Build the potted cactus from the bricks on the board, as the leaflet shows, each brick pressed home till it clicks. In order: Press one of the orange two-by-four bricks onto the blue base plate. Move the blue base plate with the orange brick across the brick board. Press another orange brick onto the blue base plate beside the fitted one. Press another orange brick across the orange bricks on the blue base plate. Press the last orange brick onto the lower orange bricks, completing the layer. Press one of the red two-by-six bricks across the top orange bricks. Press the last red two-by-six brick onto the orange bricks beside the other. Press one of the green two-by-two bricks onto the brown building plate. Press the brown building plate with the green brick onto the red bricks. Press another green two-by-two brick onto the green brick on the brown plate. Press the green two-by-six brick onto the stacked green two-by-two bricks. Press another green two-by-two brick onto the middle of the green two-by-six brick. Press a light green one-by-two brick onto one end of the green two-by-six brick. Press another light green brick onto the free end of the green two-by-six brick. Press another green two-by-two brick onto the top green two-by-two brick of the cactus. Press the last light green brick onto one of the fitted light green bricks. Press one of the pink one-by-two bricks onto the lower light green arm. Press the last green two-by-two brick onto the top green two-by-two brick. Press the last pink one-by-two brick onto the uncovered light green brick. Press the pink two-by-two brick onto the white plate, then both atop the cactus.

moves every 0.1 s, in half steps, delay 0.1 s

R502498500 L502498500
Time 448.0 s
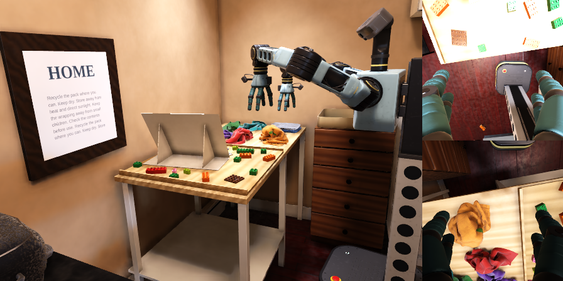C515 R604569670500600500441500419112t519434631i519566631m481566631r481434631e681524677 L551550570500600500559500581112t519566631i519434631m481434631r481566631e575508498

L499498502500504502500
L494496508501512504500
L479494523500522510500
L462492540498530519500
L450494557499536529500
L442496569498538535500
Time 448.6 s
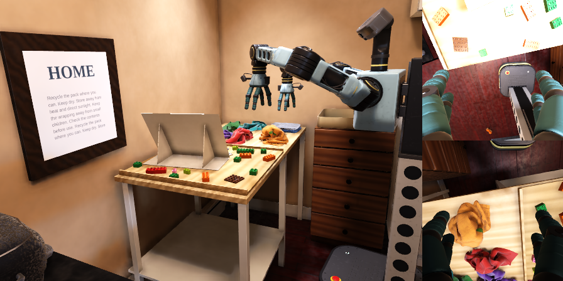C515 R604569670500600500441500419112t519434631i519566631m481566631r481434631e680524677 L547549574494600500568504573112t519566631i519434631m481434631r481566631e575507503

L440500576497536540500
L438502578495536540500
L441506580494534543500e501488572
L441510582494534543500e501490574
L442512586492534543500
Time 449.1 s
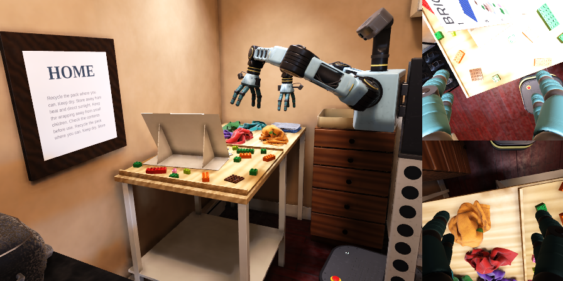C515 R604569670500600500441500419112t519434631i519566631m481566631r481434631e680524677 L536550587473596501579522557112t519566631i519434631m481434631r481566631e574505514

L443514588490534544500
L442516592488532544500
L441520596486532544500
L440522601484530545500
L438522605484532545500
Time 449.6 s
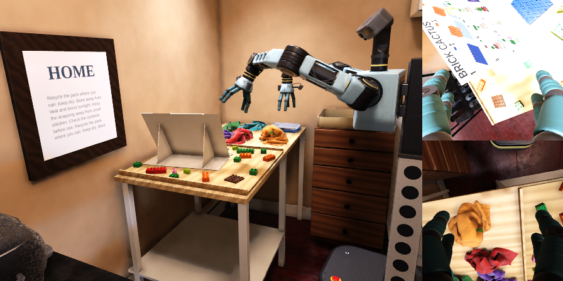C515 R604569670500600500441500419112t519434631i519566631m481566631r481434631e680524677 L522553606445584502579551534112t519566631i519434631m481434631r481566631e575506534

L437524607481530541500
L437524607479530540500
L446520593479526534500
L461516571481524525500
L478510544486518518500
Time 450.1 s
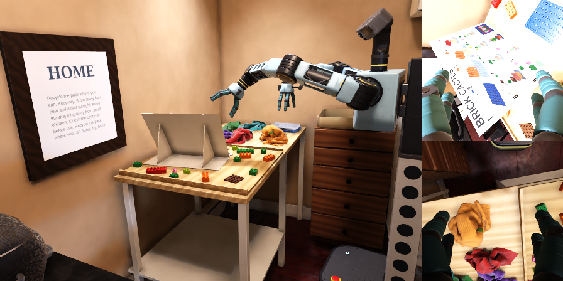C515 R604569670500600500441500419112t519434631i519566631m481566631r481434631e680524677 L510557625428570504569571514112t519566631i519434631m481434631r481566631e579514552

L489504521
hold
hold
R501500498
hold
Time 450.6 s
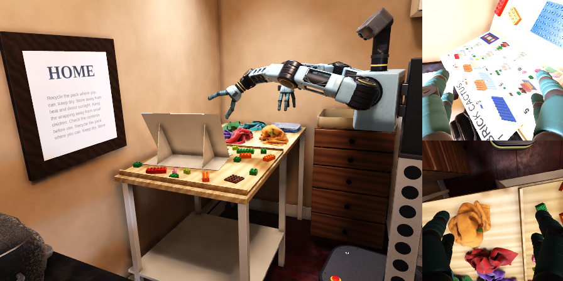C515 R605569670500600500441500419112t519434631i519566631m481566631r481434631e681524677 L507558631424564505564576504112t519566631i519434631m481434631r481566631e582518558

hold
hold
L503498495
L504498493
hold
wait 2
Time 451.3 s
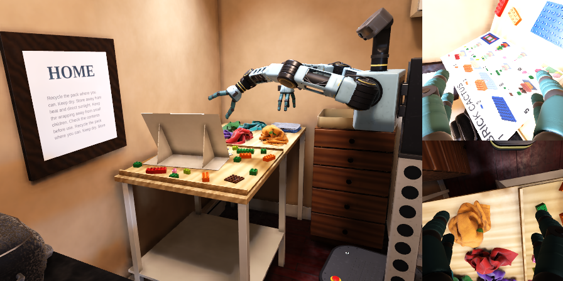C515 R605569670500600500441500419112t519434631i519566631m481566631r481434631e681524677 L507558631423564505564577504112t519566631i519434631m481434631r481566631e581518558

hold
R501500494500492500500t500504500i500496500m500496500r500504500 L523486482503498495500
R497502486500484500500t500512500i500488500m500488500r500512500 L544474467506496490500
R489512470500472500500t500512500 L573460444508494484500
R480522449500462502500t500511500i500489500m500489500r500511500 L593454423509492479500
R469536429500456502500t500511499i500490499m500490499r500510499 L605452407511492475500e486428390
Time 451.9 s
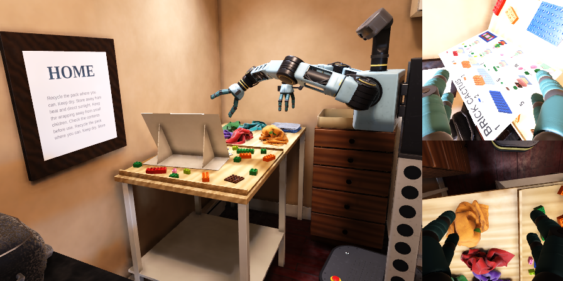C515 R604570669500600500447500415096t519444631i519557632m481557632r481443632e680524677 L512556627426567506567574506112t519566631i519434631m481434631r481566631e579512552

R459548415499452502500t500511500i500489500m500489500r500511500 L609454398508492473500e493436383
R453558406499450502500t500502500i500496500m500496500r500504500 L608456390508494473500e497448382
R450564401499450502500t500512500i500480500m500480500r500520500 L607458386506494474500
R447568397499450502500t500503500i500496500m500496500r500504500 L604458383504496474500
R445568396500450502500t500514499i500481498m500481498r500519498 L601460381504496474500
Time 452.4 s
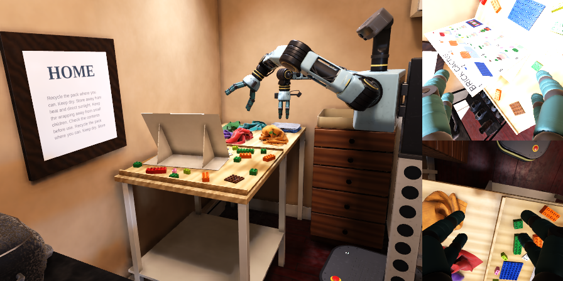C515 R596579653499600499476499403071t519456631i519544632m481544632r481456632e671527673 L532547609437577508577562514112t519566631i519434631m481434631r481566631e577500528

R445570396500450502500t500497499i500505499m500505499r500495499 L599460380503496477500
R445572396500450502500t500496500 L599462378503496477500
R444572400500450502500i500509500m500509500r500491500 L597462379501496477500e518508387
R443572405500448502500 L596462377501498479500e523516390
R443572409500448502500 L594462375501498479500e526524391
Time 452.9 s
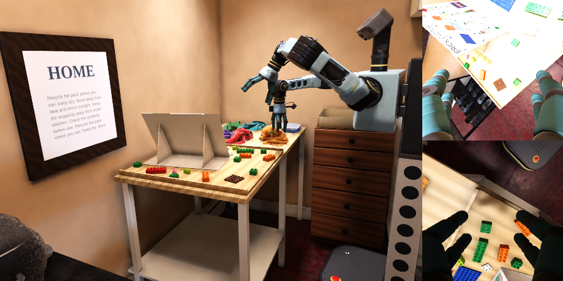C515 R585593634500600499509499400065t519459631i519540631m481540631r481460631e656534663 L551540586449585510585549517112t519566631i519434631m481434631r481566631e579499504

R445572414500450502500 L594464375502498481500e527534397
R446570420500450502500 L591466380502498481500e527542405
R450568428500450502500 L584468388500498484500e526544418
R455562439500450502500 L570474405499498486500
R463554449502454501500 L555480427499498488500
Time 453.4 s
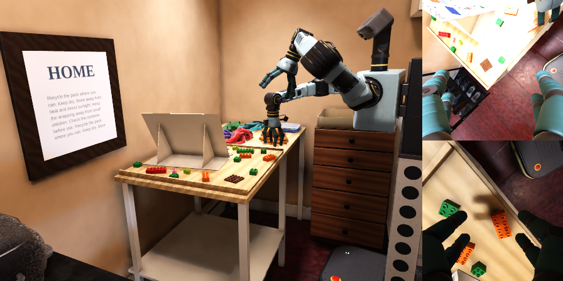C515 R573607617500600499543499410067t519458631i519542631m481542631r481458631e644541646 L569533562459590512590539519112t519566631i519434631m481434631r481566631e585505483

R473540465502460501500 L537488456
R483526479502470501500
R492514492500482502500
L506498499
hold
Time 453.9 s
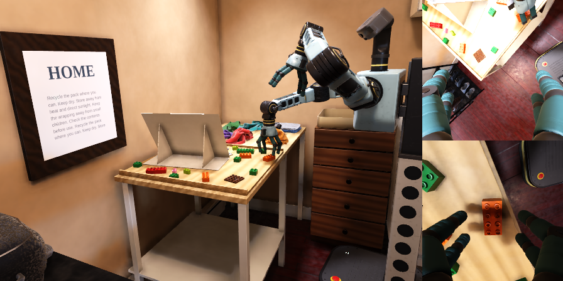C515 R568615610500600500564500423067t519458631i519542631m481542631r481458631e639546635 L575531553463592512592534520112t519566631i519434631m481434631r481566631e587510477

hold
hold
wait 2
R504498501 L505498503
R506496501
L505498503
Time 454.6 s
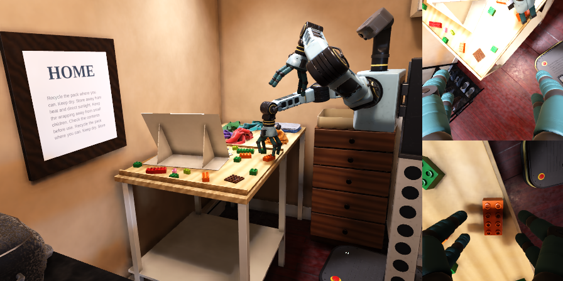C515 R568615610500600500565500424067t519458631i519542631m481542631r481458631e639546635 L576531553464593511592534520112t519566631i519434631m481434631r481566631e586510477

hold
R504498501
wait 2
R504522501500498500500t500511500i500489500m500489500r500511500
R504540501t500512500i500488500m500488500r500512500
R504544501t500512500i500488500m500488500r500512500
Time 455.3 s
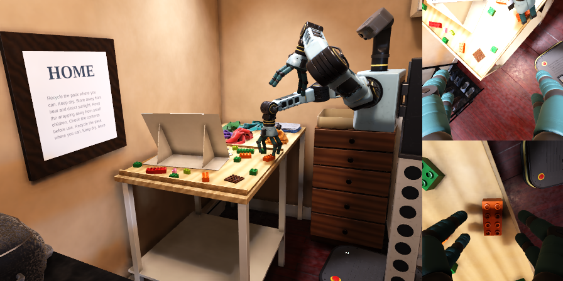C515 R568615610500600500565500424064t519460631i519540631m481540631r481460631e639546635 L576531553464593511592534520112t519566631i519434631m481434631r481566631e586510477

R502530501t500512500i500488500m500488500r500512500 L502500501
Rt500512500i500488500m500488500r500512500
Rt500513500i500488500m500488500r500512500
Rt500506500i500489500m500489500r500511500
Rt500505498i500492498m500493498r500507498
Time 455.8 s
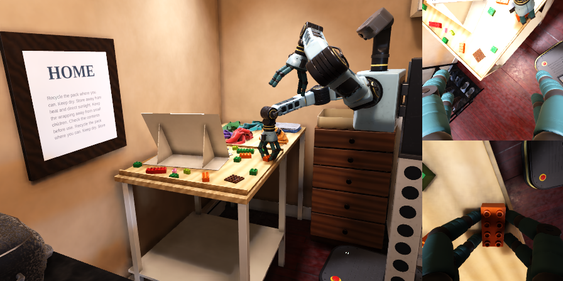C515 R568621610500600500566500425028t519479632i519523632m481523632r481478632e639549633 L576531553464593511592534520112t519566631i519434631m481434631r481566631e586509477

Rt500516493i500476490m500477490r500522490
R502496501t500526487i500463480m500464480r500536480
R502476501t500528486i500460476m500461477r500539477
R507454504i500459475m500460476r500539477
R533438517500494500500
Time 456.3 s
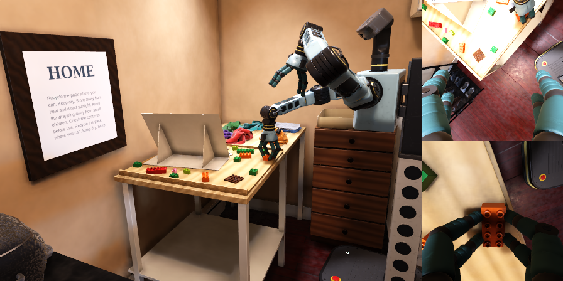C515 R568620610500600500566500425025t519481631i519522632m481521631r481480631e639549634 L575531553464593511592534520112t519566631i519434631m481434631r481566631e586510477

R563432532500488500500
R592434548500486498500
R611438560500484498500
R622444566500486498500
R627448569500486498500
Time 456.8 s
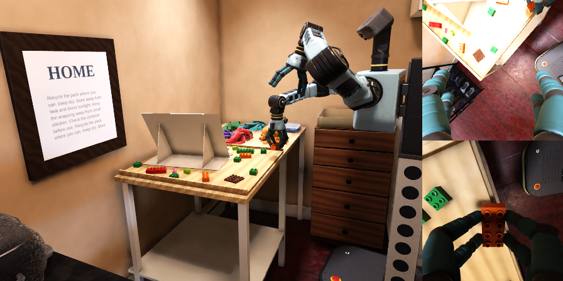C515 R581608617499600500571501430025t519481631i519522631m481521631r481480631e646541651 L576531553464593511592534520112t519566631i519434631m481434631r481566631e586510477

R630454570500486498500
R628456572499484496500
R629462574499484496500
R629464574499484496500
R629468574499484496500
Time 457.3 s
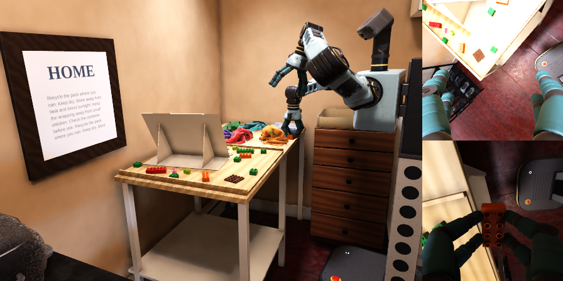C515 R605599631499600500578501437024t519481631i519522631m481521631r481480631e667536671 L576531553464593511592534520112t519566631i519434631m481434631r481566631e586510477

R629468576500484498500
R629468576500482498500e643486538
R629470576500482498500e652486528
R624470573500482498500
R619472568500484498500
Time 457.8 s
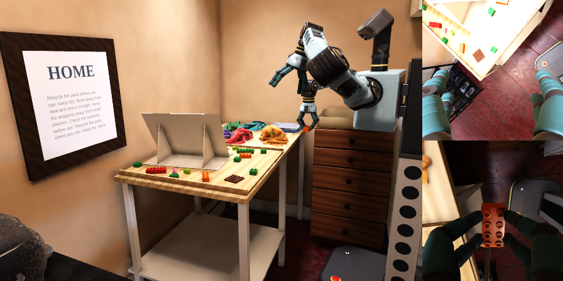C515 R629593646499600500584501446024t519481631i519522631m481521631r481480631e694533681 L576531553464593511592534520112t519566631i519434631m481434631r481566631e586510477

R600476557500484498500
R578482543501486498500
R550490527
hold
hold
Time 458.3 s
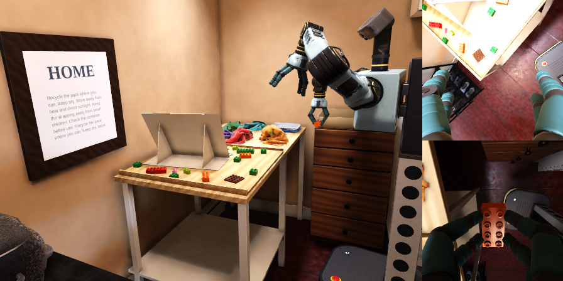C515 R646589656499600500589501454024t519481631i519522631m481521631r481480631e717533681 L576531553464593511592534520112t519566631i519434631m481434631r481566631e586510477

hold
hold
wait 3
R500500498
hold
hold
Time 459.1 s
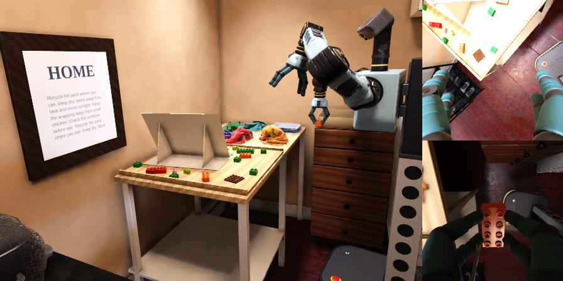C515 R646589656500600500589500454024t519481631i519522631m481521631r481480631e718533681 L576531553464592511592534520112t519566631i519434631m481434631r481566631e586510477

R501498498
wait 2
B500500502
B502499508
B504498516
Rt500526487i500459474m500460475r500538477 B507496525
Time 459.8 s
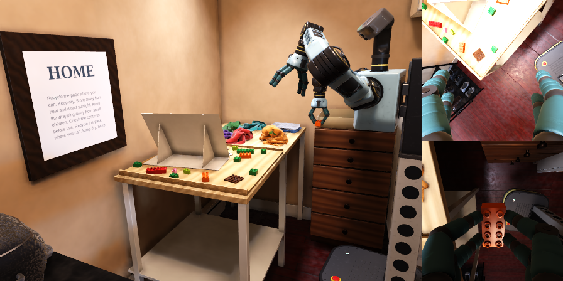C515 R645589656500600500589500455024t519481631i519522631m481521631r481480631e717533681 L576531552463592511592534520112t519566631i519434631m481434631r481566631e587510477

B509495533
B511494541
L502498500 B513493548
B515492555
B516492562
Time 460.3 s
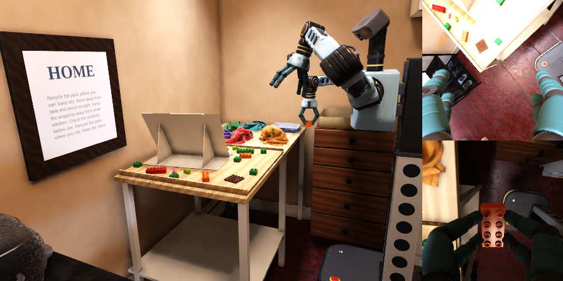C515 R630589655500600500594500467024t519481631i519521631m481521631r481480631e698533690 L574531544462592506588534532112t519566631i519434631m481434631r481566631e595510470

B517491568
B519490573
B521490577
B522490580
B522489582
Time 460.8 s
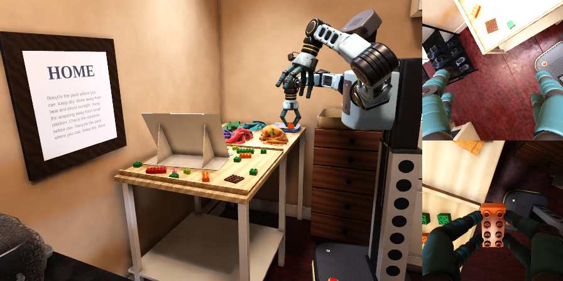C515 R598589646500600500600500495024t519481631i519521631m481521631r481480631e648533699 L576531524462592495576534556112t519566631i519434631m481434631r481566631e619510458

B522489584
B522489584
B522489584
B522489583
B522490582
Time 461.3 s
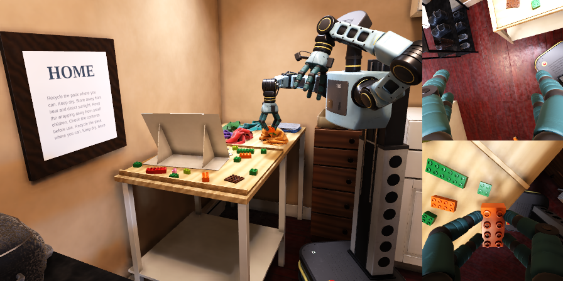C515 R570589629500600500597500523024t519481631i519521631m481521631r481480631e609533695 L583531506465592485557534575112t519566631i519434631m481434631r481566631e640510455

B521490578
B520490574
B519490570
B517491565
B515492559
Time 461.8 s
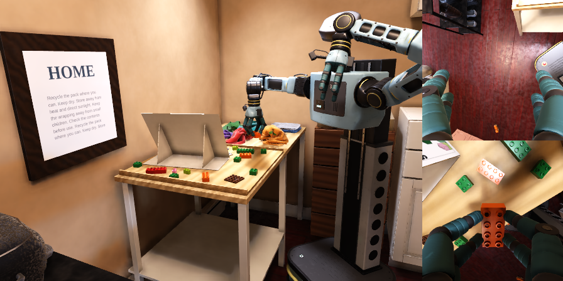C515 R547589605500600500587500549024t519481631i519521631m481521631r481480631e566533679 L594531490471592476534534588112t519566631i519434631m481434631r481566631e664510457

B513493552
B512494544
B510495536
B508496529
B505497521
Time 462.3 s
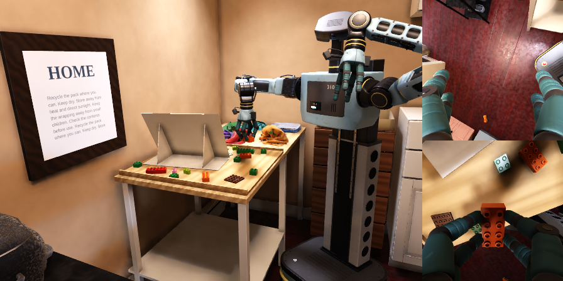C515 R537589586500600500577500564024t519481631i519521631m481521631r481480631e542533662 L604531481476592471518534592112t519566631i519434631m481434631r481566631e678510462

B503498512
hold
hold
hold
hold
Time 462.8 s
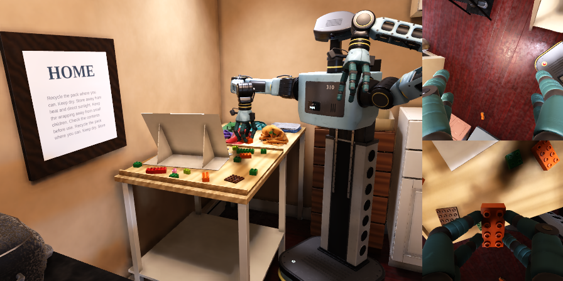C515 R535589581500600500574500567024t519481631i519521631m481521631r481480631e537533658 L607531480477592470514534593112t519566631i519434631m481434631r481566631e681510463

hold
R501506502e500508500 L501506502e500508500
R501522502t500526488e500522500 L501522502e500522500
R501540502e500540500 L503540501e500540500
R501556502e499554498 L503556501e501554497
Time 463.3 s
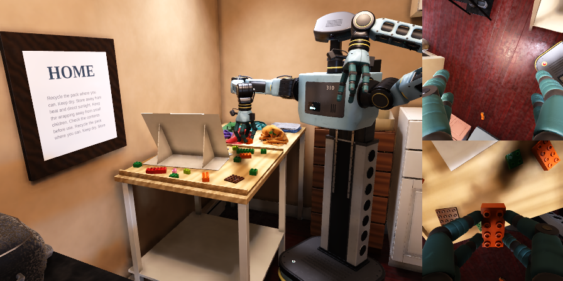C515 R535590581500600500574500567024t519481631i519521631m481521631r481480631e537534658 L607532480477592470514534593112t519566631i519434631m481434631r481566631e681511463

R503564501e499558498 L503564501e501560497
R503562501e499558498 L501562502e501558497
R503550501e499552498 L501550502e498552501
Re500538500 Le497536502
hold
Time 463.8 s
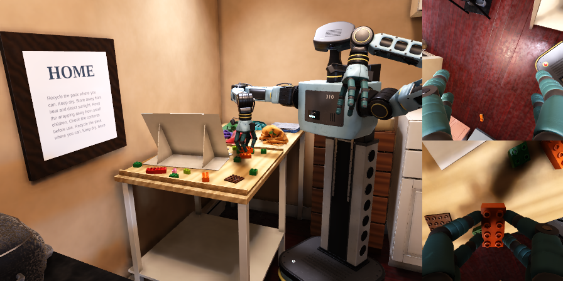C515 R535602581500600500574500567024t519481631i519521631m481521631r481480631e537547658 L607544480477592470514534593112t519566631i519434631m481434631r481566631e681523463

hold
hold
hold
E498500
E486499
E463499
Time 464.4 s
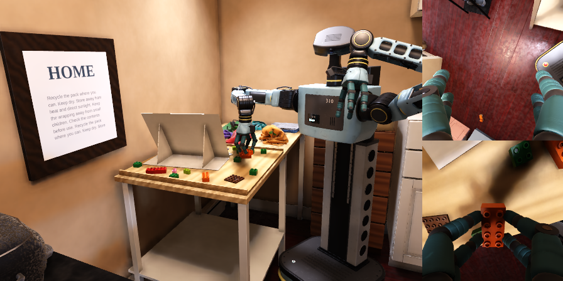C515 R535603581500600500574500567024t519481631i519521631m481521631r481480631e537548658 L607545480477592470514534593112t519566631i519434631m481434631r481566631e681524463

E432497
E400496
E373495
E353495
L503500502 E341494
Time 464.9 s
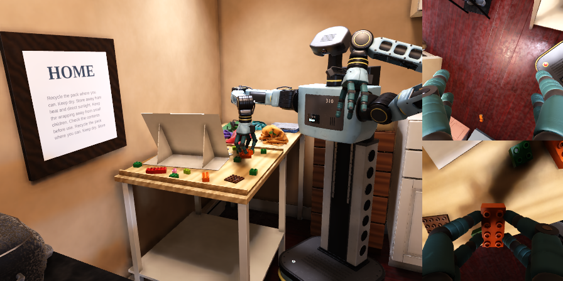C515 R535603581500600500574500567024t519481631i519521631m481521631r481480631e537548658 L607545480477592470514534593112t519566631i519434631m481434631r481566631e681524463

E338494
E344494
E359495
E383495
E413496
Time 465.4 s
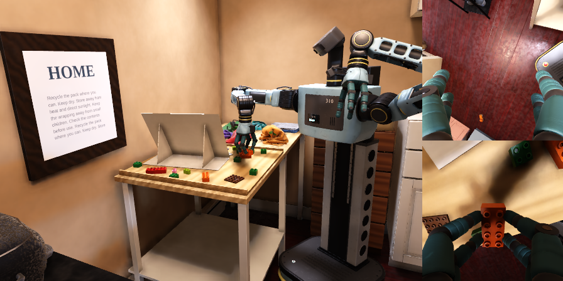C515 R535603581500600500574500567024t519481631i519521631m481521631r481480631e537548658 L607545480477592470514534593112t519566631i519434631m481434631r481566631e681524463

E447498
hold
hold
hold
hold
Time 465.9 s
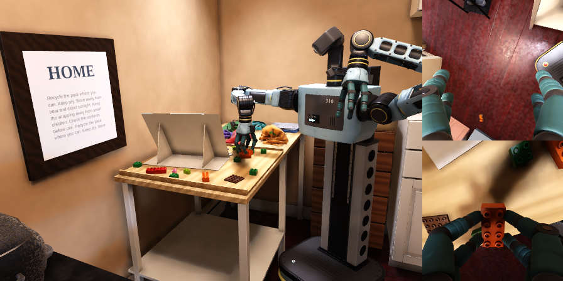C515 R535603581500600500574500567024t519481631i519521631m481521631r481480631e537548658 L607545480477592470514534593112t519566631i519434631m481434631r481566631e681524463

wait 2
R501490521500496500500
R499480542500490500500
R494468576500484500500
R489464604499482498500t500525489i500459473m500460474
R479466626499482498500
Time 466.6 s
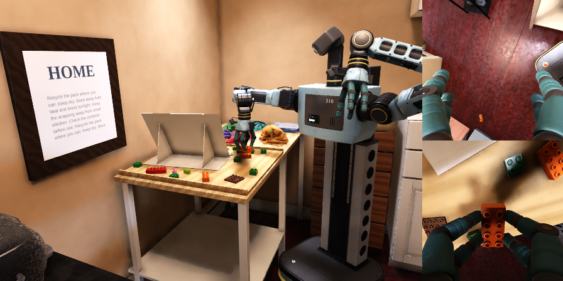C515 R534600588500600500570500571024t519481631i519521631m481521631r481480631e540548663 L607545480477593470514534593112t519566631i519434631m481434631r481566631e681524463

R469474637501482497500
R457486639502482499500
R447496638502482499500
R437510634502484499500e586524547
R430520629503484501500e569522534
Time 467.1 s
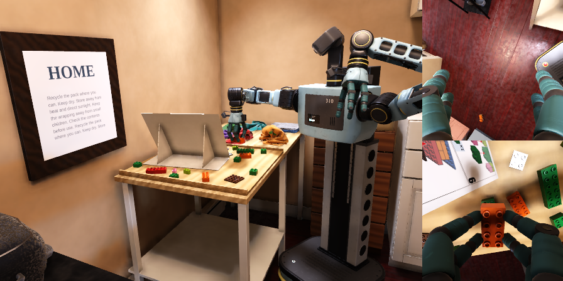C515 R525597617501600499560500580024t519480631i519521631m481520631r481480631e563553682 L607545480477593470514534593112t519566631i519434631m481434631r481566631e681524463

R422532625503486501500e551516523
R418540620501486502500e537510515
R417546619501486502500e520508507
R416550614502486503500
R422554611502484503500
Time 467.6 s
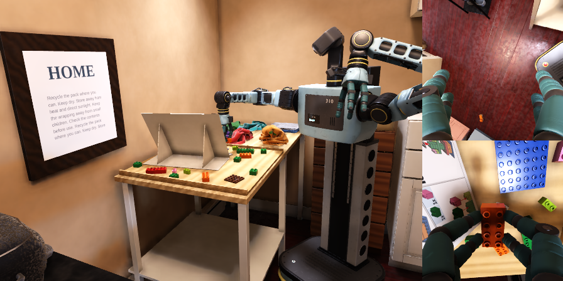C515 R510604640502600499552500585024t519480631i519521631m481520631r481480631e570556685 L607545480477592470514534593112t519566631i519434631m481434631r481566631e681524463

R429558604502484503500
R444556586502484503500
R461550565502488503500
R477534539502492503500
R489518520
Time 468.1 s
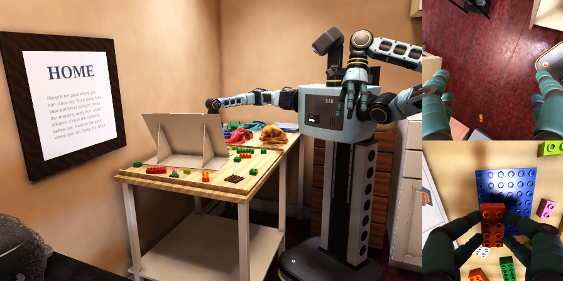C515 R499614655501600499545500589024t519480631i519521631m481520631r481480631e570555685 L607545480477592470514534593112t519566631i519434631m481434631r481566631e681524463

hold
hold
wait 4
R503498498
hold
hold
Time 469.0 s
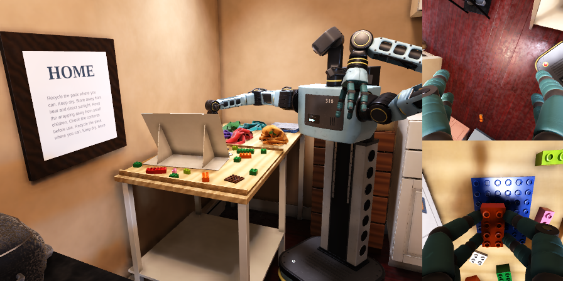C515 R498615656500600500544500590024t519480631i519521631m481520631r481480631e569555685 L607545480477592470514534593112t519566631i519434631m481434631r481566631e681524463

hold
R503508501500496500500
R501518502500492500500
R500522504
R500520507
R499514505
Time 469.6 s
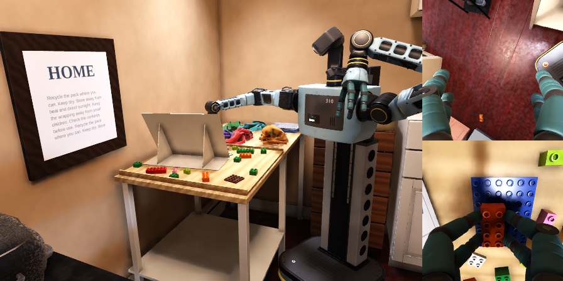C515 R498618657500600500541500591024t519480631i519521631m481520631r481480631e569555685 L607545480477592470514534593112t519566631i519434631m481434631r481566631e681524463

R498506501
R500502496
R500502493
R502502496
R505502501
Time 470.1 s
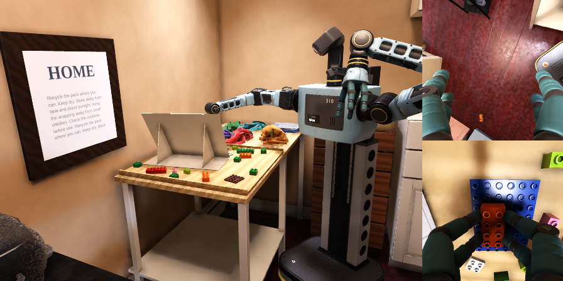C515 R498619657500600500540500591024t519480631i519521631m481520631r481480631e568555684 L607545480477592470514534593112t519566631i519434631m481434631r481566631e681524463

R505502504 L502500499
R503502505
R502506503
R501510502
R501516502
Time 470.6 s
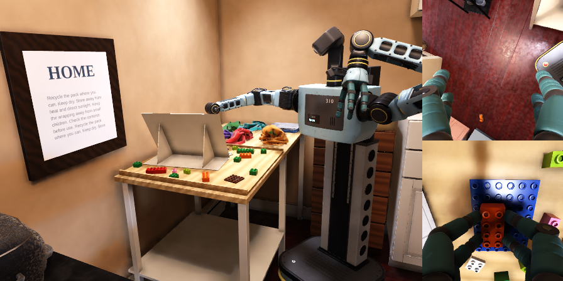C515 R498619657500600500540500591024t519480631i519521631m481520631r481479631e569555684 L607545480477593470514534593112t519566631i519434631m481434631r481566631e681524463

R501520502501500497500
R501524502
R502526503t500528486i500461477m500462477r500540476
R502526503
hold
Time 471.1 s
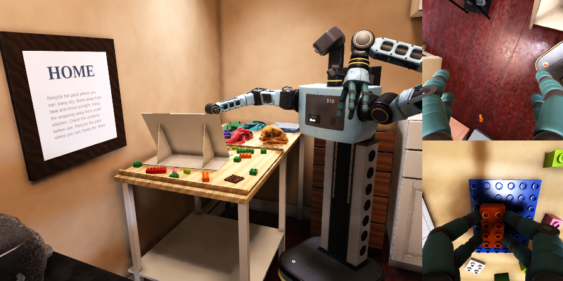C515 R498620656500600500540500591024t519480630i519521630m481520630r481479631e568554684 L607545479477592470514534593112t519566631i519434631m481434631r481566631e681524463

hold
hold
R501508502
R502494499e499510498
R502472499e503510501
R502450499499498498500e506502503
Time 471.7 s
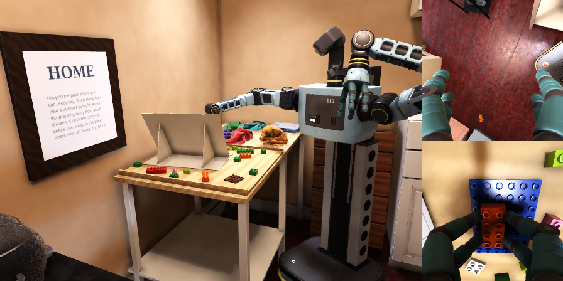C515 R498620656501600500540500591024t519480630i519521630m481520630r481480631e568555684 L607545480477592470514534593112t519566631i519434631m481434631r481566631e681524463

R507430500500486500500e509500504
R515424503500472500500
R525426504500460500500
R534430503499452498500
R543434498499448498500
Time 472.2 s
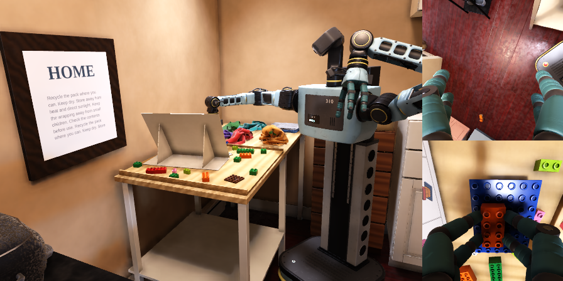C515 R500607657501600500527500596024t519480630i519521631m481520630r481480631e571555685 L607545480477592470514534593112t519566631i519434631m481434631r481566631e681524463

R550434491497446499500
R556438481498446501500
R563442472498446501500
R568448462500446500500e531490510
R574454456500446500500e537480511
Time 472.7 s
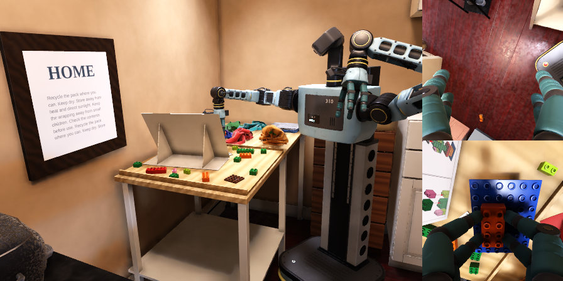C515 R508597655500600499495501600024t519480630i519521631m481520630r481480631e576556687 L607545480477592470514534593112t519566631i519434631m481434631r481566631e681524463

R575462454500448500500e536470509
R570470457500450500500e535466507 Le503498501
R556480465500458500500e528468504
R540490477500466500500e520476502
R524496486500478500500e512482500
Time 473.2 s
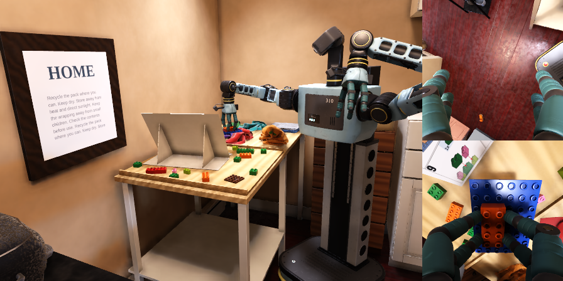C515 R521589646499600500461500592024t519480630i519521631m481520630r481480631e583551689 L607545480477592470514534593112t519566631i519434631m481434631r481566631e681524463

Re504494500
hold
hold
R502498499499500498500
hold
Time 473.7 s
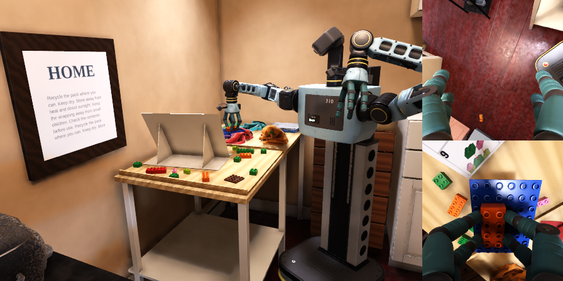C515 R524589645500600500452500588024t519480630i519521631m481520630r481480631e585549689 L607545480477592470514534593112t519566631i519434631m481434631r481566631e681524463

hold
hold
B502505498
B506514493
B511525488
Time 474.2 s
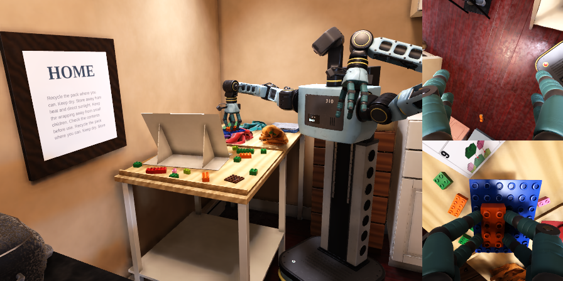C515 R524589644500600499453501588024t519480630i519521631m481520630r481480631e586549687 L606544480477592469514534593112t519566631i519434631m481434631r481566631e681524461

B515534484
B519543481
B522550477
R500500500 B525556474
B527559471
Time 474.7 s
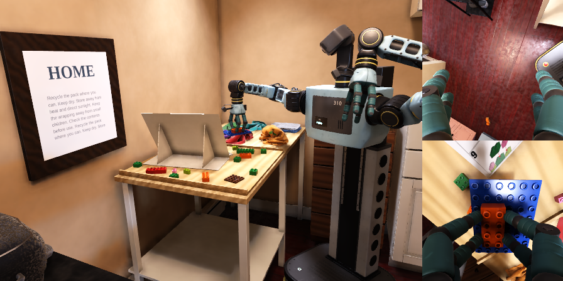C515 R533589629500600500459500591024t519480630i519521631m481520630r481480631e598549665 L603545458475592471521534592112t519566631i519434631m481434631r481566631e676524433

B528561470
B528562470
B527562471
B526559473
B525554475
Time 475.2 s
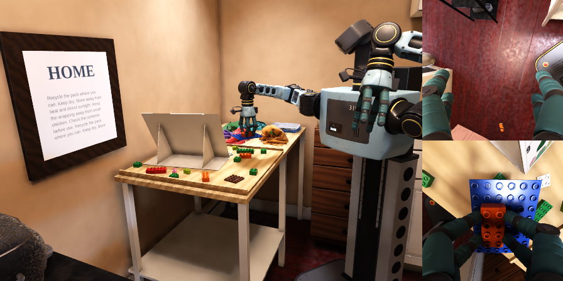C515 R542589607500600500468500595024t519480630i519521631m481520630r481480631e610549640 L595545431472592474529534589112t519566631i519434631m481434631r481566631e666524402

B522548477
B518541480
B514533484
B510523489
B506513494
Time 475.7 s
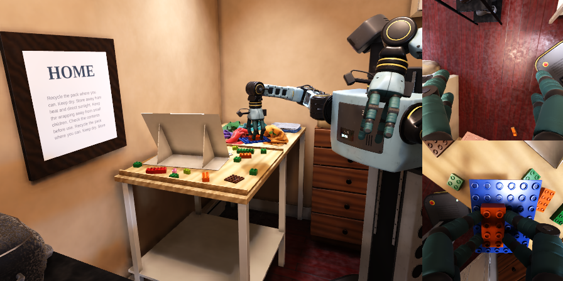C515 R548589588500600500476500597024t519480630i519521631m481520630r481480631e618549617 L587545408470593477537534587112t519566631i519434631m481434631r481566631e656524374

hold
hold
hold
hold
hold
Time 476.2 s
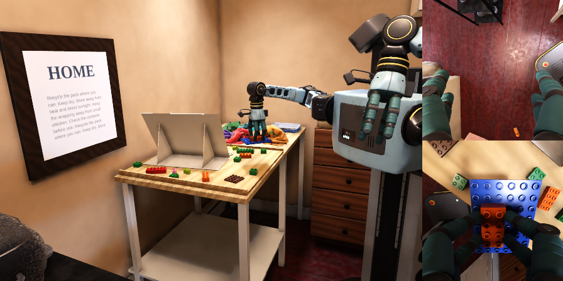C515 R549589587500600499477501597024t519480630i519521631m481520630r481480631e619549613 L586545406470592477537534586112t519566631i519434631m481434631r481566631e654524370

hold
hold
hold
R503500500500494500500
R504502499500486500500
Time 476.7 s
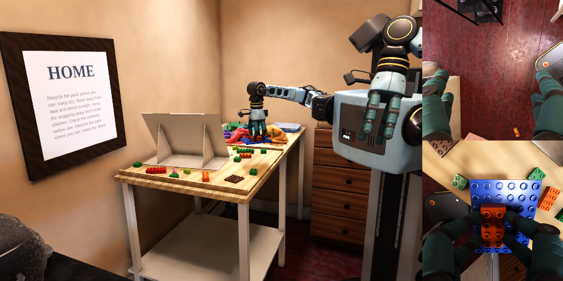C515 R549589586500600500477500597024t519480630i519521631m481520630r481480631e619549613 L586545406470592477537534586112t519566631i519434631m481434631r481566631e654524370

R507512499500474500500
R510524498501466499500
R511536500501458499500
R511544500501454499500
R508548500503454500500
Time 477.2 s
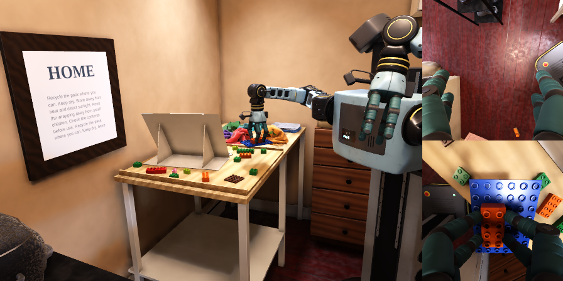C515 R550593586501600500458500591024t519480630i519521631m481520630r481480631e621549613 L586545406470592477537534586112t519566631i519434631m481434631r481566631e654524370

R504548499501452501500
R501548499500452500500e503504500
R499546496500452500500e494506500
R497544494500452500500
R494544492500452500500
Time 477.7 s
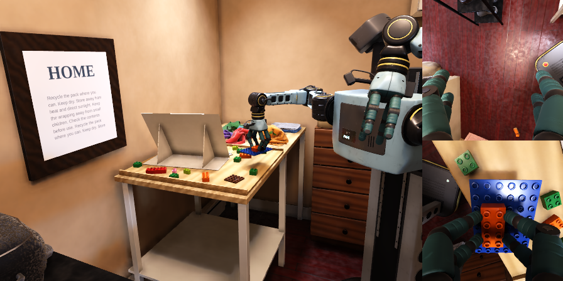C515 R551602586501600501434500575024t519480630i519521631m481520630r481480631e621549613 L586545406470592477537534586112t519566631i519434631m481434631r481566631e654524370

R493542490500454500500
R490540487500454500500
R491532489499458501500
R496528490499464501500
R497528494499476501500
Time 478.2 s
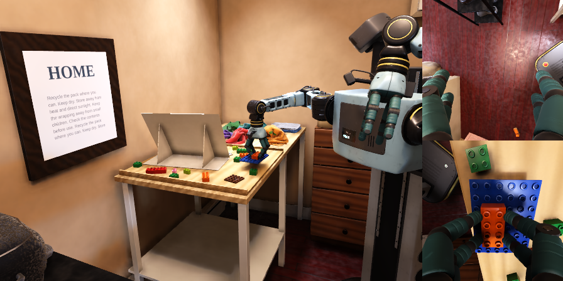C515 R549610584501600501414500551024t519480630i519521631m481520630r481480631e618549613 L586545406470592477537534586112t519566631i519434631m481434631r481566631e654524370

R500534497
R501536499
R501532499e494506500
R501526499
R501518499
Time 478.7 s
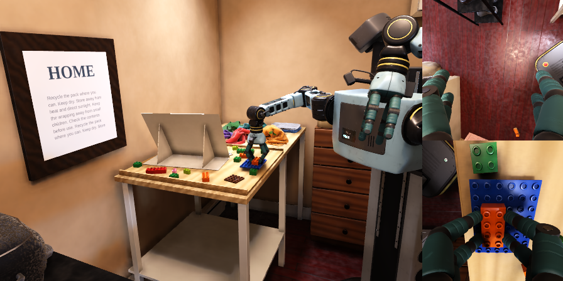C515 R548617584500600501409500542024t519480630i519521631m481520630r481480631e617549613 L586545406470592477537534586112t519566631i519434631m481434631r481566631e654524370

R503512500
R503508500
hold
hold
hold
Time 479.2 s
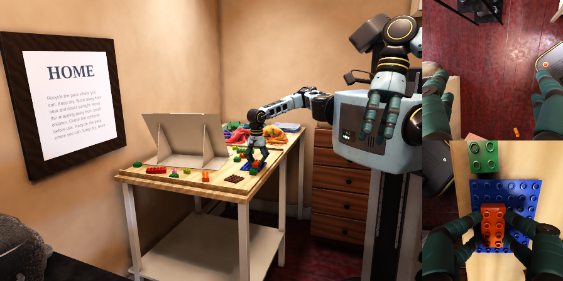C515 R548620584500600501409500542024t519480630i519521631m481520630r481480631e617549614 L586545406470592477537534586112t519566631i519434631m481434631r481566631e654524370

hold
Rt500515494i500478491m500478491r500522491
R501496499t500499500i500500501m500499500r500499500
Rt500498500i500502500m500502500r500498500
R501494499t500496500i500504500m500504500r500496500
R501478499t500490500i500510499m500510500r500490500
R501460501501504501500t500476500i500523500m500523500r500477500
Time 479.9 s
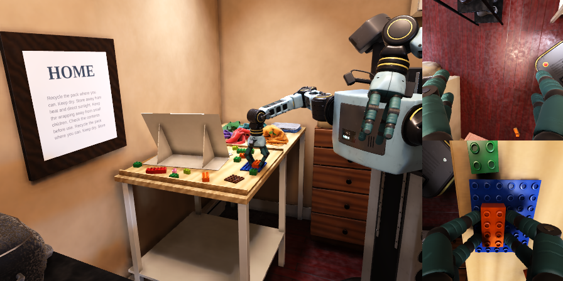C515 R548619583500600501409500542031t519477630i519524631m481524631r481477631e617549614 L586545406470592477537534586112t519566631i519434631m481434631r481566631e654524370

R500458503501516501500t500475500i500524500m500525500r500475500
R501470504500532500500t500482500m500518500
R500480508500544500500
R499486513500550500500e503506500
R499486516500552500500i500501500m500502500
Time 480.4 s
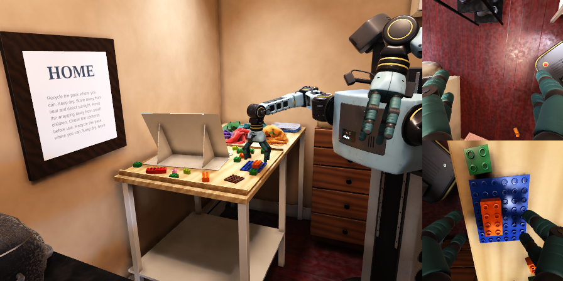C515 R548613584500600501415499553082t519451631i519549631m481548631r481451631e618549613 L586545406470592477537534586112t519566631i519434631m481434631r481566631e654524370

R499486518499552501500
R499486521499554501500
R497486525499554501500
R496486527500554500500
R496486530500552500500
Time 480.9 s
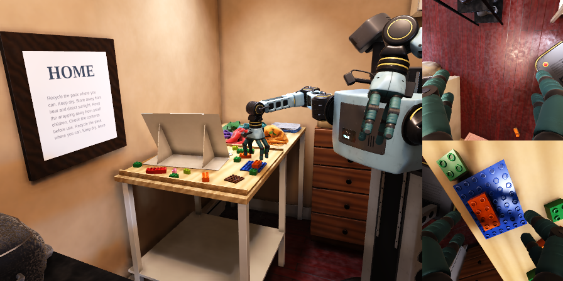C515 R547611588500600500439500580084t519450631i519550631m481550631r481450631e619549613 L586545406470592477537534586112t519566631i519434631m481434631r481566631e654524370

R497486531500552500500e508506500
R497488531500552503500
R497488534500554503500
R496488535500554500500
R496488535500554500500
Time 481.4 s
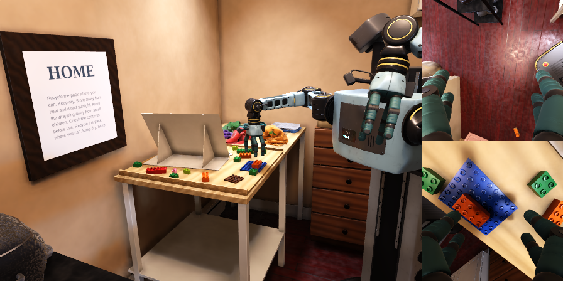C515 R546608595499600500475500597084t519450631i519550631m481550631r481450631e621550613 L586545406470592477537534586112t519566631i519434631m481434631r481566631e654524370

R495490537500552500500
R495492537500552500500
R495492537500552500500e497504500
R495494537500552500500
R493494538500552500500
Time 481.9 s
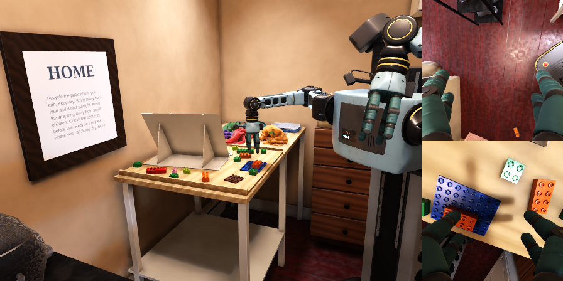C515 R545607601500600499507501600084t519450631i519550631m481550631r481450631e621549613 L586545406470592477537534586112t519566631i519434631m481434631r481566631e654524370

R495496540500554500500
R495498540500554500500
R493500538501554501500
R495500537501552501500e496506501
R495502537500552500500
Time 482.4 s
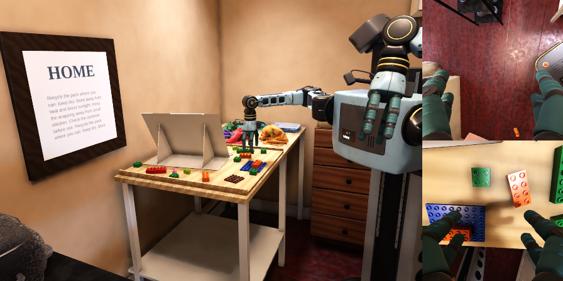C515 R544606609500600499542501591084t519450631i519550631m481550631r481450631e620549613 L586545406470592477537534586112t519566631i519434631m481434631r481566631e654524370

R495502537500552500500
R495506537500552500500
R493506535501552499500
R493508535501554499500
R492510534501554499500
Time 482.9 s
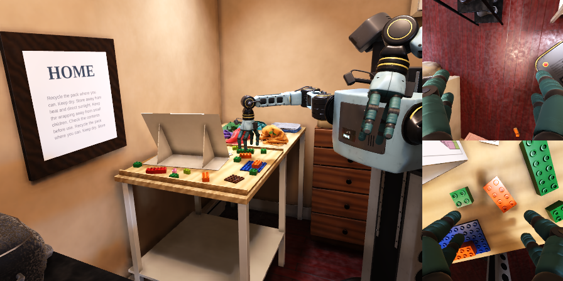C515 R542607616499600499571501570084t519450631i519550631m481550631r481450631e619550613 L586545406470592477537534586112t519566631i519434631m481434631r481566631e654523370

R492512531501554501500
R493514530501552501500e487506502
R495514528501552501500
R493516527501552499500
R495516526501554499500
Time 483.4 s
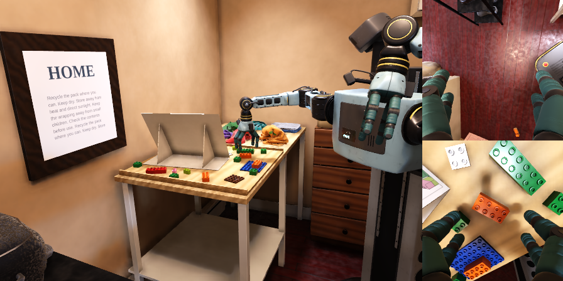C515 R540610623500600500593501537084t519450631i519550631m481550631r481450631e616550614 L586545406470592477537534586112t519566631i519434631m481434631r481566631e654524370

R495518523501554499500
R496516518501552501500
R496516513501548501500
R499512510501542501500
R500510506500532500500
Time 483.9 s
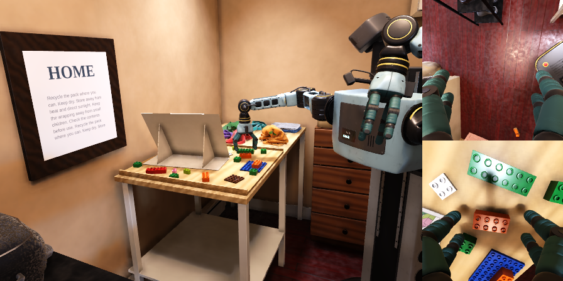C515 R539613627500600500600500506084t519450631i519550631m481550631r481450631e614550614 L586545406470592477537534586112t519566631i519434631m481434631r481566631e654524370

R500506503500520500500
hold
hold
hold
hold
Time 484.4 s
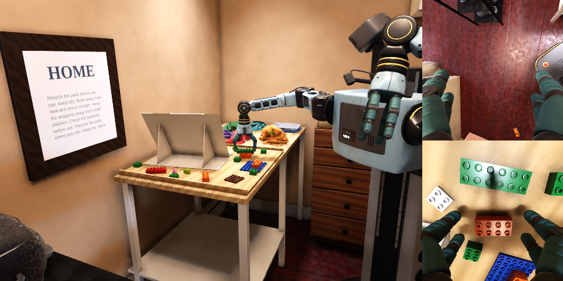C515 R539615628500600500600500492084t519450631i519550631m481550631r481450631e613549614 L586545406470592477537534586112t519566631i519434631m481434631r481566631e654524370

R503510500e503508500
R504520501500502500500
R503532503
R503534503
R503526500
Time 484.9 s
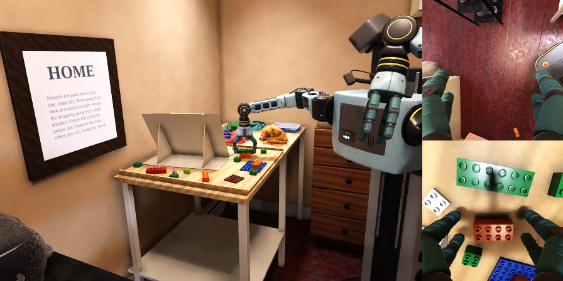C515 R539619628500600500600500491084t519450631i519550631m481550631r481450631e613550614 L586545406470592477537534586112t519566631i519434631m481434631r481566631e654524370

hold
hold
hold
hold
Rt500513500i500488500m500489500r500512500
R503500500501500501500
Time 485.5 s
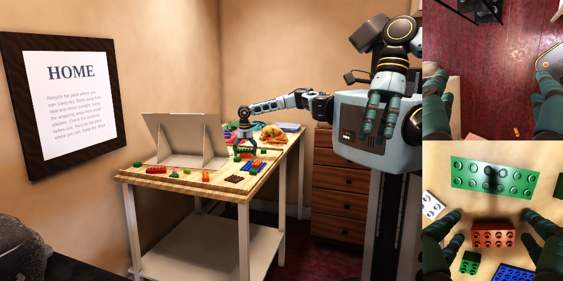C515 R539621628500600500600500491083t519450631i519550631m481550631r481450631e613551614 L586545406470592477537534586112t519566631i519434631m481434631r481566631e654524370

Rt500512500i500488500m500489500r500512500
Rt500512500i500488500m500489500r500512500
R501498499t500512500i500488500m500489500r500512500
Rt500512500i500488500m500501500r500499500
Rt500512500i500488500r500499500
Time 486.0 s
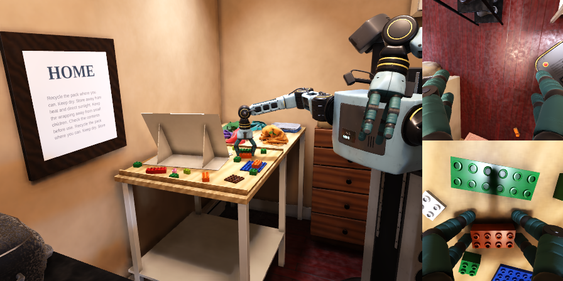C515 R539621628500600500600500491040t519473631i519529631m481539632r481462631e613550614 L586545406470592477537534586112t519566631i519434631m481434631r481566631e654524370

Rt500512500i500488500
Rt500502500i500493500m500499500r500501500
Rt500503498i500492497m500487499r500513499
Rt500511494i500480490m500472494r500528494
Rt500521489i500468481m500458486r500542485
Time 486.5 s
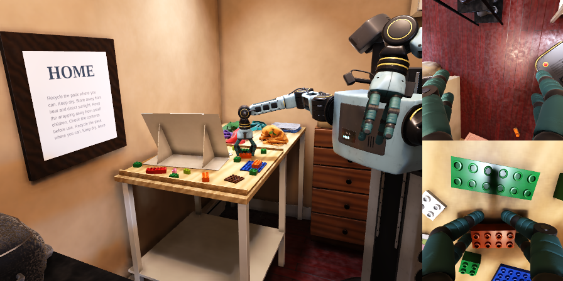C515 R539621628500600500600500491013t519485629i519514629m481538631r481463631e613550614 L586545406470592477537534586112t519566631i519434631m481434631r481566631e654524370

Rt500519490i500471482m500455484r500544483
R501494499t500511494i500484490m500456484r500544483
R501474499t500505498i500493496m500464489r500536489
R501452499500496500500t500499501i500501501m500474495r500526494
R501446490500484500500t500492503i500510504m500485498r500516498
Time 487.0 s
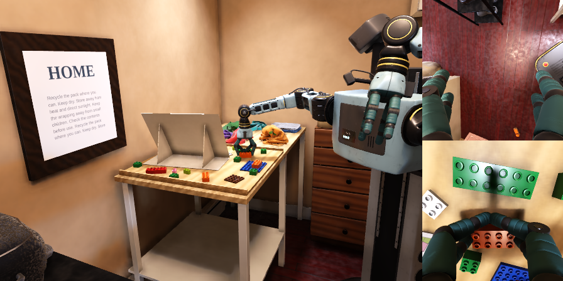C515 R539620628500600500600500491000t519492626i519503623m481537631r481464631e613550614 L586545406470592477537534586112t519566631i519434631m481434631r481566631e654524370

R498452479500470500500t500486504i500519506m500496499r500504499
R495460465500458500500t500492503i500511504m500489499r500511499
R492466451500452500500t500508497i500490495m500471494r500528493e499506501
R491470444500448500500t500522490i500471483m500456485r500544484
R491474438500446500500t500520490i500472483m500455484r500544483
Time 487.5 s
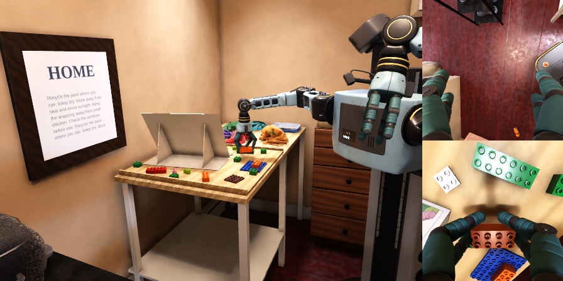C515 R538610622500600501599500517000t519492626i519504623m481538631r481464631e614550614 L586545406470592477537534586112t519566631i519434631m481434631r481566631e654524370

R492478436500446500500t500510494i500484490
R494482435500446500500t500504498i500494497m500464490r500536489
R494488435500446500500t500498501i500502501m500474494r500526494
R497494435500446500500t500492504i500511505m500485498r500515498
R498500434500446500500t500486505i500519507m500496500r500504500
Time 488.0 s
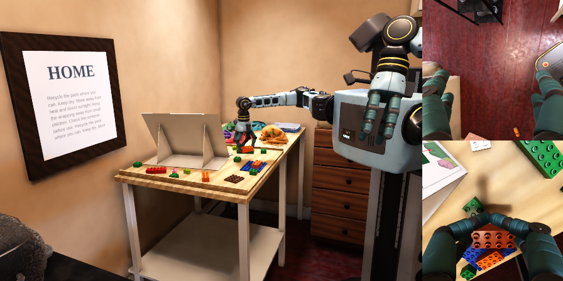C515 R536608609499600501586500551000t519489627i519506624m481538631r481464631e613549614 L586545406470592477537534586112t519566631i519434631m481434631r481566631e654524370

R499504432500446500500t500492503i500512505m500489499r500511499
R501510431499446499500t500508496i500490495m500471494r500529493e486504500
R504516431499446499500t500522489i500471483m500456485r500544484e486506500
R505520432499448499500i500472483m500455484r500544483e486506500
R506522436499450499500t500510495i500484490e486504500
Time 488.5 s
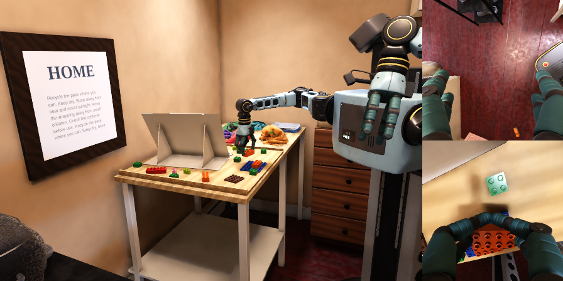C515 R536610596500600501562499578000t519493625i519503622m481538631r481465631e610550614 L586545406470592477537534586112t519566631i519434631m481434631r481566631e654524370

R507520450499458499500t500503499i500493497m500464490r500536489
R505516466499466499500t500497501i500502501m500474494r500526493
R504510482t500491504i500511505m500484498r500515498
Rt500486505i500519507m500495500r500504500
R501502496499496501500t500493503i500511505m500489499r500511499
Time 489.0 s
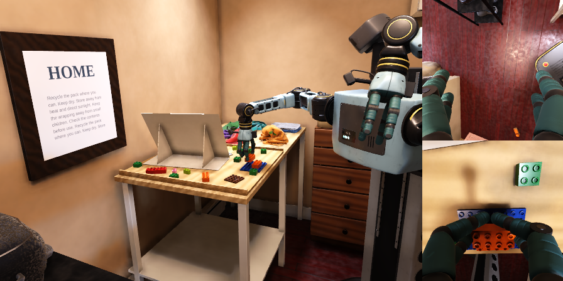C515 R536613589500600501544499590005t519487627i519508625m481538631r481464631e608550614 L586545406470592477537534586112t519566631i519434631m481434631r481566631e654524370

Rt500508496i500490495m500471493r500529492
Rt500522489i500470482m500456484r500544483
R503498500m500455484r500544483
Rt500510495i500484490
Rt500503499i500495497m500465490r500535489
Rt500497502i500503502m500475495r500525494
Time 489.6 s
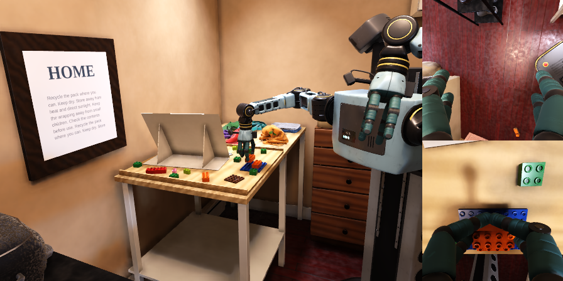C515 R536613589500600500543500590000t519492625i519503622m481538631r481464631e608550614 L586545406470592477537534586112t519566631i519434631m481434631r481566631e654524370

Rt500491504i500512505m500486498r500514498
Rt500486505i500520507m500497500r500503500
Rt500495502i500508503m500485498r500514498
R503502500t500510495i500486493m500468492r500532491
R504506499t500522489i500469482m500455484r500545483
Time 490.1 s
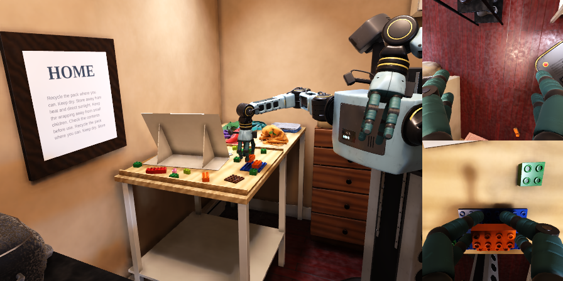C515 R536613589500600500543500590018t519482629i519516628m481538631r481463631e608550614 L586545406470592477537534586112t519566631i519434631m481434631r481566631e654524370

R504514499t500518491i500474484r500544483
R504520499t500509496i500487492m500457485r500543484
R501522499t500502499i500496498m500466491r500534490
R501522499t500496502i500505503m500476496r500524495
R501520499t500490504i500513506m500487499r500513498
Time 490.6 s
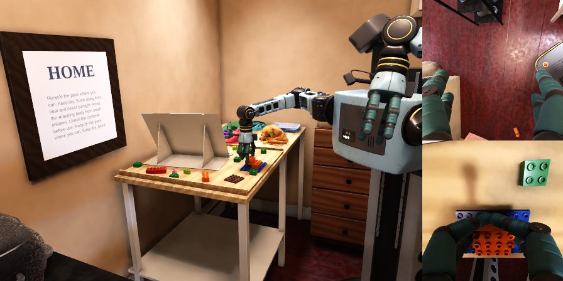C515 R537617589500600500543500590000t519491625i519504623m481538631r481464631e608550614 L586545406470592477537534586112t519566631i519434631m481434631r481566631e654524370

R501516499t500486505i500520507m500497500r500503500
R503510494t500496502i500507503m500485498r500514498
Rt500511495i500486492m500467492r500531491
R504502496t500523489i500469482m500454484r500544483
R506502503t500518491i500474484m500455484
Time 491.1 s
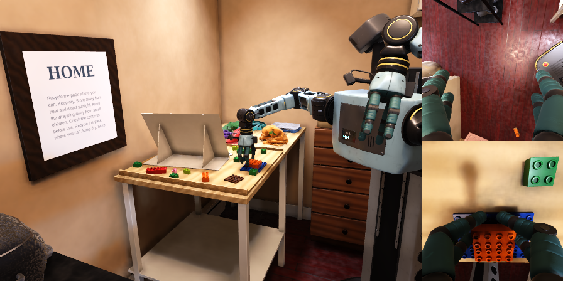C515 R537619588500600500543500590003t519489626i519508625m481538631r481465631e608550614 L586545406470592477537534586112t519566631i519434631m481434631r481566631e654524370

R507502507t500509496i500487492m500456485r500542484
Rt500502499i500496498m500466490r500533490
R503502503t500496502i500505503m500476495r500523495
R500502497t500490504i500513506m500486499r500513499
R499508499t500486505i500520507m500497500r500503500
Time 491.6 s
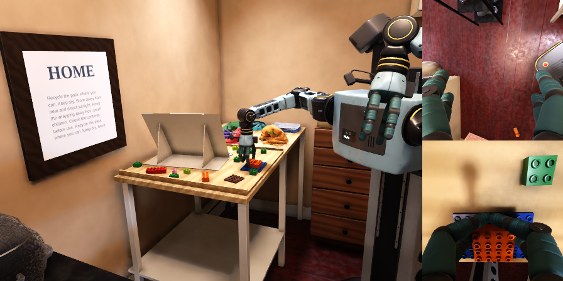C515 R537619589500600500543500590000t519490626i519505623m481538631r481464631e608550614 L586545406470592477537534586112t519566631i519434631m481434631r481566631e654524370

R500512500t500495502i500507503m500485498r500514498
R500516503t500511495i500486493m500467492r500531492
R500518503t500523489i500469482m500454484r500544483
R501520504i500474484
R501522504t500509496i500487492m500456485r500542484
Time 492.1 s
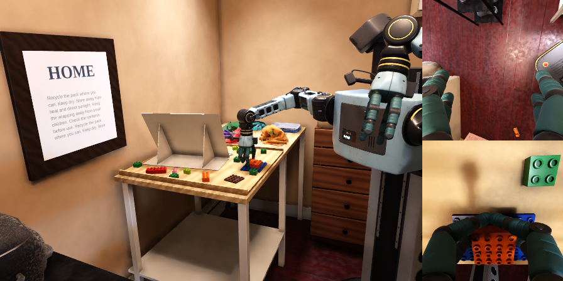C515 R537620589500600500543500590000t519492625i519503622m481538631r481465631e608550614 L586545405470592477537534586112t519566631i519434631m481434631r481566631e654524370

Rt500502499i500496498m500465491r500533490
Rt500496502i500504502m500476496r500523495
Rt500490504i500513506m500486499r500512499
Rt500486505i500520507m500497500r500503500
Rt500495502i500508503m500486499r500514499
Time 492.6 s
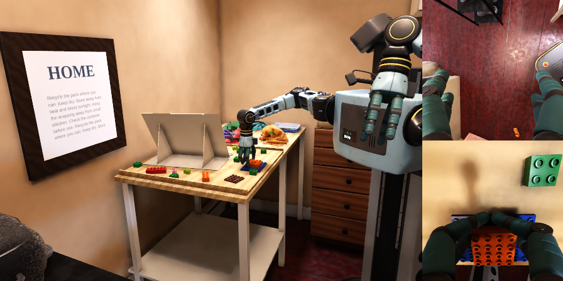C515 R537621589500600500543500590008t519486628i519509626m481538630r481464630e607550614 L587545405470592477537534586112t519566631i519434631m481434631r481566631e654524370

R500518503t500511495i500486492m500468493r500531492
Rt500523489i500469482m500455485r500544484
Ri500474484
Rt500509496i500486492
Rt500503499i500495498m500464491r500535490
Rt500497501i500503502m500473495r500525495
Rt500491504i500511505m500484499r500515499
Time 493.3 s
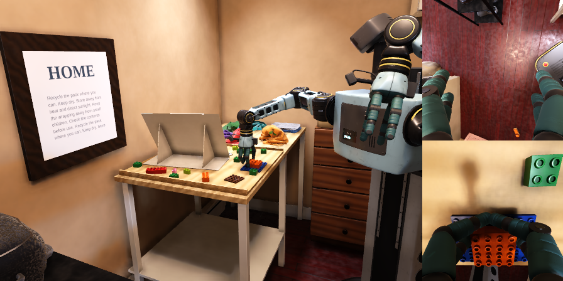C515 R537621589500600500543500590000t519492625i519503622m481538630r481465630e607550614 L587545405470592477537534586112t519566631i519434631m481434631r481566631e654524370

Rt500486505i500520507m500495501r500504501
Rt500493503i500512505m500489500r500510500
R500520506t500508497i500490496m500471495r500527495
R500524506t500522489i500470483m500456486r500542485
R500528506t500520490i500471483m500455485r500543484
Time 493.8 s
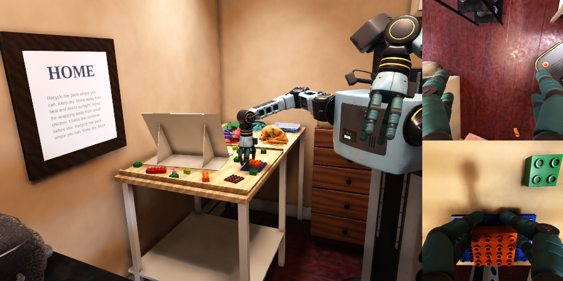C515 R537621589500600500543500590016t519483629i519515628m481539630r481464630e607550614 L587545405470592477537534586112t519566631i519434631m481434631r481566631e654524370

Rt500510495i500484490m500457486r500542485
R500528506t500502500i500495498m500466492r500533492
Rt500496502i500504502m500476496r500523496
Rt500491504i500513505m500486499r500513499
Rt500486505i500520507m500497501r500503501
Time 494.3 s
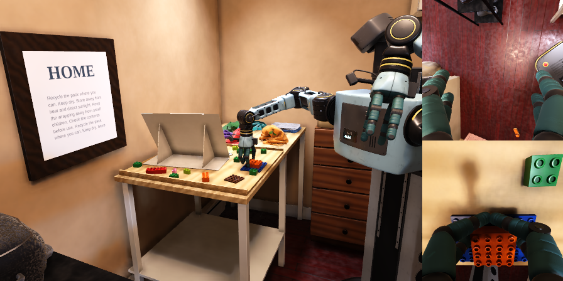C515 R537621589500600500543500590002t519488627i519507625m481538630r481465630e607550614 L587545405470592477537534586112t519566631i519434631m481434631r481566631e654524370

Rt500495502i500507503m500486500r500513500
Rt500511495i500486493m500469494r500530493
Rt500523488i500469481m500456486r500543485
Rt500518490i500474484
Rt500508496i500487492m500458487r500541486
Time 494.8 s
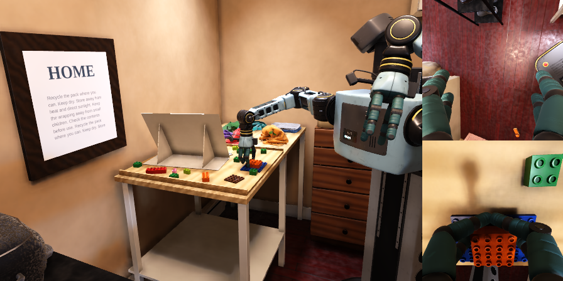C515 R537621589500600500543500590000t519492625i519503622m481538629r481464629e607550614 L587545405470592477537534586112t519566631i519434631m481434631r481566631e654524370

R500524506t500504498i500493496m500462490r500537489
R501510504t500491503i500507503m500474496r500525496
R500500503t500472507i500530509m500494502r500504502
R500498503t500466506i500543509m500506502r500492502
R501498501t500471503i500537505m500507501r500491501
Ri500522501m500508501r500491501
R501496499i500508499m500505500r500493500
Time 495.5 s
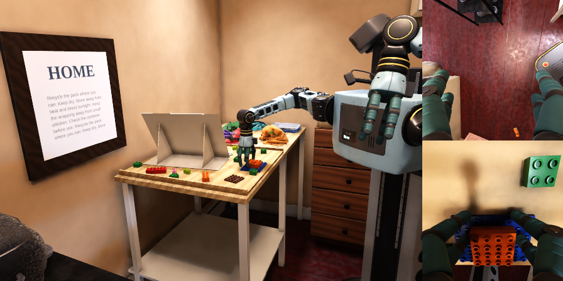C515 R537621589500600500543500590061t519460631i519538632m481541631r481460631e608550614 L586545406470592477537534586112t519566631i519434631m481434631r481566631e654524370

R501484499t500499500m500501500r500498500
R501472499r500501500e503504500
R501462499e506504500
R501462499e503506500
R501472499t500501500i500499500
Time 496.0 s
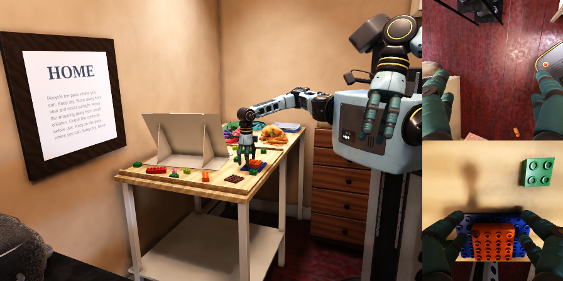C515 R537618589500600500543500590075t519454631i519545631m481545631r481455631e608550614 L586545406470592477537534586112t519566631i519434631m481434631r481566631e654524370

R501484499
hold
hold
hold
hold
hold
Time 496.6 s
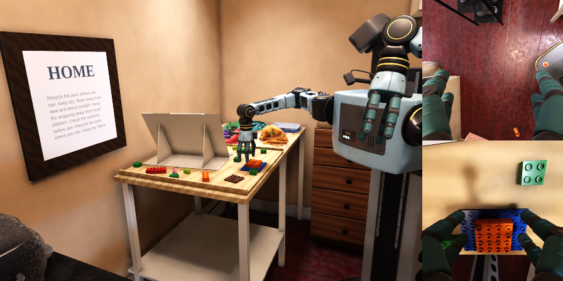C515 R537614589500600500543500590073t519455631i519545631m481545631r481455631e609550614 L586545406470592477537534586112t519566631i519434631m481434631r481566631e654524370

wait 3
R504502501t500505500i500494501m500495500r500504500
hold
R504502501i500495500r500504500
Rt500505500i500496500m500495500r500504500
Rt500505500i500496500m500495500r500504500
Rt500505500i500495500m500495500r500504500
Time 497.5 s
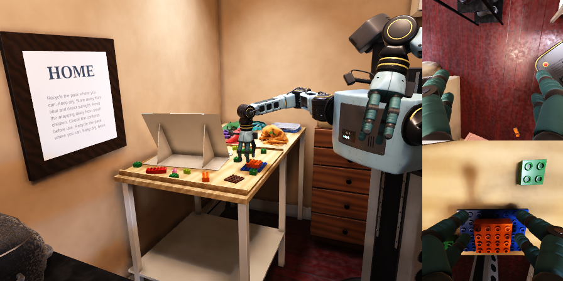C515 R537615589500600500543500590059t519463631i519538631m481538631r481460631e609550614 L586545406470592477537534586112t519566631i519434631m481434631r481566631e654524370

Rt500505500i500495500m500495500r500505500
Rt500505500i500495500m500495500r500505500
Rt500505500i500495500m500495500r500505500
Rt500505500i500495500m500495500r500505500
Rt500505500i500495500m500495500r500505500
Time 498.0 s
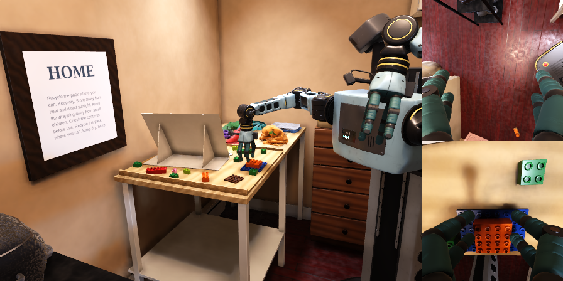C515 R537615589500600500543500590045t519470631i519531631m481532631r481467631e609550614 L586545406470592477537534586112t519566631i519434631m481434631r481566631e654524370

Rt500505500i500494500m500495500r500505500
Rt500506500i500494500m500495500r500506500
Rt500506500i500494500m500494500r500506500
Rt500506500i500494500m500494500r500506500
Rt500506500i500494500m500494500r500506500
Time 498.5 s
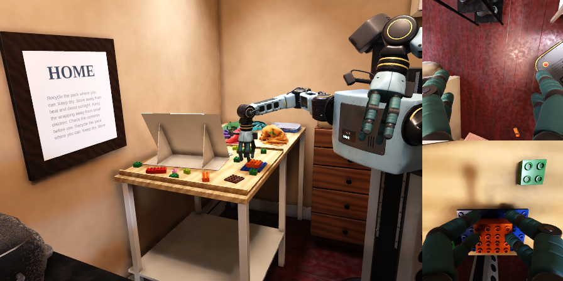C515 R537615589500600500543500590028t519479631i519523631m481524631r481475632e609550614 L586545406470592477537534586112t519566631i519434631m481434631r481566631e654524370

Rt500506500i500494500m500494500r500506500
R503500500t500506500i500494500m500494500r500506500
R503504500t500506500i500494500m500494500r500506500
R503508500t500506500i500494500m500494500r500506500
R503512500t500506500i500494500m500494500r500506500
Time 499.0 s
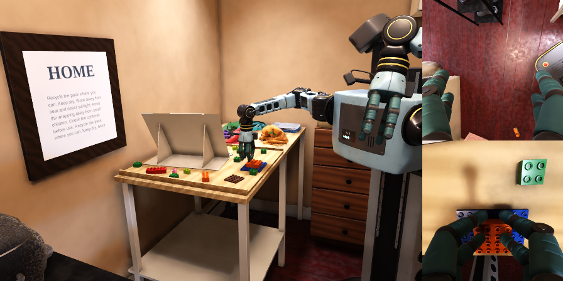C515 R537615589500600500543500590013t519487631i519516631m481516631r481482632e609550614 L586545406470592477537534586112t519566631i519434631m481434631r481566631e654524370

R501514501t500506500i500494500m500494500r500506500
R501514501t500506500i500494500m500494500r500506500
R501516501i500494500m500494500r500506500
R500520503i500494499m500494499r500507499
R501526504m500493499r500507499
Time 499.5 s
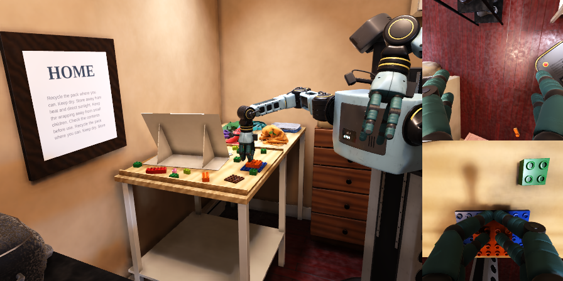C515 R537616589500600500543500590000t519494632i519508632m481511632r481488632e609550614 L586545405470592477537534586112t519566631i519434631m481434631r481566631e654524370

R500524503501500501500i500496499r500507499
Rm500498499
Rt500502499
Ri500497499r500505499
Rt500505498i500492497m500492498r500506498
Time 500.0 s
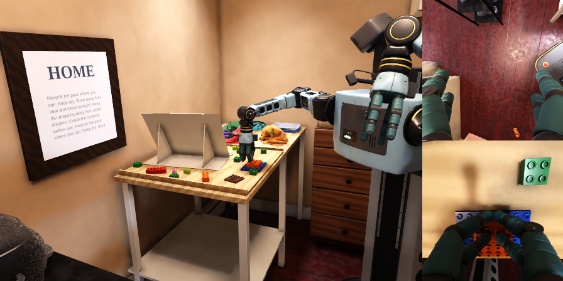C515 R537617589500600500543500590000t519494632i519507632m481512631r481490631e608550614 L587545405470592477537534586112t519566631i519434631m481434631r481566631e654524370

Rm500492498r500506498
R500520506t500505498i500493497r500506498
R500510503t500501499i500497498m500495499r500504499
R500496500t500495499i500503498m500500499r500500499
R501478499t500491499i500507499m500503500r500497500
R501464499i500507500m500504500r500496500
R503464497t500495500
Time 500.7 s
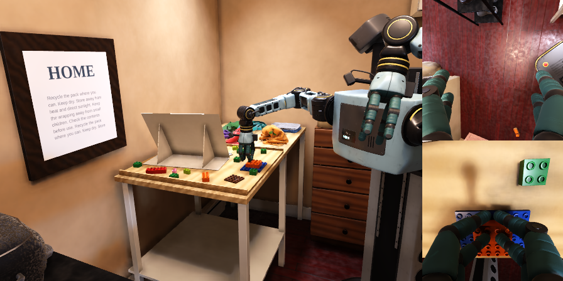C515 R537615589500600500543500590008t519487631i519512631m481513631r481487631e609550614 L586545406470592477537534586112t519566631i519434631m481434631r481566631e654524370

R504474499
R503488500500500500500
Ri500501500
hold
hold
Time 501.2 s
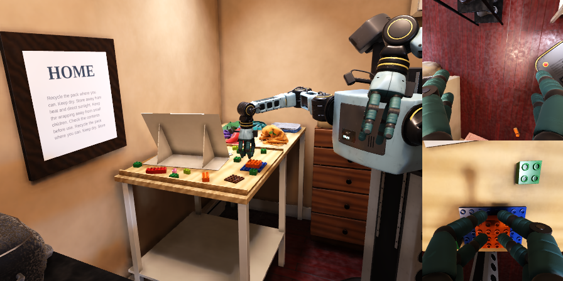C515 R537612589500600500543500590013t519486631i519514631m481515631r481485631e609549614 L586545406470592477537534586112t519566631i519434631m481434631r481566631e654524370

R501490496500508500500t500494500i500506500m500506500r500494500
R496482490500516500500t500482500i500518500m500518500r500482500
R487476476500528500500t500474500i500527500m500526500r500474500
R474476461500536500500t500479500
R460480444500544500500
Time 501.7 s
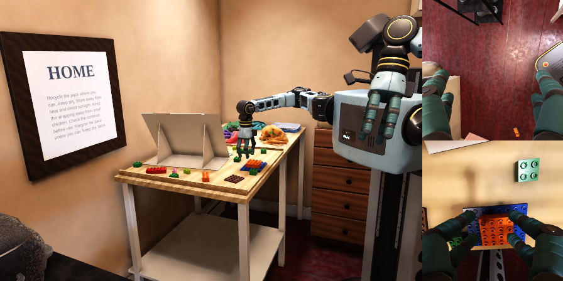C515 R536609587500600500552500586052t519465631i519533632m481533632r481467632e608549614 L586545406470592477537534586112t519566631i519434631m481434631r481566631e654524370

R448486430500548500500
R437492421501552501500
R427498417501552501500
R416504417501552501500r500499500
R409508419499552501500
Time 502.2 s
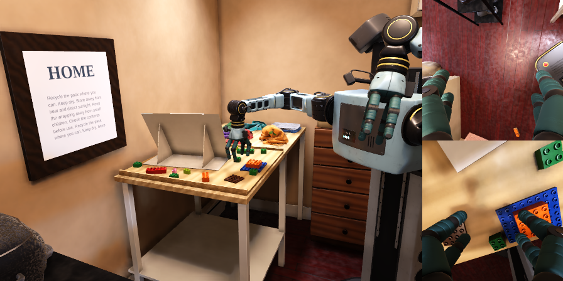C515 R524607574500600501577499564068t519458631i519542631m481541631r481459631e593551611 L586545406470592477537534586112t519566631i519434631m481434631r481566631e654524370

R402514423499552501500
R396516429499552501500e392512439
R391520437500552503500e393508429
R389520444500550503500
R393522454500550503500
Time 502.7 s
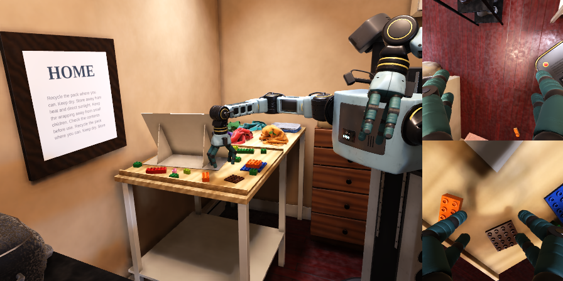C515 R504611560501600500594499534068t519458631i519542631m481542631r481458631e571553601 L586545406470592477537534586112t519566631i519434631m481434631r481566631e654524370

R403522464500548503500
R428520477500540503500
R453518488501532504500
R476510496
R490506499
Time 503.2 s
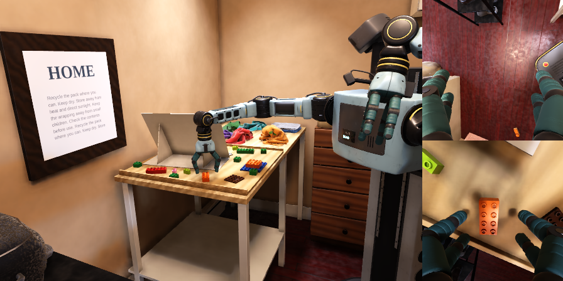C515 R488615554500600500600500505068t519458631i519542631m481542631r481458631e557555587 L586545406470592477537534586112t519566631i519434631m481434631r481566631e654524370

hold
R500500500500502500500
hold
hold
hold
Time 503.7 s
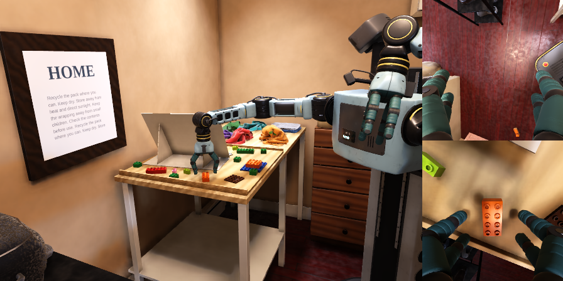C515 R487615554500600500600500503068t519458631i519542631m481542631r481458631e556555586 L586545406470592477537534586112t519566631i519434631m481434631r481566631e654524370

R501518501t500506500i500495500m500494500r500506500
R500538503t500512500i500489500m500488500r500512500
R500542503t500512500i500489500m500488500r500512500
R501530501t500512500i500488500m500488500r500512500
Rt500512500i500488500m500488500r500512500
Rt500512500i500487500m500488500r500512500
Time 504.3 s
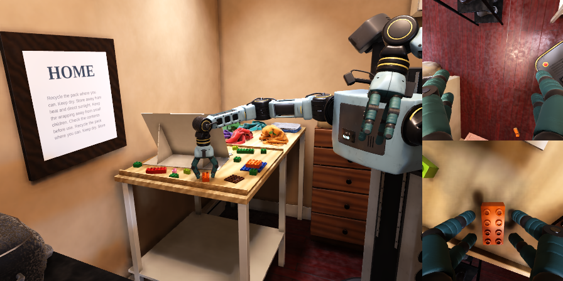C515 R487621554500600500600500503044t519471631i519532631m481530631r481470631e556557586 L586545406470592477537534586112t519566631i519434631m481434631r481566631e654524370

Rt500511500i500487500m500488500r500512500
Rt500501500i500499500m500498500r500502500
Rt500510496i500483494m500484494r500516494
R500496500t500521490i500468484m500469485r500531485
R500478500t500528486i500459476m500460476r500540476
R504458499t500527486i500459476m500460476
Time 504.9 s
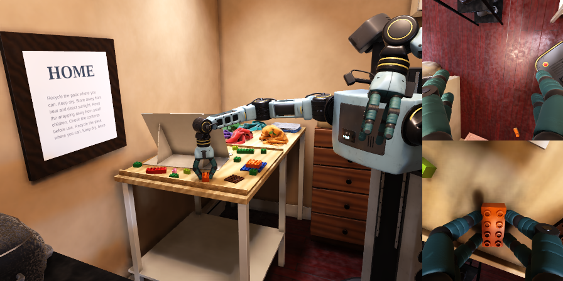C515 R487621554500600500600500503026t519480631i519522632m481521631r481479631e556557586 L586545406470592477537534586112t519566631i519434631m481434631r481566631e654524370

R521444490500490500500r500539476
R542438480500480500500
R573442465500470500500i500459475m500460475
R596448457500466500500
R614456449500464500500
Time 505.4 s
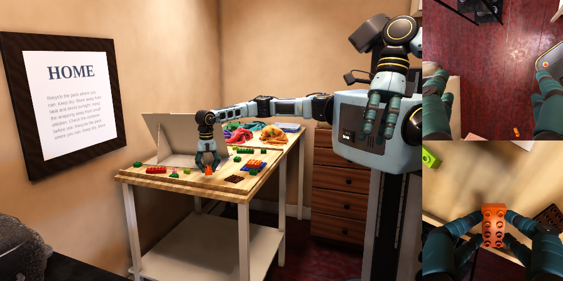C515 R492612551500600500599500511025t519481630i519522631m481521631r481480631e559555589 L586545406470593477537534586112t519566631i519434631m481434631r481566631e654524370

R623462444501464499500
R625468441500464497500
R627472437500466497500
R625476435500466497500
R624480431499466499500
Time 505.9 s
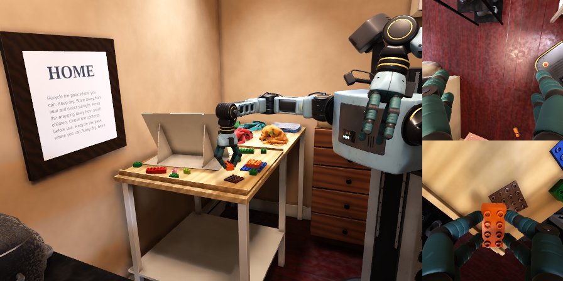C515 R514605541499600501594501534025t519481630i519522631m481521631r481480631e566553597 L586545406470593477537534586112t519566631i519434631m481434631r481566631e654524370

R618484431500464497500
R610488434499464496500e490492493
R587492445499468496500
R563496458499474499500
R538500476499484499500
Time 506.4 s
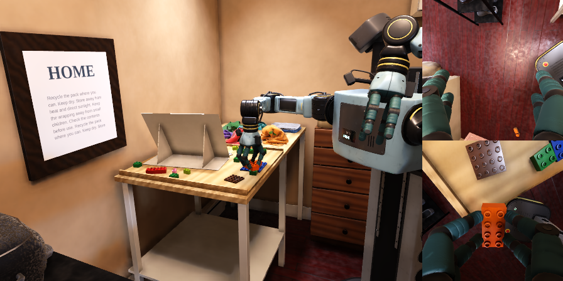C515 R537602527499600501583500556024t519481630i519522631m481521631r481480631e566552597 L586545406470593477537534586112t519566631i519434631m481434631r481566631e654523370

hold
R508500497499496499500
hold
hold
hold
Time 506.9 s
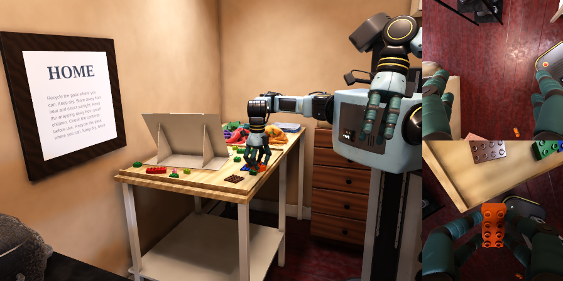C515 R540602525500600500579500561024t519481630i519522631m481521631r481480631e566552596 L586545406470592477537534586112t519566631i519434631m481434631r481566631e654523370

B499498501
B496492503
B491483507
B487474511
B483465515
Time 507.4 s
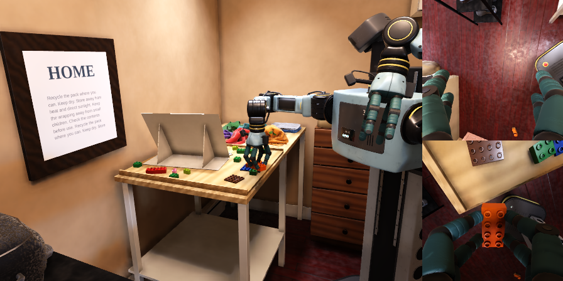C515 R540602527500600501578500562024t519481630i519522631m481521631r481480631e565552599 L588545409470593477536533587112t519566631i519434631m481434631r481566631e656524374

B479457518
B476451520
R501500501t500525488 B474446522
B472442524
B470439526
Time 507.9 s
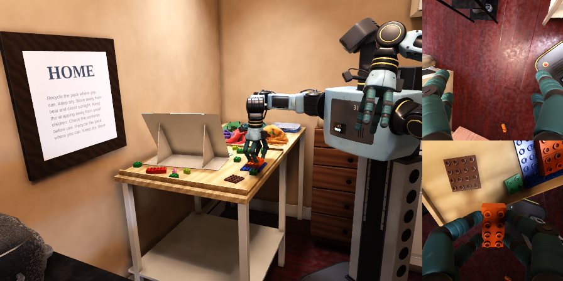C515 R542602548500600500574500568025t519481630i519522631m481521631r481480631e562552619 L598545433472593474530534589112t519566631i519434631m481434631r481566631e667523401

B469437527
B469437527
B470438526
B472441524
B473445523
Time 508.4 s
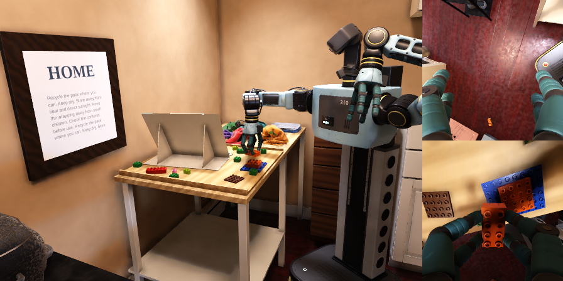C515 R541602574500600500567500574025t519481630i519522631m481521631r481480631e554552647 L608545466475592472521534592112t519566631i519434631m481434631r481566631e680523440

B476450521
B479456519
B482464515
B485472512
B490481508
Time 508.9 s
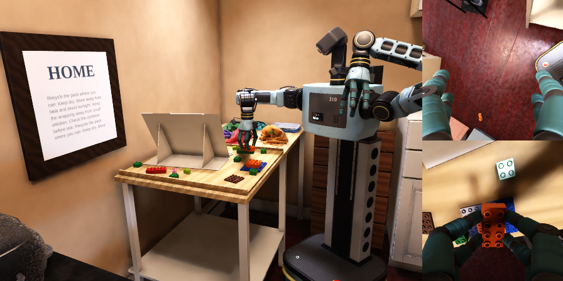C515 R538602593500600500562500579025t519481630i519522631m481521631r481480631e546552667 L613545490477592470515534593112t519566631i519434631m481434631r481566631e687523470

B495490505
hold
hold
hold
hold
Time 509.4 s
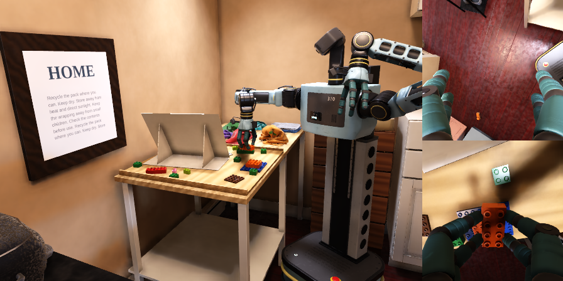C515 R538602595500600500561500580025t519481630i519522631m481521631r481480631e544552672 L614545492477593470513534593112t519566631i519434631m481434631r481566631e689523477

hold
hold
hold
hold
R505498481500494500500
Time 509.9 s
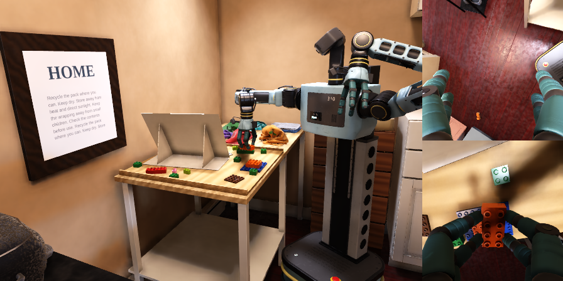C515 R538602596500600500561500580025t519481630i519522631m481521631r481480631e544552672 L614545493477592470514534593112t519566631i519434631m481434631r481566631e689523477

R510500462500486500500
R519516438500478500500
R528536426500474500500
R529548434500472500500
R525548451500476500500
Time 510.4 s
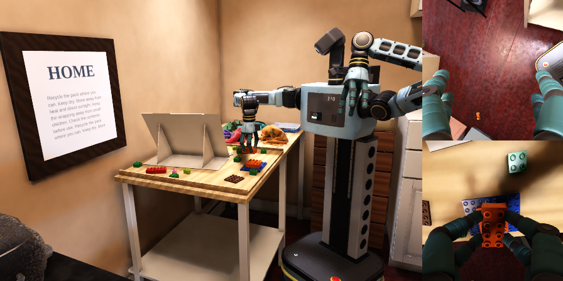C515 R541606585500600501550499587025t519481630i519522631m481521631r481480631e538554661 L614545493477592470513534593112t519566631i519434631m481434631r481566631e689523477

R516534472498482501500
hold
hold
hold
hold
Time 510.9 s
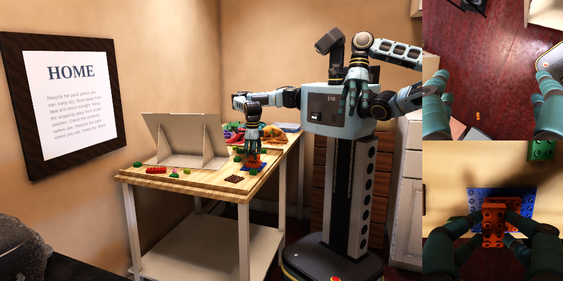C515 R543610581500600500543500590025t519481630i519522631m481521631r481480631e537555657 L614545493477592470514534593112t519566631i519434631m481434631r481566631e689523477

R503512501500498500500
R503522501500494500500
R502526503
R501522506
R499514505
R497508502
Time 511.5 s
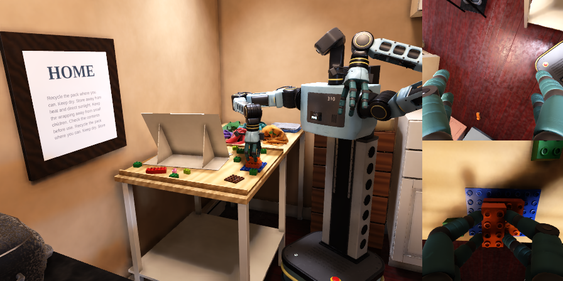C515 R543614581500600500541500591025t519481630i519522631m481521631r481480631e537557658 L614545493477593470514534593112t519566631i519434631m481434631r481566631e689524477

R498504497
R500504493
R502504496
R505504501
R503504505
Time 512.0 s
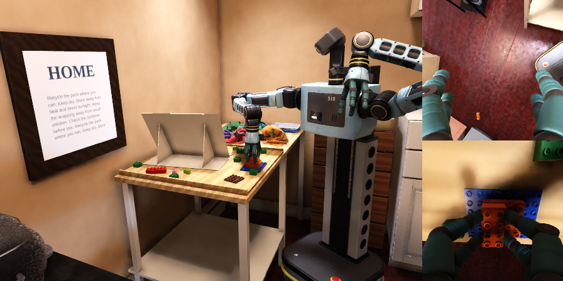C515 R543614581500600500540500592024t519481630i519522631m481521631r481480631e537557657 L614545493477592470514534593112t519566631i519434631m481434631r481566631e689523477

R501504506
R500508504
R501512502
R498516501
R498520501501500497500
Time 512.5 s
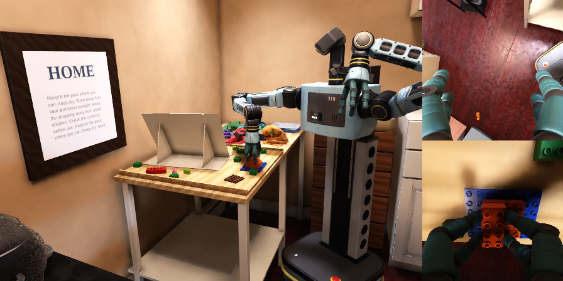C515 R543615581500600500540500592024t519481630i519522631m481520631r481480631e537557658 L614545493477592470513534593112t519566631i519434631m481434631r481566631e689523477

R498524501
R497526502t500526487i500460476m500461476
R497522502502500499500
hold
hold
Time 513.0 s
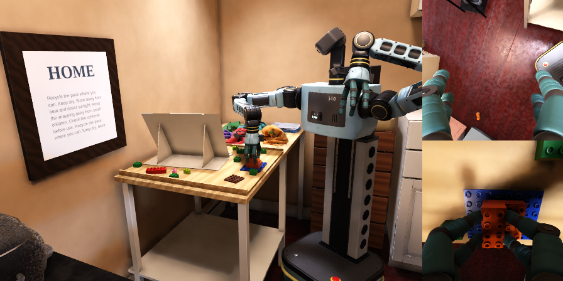C515 R543616581500600501540499592024t519481630i519522631m481521631r481480630e537558657 L614545493477592470513534593112t519566631i519434631m481434631r481566631e689523477

hold
R499510503t500520492i500468485m500468485r500531485
R499500503t500507498i500488497m500488497r500511497
R499498503t500499500i500501500m500501500r500499500
R499494503t500497500i500503500m500503500r500497500
R501476502t500495500i500504500m500504500r500495500
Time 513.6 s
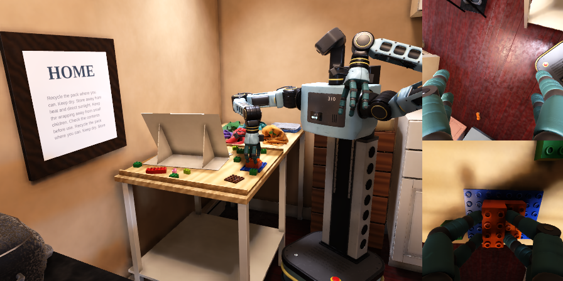C515 R543615581501600501540499592028t519480630i519524631m481523631r481478631e537558657 L614545493477593470514534593112t519566631i519434631m481434631r481566631e689524477

R500454507498498501500t500482501i500516500m500517500r500482500
R491442533498486501500t500471501i500527500m500528500r500472500
R479440563498474501500t500469501i500530500m500531500r500469500
R466444596499466503500i500521499
R455448617499466503500t500490499m500511499
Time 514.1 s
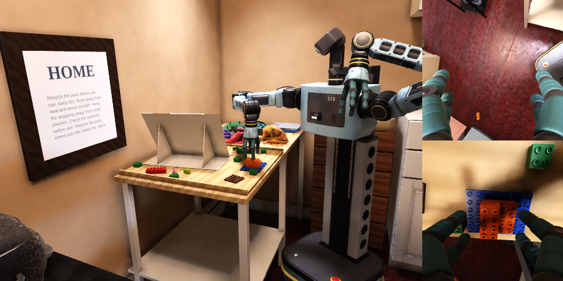C515 R541607586500600500533500594087t519448632i519551632m481551632r481450632e540554665 L614545493477593470514534593112t519566631i519434631m481434631r481566631e689524477

R449454630499466503500
R444458635501468502500
R438464636501470502500
R434470636501470502500
R429476636499470503500
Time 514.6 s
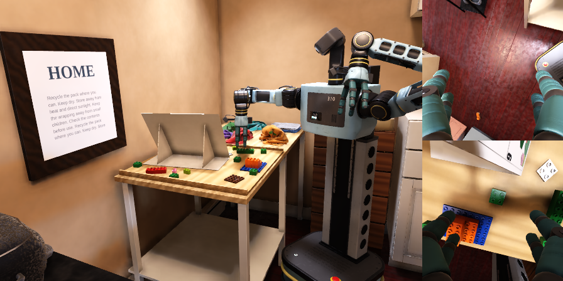C515 R530598611499600499511501599099t519442631i519558631m481558631r481442631e556550686 L614545493477593470514534593112t519566631i519434631m481434631r481566631e689524477

R424482635500470504500
R420488633500470504500e562500543
R414494629500468504500e545502529
R409502625500468504500e529504518
R404508621500466504500e512502509
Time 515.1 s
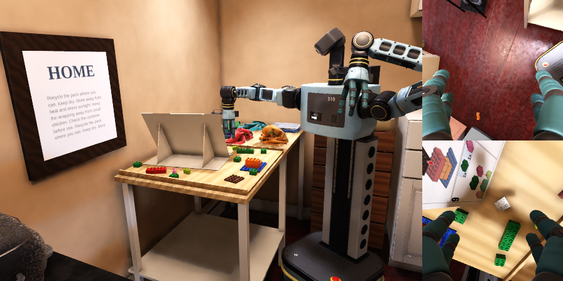C515 R515595637497600497490502599100t519442631i519558631m481558631r481442631e568550694 L614545493477592470514534593112t519566631i519434631m481434631r481566631e689524477

R398518615500466504500
R393524611500466507500
R388532602500466507500
R384538595500464507500
R381544586501462506500
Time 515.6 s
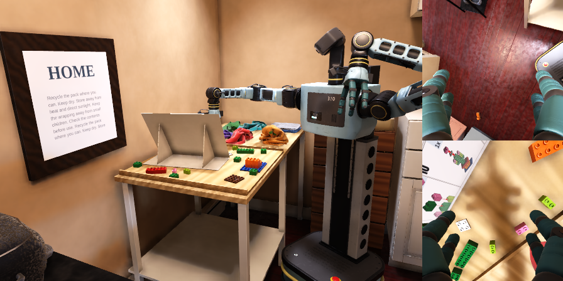C515 R494599658496600495468504595100t519442631i519558631m481558631r481442631e565550692 L614545493477592470514534593112t519566631i519434631m481434631r481566631e689523477

R379552578502462508500
R381560565502460508500
R388566554502460508500
R411562538502464508500
R440552524502470508500
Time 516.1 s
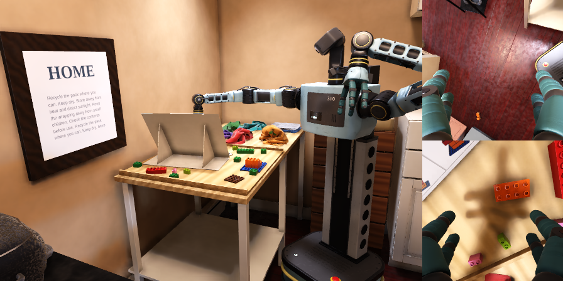C515 R471610672495600493444503583100t519442631i519558631m481558631r481442631e549553678 L614545493477592470514534593112t519566631i519434631m481434631r481566631e689524477

R467534510504480507500
hold
hold
hold
hold
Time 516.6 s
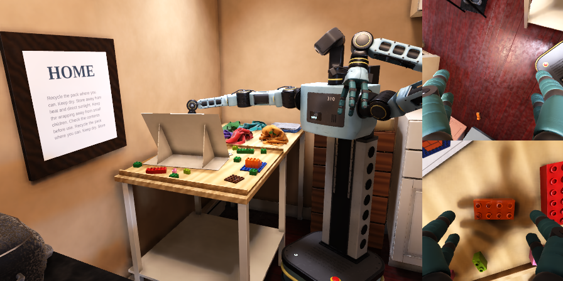C515 R465616674493600493435500576100t519442631i519558631m481558631r481442631e546555674 L614545493477592470514534593112t519566631i519434631m481434631r481566631e689524477

hold
hold
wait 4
R503520501t500512500i500488500m500488500r500512500
R503540501500502500500t500513500
R501542502t500512500i500488500m500488500r500512500
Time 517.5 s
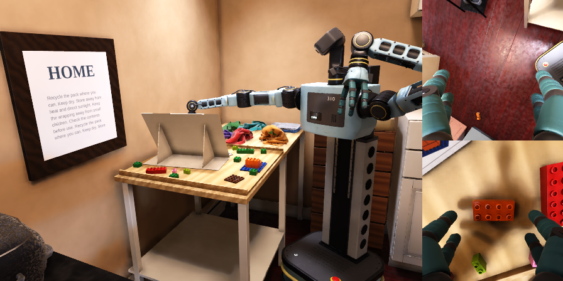C515 R465618674492600494435500576083t519451631i519550631m481550631r481450631e545556673 L614545493477592470514534593112t519566631i519434631m481434631r481566631e689523477

R500530500t500512500i500488500m500489500r500512500
Rt500512500i500488500m500488500r500512500
Rt500512500i500488500m500488500r500512500
Rt500512500i500488500m500488500r500512500
Rt500499500i500501500m500488500r500512500
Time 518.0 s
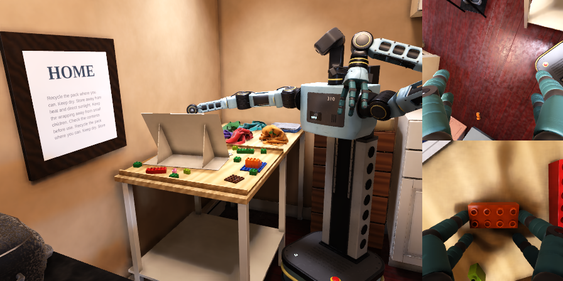C515 R465622674492600494436500577060t519464631i519540631m481536631r481465631e545557672 L614545493477592470514534593112t519566631i519434631m481434631r481566631e689523477

R503498501m500488500r500512500
Rm500488500r500512500
Rm500487500r500512500
Rt500511498i500483498m500487495r500513495
Rt500525495i500465492m500473487r500527487
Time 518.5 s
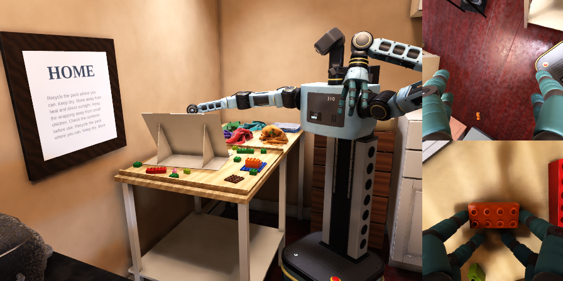C515 R465622674492600494436500577062t519462631i519541631m481518631r481482631e545557672 L614545493477592470514534593112t519566631i519434631m481434631r481566631e689523477

Rt500533490i500453483m500466478r500534478
Rm500474483r500526483
Rt500532489i500451481m500478485r500522485
Rt500532490m500478486
R502494499i500452482
R503476501
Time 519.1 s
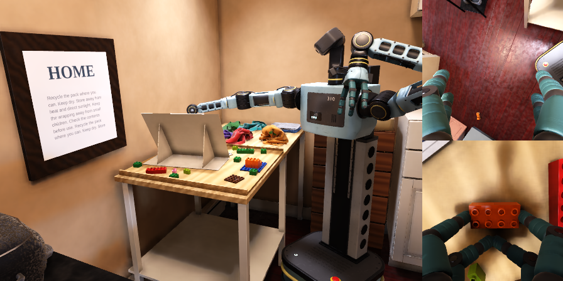C515 R465622674492600494436500577056t519467630i519539631m481505625r481495625e545557672 L614545493477592470514534593112t519566631i519434631m481434631r481566631e689523477

R508454498
R528432488500494500500
R555422475500490500500
R582420459501486497500
R601426443501486497500
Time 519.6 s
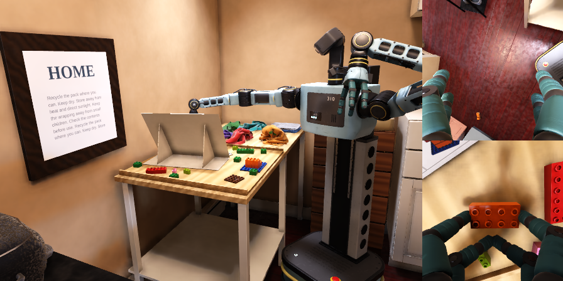C515 R469613672492600494433500575056t519467630i519539631m481505625r481495625e548554677 L614545493477593470514534593112t519566631i519434631m481434631r481566631e689523477

R609432429502488496500
R611440421500490496500
R609446413500490496500
R608452407500492496500
R606458403500492496500e529500522
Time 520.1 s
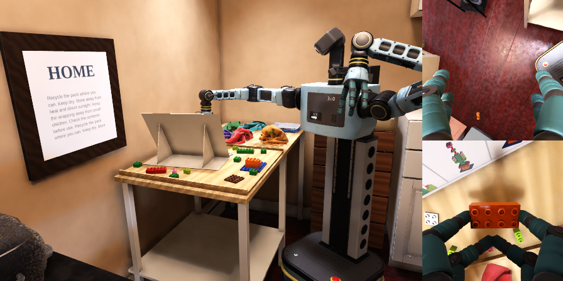C515 R491599656494600494428499569056t519467630i519539631m481505625r481495625e564550691 L614545493477593470514534593112t519566631i519434631m481434631r481566631e689523477

R605464399500492496500e517502513
R603470395498492497500e509504507
R601476392498490497500
R600484390498490497500
R599492389498490497500
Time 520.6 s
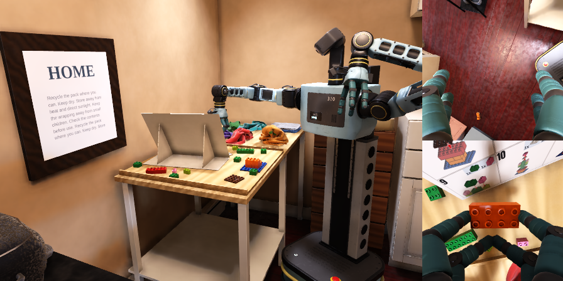C515 R510594636495600494424500565056t519467630i519539631m481505625r481495625e566550693 L614545493477592470514534593112t519566631i519434631m481434631r481566631e689523477

R597500388498490497500
R597506388499488498500
R597514388497486499500
R598522390497486499500
R597532392497484499500
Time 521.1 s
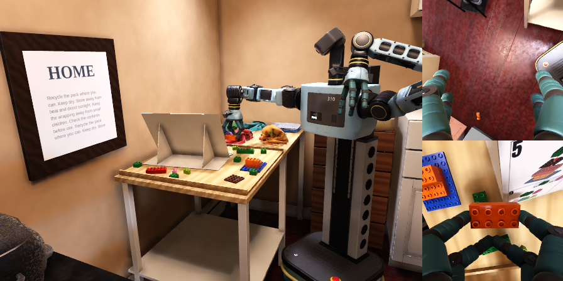C515 R528595614496600494419500559056t519467630i519539631m481505625r481495625e559550688 L614545493477592470514534593112t519566631i519434631m481434631r481566631e689523477

R597542397497482499500
R594552403496480500500e442508441 Le500500500
R589556415496478500500
R574554433497480502500
R558546452497482502500
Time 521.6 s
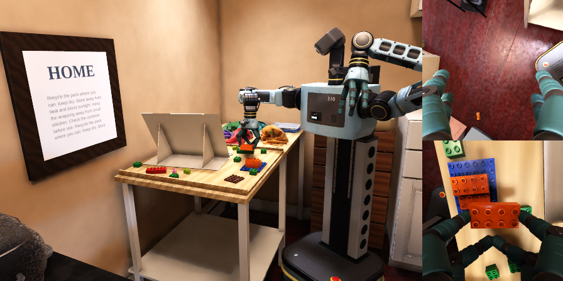C515 R543603598496600492413500549056t519467630i519539631m481505625r481495625e550551679 L614545493477592470514534593112t519566631i519434631m481434631r481566631e689523477

R538532473
R521518488497492499500
hold
R504502500
hold
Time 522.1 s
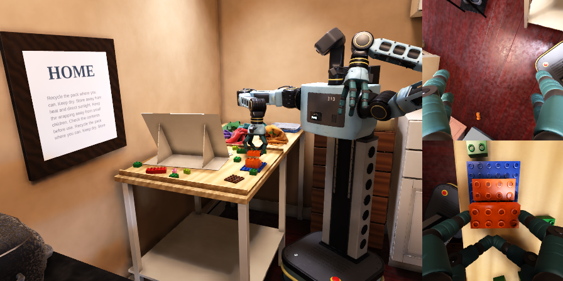C515 R549609593496599491410500543056t519467630i519539631m481505625r481495625e546553674 L614545493477592470514534593112t519566631i519434631m481434631r481566631e689524477

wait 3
R501500502
hold
hold
R501502502501500502500
R501506502502500503500
R501516502
R501524502
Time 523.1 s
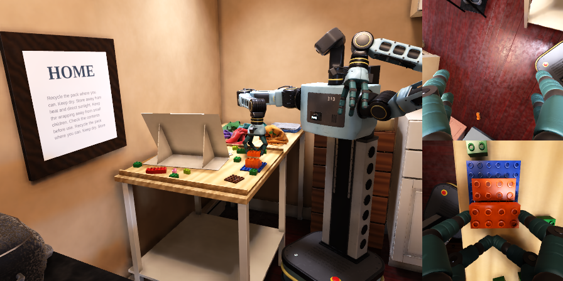C515 R549610593495599491410499543056t519467630i519539631m481505625r481495625e546553674 L614545493477592470514534593112t519566631i519434631m481434631r481566631e689524477

R503528501
R501526502
R503522501
R500518500
R497512499
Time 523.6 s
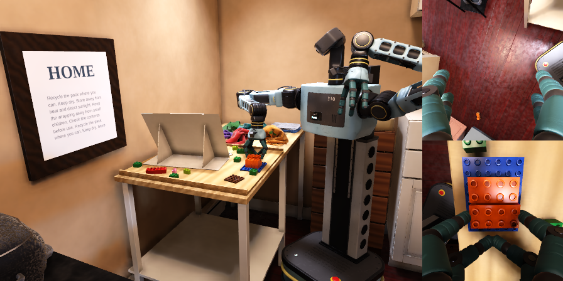C515 R549615593495600492410499543056t519467630i519539631m481505625r481495625e545555674 L614545493477592470514534593112t519566631i519434631m481434631r481566631e689524477

R496506500
R497504499
R502504499
R505504497
R507504496
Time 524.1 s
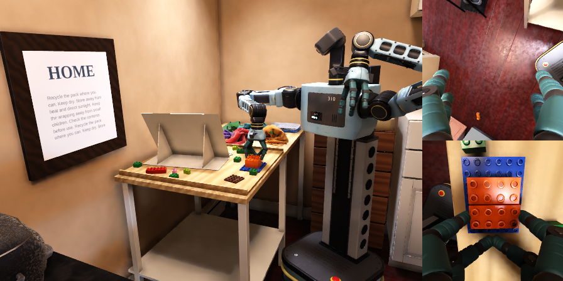C515 R549615593494599491410499543056t519467630i519539631m481505625r481495625e545555673 L614545493477592470514534593112t519566631i519434631m481434631r481566631e689523477

R504504500
R499506503
R499508503
R499514503502500499500
R499518503503500498500
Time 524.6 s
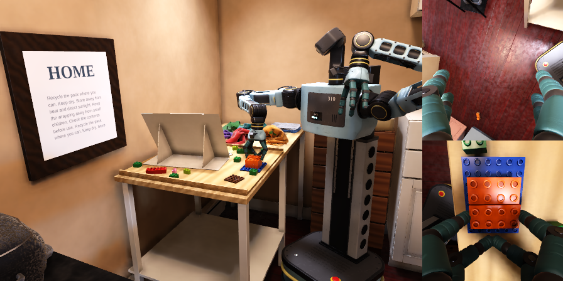C515 R549615592494599491410499543056t519467630i519539631m481505625r481495625e545555673 L614545493477592470513534593112t519566631i519434631m481434631r481566631e689523477

R499522503
R498526504504500495500
R498530504
hold
R498524504505502497500
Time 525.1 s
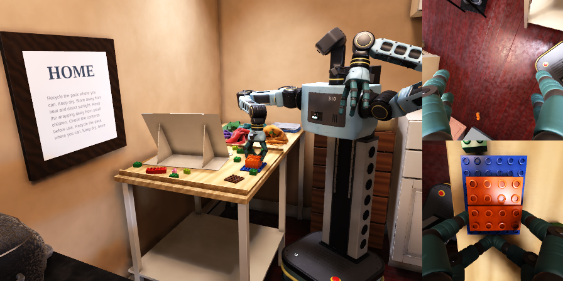C515 R549617592495599491409499543056t519467630i519540631m481505625r481495625e545556673 L614545493477592470513534593112t519566631i519434631m481434631r481566631e689524477

R498520504
hold
hold
R499508503
R498500501
R500492500
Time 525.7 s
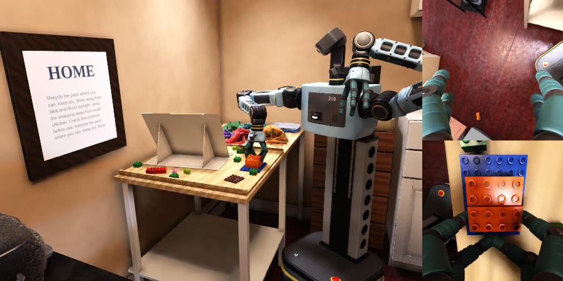C515 R549617592495600492410499543056t519467630i519540631m481505625r481495625e545556673 L615545493477592470513534593112t519566631i519434631m481434631r481566631e689524477

R500486500
R501480502
R503478501
R504482502
hold
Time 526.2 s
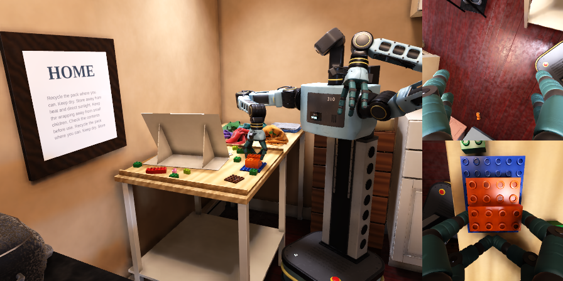C515 R549615592496600493410499543056t519467630i519540631m481505625r481495625e544555672 L614545493477593470514534593112t519566631i519434631m481434631r481566631e689524477

hold
hold
hold
R503502501
R504504500
R504510500
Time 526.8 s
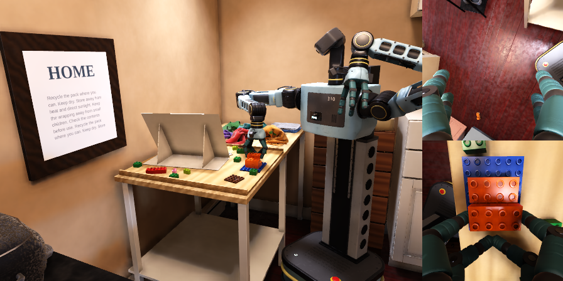C515 R549614592496600493410499543056t519467630i519540631m481505625r481495625e544555672 L614545493477592470514534593112t519566631i519434631m481434631r481566631e689523477

R503514501
R501518502
R501518502
R497512502
R494506501
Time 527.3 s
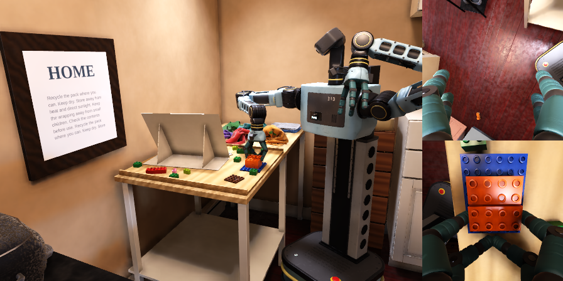C515 R549617592496600494410499543056t519467630i519540631m481505625r481495625e544556672 L614545493477592470514534593112t519566631i519434631m481434631r481566631e689523477

R496504500
R499504498
R503504498
R507504496
R510504497
R511504496
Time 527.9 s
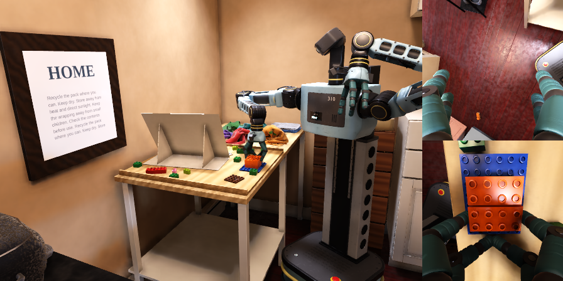C515 R549617592496600493410499544056t519467630i519540631m481505625r481495625e544556672 L614545493477592470514534593112t519566631i519434631m481434631r481566631e689523477

R508504498
R503504501
R498504504
R496504505
R493504504
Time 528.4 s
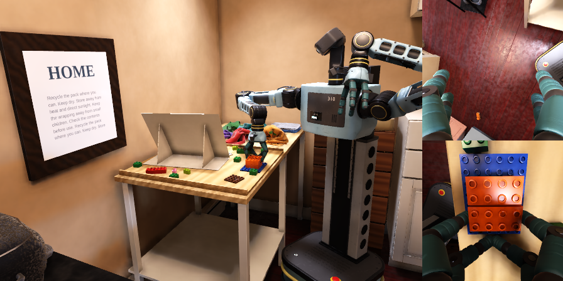C515 R549617592496600493410499543056t519467630i519540631m481505625r481495625e544556671 L614545493477592470513534593112t519566631i519434631m481434631r481566631e689524477

hold
R499504503
R504504500
R505508501502500499500
R504514502
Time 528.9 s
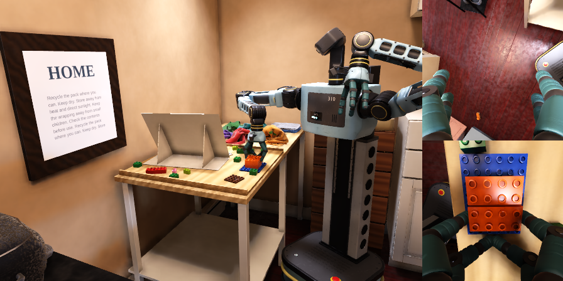C515 R549617592495600493410499543056t519467630i519540631m481505625r481495625e544556672 L614545493477593470514534593112t519566631i519434631m481434631r481566631e689523477

R502518503503500498500
R502522503504500495500
R500526504
R500530504
R499528505504500495500
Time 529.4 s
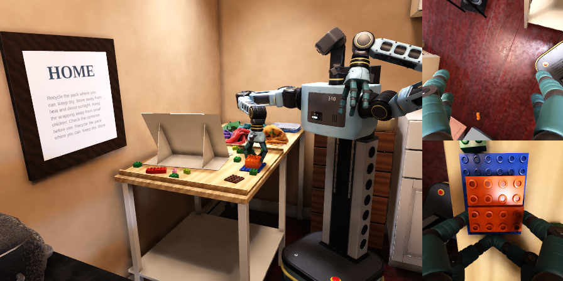C515 R549617592496600494410499543056t519468630i519540631m481505625r481495625e544556671 L614545493477592470513534593112t519566631i519434631m481434631r481566631e689523477

hold
R500518504t500522493i500459486m500481488r500519488
Rt500523493m500480488r500520488
Ri500461486m500479487r500521487
Rt500524492i500460485m500478486r500522486
Ri500459484m500478485r500523485
R498502501500500500500
Rr500522485
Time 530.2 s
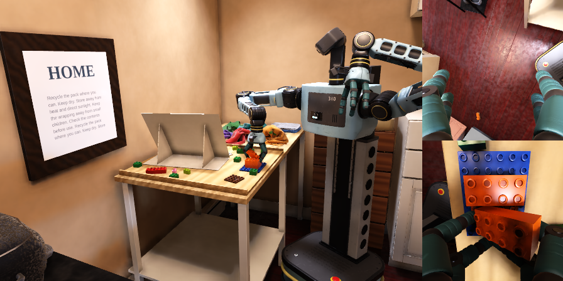C515 R549618592496600494410499543043t519473629i519532630m481505626r481495626e544557671 L614545493477592470513534593112t519566631i519434631m481434631r481566631e689524477

Rt500525492m500479485r500521485
Ri500460484m500480484
Rm500480485r500520485
Rm500481485r500519485
Rm500482485
Rm500482486r500518486
Rm500483486r500517486
Rm500484487r500516487
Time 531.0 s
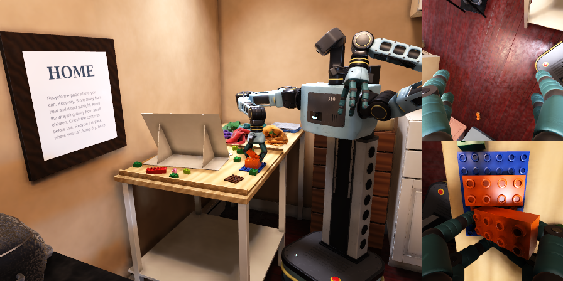C515 R548618592496600494410499543043t519472629i519531630m481505624r481495624e544557672 L614545493477592470514534593112t519566631i519434631m481434631r481566631e689523477

Rr500515487
Rm500485488r500514488
Rm500486489r500514489
Rm500487490r500513490
hold
Rm500487491
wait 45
R501500502
hold
hold
hold
hold
hold
hold
hold
hold
Rt500523493i500463487m500490494r500510494
Rt500505502i500483500m500512509r500488509
R501500502t500480505i500517505m500543514r500457514
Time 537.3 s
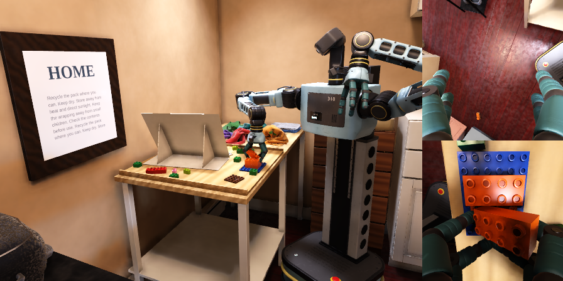C515 R548618592496600494410499543043t519472630i519531631m481507623r481493623e544557672 L614545493477592470513534593112t519566631i519434631m481434631r481566631e689523477

Rt500465501i500533501m500563508r500437508
Rt500462498i500539497m500552502r500448502
Rt500475495i500529494m500532495r500468495
Rt500492498i500511497m500512496r500488496
Ri500501500m500503498r500497498
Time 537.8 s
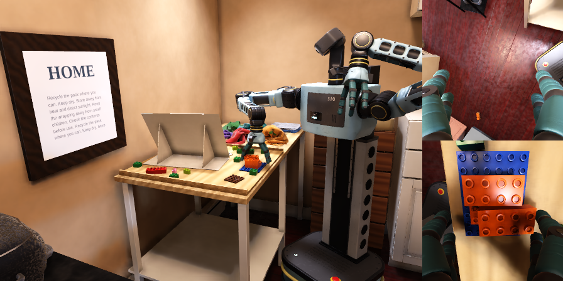C515 R548618592496600494410499543112t519433630i519567630m481568632r481432632e544557672 L614545493477593470514534593112t519566631i519434631m481434631r481566631e689524477

Rt500502501m500499499
Rr500501500
R500498500m500499500r500501500
Rm500499500r500501500
R500496500r500501500
Rm500499500r500501500
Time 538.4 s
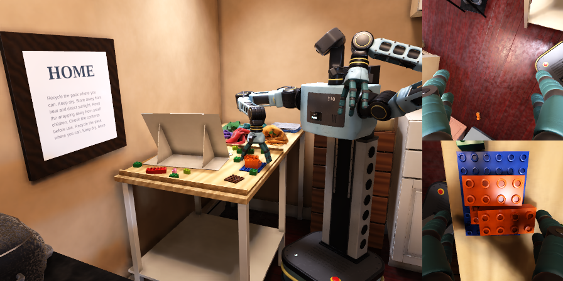C515 R548618592496600494410499543112t519435631i519565631m481567631r481433631e544557672 L614545493477592470514534593112t519566631i519434631m481434631r481566631e689524477

R503494501
R503496501
Rm500499500r500501500
hold
hold
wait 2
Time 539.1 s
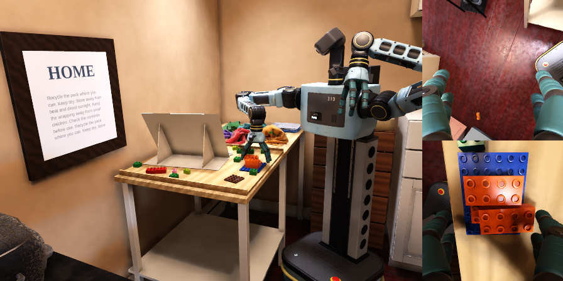C515 R548618592496600494410499543112t519435631i519565631m481565631r481435632e544556672 L614545493477592470514534593112t519566631i519434631m481434631r481566631e689524477

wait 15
R487488510497496499500t500505500i500495500m500496500r500504500
R473478518496492500500
R473478518496492500500t500504500m500496500
Rt500504500i500496500m500496500r500504500
Rt500504500i500496500m500496500
Rt500504500i500496500m500496500r500503500
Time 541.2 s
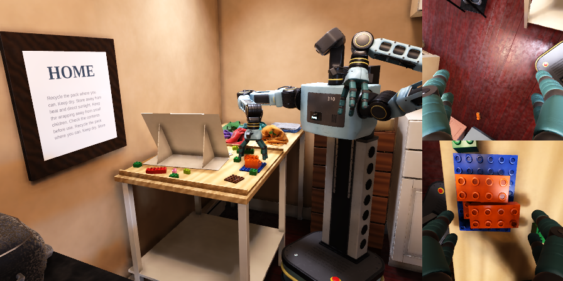C515 R545615594497600491408500540103t519441631i519560631m481560632r481440632e547555675 L614545493477592470514534593112t519566631i519434631m481434631r481566631e689524477

Rt500504499i500496499m500497499r500503499
Rt500504499i500496499m500497499r500503499
Rt500504500i500496500m500496500r500503500
Rt500506500i500495500m500495500r500505500
Rt500506500i500494500m500495500r500505500
Rt500505500m500495500
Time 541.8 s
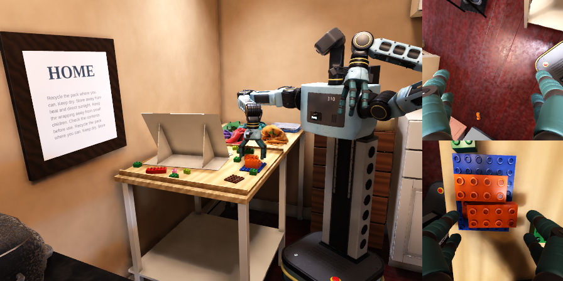C515 R545615594497600491408500540087t519449631i519553631m481553631r481445631e547555675 L614545493477592470514534593112t519566631i519434631m481434631r481566631e689524477

Rt500506500i500495500m500495500r500505500
Rt500506500i500494500m500495500r500505500
Rt500505500i500494500m500495500r500505500
Rt500505500i500494500m500495500r500505500
Rt500505500i500495500m500495500r500505500
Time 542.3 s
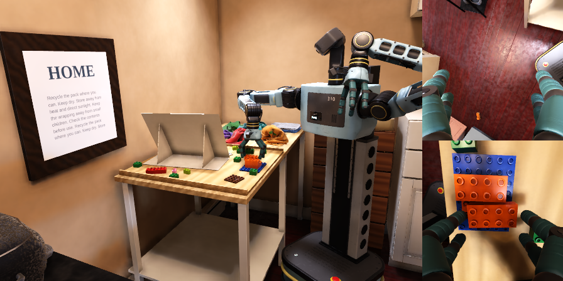C515 R545615594497600492408500540070t519458631i519545631m481546631r481453631e547555675 L614545493477592470514534593112t519566631i519434631m481434631r481566631e689524477

Rt500505500i500494500m500495500r500505500
Rt500505500i500495500m500495500r500505500
R501498502t500501500i500499500m500495500r500505500
R501494502m500495500r500505500
R503488501m500495500r500505500
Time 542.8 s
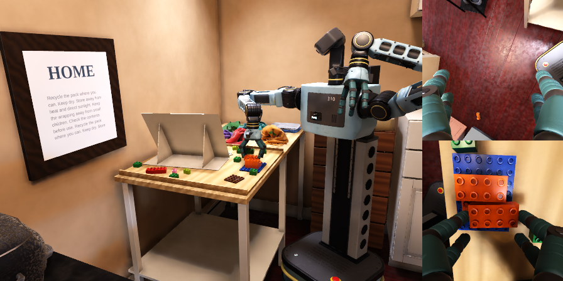C515 R545615594497600492408500540061t519463631i519540631m481539631r481460631e547555675 L614545493477592470514534593112t519566631i519434631m481434631r481566631e689524477

R510488497500502500500m500495500r500505500
R517492493500504500500m500495500r500505500
R521498488500506500500m500495500r500505500
R521500488498508501500m500495500r500505500
R518502492m500495500r500505500
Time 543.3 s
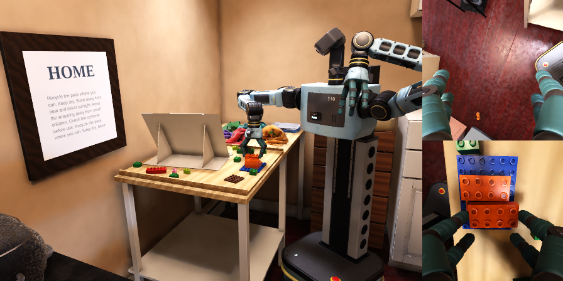C515 R547613593496600492409500542062t519463631i519541631m481532631r481467631e546555674 L614545493477592470514534593112t519566631i519434631m481434631r481566631e689524477

Rm500495500r500505500
Rm500495500r500505500
Rm500495500r500505500
Rm500495500r500505500
Rm500495500r500505500
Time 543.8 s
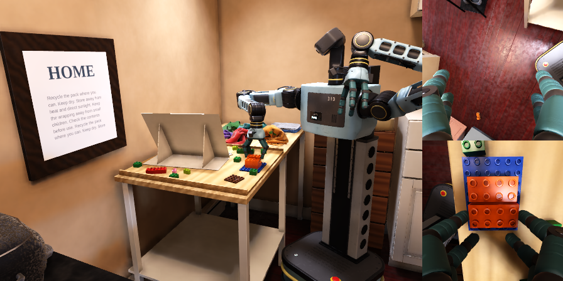C515 R548614592496600491410500543062t519463631i519541631m481525631r481473631e545555673 L614545493477592470514534593112t519566631i519434631m481434631r481566631e689524477

Rm500495500r500505500
Rm500495500r500505500
Rm500495500r500505500
Rm500495500r500505500
Rm500495500r500505500
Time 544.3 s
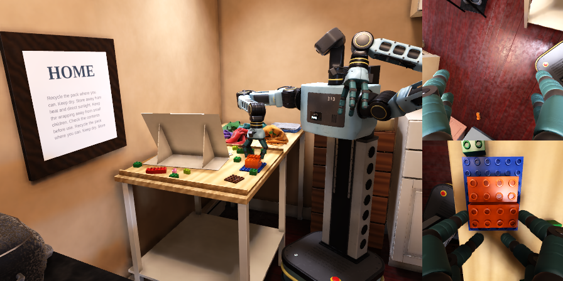C515 R548614592496600491410500543062t519463631i519541631m481519631r481480631e545555673 L614545493477592470514534593112t519566631i519434631m481434631r481566631e689524477

Rm500495500r500505500
Rm500495500r500505500
Rm500495500r500505500
Rm500495500r500505500
R500500500m500495500r500505500
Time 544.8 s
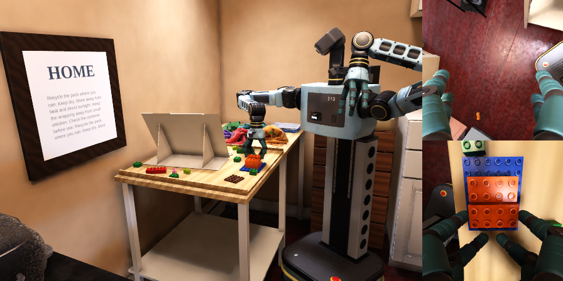C515 R548614592496600491410500543062t519463631i519541631m481511631r481488631e545555674 L614545493477592470514534593112t519566631i519434631m481434631r481566631e689524477

R502502499m500495500r500505500
R502504499m500495500r500505500
R502504499t500501500i500498500m500499499r500502499
Rt500512499i500481498m500485492r500515492
Rt500524494i500464491m500471480r500529480
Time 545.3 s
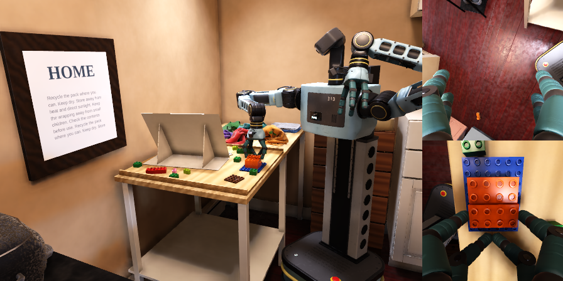C515 R548614592496600491410500543061t519463631i519540631m481507631r481493631e545556673 L614545493477592470514534593112t519566631i519434631m481434631r481566631e689524477

Rt500531491i500454484m500464471r500536472
hold
Rt500530491i500453483m500465472r500536472
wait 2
R503500501501500502500
R504502500502502503500
R504504500
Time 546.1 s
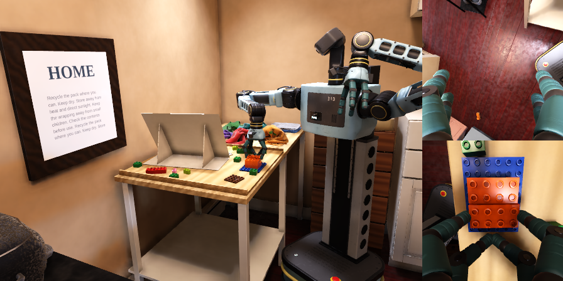C515 R548614592496600491410500543057t519466630i519539631m481504630r481495630e545556673 L614545493477592470514534593112t519566631i519434631m481434631r481566631e689524477

R503504501
R503504501
hold
R501502502
R499502503
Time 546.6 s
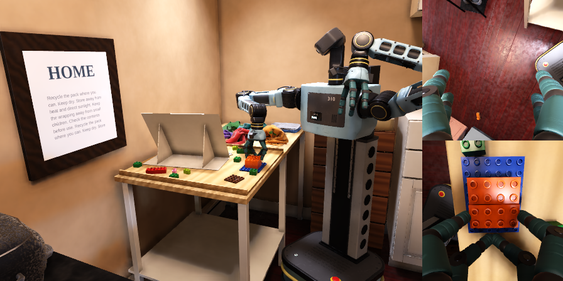C515 R549615592494600492410499544057t519466630i519539631m481504630r481495630e545556672 L614545493477592470514534593112t519566631i519434631m481434631r481566631e689523477

hold
R500504500
hold
R501506502
R501510502502500499500
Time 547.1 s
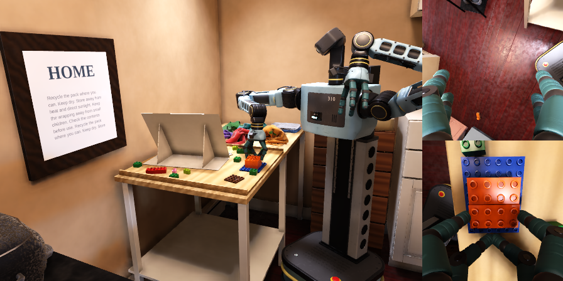C515 R549615592494599492410499544056t519466630i519539631m481504630r481495630e545556672 L614545493477592470513534593112t519566631i519434631m481434631r481566631e689524477

R499514503
R499518503503500498500
R499520503
R499520503
R498520504502500496500
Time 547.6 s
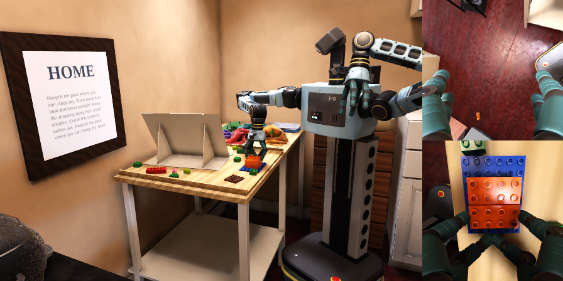C515 R549616592494600492410498544056t519466630i519539631m481504630r481495630e545556672 L614545493477592470513534593112t519566631i519434631m481434631r481566631e689523477

hold
hold
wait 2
R499506503t500515497i500475495m500480488r500520488
R499498503502500499500t500501500i500501500m500499500r500499500
Rt500498500i500502500m500502500r500498500
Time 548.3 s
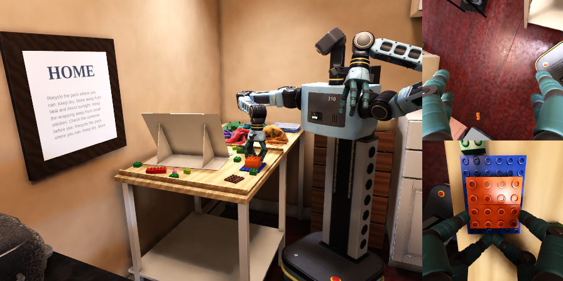C515 R549616592495600492410499544057t519466630i519539631m481505630r481494630e545556672 L614545493477592470513534593112t519566631i519434631m481434631r481566631e689524477

Rt500496500i500504500m500504500r500496500
R501498502t500490500i500509500m500516500r500485500
R503494501t500480500i500518500m500536501r500465501
R502486499t500487501i500512500m500534501r500467501
R500474500t500497501i500503500m500525500r500476500
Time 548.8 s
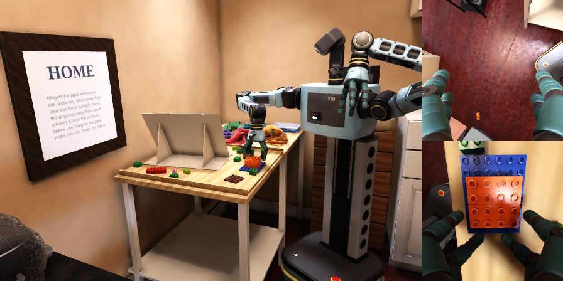C515 R548616592495600493410499544091t519448631i519554631m481533632r481467632e545556672 L614545493477592470514534593112t519566631i519434631m481434631r481566631e689524477

R500464500t499507500i500495500m500512499
R501460502i500491500
R501470502i500492500
R503482501
hold
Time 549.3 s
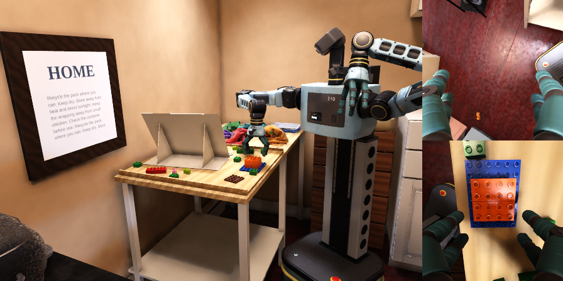C515 R548610592495600493410499544076t518454631i519547631m481544631r481456631e545555672 L614545493477592470514534593112t519566631i519434631m481434631r481566631e689523477

hold
hold
R485488506501506497500t500507501i500494500m500494500r500505500
R468476516501512495500t500504500i500496500m500496500r500504500
R452466544505518493500t500513500i500481499m500481499r500519499
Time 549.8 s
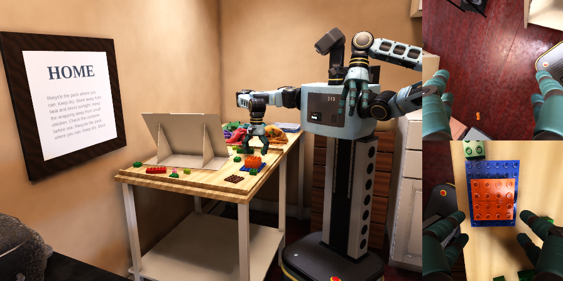C515 R547608592496600493411499545069t518458631i519543631m481542631r481457631e544554672 L614545493477592470514534593112t519566631i519434631m481434631r481566631e689524477

R447462575508518490500t500505500i500495500m500495500r500504500
R461466604509520492500t500505500i500495500m500496500r500504500
R478472617510522494500r500499500
R497480606508522498500
R507488587506520499500
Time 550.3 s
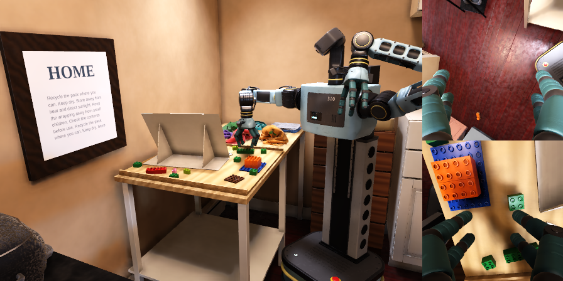C515 R539602610500600498418501558052t518465631i519534631m481534631r481466631e556551686 L614545493477592470514534593112t519566631i519434631m481434631r481566631e689524477

R509494555
hold
hold
hold
hold
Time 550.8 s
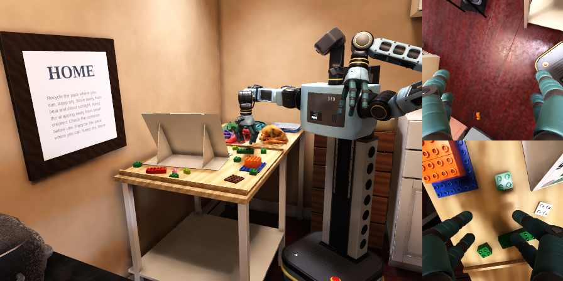C515 R540601617501600500422501562052t518466631i519534631m481534631r481466631e562550690 L614545493477593470514534593112t519566631i519434631m481434631r481566631e689523477

hold
B501501500
B505504499
B511508497
B517512495
B523516493
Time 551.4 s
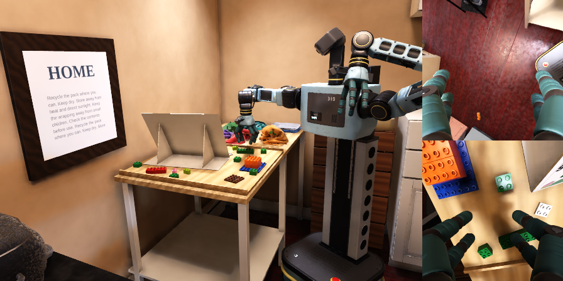C515 R539601615500600500422501563052t518466631i519534631m481534631r481466631e561550686 L612545490477592470514534593112t519566631i519434631m481434631r481566631e686523472

B528521492
B533524491
B538528489
B542531488
B546534487
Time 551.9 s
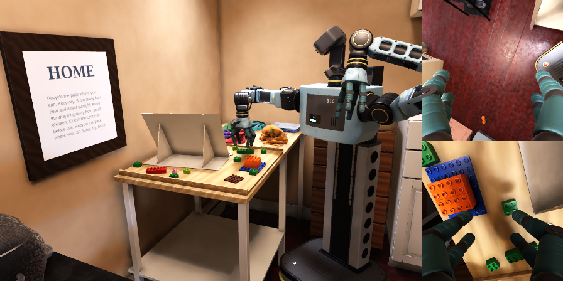C515 R533601599500600500424501565052t518466631i519534631m481534631r481466631e557550668 L601545472476592470517534592112t519566631i519434631m481434631r481566631e673523449

B550535486
B553538485
B555540484
B558542484
B559542483
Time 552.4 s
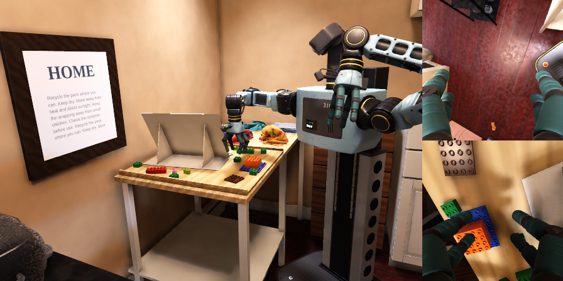C515 R522601576501600500428501569052t518466631i519534631m481534631r481466631e550550647 L584545446474592472522534592112t519566631i519434631m481434631r481566631e657523423

B560543483
B560543483
B560543483
B559542483
B558542484
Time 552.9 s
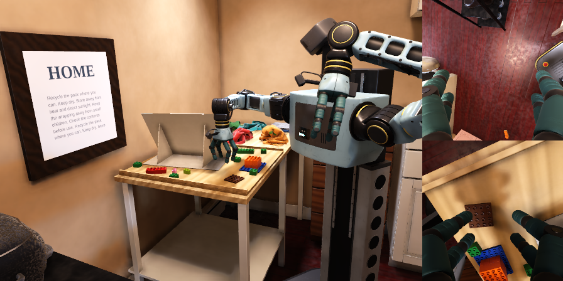C515 R506601547501600500432500573052t518466631i519534631m481534631r481466631e539550617 L560545413473593474527534590112t519566631i519434631m481434631r481566631e632523386

B556540484
B553538485
B550536486
B547534487
B543531488
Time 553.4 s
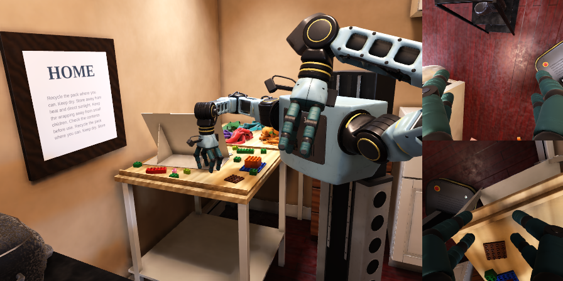C515 R489601520501600500437500577052t518466631i519534631m481534631r481466631e525550585 L535545383471593475533534588112t519566631i519434631m481434631r481566631e602524349

B538528489
B533524490
B528520492
B522516494
B517513495
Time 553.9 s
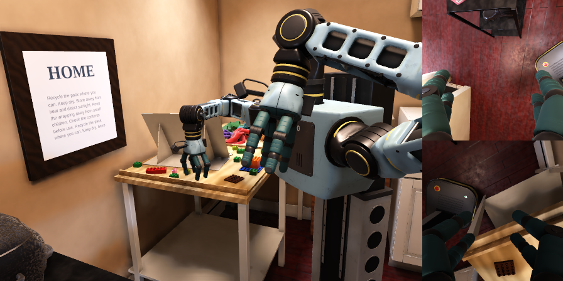C515 R479601506501600500439500580052t518466631i519534631m481534631r481466631e519550572 L520545367470593476536534587112t519566631i519434631m481434631r481566631e589524334

B511508496
B506504498
hold
hold
hold
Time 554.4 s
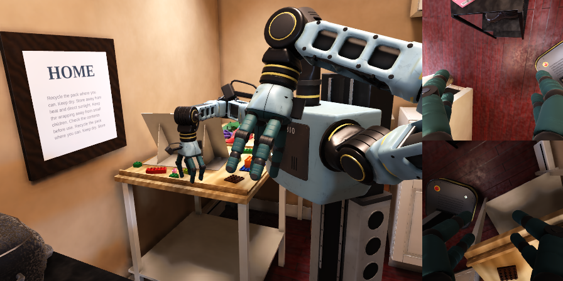C515 R476601502500600500440500580052t518466631i519534631m481534631r481466631e516550567 L515545363470593477537534587112t519566631i519434631m481434631r481566631e584524328

hold
hold
R494498511500506500500
R485498530500514500500
R468500558500522500500
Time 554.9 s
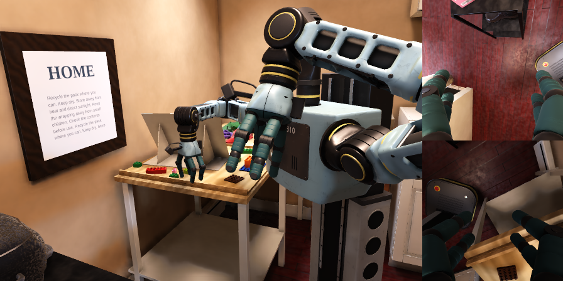C515 R476601502501600500441501580052t518466631i519534631m481534631r481466631e516550567 L515545363470593477537534587112t519566631i519434631m481434631r481566631e584523328

R452504582500526500500
R438506602500528503500
R430508611500528503500
R424510616501528501500
R423514618501528501500
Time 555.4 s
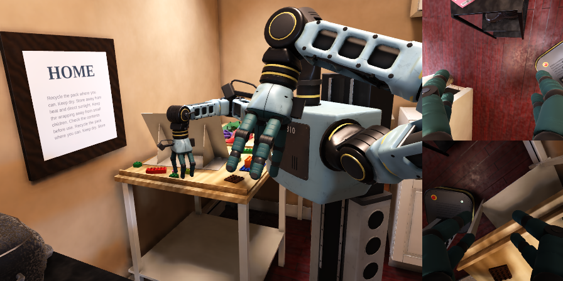C515 R465602519500600499456501590052t518466631i519534631m481534631r481466631e523549569 L515545363470592477537534587112t519566631i519434631m481434631r481566631e584524328

R421516616501526501500
R421516616501526501500
R423518618503526503500
R425518618503526503500
R427522619503524503500
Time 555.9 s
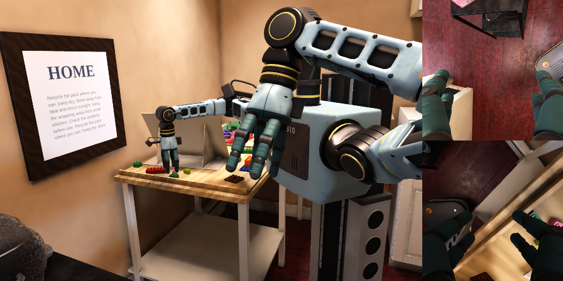C515 R449606542500600499473501596052t518466631i519534631m481534631r481466631e521549568 L515545363470592477537534587112t519566631i519434631m481434631r481566631e584524328

R428522618501524501500
R431524620501524501500
R434526620501524501500
R440528618504524501500
R447528610504524501500
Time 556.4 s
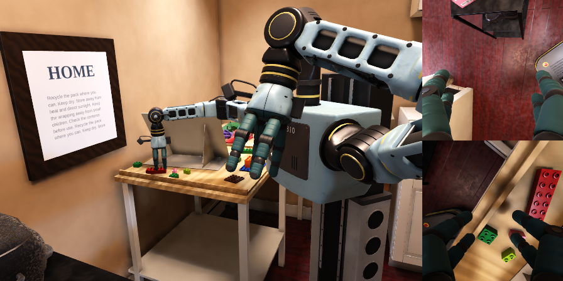C515 R435610566500600498489502599052t518466631i519534631m481534631r481466631e510552565 L515545363470592477537534587112t519566631i519434631m481434631r481566631e584524328

R458526591504522501500
R471522567501518501500
R483514540501512501500
hold
hold
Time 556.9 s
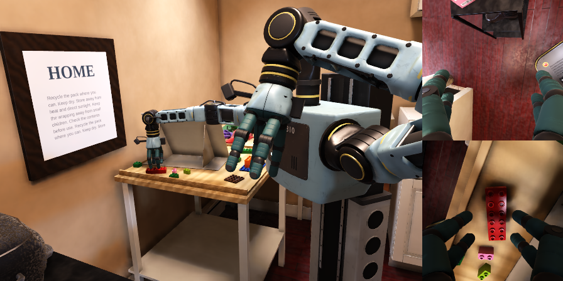C515 R428615580501600499502501600052t518466631i519534631m481534631r481466631e502555560 L515545363470592477537534587112t519566631i519434631m481434631r481566631e584524328

hold
hold
hold
R501506499501496501500
R501516499501492501500
R501528499501490501500
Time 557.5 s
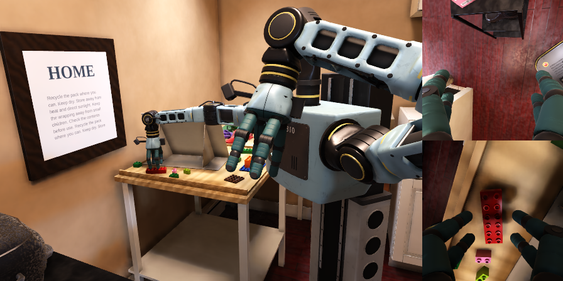C515 R428616581500600500501500600052t518466631i519534631m481534631r481466631e501555559 L515545363470592477537534587112t519566631i519434631m481434631r481566631e584524328

R501536499
R501530499
hold
hold
hold
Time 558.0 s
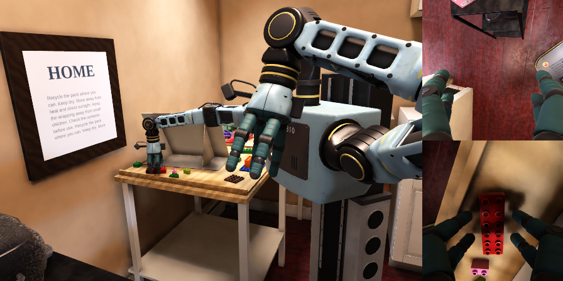C515 R428621581500600500498500600052t518466631i519534631m481534631r481466631e501556559 L515545363470592477537534587112t519566631i519434631m481434631r481566631e584524328

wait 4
R503496497
hold
hold
hold
Rt500506500i500494500m500494500r500506500
Rt500512500i500488500m500488500r500512500
Rt500512500i500488500m500488500r500512500
Rt500512500i500488500m500487500r500513500
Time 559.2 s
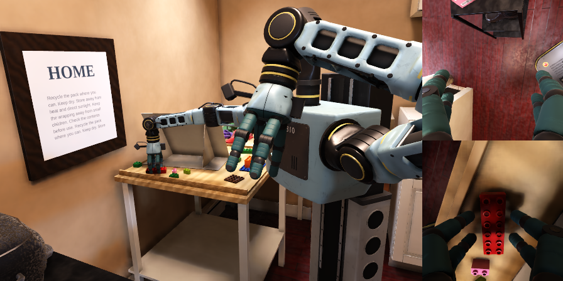C515 R428621581500600500498500600042t518471631i519530631m481530631r481470631e501556559 L515545363470592477537534587112t519566631i519434631m481434631r481566631e584524328

Rt500503500i500497500m500497500r500504500
Rt500508498i500487496m500487496r500513496
Rt500518492i500471487m500471487r500528487
R503494500t500527486i500459476m500459476r500540476
R503474500
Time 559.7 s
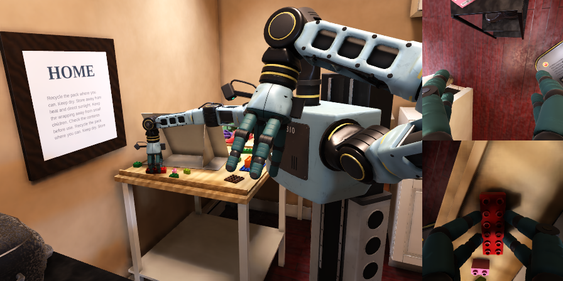C515 R428621581500600500498500600025t518480630i519521631m481521631r481480631e501556559 L515545363470592477537534587112t519566631i519434631m481434631r481566631e584524328

R503452494500498500500t500525488r500538478
R510438467499490499500m500460476r500537478
R517432435499484499500i500460476
R525436401499480499500
R532442380497478500500
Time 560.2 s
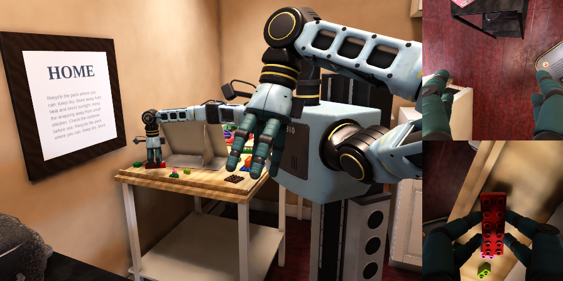C515 R429612576500600500493500600025t518481630i519521631m481521631r481480630e503554561 L515545363470592476537534587112t519566631i519434631m481434631r481566631e584524328

R539448367496480499500
R542454361496480499500
R545458358496482499500
R546464357496482499500
R549468357494482497500
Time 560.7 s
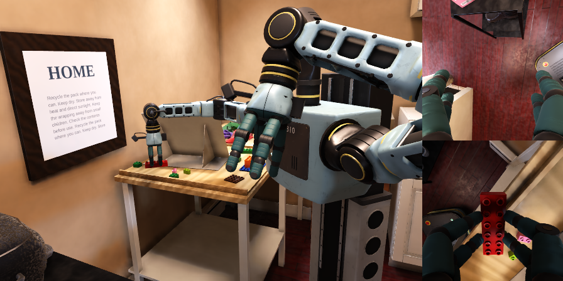C515 R436602547500600498478501598025t518481630i519521631m481521631r481480630e511551565 L515545363470593476537534587112t519566631i519434631m481434631r481566631e584523328

R550470358494482497500
R553472358496482499500
R553474358496482499500
R556476358496482499500
R558476360497480497500
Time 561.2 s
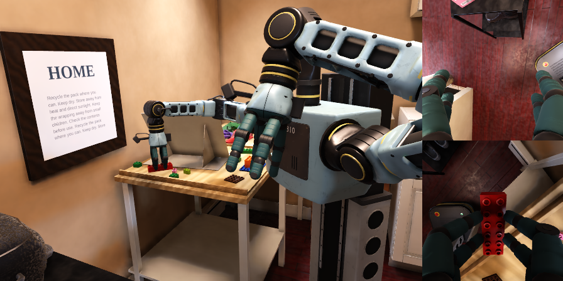C515 R445597523500600497468503595025t518481630i519521631m481521631r481480630e510551565 L515545363470592476537534587112t519566631i519434631m481434631r481566631e584523328

R560476360499480499500
R562474361499478499500e446504466 Le500500500
R565470364497478500500
R566466365499476501500
R570456370499472501500
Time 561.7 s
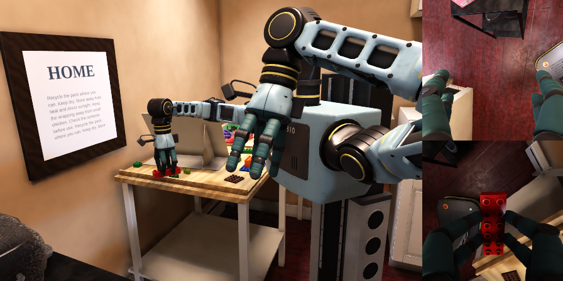C515 R456592496501600496455504589025t518481630i519521631m481521631r481480630e501552559 L515545363470592476537534587112t519566631i519434631m481434631r481566631e584523328

R570446375500470500500
R569430385501468501500
R568414398503466500500e429464415
R561398416504466501500e443440424
R551390438504466501500e463416435
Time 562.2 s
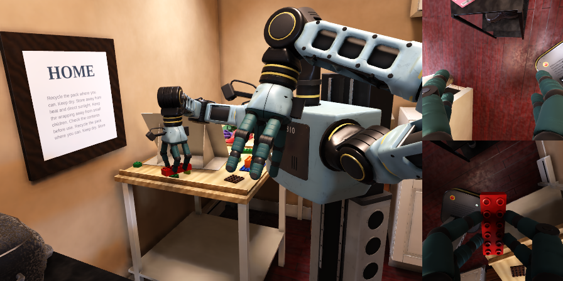C515 R468580473500600498438502578025t518481630i519521631m481521631r481480630e487550546 L515545363470592476537534587112t519566631i519434631m481434631r481566631e584523328

R535402459504468501500e481416453
R524424476503474500500t500524489m500460475e494432472
R513454490501482499500e500456483
hold
R503490500
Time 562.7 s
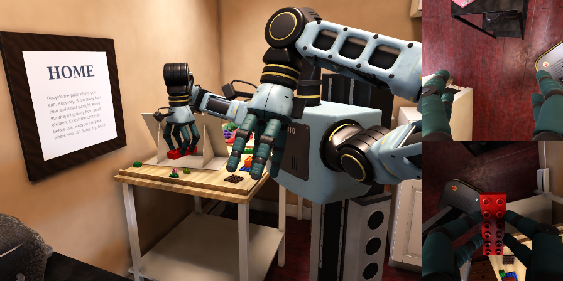C515 R474564466500600500424500565025t518481630i519521631m481521631r481480630e482536537 L515545363470592477537534587112t519566631i519434631m481434631r481566631e584524328

hold
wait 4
R501500501
R501502504
hold
hold
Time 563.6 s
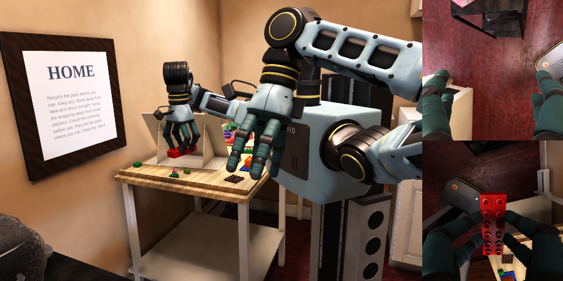C515 R474564466500600500424500565025t518481630i519521631m481521631r481480630e482536537 L515545363470592477537534587112t519566631i519434631m481434631r481566631e584524328

hold
R503498500
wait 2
B497498501
B492494502
B486489504
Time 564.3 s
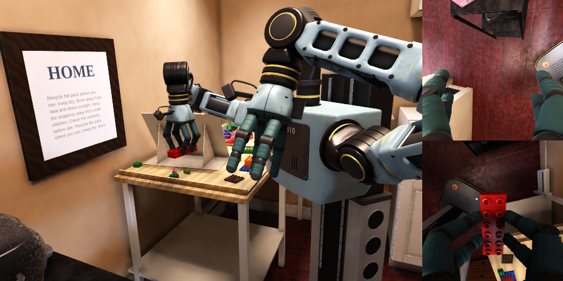C515 R474564466501600501424500565025t518481630i519521631m481521631r481480630e483536538 L516545363470593477537534587112t519566631i519434631m481434631r481566631e584524328

R504498507 B480485506
B475481508
B470478509
B465474510
B460470512
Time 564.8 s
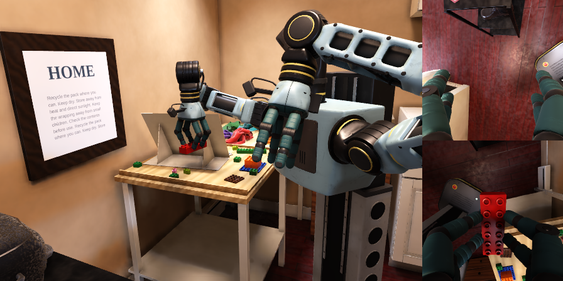C515 R483564477500600500422500563025t518481630i519521631m481521631r481480630e488536547 L527545375471593476534534588112t519566631i519434631m481434631r481566631e595524340

B456467513
B453464514
B450461515
B447459516
B444458517
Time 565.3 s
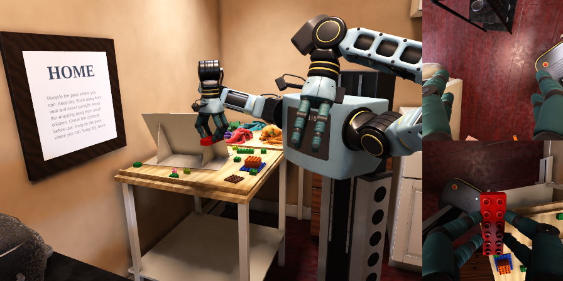C515 R501564501500600500419500558025t518481630i519521631m481521631r481480630e503536573 L551545401472593474529534589112t519566631i519434631m481434631r481566631e622524373

B443457517
Rt501523490i500460475r500537479 B442455517
R501500502 B441455517
B441455518
B442455518
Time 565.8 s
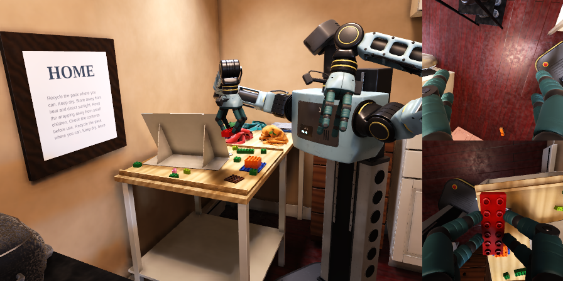C515 R517564526500600500415500553025t519480630i519521631m481521631r481480631e514536595 L573545429474592473524534591112t519566631i519434631m481434631r481566631e643524401

B443456517
B445458517
B447460516
B450462515
B453464514
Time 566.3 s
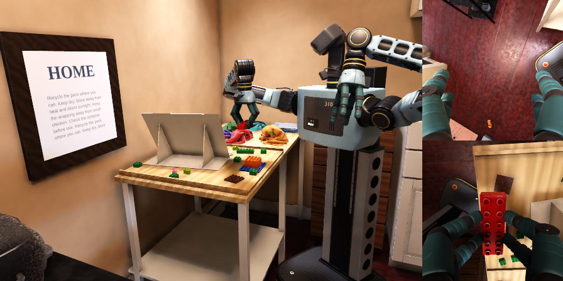C515 R533564553500600500412500548025t519480630i519521631m481521631r481480631e526536622 L595545460475592471518534592112t519566631i519434631m481434631r481566631e666524437

B456467513
B460470512
B465474510
B471477509
B476481507
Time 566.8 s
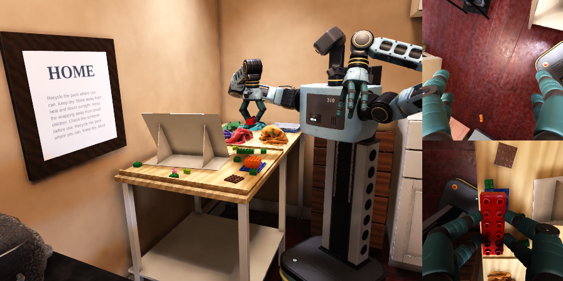C515 R544564576500600500410500544025t519480630i519521631m481521631r481480631e534536646 L610545486477592470514534593112t519566631i519434631m481434631r481566631e684523469

B481486506
B486490504
B492494502
hold
hold
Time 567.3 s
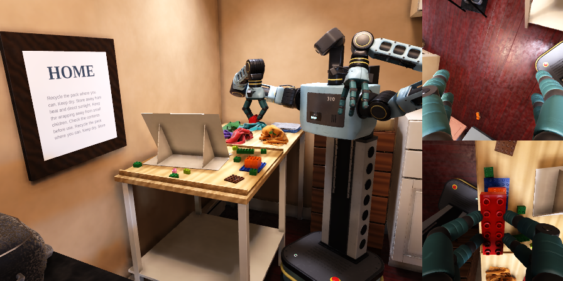C515 R547564582500600500410500543025t519480630i519521631m481521631r481480631e536536652 L614545493477592469513534593112t519566631i519434631m481434631r481566631e689523477

hold
hold
hold
hold
hold
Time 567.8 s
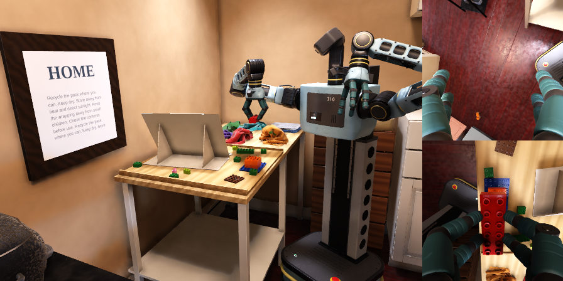C515 R547564581500600500410500543025t519480630i519521631m481521631r481480631e536536652 L614545492477592470513534593112t519566631i519434631m481434631r481566631e689524476

hold
R502520503
R504542507498500501500
R508576509
R509602511
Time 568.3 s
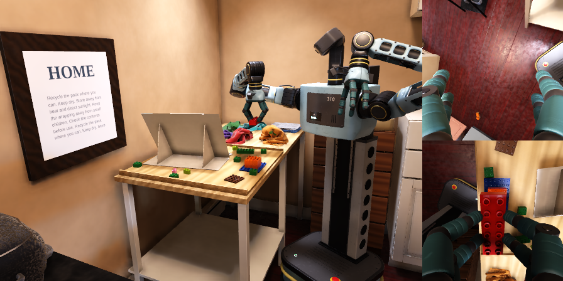C515 R547568582500600500410500543025t519480630i519521631m481521631r481480631e536537653 L614545492477593470513534593112t519566631i519434631m481434631r481566631e689524477

R509622508498500501500
R507632505
R505632501
R504626500500500500500e501538509
R503608501
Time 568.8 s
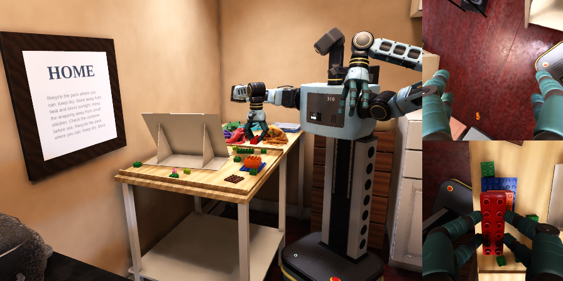C515 R548592582500600500410500543025t519480630i519521631m481521631r481480631e536546657 L614545492477593470513534593112t519566631i519434631m481434631r481566631e689524477

R500584500500502500500
R501552502
hold
hold
hold
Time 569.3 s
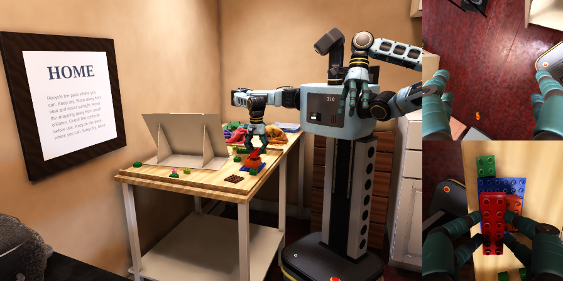C515 R548605582500600500410500544025t519480630i519521631m481521631r481480631e536551658 L614545492477592470513534593112t519566631i519434631m481434631r481566631e689524477

hold
R501512502
R499522503500498500500
R498526504
R495522503
R497514499
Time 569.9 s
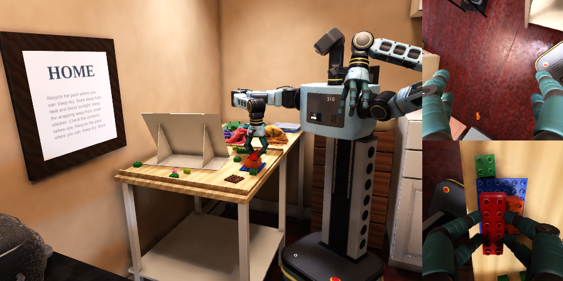C515 R548609583500600500410500543025t519480630i519521631m481521631r481480631e536552658 L614545492477592470513534593112t519566631i519434631m481434631r481566631e689524477

R502508496
R505504497
R507504500
R505504504
R501506506
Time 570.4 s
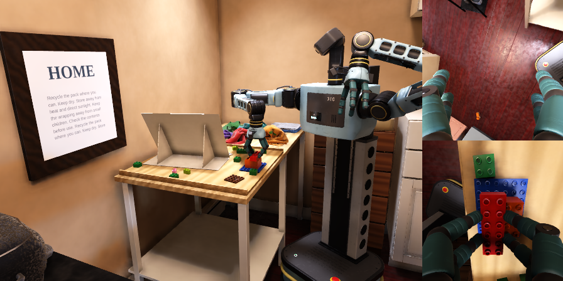C515 R548609582500600500410500543025t519480630i519521631m481521631r481480631e536552658 L614545492477592470513534593112t519566631i519434631m481434631r481566631e689524477

R499506505
R498506504
R499512503
R501518502
R499524503501500497500
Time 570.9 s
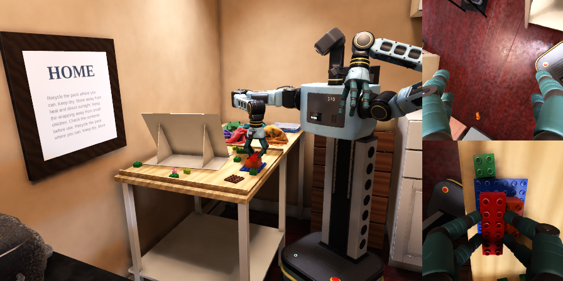C515 R548609582500600500410500543024t519480630i519521630m481520630r481479631e536552658 L614545492477592470513534593112t519566631i519434631m481434631r481566631e689524477

R499528503t500525488i500462478m500462478r500538478
R500530504
hold
hold
hold
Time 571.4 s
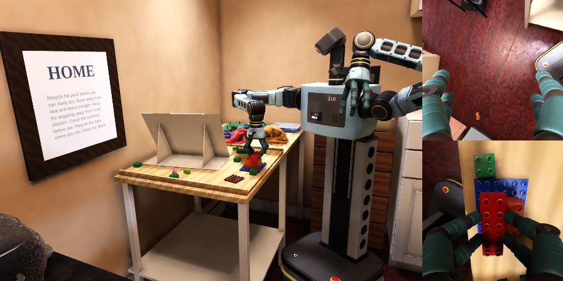C515 R548610582500600500410500543024t519480629i519521630m481521630r481480630e536553658 L614545492477592470513534593112t519566631i519434631m481434631r481566631e689524476

R499514503
R501500502
R501492502
R501486502
R503480501
R503476501
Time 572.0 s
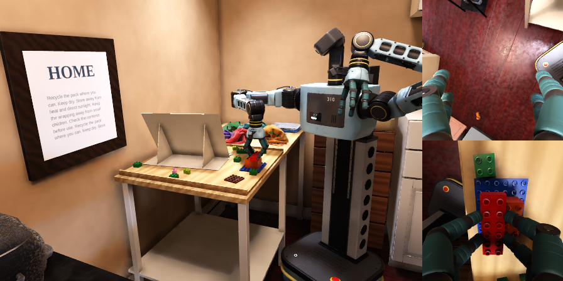C515 R547609582501600500410501543025t519480629i519521630m481521631r481480630e536552658 L613545492477593470513534593112t519566631i519434631m481434631r481566631e689524477

R503480501
hold
hold
hold
hold
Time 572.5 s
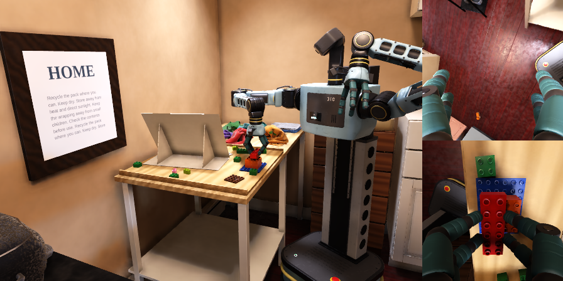C515 R548606582501600500410501543025t519480629i519521630m481521631r481480630e536551658 L614545492477592470513534593112t519566631i519434631m481434631r481566631e689524477

R503504501502500503500
R505510501
R505516501502502503500
R504520502
R503518501501500502500
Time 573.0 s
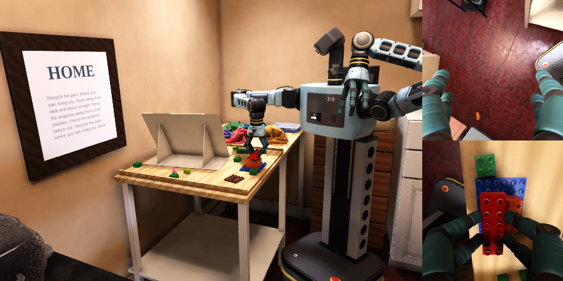C515 R548608582499600501410499543025t519480629i519521630m481521631r481480630e536552657 L614545492477592470513534593112t519566631i519434631m481434631r481566631e689524477

R501514502
hold
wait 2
R498502501
R496502500
R497502499
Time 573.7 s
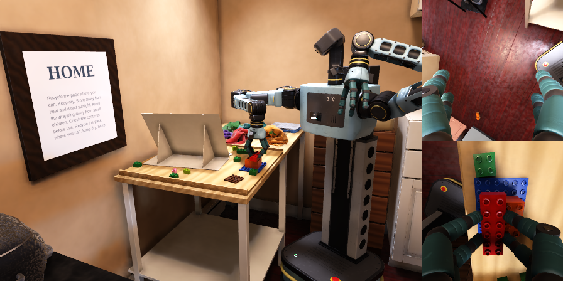C515 R548610582499600502410498543025t519480629i519521630m481521631r481480630e536553657 L614545492477592470513534593112t519566631i519434631m481434631r481566631e689524477

R502502496
R508502498
R510502501
R507502505
R505504509
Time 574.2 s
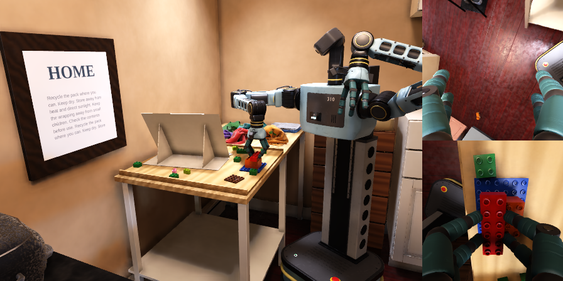C515 R548610582499600502410498543025t519480629i519521630m481521631r481480630e536553656 L614545492477593470513534593112t519566631i519434631m481434631r481566631e689524477

R500504507
R495504507
R493504504
R493504500
R498504497
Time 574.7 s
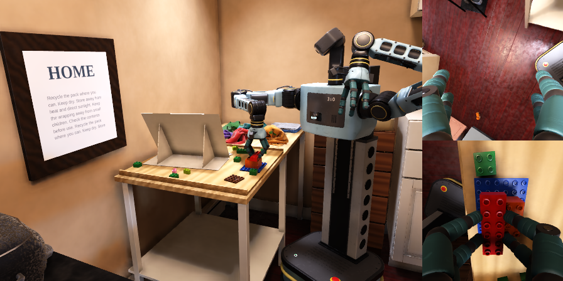C515 R548610583499600502410498543025t519480629i519521630m481521631r481480630e536553657 L614545492477592470513534593112t519566631i519434631m481434631r481566631e689524477

R502504496
R505504497
R507502500
hold
R505502504
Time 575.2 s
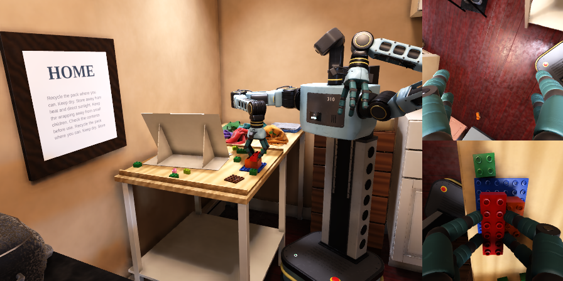C515 R548610582499600502410498543025t519480629i519521630m481521631r481480630e536553656 L614545492477592470513534593112t519566631i519434631m481434631r481566631e689524477

R501502506
R499502505
R498502504
R497504502
R498510501
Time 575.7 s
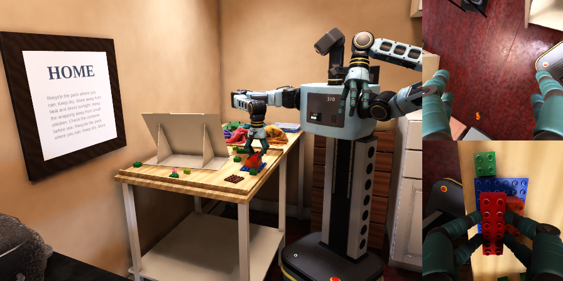C515 R548610582499600502410498543025t519480629i519521630m481521631r481480630e536553657 L614545492477592470513534593112t519566631i519434631m481434631r481566631e689524477

R500516500
R499522503502500499500
R499526503
hold
R499520503
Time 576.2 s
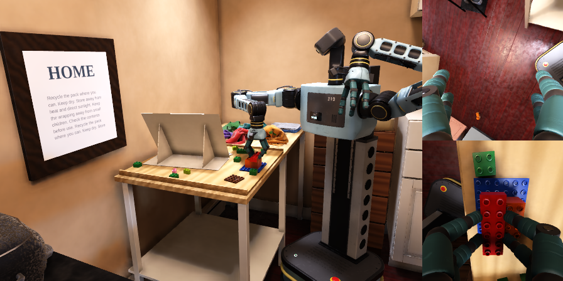C515 R548611582499600502410498543024t519480629i519521630m481521631r481480630e536553657 L614545492477592470513534593112t519566631i519434631m481434631r481566631e689523477

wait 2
R499510503t500513496i500478492m500478492r500521492
R499500503500500500500t500500501i500500501m500501500r500500501
R499498503t500498500i500502500m500502500r500498500
R501496502t500496500i500504500m500504500r500496500
R501476502t500489500i500510500m500511500r500489500
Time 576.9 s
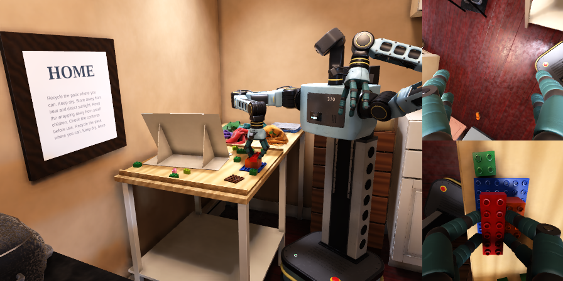C515 R548611582499600502410498543028t519478630i519523631m481523631r481478631e536553657 L614545492477593470513534593112t519566631i519434631m481434631r481566631e689524477

R500456504500504500500t500474501i500523500m500524500r500474500
R496448516501516502500t500466501i500532500m500532500r500467500e506476515
R486452536502528503500t500469501i500531501m500531501r500469501e514476531
R471458563503540510500t500482500i500524499m500523499r500477499
R458462587504546511500t500490499
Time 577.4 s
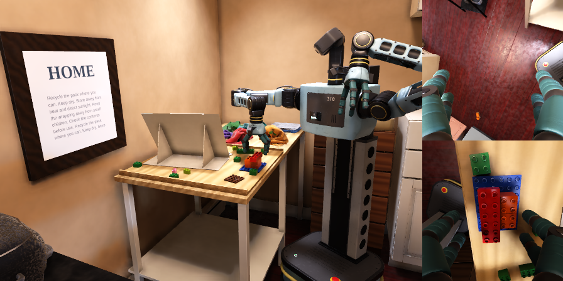C515 R547603585498600502414497551101t519440632i519557632m481557632r481443632e538550661 L614545492477592470513534593112t519566631i519434631m481434631r481566631e689523477

R445464605506548515500i500506499m500506499
R436468618507548517500
R430472623508546518500
R427476625509546520500
R422482626509546523500
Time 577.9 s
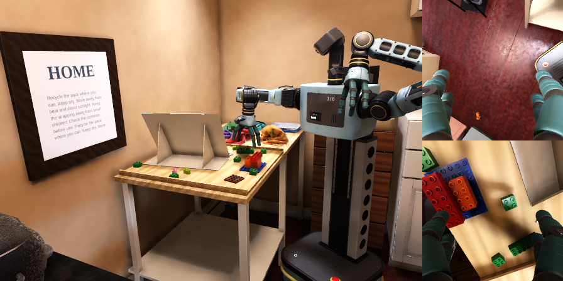C515 R536597604490599507432488573112t519434631i519566631m481566631r481434631e547549676 L614545492477593470513534593112t519566631i519434631m481434631r481566631e689524477

R419486623507544524500
R413490622507544524500
R409494619505544525500
R406498617506544527500
R401502613504544528500e539506528
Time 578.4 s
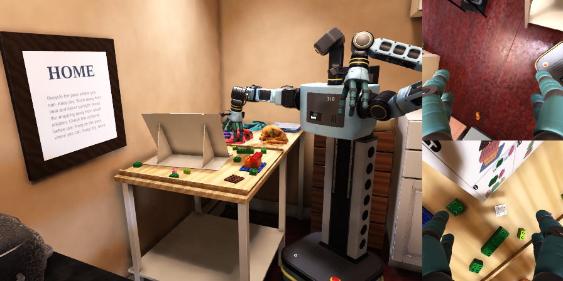C515 R520594627480597515459478589112t519434631i519566631m481566631r481434631e560550689 L614545492477593470513534593112t519566631i519434631m481434631r481566631e689523477

R399504609504544528500e528506521
R395508607503544529500e520506514
R393512603501544530500e509504508
R390514598499542531500e501502502
R387518595500540532500e493500495
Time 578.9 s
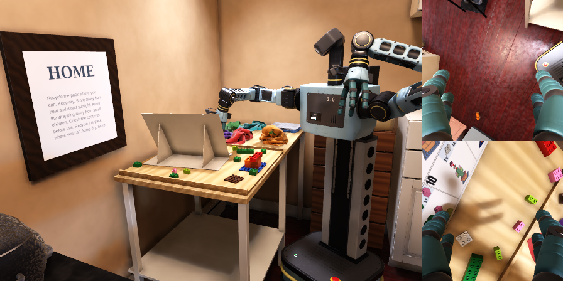C515 R497596650468592525495472596112t519434631i519566631m481566631r481434631e566551693 L614545492477592470513534593112t519566631i519434631m481434631r481566631e689524477

R384520590500540532500e482500489
R382522587497538532500e472500484
R380526583496538533500
R378528580496538533500
R377530578496536533500
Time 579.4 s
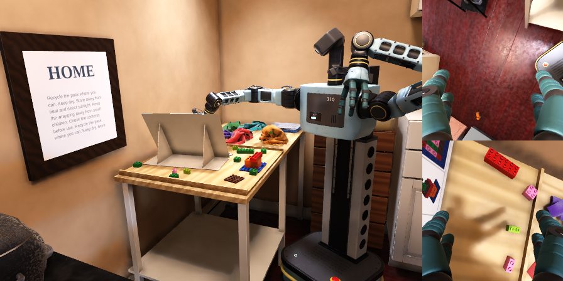C515 R474600668459585533526477594112t519434631i519566631m481566631r481434631e561552690 L614545492477592470513534593112t519566631i519434631m481434631r481566631e689524477

R376534574494536534500
R376536569491536533500
R384540562491536533500e433510435
R397542553490534531500
R423536538490530527500
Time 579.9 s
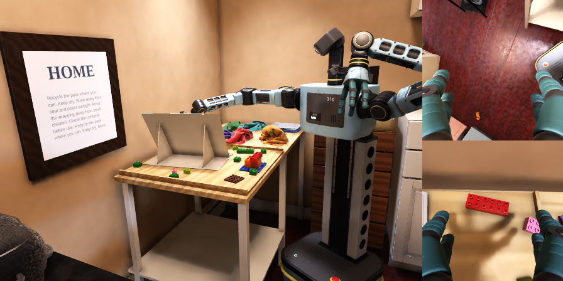C515 R450608682452579539552489585112t519434631i519566631m481566631r481434631e549553678 L613545492477592469513534593112t519566631i519434631m481434631r481566631e689524477

R449530525491522521500
R475520512494514513500
hold
hold
hold
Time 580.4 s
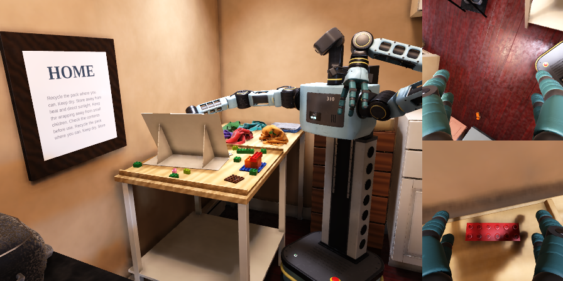C515 R442613686450576541563500578112t519434631i519566631m481566631r481434631e544555672 L614545492477592469513534593112t519566631i519434631m481434631r481566631e689523476

hold
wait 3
R501496497
hold
hold
hold
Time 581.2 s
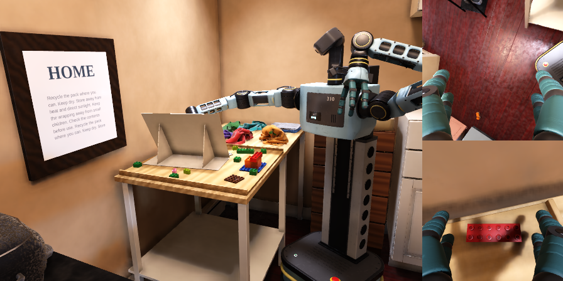C515 R441613686449575542563500578112t519434631i519566631m481566631r481434631e544555672 L613545492477592469513534593112t519566631i519434631m481434631r481566631e689523477

hold
R503510501
R502522503
R500534504
R501538502
R501528502
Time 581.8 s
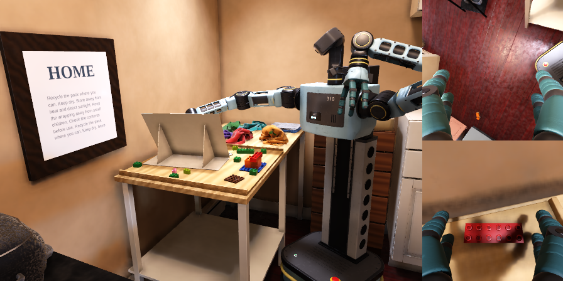C515 R441617686449575542563500578112t519434631i519566631m481566631r481434631e543557671 L613545492477592469513534593112t519566631i519434631m481434631r481566631e689523477

hold
hold
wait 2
R504498500501502502500t500513500i500488500m500488500r500512500
hold
Rt500512500i500489500m500489500r500512500
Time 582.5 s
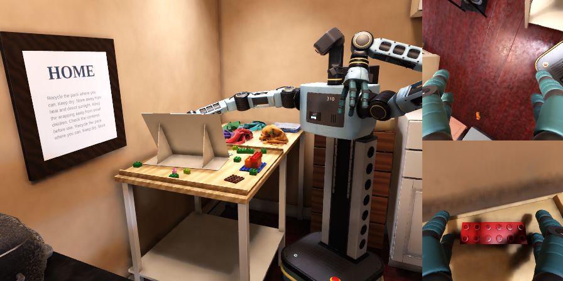C515 R441619686449575542563500577111t519437631i519564631m481564631r481436631e543558670 L614545492477592469513534593112t519566631i519434631m481434631r481566631e689523477

Rt500511500i500490500m500490500r500511500
Rt500512500i500489500m500501500r500499500
Rt500512500i500489500
Rt500511500i500490500
Rt500512500i500489500
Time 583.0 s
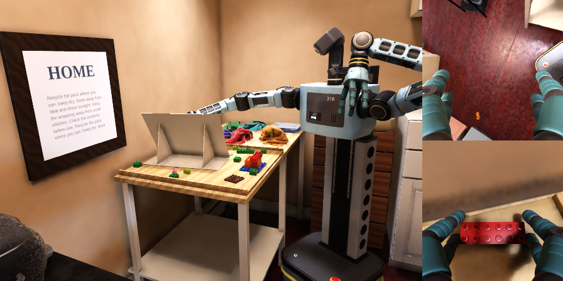C515 R441619686449575542564500577070t519459631i519545632m481556631r481444631e543558670 L613545492477592469513534593112t519566631i519434631m481434631r481566631e689523477

Rt500512500i500489500
Rt500512500i500489500
Rt500512500i500488500
Rt500513500i500488500
Rt500506500i500487500
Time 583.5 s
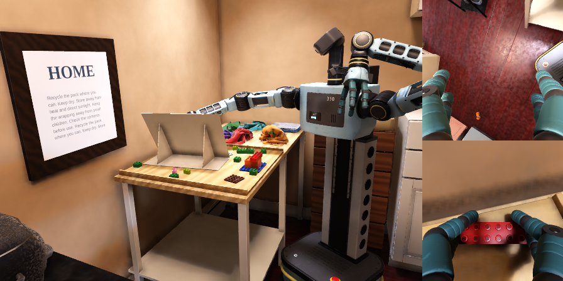C515 R441619686449575542564500577036t519477631i519529632m481557631r481444631e543558670 L613545492477592469513534593112t519566631i519434631m481434631r481566631e689523477

Rt500506500i500487499
Rt500504498i500494498m500493501r500508501
Rt500513495i500484493m500476501r500524501
Rt500501500i500497500m500496500r500504500
Rt500507498i500487496m500484502r500517502
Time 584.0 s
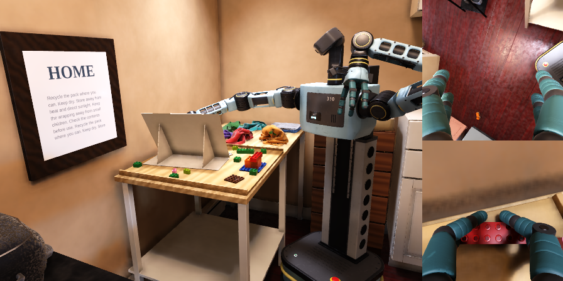C515 R441619686449575542564500577011t519488629i519515630m481554632r481447631e543558670 L613545492477592469513534593112t519566631i519434631m481434631r481566631e689523477

Rt500513493i500478488m500465499r500536498
R502494499t500522487i500468478m500450494r500550493
R502474499t500515491i500477485m500455496r500545495
R506452499500498500500t500508496i500486492m500466499r500534499
R524442493501486497500t500502499i500495497m500478501r500522501
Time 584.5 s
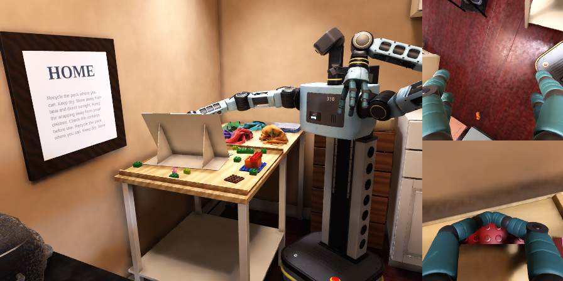C515 R441618686449575542564500577000t519494627i519504626m481553632r481448632e543557671 L613545492477592469513534593112t519566631i519434631m481434631r481566631e689523477

R547444489501472495500t500495501i500505501m500490501r500510501
R567454480500460496500t500492503i500511504m500498501r500503501
R579464473496452498500i500510503
R585482463496448500500t500505497i500493496m500479501r500521501
R587498455495448503500t500518490i500475485m500459498r500540497
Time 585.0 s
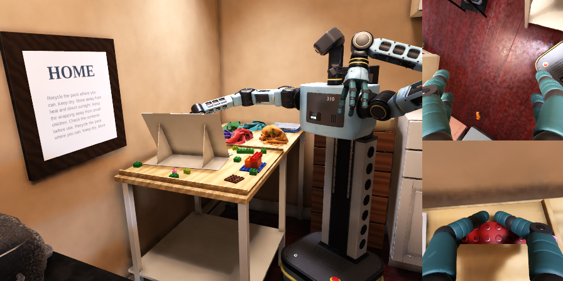C515 R449609684444576533549499587009t519487630i519512629m481555632r481446632e553553683 L614545492477593470513534593112t519566631i519434631m481434631r481566631e689523476

R583516452498452504500t500522487i500468478m500450493r500550492e581494557
R575530454499460503500t500515491i500477484e566498543
R553540467501472502500t500510495i500485490m500461497r500539496e540500525
R533544481t500504499i500493496m500472500r500528500e515502510
R516544491t500497501i500502501m500484501r500516501e499502503
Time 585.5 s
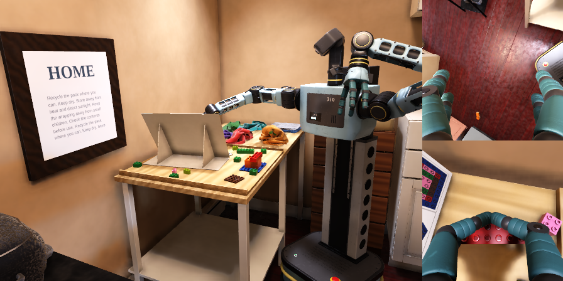C515 R464613674435575514521500598000t519493626i519504625m481553632r481448632e568552694 L614545492477592470513534593112t519566631i519434631m481434631r481566631e689524477

R508538498t500491504i500512505m500496501r500504501e495502496
R504526500t500491503i500512504m500497500r500503500e493502495
R503516501t500499501i500503501m500489502r500511501e495500496
Rt500513494i500482491m500469500r500531500e496500498
Rt500523487i500468479m500451494r500549493
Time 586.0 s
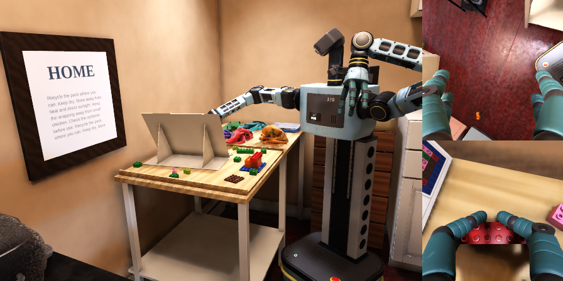C515 R465619674435575513519500598012t519485630i519513629m481555631r481447631e568552694 L613545492477592469513534593112t519566631i519434631m481434631r481566631e689524477

Rt500520489i500472481m500450494r500549493
Rt500513493i500481488m500455496r500545495
Rt500506497i500490494m500466499r500533499
Rt499500500i500498499m500478501r500522501
Rt500494502i500507503m500490501r500510501
Rt500491504i500513505m500498501r500503501
hold
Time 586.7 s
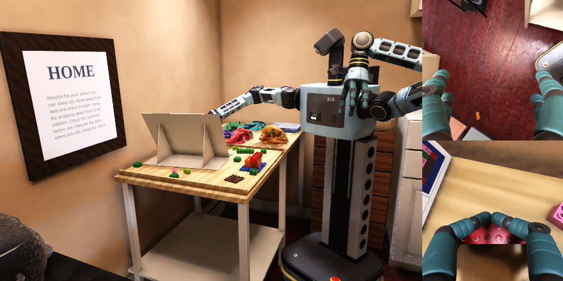C515 R465619674435575512519500598001t519490627i519507626m481554632r481447632e568552694 L614545492477592470513534593112t519566631i519434631m481434631r481566631e689524477

Rt500506497i500492496m500477501r500523501
Rt500520489i500473483m500457497r500542496
Rt500521489i500470481m500452495r500547494
R502498499t500497503i500496500m500468501r500531500
R502496499t500467510i500537512m500495503r500504503
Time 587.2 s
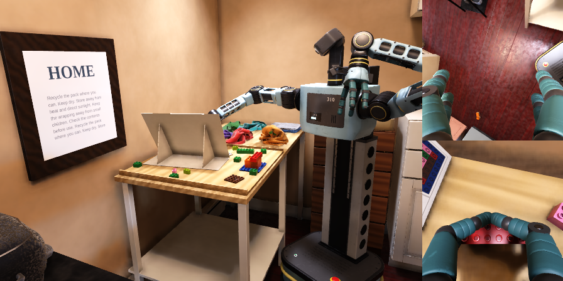C515 R465619674435575512519500598000t519493626i519504624m481553632r481448632e568552694 L614545492477592470513534593112t519566631i519434631m481434631r481566631e689524477

Rt500442506i500559508m500511500r500487500
Rt500448501i500561503m500513499r500485499
Rt500468495i500539496m500513497r500485497
R503492501t500489496m500506498r500494498
R503472501m500501499r500499499
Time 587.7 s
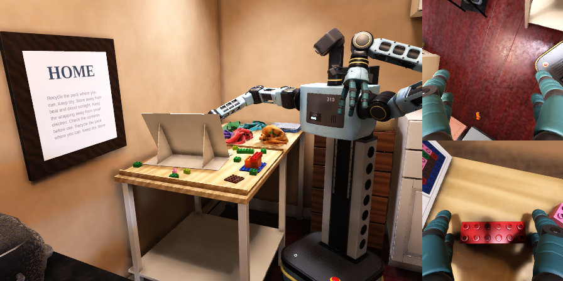C515 R465619674435575512519500598112t519433632i519566632m481567631r481432631e568552694 L613545492477592469513534593112t519566631i519434631m481434631r481566631e689524477

R503454501501500497500i500501499m500499500
R507446500498500485500r500501500
R513450499496500472500t500501500
R516464500493498460500
R516478500492496454500t500501500i500499500
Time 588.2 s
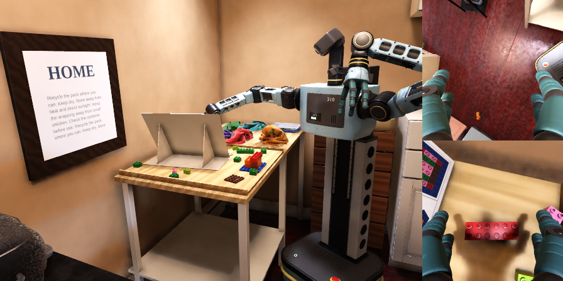C515 R466611674442580512519499598112t519433631i519567631m481566631r481434631e568551694 L614545492477592469513534593112t519566631i519434631m481434631r481566631e689524477

R515490498490496450500
R512496497490496450500
R512500497490498450500
R510504497492498449500
R510510497492500449500
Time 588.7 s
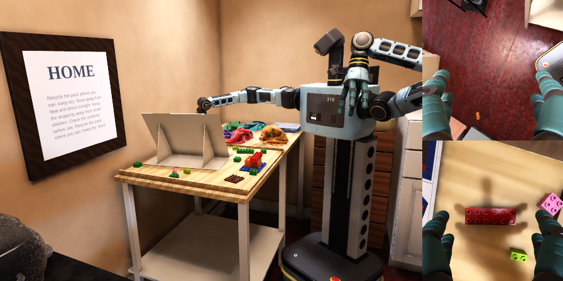C515 R469611674474596505517500599112t519434631i519566631m481566631r481434631e558552687 L614545492477592469513534593112t519566631i519434631m481434631r481566631e689524477

R506514494492502454500e432504438
R506520494492504463500e443502441
R506520494496504472500e453500451
R504514495497502483500
R503508498
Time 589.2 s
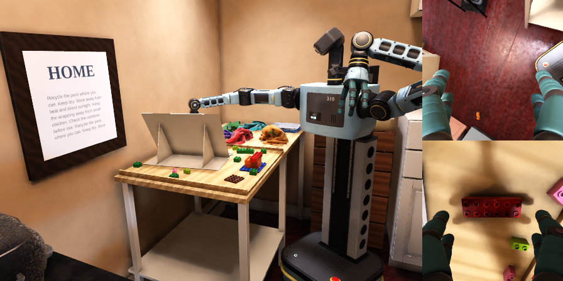C515 R470614673498600500518500598112t519434631i519566631m481566631r481434631e549553678 L613545492477592469513534593112t519566631i519434631m481434631r481566631e689523476

hold
hold
hold
hold
R501510497500502500500
R499522498
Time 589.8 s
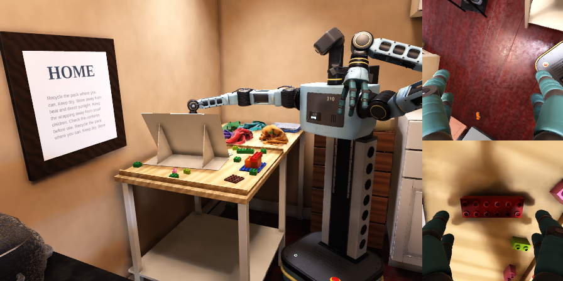C515 R470615673500600500518500598112t519434631i519566631m481566631r481434631e547553676 L614545492477592469513534593112t519566631i519434631m481434631r481566631e689523476

R499532498
R499536498
R502528499
hold
hold
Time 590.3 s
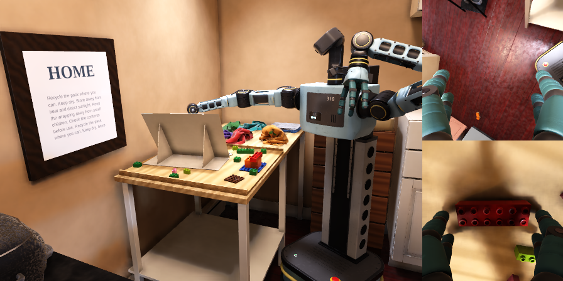C515 R470622673500600500519500598112t519434631i519566631m481566631r481434631e545555674 L613545492477592470513534593112t519566631i519434631m481434631r481566631e689523476

hold
hold
Rt500506500i500495500m500493500r500506500
Rt500512500i500488500m500487500r500512500
Rt500512500m500488500r500512500
Rt500511500i500490500m500488500r500511500
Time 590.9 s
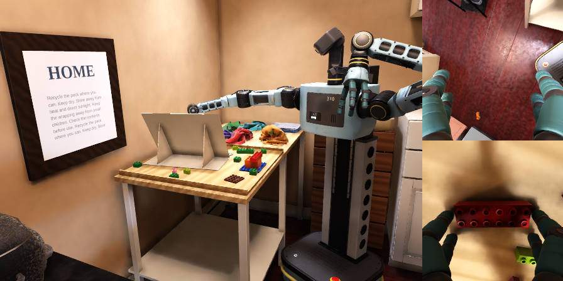C515 R470622673500600500519500598096t519444631i519556632m481556631r481444631e546555674 L613545492477592469513534593112t519566631i519434631m481434631r481566631e689523476

Rt500511500i500490500m500488500r500511500
Rt500498500i500502500m500488500r500511500
Rm500489500r500511500
Rm500489500r500511500
Rm500488500r500511500
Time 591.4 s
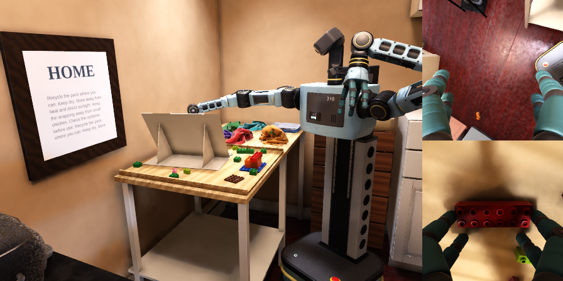C515 R470622673500600500519500598096t519445631i519557631m481541631r481457631e546555674 L613545492477592469513534593112t519566631i519434631m481434631r481566631e689523476

Rm500488500r500511500
Rm500488500r500512500
Rm500488500r500512500
Rm500487500r500513500
Rm500488500r500513500
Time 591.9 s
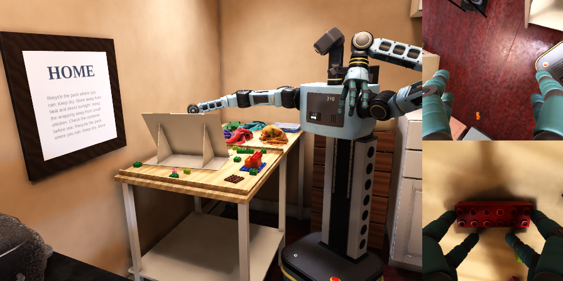C515 R470622673500600500519500598097t519444631i519557631m481523631r481475632e546555674 L613545492477592469513534593112t519566631i519434631m481434631r481566631e689523476

Rt500507501i500490502m500492498r500508498
Rt500521501i500469501m500479490r500522490
Rt500505500i500496500m500498500r500503500
Rt500510501i500484502m500488496r500513496
Rt500522500i500464499m500480489r500520489
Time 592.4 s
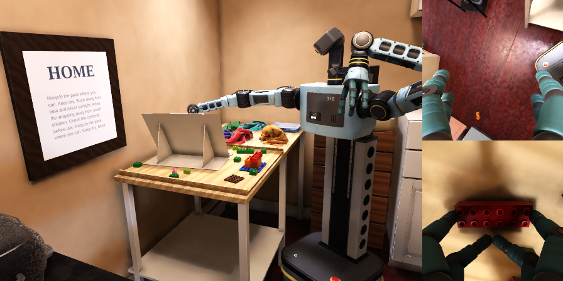C515 R470622673500600500519500598091t519448631i519555631m481508628r481491628e546555674 L613545492477592469513534593112t519566631i519434631m481434631r481566631e689523476

R502494499t500532498i500449494m500469478r500531479
R502474499m500473480r500527480
R503454498t500533496i500448491m500471479r500529479
R517442493501488502500
R532442484503474501500t500533497
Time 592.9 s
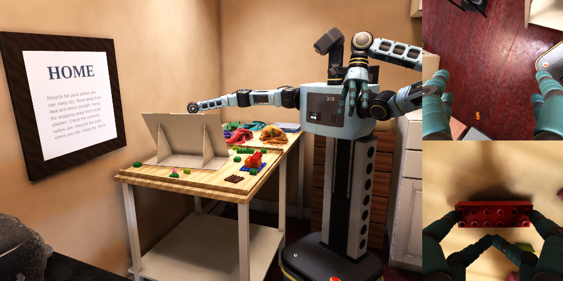C515 R470618673500600500519500598088t519449631i519554632m481504627r481495627e546554675 L613545492477592469513534593112t519566631i519434631m481434631r481566631e689523476

R554450469502462499500
R573458455502454499500
R590468444501450497500
R599476436501448497500
R602484429499448498500
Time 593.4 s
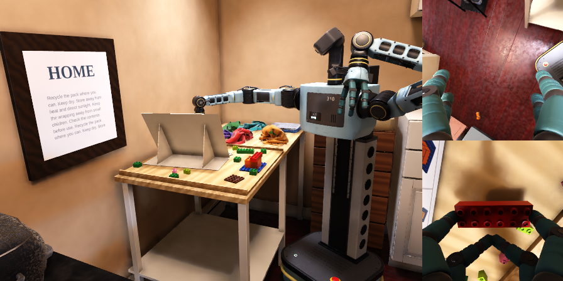C515 R483609664500600502489498599088t519449631i519554632m481504627r481495627e557551686 L614545492477593469513534593112t519566631i519434631m481434631r481566631e689523476

R601492428499450498500
R597496428497450499500
R588500436496452498500e535502524
R568502449496460498500e523504517
R549504465498468497500e513504511
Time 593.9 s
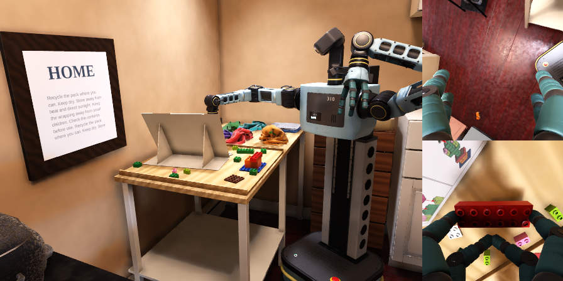C515 R500608651499600501458499591088t519449631i519554632m481504627r481495627e565551692 L614545492477593470513534593112t519566631i519434631m481434631r481566631e689524477

R527504480499480498500e506502506
Re502500503
R507500496
hold
hold
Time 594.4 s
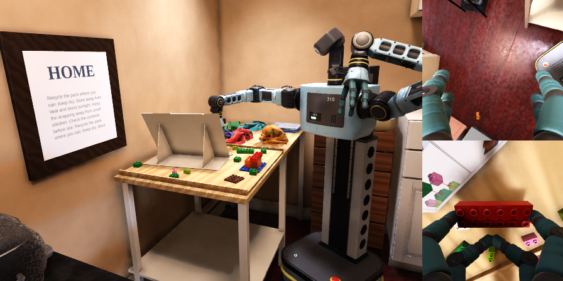C515 R504609649500600501450499587088t519449631i519554632m481504627r481495627e566551693 L614545492477592470513534593112t519566631i519434631m481434631r481566631e689524477

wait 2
R503492501e500496500 L503492501e500492500
R503480501e500484500 L503480501e500480500
R503464501e500466500 L503464501e500464500
R502448499e500454500 L503448501e500452500
R502434499e499448498 L504434500e498442501
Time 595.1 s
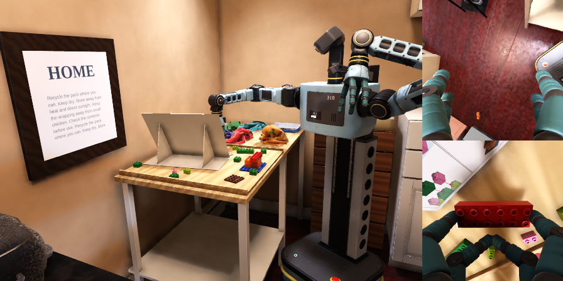C515 R504607649500600500450500587088t519449631i519554632m481504627r481495627e566549693 L613542492477592470513534593112t519566631i519434631m481434631r481566631e689521477

R502430499e499444498 L504432500e498438501
R503432501e500440500 L502436499e498438501
R503438501e500440500 L502440499e500440500
R503440501e500440500 L503442501e500442500
R500440500e499442498 L503442501e500442500
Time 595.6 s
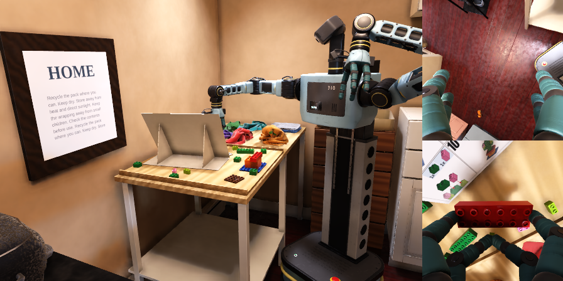C515 R504593649500600500450499587088t519449631i519554632m481504627r481495627e566536693 L613529492477592470513534593112t519566631i519434631m481434631r481566631e688507477

R502442499e499442498 L503442501e500444500
R503446501i500449492e500446500 L503446501e500446500
R503448501e500448500 L504448500e500448500
R503446501e500448500 L504448500e500448500
R503446501e500446500 L504448500e500448500
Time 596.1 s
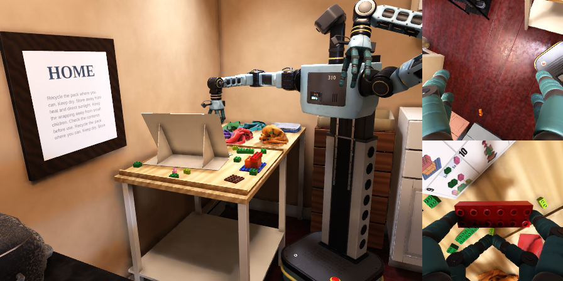C515 R504582649500600500450500587088t519449631i519554632m481504627r481495627e566526693 L614518492477592470513534593112t519566631i519434631m481434631r481566631e688497477

R503446501e500446500 L502448499e499448498
R503450501e500446500 L502450499e499448498
R502458499e499446498 L503458501e501452497
R502472499 L503472501e503466498
hold
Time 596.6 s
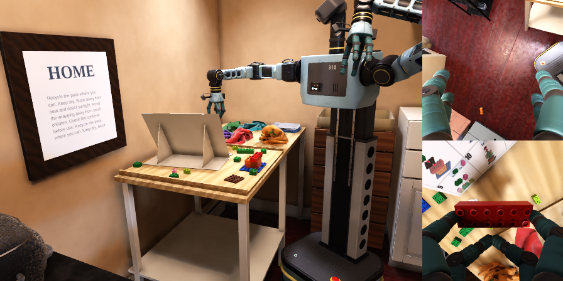C515 R504574649500600500450500587088t519449631i519554632m481504627r481495627e566517693 L613509492477592470513534593112t519566631i519434631m481434631r481566631e688489477

hold
hold
hold
R506496499500492500500
R509496495500482500500
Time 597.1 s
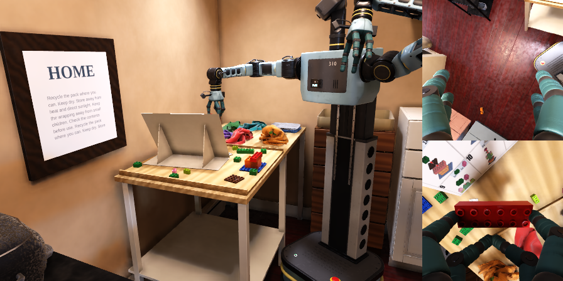C515 R504572649500600500449500586088t519449631i519554632m481504627r481495627e566514693 L613508492477592470513534593112t519566631i519434631m481434631r481566631e689486477

R519500485500468500500
R527504475500458500500
R541510463500452500500
R549516453500450500500
R556520445499448498500
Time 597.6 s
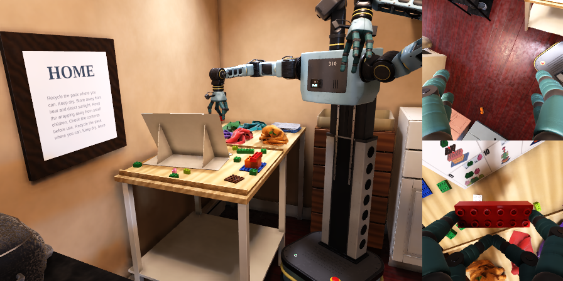C515 R508573645500600501431499573088t519449631i519554632m481504627r481495627e567514693 L613508492477592469513534593112t519566631i519434631m481434631r481566631e689486477

R558522441499446498500
R559524438497446499500
R560524436497446499500
R556526433498446501500
R556526433500446500500
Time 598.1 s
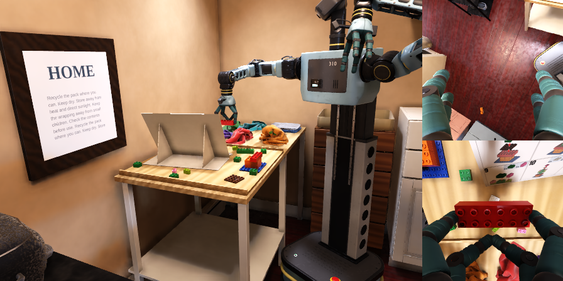C515 R518578633500600500410500543088t519449631i519554632m481504627r481495627e566514693 L613508492477592470513534593112t519566631i519434631m481434631r481566631e689486477

R553528432500446500500
R549526433499448498500
R545528435499448498500
R541528435499446498500
R537528437499446498500
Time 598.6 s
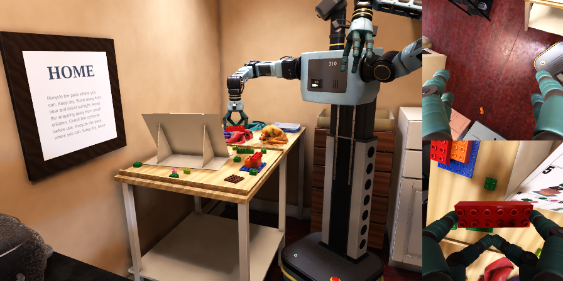C515 R529584618500600500400500505088t519449631i519554632m481504627r481495627e558515687 L614508492477592469513534593112t519566631i519434631m481434631r481566631e689486477

R536528438498446501500
R531528438498446501500
R528528440498446501500e453506455
R522528441499446498500e456508452
R519528445500446500500e457506449
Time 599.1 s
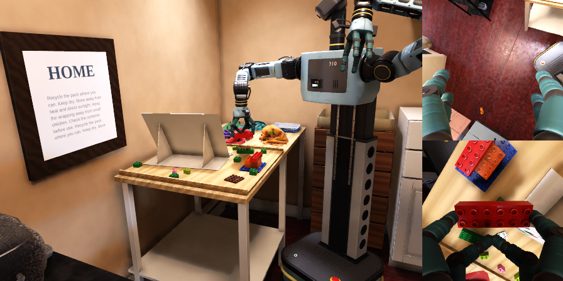C515 R534589607500600500404500472088t519449631i519554632m481504627r481495627e551518681 L614508492477592469513534593112t519566631i519434631m481434631r481566631e689486477

R516530447500448500500
R514530448498446501500
R510530450500446500500
R509530451497446499500
R506532455499446498500
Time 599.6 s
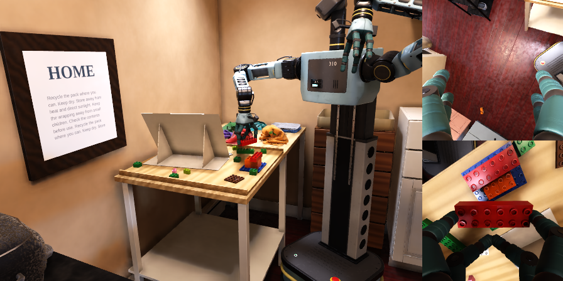C515 R536595597500600500420500440088t519449631i519554632m481504627r481495627e543519671 L614508492477592470513534593112t519566631i519434631m481434631r481566631e689486477

R505532460500448500500
R503532466500448500500
R502528471498450501500
R501522478498458501500
R502516487498466501500
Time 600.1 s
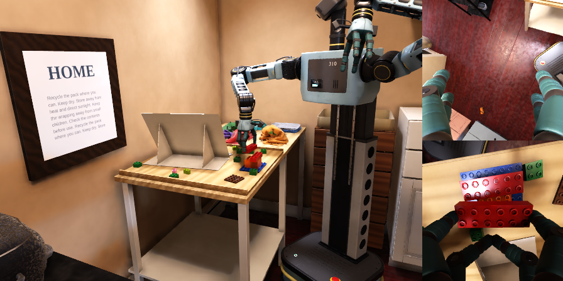C515 R537602589500600500449500414088t519449631i519554632m481504627r481495627e538523661 L614508492477592470513534593112t519566631i519434631m481434631r481566631e689486477

hold
hold
hold
hold
Ri500450492
hold
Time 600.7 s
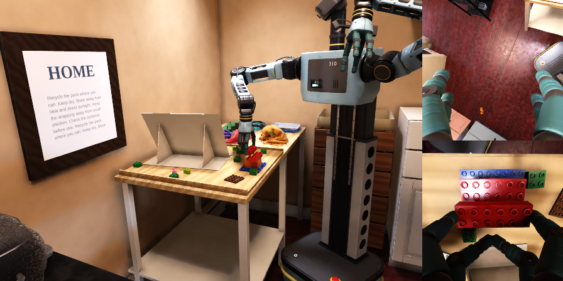C515 R537603588500600500456500410089t519449631i519554631m481504627r481495627e538523660 L614508492477592470513534593112t519566631i519434631m481434631r481566631e689486477

hold
hold
R501500502
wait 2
R499502505
R495506507
R497516506498498501500
R498526504
R499528503
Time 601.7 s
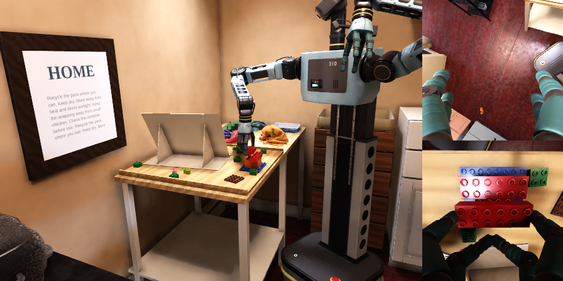C515 R536605589500600499457499410089t519449631i519554631m481504627r481495627e538523661 L614508492477592470513534593112t519566631i519434631m481434631r481566631e689486477

R501524502500500500500
R503518501
R503512501
hold
hold
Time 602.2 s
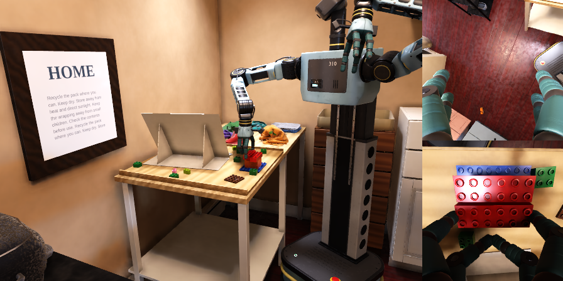C515 R536609589500600500457499410089t519449631i519554631m481504627r481495627e538525660 L614508492477592470513534593112t519566631i519434631m481434631r481566631e689486477

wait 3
R502502499
hold
R502504499
hold
R502502499
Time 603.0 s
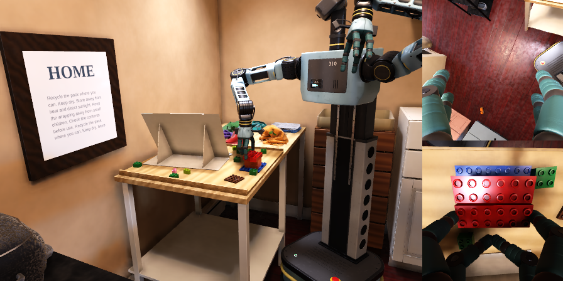C515 R536610589500600499457499410089t519449631i519554631m481504627r481495627e538525660 L614508492477592470513534593112t519566631i519434631m481434631r481566631e689486477

R503502501
R504502502
hold
R501504502
R501508502
R501512502
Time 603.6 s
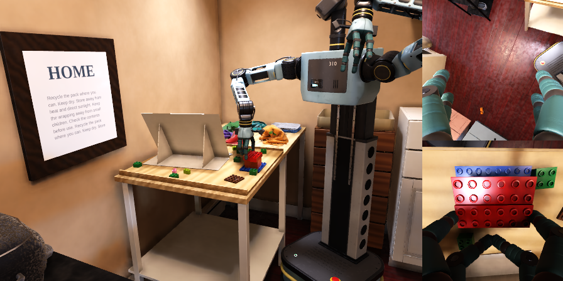C515 R536610589500600499457499410089t519449631i519554631m481504627r481495627e538525660 L614508492477592470513534593112t519566631i519434631m481434631r481566631e689486477

R499516503
R499520503
R498524504503500501500
R499528505i500449492
hold
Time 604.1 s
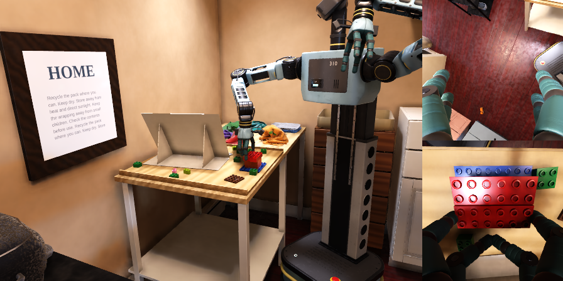C515 R536611589500600499457499410089t519449631i519554631m481504627r481495627e538526659 L614508492477592470513534593112t519566631i519434631m481434631r481566631e689486477

R499522505
hold
hold
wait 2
R499508503501500502500t500517500i500473501m500484491r500516491
R499500503500500500500t500501500i500501500m500501500r500501500
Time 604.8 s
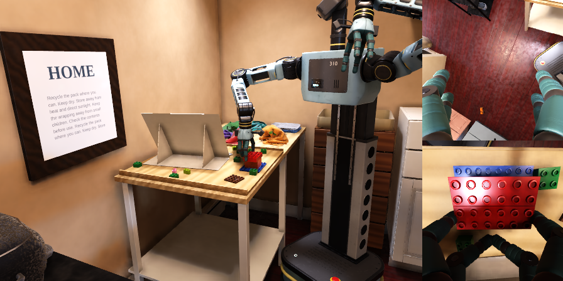C515 R536612589501600499457500410089t519449631i519555631m481504627r481494627e538526659 L614508492477592470513534593112t519566631i519434631m481434631r481566631e689486477

Rt500498500i500502500m500502500r500498500
R499498503t500496500i500504500m500504500r500496500
Rt500490500i500508500m500516501r500483501
R504494502t500487501i500510501m500542504r500457504
R503486501i500507501m500548504r500453504
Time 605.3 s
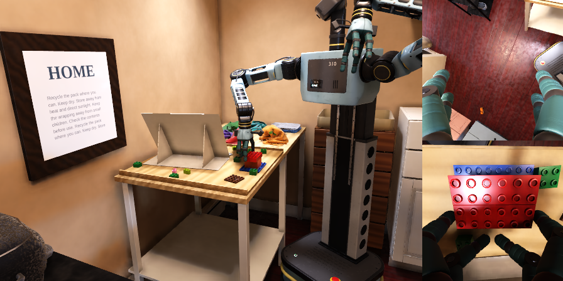C515 R536612589501600499457500410104t519441630i519562630m481514629r481484629e538526659 L613508492477593470513534593112t519566631i519434631m481434631r481566631e689486477

R501474502i500502500m500539501r500463501
R500462500t500501500r500479498
R501458502t500505500i500498500m500510498
R501468502i500496500
R501480502i500495501
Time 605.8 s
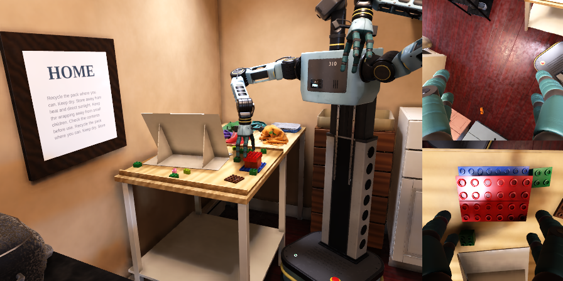C515 R536606589501600499457499410112t519437631i519565631m481559631r481440631e538524661 L614508492477592470513534593112t519566631i519434631m481434631r481566631e689486477

Ri500496500
Ri500498500m500501500
hold
hold
R503496501500508500500t500511500i500489500m500488500r500512500
R503494501500518500500i500488500
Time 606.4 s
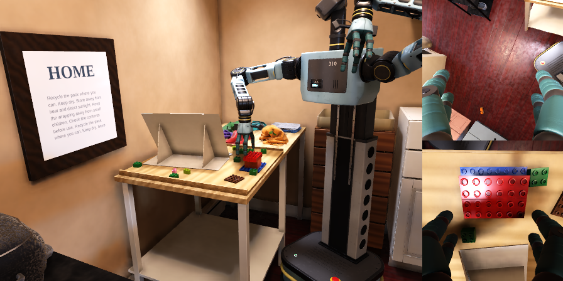C515 R536605589501600499456500410101t519441631i519559631m481559631r481441631e538524661 L614508492477592470513534593112t519566631i519434631m481434631r481566631e689486477

R503490501500530500500t500511500i500489500m500488500r500512500
R502488499500540500500t500511500i500489500m500489500r500511500
R502486499500548500500t500503500i500495500m500494500r500506500
R502486499500552500500t500513499i500480499m500479499r500521499
R501488497500552500500t500501500i500498500m500497500r500503500e498494497
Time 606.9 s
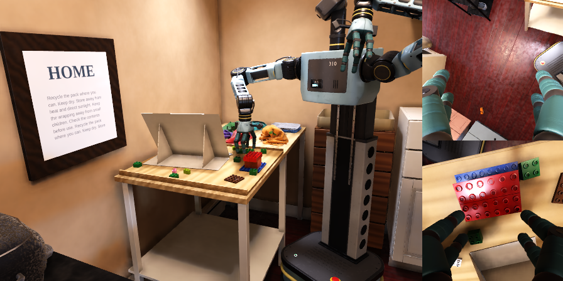C515 R536602588501600499435500424070t519456631i519542632m481542631r481459631e539524662 L614508492477592470513534593112t519566631i519434631m481434631r481566631e689486477

R501488497500552500500t500514499i500481498m500481498r500519498
R502490496500552500500t500498500i500505500m500506500r500494500
R501490495500554500500r500493500 L503500501
R501490495500554500500
R501492495500554500500
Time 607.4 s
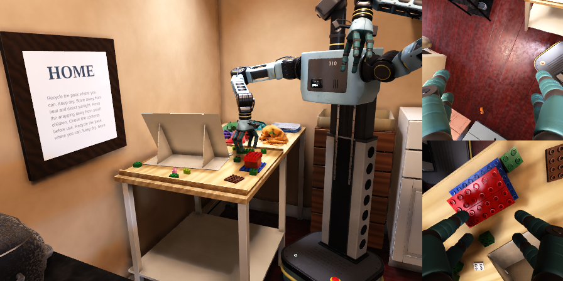C515 R536600588500600499412500452065t519459631i519540631m481540631r481460631e538523661 L614508492477592470513534593112t519566631i519434631m481434631r481566631e689486477

R503492494500552500500
R503494494500552500500
R502494492500552500500
R502494492500554500500
R502494492500554500500
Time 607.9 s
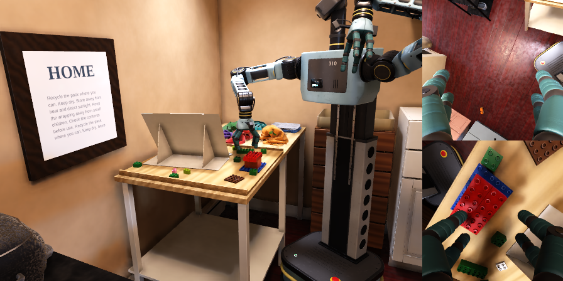C515 R536599586500600499401500486067t519458631i519542631m481542631r481458631e538524660 L614508492477592470513534593112t519566631i519434631m481434631r481566631e689486477

R502494492500554500500
R502494492500552500500
R503494489500552500500
R503496489500552500500e494496485
R503496489500552500500
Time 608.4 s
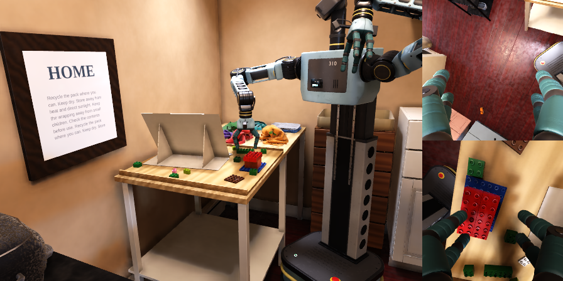C515 R536598584500600499402501519067t519458631i519542631m481542631r481458631e538524659 L614508492477592470513534593112t519566631i519434631m481434631r481566631e689486477

R503496489500552500500
R503496489500554500500
R505496488500554500500
R505498488500554500500
R504498486500552500500
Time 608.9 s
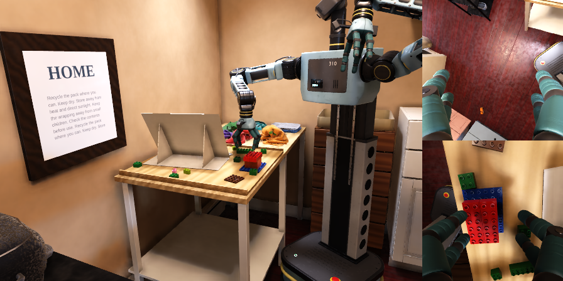C515 R537598581500600499417501555067t519458631i519542631m481542631r481458631e536524656 L614508492477592470513534593112t519566631i519434631m481434631r481566631e689486477

R502498487500552500500
R502498487500552500500
R504498486500552500500
R504498486500554500500
R504498486500554500500
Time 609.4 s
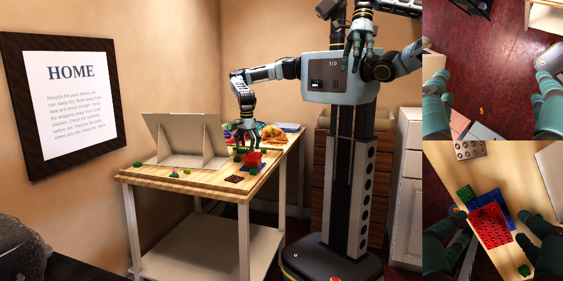C515 R537598579500600499442501581067t519458631i519542631m481542631r481458631e536525654 L614508492477592470513534593112t519566631i519434631m481434631r481566631e689486477

R504498486500554500500
R503498485500552500500
R503500485500552500500
R503500485500552500500
R505500485500552500500
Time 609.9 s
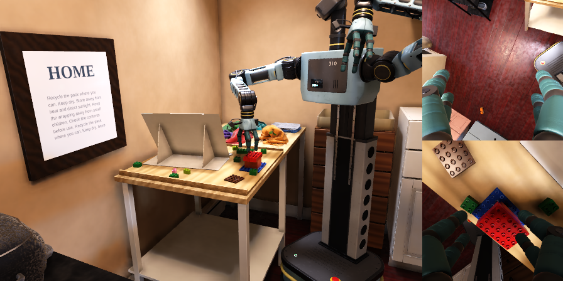C515 R537598576500600500474501597067t519458631i519542631m481542631r481458631e535527651 L614508492477592470513534593112t519566631i519434631m481434631r481566631e689486477

R504500484500552500500
R503500485500554500500
R503500485500554500500e496502481
R504500484500554500500
R504500484500552500500
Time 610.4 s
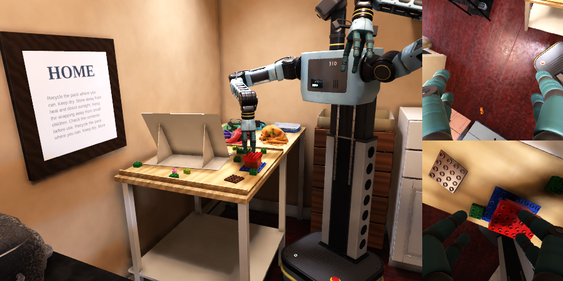C515 R538598572501600500510500599067t519458631i519542631m481542631r481458631e535528648 L614508492477592470513534593112t519566631i519434631m481434631r481566631e689486477

R504502484500552500500
R503502485500552500500
R503504485500554500500
R503502485500554500500
R504504484500554500500
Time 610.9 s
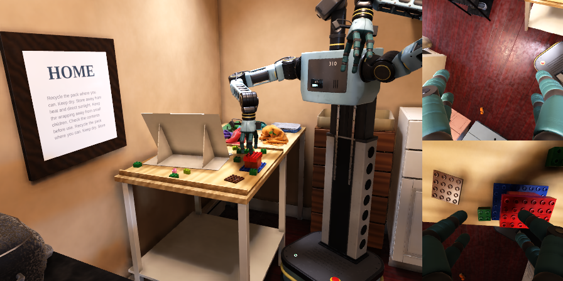C515 R538598569501600500545500590067t519458631i519542631m481542631r481458631e534530644 L614508492477592470513534593112t519566631i519434631m481434631r481566631e689486477

R504504484500552500500
R505506485500552500500
R505506485500552500500
R503506485501552502500
R503508485501552502500
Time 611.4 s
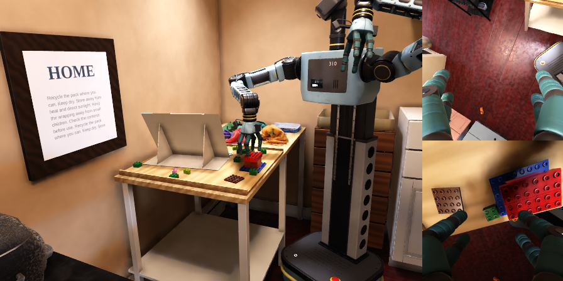C515 R539600565501600500573500568067t519458631i519542631m481542631r481458631e534532641 L614508492477592470513534593112t519566631i519434631m481434631r481566631e689486477

R503510485500554500500
R503510485500554500500
R504512486500554500500
R504514486500552500500
R504516486500552500500e502508483
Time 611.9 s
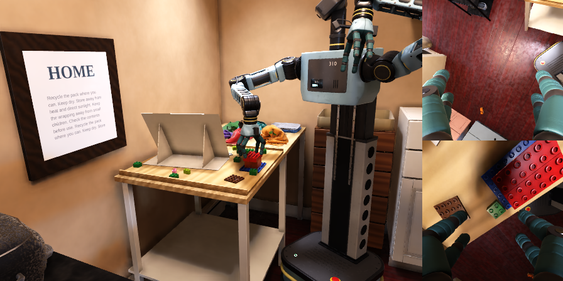C515 R539602562501600500593499538067t519458631i519542631m481542631r481458631e535534638 L614508492477592470513534593112t519566631i519434631m481434631r481566631e689486477

R504518486498552501500
R504520486498552501500
R503522489500550500500
R501516495500538500500
hold
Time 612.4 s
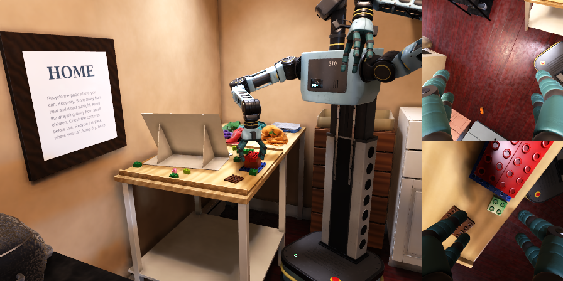C515 R539605560501600500600499507067t519458631i519542631m481542631r481458631e535536635 L614508492477592470513534593112t519566631i519434631m481434631r481566631e689486477

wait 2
R501500502
hold
R502502499500502500500
R501510497500516500500
R502522496500532500500
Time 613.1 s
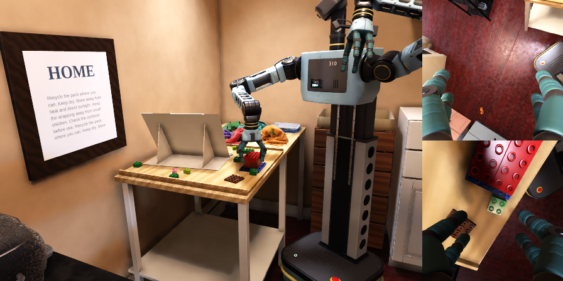C515 R539606559501600500600499500067t519458631i519542631m481542631r481458631e536537635 L614508492477592470513534593112t519566631i519434631m481434631r481566631e689486477

R501532495500542500500
R501538495501546502500
R502538496500542500500
R503534498498534501500
R503524501498522501500
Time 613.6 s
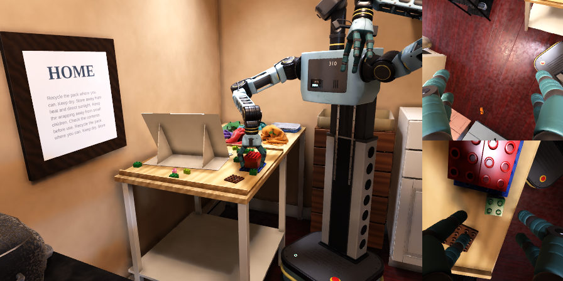C515 R539613558500600500596500474067t519458631i519542631m481542631r481458631e537541633 L614508492477592470513534593112t519566631i519434631m481434631r481566631e689486477

hold
hold
hold
hold
R501520502500502500500t500506500i500495500m500494500r500506500
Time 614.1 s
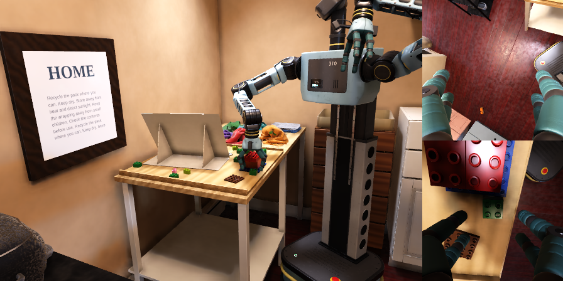C515 R540615558500600500594500467067t519458631i519542631m481542631r481458631e538542633 L614508492477592470513534593112t519566631i519434631m481434631r481566631e689486477

R501538502500506500500t500512500i500489500m500488500r500512500
R501542502t500512500i500489500m500488500r500512500
R501530502t500512500i500488500m500488500r500512500
Rt500512500i500488500m500488500r500512500
Rt500512500i500487500m500487500r500512500
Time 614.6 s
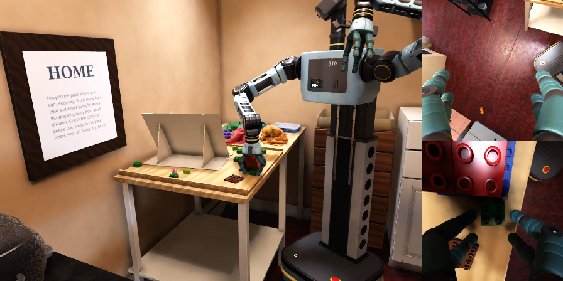C515 R540621558500600500593500464036t519475631i519528632m481527631r481473631e539544632 L614508492477593470513534593112t519566631i519434631m481434631r481566631e689486477

Ri500487500m500488500r500512500
Rt500501500i500499500m500494500r500506500
Rt500500499i500500499m500495500r500505500
Rt500513495i500481493m500486494r500514494
Rt500522491i500467485m500473486r500526486
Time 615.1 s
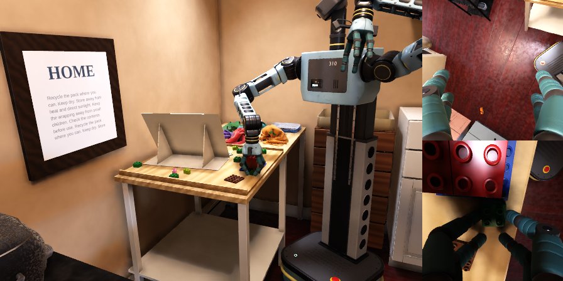C515 R540621558500600500593500464029t519479631i519524632m481516631r481484631e539544632 L614508492477592470513534593112t519566631i519434631m481434631r481566631e689486477

R501496502t500527488i500459478m500468480r500531480
R502480503t500525489i500460479m500478486r500522486
R498460501500502500500i500461479m500480487r500520487
R480448493500510500500t500523489i500462480r500519488
R456448484500520500500t500523490i500463481m500481488r500519489
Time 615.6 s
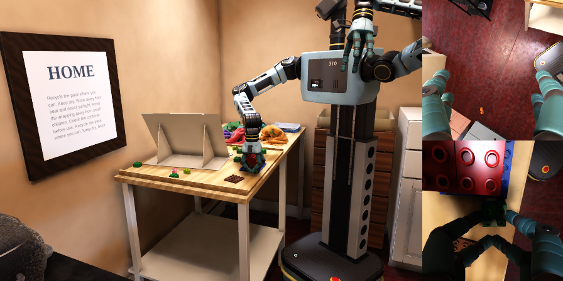C515 R539617558500600500593500463025t519481631i519523632m481505627r481494626e538543632 L614508492477592470513534593112t519566631i519434631m481434631r481566631e689486477

R427456470498530501500m500482488r500518489
R408468461498536501500
R400484451498540501500t500522490
R405502447500538500500m500482489
R425512451500532500500
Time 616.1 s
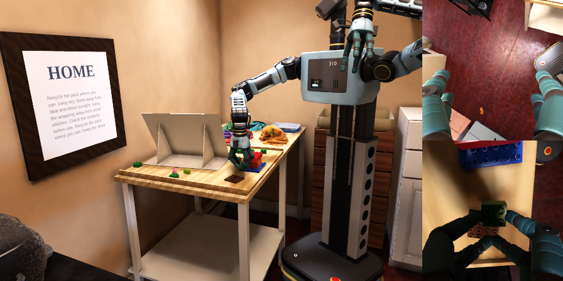C515 R522612550501600500582499443025t519482630i519523632m481505627r481494626e538541624 L614508492477592470513534593112t519566631i519434631m481434631r481566631e689486477

R449516463501524502500
R471512478501516502500
hold
hold
hold
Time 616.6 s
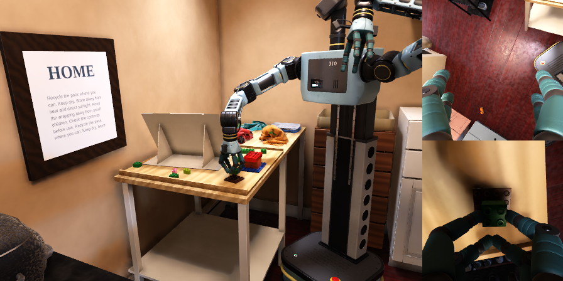C515 R516614545501600501575500434025t519482630i519523632m481505627r481494626e540541616 L614508492477592470513534593112t519566631i519434631m481434631r481566631e689486477

hold
R501500502
R501502502
R499510503497498499500
R498520504495498496500
R498524504
R499522503
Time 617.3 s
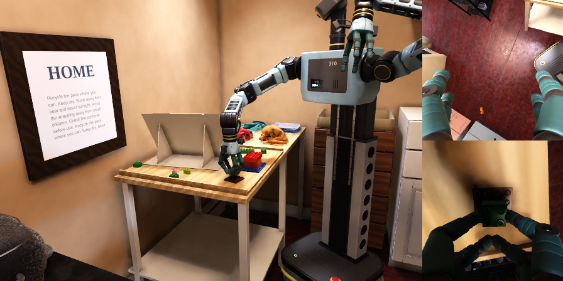C515 R515616545501600499576499435025t519482630i519523632m481505627r481494626e540542615 L614508492477592470513534593112t519566631i519434631m481434631r481566631e689486477

R499518503
R501512502
R501508502
hold
hold
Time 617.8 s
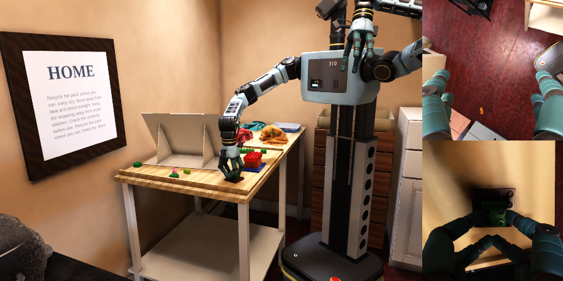C515 R515619545502600499576497435025t519482630i519523632m481505627r481494626e541543615 L614508492477593470513534593112t519566631i519434631m481434631r481566631e689486477

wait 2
R503500501
R504500502
R503502505
R500502507
R496502505
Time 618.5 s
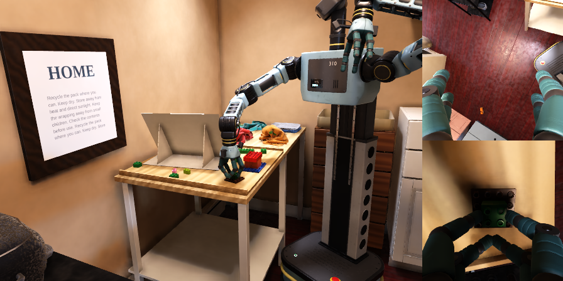C515 R515619545502600498576497435025t519482630i519523632m481505627r481494626e541543615 L614508492477593470513534593112t519566631i519434631m481434631r481566631e689486477

R497502502
R497502499
R500508500
R499512503
R500518504
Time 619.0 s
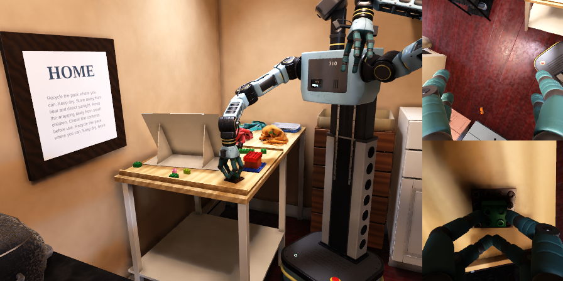C515 R515620545502600499576497435025t519482630i519523632m481505627r481494626e541543614 L614508492477592470513534593112t519566631i519434631m481434631r481566631e689486477

R500522504
hold
Rt499522491i501462480m500481488r500519488
hold
R498516504t500524489i500461480m500480487r500521487
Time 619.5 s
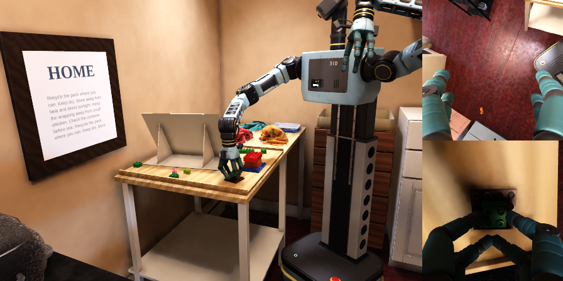C515 R515621545503600499576497435024t519482630i519522631m481505627r481494626e542544613 L614508492477592470513534593112t519566631i519434631m481434631r481566631e689486477

hold
hold
R499496503
R500474504499498503500t500525489i500460479m500479486
R506446503498492504500
R516420500498484504500
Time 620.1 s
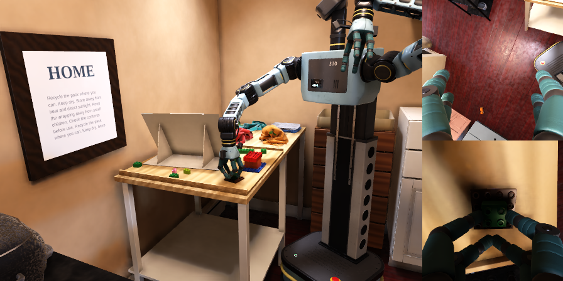C515 R515618545502600499576498435025t519482630i519523632m481505627r481494626e541543615 L613508492477593470513534593112t519566631i519434631m481434631r481566631e689486477

R544408493497474502500t499524489i500461479
R570410485498464504500
R592418475499458503500m500480487r500520487
R603426466501454502500
R610432462503454501500e499474470
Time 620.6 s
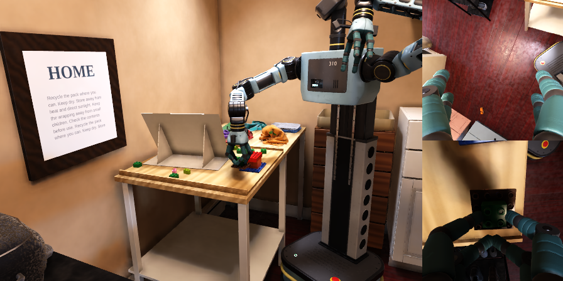C515 R527602542500600497589499454025t518482630i519523632m481505627r481494626e538537619 L614508492477592470513534593112t519566631i519434631m481434631r481566631e689486477

R612434458503454501500
R610440459503456501500
R603448462503460501500
R581462469503466501500
R557476479502472499500
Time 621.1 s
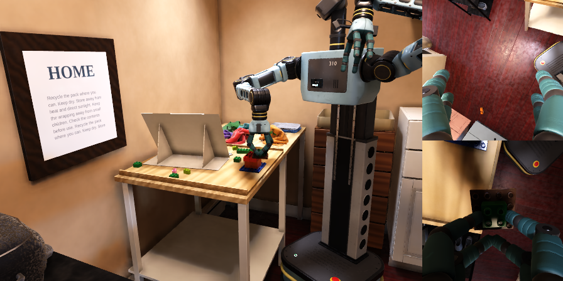C515 R547590534499600499598501481025t518482630i519523632m481505627r481494626e539533610 L614508492477592470513534593112t519566631i519434631m481434631r481566631e689486477

R532488488502482499500
hold
hold
hold
hold
B500500497
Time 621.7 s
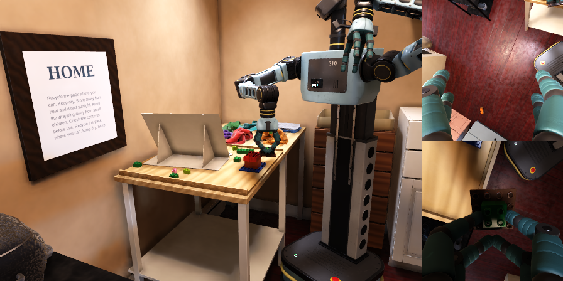C515 R551589532500600500599500489025t518482630i519523632m481505627r481494626e540533608 L614508492477593470513534593112t519566631i519434631m481434631r481566631e689486477

B500500487
Rt501524489i499461479 B500500472
Ri499461479 B499500457
Ri499461479 B499500445
Ri499461479 B499500436
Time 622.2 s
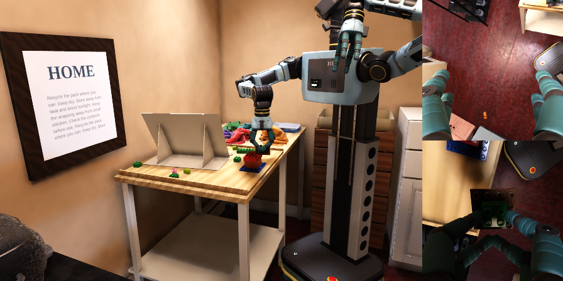C515 R545589543500600500597500477025t519482630i519523632m481505627r481494626e542533620 L602508497474593473524534591112t519566631i519434631m481434631r481566631e675486473

Ri499461479 B499500429
Ri499461479 B498500426
Ri499461479 B498500426
Ri499461479 B499500429
Ri499461479 B499500435
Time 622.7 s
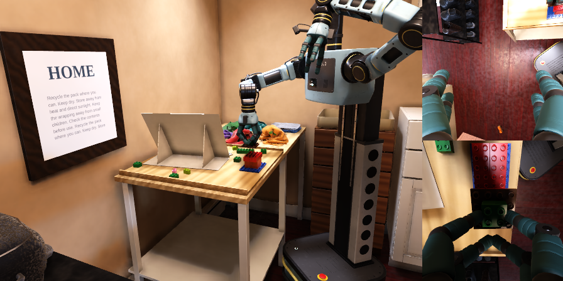C515 R536589573500600500588500452025t519482630i519523632m481505627r481494626e553533648 L579508513467593480547534582112t519566631i519434631m481434631r481566631e643486470

Ri499461479 B499500445
Ri499461479 B499500457
Ri499461479 B500500470
Ri499461479 B500500485
Ri499461479
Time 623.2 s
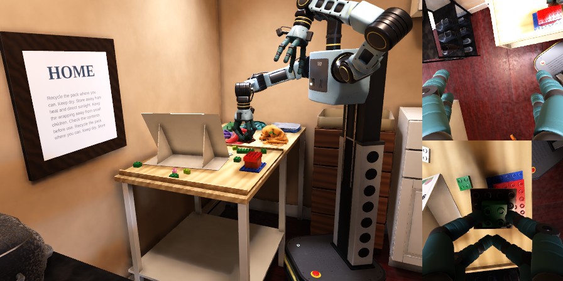C515 R534589589500600500580500441025t519482630i519523632m481505627r481494626e562533660 L568508523465593485558534574112t519566631i519434631m481434631r481566631e626486472

Ri499461479
Ri499461479
Ri499461479
Ri499461479
Ri499461479
Ri499461479
Ri499461479
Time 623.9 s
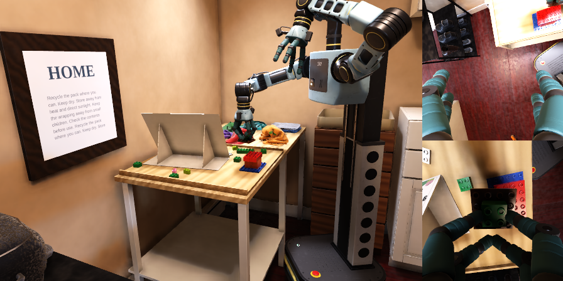C515 R534589589500600500580500441025t519482630i519523632m481505627r481494626e562533661 L568508523465593485558534574112t519566631i519434631m481434631r481566631e626486472

Ri499461479
Ri499461479
Ri499461479
Ri499461479
Ri499461479
Ri499461479 E504501
Ri499461479 E522505
Ri499461479 E552512
Ri499461479 E586520
Ri499461479 E615527
Rm500481487 E632532
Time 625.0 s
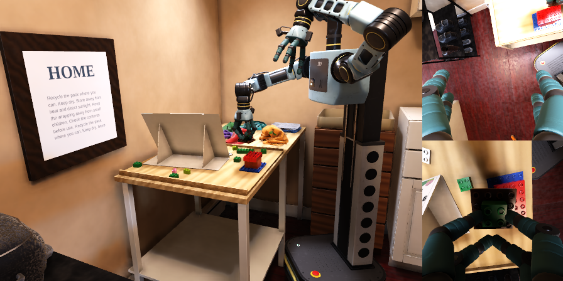C515 R534589589500600500580500441025t519482630i519523632m481505627r481494626e562533661 L568508523465593485558534574112t519566631i519434631m481434631r481566631e626486472

Rr500519487 E635532
Rm500482487r500518487 E621529
E594522
Rm500483488r500517488 E558514
Rm500484488
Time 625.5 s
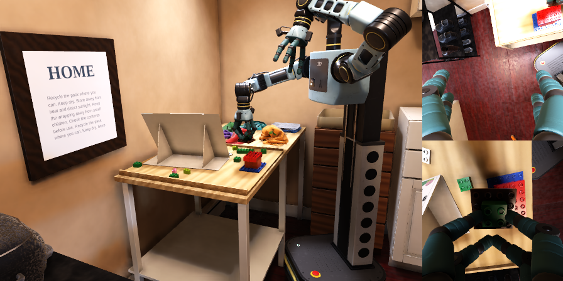C515 R534589589500600500580500441025t519482630i519523632m481505626r481494626e562533661 L568508523465593485558534574112t519566631i519434631m481434631r481566631e626486472

Rr500516488
Rm500485489r500515489
Rr500514489
Rm500486490
Rm500487489r500513490
R504500500t500526488i500459477m500483488r500517488
R508506487498494500500t500527487i500457475m500481487r500520487
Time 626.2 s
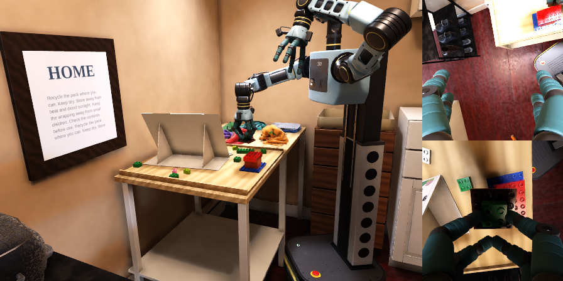C515 R534589589500600500580500441025t519482630i519523632m481505624r481494624e562533661 L568508523465593485558534574112t519566631i519434631m481434631r481566631e626486472

R517516472498488500500t499528486i500456474m500480487r500521487
R529530456498480500500m500479486
R538542449498474500500r500522487
R539548459500474500500t500528486m500478486
R535544476502478500500m500477486r500522486
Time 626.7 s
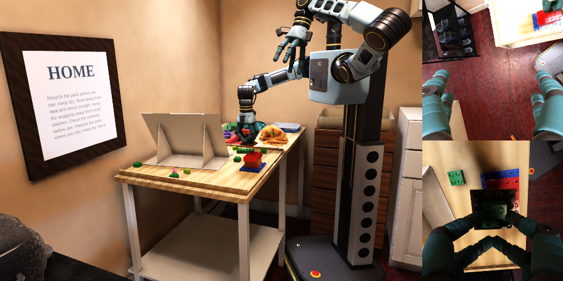C515 R538593583500600499585500448024t518482630i519523632m481505624r481495624e562534656 L568508523465593485558534574112t519566631i519434631m481434631r481566631e626486472

R523530491502486500500
Rm500476485r500523485
Rm500477485
Rm500476484
R502500502t500527487i499457475r500524485
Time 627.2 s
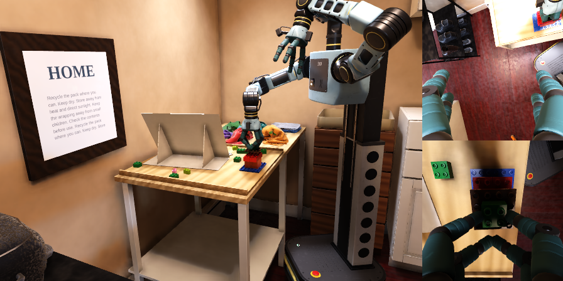C515 R542599580500600500590500456024t518482630i519523632m481505625r481495625e563537653 L568508523465592485558534574112t519566631i519434631m481434631r481566631e625486472

Ri499457475m500477485r500523485
Ri499458475r500523485
Rt500526487i498458476
R502500504t500526488i498458476m500477485r500522486
Ri498459477
R502500504i498459477m500478486
R502498504i498459477r500522486
Rt501525488i498459477
Ri498460478m500479486r500521487
Rt500525489i498460478
Ri498460478
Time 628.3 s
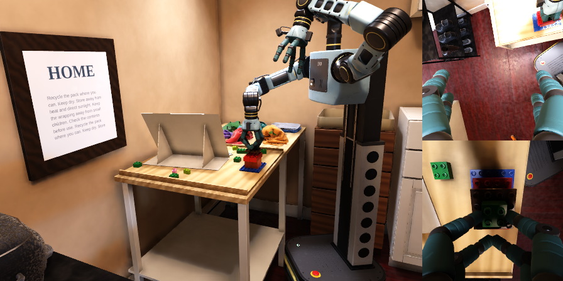C515 R542599580500600500590500456025t519482630i519523632m481505626r481495626e563537654 L568508523465593485558534574112t519566631i519434631m481434631r481566631e626486472

Ri498460479m500479487
Ri498460479
Rt500524489i498461479r500520487
R500508500498498498500i498461479m500480487
R498518498498494496500i498461479r500520488
R500524498498494496500i498461479
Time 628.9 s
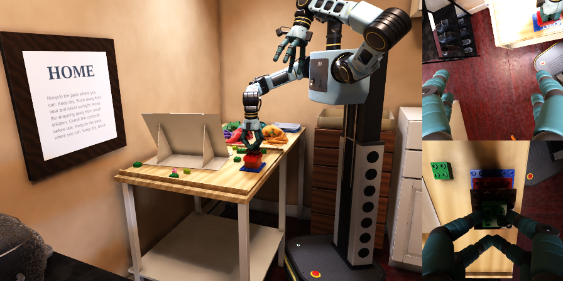C515 R542600580501600500590499457025t519482630i519523632m481505626r481495626e563538653 L568508523465592485558534574112t519566631i519434631m481434631r481566631e626486472

R504524498i498461479
R504518501i498461479
R501510506i498461479
R497504508i498461479
R495502507i498461480
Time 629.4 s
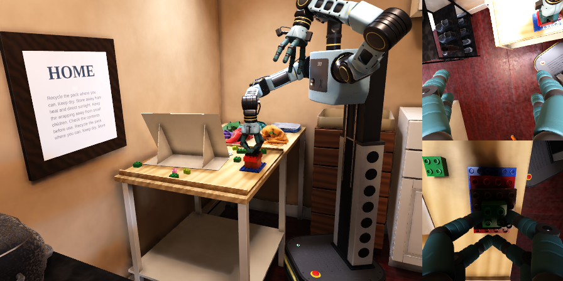C515 R542603580502600499591498459025t519482630i519523632m481505626r481495626e564539653 L568508523465593485558534574112t519566631i519434631m481434631r481566631e626486472

R496502502i498461480
R500502498i498461480
R504502498i498461480
R508504501i498461480
R506506503i498462480
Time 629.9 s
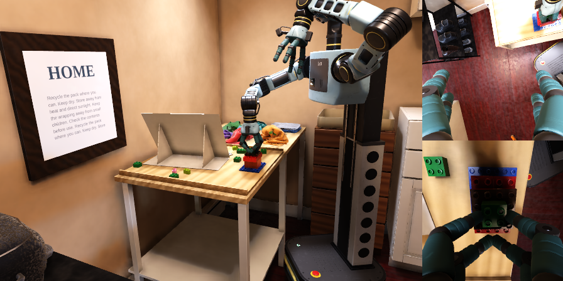C515 R541603580502600499591497459025t519482630i519523632m481505626r481495626e564539653 L568508523465592485558534574112t519566631i519434631m481434631r481566631e625486472

R502512504i498462480
R499516504i498461480
R499520506498500498500i498461479
R499524506i498461479
R497530506
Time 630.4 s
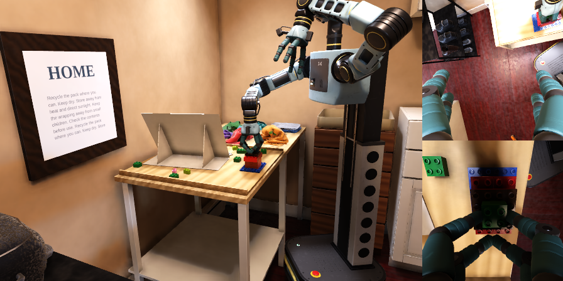C515 R541604580502600499591497459024t519482630i519523631m481505626r481495626e564539653 L569508523465592485558534574112t519566631i519434631m481434631r481566631e625486472

R497534506t500525489i500459478m500478486r500521486
R497538508t500525489i500458477m500477485r500522485
R497542508t500525488i500456476m500476483r500524484
R497546508
R497542508t500526488i500455475m500475483r500525483
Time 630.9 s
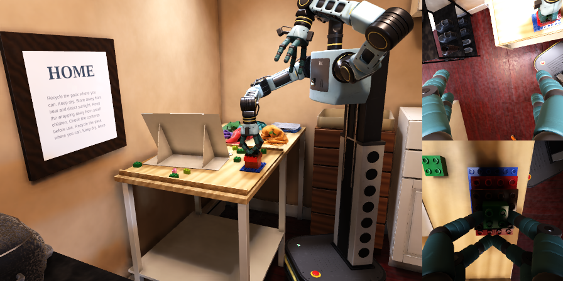C515 R541605580504600499591496459024t519484629i519524631m481505626r481495626e564540652 L569508523465592485558534574112t519566631i519434631m481434631r481566631e625486472

hold
R499542508
R496502500500500500500
hold
L494500503
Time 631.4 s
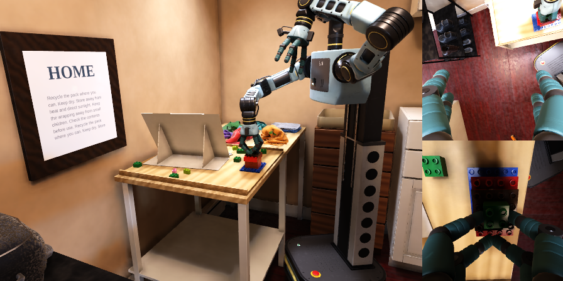C515 R541605580505600500591496459024t519484629i519525631m481505627r481495626e564540651 L569508523465592485558534574112t519566631i519434631m481434631r481566631e625486472

hold
R500504502
Rm500476483r500524483
R502500504i500454474m500476482
Rm500478482r500522483
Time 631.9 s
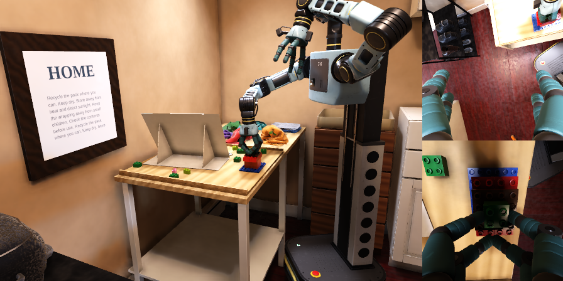C515 R540605580504600499591496459024t519484629i519525631m481505626r481495626e564539652 L569508523465592485558534574112t519566631i519434631m481434631r481566631e625486472

R502498504
Rt500516494i500470488m500486491r500514491
R502496504t500503499i500495499m500499499r500501499
Rt500499500i500502500m500503501r500497501
Rt500497500i500504500m500504501r500495501
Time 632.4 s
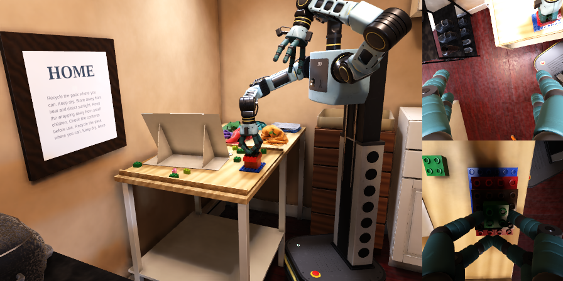C515 R540604580504600499591496459026t519483630i519525631m481506626r481494626e564539652 L568508523465593485558534574112t519566631i519434631m481434631r481566631e626486472

R502490502t500492500i500507499m500512502r500487502
R502470502t500476501i500520499m500528504r500473504
R500452502500494500500i500518500m500530504r500471504
R501450506498482500500i500509500r500477503
R499458510498468500500t500495500i500501500m500513501r500487501
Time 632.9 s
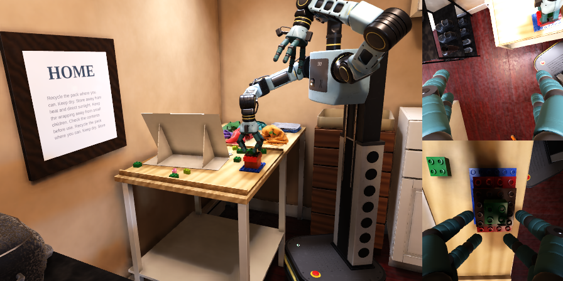C515 R540600580504600499592496460067t519461631i519544631m481532631r481468631e563537653 L568508523465592485558534574112t519566631i519434631m481434631r481566631e626486472

R498468516498458500500i500498500
R495476523498452500500i500498500r500497500
R491482527498450502500m500502500
R490490531498448502500
R490494533498448502500
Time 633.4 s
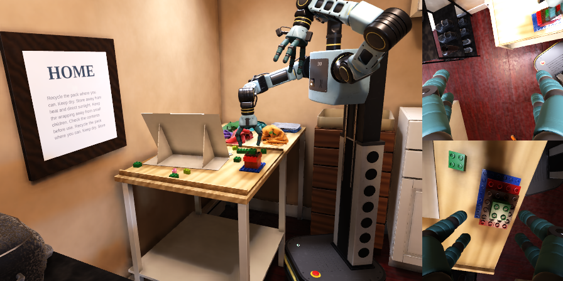C515 R539594583504600499599496488068t519458631i519542631m481541631r481459631e562534657 L568508523465593485558534574112t519566631i519434631m481434631r481566631e626486472

R488498536498448502500
R489502538498450502500
R487506538498450502500
R487510538498450502500
R487514540498448502500
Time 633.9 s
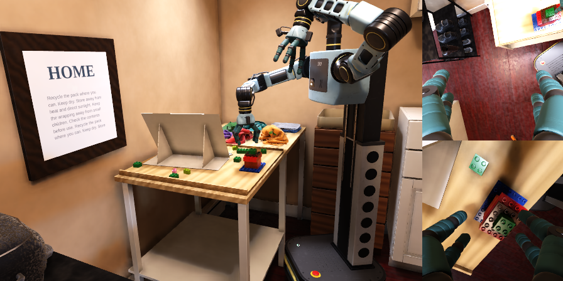C515 R536594590503600498597498523068t519458631i519542631m481542631r481459631e562533663 L568508523465593485558534574112t519566631i519434631m481434631r481566631e626486472

R487518540500448502500
R487522540500448502500
R489524540500450504500
R489526540500450504500
R491530539500450502500
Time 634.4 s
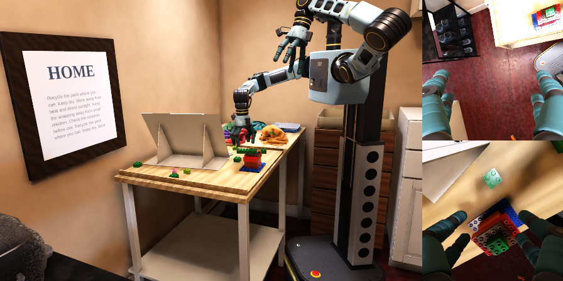C515 R534598597501600499584499555068t519458631i519542631m481542631r481459631e564533668 L568508523465593485558534574112t519566631i519434631m481434631r481566631e626486472

R491534539500448502500
R493538539500448502500
R494544537500450502500
R496550533500450502500
R497554527500454502500
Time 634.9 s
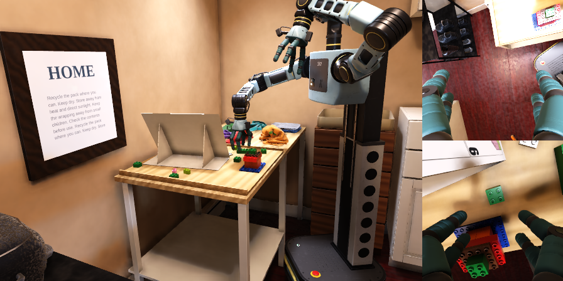C515 R532605604501600500563500578068t519458631i519542631m481542631r481459631e565534672 L568508523465593485558534574112t519566631i519434631m481434631r481566631e626486472

R498554520500462502500
R501544512500472500500
R501528506
R502514504
hold
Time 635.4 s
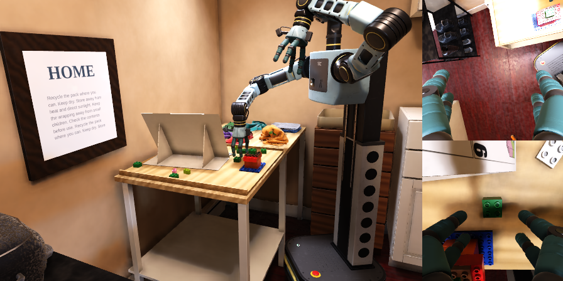C515 R531615608500600500541500591068t519458631i519542631m481542631r481459631e566537672 L568508523465593485558534574112t519566631i519434631m481434631r481566631e626486472

hold
hold
R502524500500500502500t500504500i500497500m500497500r500503500
R504544500t500512500i500488500m500488500r500512500
R504546500t500512500
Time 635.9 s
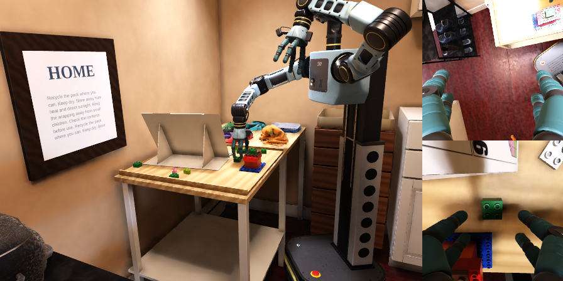C515 R531617608500600500541500591065t519460631i519541631m481540631r481460631e566537672 L568508523465592485558534574112t519566631i519434631m481434631r481566631e626486472

R504532500t500512500i500488500m500488500r500512500
Rt500512500i500488500m500488500r500512500
Rt500512500i500488500m500488500r500513500
R502500502t500511500i500487500m500487500r500513500
Rt500503499i500494498m500494498r500506498
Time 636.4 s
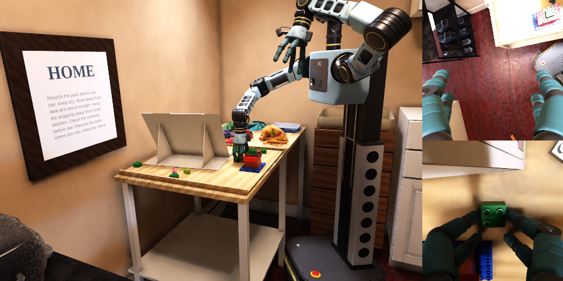C515 R531622607500600500541500591028t519480632i519524632m481520631r481480632e567540670 L568508523465592485558534574112t519566631i519434631m481434631r481566631e626486472

Rt500512495i500479492m500482492r500518492
Rt500522489i500465482m500471483r500529483
Rt500526487i500461477m500469480r500531480
R502496502t500528486i500458475m500476484r500524484
R502478502t500527487m500477486r500523485
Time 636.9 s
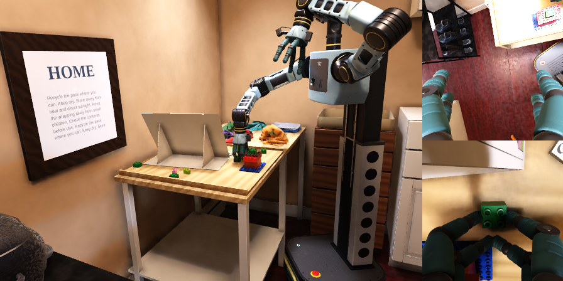C515 R531622607500600500541500591025t519481630i519522631m481505625r481495625e567540670 L568508523465593485558534574112t519566631i519434631m481434631r481566631e626486472

R502452500
R501420492500498500500m500477485
R502396480
R507386459500494500500
R517386438500492498500
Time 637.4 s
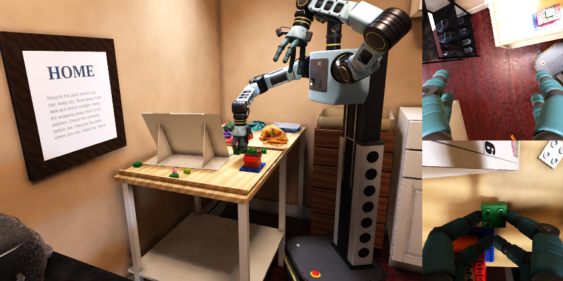C515 R532607605499600500540500592024t519481630i519522631m481505626r481495626e565534672 L568508523465592485558534574112t519566631i519434631m481434631r481566631e626486472

R532394419
R549408409
R570438411500502500500
R583470421500508500500
R577502438500510500500
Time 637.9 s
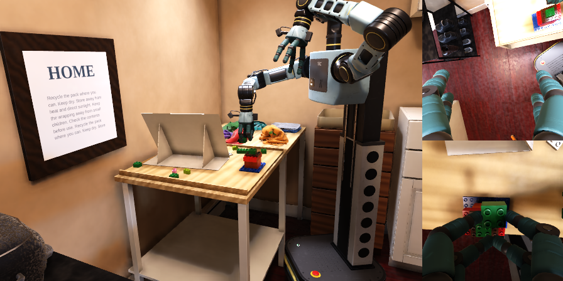C515 R539592590500600500538500593024t519481630i519522631m481505626r481495626e562529664 L568508523465593485558534574112t519566631i519434631m481434631r481566631e626486472

R559522456
R535522474
hold
R508506497498502500500
hold
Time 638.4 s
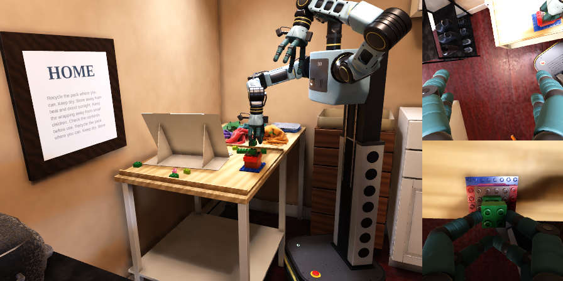C515 R548594582500600500542500591024t519481630i519522631m481505626r481495626e561531657 L568508523465593485558534574112t519566631i519434631m481434631r481566631e626486472

hold
hold
R500510498504498498500
R500520496506496497500
R500526500
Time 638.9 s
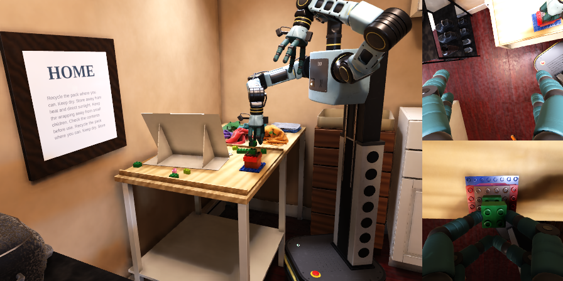C515 R548595582500600500542500591024t519481630i519522631m481505626r481495626e562532657 L568508523465592485558534574112t519566631i519434631m481434631r481566631e626486472

R500522504504498500500
R499514504
R496508502
R498504498
R501504496
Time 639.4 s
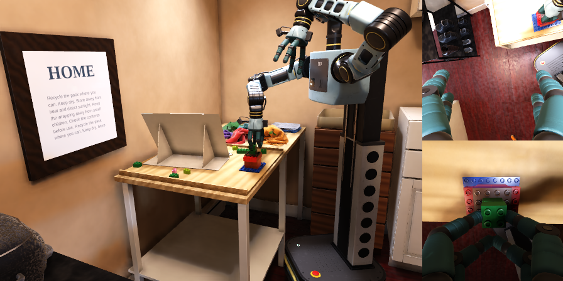C515 R548599582501600503541497591024t519481630i519522631m481505626r481495626e562533655 L569508523465592485558534574112t519566631i519434631m481434631r481566631e626486472

R504504500 L500500502
R506502501
R505502505
R503502506
R501508506i500457474
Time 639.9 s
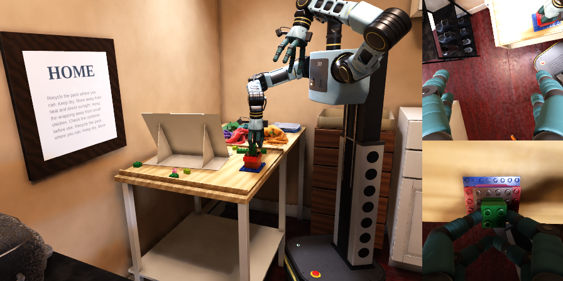C515 R548599582501600503541497591024t519481630i519522631m481505626r481495626e562533655 L568508523465593485558534574112t519566631i519434631m481434631r481566631e626486472

R500512504500500498500
R499518504
R499522504500500496500
hold
hold
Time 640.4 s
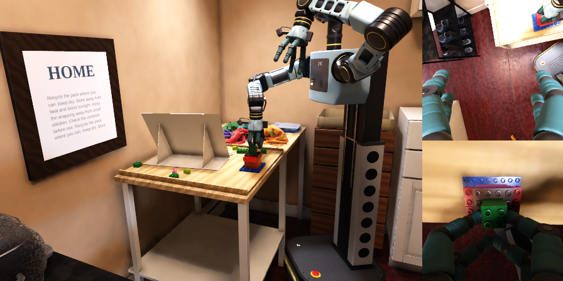C515 R548600582501600503541497591024t519482630i519522631m481505626r481495626e562533654 L569508523465592485558534574112t519566631i519434631m481434631r481566631e625486472

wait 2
R500506504t500514495i500476491m500488493r500513493
R500500504500500500500t500499500i500499500m500499500r500499500
R500498504t500498500i500502500m500502500r500498500
R500494504t500496500i500504500m500504500r500496500
R502474504t500490500i500509499m500516502r500485502
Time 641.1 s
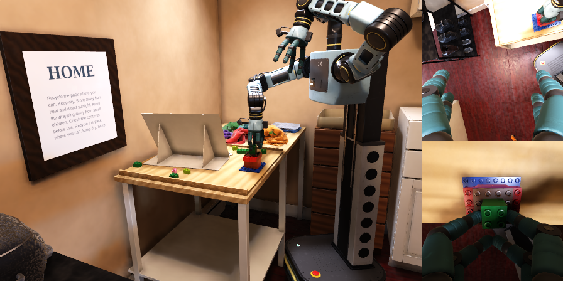C515 R547600582501600503541497591028t519480630i519524631m481506626r481493626e562533654 L568508523465593485558534574112t519566631i519434631m481434631r481566631e625486472

R505452507t500475500i500522499m500530504r500471504
R506438535498498500500t500481501i500516500m500529504r500471504
R507438570498496500500t500489501i500509500m500521503r500479503
R505456606498494500500i500502500m500511501r500488501
R504480630498492500500m500506500
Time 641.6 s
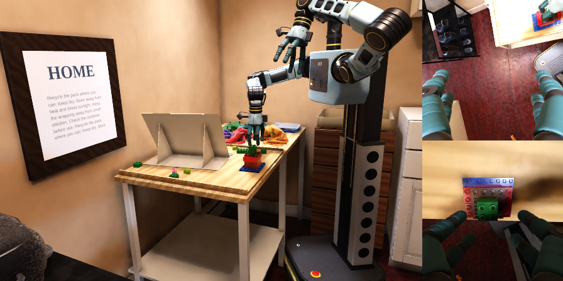C515 R548592585501600502540498592068t519458631i519542631m481536631r481464631e561530660 L568508523465592485558534574112t519566631i519434631m481434631r481566631e626486472

R501508643500492500500
R500528645500492500500m500502500
R497546641500492500500
R493560638500490500500r500499500
R488570632500490500500
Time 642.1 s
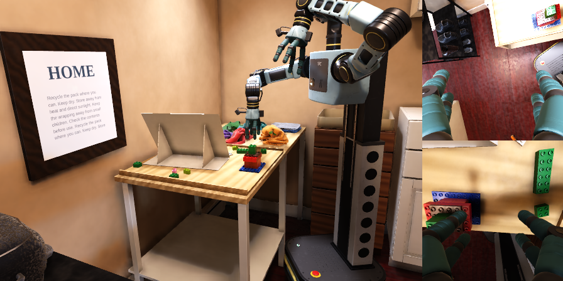C515 R547593611500600501535499594068t519458631i519542631m481542631r481459631e568528684 L568508523465593485558534574112t519566631i519434631m481434631r481566631e626486472

R483578627500490500500e558502576
R478582618498492500500
R475580608498492500500
R477568589500492500500
R482556571
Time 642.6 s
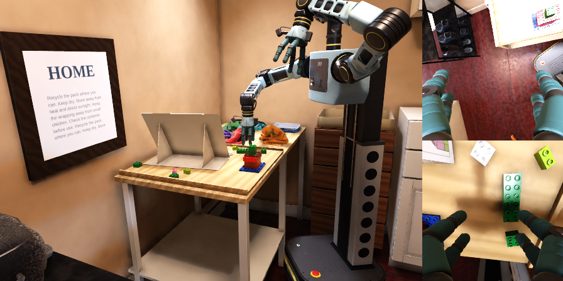C515 R543609637500600500529500596068t519458631i519542631m481542631r481458631e581530700 L568508524465593485558534574112t519566631i519434631m481434631r481566631e626486472

R489534544500496502500
hold
hold
hold
hold
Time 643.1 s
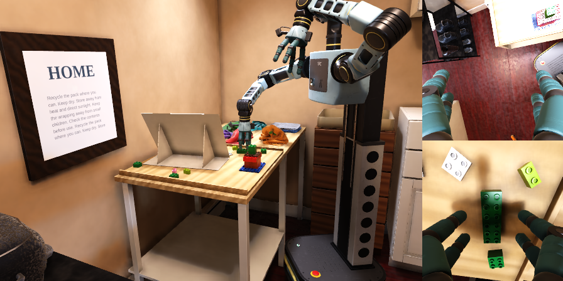C515 R541615644500600500526500596068t519458631i519542631m481542631r481458631e583530702 L568508524465592485558534574112t519566631i519434631m481434631r481566631e626486472

hold
hold
R502500498
hold
R502500498
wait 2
R502522498t500512500i500488500m500488500r500512500
R504542498
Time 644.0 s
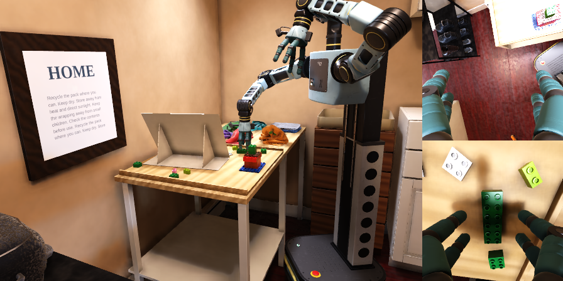C515 R541616644500600500526500596064t519460631i519540631m481540631r481460631e583531701 L568508524465592485558534574112t519566631i519434631m481434631r481566631e625486472

R504544498t500512500i500488500m500488500r500512500
R504532500t500512500i500488500m500488500r500512500
Rt500512500i500488500m500488500r500512500
Rt500513500i500487500m500488500r500513500
Rt500503499i500495499m500496499r500505499
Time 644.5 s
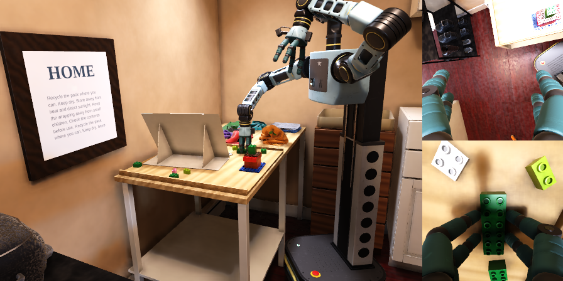C515 R541622644500600500526500596028t519479632i519523632m481523631r481478632e582533700 L568508524465592485558534574112t519566631i519434631m481434631r481566631e626486472

Rt500512495i500480492m500481493r500518493
Rt500522489i500466482m500467483r500532483
R500496500t500528486i500460476m500460477r500539477
R500476500m500461477
R502454500500498500500t500526487
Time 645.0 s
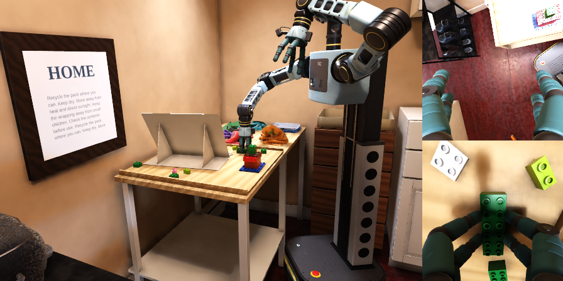C515 R541621644500600500526500596025t519481630i519521631m481521631r481480631e582533700 L568508524465593485558534574112t519566631i519434631m481434631r481566631e625486472

R503438496500486500500
R503432490500474500500
R504432479502462500500
R504434469502454500500
R505438457502450500500
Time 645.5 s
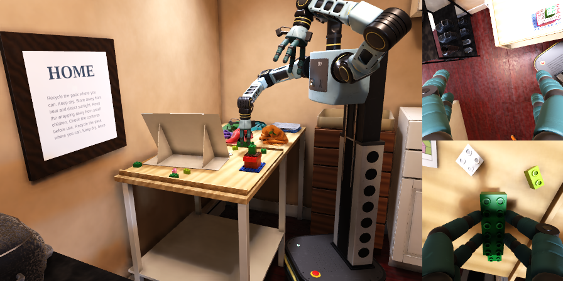C515 R542610642500600500513500599025t519481630i519521631m481521631r481480631e583530702 L568508524465592485558534574112t519566631i519434631m481434631r481566631e626486472

R504440447500450498500
R505442439500450498500
R504444431500448500500e461480462
R503444423500448500500
R502448419500448500500
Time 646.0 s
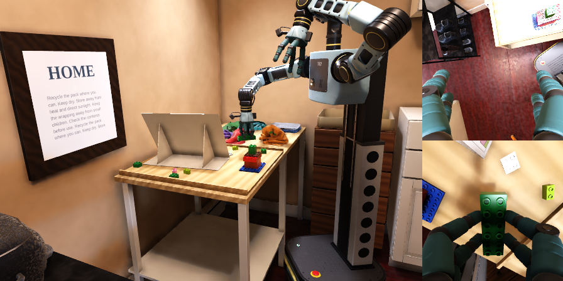C515 R542599631500600500479500598025t519481630i519521631m481521631r481480631e577526697 L568508524465592485558534574112t519566631i519434631m481434631r481566631e625486472

R503452413500450500500
R503456409500450500500
R504462405500450500500
R504468403500450500500
R506476399500448498500
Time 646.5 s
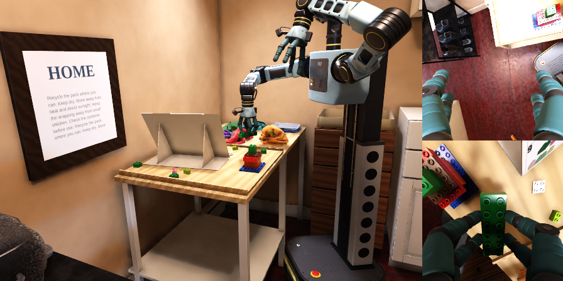C515 R542589611500600501444499583025t519481630i519521631m481521631r481480631e567523683 L568508523465592485558534574112t519566631i519434631m481434631r481566631e625486472

R505484397498448500500
R508492398498448500500
R510498402498450500500
R509506410498450500500
R509510422498454500500
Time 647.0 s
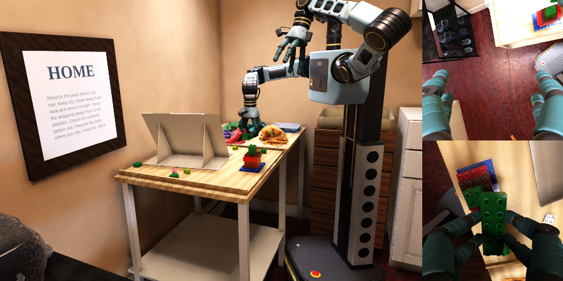C515 R543588591500600501419500559025t519481630i519521631m481521631r481480631e561524665 L568508523465592485558534574112t519566631i519434631m481434631r481566631e626486472

R507512443498460500500
R506510465498470500500
R504506483498480500500t500525488i500460476r500537478
hold
hold
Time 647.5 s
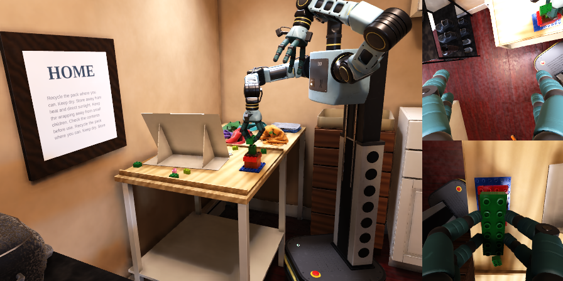C515 R544590584500600500409500542025t519481630i519521631m481521631r481480631e560525658 L568508523465592485558534574112t519566631i519434631m481434631r481566631e626486472

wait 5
R502498504
hold
hold
R502500504
hold
hold
R503510506500500502500
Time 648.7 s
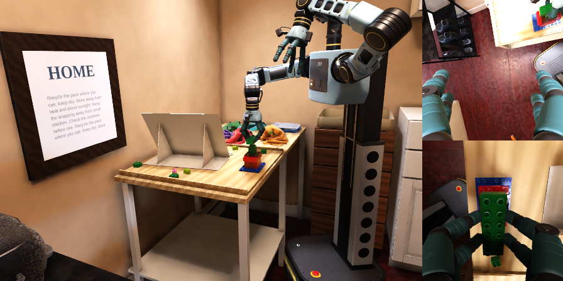C515 R544590584500600500409500541025t519481630i519521631m481521631r481480631e560525658 L568508523465593485558534574112t519566631i519434631m481434631r481566631e626486472

R501520506500498502500
R499524506
R497522504
R498516500
R502508498
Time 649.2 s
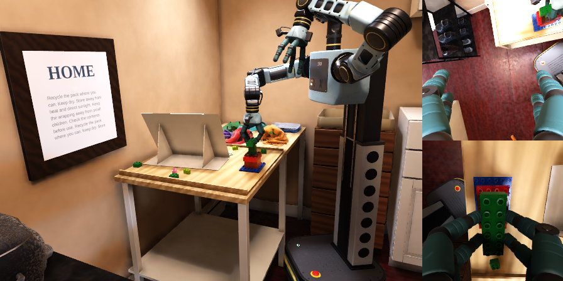C515 R544593584500600500408500540025t519481630i519521631m481521631r481480631e560526658 L568508523465593485558534574112t519566631i519434631m481434631r481566631e626486472

R506504499
R508504501
R506504503
R503502506
R500502504
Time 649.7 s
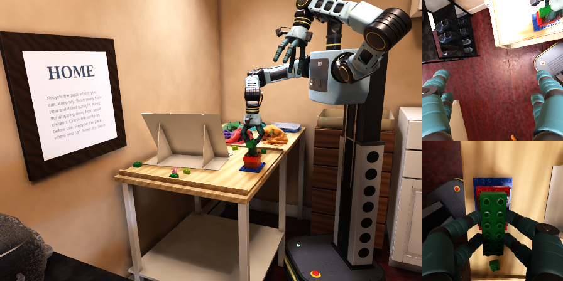C515 R544594584499600500408499540025t519481630i519521631m481521631r481480630e560526658 L568508523465593485558534574112t519566631i519434631m481434631r481566631e626486472

R498504502
R498508502
R500512504
R500516504
R500520504
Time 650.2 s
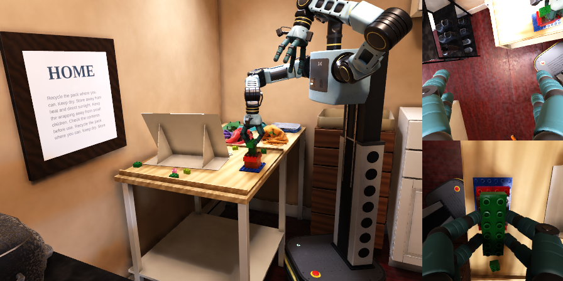C515 R544594584499600500408499540025t519481630i519521631m481521631r481480631e560527658 L569508523465592485558534574112t519566631i519434631m481434631r481566631e625486472

R500516504502500500500
hold
hold
hold
R500506504t500520491i500469485m500470485r500530485
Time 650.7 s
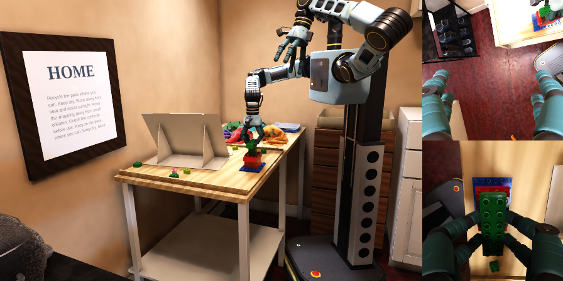C515 R544595584499600501408499540024t519480630i519521631m481521630r481480631e560527657 L569508523465592485558534574112t519566631i519434631m481434631r481566631e625486472

R500500504500500500500t500507498i500489497m500489497r500511497
R500498504t500499500i500501500m500501500r500499500
R502494504t500497500i500503500m500503500r500497500
R502476504t500496500i500505500m500505500r500496500
R505456507t500483500i500517500m500518500r500483500
R517450536502494500500t500480501i500519500m500519500r500481500
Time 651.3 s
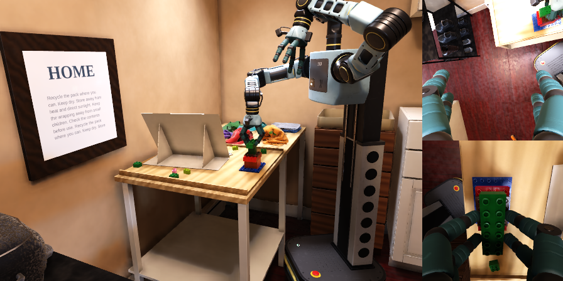C515 R543594584499600501408499540032t519476630i519524631m481524631r481476631e560526658 L568508523465593485558534574112t519566631i519434631m481434631r481566631e625486472

R531460573504490500500t500485500i500515500m500515500r500485500
R543478608508486497500t500494500i500507500m500507500
R550496627510486497500
R551516635513486494500
R551530635515486494500
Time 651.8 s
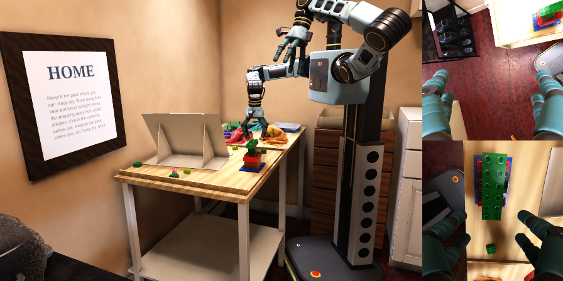C515 R550588600499600504406498534067t519458631i519542631m481542631r481458631e563522675 L568508523465593485558534574112t519566631i519434631m481434631r481566631e626486472

R549544633515486494500
R546558629517484494500
R546570625517484494500
R545578619519486494500e542512559
R546582609519486494500
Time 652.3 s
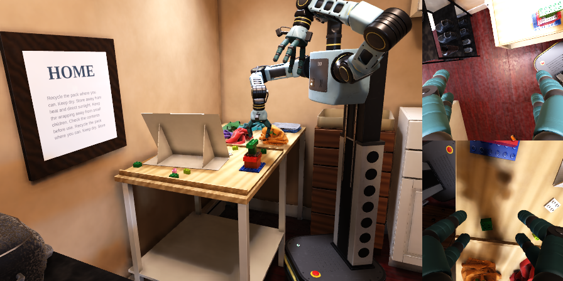C515 R558598625502599514403498524067t519458631i519542631m481542631r481458631e572524691 L568508523465593485558534574112t519566631i519434631m481434631r481566631e626486472

R544584597519486494500
R538574578515486494500
R531560557514488496500
R521538536
R512520519
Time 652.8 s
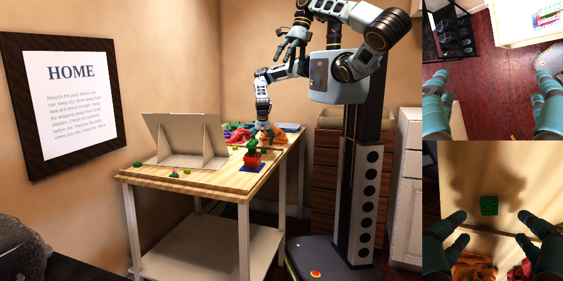C515 R565611641503597524401500515067t519458631i519542631m481542631r481458631e577527696 L568508524465593485558534574112t519566631i519434631m481434631r481566631e626486472

hold
hold
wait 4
R500500498
hold
hold
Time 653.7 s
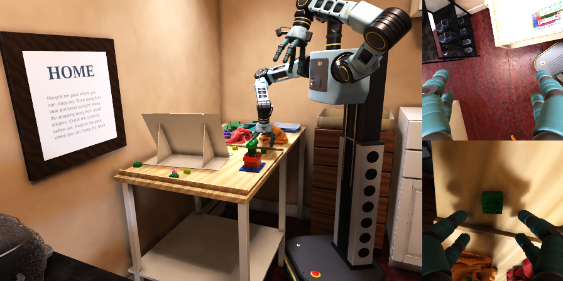C515 R566614643503596527401500514067t519458631i519542631m481542631r481458631e577528696 L568508524465592485558534574112t519566631i519434631m481434631r481566631e625486472

hold
hold
R504522501t499512500i500489500m500488500r500512500
R504542501
R504544501t500512500i500489500m500488500r500512500
R502532502t500512500i500488500m500488500r500512500
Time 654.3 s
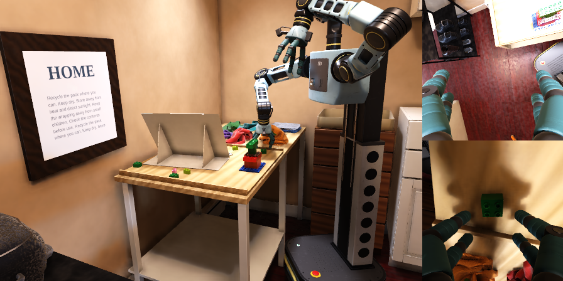C515 R566617643503596527401500514052t518466631i519535631m481535631r481465631e577529696 L568508524465592485558534574112t519566631i519434631m481434631r481566631e625486472

Rt500512500i500488500m500488500r500512500
Rt500512500i500487500m500488500r500512500
Rt500502500i500495499m500496499r500505499
Rt500511495i500480492m500482493r500518493
Rt500521490i500465482m500470484r500530484
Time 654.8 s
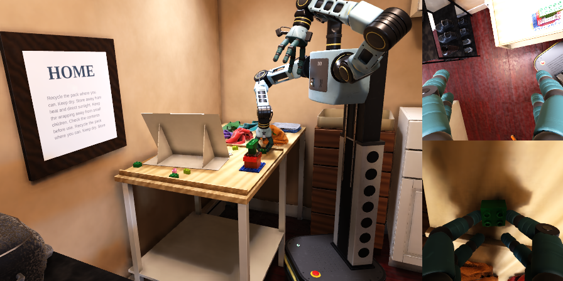C515 R566621643503596527401500514028t518479632i519524632m481519631r481481631e577531695 L568508523465592485558534574112t519566631i519434631m481434631r481566631e625486472

Rt500527486i500460476m500466478r500534478
Rt500526487i500461477m500478485r500522485
R502494500t500528487i500459476m500477486r500522486
R502476500i500458475m500478486
R500454496500502500500
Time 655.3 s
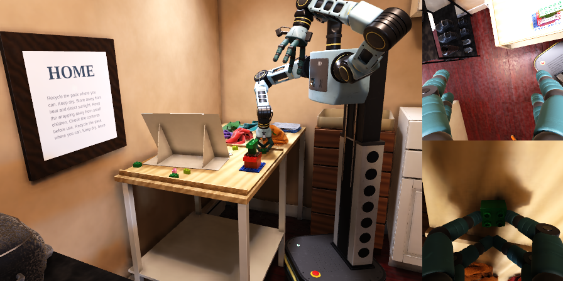C515 R566621643503596527401500514025t518481630i519522631m481505625r481495625e577531695 L568508524465593485558534574112t519566631i519434631m481434631r481566631e625486472

R495428478500506500500
R488408455500512500500
R481398430500514500500
R473396413502516500500
R468398403502516500500
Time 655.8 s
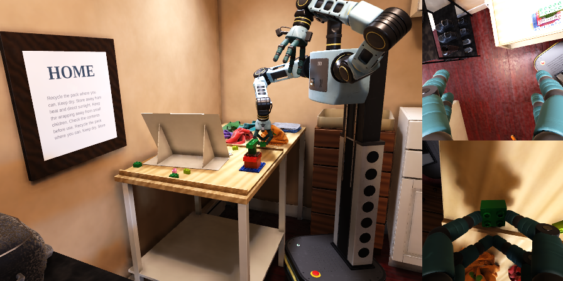C515 R565607638504596526402499519024t518481630i519522631m481505625r481495625e575526694 L568508524465592485558534574112t519566631i519434631m481434631r481566631e625486472

R463402396502516500500
R459408392500514498500
R456416387500514498500
R451430381498514498500e458472386
R450446375498514500500e465478379
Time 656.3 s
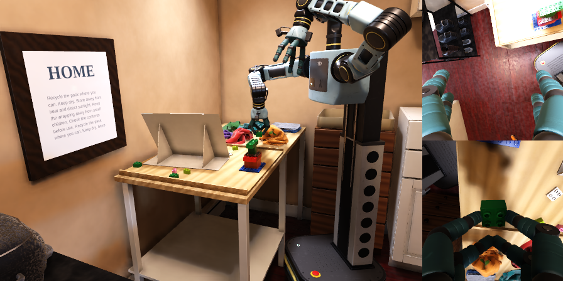C515 R556587616508596526404500529024t518481630i519522631m481505625r481495625e563521673 L568508523465592485558534574112t519566631i519434631m481434631r481566631e625486472

R450466375498514500500
R455486379498514500500
R465502395498512502500
R476512420498510502500
R486512451499508504500
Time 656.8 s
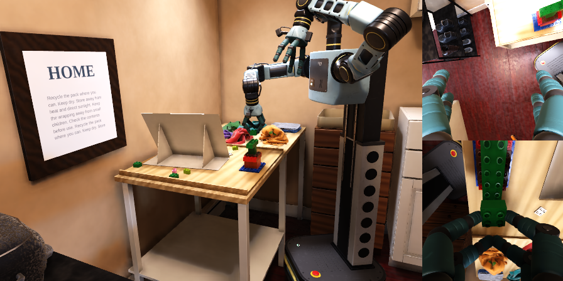C515 R548582594511596526407501538024t518481630i519522631m481505625r481495625e559519654 L568508523465592485558534574112t519566631i519434631m481434631r481566631e626486472

hold
hold
hold
hold
hold
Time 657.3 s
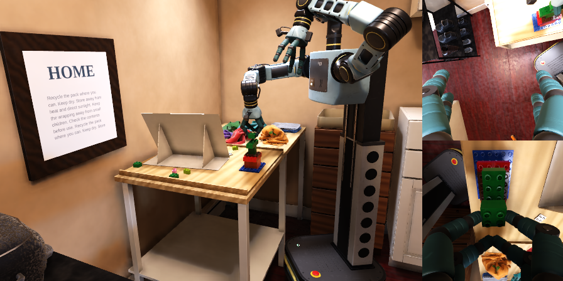C515 R545584588511596525409500541024t518481630i519522631m481505625r481495625e560520648 L568508523465592485558534574112t519566631i519434631m481434631r481566631e625486472

R502506502500500502500
R502514502500500504500
R502518502
R500520502
R500516502
R502514502
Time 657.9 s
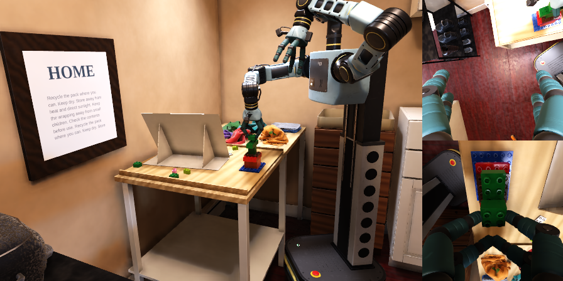C515 R545587588509596525409498541024t518481630i519522631m481505625r481495625e560522647 L568508523465593485558534574112t519566631i519434631m481434631r481566631e626486472

hold
hold
hold
R502500504
R503498506
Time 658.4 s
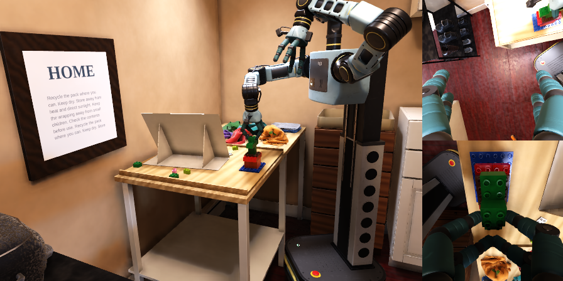C515 R545588588509596525409498541024t518481630i519522631m481505625r481495625e560522647 L568508523465592485558534574112t519566631i519434631m481434631r481566631e626486472

R501500506
R499500506
R498502502
R502500500
hold
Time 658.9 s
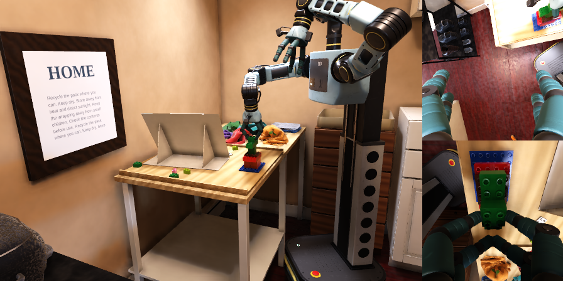C515 R545588588509596525409498541024t518481630i519522631m481505625r481495625e560522648 L568508523465592485558534574112t519566631i519434631m481434631r481566631e626486472

R506500501
R506502503
R505502505
R503506506
R500512504502500500500t500526488i500458474r500523485
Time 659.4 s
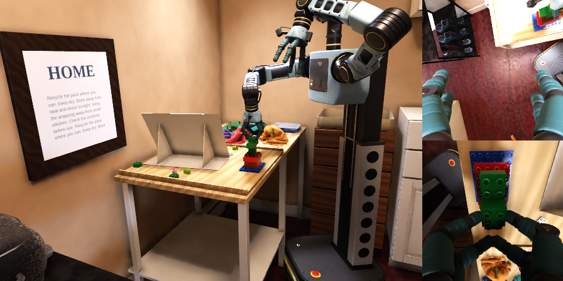C515 R546588588509596525409498541024t518481630i519522631m481505625r481495625e560522648 L568508523465593485558534574112t519566631i519434631m481434631r481566631e626486472

R499516506
R499520506504500498500
hold
hold
hold
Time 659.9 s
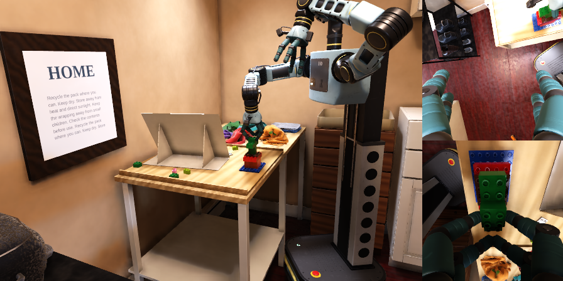C515 R545589588509596526409498541024t518481630i519521631m481505625r481495626e560523647 L569508523465592485558534574112t519566631i519434631m481434631r481566631e625486472

Rt500528487i500459476m500477485
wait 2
R500506504500500500500t500515495i500477491m500488493r500512493
R502500502t501500500i500499500m500500499r500501500
R502498502t500498500i500502500m500502500r500498500
R502494502t500496500i500504500m500504500r500496500
R502476500t500490500i500510500m500515502r500484502
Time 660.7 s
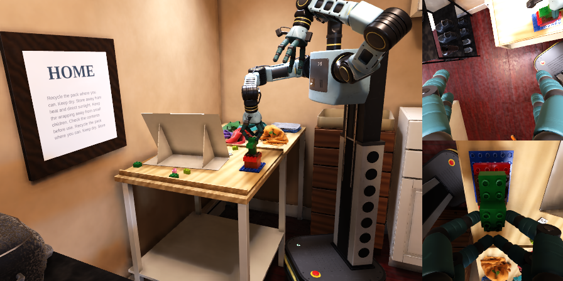C515 R545589588509596525409498541030t518477630i519524631m481508626r481493626e560523647 L568508523465593485558534574112t519566631i519434631m481434631r481566631e625486472

R504456501500504502500t500476500i500522499m500529504r500470504
R503448506501516506500t500482501i500516500m500528504r500471504
R502450514501532508500t500490501m500521503r500479503
R501458524501542512500m500512501r500489501
R498464532501548512500r500494500
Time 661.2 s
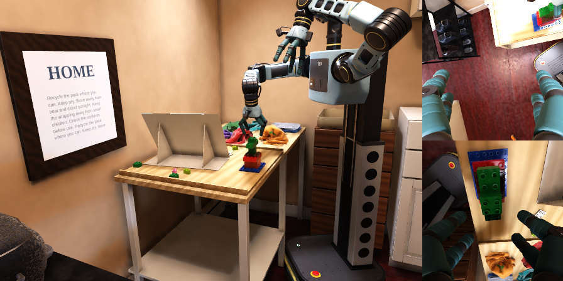C515 R545581589509597524415495552068t518457631i519541631m481538631r481461631e559519650 L568508523465592485558534574112t519566631i519434631m481434631r481566631e625486472

R499470540502550514500
R497474545502552514500m500502500
R496480549502552514500r500499500
R494488553500552514500
R493494555500552514500
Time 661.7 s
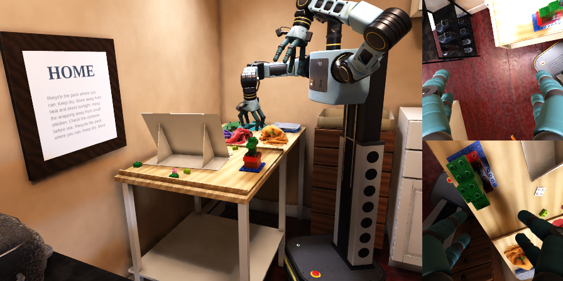C515 R544576597508597522438487578068t518458631i519542631m481542631r481458631e559516659 L568508523465593485558534574112t519566631i519434631m481434631r481566631e626486472

R491500558500552514500
R491504560499550512500
R489508560497550512500
R489514560497550512500
R487518562497552512500
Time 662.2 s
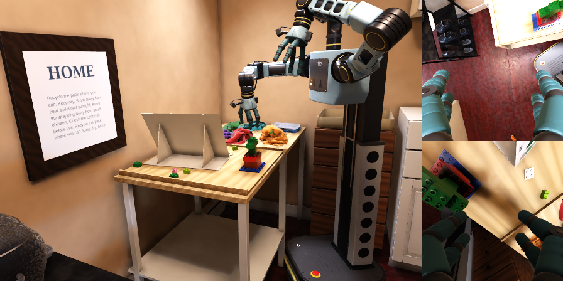C515 R542577607506598519466484593068t518458631i519542631m481542631r481458631e561516669 L568508523465593485558534574112t519566631i519434631m481434631r481566631e626486472

R487522562497552510500
R487526562495552511500
R485528562495552511500
R485532560495552511500
R485536562497552510500
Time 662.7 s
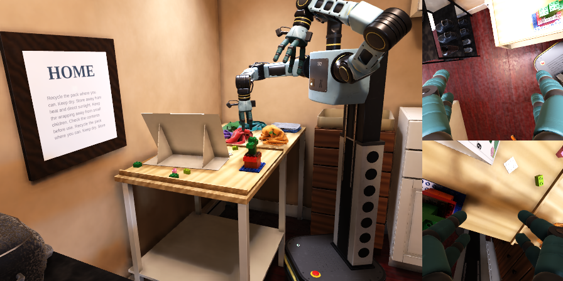C515 R539582620505599514506486599068t518458631i519542631m481542631r481458631e566518682 L568508523465593485558534574112t519566631i519434631m481434631r481566631e626486472

R485540560497552508500
R485542562495552509500
R485546562495552509500
R485548562495552509500
R485550562495552509500
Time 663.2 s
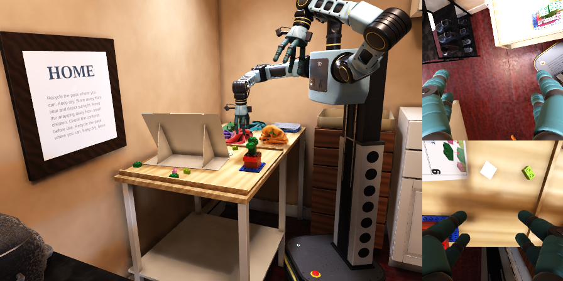C515 R536590630503599510537490592068t518458631i519542631m481542631r481458631e571521690 L568508523465593485558534574112t519566631i519434631m481434631r481566631e626486472

R485552560495552507500
R485554560495552507500
R487554560495552507500
R487554560495552505500
R489554558495554505500
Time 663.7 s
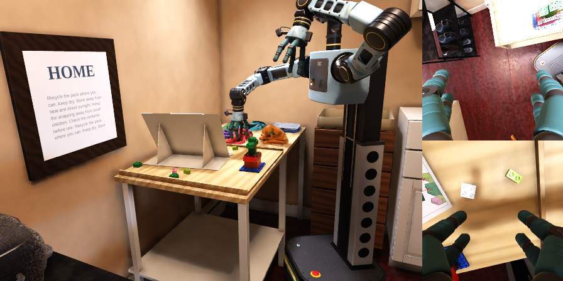C515 R533600642502600505567495574068t518458631i519542631m481542631r481458631e577525697 L568508524465593485558534574112t519566631i519434631m481434631r481566631e626486472

R489554556495554505500
R490552554497552504500
R492548551497552504500
R493544545496550502500
R497538539496550502500
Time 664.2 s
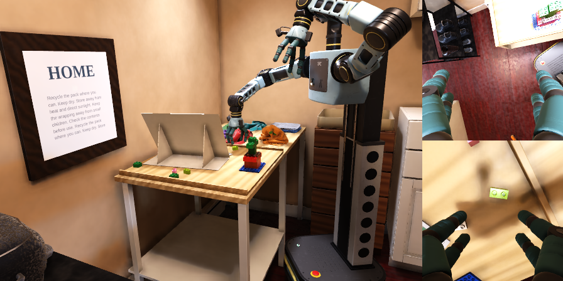C515 R530611652501600501589499546068t518458631i519542631m481542631r481458631e582528701 L568508524465592485558534574112t519566631i519434631m481434631r481566631e626486472

R497526529498542502500
R500516518498534502500
R501508508
R502504504500510500500
R502500502500504500500
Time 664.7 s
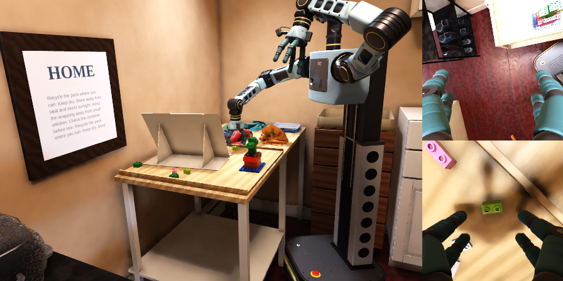C515 R530615657500600500597500523068t518458631i519542631m481542631r481458631e584530703 L568508524465592485558534574112t519566631i519434631m481434631r481566631e626486472

R502500500
hold
hold
R502500500500494500500
R502504500500488500500
R502510502500480500500
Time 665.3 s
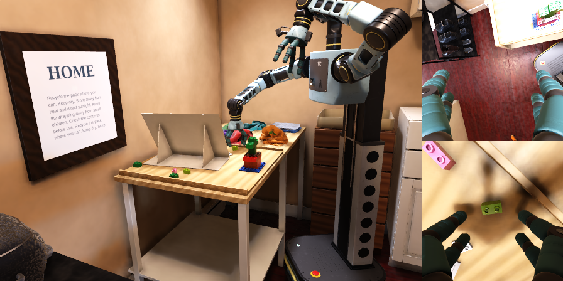C515 R530615657500600500597500523068t518458631i519542631m481542631r481458631e584530703 L568508524465592485558534574112t519566631i519434631m481434631r481566631e626486472

R502520502500476500500e493502493
R502532502500480500500e491506489
R502540500
R502532500
R502520500
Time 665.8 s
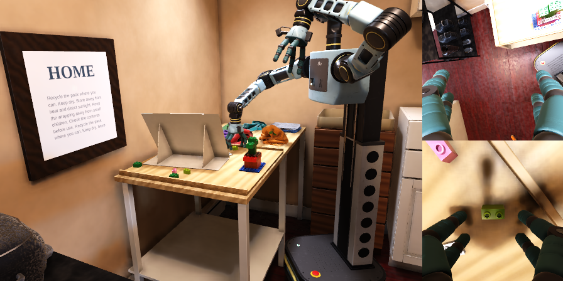C515 R530621657500600500594500535068t518458631i519542631m481542631r481458631e583532701 L568508524465592485558534574112t519566631i519434631m481434631r481566631e626486472

hold
hold
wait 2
Rt500511500i500488500m500488500r500512500
hold
Rt500511500i500488500m500488500r500512500
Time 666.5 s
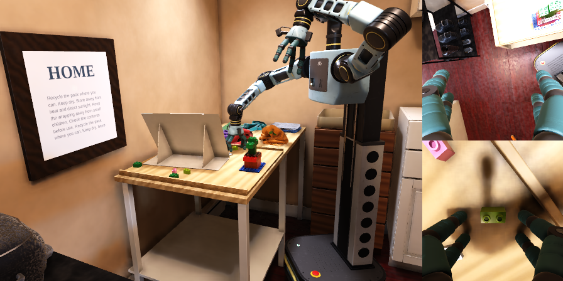C515 R530623657500600500594500535058t518463632i519537631m481537631r481463631e583532701 L568508524465592485558534574112t519566631i519434631m481434631r481566631e626486472

Rt500512500i500488500m500488500r500512500
Rt500513500i500488500m500488500r500512500
Rt500513500i500488500m500488500r500512500
Rt500504499i500496499m500495499r500504499
Rt500512495i500480493m500482493r500518493
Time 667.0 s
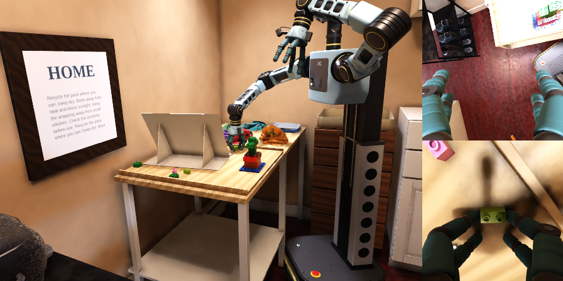C515 R530622657500600500594500535028t518479632i519523632m481520631r481480631e583532701 L568508524465592485558534574112t519566631i519434631m481434631r481566631e626486472

Rt500522489i500466483m500470484r500530484
Rt500527486i500459476m500466479r500534479
Rm500478485r500522485
R502494500t500527487i500457474m500477485r500523485
R502474500
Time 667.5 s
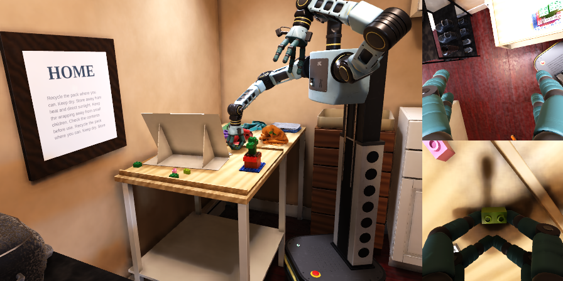C515 R530622657500600500594500535025t518482630i519522631m481505625r481495625e583532701 L568508524465592485558534574112t519566631i519434631m481434631r481566631e626486472

R502454500500496500500i500457475
R503448494500484500500
R504452485500470500500
R507458471500460500500
R507458459500452500500
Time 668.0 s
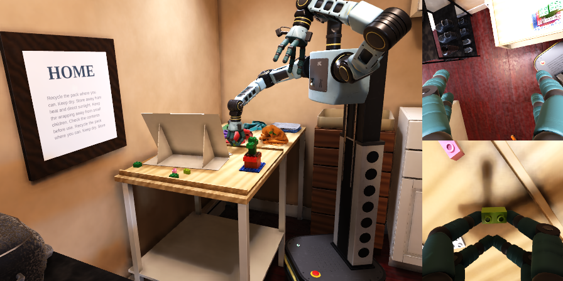C515 R530616656500600500591500541024t518482630i519522631m481505625r481495625e583530702 L568508524465592485558534574112t519566631i519434631m481434631r481566631e626486472

R508456449502448500500
R509452442500446500500
R513450440500446500500
R515446438500446500500
R515446438500448500500
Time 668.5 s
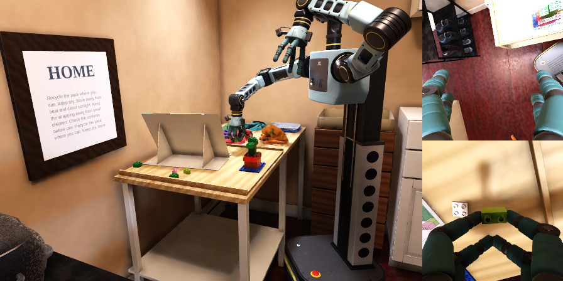C515 R531607647500600500572500569024t518482630i519522631m481505625r481495625e581527700 L568508524465593485558534574112t519566631i519434631m481434631r481566631e626486472

R515446440500448500500
R517448441500446500500
R517448445500446498500
R518450449500446498500e477476479
R518452451500448500500e477478477
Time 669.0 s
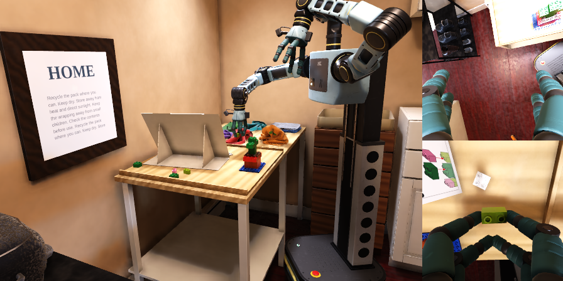C515 R534597635500600500543500590024t518482630i519522631m481505625r481495625e576525697 L568508524465592485558534574112t519566631i519434631m481434631r481566631e626486472

R520454453500446500500t501526488i500457474
R521458455500446500500
R521460457500446500500
R521464457500446500500
R521468459500448500500
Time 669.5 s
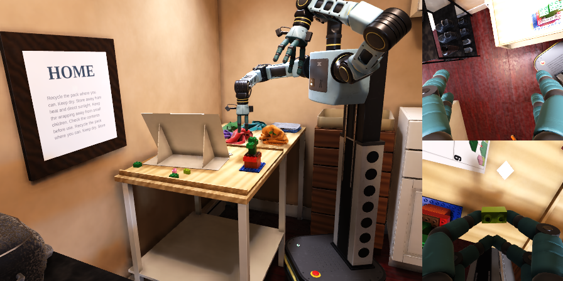C515 R538587625500600500504500600024t519481630i519522631m481505625r481495625e572520692 L568508523465592485558534574112t519566631i519434631m481434631r481566631e625486472

R521470461500448498500
R523474461500448498500
R523478461500446498500
R523482461500446500500
R523484459500446500500
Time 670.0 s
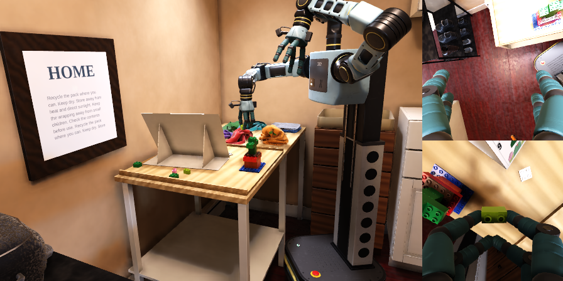C515 R541582618500600501473500596024t519481630i519522631m481505625r481495625e569519688 L568508523465592485558534574112t519566631i519434631m481434631r481566631e625486472

R523488457498448500500
R523492457498446500500
R523498455498446500500
R523500455500446500500
R522504453500448500500
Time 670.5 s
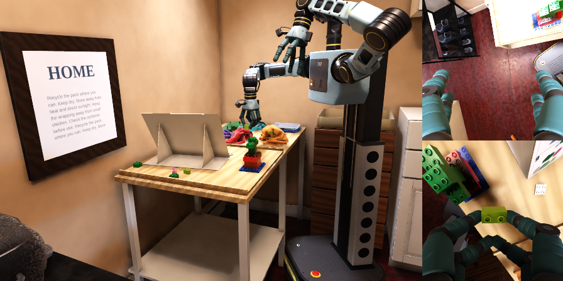C515 R545580609500600500440500580024t519481630i519522631m481505625r481495625e566519683 L568508523465592485558534574112t519566631i519434631m481434631r481566631e625486472

R520508453500448500500
R519512455498448500500t499526489i501457473
R515514462498450500500
R512512470498458500500i501456472
R508510481498468500500
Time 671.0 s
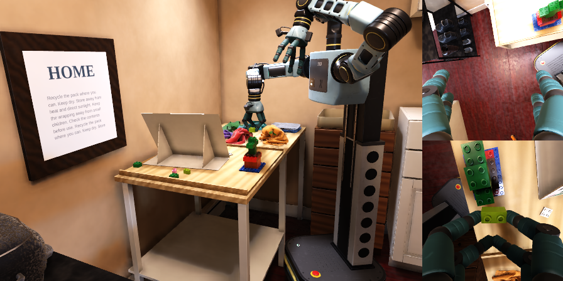C515 R549582600500600500416500554025t519481630i519522631m481505625r481495625e563520675 L568508523465592485558534574112t519566631i519434631m481434631r481566631e625486472

R505506491500480500500i501458473r500522485
hold
Rt500526488i501458474m500478486r500522486
R502500502500498500500
hold
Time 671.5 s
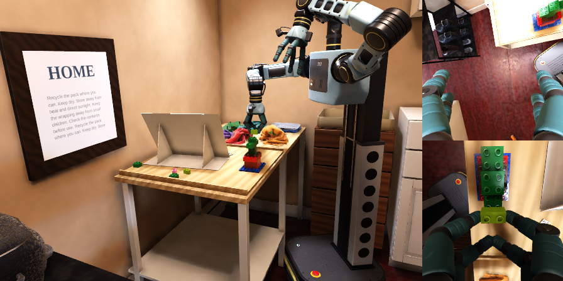C515 R550584597500600500409500541025t518481631i519521631m481505626r481495625e562520672 L568508523465592485558534574112t519566631i519434631m481434631r481566631e626486472

hold
R502514502500500502500i501459475
R502526504500498504500
R502532504
R502530504
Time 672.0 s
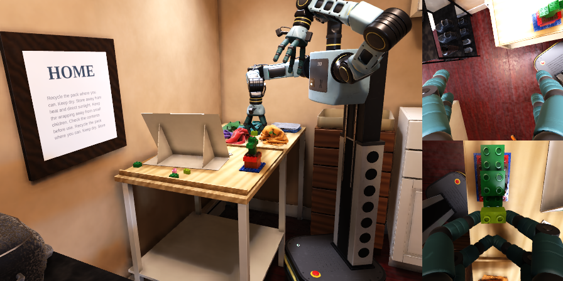C515 R550587598499600501408499540025t518481631i519521631m481505626r481495626e562521672 L568508523465593485558534574112t519566631i519434631m481434631r481566631e626486472

R502522502500500502500
R502514502
hold
Rt500525489i501459475m500479486r500521486
hold
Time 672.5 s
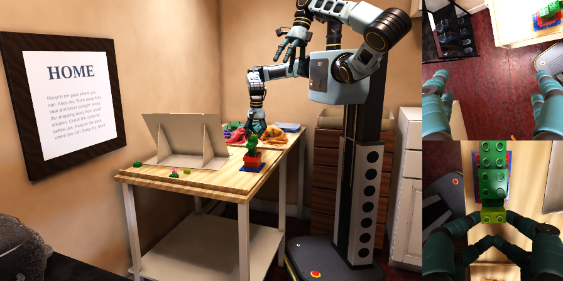C515 R550590598498600501408498540025t518481631i519521631m481505626r481495626e563523672 L568508523465592485558534574112t519566631i519434631m481434631r481566631e626486472

hold
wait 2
R502502504
hold
hold
R502500502
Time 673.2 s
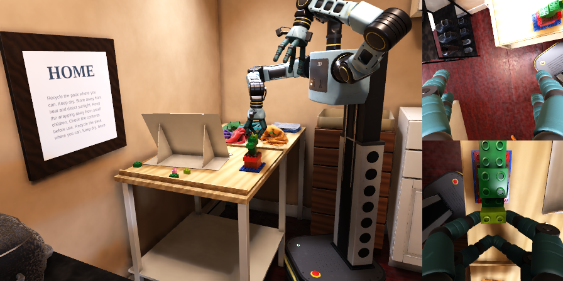C515 R550590598498600501408498540025t518481631i519521631m481505626r481495626e563523672 L568508523465592485558534574112t519566631i519434631m481434631r481566631e626486472

hold
hold
R500500502
hold
R500500504
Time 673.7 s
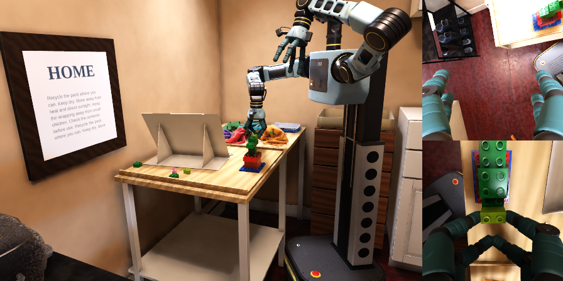C515 R550590598498600501408498540025t518480631i519521631m481505626r481495626e563523672 L568508523465592485558534574112t519566631i519434631m481434631r481566631e626486472

R502500504
R504500501
R504500500
hold
R502502498
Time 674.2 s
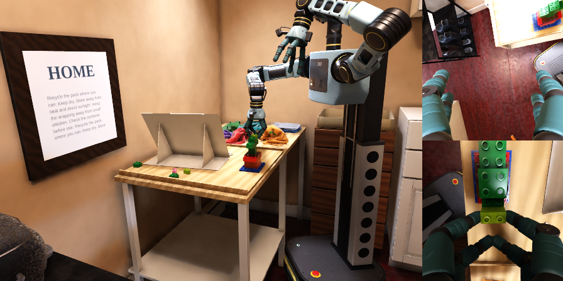C515 R550590598498600501408498540025t518481631i519521631m481505626r481495626e563523672 L568508523465593485558534574112t519566631i519434631m481434631r481566631e625486472

R500502500
R500504502
R500506502
R500510504502500500500
hold
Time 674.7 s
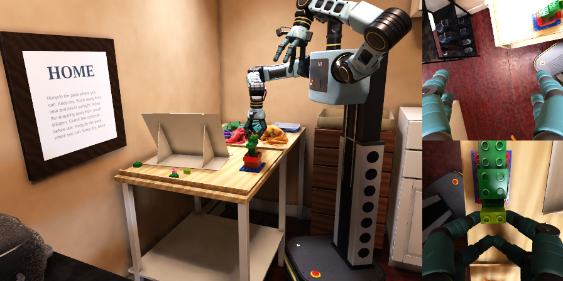C515 R550590598498600501408498540025t518480631i519521631m481505626r481495626e563523672 L569508523465592485558534574112t519566631i519434631m481434631r481566631e625486472

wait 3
Rt500513496i500477491m500489494r500511494
R500502502t500499500i500499500m500501500r500501500
Rt500498500i500502500m500502500r500498500
R500498502t500496500i500504500m500504500r500496500e498490496
R502476502t500491500i500510500m500515502r500485502e498482500
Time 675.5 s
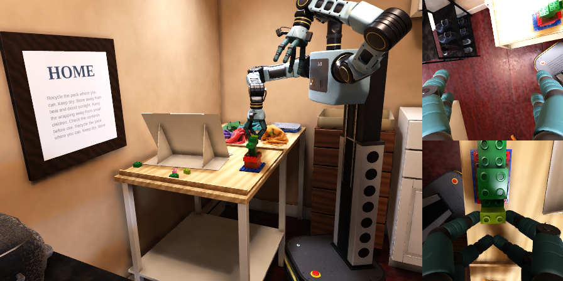C515 R550591598498600501408498540029t518478631i519523631m481507627r481494626e563523672 L568508523465592485558534574112t519566631i519434631m481434631r481566631e625486472

R503450506500502500500t500485500i500515500m500522504r500478504
R503436528498514500500t501490500i500508500m500521504r500479504
R503434558498530500500t501496500m500514503r500485503
R502440595498542498500m500508501r500491501
R499448625498548498500t500501500
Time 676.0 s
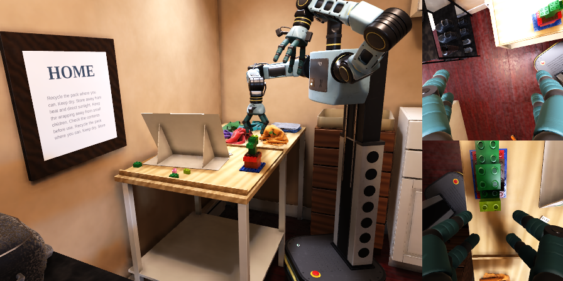C515 R550583601498600501411498545053t519465631i519534631m481529631r481471630e563519676 L568508523465593485558534574112t519566631i519434631m481434631r481566631e626486472

R495462644498550498500m500503500
R490474652500552498500
R485490653500554498500
R479502654500554498500
R472516651500554498500
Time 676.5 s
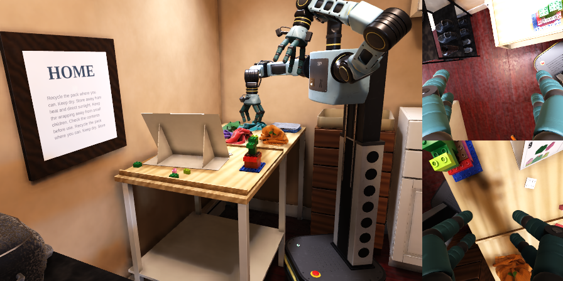C515 R548576627499600499431500572052t519466631i519534631m481534631r481467631e577516698 L568508524465593485558534574112t519566631i519434631m481434631r481566631e626486472

R466526649502554498500
R463534644502554498500
R464540633502552500500
R472536604502544500500
R481528573502534502500
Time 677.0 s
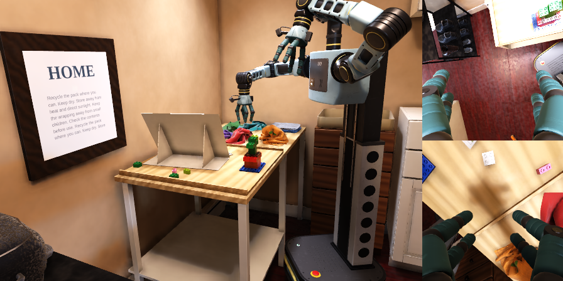C515 R541581657500600499464501593052t519466631i519534631m481534631r481467631e595517713 L568508524465593485558534574112t519566631i519434631m481434631r481566631e626486472

R491516539
R496508519502510502500
R501502506502504500500
hold
hold
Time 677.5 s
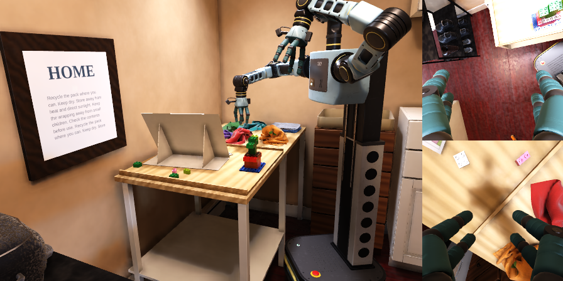C515 R539584664500600500475500597052t519466631i519534631m481534631r481467631e597518713 L568508524465592485558534574112t519566631i519434631m481434631r481566631e625486472

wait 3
R502498498
hold
hold
R502498498
hold
hold
B501502505
B504506518
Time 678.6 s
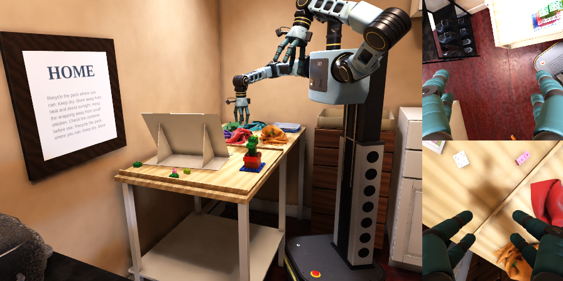C515 R539584663500600500475500597052t519466631i519534631m481534631r481467631e596518713 L569508523465592485558534574112t519566631i519434631m481434631r481566631e626486472

B509512537
B513518552
B515521560
B514521560
B512518553
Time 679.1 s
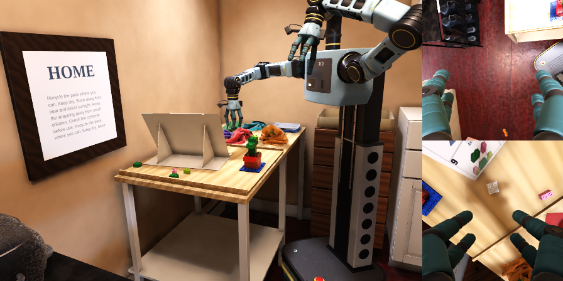C515 R524584636500600500460500592052t519466631i519534631m481534631r481467631e576518697 L576508502468593480545534583112t519566631i519434631m481434631r481566631e639487463

B509513538
B504506519
hold
hold
hold
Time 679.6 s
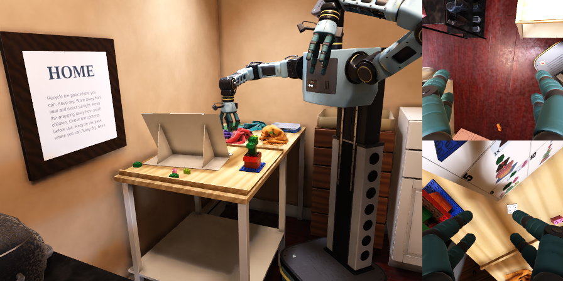C515 R518584620500600500451500587052t519466631i519534631m481534631r481467631e561517682 L583508492470592477537534586112t519566631i519434631m481434631r481566631e651486457

hold
hold
hold
hold
hold
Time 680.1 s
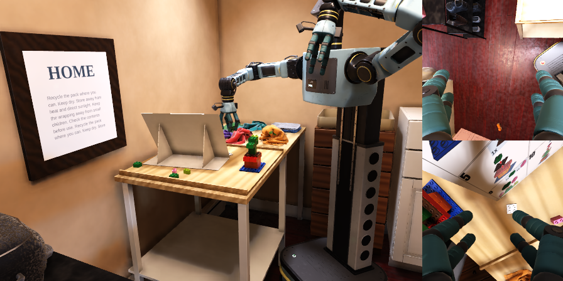C515 R518584620500600500451500587052t519466631i519534631m481534631r481467631e561518682 L582508492470593477537534586112t519566631i519434631m481434631r481566631e651486457

hold
hold
hold
R497502508500508500500
R491508521500516500500
R477522551500528500500
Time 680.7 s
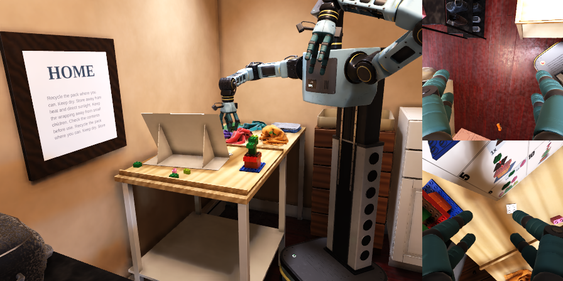C515 R518584620500600500452500588052t519466631i519534631m481534631r481467631e561518682 L582508492470593477537534586112t519566631i519434631m481434631r481566631e651486457

R461536578500538502500
R448550602500544502500
R442556613500548502500
R441560621500548502500
R443560623500550502500
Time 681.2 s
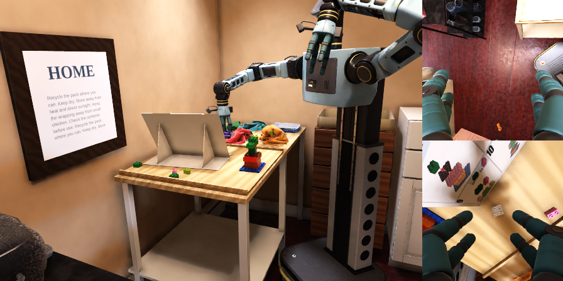C515 R509592637500600499478501597052t519466631i519534631m481534631r481467631e566519686 L582508492470592477537534586112t519566631i519434631m481434631r481566631e651486457

R447560626500550502500
R448558628502550502500
R450558630502550502500
R452558629502548502500
R457558625502548500500
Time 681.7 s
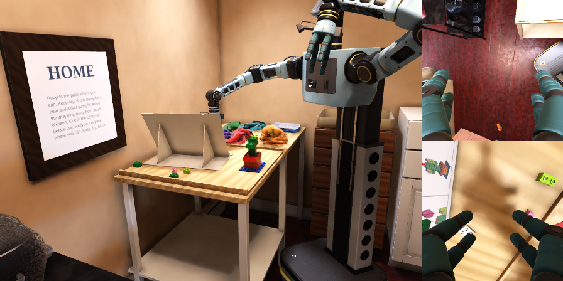C515 R498604661500600499511501599052t519466631i519534631m481534631r481467631e565522685 L582508492470592477537534586112t519566631i519434631m481434631r481566631e651486457

R460558618502544500500
R469548593502538500500
R479536566502530502500
R489520537502520502500
hold
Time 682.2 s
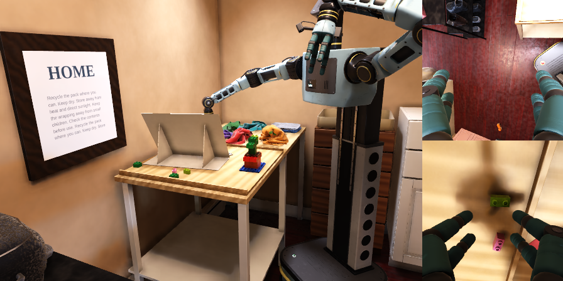C515 R492614681501600499537501593052t519466631i519534631m481534631r481467631e561527680 L582508492470592477537534586112t519566631i519434631m481434631r481566631e651486457

hold
hold
hold
hold
R502512498e489498490
R502526498e490510486
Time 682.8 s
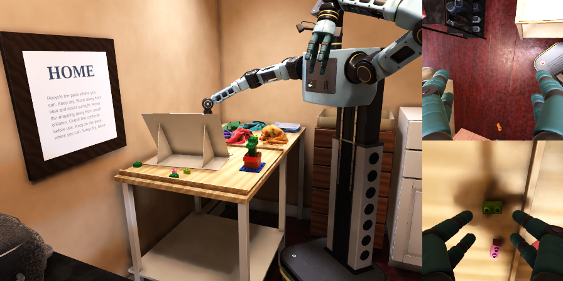C515 R491615682500600500540500592052t519466631i519534631m481534631r481467631e561527680 L582508492470592477537534586112t519566631i519434631m481434631r481566631e651486457

R500536498e485516480
R502540498
R502530498
hold
hold
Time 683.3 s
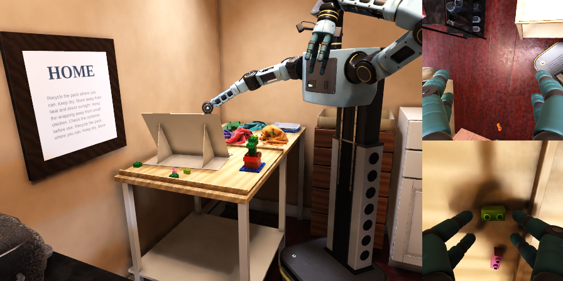C515 R491622682500600500540500592052t519466631i519534631m481534631r481467631e558530677 L582508492470592477537534586112t519566631i519434631m481434631r481566631e651486457

R502500500
hold
hold
Rt500506500i500494500m500494500r500506500
Rt500512500i500488500m500488500r500512500
Rt500512500i500488500m500488500r500512500
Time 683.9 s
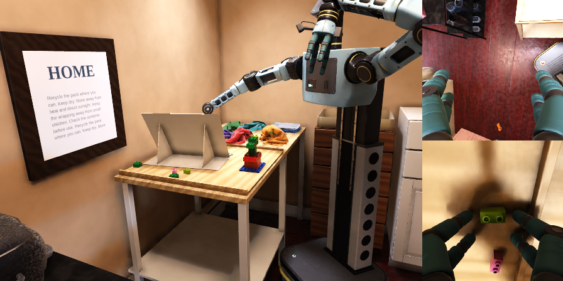C515 R491622682500600500540500592050t519467631i519533631m481533631r481467631e558530677 L582508492470592477537534586112t519566631i519434631m481434631r481566631e651486457

Rt500512500i500488500m500488500r500512500
Rt500505500i500494500m500495500r500505500
Rt500507497i500488496m500489496r500511496
Rt500517492i500472487m500475488r500524488
Rt500526486i500459476m500464478r500535478
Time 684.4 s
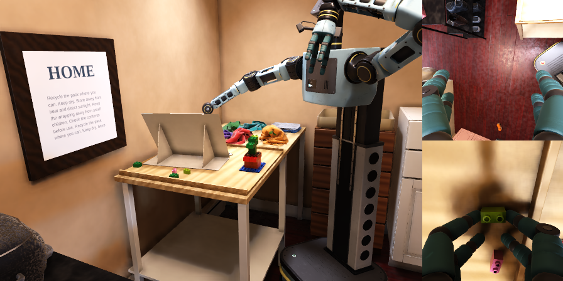C515 R491622682500600500540500592027t519479631i519522631m481516629r481485629e558530677 L582508492470592477537534586112t519566631i519434631m481434631r481566631e651486457

Ri500461477m500472482r500527483
R502494500t500527488i500459476m500478486r500522487
R502472498
R503448496502502500500r500522486
R510426483502514500500
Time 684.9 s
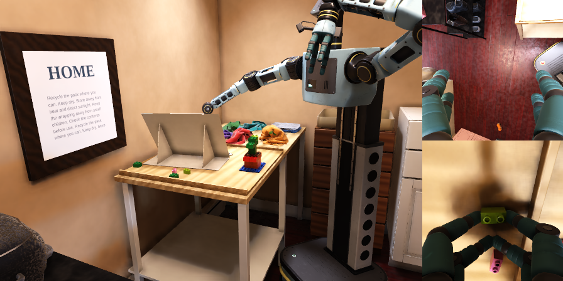C515 R491621682500600500540500592025t519481630i519522631m481505625r481495625e559528678 L582508492470592477537534586112t519566631i519434631m481434631r481566631e651486457

R521414464500530500500
R537410438500542500500
R548408414500548500500
R557410395500550500500
R562414383500550500500
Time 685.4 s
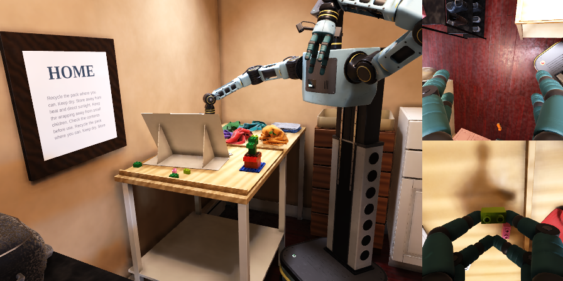C515 R496604672499600501559500581025t519481630i519522631m481505625r481495625e567520687 L582508492470592477537534586112t519566631i519434631m481434631r481566631e651486457

R565422378500550500500
R566428374500550498500
R564434369500550498500
R564440367500550498500
R565446363498550500500
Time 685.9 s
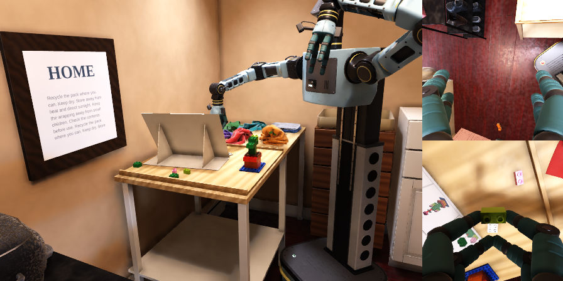C515 R508590648499600502582500557025t519481630i519522631m481505625r481495625e570517689 L582508492470592477537534586112t519566631i519434631m481434631r481566631e651486457

R563452361498552500500e463496475
R563460359498552500500e451494463
R564466357498554498500e440500450
R562472355498552498500e433502441
R560478353498552500500i500458475e427508426
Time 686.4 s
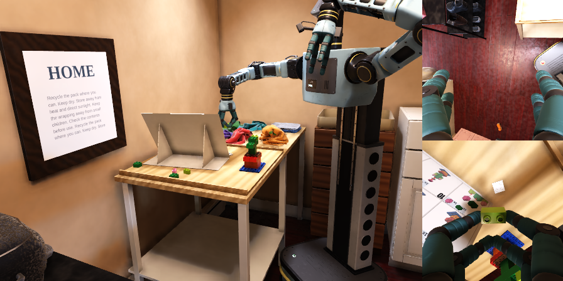C515 R519581621499600501597501526025t519481630i519522631m481505625r481495625e561517682 L582508492470592477537534586112t519566631i519434631m481434631r481566631e651486457

R558486352498552500500e425504415
R558490352498552500500e426506405
R556498352498552500500
R556504354498550500500
R553514360498550500500
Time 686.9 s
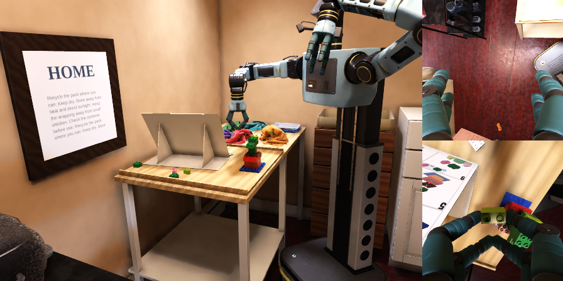C515 R530579592499600501600501491024t519481630i519521631m481505625r481495625e547519664 L582508492470592477537534586112t519566631i519434631m481434631r481566631e651486457

R547520373498550500500
R535524402498544500500
R525522435498534500500
R514516468498522500500
hold
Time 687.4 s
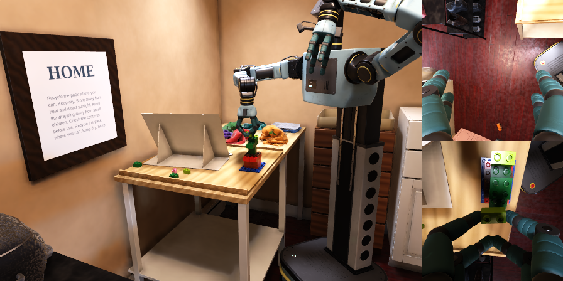C515 R537583572500600501593501464024t519481630i519521631m481505625r481495625e541522648 L582508491470592477537534586112t519566631i519434631m481434631r481566631e651486457

hold
hold
hold
hold
R502500500
R500508502498500500500
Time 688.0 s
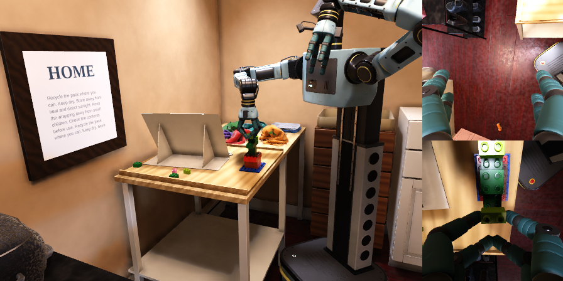C515 R538584570500600501591500460024t519481630i519521631m481505625r481495625e541523646 L582508492470593477537534586112t519566631i519434631m481434631r481566631e651486457

R499520504497500495500
R497528506497502495500
R499530504
R500524502
R502518502
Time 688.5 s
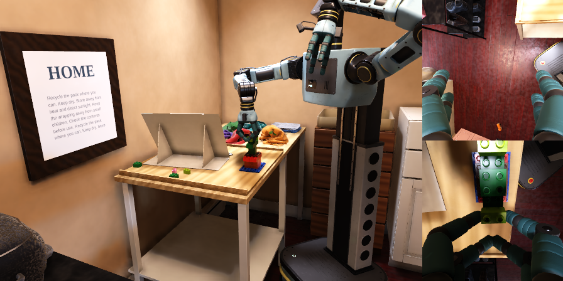C515 R537589571502600499591498459024t519481630i519521631m481505625r481495625e541525647 L582508492470592477537534586112t519566631i519434631m481434631r481566631e651486457

hold
hold
hold
hold
hold
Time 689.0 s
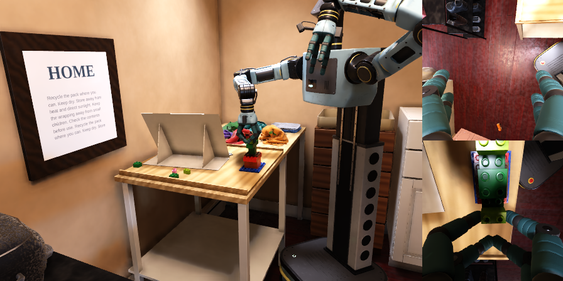C515 R537590571502600499591498459024t519481630i519521631m481505625r481495625e541525647 L582508492470592477537534586112t519566631i519434631m481434631r481566631e651486457

R502502502
R501502504
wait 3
R502500502
R504500501
R502500500
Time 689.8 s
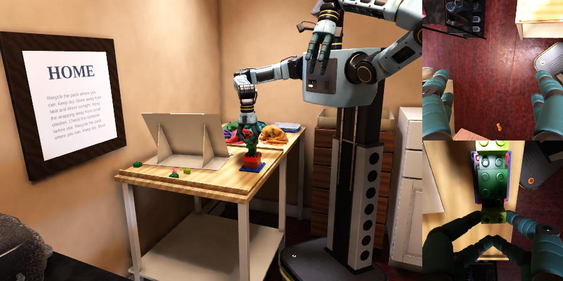C515 R537590571502600499591498459024t519481630i519521631m481505625r481495625e541525647 L582508492470593477537534586112t519566631i519434631m481434631r481566631e651486457

R500500500t500526489i500458474
R498500502
R497500504
R499502504
R503502505
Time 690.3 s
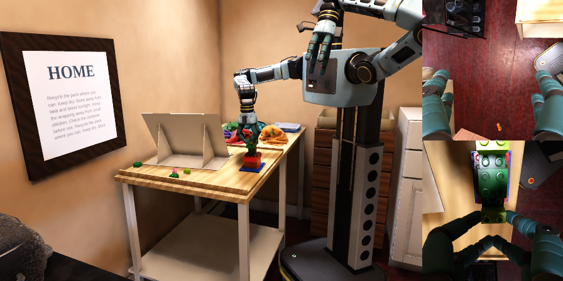C515 R537590571502600499591498459025t519481630i519521631m481505625r481495625e541525647 L583508492470592477537534586112t519566631i519434631m481434631r481566631e651486457

hold
R504504503
R502508502
R502510502
hold
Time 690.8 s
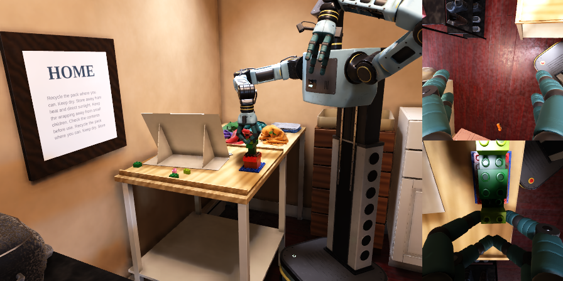C515 R537590571502600499591498459025t519481630i519521631m481505625r481495625e541526647 L582508492470592477537534586112t519566631i519434631m481434631r481566631e651486457

R502506502
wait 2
Rt500514495i500476490m500488493r500512493
R502502502t500501500i500501500m500499500r500499500
Rt500498500i500502500m500502500r500498500
R502498502t500496500i500504500m500504500r500496500
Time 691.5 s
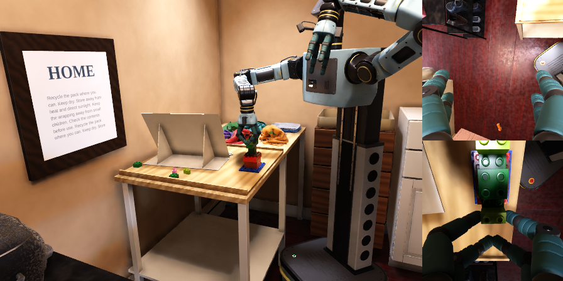C515 R537591571502600499591498459026t519480630i519522631m481506626r481494626e541526647 L582508492470592477537534586112t519566631i519434631m481434631r481566631e651486457

R502482502t500489500i500509500m500516502r500485502
R500460502500498500500t500476500i500523499m500530504r500471504
R488436511500492500500t500483501i500516500m500529505r500471505
R475424523500482500500m500521503r500479503
R460430541500474502500m500511501r500488501
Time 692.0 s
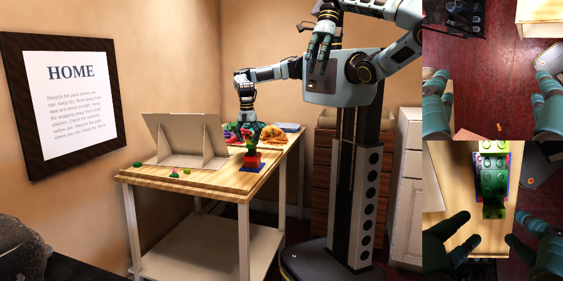C515 R536586571502600499592498460064t519460631i519540631m481530630r481470630e541524648 L582508492470592477537534586112t519566631i519434631m481434631r481566631e651486457

R452446556499468504500
R454468554499470504500m500503500
R464486546501474504500r500498500
R478496527
hold
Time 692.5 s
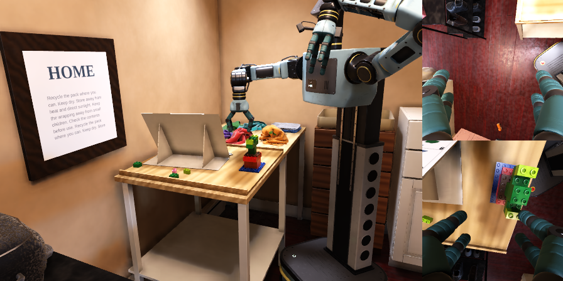C515 R528577581500600499598500479068t519458631i519542631m481541631r481459631e543519656 L582508492470592477537534586112t519566631i519434631m481434631r481566631e651486457

R497500506
hold
hold
hold
B501501499
B503505497
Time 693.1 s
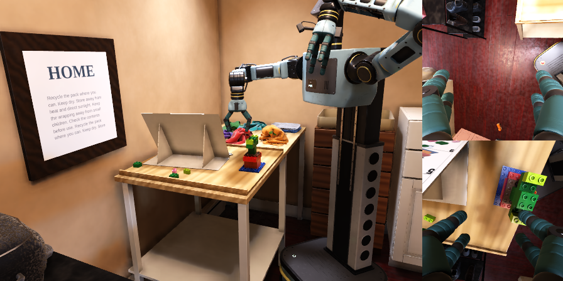C515 R527577582500600500598500481068t519458631i519542631m481541631r481458631e543519656 L582508492470592477537534586112t519566631i519434631m481434631r481566631e650486457

B507511494
B511518491
B514524487
B517529484
B521534482
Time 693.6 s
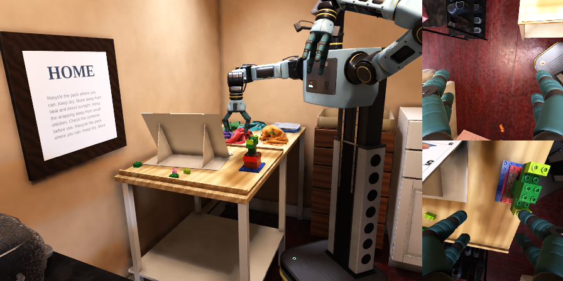C515 R525577577500600500598500478068t519458631i519542631m481541631r481458631e544519651 L578508486469592477540534585112t519566631i519434631m481434631r481566631e645486449

B525539479
B527544476
B530548474
B532552472
B534555470
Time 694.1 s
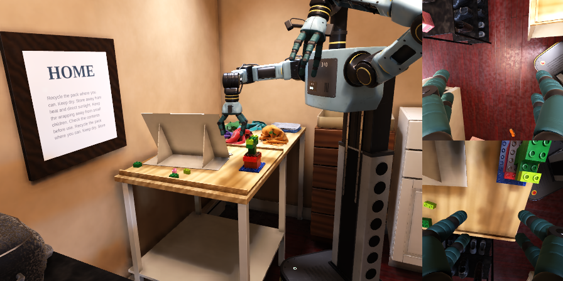C515 R519577562500600500595500470068t519458631i519542631m481541631r481458631e543519634 L564508467468592480546534582112t519566631i519434631m481434631r481566631e628486425

B536557468
B538559467
B539561467
B539563466
B540563466
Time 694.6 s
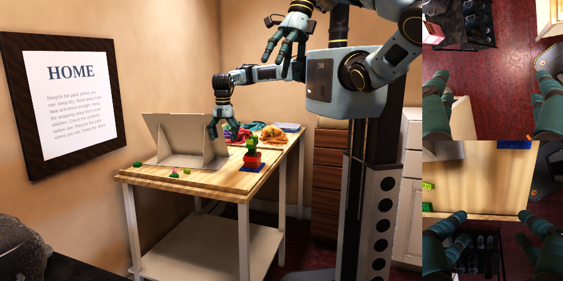C515 R506577539500600500591500458068t519458631i519542631m481541631r481458631e540519606 L539508439465592484557534575112t519566631i519434631m481434631r481566631e594486386

B540562466
B539561466
B538561467
B537559468
B536556469
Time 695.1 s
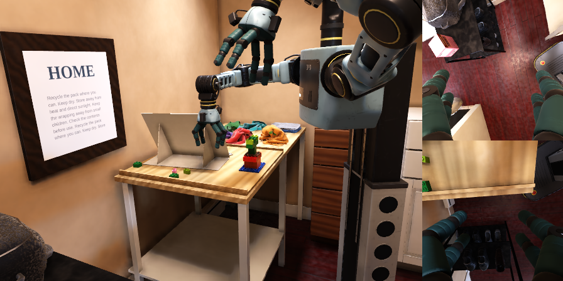C515 R491577519500600500585500447068t519458631i519542631m481541631r481458631e533519581 L512508415464593489565534568112t519566631i519434631m481434631r481566631e560486356

B534553470
B531550473
B528546475
B526542477
B523537480
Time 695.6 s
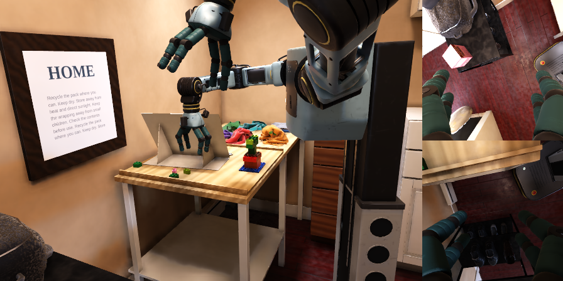C515 R479577505500600500580500439068t519458631i519542631m481541631r481458631e527519566 L489508400463593493572534561112t519566631i519434631m481434631r481566631e535486339

B519532483
B516526486
B513521489
B509515492
B505509495
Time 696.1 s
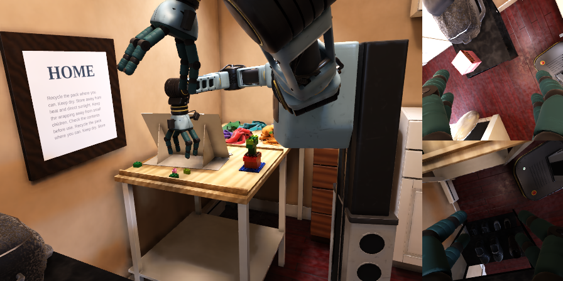C515 R470577497500600500576500435068t519458631i519542631m481541631r481458631e522519554 L474508391462593495575534557112t519566631i519434631m481434631r481566631e516486328

B503504496
B509506489
B521513474
B535522459
B544527449
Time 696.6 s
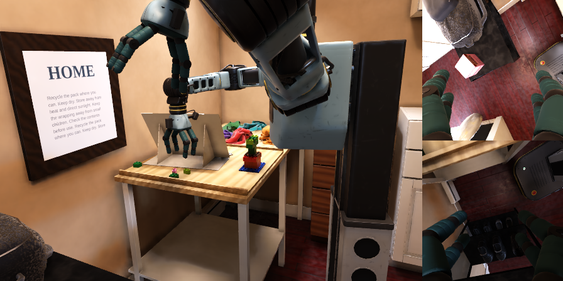C515 R468576499499600500573501431068t519458631i519542631m481541631r481458631e521519553 L468507393461592496577535553112t519566631i519434631m481434631r481566631e505486327

B548529444
B547529445
B541525452
B531519463
B518511478
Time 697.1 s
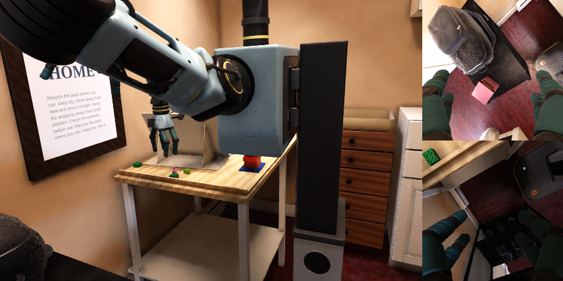C515 R452577508500600500558500419068t519458631i519542631m481541631r481458631e517519552 L431508404463593504586533538112t519566631i519434631m481434631r481566631e459486333

hold
hold
hold
hold
hold
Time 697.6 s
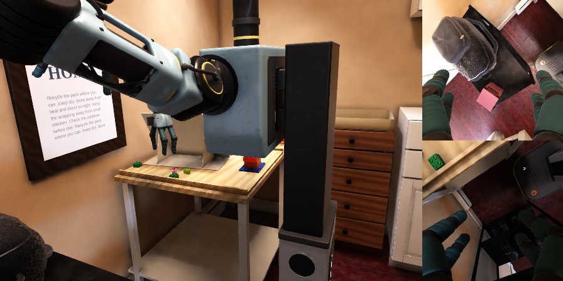C515 R452576511499600500555501417068t519458631i519542631m481541631r481458631e517519552 L428507408462592505587534534112t519566631i519434631m481434631r481566631e450486335

hold
hold
hold
hold
hold
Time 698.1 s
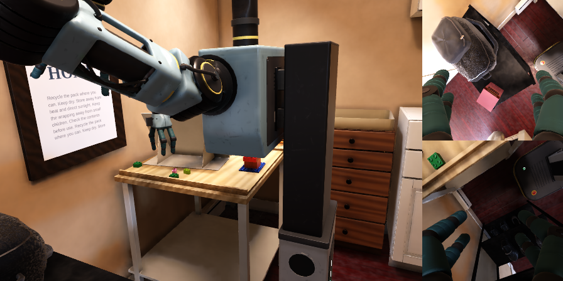C515 R451577511500600500555500417068t519458631i519542631m481541631r481458631e517519552 L427508408462593505588534534112t519566631i519434631m481434631r481566631e450486335

hold
hold
hold
E498500
E485497
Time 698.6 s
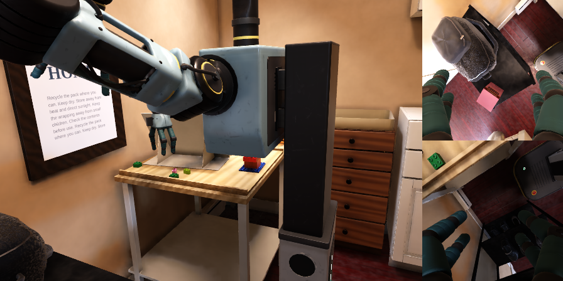C515 R451577511500600500555500417068t519458631i519542631m481541631r481458631e516519552 L427508408462593505588534534112t519566631i519434631m481434631r481566631e450486335

E457493
E422488
E391483
E371480
E365479
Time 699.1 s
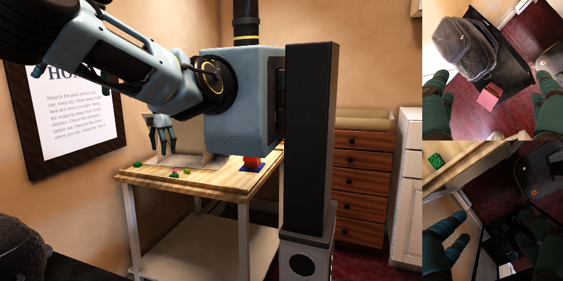C515 R451577511500600500555500417068t519458631i519542631m481541631r481458631e516519552 L427508408462592505588534534112t519566631i519434631m481434631r481566631e450486335

E376481
E401484
E438490
hold
hold
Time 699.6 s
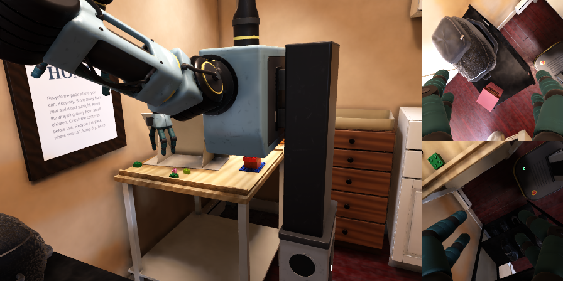C515 R451577511500600500555500417068t519458631i519542631m481541631r481458631e517519552 L427508408462592505588534534112t519566631i519434631m481434631r481566631e450486335

hold
hold
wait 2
R504502510498492500500
R508510524496484502500
R512526554490474504500
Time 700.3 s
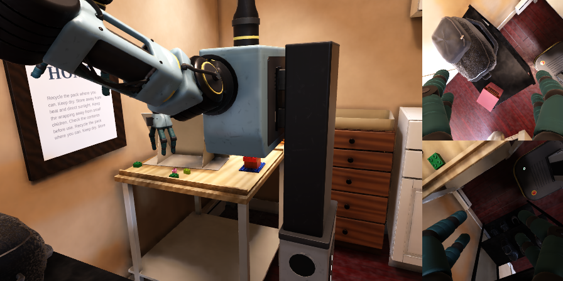C515 R452577511500600500557500418068t519458631i519542631m481541631r481458631e518519552 L427508408462592505588534534112t519566631i519434631m481434631r481566631e450486335

R517544582484466508500
R519558608480460510500
R517568620476458514500
R513574622476458516500
R507578620476458516500
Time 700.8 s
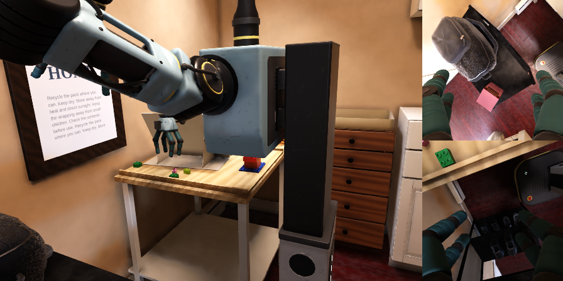C515 R454587528496599487575494434068t519458631i519542631m481541631r481458631e531523556 L427508408462592505588534534112t519566631i519434631m481434631r481566631e450486335

R501582614476458518500
R495584608476460520500
R489588596476460522500
R487588584480462522500
R488580560484468520500
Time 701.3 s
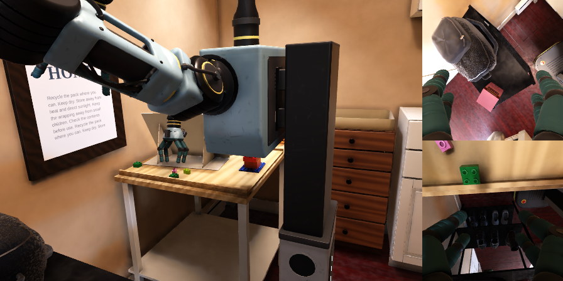C515 R453601548492595470589494456068t519458631i519542631m481541631r481458631e532529555 L427508408462592505588534534112t519566631i519434631m481434631r481566631e450486335

R490566536490474516500
R494542516496484510500
hold
hold
hold
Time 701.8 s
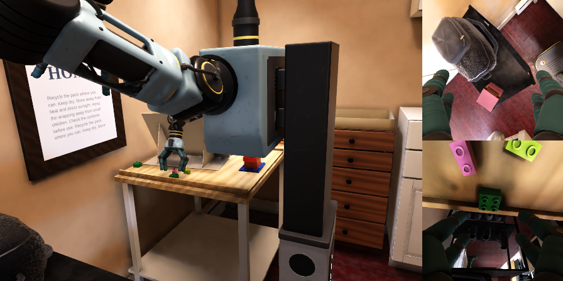C515 R451613556489591460596500471068t519458631i519542631m481541631r481458631e525536551 L427508408462592505588534534112t519566631i519434631m481434631r481566631e450486335

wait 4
R500498498
R500496498
hold
hold
hold
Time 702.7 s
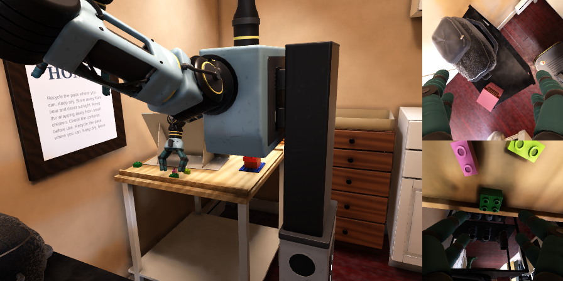C515 R451613556488591461596500472068t519458631i519542631m481541631r481458631e525536551 L427508408462592505588534534112t519566631i519434631m481434631r481566631e450486335

R500500498500506500500
R498504500500514500500
R496510500500522500500
R494516502500528500500
R496528500500524500500
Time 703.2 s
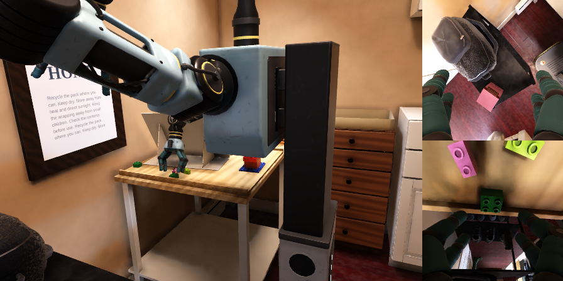C515 R450614556485591462593500463068t519458631i519542631m481541631r481458631e525536551 L427508408462592505588534534112t519566631i519434631m481434631r481566631e450486335

R496538500500518502500
R498532500
R500520500
hold
hold
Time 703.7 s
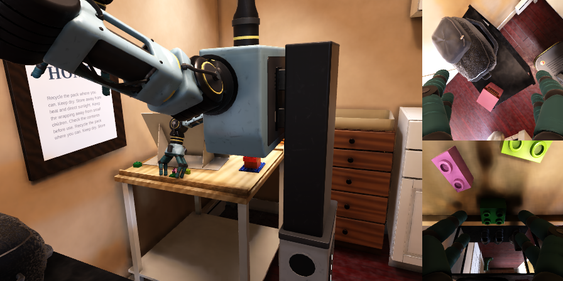C515 R450620556482591463590500456068t519458631i519542631m481541631r481458631e525538550 L427508408462592505588534534112t519566631i519434631m481434631r481566631e450486335

R502500498
hold
Rt500506500i500494500m500494500r500506500
Rt500512500i500488500m500488500r500512500
Rt500512500i500488500m500488500r500512500
Rt500512500i500488500m500488500r500512500
Rt500512500i500488500m500488500r500512500
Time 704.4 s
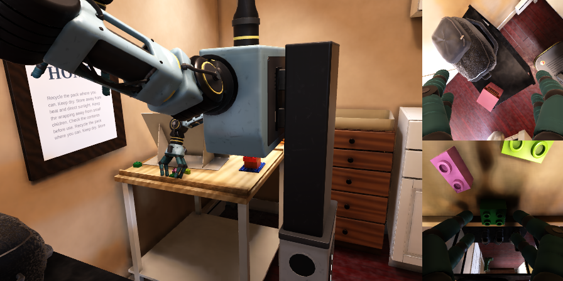C515 R450620556481591463590500456046t519469631i519532631m481531631r481468631e525538550 L427508408462592505588534534112t519566631i519434631m481434631r481566631e450486335

Rt500513500i500488500m500488500r500512500
Rt500508500i500488500m500488500r500512500
Rt500501500i500499500m500494500r500505500
Rt500500499i500500499m500495500r500505500
Rt500509497i500489496m500492497r500507497
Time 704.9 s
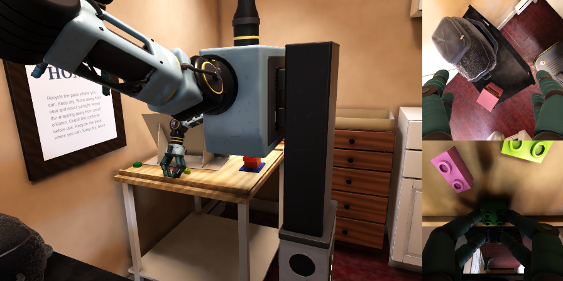C515 R450620556481591463590500456028t519479632i519523632m481517631r481482631e525538550 L427508408462592505588534534112t519566631i519434631m481434631r481566631e450486335

Rt500519493i500473489m500478489r500521490
Rt500527488i500461480m500468480r500531481
R502494498t500527487i500459478m500473482r500527483
R502474498t500525488i500461479m500479486r500521486
R506450498t500524489i500462481m500481488r500520488
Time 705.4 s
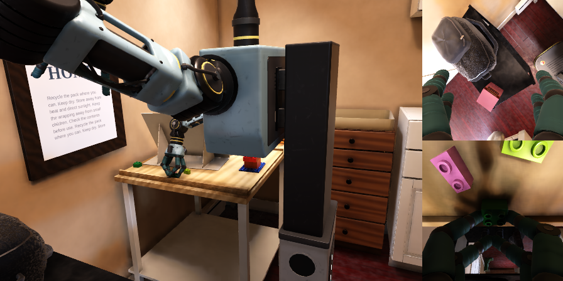C515 R450620556481591463590500456025t519482631i519523631m481504626r481494626e525538550 L427508408462592505588534534112t519566631i519434631m481434631r481566631e450486335

R524420490t500523489i500463481r500519488
R548402480502500502500t500523490i500463482m500482489r500519489
R578396473t500522490
R602398469500500504500r500518489
R620406473500498504500
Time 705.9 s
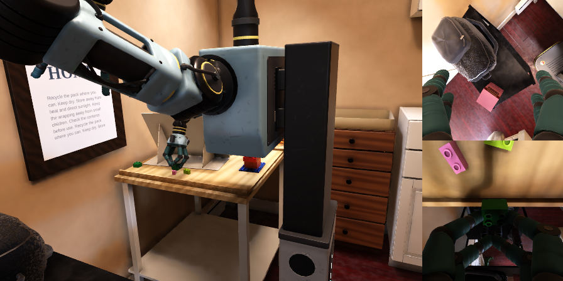C515 R457604554480592465589502455025t519482631i519523631m481505626r481494626e541529556 L427508408462593505588534534112t519566631i519434631m481434631r481566631e450486335

R628412479
R634420491500496502500
R638426501
R640432513498494500500
R642440525498494500500
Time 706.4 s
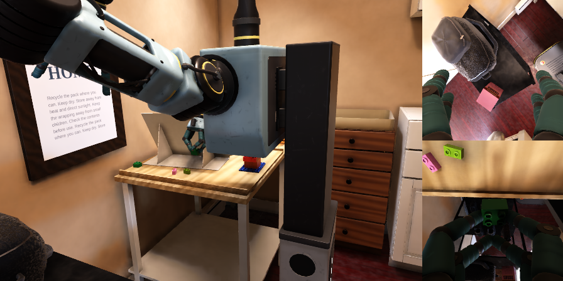C515 R481588552478591466590505456025t519482631i519523631m481505626r481494626e568516553 L427508408462593505588534534112t519566631i519434631m481434631r481566631e450486335

R642448537e602452449
R642456547498496498500
R640462557498496498500
R640470563498496496500
R637478571
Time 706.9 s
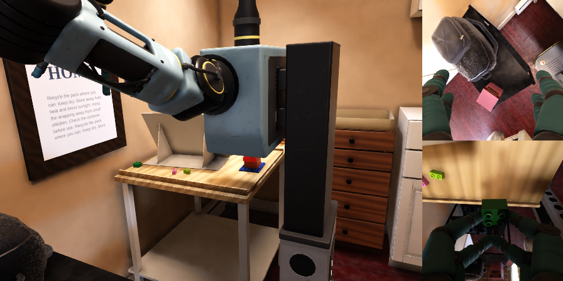C515 R506579559479591465591505458025t519482631i519523631m481505626r481494626e583509545 L427508408462593505588534534112t519566631i519434631m481434631r481566631e450486335

R635484575498498496500
R631492579498498496500e522496480
R623500579498498494500
R601508569
R578512553
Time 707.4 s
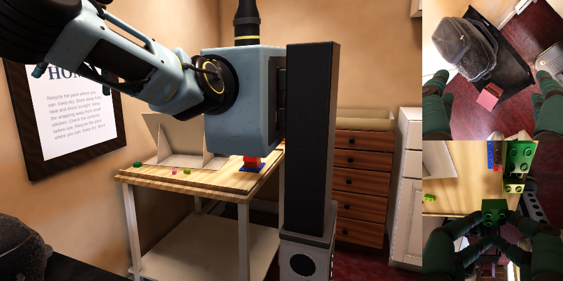C515 R531576573482591463591502460025t519482631i519523631m481505626r481494626e590506538 L427508408462592505588534534112t519566631i519434631m481434631r481566631e450486335

R550510532500500496500
R528506516
R512502506500500498500
hold
hold
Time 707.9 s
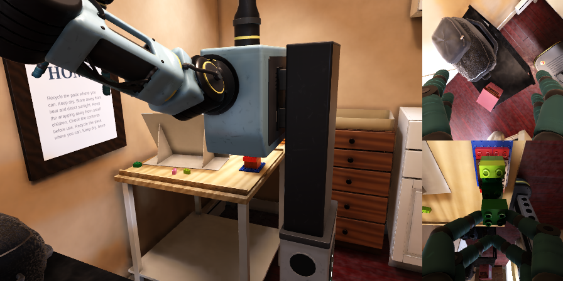C515 R542578581484591463592500460025t519482631i519523631m481505626r481494626e590506539 L427508409462592505588534534112t519566631i519434631m481434631r481566631e450486335

hold
R498502500500498498500
R494504502498496496500
R494508502
R496510500
R500514498
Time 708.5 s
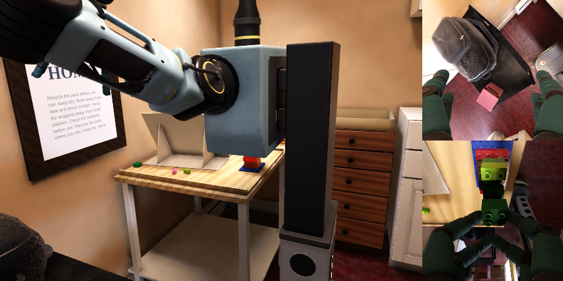C515 R541579581485591462592498461025t519482631i519523631m481505626r481494626e588507540 L427508408462592505588534534112t519566631i519434631m481434631r481566631e450486335

R502516498
R502516498
R502512498
hold
hold
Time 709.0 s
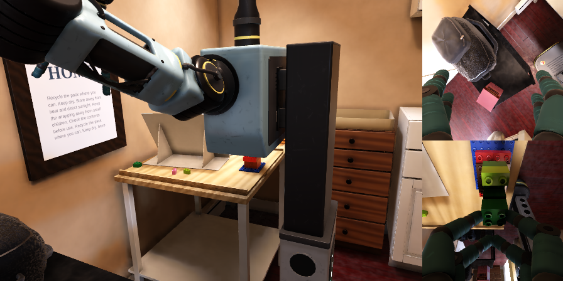C515 R541582581486591461592498461025t519482631i519523631m481505626r481494626e587507541 L427508409462592505588534534112t519566631i519434631m481434631r481566631e450486335

hold
R502502496
R504500496
R504500498
R502500500
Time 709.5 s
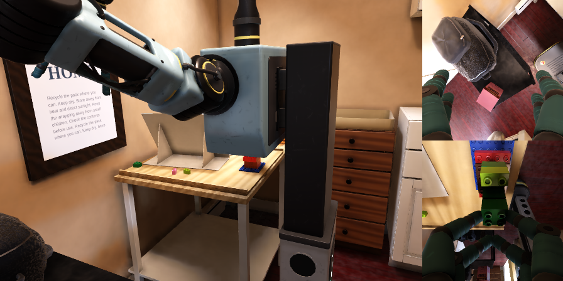C515 R541582581486591462592498461025t519482631i519523631m481505626r481494626e587507541 L427508408462592505588534534112t519566631i519434631m481434631r481566631e450486335

R500500500
R496500498
R498502496
R498502494t500521491
R502506496
R502510496
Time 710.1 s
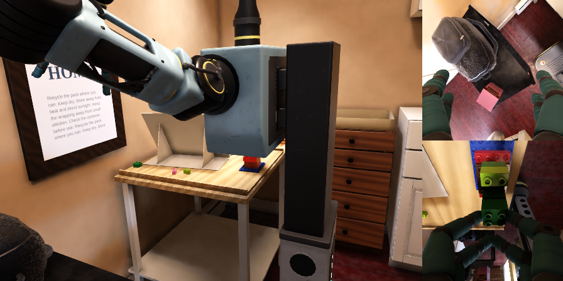C515 R541583581486591462592498461025t519482631i519523631m481505626r481494626e587507541 L427508408462592505588534534112t519566631i519434631m481434631r481566631e450486335

R502516496498500500500
R504518496
R504516498
hold
hold
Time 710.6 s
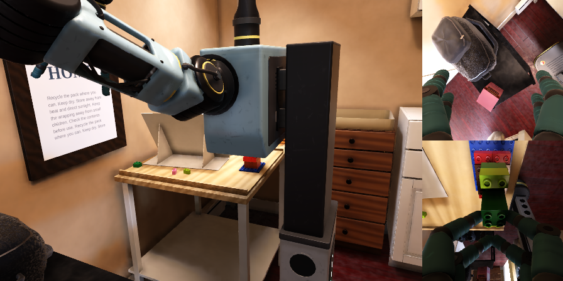C515 R541584581486591462592498461025t519482630i519523631m481505626r481494626e587507542 L427508408462592505588534534112t519566631i519434631m481434631r481566631e450486335

Rt500523490i500463480m500481488r500519488
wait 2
R500504498t500512496i500479493m500490495r500511495
R500498498500500500500t500501500i500501500m500501500r500499500
Rt500498500i500502500m500502500r500498500
R500494498t500496500i500504500m500504500r500496500
R500478498500498500500t500490500i500509500m500516502r500485502
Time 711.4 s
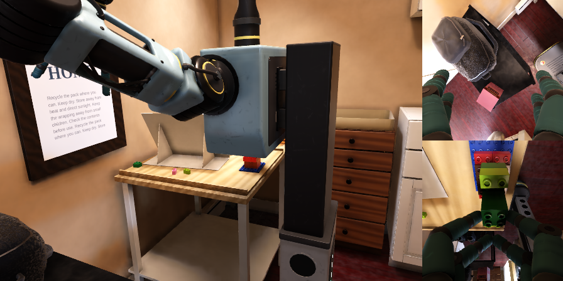C515 R541584581486591462592498461029t518480631i519525631m481506627r481492627e587507541 L427508408462592505588534534112t519566631i519434631m481434631r481566631e450486335

R500460496502494502500t500484500i500516499m500523503r500478503
R498450494504482508500t500489500i500510500m500521503r500480503
R496450490506470512500t500495500i500502500m500515502r500486502
R492456486508460516500r500492501
R488464480510454516500
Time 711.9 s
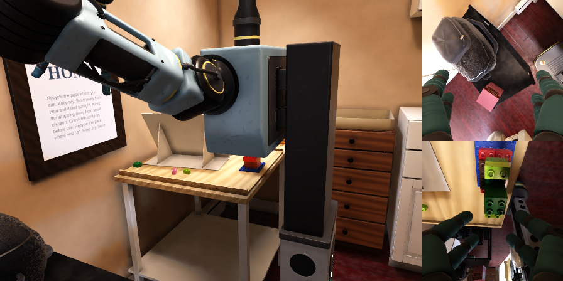C515 R541577581486592463595501468055t518466631i519537631m481529630r481471630e589506540 L427508408462592505588534534112t519566631i519434631m481434631r481566631e450486335

R482470476512452518500m500503500e514504488
R478474472512452516500
R474478470512452516500
R472482468514452516500
R468488468514450514500
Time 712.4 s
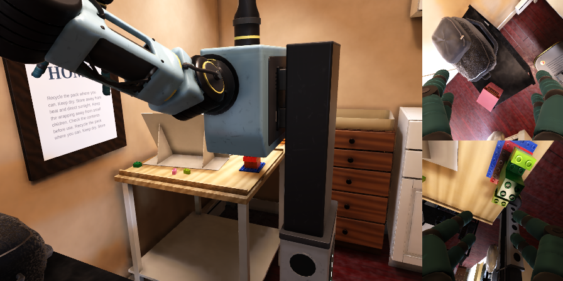C515 R537571576488593466599514503052t518466631i519534631m481534631r481467631e592506537 L427508408462592505588534534112t519566631i519434631m481434631r481566631e450486335

R466492468514450514500
R462494468514450512500
R462498468514452512500
R458500468514452512500
R458504468514450510500
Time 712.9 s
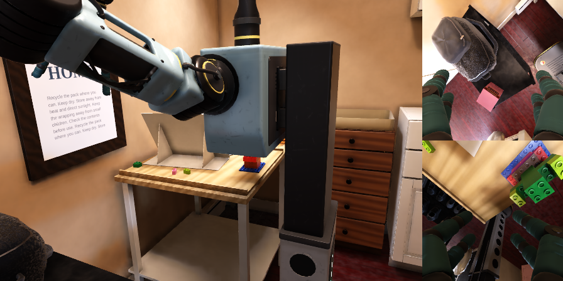C515 R529570570491595472591520537052t518466631i519534631m481534631r481467631e592506537 L427508408462592505588534534112t519566631i519434631m481434631r481566631e450486335

R454506468514450510500
R452510472514450510500
R450512474514450508500
R450516476514450508500
R448518478516450506500
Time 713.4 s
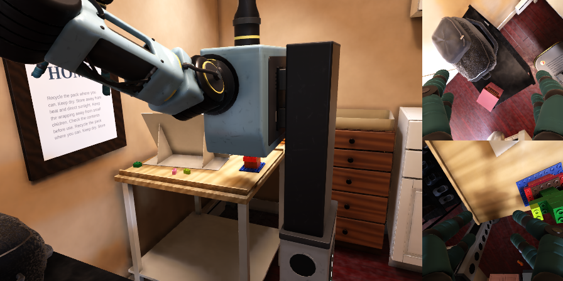C515 R520572565493597478571520567052t518466631i519534631m481534631r481467631e589507540 L427508408462592505588534534112t519566631i519434631m481434631r481566631e450486335

R446520480514450506500
R444524482514450504500
R442528486514450504500
R442532490514448502500
R442534492514448502500
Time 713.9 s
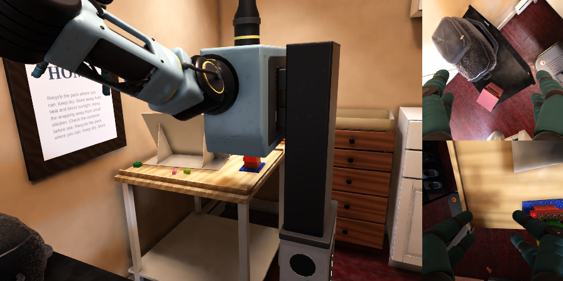C515 R510576562496599485547515587052t518466631i519534631m481534631r481467631e583509544 L427508408462592505588534534112t519566631i519434631m481434631r481566631e450486335

R440536496514448502500
R440538500512450502500
R438542504512450500500
R438544506512448498500
R438548510512448498500
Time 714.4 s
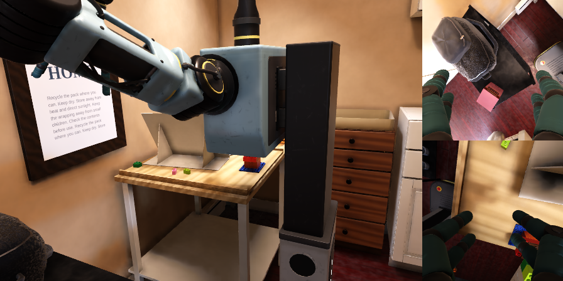C515 R499584562500600493514507599052t518466631i519534631m481534631r481467631e572513551 L427508408462592505588534534112t519566631i519434631m481434631r481566631e450486335

R438550514512448498500
R438552518510448498500
R438554520510448496500
R440556524510448494500e424530511
R440558528510448494500
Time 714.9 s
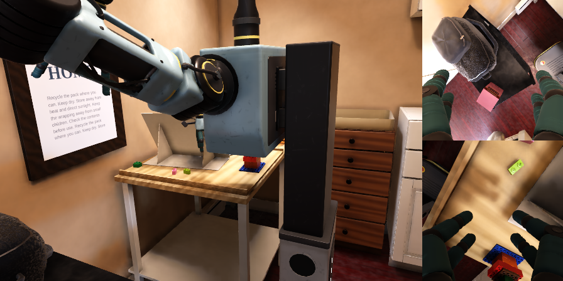C515 R485595566504600501475500597052t518466631i519534631m481534631r481467631e555522556 L427508408462592505588534534112t519566631i519434631m481434631r481566631e450486335

R442558530508448494500
R444560534508448494500
R446558534508448494500
R452558534506448494500
R458552532504450494500
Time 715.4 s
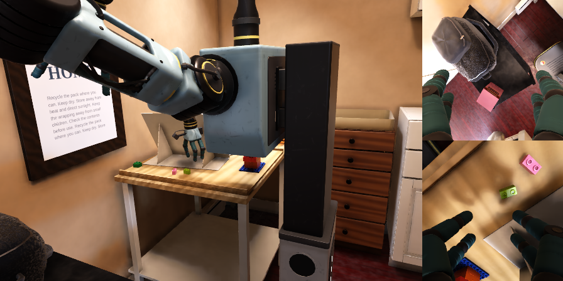C515 R474607572507599507443498582052t518466631i519534631m481534631r481467631e540528556 L427508408462592505588534534112t519566631i519434631m481434631r481566631e450486335

R466544528504452494500
R476532520502458494500
R486520514502466496500
hold
hold
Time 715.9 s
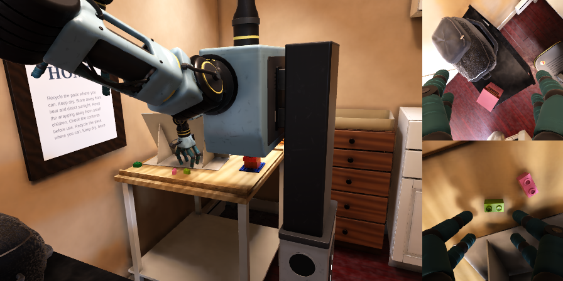C515 R468614577509599511423500564052t518466631i519534631m481534631r481467631e533531554 L427508408462592505588534534112t519566631i519434631m481434631r481566631e450486335

R502500500500496500500
R502500500
hold
hold
R502510498500504500500
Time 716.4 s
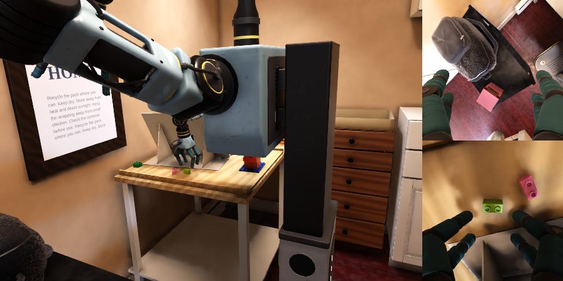C515 R468615577509599511420500560052t518466631i519534631m481534631r481467631e532532554 L427508408462592505588534534112t519566631i519434631m481434631r481566631e450486335

R504522498500508500500
R504536498500510500500
R504542500
R502534498
hold
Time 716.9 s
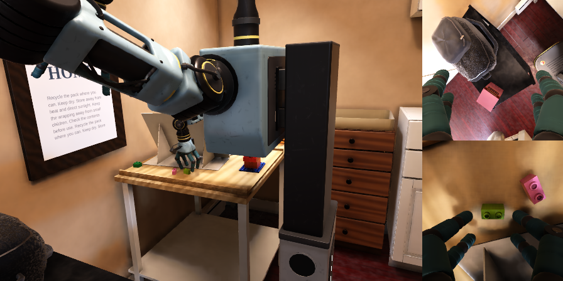C515 R468620577509599510423501564052t518466631i519534631m481534631r481467631e531534553 L427508408462592505588534534112t519566631i519434631m481434631r481566631e450486335

hold
hold
hold
Rt500506500i500494500m500494500r500506500
R502498500t500512500i500488500m500488500r500512500
Rt500512500i500488500
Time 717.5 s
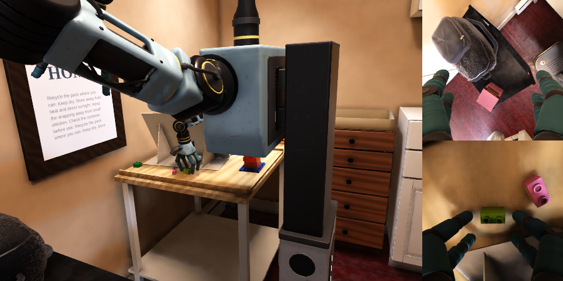C515 R468622577509599511423500564047t518469631i519532631m481532631r481469631e530535553 L427508408462592505588534534112t519566631i519434631m481434631r481566631e450486335

Rt500512500i500488500m500489500r500511500
Rt500510500i500489500m500489500r500510500
Rt500507498i500488496m500490497r500510497
Rt500516492i500472487m500477489r500523489
Rt500525486i500460476m500468480r500532479
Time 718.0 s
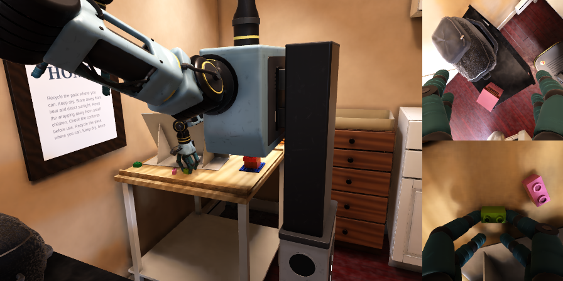C515 R468622577509599511423500564027t518480632i519523632m481517630r481484630e530535553 L427508408462592505588534534112t519566631i519434631m481434631r481566631e450486335

Rm500474483r500526483
R502496498t500528487i500459475m500478486r500522486
R502476498
R502454498502502502500
R502448498502512502500
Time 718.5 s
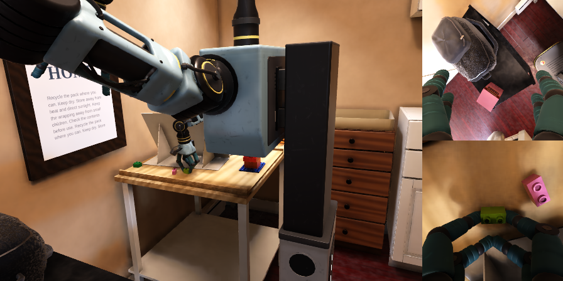C515 R468621577509599511423500564024t518481630i519521631m481505625r481495625e530534553 L427508408462592505588534534112t519566631i519434631m481434631r481566631e450486335

R506454496502526504500
R510460494502540504500
R516462490502548506500
R522460488502550506500
R526458486500552506500
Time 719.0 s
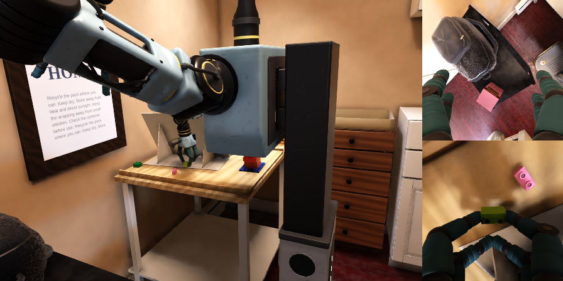C515 R469612577509599510435498576024t518481630i519521631m481505625r481495625e534531555 L427508408462592505588534534112t519566631i519434631m481434631r481566631e450486335

R528454484500552506500
R530452482498552506500
R532450480498552506500
R534450480498552506500
R534450480498552506500
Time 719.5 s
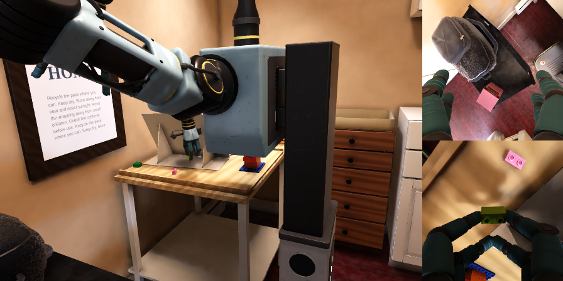C515 R475603573507599507469495595024t518481630i519521631m481505625r481495625e544526556 L427508408462593505588534534112t519566631i519434631m481434631r481566631e450486335

R538450482498552506500
R538450482496552506500
R540450482496552504500
R542452482496552504500
R542452482496552504500
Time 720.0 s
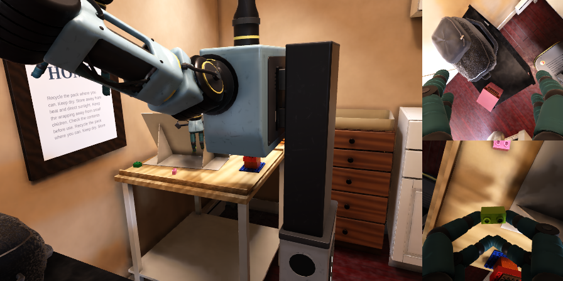C515 R481594570505600504500496600024t518481630i519521631m481505625r481495625e552522556 L427508408462593505588534534112t519566631i519434631m481434631r481566631e450486335

R542454484496552504500
R544456486496552502500
R546458486496552502500
R548462488496552502500
R548464488496552502500
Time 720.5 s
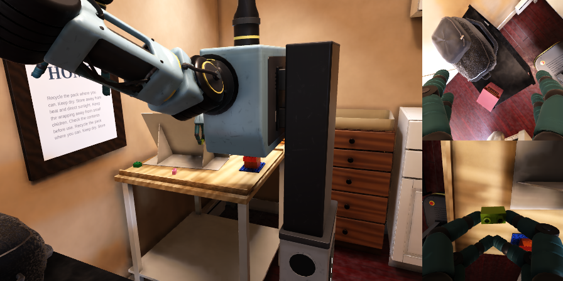C515 R489585568503600500535499594024t518481630i519521631m481505625r481495625e562518555 L427508408462593505588534534112t519566631i519434631m481434631r481566631e450486335

R548466492494552502500
R550468492494552502500t500527488i500458474m500478486r500522485
R552470494494552502500
R554474494494552500500
R556476496494552500500e548488476
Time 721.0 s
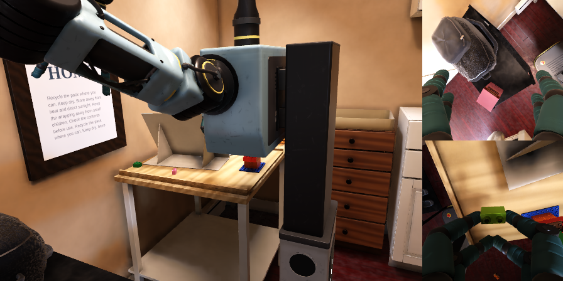C515 R498579566500600496565502576024t518480630i519521631m481505625r481495625e572513551 L427508408462593505588534534112t519566631i519434631m481434631r481566631e450486335

R556480498494552500500e548488472
R558482500494552500500
R560486502494552500500
R562488504494552498500
R562490506494552498500
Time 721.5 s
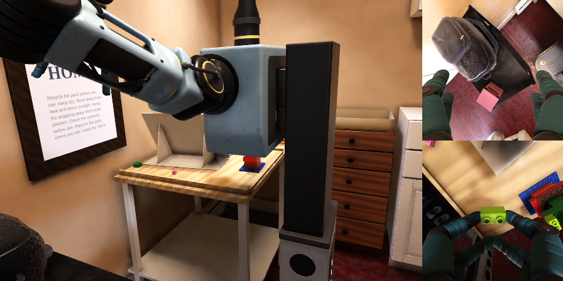C515 R509575566498600493588505548024t518480630i519521631m481505625r481495625e582510545 L427508408462592505588534534112t519566631i519434631m481434631r481566631e450486335

R562494506494552498500
R564496509496552498500
R564500511496552498500
R564504511494552496500
R564506513494552496500
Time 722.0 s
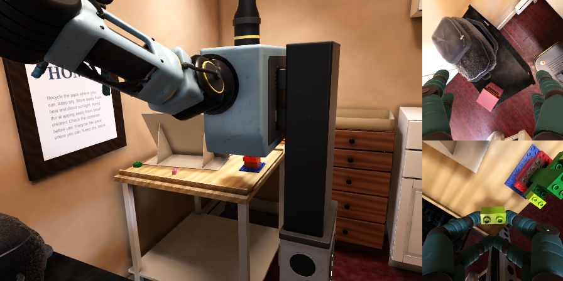C515 R523574568496599490599505511024t518480630i519521631m481505625r481495625e592506537 L427508408462593505588534534112t519566631i519434631m481434631r481566631e450486335

R562510512494552496500
R560512514496552496500e522492472
R552514512496550496500e520498476
R544514510496548496500
R532512506496540496500
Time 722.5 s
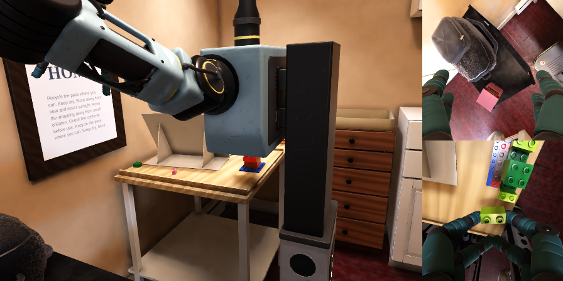C515 R534576571494599488597503476024t518480630i519521631m481505625r481495625e596504532 L427508408462592505588534534112t519566631i519434631m481434631r481566631e450486335

R520512504498532496500
R510508502498520496500
R504504500
hold
hold
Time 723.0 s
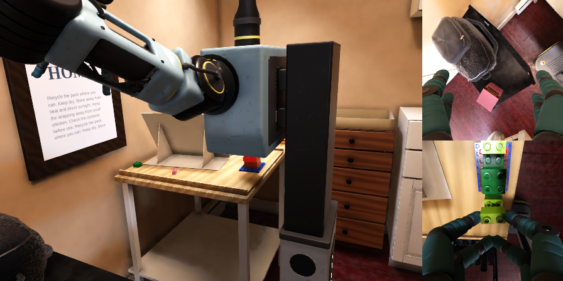C515 R537578572494599487591500459024t518480630i519521631m481505625r481495625e597504531 L427508408462592505588534534112t519566631i519434631m481434631r481566631e450486335

hold
R502512496500500498500
R500524496498500496500
R500530496
R500528498
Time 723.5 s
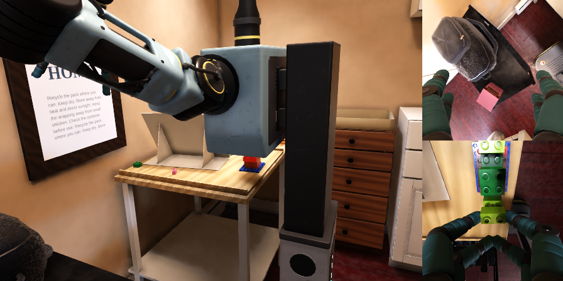C515 R537581571495599487591499459024t518480630i519521631m481505625r481495625e596504532 L427508408462592505588534534112t519566631i519434631m481434631r481566631e450486335

R500520498
R502514498
Ri499458473
hold
hold
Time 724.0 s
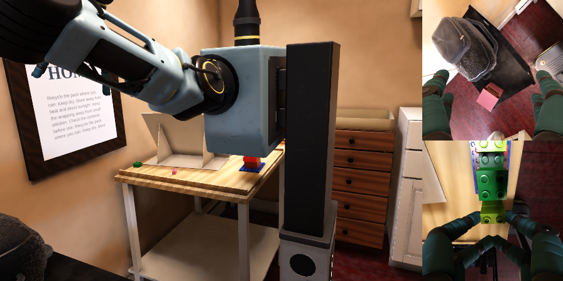C515 R537584571496599486591498459024t518480630i519521631m481505625r481495625e595504533 L427508408462592505588534534112t519566631i519434631m481434631r481566631e450486335

R502500496
hold
hold
R498500496
hold
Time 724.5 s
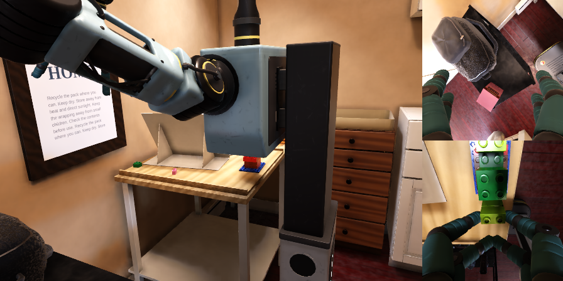C515 R537584571496599486591498459024t518480630i519521631m481505625r481495625e595504533 L427508408462592505588534534112t519566631i519434631m481434631r481566631e450486335

R498502500
hold
R502502502t501526489i499458473
R502502500
R502504498
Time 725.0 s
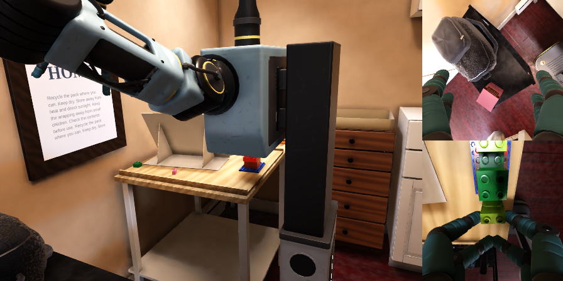C515 R537584571496599486591498459025t519480630i519521631m481505625r481495625e595504533 L427508408462592505588534534112t519566631i519434631m481434631r481566631e450486335

R502506498
R502510500
R502510500
hold
hold
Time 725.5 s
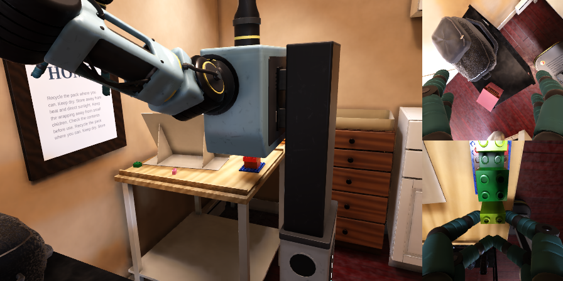C515 R537585571496599486591498459024t519480630i519521631m481505625r481495625e595504533 L427508408462592505588534534112t519566631i519434631m481434631r481566631e450486335

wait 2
R502502500t500514496i500476490m500488494r500512494
R502498498500500500500t500499500i500499500m500501500r500501500
Rt500498500i500502500m500502500r500498500
R502496498t500496500i500504500m500504500r500496500
R502476498t500490500i500510499m500515502r500484502
R496456498500502500500t500476500i500522500m500529505r500470505
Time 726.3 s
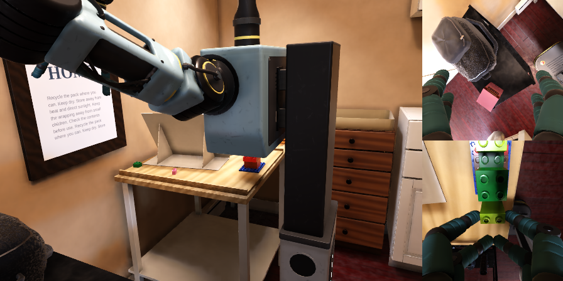C515 R537585571496599487591498459030t519477630i519524631m481508626r481493626e595504533 L427508408462592505588534534112t519566631i519434631m481434631r481566631e450486335

R476444494502514498500t500483500i500517500m500528504r500471504e502502498
R450448490502528496500t500491500i500511500m500521502r500478502
R414470483502540494500i500503500m500511501r500488501
R386494479502546494500m500506500
R368516479504546494500
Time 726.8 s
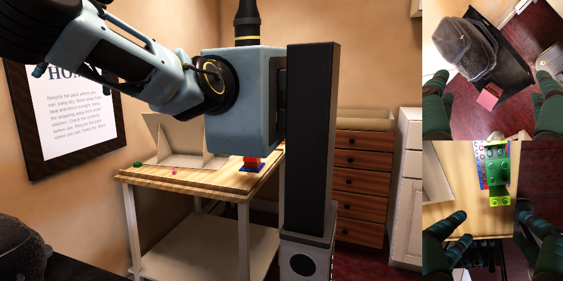C515 R529577570497599488584497446068t519458631i519542631m481539631r481460631e592505537 L427508408462592505588534534112t519566631i519434631m481434631r481566631e450486335

R360530479506546494500m500502500
R360540481506546496500r500499500
R360548483506548496500
R362552489506548496500
R362556493508550496500
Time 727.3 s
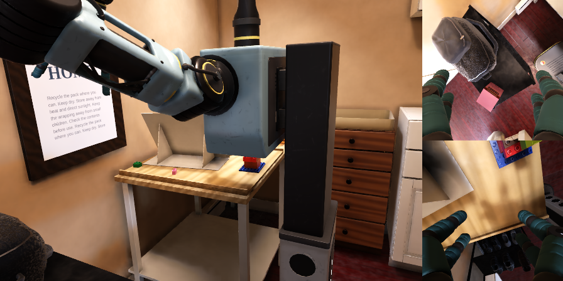C515 R502583567498600492563495423068t519458631i519542631m481542631r481459631e572514551 L427508409462592505588534534112t519566631i519434631m481434631r481566631e450486335

R362558499508550498500
R364562505508550498500e368554527
R366562513506548498500
R368564519506548498500
R370564525508546498500
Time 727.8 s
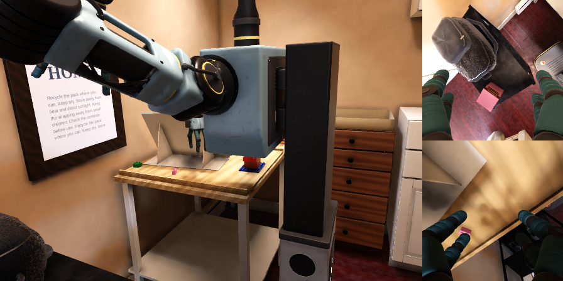C515 R475595568499600496535496406068t519458631i519542631m481542631r481458631e546525557 L427508408462592505588534534112t519566631i519434631m481434631r481566631e450486335

R374568527508546498500
R380570531506544500500
R392572531506544500500
R418566525506538500500
R446556518504530500500
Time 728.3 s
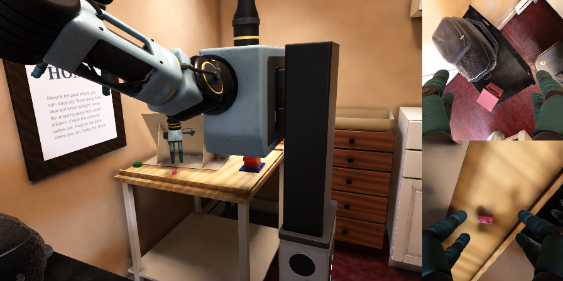C515 R453607573500600498508498400068t519458631i519542631m481542631r481458631e524532552 L427508408462592505588534534112t519566631i519434631m481434631r481566631e450486335

R472536512504520502500
R490520508
hold
hold
hold
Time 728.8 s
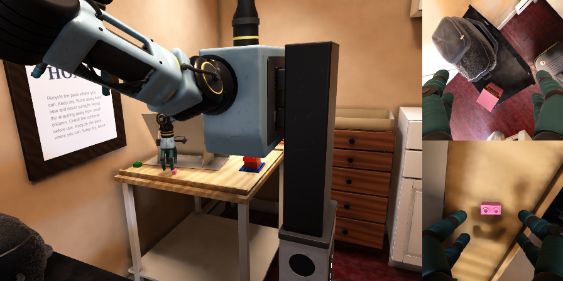C515 R446615576500600500494500400068t519458631i519542631m481542631r481458631e513536546 L427508408462592505588534534112t519566631i519434631m481434631r481566631e450486335

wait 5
R502498500
hold
hold
hold
R502522500500502500500t500512500i500488500m500488500r500512500
R500544502500506500500
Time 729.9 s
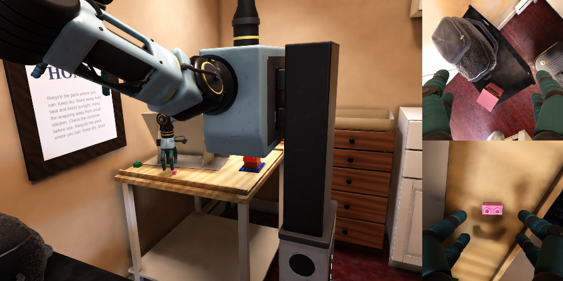C515 R446615576500600500494500400067t519458631i519542631m481542631r481459631e513536546 L427508408462592505588534534112t519566631i519434631m481434631r481566631e450486335

R500548502t500512500i500488500m500488500r500512500
R500534502t500512500i500488500m500488500r500512500
Rt500512500i500488500m500488500r500512500
Rt500512500i500487500m500488500r500513500
Rt500502499i500495499m500496499r500505499
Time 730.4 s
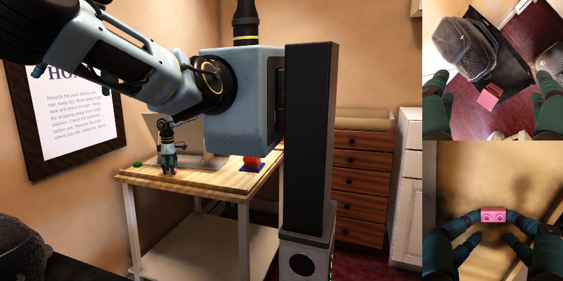C515 R445622577500600500491500400029t519478631i519524632m481523631r481477631e508539542 L427508408462593505588534534112t519566631i519434631m481434631r481566631e450486335

Rt500511495i500480492m500483493r500518492
R502500498t500522489i500466482m500471484r500530483
Rt500527487i500460476m500466479r500534479
Rm500478486r500522486
R502494498t499527487i500459475m500478486r500521486
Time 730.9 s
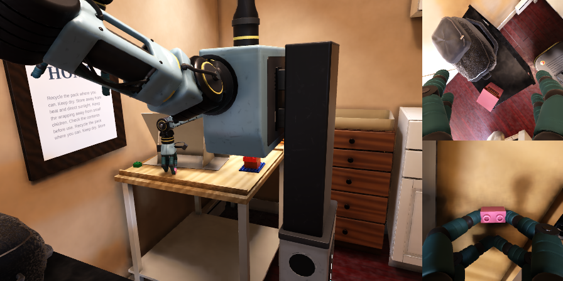C515 R445622577500600500491500400025t519480630i519521631m481506625r481496625e508540542 L427508408462593505588534534112t519566631i519434631m481434631r481566631e450486335

R502474498
R504452498500502500500
R510436494500514500500
R520430490500528500500
R536424482500540500500
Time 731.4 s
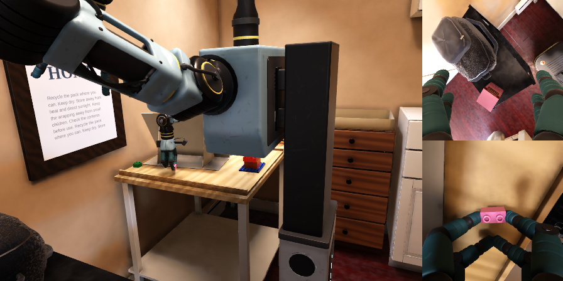C515 R446616576500600500488500401025t518480630i519521631m481506625r481496625e511537545 L427508408462593505588534534112t519566631i519434631m481434631r481566631e450486335

R554418476500546500500
R570414471500550500500
R584412469498552500500
R596412471498554500500
R604414473498554500500
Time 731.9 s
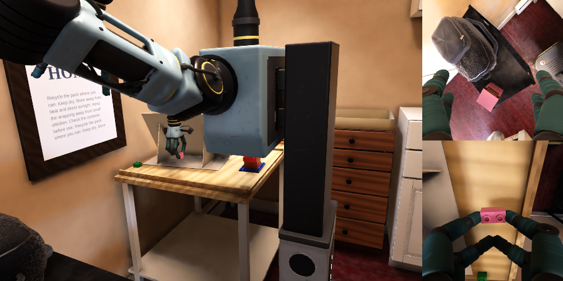C515 R457600572499600501457501409025t518480630i519521631m481506625r481496625e528530554 L427508408462593505588534534112t519566631i519434631m481434631r481566631e450486335

R610418477498554500500
R616422481498554500500
R620430489498554500500
R624436495498552500500
R628444501496552498500
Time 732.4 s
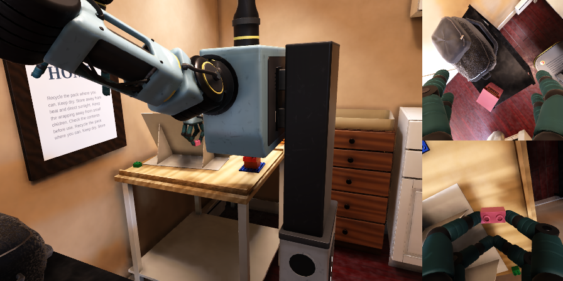C515 R478585568498600502428500430025t518480630i519521631m481506625r481496625e552522556 L427508408462593505588534534112t519566631i519434631m481434631r481566631e450486335

R630450509496554498500
R632458517496554498500
R632464525498554500500t501527488i499459475m500478486
R632470535498554500500i499459475e594462447
R632478543498554498500i499459475e588470443
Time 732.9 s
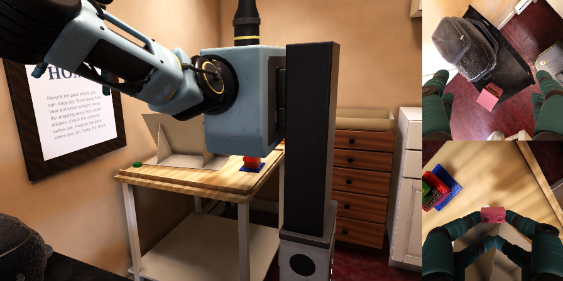C515 R503576571498600501408499460025t518480630i519521631m481506625r481496625e575512550 L427508408462593505588534534112t519566631i519434631m481434631r481566631e450486335

R630486551498554498500i499459475
R628492555498552498500i499459475
R624498563500552498500i499459475
R619502567500552498500i499459475
R613508571500552498500i499459475
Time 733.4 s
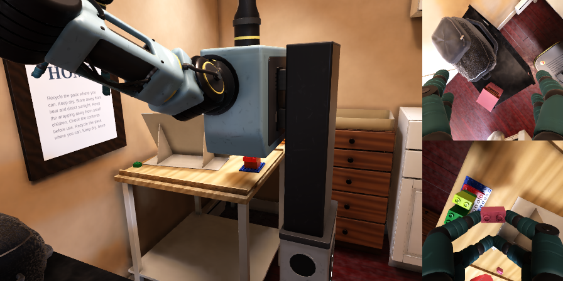C515 R528574582499600500400499494024t519480630i519521631m481506625r481496625e589506539 L427508408462593505588534534112t519566631i519434631m481434631r481566631e450486335

R605512573500552498500i499459475e516500484
R591516569502552498500i499459475
R576520561502550498500i499459475
R554520544502542498500i499459475
R534516528502532498500i499458475
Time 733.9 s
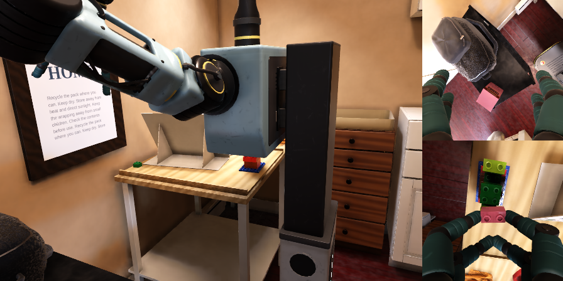C515 R547577596500600500405500532024t519480630i519521631m481506625r481496625e592506537 L427508409462592505588534534112t519566631i519434631m481434631r481566631e450486335

R518510514502520500500i498458475
Ri498458475
Ri498458474
R502500498500502500500i498458474
Ri498458474
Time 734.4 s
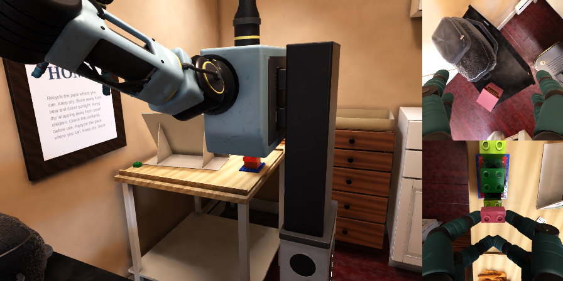C515 R549579598500600500408500540024t519480630i519521631m481506625r481496625e592506537 L427508408462592505588534534112t519566631i519434631m481434631r481566631e450486335

Ri498459474
R500500498i498458474
R500512496502500502500i498458474
R500524494502500504500i498458474
R500530494i498458474
R500526496i498458474
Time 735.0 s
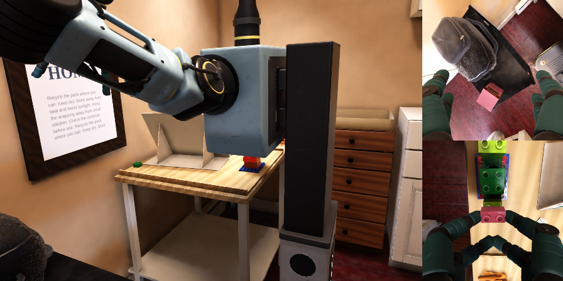C515 R549581598499600501408499540024t519480630i519521631m481506625r481496625e592506537 L427508408462592505588534534112t519566631i519434631m481434631r481566631e450486335

R500520498i498458474
R502514498i498458474
Ri498458474
Ri498458474
Ri498458474
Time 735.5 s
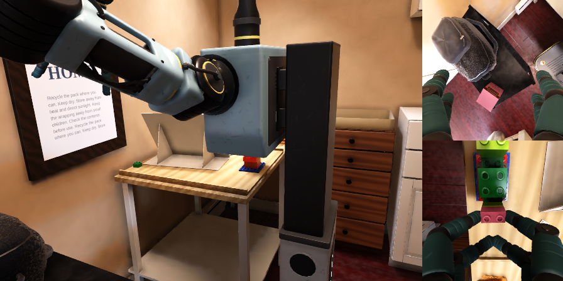C515 R549585598498600501408498540024t519480630i519521631m481506625r481496625e591506537 L427508408462592505588534534112t519566631i519434631m481434631r481566631e450486335

Ri498458474
Ri498458474
Ri498458474
R500500498i498458474
Ri498458474
R498500498i498458474
R500500498i498458474
R502500500i498458474
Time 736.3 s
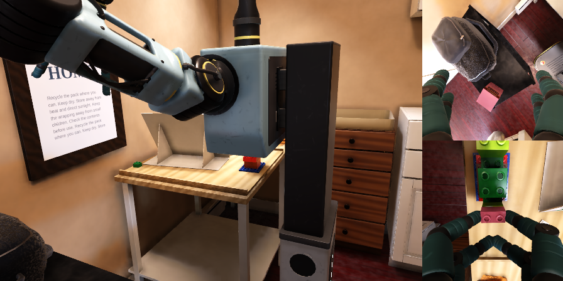C515 R549585598498600501408498540024t519480630i519521631m481506625r481496625e591506537 L427508408462592505588534534112t519566631i519434631m481434631r481566631e450486335

R502500498i498458474
R504500496i498458474
R502500494i498458474
R500500494i498458474
R498502496i498458474
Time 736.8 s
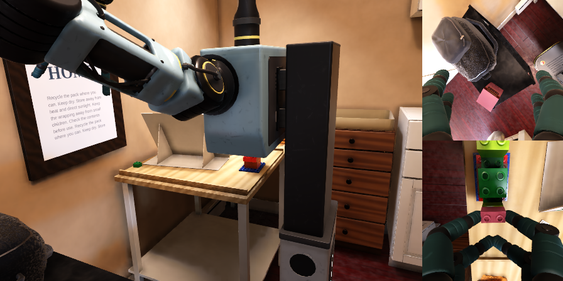C515 R549585598498600501408498540024t519480630i519521631m481506625r481496625e592506537 L427508408462592505588534534112t519566631i519434631m481434631r481566631e450486335

R500502498i498458474
R500506500i498458474
R500510500t500526489i498458474
Ri498458474
Ri498458474
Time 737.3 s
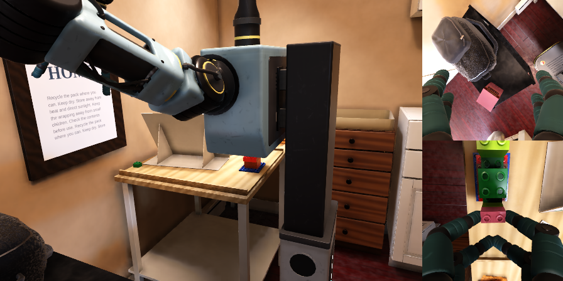C515 R549585598498600501408498540025t519480630i519521631m481506625r481496625e591506538 L427508408462592505588534534112t519566631i519434631m481434631r481566631e450486335

Ri498459474
Ri498459474
Ri498459474
Ri498459474
Ri498459474
Ri498459474
Rt500521492i499467483m500483490r500517490
R500500498t500507498i499488496m500494497r500506497
R500498498t500499500i500501500m500501500r500499500
Rt500497500i500503500m500503500r500497500
R500494498t500495500i500505500m500504500r500496500
R500476498t500482500i500517500m500523504r500476504
R500452500500500500500t500478500i500519500m500530505r500469505
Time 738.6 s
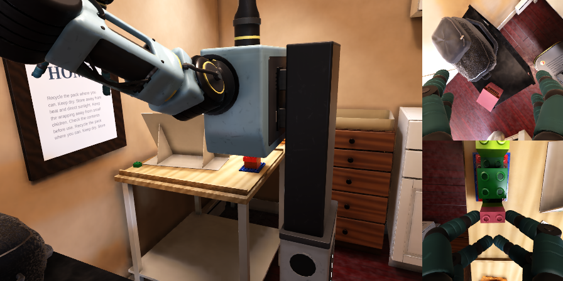C515 R549585598498600501408498540034t519475630i519525631m481510626r481491626e591506537 L427508409462592505588534534112t519566631i519434631m481434631r481566631e450486335

R500422508498496500500t500486500i500514500m500527504r500472504e506502494
R500398518496492500500m500517502r500482502
R506380532496484500500t500500501
R512374544498480498500m500505500
R516374548500476498500r500498500
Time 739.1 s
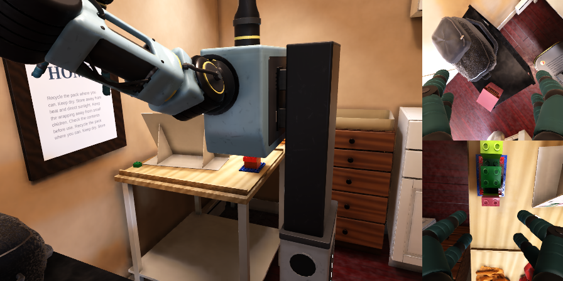C515 R550569601498600499407499536067t519458631i519541631m481540631r481460631e591506538 L427508408462592505588534534112t519566631i519434631m481434631r481566631e450486335

R518380544502478498500
R516398534502480498500r500499500
R512420522502484498500r500499500
R508450512
R504474506502494498500
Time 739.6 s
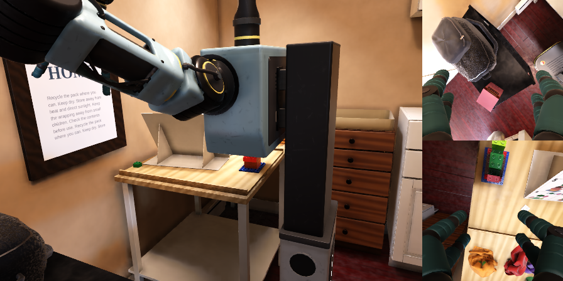C515 R552548609499600500403499523067t519458631i519541631m481542631r481459631e586505542 L427508409462592505588534534112t519566631i519434631m481434631r481566631e450486335

hold
hold
hold
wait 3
R500498494
hold
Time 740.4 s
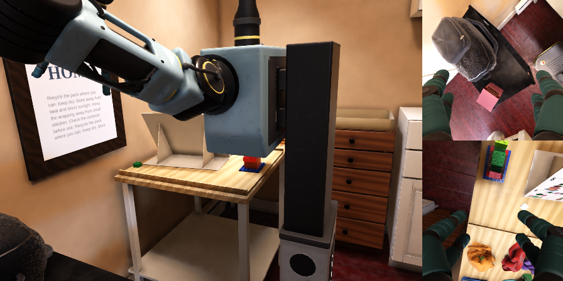C515 R553547610500600500402500521067t519458631i519541631m481542631r481458631e586505542 L427508409462592505588534534112t519566631i519434631m481434631r481566631e450486335

hold
hold
hold
B500500503
B500499510
B501499522
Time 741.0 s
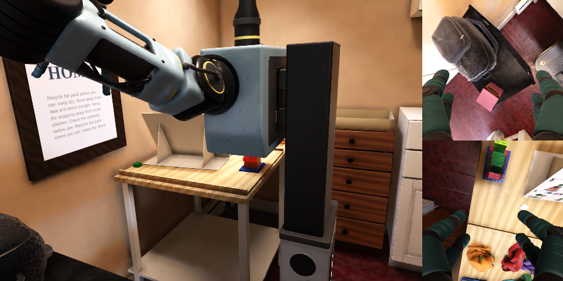C515 R551547610500600500402500520067t519458631i519541631m481542631r481458631e585505543 L427508407462592504587534535112t519566631i519434631m481434631r481566631e451486334

B501499534
B502498545
R498496496 B502497554
B503497562
B503497569
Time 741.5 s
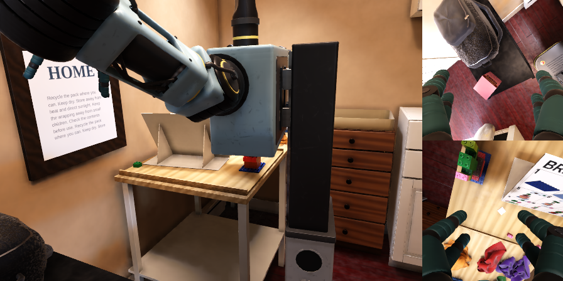C515 R518547612500600500400500503067t519458631i519541631m481542631r481458631e564505551 L432508391462592498580534550112t519566631i519434631m481434631r481566631e468486323

B503497574
B502497578
B503497580
B503496580
B503496578
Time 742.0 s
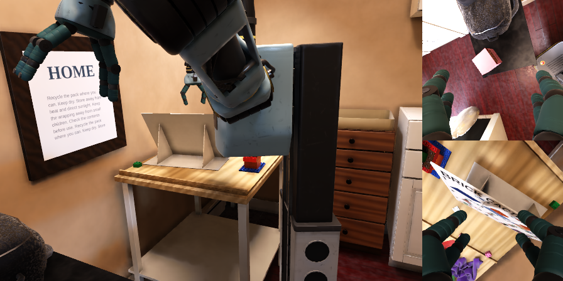C515 R471546604500600500403500477067t519458631i519541631m481542631r481458631e535505557 L444508368464592488565534568112t519566631i519434631m481434631r481566631e493486313

B503496575
B503497569
B502497562
B502498553
B502498544
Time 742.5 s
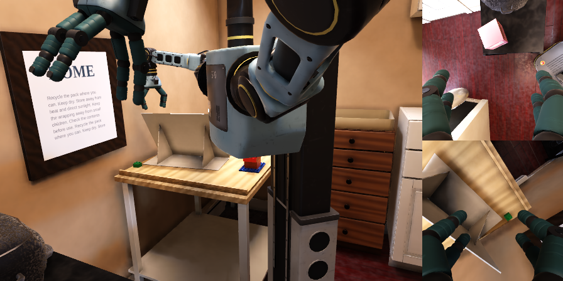C515 R428547585500600500412500453067t519458631i519541631m481542631r481458631e500505555 L461508350468593480545534583112t519566631i519434631m481434631r481566631e524486309

B501499534
B500499522
B500500510
hold
hold
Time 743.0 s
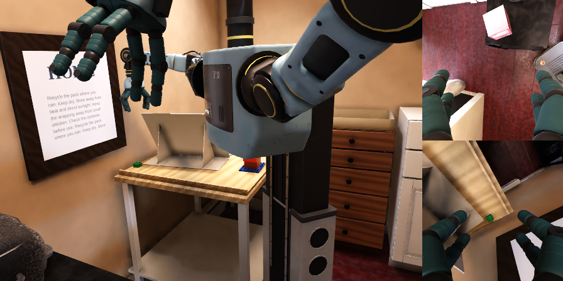C515 R414546576500600500416500445067t519458631i519541631m481542631r481458631e486505552 L469508345470592477537534586112t519566631i519434631m481434631r481566631e537486309

hold
hold
R501504499 L503504497
R504514499e500516500 L504516499e500516500
R504530499e500532500 L504532499e500532500
R504546499e500548500 L504548499e500548500
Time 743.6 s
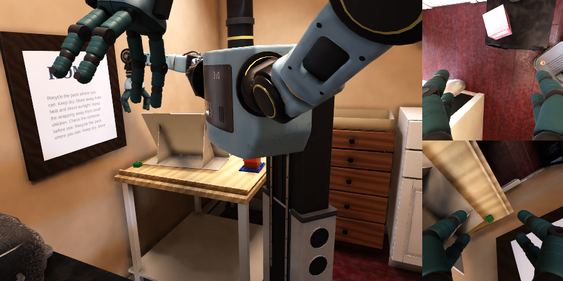C515 R415549576500600500416500445067t519458631i519541631m481542631r481458631e486507552 L469510345470592477537534586112t519566631i519434631m481434631r481566631e537488309

R501560499e500554500 L501562499e501558499
R501566499e503558500 L501568499e500564497
R501564499e500558500 L501566499e500562497
R504556499e500556500 L504558499e500558500
R504556499e500558500 L504558499e500558500
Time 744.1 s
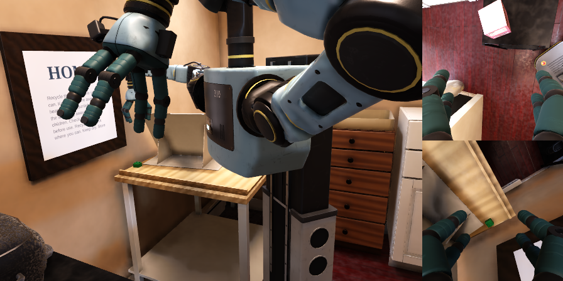C515 R414561576500600500416500445067t519458631i519541631m481542631r481458631e486518552 L468522345470592477537534586112t519566631i519434631m481434631r481566631e537500309

R504556499e500558500 L504558499e500558500
R501554499e500558500 L504556499e500556500
R501552499e500554500 L503554497e500554500
R501548499e500552500 L503550497e500552500
R504550499e500552500 L503552497e500552500
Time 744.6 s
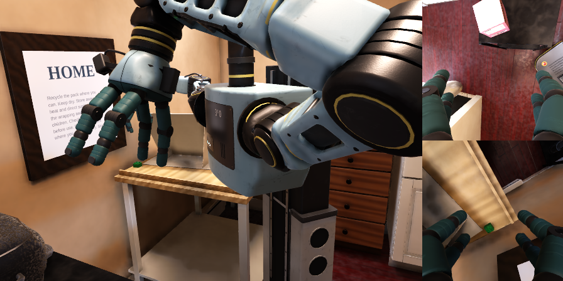C515 R414572576500600500416500445067t519458631i519541631m481542631r481458631e486529552 L469533345470592477537534586112t519566631i519434631m481434631r481566631e537511309

R504548499e500552500 L503550500e500552500
R504550499e500554500 L503552500e500554500
R501550499e499556499 L503550500e499554501
R501544499e497558500 L503546497e500552503
R501532499e497546500 L503534497e500540503
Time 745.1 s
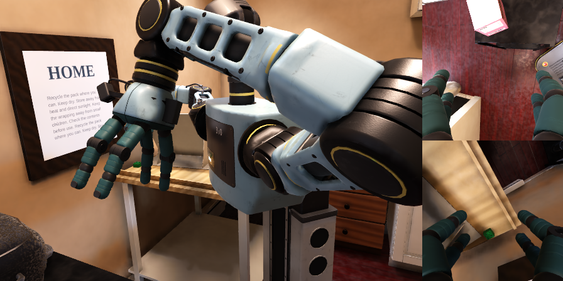C515 R415582576500600500416500445067t519458631i519541631m481542631r481458631e486539552 L469543345470592477537534586112t519566631i519434631m481434631r481566631e537521309

hold
hold
hold
hold
R497502506500492503500
R490508513503484506500
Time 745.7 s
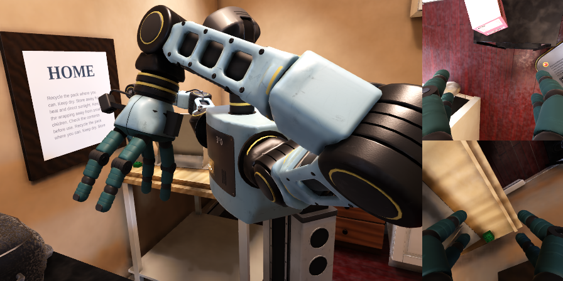C515 R414584576500600500416500445067t519458631i519541631m481542631r481458631e486543552 L469545345470592477537534586112t519566631i519434631m481434631r481566631e537524309

R480524528507474513500
R468542542510468521500
R464560555514464526500
R463570562517462531500
R465576567521462533500
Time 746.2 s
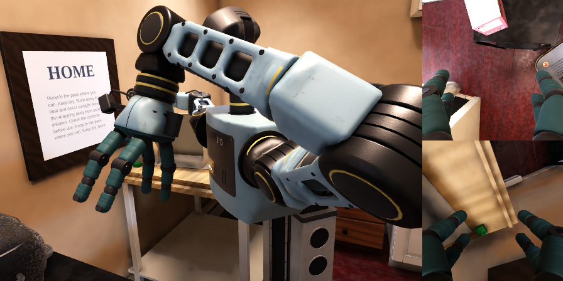C515 R410589581491600503426496433067t519458631i519541631m481542631r481458631e486543552 L469545345470592477537534586112t519566631i519434631m481434631r481566631e537524309

R467576569522464534500
R468574573525466534500
R468572576526466533500
R468564579529468533500
R468556576528472531500
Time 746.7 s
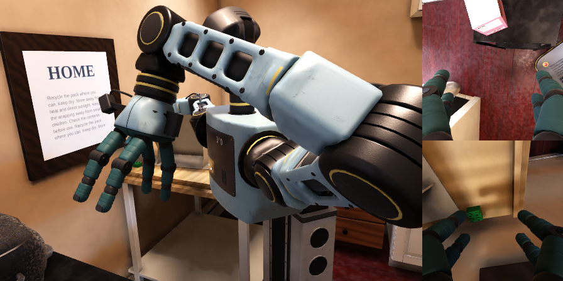C515 R401606597466593512449493415067t519458631i519541631m481542631r481458631e486547552 L469545345470592477537534586112t519566631i519434631m481434631r481566631e537524309

R475542563525476526500
R481526546521482519500
R490514530517488512500
hold
hold
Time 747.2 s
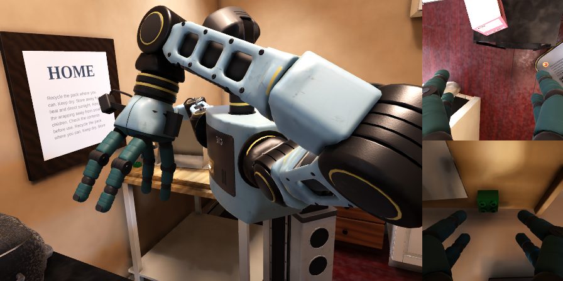C515 R397613607452586519461499408067t519458631i519541631m481542631r481458631e483549552 L469545345470592477537534586112t519566631i519434631m481434631r481566631e537524309

R501498501
hold
hold
R501520501500504500500t500511500i500488500m500488500r500512500
R500540506500506500500
R500544506500506500500t500511500i500488500m500488500r500512500
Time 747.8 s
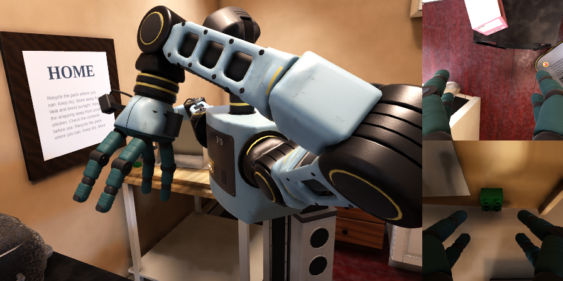C515 R396614608451585520462500407063t519460632i519540631m481540631r481460631e483549552 L469545345470592477537534586112t519566631i519434631m481434631r481566631e537524309

R500532503t500512500i500488500m500488500r500512500
Rt500513500i500488500m500488500r500512500
R503502500500502500500t500513500i500487500m500488500r500512500
R501498499t500504499i500495499m500495499r500505499
Rt500512494i500480492m500483493r500517493
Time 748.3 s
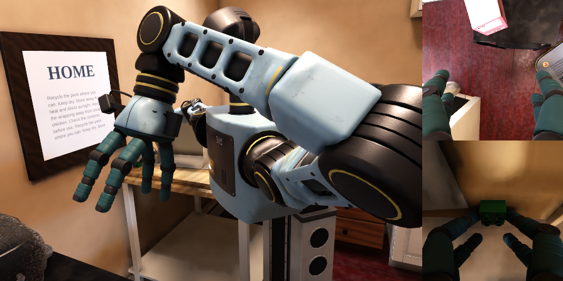C515 R396620609452585522460500409028t519479632i519523632m481522631r481479631e481551551 L469545345470592477537534586112t519566631i519434631m481434631r481566631e537524309

Rt500522489i500465482m500470484r500530484
Rt500527486i500460476m500466479r500534479
Ri500460476m500478485r500522485
R503492497t499528487i500458475m500478486r500522486
R503474497i500458474e513502504
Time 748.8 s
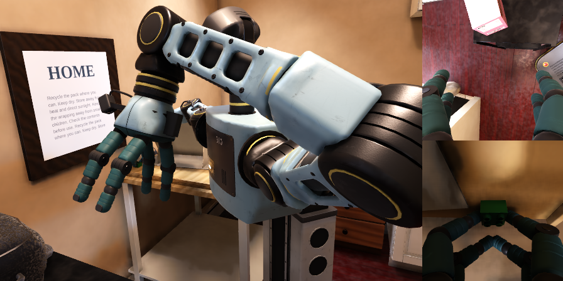C515 R396620609452585522459500409025t519481630i519521631m481505625r481495625e480551551 L469545345470592477537534586112t519566631i519434631m481434631r481566631e537524309

R503454494500498500500
R500440469503490497500
R501440435506482494500
R500448400506476492500
R500460374506474492500
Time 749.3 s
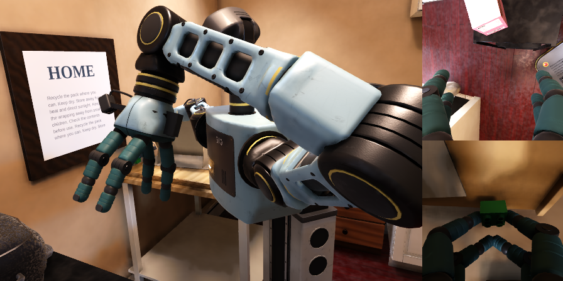C515 R396612605452585521463501407024t518481630i519521631m481505625r481495625e485549552 L469545345470592477537534586112t519566631i519434631m481434631r481566631e537524309

R499472359502476490500e545476501
R500480352500478492500e534482500
R502486347499478490500e527484499
R503490346499478490500e518486499
R505490344499480490500e507488499
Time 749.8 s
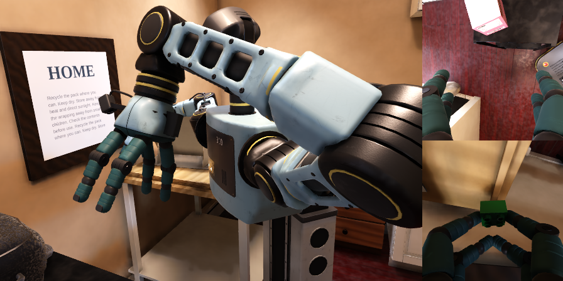C515 R395607579454588516478506403024t518481630i519521631m481505625r481495625e493544552 L469545345470592477537534586112t519566631i519434631m481434631r481566631e537524309

R505492344499480490500e499490499
R506492346499480490500t501527488i499458474r500522485e494496500
R509494346499480490500e483502500
R509494346497478489500
R512494346497478489500
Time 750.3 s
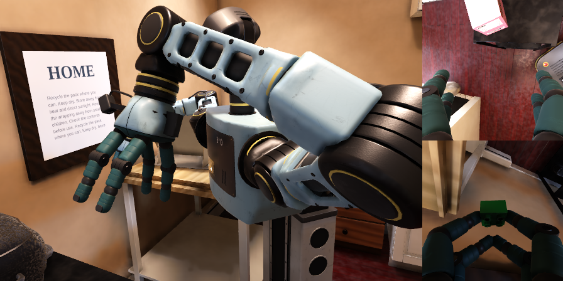C515 R396605549458590510491507401025t519481630i519521631m481505625r481495625e494543552 L469545345470592477537534586112t519566631i519434631m481434631r481566631e537524309

R513492347497478489500
R514492346499478490500
R516490347500478489500
R519488347500476489500
R520486349500476489500
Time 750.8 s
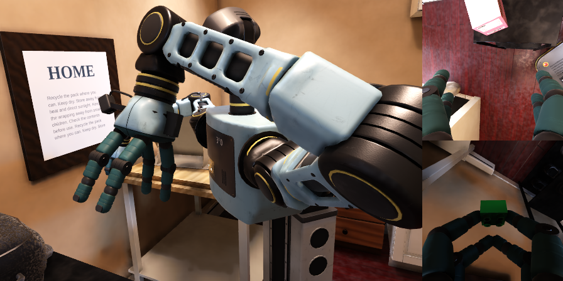C515 R398604517465593504507507401024t519481630i519521631m481505625r481495625e482545551 L469545345470592477537534586112t519566631i519434631m481434631r481566631e537524309

R521482350500474489500
R523478352502474487500i499458473
R527474353502472487500
R530470356503472486500
R534464358502470484500e389530438
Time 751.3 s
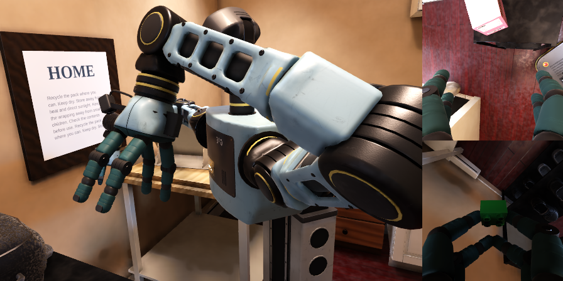C515 R402600487472596500525507403024t519481630i519521631m481505625r481495625e463552546 L469545345470592477537534586112t519566631i519434631m481434631r481566631e537524309

R537454360503468483500e388520425
R541444365503464483500e393512417
R547432373506462483500
R551420383504460482500
R556406400506458480500e423464407 Le499500501
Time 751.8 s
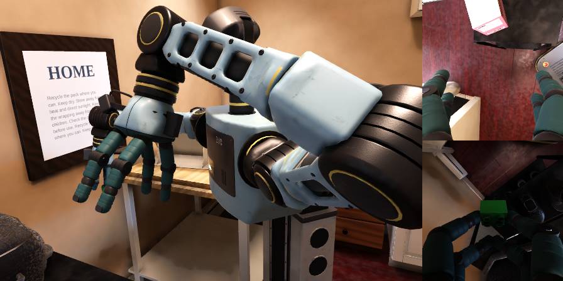C515 R408592463482598497544506410024t519481630i519521631m481505625r481495625e446555533 L469545345470592477537534586112t519566631i519434631m481434631r481566631e537524309

R559394417506456480500e442434417
R560386441507454482500e463414436
R556388462507456482500e482404453
R543410481506462486500e495420469
R530438493503470489500e503444486
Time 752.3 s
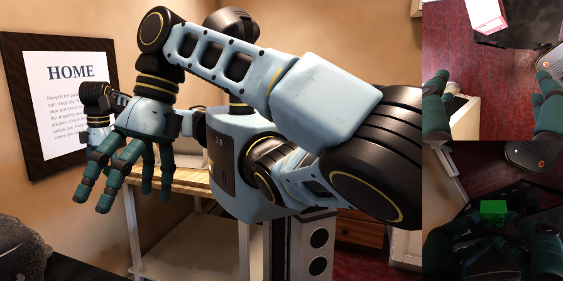C515 R419572447495600499569502427024t519481630i519521631m481505625r481495625e435544518 L469546344470592477537534586112t519566631i519434631m481434631r481566631e537524309

R517466500
R508484503500490497500
hold
hold
R501498501
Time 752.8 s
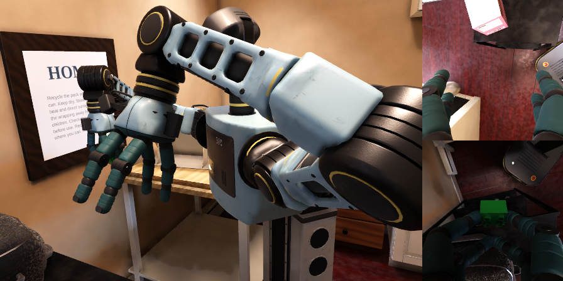C515 R423564446500600500578500437024t519481630i519521631m481505625r481495625e435537516 L469546344470592477537534586112t519566631i519434631m481434631r481566631e537524309

hold
B499500500
B492501500
B478504500
B463507500
B451509500
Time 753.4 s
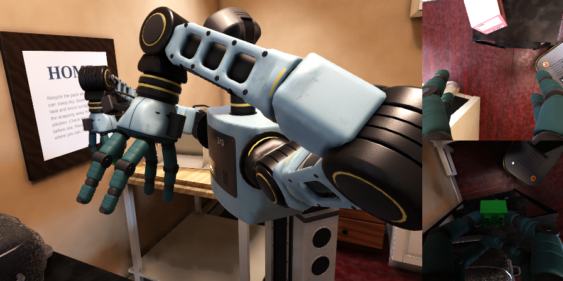C515 R427565447501600500578500437024t519481630i519521631m481505625r481495625e444536518 L473546345471593477538534586112t519566631i519434631m481434631r481566631e546524311

B444510500
Rt500526488i499457472 B444510500
B449509500
R493504499 B458508500
B471505500
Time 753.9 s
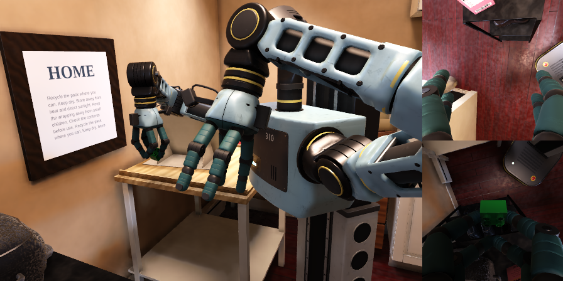C515 R455563451500600500578500437024t519480630i519521631m481505625r481495625e467537521 L501545349469592477537534586112t519566631i519434631m481434631r481566631e569524314

L496500501 B487502500
B496499501
B496496502
B490491503
B483487504
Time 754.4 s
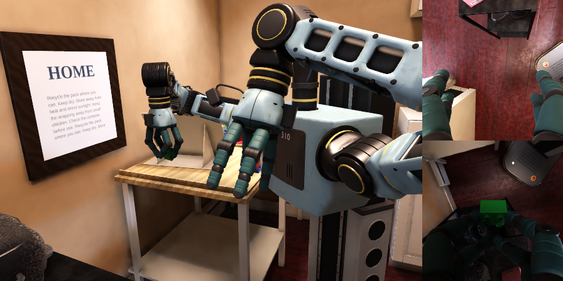C515 R462565452501600500578500438024t519480630i519521631m481505625r481495625e475537524 L508546351470593477537533587112t519566631i519434631m481434631r481566631e578524317

B478484505
B473481506
B469477508
B465474509
B461471510
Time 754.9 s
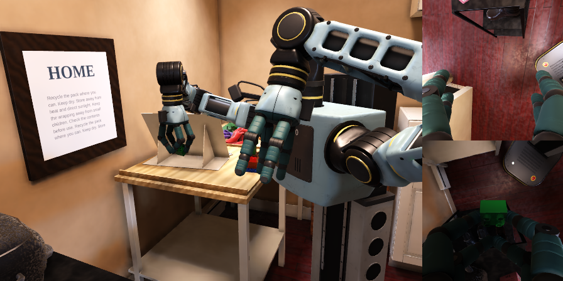C515 R472564464500600500580500439024t519480630i519521631m481505625r481495625e484537536 L521546364471593476535534587112t519566631i519434631m481434631r481566631e592524333

B457469510
B454466511
B451463512
B448461513
B446459514
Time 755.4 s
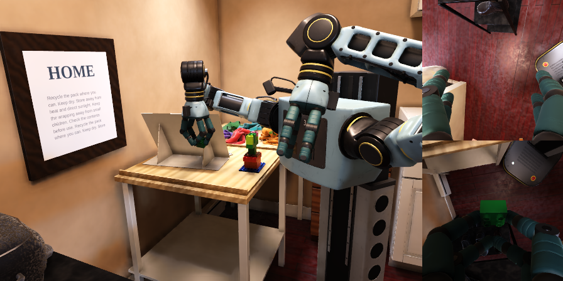C515 R488564485500600500582500443024t519480630i519521631m481505625r481495625e497537558 L541546386471593475531534589112t519566631i519434631m481434631r481566631e614524359

B444458514
Rt499526489 B443456514
B441456515
B440455515
B440455515
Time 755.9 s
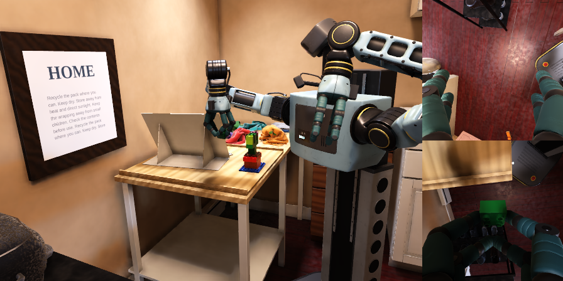C515 R505564509500600500585500447025t518480630i519521631m481505625r481495625e509537581 L563545414473592474527534590112t519566631i519434631m481434631r481566631e634524387

B440454515
B440455515
B441456515
B443457514
B445458514
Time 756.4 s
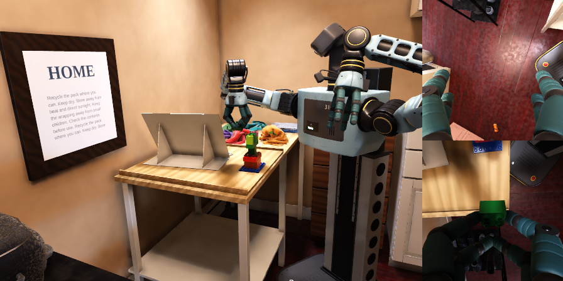C515 R526564542500600500588500452025t518480630i519521631m481505625r481495625e526537616 L589545450474592472522534592112t519566631i519434631m481434631r481566631e664524431

B446460513
B449462513
B452464512
Ri499458471 B455466511
Ri499458471 B458468510
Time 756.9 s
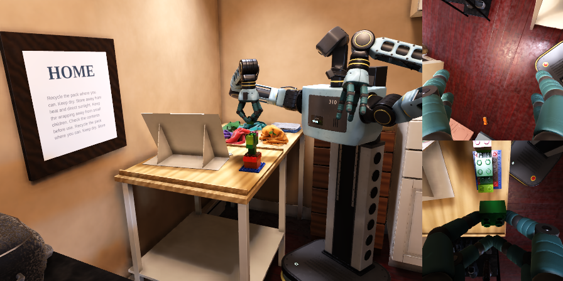C515 R539564566500600500590500456025t518480630i519521631m481505625r481495625e535537637 L606545477476592471518534592112t519566631i519434631m481434631r481566631e680524457

Rt501527489i499458472 B462471510
Ri499458472 B466475509
Ri499459472 B471479507
Rt500528488i499459473 B475482506
Ri499459473 B480485505
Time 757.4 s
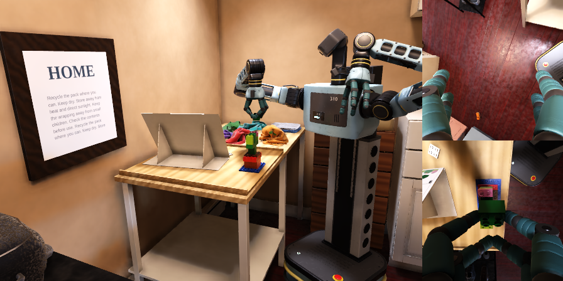C515 R548564585500600500591500459024t519479631i519520630m481505625r481495625e542537656 L618545498477592470515534593112t519566631i519434631m481434631r481566631e693524481

Ri499459473 B485488504
Ri499459473 B490492502
Ri499459473 B495496501
Ri499459473
Ri499459473
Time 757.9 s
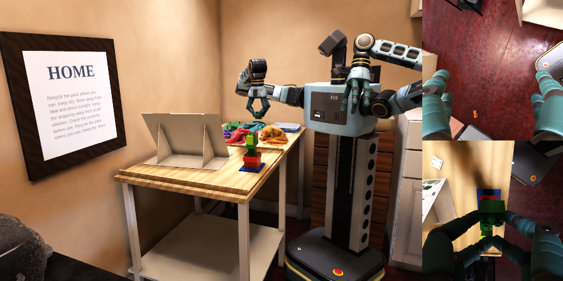C515 R551564592500600500592500460024t519479631i519520630m481505625r481495625e545537663 L622545507477592469513534593112t519566631i519434631m481434631r481566631e697524490

Ri499459473
Ri499459473
Ri499459473
Ri499459473
Ri499459473
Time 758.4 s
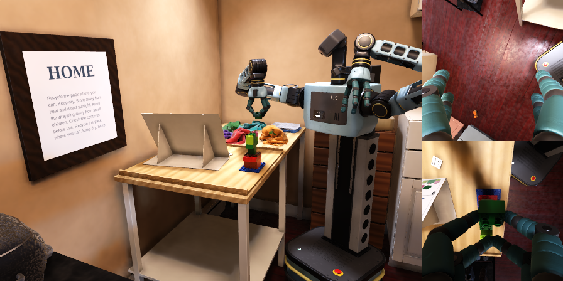C515 R551564592500600500592500460024t519479631i519520630m481505625r481495625e545537663 L622545506477592470513534593112t519566631i519434631m481434631r481566631e697524490

Ri499459473
Ri498459473
Ri498459473
Ri498459473
Ri498459473
Ri498459473
R500500500498500501500i498459473
R494498490491500505500i498459473e503492505
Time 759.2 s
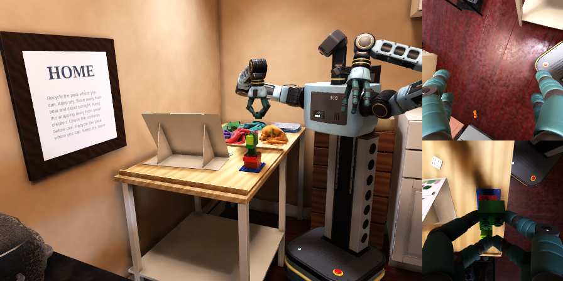C515 R551564592500600500592500460024t519479631i519520630m481505625r481495625e545537663 L622545506477592470513534593112t519566631i519434631m481434631r481566631e697524490

R488500479483500507500i498459473e505490513
R478508469470500512500i498459473e507498526
R474518466461498517500i498459473
R471528468456498520500i498459473
R471534473453498522500i498459473
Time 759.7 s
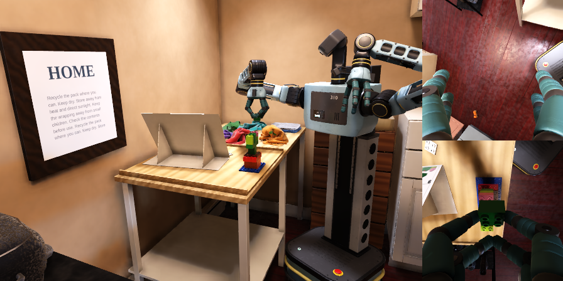C515 R548566587493599485592500460024t519479631i519520630m481505625r481495625e546537668 L622546506477593470513534593112t519566631i519434631m481434631r481566631e697524490

R474536478451500523500i498459473
R477534483452500520500i498459473
R483526489459502516500i498460473
R489518492468502513500i498460473
R494510497i498460474
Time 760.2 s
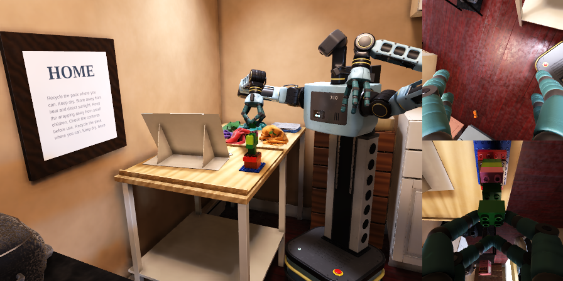C515 R542572582481588457592500460024t519479631i519520630m481505625r481495625e550544680 L622545506477593470513534593112t519566631i519434631m481434631r481566631e697524490

Ri498460474
R500502500i498460474
Ri498460474
R503500501498500501500i498460474
Ri498460474
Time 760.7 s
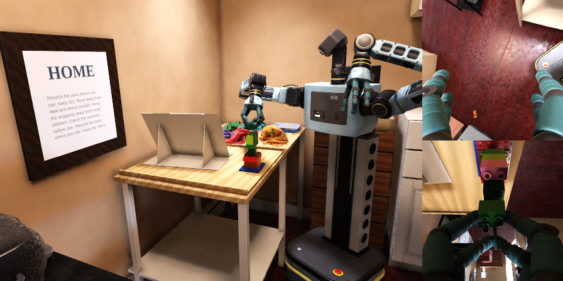C515 R541573581478585452591500460024t519479631i519520630m481505625r481495625e551545682 L622545506477593470513534593112t519566631i519434631m481434631r481566631e697524490

Ri498460474
R503500501i498460474
R504506500498498497500i498460474
R504514500i498460474
R504518500498498497500t500529487i498460474
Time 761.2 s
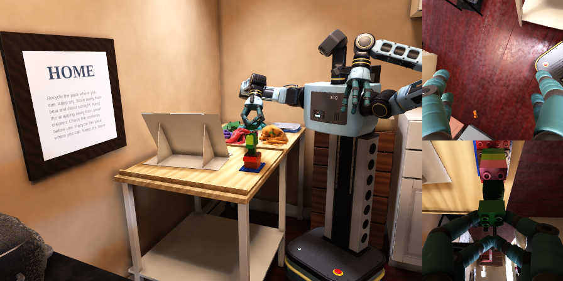C515 R542573581478585451592500460024t519479631i519520630m481505625r481495625e551545682 L622545506477592470513534593112t519566631i519434631m481434631r481566631e697524490

R504520500499498498500i498460474
R503516501i498460474
R503512501i498460474
Ri498460474
Ri498460474
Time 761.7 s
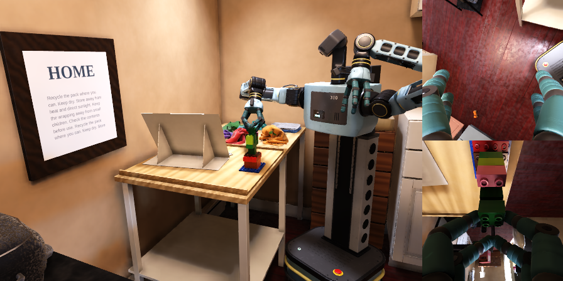C515 R542577581480585450592498461024t519479631i519520630m481505625r481495625e551547683 L622545506477592470513534593112t519566631i519434631m481434631r481566631e697524490

Ri498460474
Ri498460474
Ri498460474
R501500502i498460474
Ri498460474
R503500501i498460474
Ri498460474
R504502503i498460474
R503502505i498460474
R500502504i498460474
R497502502i498460474
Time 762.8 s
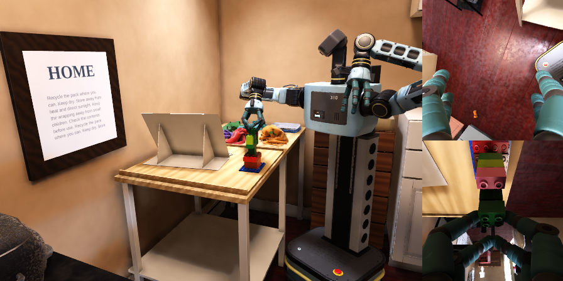C515 R542577581480585450592498461024t519479631i519520630m481505625r481495625e551547683 L622545506477592470513534593112t519566631i519434631m481434631r481566631e697524490

R497502499i498460474
R498504497i498460474
R499508498i498460474
R500512500i498460474
R500516500499500498500i498460474
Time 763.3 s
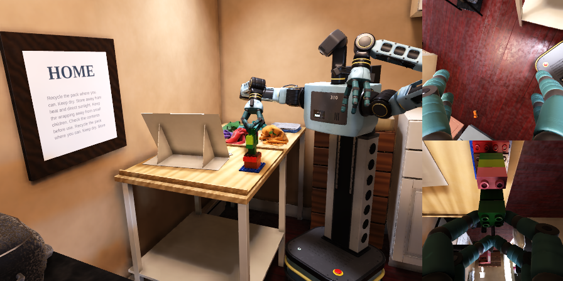C515 R542577581480585450592498461024t519479631i519520630m481505625r481495625e551547683 L622545506477592470513534593112t519566631i519434631m481434631r481566631e697524490

R498520501i498460474
Ri498460474
Rt500529485i500460476
hold
hold
hold
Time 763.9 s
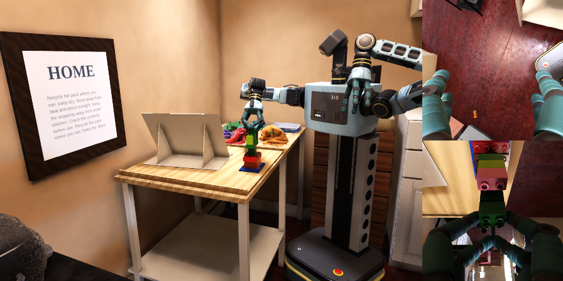C515 R542578581481585450592498461024t518480630i519520630m481505625r481495625e551547683 L623545506477592470513534593112t519566631i519434631m481434631r481566631e697524490

hold
R500506500
R501498502
R501490502
R503484501
R503478501
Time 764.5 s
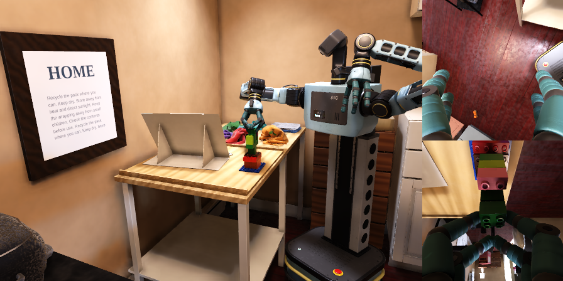C515 R542578581481585451592497461024t518480630i519521630m481505625r481495625e551547683 L622546506477593470513534593112t519566631i519434631m481434631r481566631e697524490

R504476503
R503482501
hold
hold
hold
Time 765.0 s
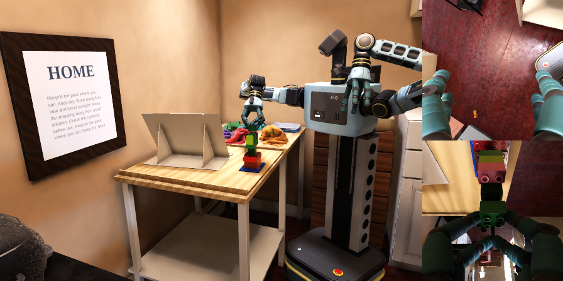C515 R542574581481585450592498461024t518480630i519521631m481505625r481495625e551546683 L622545506477592470513534593112t519566631i519434631m481434631r481566631e697524490

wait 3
R501500502
hold
R500500504
hold
R501500502
hold
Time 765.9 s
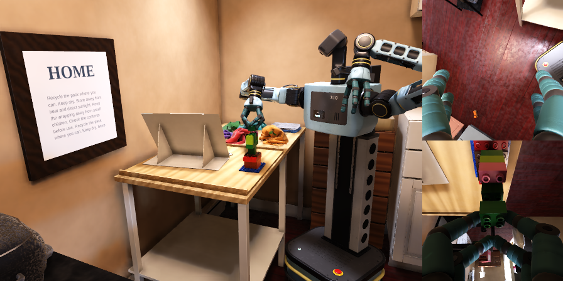C515 R542574581481585450592497461024t518480630i519521631m481505625r481495625e551546683 L622545506477592470513534593112t519566631i519434631m481434631r481566631e697524490

hold
R502504499500498500500
R501510497499498498500
R501514497
R502518499499498498500
R501516502
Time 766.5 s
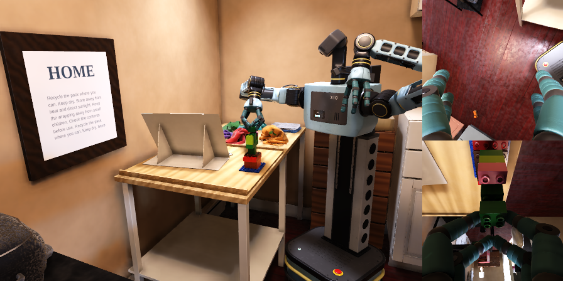C515 R542576581482585450592497462024t518480630i519521631m481505625r481495625e551547683 L622545506477592470513534593112t519566631i519434631m481434631r481566631e697524490

R501512502
hold
hold
R503502501
Rt500528487i501459475
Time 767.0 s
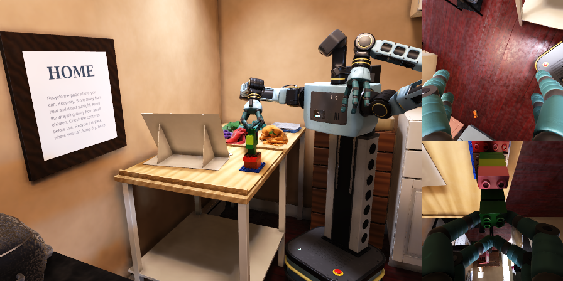C515 R542578581483585449592496462024t518480630i519521631m481505625r481495625e552547683 L622545506477592470513534593112t519566631i519434631m481434631r481566631e697524490

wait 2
R505500502
R506500503
R505500504
R501502506
R496502505
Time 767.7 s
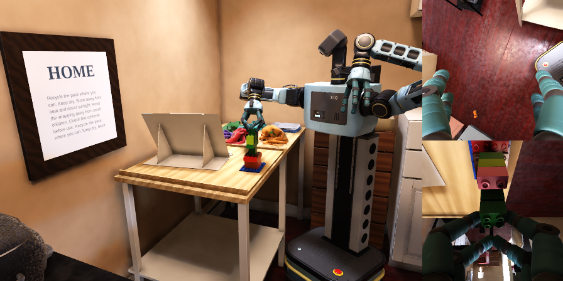C515 R542578581483585450592496462024t518480630i519521631m481505625r481495625e552547684 L622545506477593470513534593112t519566631i519434631m481434631r481566631e697524490

R494502501
R495502498
R499502494
R502502495i501459475
R507502496i501459475
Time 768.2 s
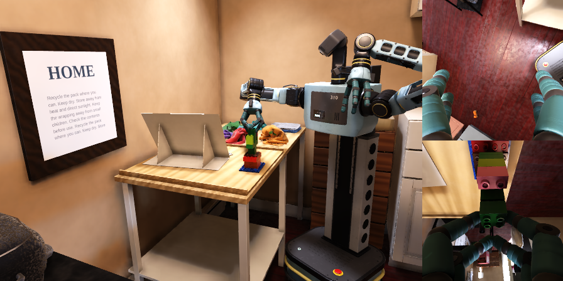C515 R541578581483585450593496462024t518480630i519521631m481505625r481495625e551548683 L622545506477592470513534593112t519566631i519434631m481434631r481566631e697524490

R507502501i501459475
R506502503i501459475
R503502505i501459475
Ri501459475
R497502504i501459475
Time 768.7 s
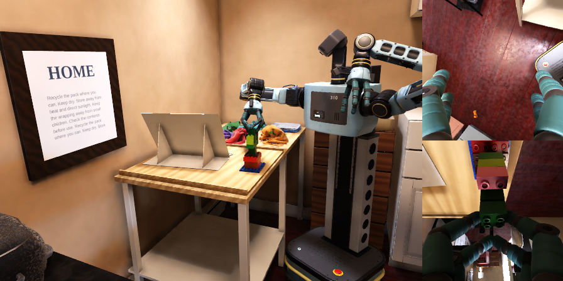C515 R542578581483585450593496462024t518480630i519521631m481505625r481495625e552548684 L622545506477593470513534593112t519566631i519434631m481434631r481566631e697524490

R497502502i501459475
R497502499i501458475
R499502498i501458475
R501502497i501458475
R503502498i501458475
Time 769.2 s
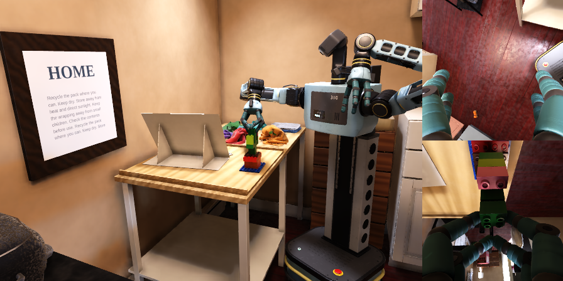C515 R542578581483585450593496462024t518480630i519521631m481505625r481495625e551548683 L622545506477592470513534593112t519566631i519434631m481434631r481566631e697524490

R504502500i501458475
Ri501459475
R501506502i501459475
R500512500i501459475
R498516501i502459475
R497518499i502459475
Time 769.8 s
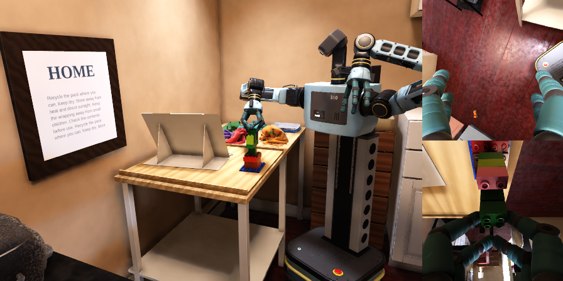C515 R542578581483585450593496462024t518480630i519521631m481505625r481495625e551548683 L622545506477592470513534593112t519566631i519434631m481434631r481566631e697524490

R497516499i502458475
Rt500527488i502458475
Ri502458475
Rt501528487i500459476
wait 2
R498506501t500515495i500477491m500488494r500512494
R501500502t499500500i500499500m500499500r500499500
R502500503t500498500i500502500m500502500r500498500
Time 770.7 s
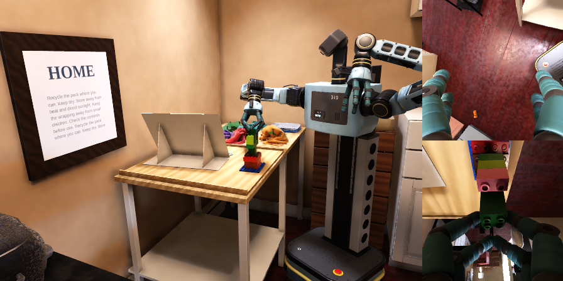C515 R542579581483585450593497462025t518480630i519522631m481506626r481495626e551548683 L623545506477592470513534593112t519566631i519434631m481434631r481566631e697524490

R502496503t500496500i500503500m500504500r500496500
R502474503t500489501i500509500m500516503r500485503
R499450510500502500500t501477501i500522500m500529505r500471505
R485438538507504496500t501483501i500518500m500529504r500471504
R469440572514506492500i500511500m500521502r500479502
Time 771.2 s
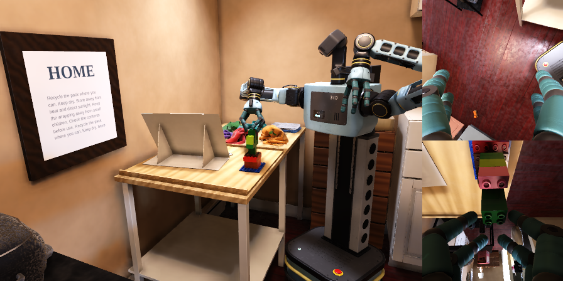C515 R542576581483585450592496462048t518468631i519532631m481519629r481481629e552547684 L622545506477592470513534593112t519566631i519434631m481434631r481566631e697524490

R454462603519508489500i500502500m500512501r500488501
R448486625523508487500m500506500r500494500
R445512636523508487500
R445530640524508486500r500498500
R446544638525508488500
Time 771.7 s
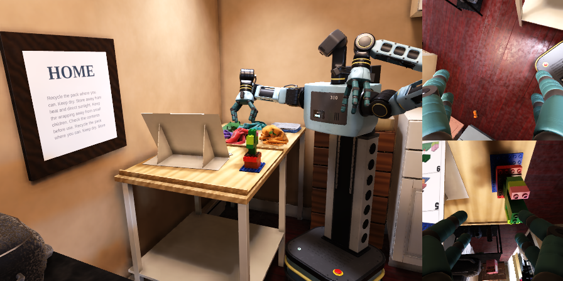C515 R532570603487591461590495457067t519459631i519542631m481541631r481459631e560548694 L622545506477592470513534593112t519566631i519434631m481434631r481566631e697524490

R450556636524508489500
R450564633524508489500
R452570632522508490500
R453574629523508492500
R454578626523510492500
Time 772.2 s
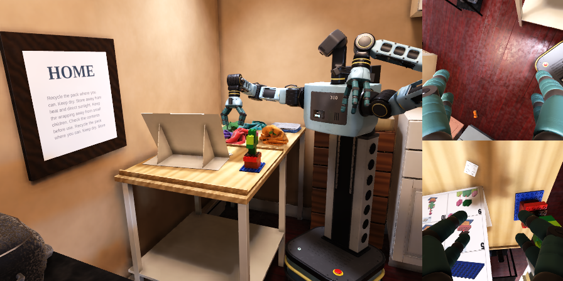C515 R522582629492597476587495452067t519459631i519542631m481542631r481458631e570550703 L622545506477593470513534593112t519566631i519434631m481434631r481566631e697524490

R455582626521510493500e531508522
R454586624521510493500e524508519
R455590621519510494500e518508513
R454592619519510494500e511504508
R457592616519510494500e503504505
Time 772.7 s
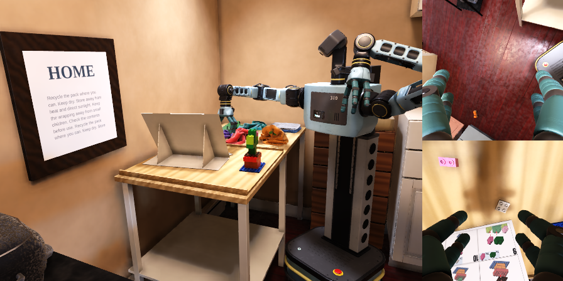C515 R513598652497599488584496446067t519459631i519542631m481542631r481458631e575551706 L622545506477592470513534593112t519566631i519434631m481434631r481566631e697524490

R459590607518508495500e496504500
R465578590517508497500
R474564569513508499500
R485540543
R494522522
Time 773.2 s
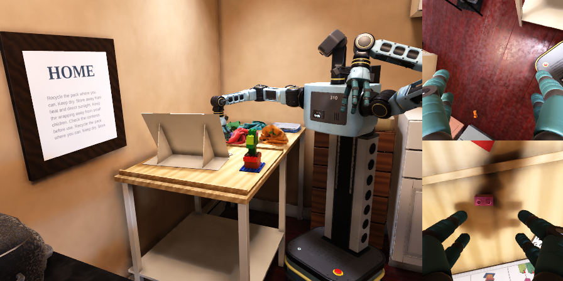C515 R506613670500600498581499441067t519458631i519542631m481542631r481458631e574552706 L622545506477592470513534593112t519566631i519434631m481434631r481566631e697524490

R499508510
hold
hold
R503498501500500500500
R502502499t500506500i500495500m500494500r500506500
R501522497t500512500i500489500m500488500r500512500
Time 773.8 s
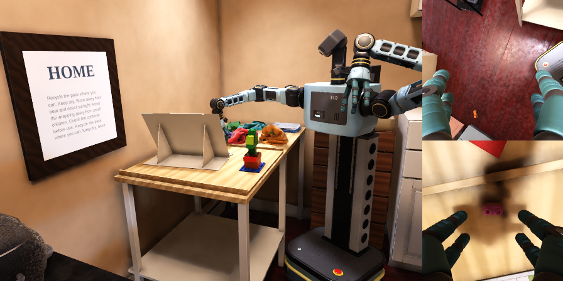C515 R505615673500600500580500440067t519458631i519542631m481542631r481458631e574552706 L622545506477592470513534593112t519566631i519434631m481434631r481566631e697524490

R501544497500498500500t500512500i500489500m500488500r500512500
R501544497t500512500i500488500m500488500r500512500
R502532499500498500500t500512500i500488500m500488500r500512500
Rt500512500i500487500m500488500r500513500
Rt500510500i500487500m500488500r500512500
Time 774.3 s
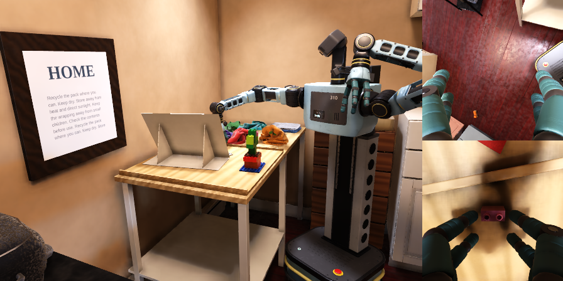C515 R505622672500600500581500441032t519477631i519526632m481525631r481475631e573552705 L622545506477592470513534593112t519566631i519434631m481434631r481566631e697524490

Rt500507497i500488496m500489496r500512496
Rt500517492i500473487m500477489r500524488
R502500499t500526486i500461477m500468480r500532479
Rm500474483r500526483
Ri500460477m500480487r500520487
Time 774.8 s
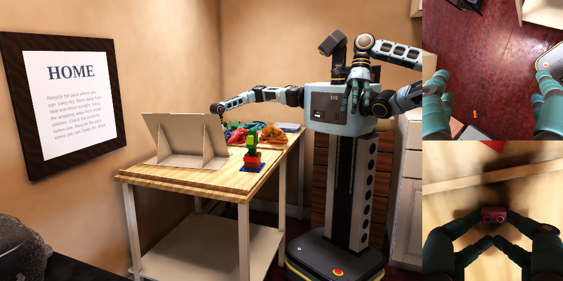C515 R505622672500600500581500441025t519481630i519522631m481506625r481495625e572552705 L622545506477592470513534593112t519566631i519434631m481434631r481566631e697524490

R502494499m500480487
R503476501i500460476
R504452495
R511434471500496500500
R521422438500494500500
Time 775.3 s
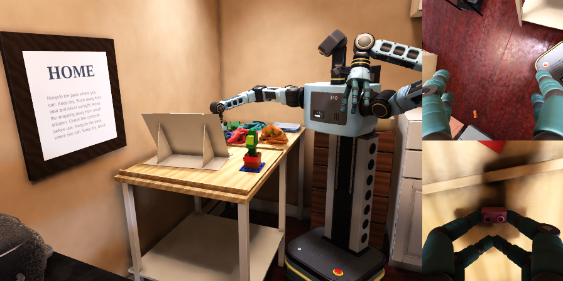C515 R505620672500600500581500441025t519481630i519522631m481505625r481495625e573552705 L622545506477592470513534593112t519566631i519434631m481434631r481566631e697524490

R531420407499492498500
R536422388501492497500
R539424380501492497500
R539424377499492498500
R541424376499494498500
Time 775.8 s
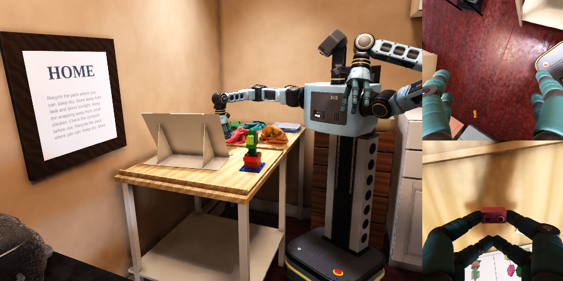C515 R510605656501600500583499445025t519481630i519522631m481505625r481495625e570551703 L622545506477592470513534593112t519566631i519434631m481434631r481566631e697524490

R540426375499494498500
R542426374499494498500
R542428374e438484434 Le500500500
R542428374499494498500
R542428374
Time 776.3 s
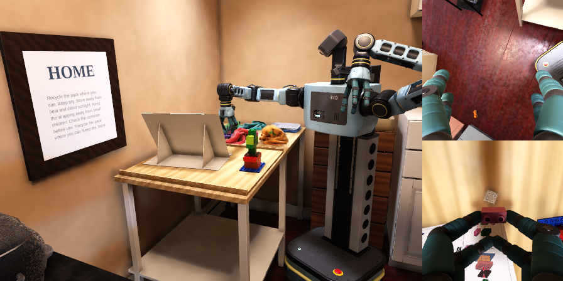C515 R517591631501600500585499448025t519481630i519522631m481505625r481495625e559551693 L622545506477592470513534593112t519566631i519434631m481434631r481566631e697524490

R544432373500494500500
R544434373498494501500
R544438370498494501500
R546442369498494501500e460462387
R547450366498492501500e471450386
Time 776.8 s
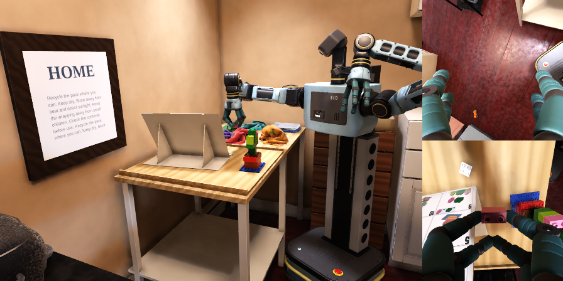C515 R526576603501600500587499451025t519481630i519522631m481505625r481495625e546544671 L622545506477592470513534593112t519566631i519434631m481434631r481566631e697524490

R547458366498492501500e480448381
R548472368498492501500
R545490374499490503500
R538510399499490503500
R526526428498492501500
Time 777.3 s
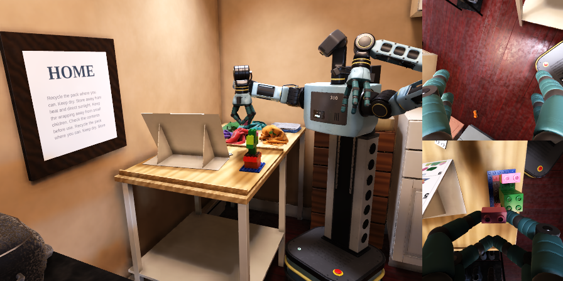C515 R533570580501600500590499456025t519481630i519522631m481505625r481495625e543537652 L622545506477592470513534593112t519566631i519434631m481434631r481566631e697524490

R517526461
hold
R503506496498498501500
hold
hold
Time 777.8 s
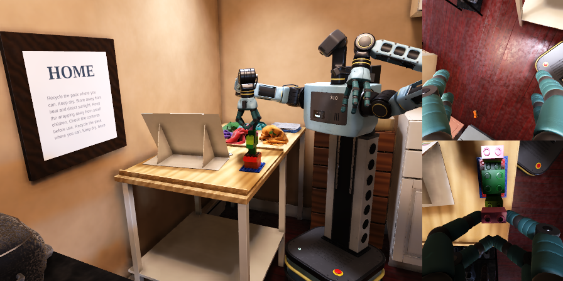C515 R537574570500600500591500459025t519481630i519522631m481505625r481495625e543538644 L622545506477592470513534593112t519566631i519434631m481434631r481566631e697524490

hold
R504516503499498498500
R504530503498496497500
R504536503497496495500
R502530503
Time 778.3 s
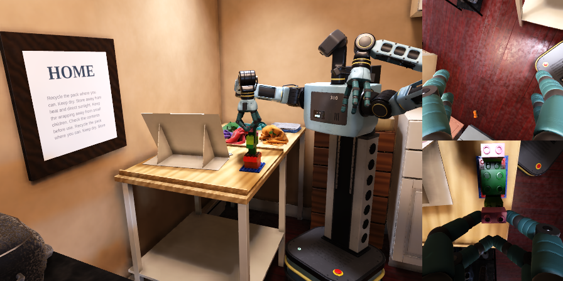C515 R537576570501600500592499461025t519481630i519522631m481505625r481495625e542539645 L622545506477592470513534593112t519566631i519434631m481434631r481566631e697524490

R502520503
R501514502
hold
hold
hold
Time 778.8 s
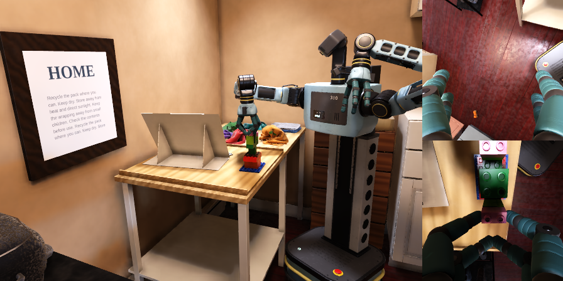C515 R537580570503600499592497461025t519481630i519522631m481505625r481495625e542541646 L622545506477592470513534593112t519566631i519434631m481434631r481566631e697524490

R503500501
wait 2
R500502500
R499502503
hold
R500502504
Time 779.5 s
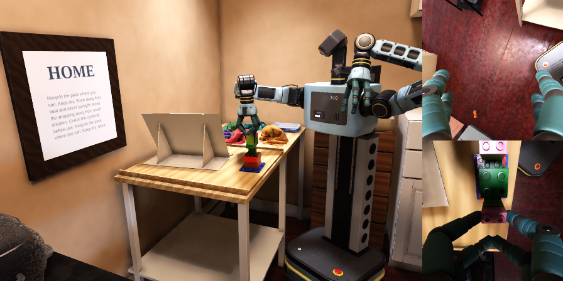C515 R537580570503600499592497461025t519481630i519522631m481505625r481495625e542541646 L622545506477592470513534593112t519566631i519434631m481434631r481566631e697524490

R503502505
hold
R501504502
R501506502
R501510502
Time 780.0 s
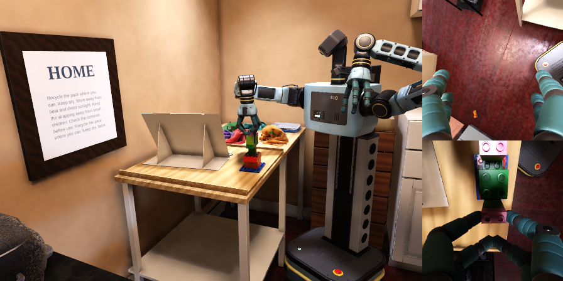C515 R537580570503600499592497461024t519481630i519522631m481505625r481495625e542541646 L622546506477593470513534593112t519566631i519434631m481434631r481566631e697524490

R501510502
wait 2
R501502502t500519493i500468484m500484491r500515491
R501500502t500507498i500488496m500494497r500505497
R501498502t500499500i500501500m500501500r500499500
R501496502t500497500i500503500m500503500r500497500
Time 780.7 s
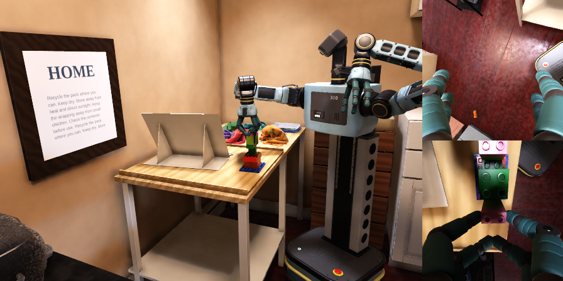C515 R537581570503600499592497461027t519480630i519523631m481506625r481494625e542541646 L622546506477592470513534593112t519566631i519434631m481434631r481566631e697524490

R501476502t500495500i500505500m500505500r500496500
R500454504498498501500t500485501i500513500m500520504r500480504
R498440508498486501500t500487501m500522505r500478505
R495440516497472504500t500492501i500506500m500519505r500480505
R487450530498460505500m500512502r500487502
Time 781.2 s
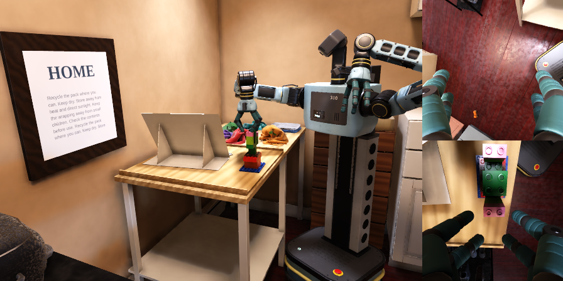C515 R537574571502600498594497467053t519466631i519535631m481527630r481474630e542539646 L622545506477592470513534593112t519566631i519434631m481434631r481566631e697524490

R480460546498452508500r500493501e505478538
R472472561497450511500m500504500e507478558
R466480571498450513500r500498500e509484570
R461488581497450515500
R456494586498450517500
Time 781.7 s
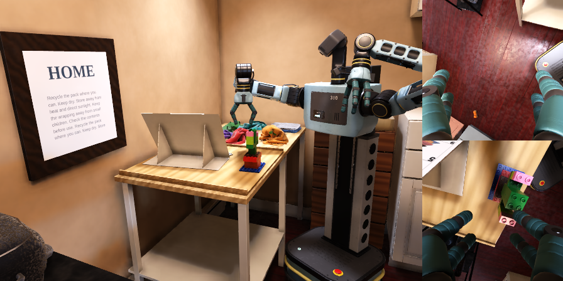C515 R531568582496600496600504499053t519466631i519535631m481533631r481467631e544535657 L622545506477593470513534593112t519566631i519434631m481434631r481566631e697524490

R450500592498450517500
R448504595501450518500
R445510599502450520500
R442514601503452521500
R441518604503452521500
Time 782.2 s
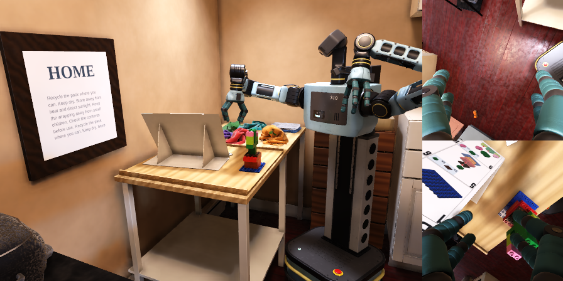C515 R520569600485599492593517532053t519466631i519535631m481534631r481466631e548540674 L622545506477593470513534593112t519566631i519434631m481434631r481566631e697524490

R439522605505452522500
R439526607505452522500
R437528608506452524500
R435530609506454524500
R433532610509454525500
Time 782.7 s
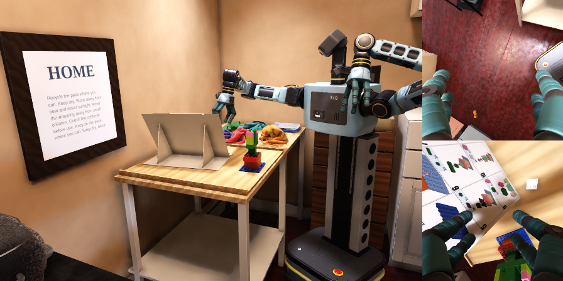C515 R509573619475596488577527558053t519466631i519535631m481534631r481466631e555545688 L622545506477593470513534593112t519566631i519434631m481434631r481566631e697524490

R433536610510454526500
R433538610510454526500
R434542612513454527500
R432542613513456527500
R434546612516456528500
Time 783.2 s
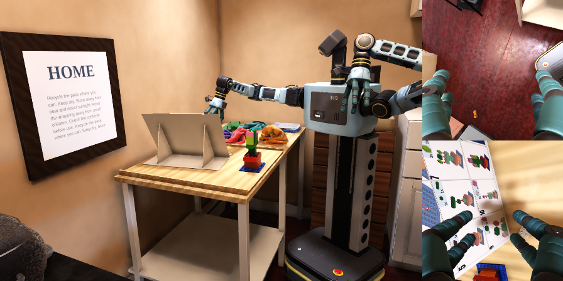C515 R494582642462591484547533581053t519466631i519535631m481534631r481466631e568550702 L622545506477593470513534593112t519566631i519434631m481434631r481566631e697524490

R434546612516456528500
R436548611517458527500
R436550611517458527500
R438550610520458528500e524510514
R439552609520458528500e517512511 Le497504499
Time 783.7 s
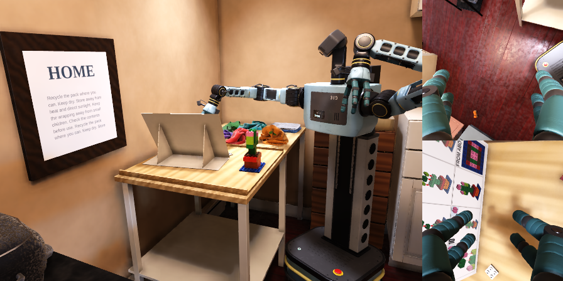C515 R482590662453586482519530593053t519466631i519535631m481534631r481466631e575551706 L622545506477592470513534593112t519566631i519434631m481434631r481566631e697524490

R442552606520458528500
R444552605522460527500
R446552601524460528500
R449552597524462528500
R453552593526462527500
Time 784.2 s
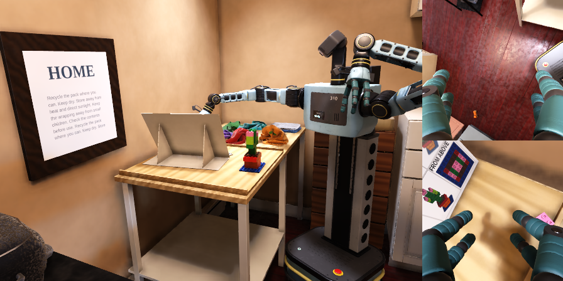C515 R469602684443579479485515598053t519466631i519535631m481534631r481466631e576553707 L622545506477592470513534593112t519566631i519434631m481434631r481566631e697525490

R458550585527462524500
R464544575529462523500
R471538562528464521500
R481526545525470516500
R489516529521476513500
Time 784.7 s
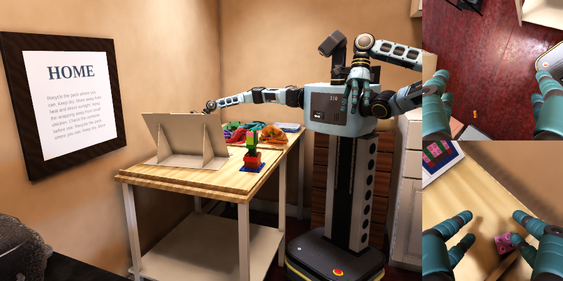C515 R462611699438575477460494592053t519466631i519535631m481534631r481466631e571554704 L622545506477592470513534593112t519566631i519434631m481434631r481566631e697525490

hold
hold
hold
hold
hold
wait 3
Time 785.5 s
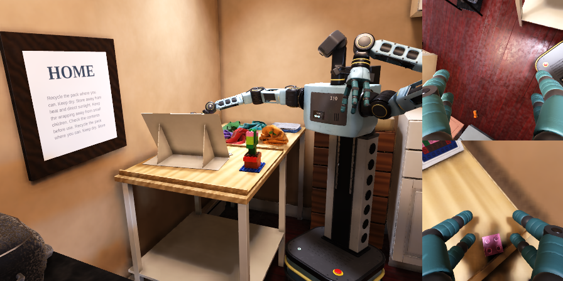C515 R461612700436574478455488588053t519466631i519535631m481534631r481466631e570554703 L622545506477592470513534593112t519566631i519434631m481434631r481566631e697525490

R503496498
hold
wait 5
Re497494499
hold
hold
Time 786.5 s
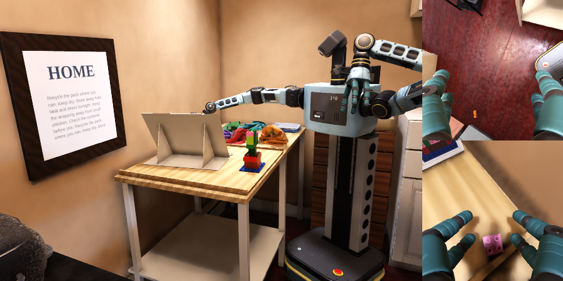C515 R461611700436574478455488588053t519466631i519535631m481534631r481466631e570554703 L622545506477592470513534593112t519566631i519434631m481434631r481566631e697524490

Re497494499
hold
hold
hold
hold
R503504501500490500500
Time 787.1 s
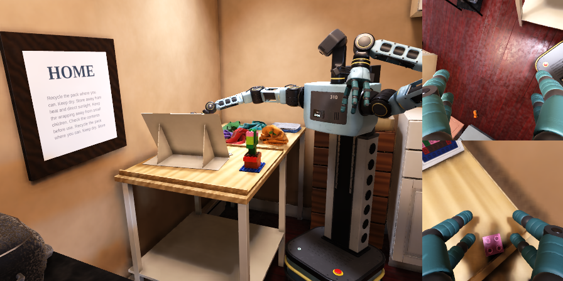C515 R461611700436574478455488588053t519466631i519535631m481534631r481466631e570553703 L622545506477592470513534593112t519566631i519434631m481434631r481566631e697524490

R504512503500482500500
R504532503500480500500
R504546503501484502500
R503542501
hold
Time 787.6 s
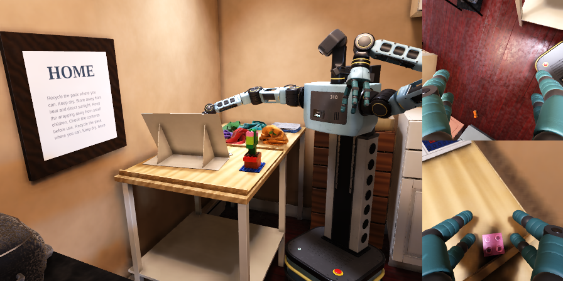C515 R461617700439574472446487583053t519466631i519535631m481534631r481466631e567554701 L622545506477592470513534593112t519566631i519434631m481434631r481566631e697524490

R503510501500498500500
hold
hold
hold
hold
Rt500506500i500494500m500494500r500506500
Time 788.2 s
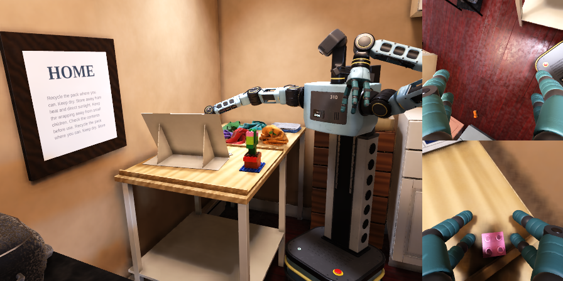C515 R461619701439574471445487583053t519466631i519535631m481534631r481466631e566554700 L622545506477592470513534593112t519566631i519434631m481434631r481566631e697524490

R503498498t500512500i500488500m500488500r500512500
Rt500512500i500488500m500488500r500512500
Rt500513500i500488500m500488500r500512500
Rt500503500i500494500m500495500r500505500
Rt500506498i500490497m500490497r500510497
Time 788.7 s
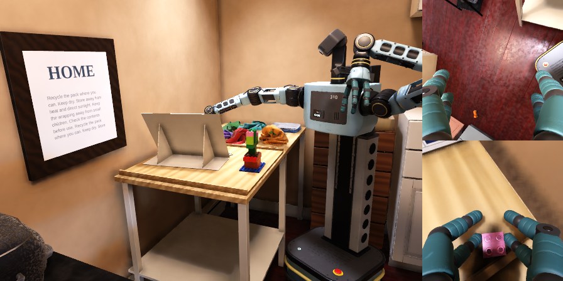C515 R461619701439574471445487583023t519481631i519520631m481523631r481477631e566554700 L622545506477592470513534593112t519566631i519434631m481434631r481566631e697524490

Rt500513494i500478490m500476490r500524490
Rt500522488i500467480m500463479r500537479
Rt500520489i500471481m500462477r500539477
R502494499t500511494i500483489m500463478r500538478
R502474499t500505498i500492496m500470485r500531485
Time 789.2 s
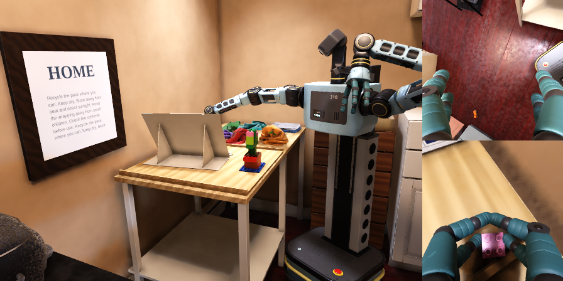C515 R461619700439574471445487583000t519493625i519502623m481520630r481479631e566554700 L622545506477592470513534593112t519566631i519434631m481434631r481566631e697524490

R505456497500502500500t500499500i500501500m500478491r500522490
R514446483498512497500t500493503i500509504m500488496r500513496
R524446466496524493500t500487504i500518506m500498499r500503499
R532454446498536492500t500493503i500510504m500492498r500509497
R535462432502544495500t500507497i500490495m500476490r500525490
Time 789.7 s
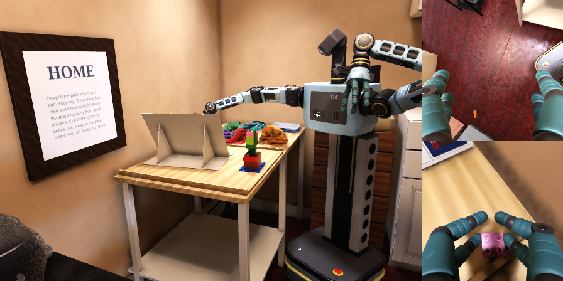C515 R464611696439576476453490588017t519482629i519515628m481522630r481478631e572553705 L622545506477592470513534593112t519566631i519434631m481434631r481566631e697524490

R536474425505548497500t500521489i500471482m500462479r500538478
R533484424506550503500t500520490i500472483m500462479r500539478
R534496421507552505500t500511494i500484490m500463479
R535508423507550508500t500504498i500493496m500470485r500531484
R534514429502546508500t500498501i500501501m500478491r500523491
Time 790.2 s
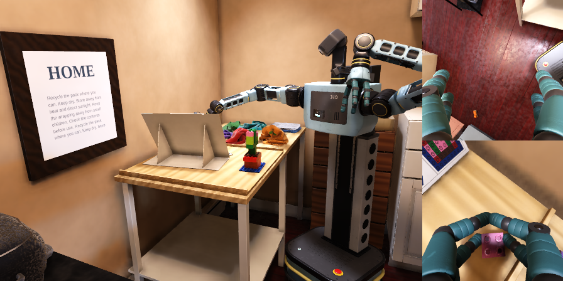C515 R470609684436577498481487597000t519492625i519502623m481520630r481479630e577551707 L622545506477592470513534593112t519566631i519434631m481434631r481566631e697524490

R530520442499540510500t500492503i500510504m500488496r500513496
R521530463t500487505i500519507m500498500r500503500
R513538482497514504500t500493503i500511504m500492498r500509497
R507540492498506501500t500508497i500490495m500475490r500525489
R503536498t500522489i500471483m500462479r500539478
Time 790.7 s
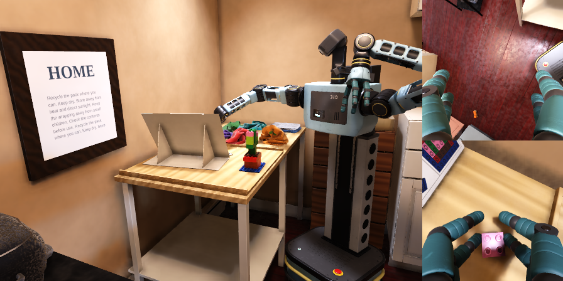C515 R474615675434574511502487599014t519484629i519514627m481521631r481479631e574551706 L622545506477592470513534593112t519566631i519434631m481434631r481566631e697524490

R503526501i500472483m500462478r500539478
R503516501t500510494i500484490r500538478
Rt500504498i500493496m500469484r500531484
Rt500498501i500501501m500478491r500523491
R502500499t500492504i500510505m500487496r500513496
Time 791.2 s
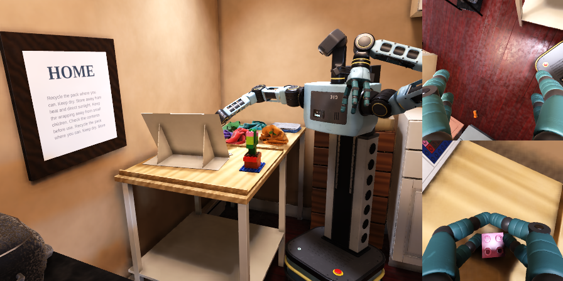C515 R474619675434574511502487599000t519491625i519503623m481521630r481479630e573552705 L622545506477592470513534593112t519566631i519434631m481434631r481566631e697524490

Rt500487505i500519507m500497499r500503499
Rt500493502i500511504m500491497r500509497
Rt500508496i500490495m500475489r500525489
Rt500522489i500471483m500462479r500538479
Ri500472483m500461478r500538478
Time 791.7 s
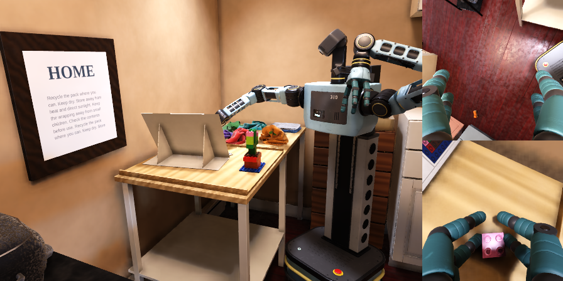C515 R474619675434574511502487599000t519492625i519504623m481521630r481479630e573552705 L622545506477592470513534593112t519566631i519434631m481434631r481566631e697524490

Rt500510495i500484490m500462478
R501500502t500504499i500493497m500469485r500531485
Rt500498501i500501501m500478491r500522491
Rt500492503i500510504m500487496r500513496
Rt500487505i500519507m500497500r500502500
Rt500493503i500511504m500491497r500509497
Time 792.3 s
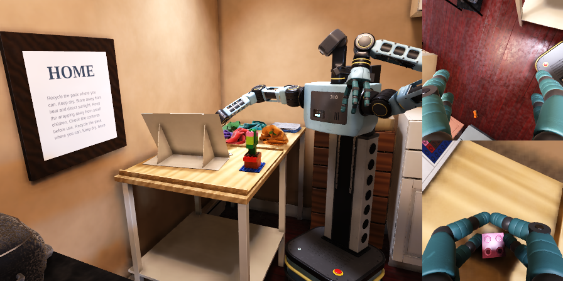C515 R474619675434574511502487599000t519489626i519505624m481521630r481479630e573552705 L622545506477592470513534593112t519566631i519434631m481434631r481566631e697524490

Rt500508497i500490495m500475489r500525490
Rt500522489i500470482m500462478r500538479
Ri500472483m500462478r500538478
Rt500511494i500484490
R503498501t500506497i500490494m500467482r500533482
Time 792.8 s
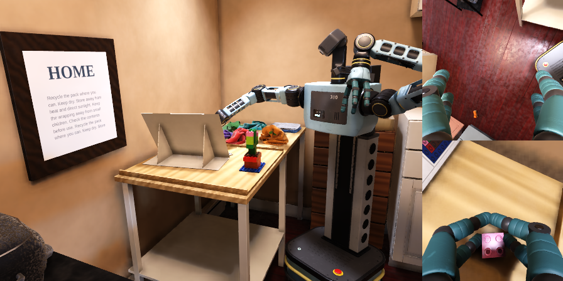C515 R474619675434574511502487599000t519492625i519502622m481521630r481480630e573552705 L622545506477592470513534593112t519566631i519434631m481434631r481566631e697524490

Rt500493503i500506503m500483494r500517494
R503496501t500480506i500524508m500502500r500498500
Rt500477506i500529508m500508501r500492501
R502488499t500483503i500523506m500509501r500491501
R502476499t500493501m500508501r500492501
R502462499t500499500i500504501m500503500r500497500
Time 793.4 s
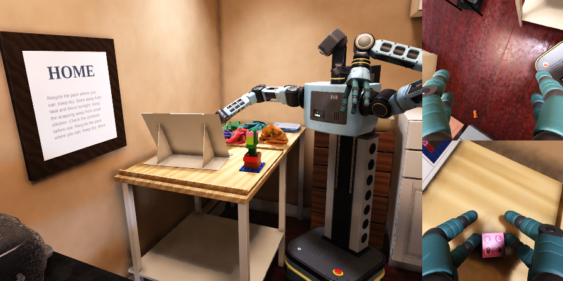C515 R474619675434574511502487599043t519469631i519528631m481528631r481472631e573551705 L622545506477592470513534593112t519566631i519434631m481434631r481566631e697524490

R502452499i500501500
R503458501t500501500m500499500
R503472501
Rt500501500i500499500
hold
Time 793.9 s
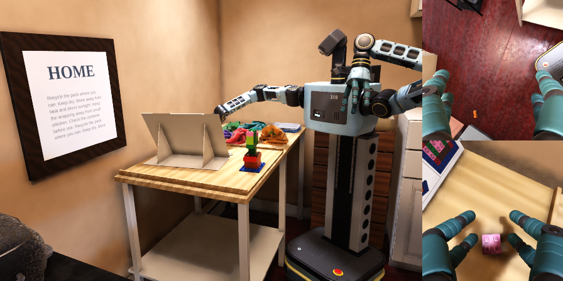C515 R474612675434574511502487599044t519470631i519530631m481529631r481471631e575551706 L622545506477592470513534593112t519566631i519434631m481434631r481566631e697524490

Rt500501500
hold
Rt500499500i500501500m500502500r500499500
R504492503498500497500t500488500i500513500m500513500r500487500
R509482504497500490500e502504503
R515476506496500480500i500510500e499504503
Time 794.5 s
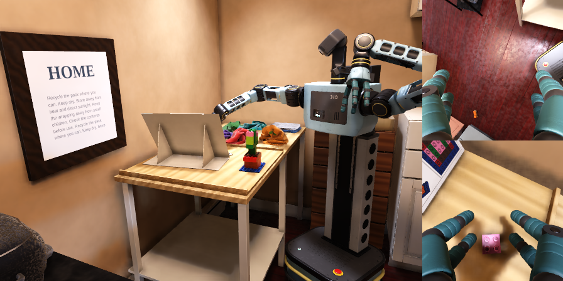C515 R475611675435575511502487599060t519462631i519538631m481537631r481463631e575551706 L622545506477592470513534593112t519566631i519434631m481434631r481566631e697524490

R520476507495500471500e495504498
R522482506495500462500
R523490503494498456500t500499500
R522496502493496454500
R521502500492496452500
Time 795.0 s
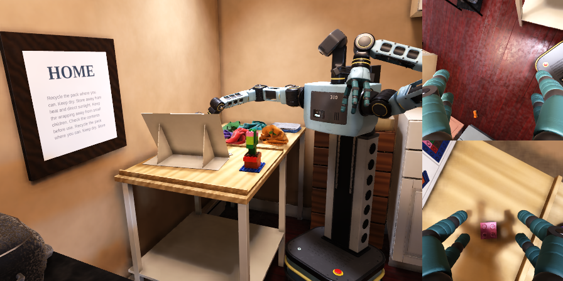C515 R478608676452588508500490600067t519458631i519541631m481542631r481458631e573551706 L622545506477592470513534593112t519566631i519434631m481434631r481566631e697524490

R518506499494496453500
R518512499494494453500
R515514498494494453500
R515518498494494456500
R512522498495496462500
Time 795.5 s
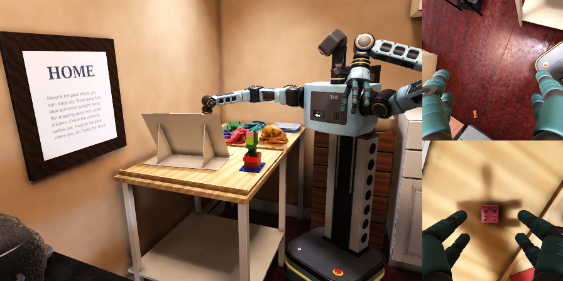C515 R482611676485599502493497600067t519458631i519541631m481542631r481458631e563552698 L622545506477592470513534593112t519566631i519434631m481434631r481566631e697524490

R511524499497496470500
R509520500497496479500
hold
hold
hold
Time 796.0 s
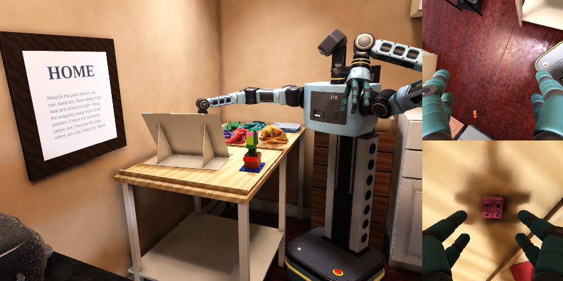C515 R484615676500600500491500600067t519458631i519541631m481542631r481458631e559553693 L622545506477592470513534593112t519566631i519434631m481434631r481566631e697524490

hold
R502504499501502502500t500501500i500499500m500499500r500501500
R502524499501508502500t500511500i500488500m500488500r500512500
R501542497500512500500
R503542496500512500500t500512500i500488500m500488500r500512500
R501530497t500512500i500488500m500488500r500512500
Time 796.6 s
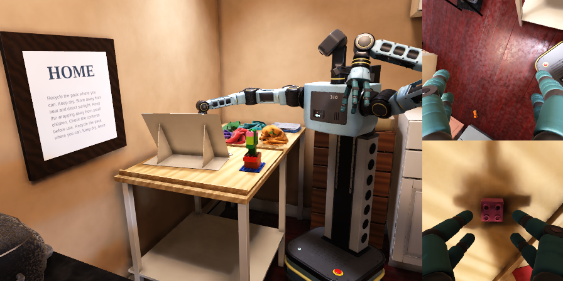C515 R484619676500600500495500600049t519467631i519532631m481533631r481467631e558554693 L622545506477592470513534593112t519566631i519434631m481434631r481566631e697524490

Rt500512500i500488500m500488500r500512500
R503504501t500513500i500488500m500488500r500512500
Rt500506500i500494500m500494500r500507500
Rt500500499i500500499m500494500r500505500
Rt500508497i500490497m500493498r500506498
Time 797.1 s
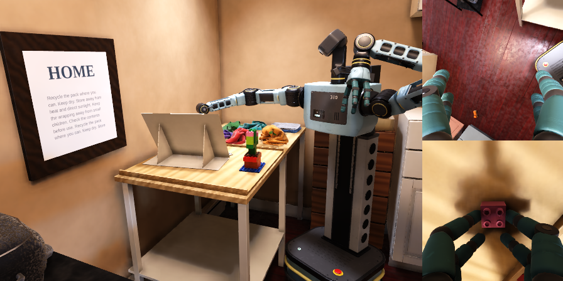C515 R484622676500600500497500600028t519479632i519523632m481518631r481482631e558555692 L622545506477592470513534593112t519566631i519434631m481434631r481566631e697524490

Rt500518493i500475490m500479491r500520491
Rt500526488i500463481m500469482r500531482
R503496501t500528487i500459477m500471481r500530481
R503482501t500526488i500460478m500479486r500521486
R503464498t500524489i500461479m500480487r500520488
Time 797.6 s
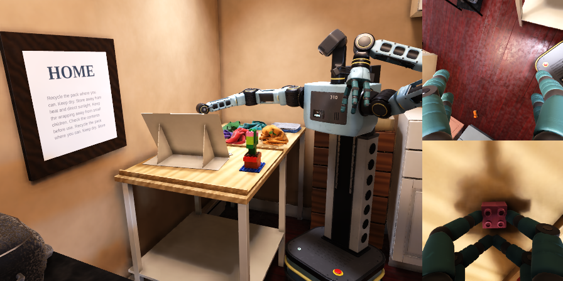C515 R484621676500600500497500600025t519482630i519523632m481505626r481495626e558555692 L622545506477592470513534593112t519566631i519434631m481434631r481566631e697524490

R510442490498494501500i500462480m500481488r500519488
R520428478497488499500t500523490r500519489
R538434465497482499500i500463481m500482489
R553450459500480500500r500518489
R556472460502482499500
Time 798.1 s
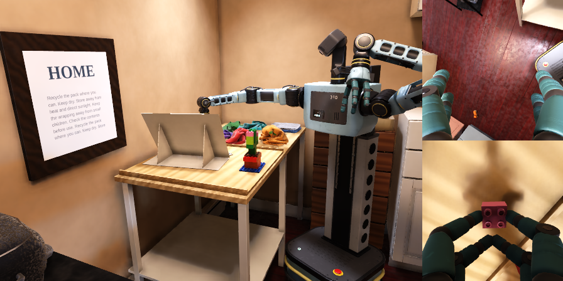C515 R488610672500600499489501599025t519482630i519523632m481505626r481494626e561552696 L622545506477592470513534593112t519566631i519434631m481434631r481566631e697524490

R548488467502484499500
R531496478
R518500488500494500500
hold
Rt500522491i500464482m500483490r500517490
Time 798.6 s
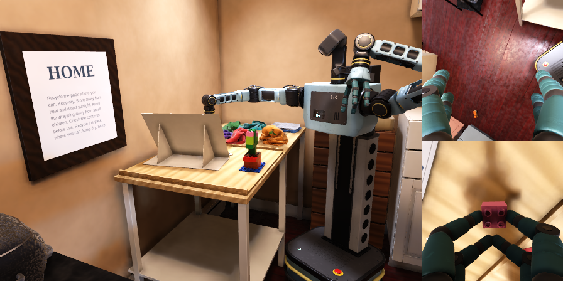C515 R494609667500600500483500598025t519482630i519523632m481505626r481494626e564552698 L622545506477592470513534593112t519566631i519434631m481434631r481566631e697524490

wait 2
R503496501
R502490499e499490498 L503492501e500492500
R502478499e499478498 L503480501e500480500
R502464499e497462499 L503464501e500464500
R503448501e499452498 L504450500e498452501
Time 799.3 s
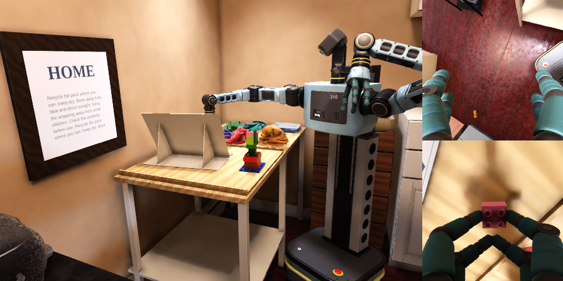C515 R494608667500600500482500598025t519482631i519523632m481505626r481494626e564551699 L622544506477592470513534593112t519566631i519434631m481434631r481566631e697523490

R503434501e499446498 L503436498e497442502
R503432501e499444498 L503434498e498440501
R502436499e499444498 L502438499e498440501
R502440499e499444498 L503442501e498442501
R502442499e499444498 L503442501e497444499
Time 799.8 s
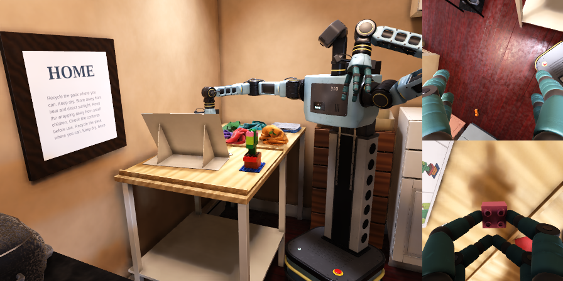C515 R494597667500600500482500598025t519482631i519523632m481505626r481494626e564541699 L622533506477592470513534593112t519566631i519434631m481434631r481566631e697513490

R503444501e499444498 L503446501e499444498
R503442501e499442498 L504442500e500442500
R503442501e499442498 L504444500e500442500
R503440501e499442498 L504442500e500442500
R503440501e499442498 L502442499e500442500
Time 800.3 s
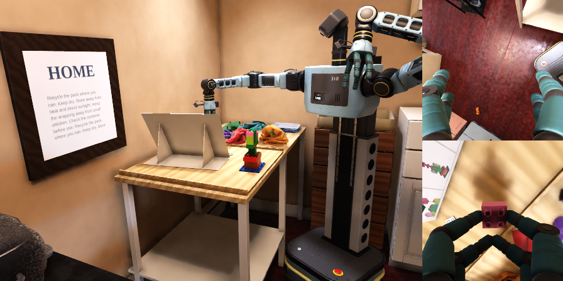C515 R494585667500600500482500598025t519482631i519523632m481505626r481494626e564527699 L622521506477592470513534593112t519566631i519434631m481434631r481566631e697499490

R502442499e499442498 L502444499e500442500
R502442499e499442498 L502444499e500442500
R502448499e499444498 L503450501e501446497
R503458501e499450498 L504460500e501454497
hold
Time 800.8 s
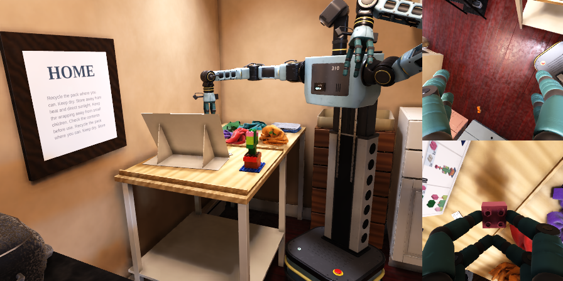C515 R494574667500600500482500598025t519482631i519523632m481505626r481494626e564516699 L622510506477592470513534593112t519566631i519434631m481434631r481566631e697488490

hold
hold
hold
hold
R513506490500494500500
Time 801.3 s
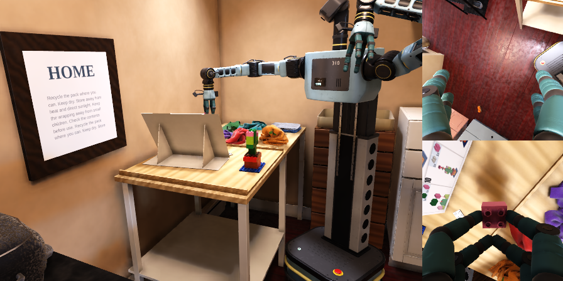C515 R494572668500600500482500598025t519482631i519523632m481505626r481494626e564514699 L622508506477593470513534593112t519566631i519434631m481434631r481566631e697487490

R524520482500488500500
R539542467500482500500
R554560456500480500500
R564576446500478500500t500521492i500464481
R572584440499476498500
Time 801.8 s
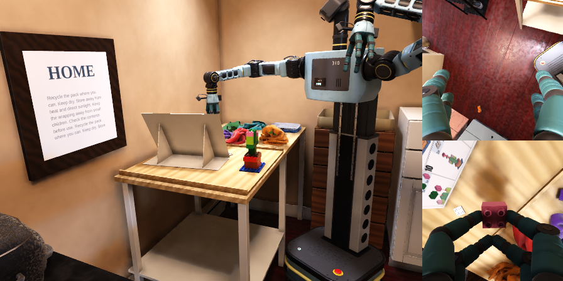C515 R501581661500600501472499596025t519482631i519523631m481505626r481494626e566515700 L622508506477592470513534593112t519566631i519434631m481434631r481566631e697487490

R574590436499476498500
R577592437499476498500
R577592437497474499500m500484490
R576592439498472501500i500465482r500516490
R572592444498472501500
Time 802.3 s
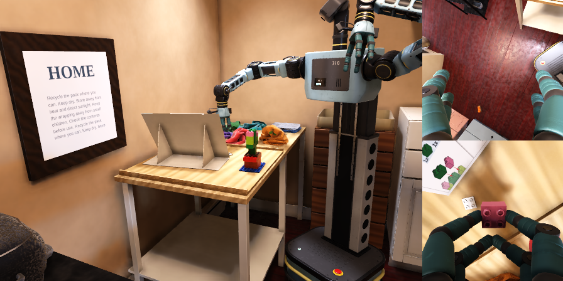C515 R515599649500600501456500590025t519481631i519522631m481505626r481494626e565517700 L622508506477592470513534593112t519566631i519434631m481434631r481566631e697487490

R565588452498472501500
R553576464499474498500
R537562477500478500500
R523540487
R513520495498492501500
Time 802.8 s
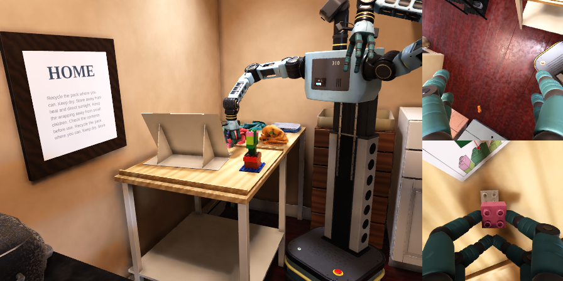C515 R524613642500600501443500582025t519481631i519522631m481505626r481494626e563520697 L622508506477592470513534593112t519566631i519434631m481434631r481566631e697487490

hold
hold
hold
hold
R490502494503500501500
R482504487504498503500e479504479
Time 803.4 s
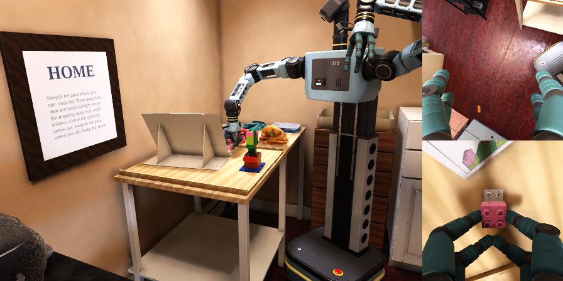C515 R525614642500600500441500581025t519481631i519522631m481505626r481494626e562521696 L622508506477592470513534593112t519566631i519434631m481434631r481566631e697487490

R482510487504498503500
R489514492
R499518498
R503520501
R498518501
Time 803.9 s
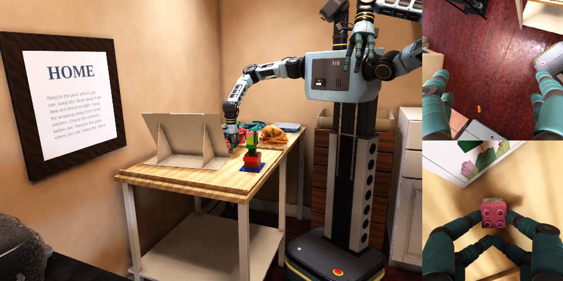C515 R522617640499600502440498580025t519481631i519522631m481505626r481494626e559522693 L622508506477592470513534593112t519566631i519434631m481434631r481566631e697487490

R496516500
R496512497
R500506496
R504504495
R507504496
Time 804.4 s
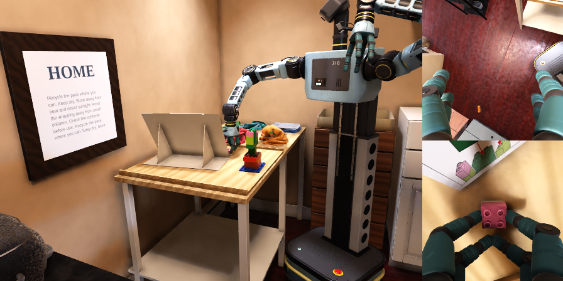C515 R521619640499600502440498580025t519481631i519522631m481505626r481494626e558523692 L622508506477592470513534593112t519566631i519434631m481434631r481566631e697487490

R509504500
R509504504
R506504506
R499502507
R497502504
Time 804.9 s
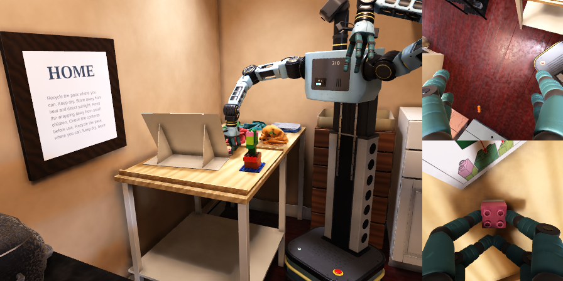C515 R522620640498600501440498580025t519481631i519522631m481505626r481494626e559523692 L622508506477593470513534593112t519566631i519434631m481434631r481566631e697487490

R497502502
R497502499
R498502497
R503502496
R505502497
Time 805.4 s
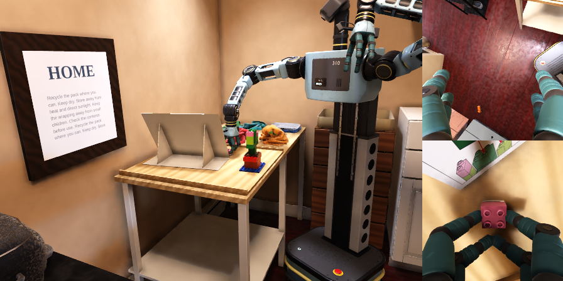C515 R522620640499600502440498580025t519481631i519522631m481505626r481494626e558523692 L622508506477592470513534593112t519566631i519434631m481434631r481566631e697487490

R506502499
R506502503
R503502505
hold
R499502503
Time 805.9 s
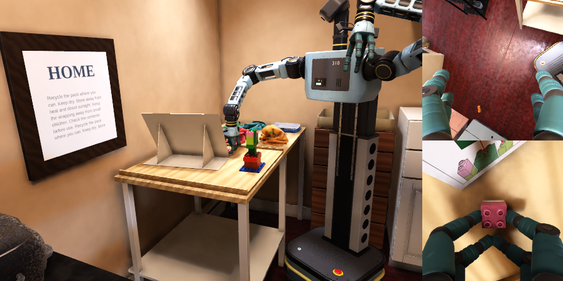C515 R522620640499600502440498580025t519481631i519522631m481505626r481494626e559523692 L622508506477592470513534593112t519566631i519434631m481434631r481566631e697487490

hold
R498506501
R501512502502500499500
R501516502
R499520503503500496500
hold
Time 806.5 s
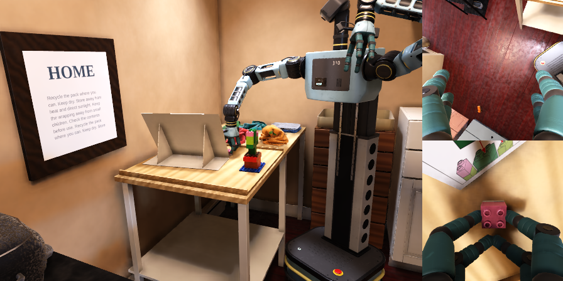C515 R522621640499600502440498580025t519481631i519522631m481505626r481494626e558523691 L622508506477592470513534593112t519566631i519434631m481434631r481566631e697487490

hold
hold
hold
R500492504t500523490i500466484
R501470502
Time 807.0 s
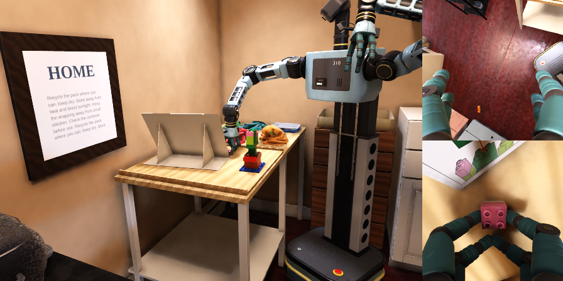C515 R522621640499600502440498580025t519481631i519522631m481505626r481494626e558523691 L623508506477592470513534593112t519566631i519434631m481434631r481566631e697487490

R506440485501494497500
R512414464499488498500
R522400440498482501500
R527398421498480501500
R529396408497480499500
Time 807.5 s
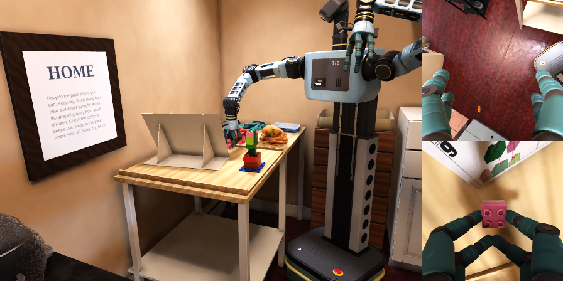C515 R524606633499600501434499575025t519481631i519523631m481505626r481494626e559520693 L622508506477592470513534593112t519566631i519434631m481434631r481566631e697487490

R530396406499480498500
R529394408499478498500e468482463
R530390410497478499500
R534388413497476499500
R538390412497476499500
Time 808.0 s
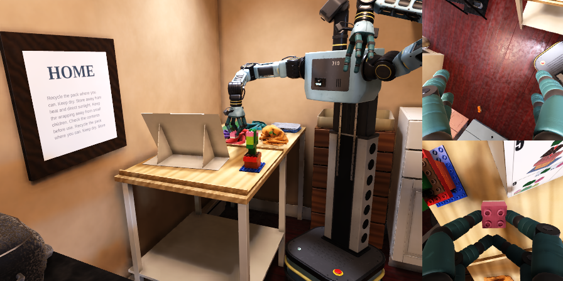C515 R529585614500600500424500565025t519481631i519523631m481505626r481494626e553517686 L622508506477592470513534593112t519566631i519434631m481434631r481566631e697487490

R544396411500472500500
R550406406500470500500
R560430402500468500500
R567458406502468499500
R561484420502472499500
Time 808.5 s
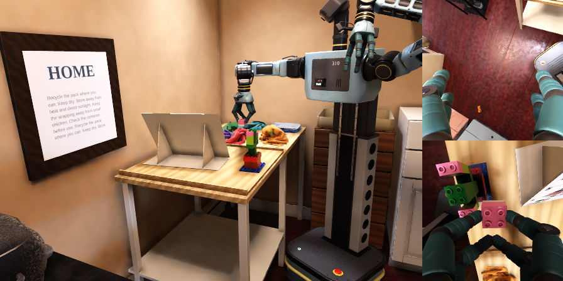C515 R537569598499600500414500551025t519481631i519523631m481505626r481494626e547514676 L622508506477592470513534593112t519566631i519434631m481434631r481566631e697487490

R549502441499476498500
R531506465499484498500
hold
hold
hold
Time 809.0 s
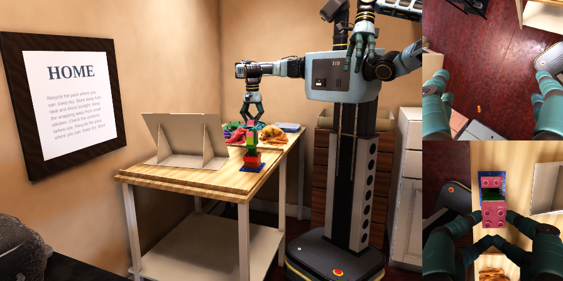C515 R545569588500600501408500539025t519481631i519523631m481505626r481494626e543514664 L622508506477592470513534593112t519566631i519434631m481434631r481566631e697487490

hold
R504502500499500503500
R507506501500500504500
R510512501
R506518503
R502522503501500502500
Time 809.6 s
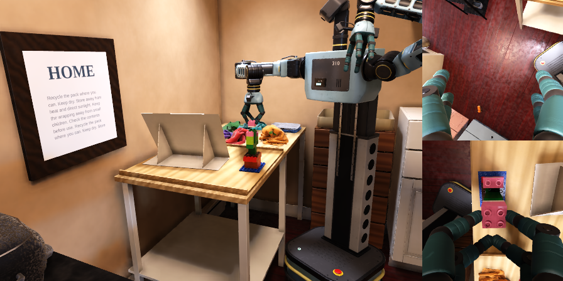C515 R546570588499600501408499539025t519481631i519523631m481505626r481494626e543514664 L622508506477593470513534593112t519566631i519434631m481434631r481566631e697487490

R498520501
R499514498
R501508497
R504504500
R505502502
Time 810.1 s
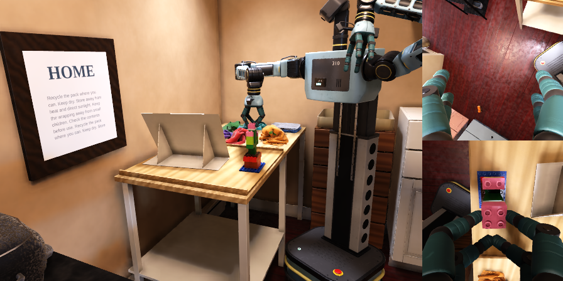C515 R546573588498600501408498539025t519482631i519523631m481505626r481494626e543516664 L622508506477592470513534593112t519566631i519434631m481434631r481566631e697487490

R505502504
R501504506
R499504503
R498504501
R498508501
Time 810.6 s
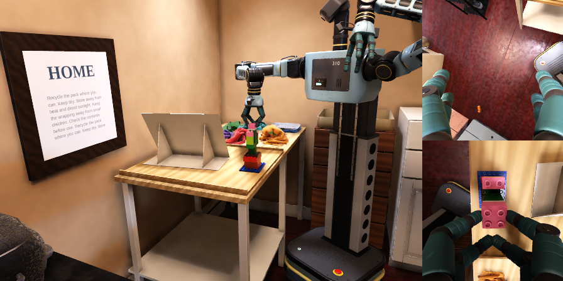C515 R546573588498600501408498539025t519482631i519523631m481505626r481494626e543516664 L622508506477593470513534593112t519566631i519434631m481434631r481566631e697487490

R501512502502500499500
R499518503503500498500i500465483
R499520503
R499516503
hold
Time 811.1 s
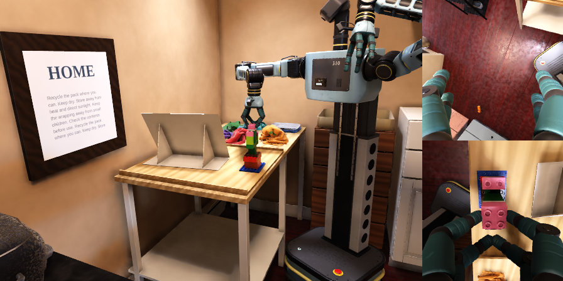C515 R546574588498600501408498539025t519482630i519523631m481505626r481494626e543516663 L623508506477592470513534593112t519566631i519434631m481434631r481566631e697487490

Rt500523490i500464482m500483489r500518490
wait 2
R499506503t500512496i500480493m500490495r500509495
R499500503500500500500t500501500i500500501m500499500r500500499
R499498503t500498500i500502500m500502500r500498500
R499496503t500496500i500504500m500504500r500496500
R501478502t500490500i500509499m500516502r500486502e497482499
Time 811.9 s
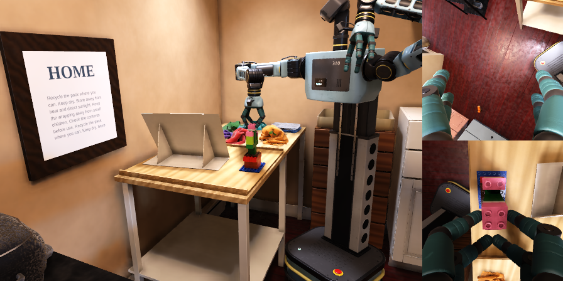C515 R545574588498600501408498539029t519480631i519525632m481507627r481492627e543516664 L622508506477593470513534593112t519566631i519434631m481434631r481566631e697487490

R503456498t500476500i500521499m500529504r500472504e499476494
R509430483500502500500i500514500m500528504r500473504 L504498503
R515412464t500489500i500508500m500520502r500480502
R524402445501504502500t500499500i500501500m500511500r500489500
R535402432
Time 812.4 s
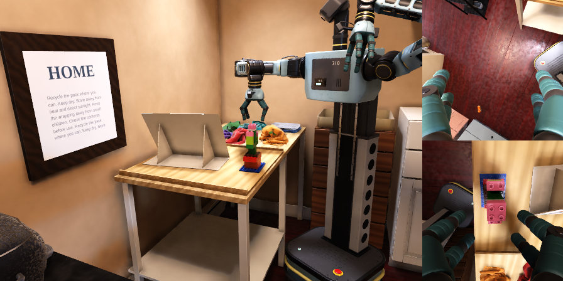C515 R546564585498600501408497539067t519458631i519541631m481536631r481464631e543512662 L622508506477592470513534593112t519566631i519434631m481434631r481566631e697487490

R542406424500500500500r500497500
R543414426
R536430434498498497500m500501500
R525448447498498497500
R514468467
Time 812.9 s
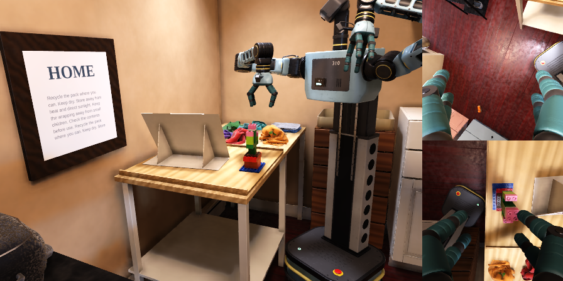C515 R554546569498600501408498539066t519459631i519541631m481540631r481460631e542504643 L622508506477592470513534593112t519566631i519434631m481434631r481566631e697487490

hold
R503494496
hold
hold
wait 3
R500502504
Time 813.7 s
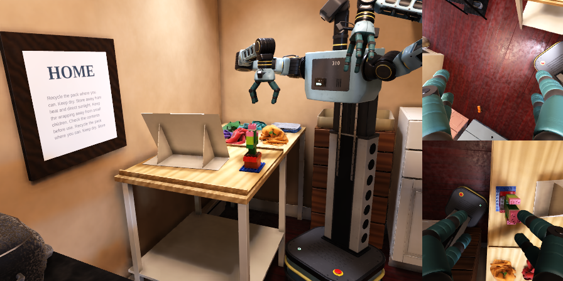C515 R555544567499600501408499539066t519459631i519541631m481540631r481460631e542503641 L622508506477593470513534593112t519566631i519434631m481434631r481566631e697487490

hold
hold
hold
hold
hold
hold
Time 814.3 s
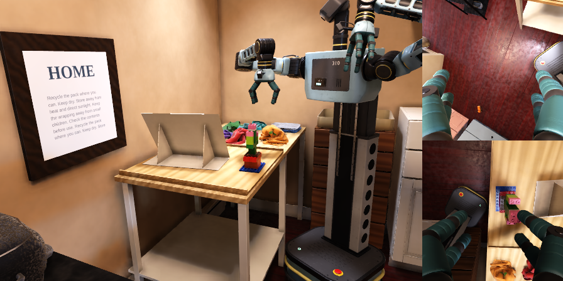C515 R555544567499600501408499539066t519459631i519541631m481540631r481460631e542503641 L622508506477593470513534593112t519566631i519434631m481434631r481566631e697487490

hold
hold
hold
hold
hold
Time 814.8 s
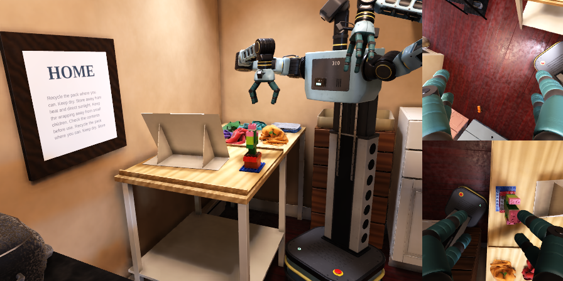C515 R555544567499600501408499539066t519459631i519541631m481540631r481460631e542503641 L622508506477592470513534593112t519566631i519434631m481434631r481566631e697487490

done
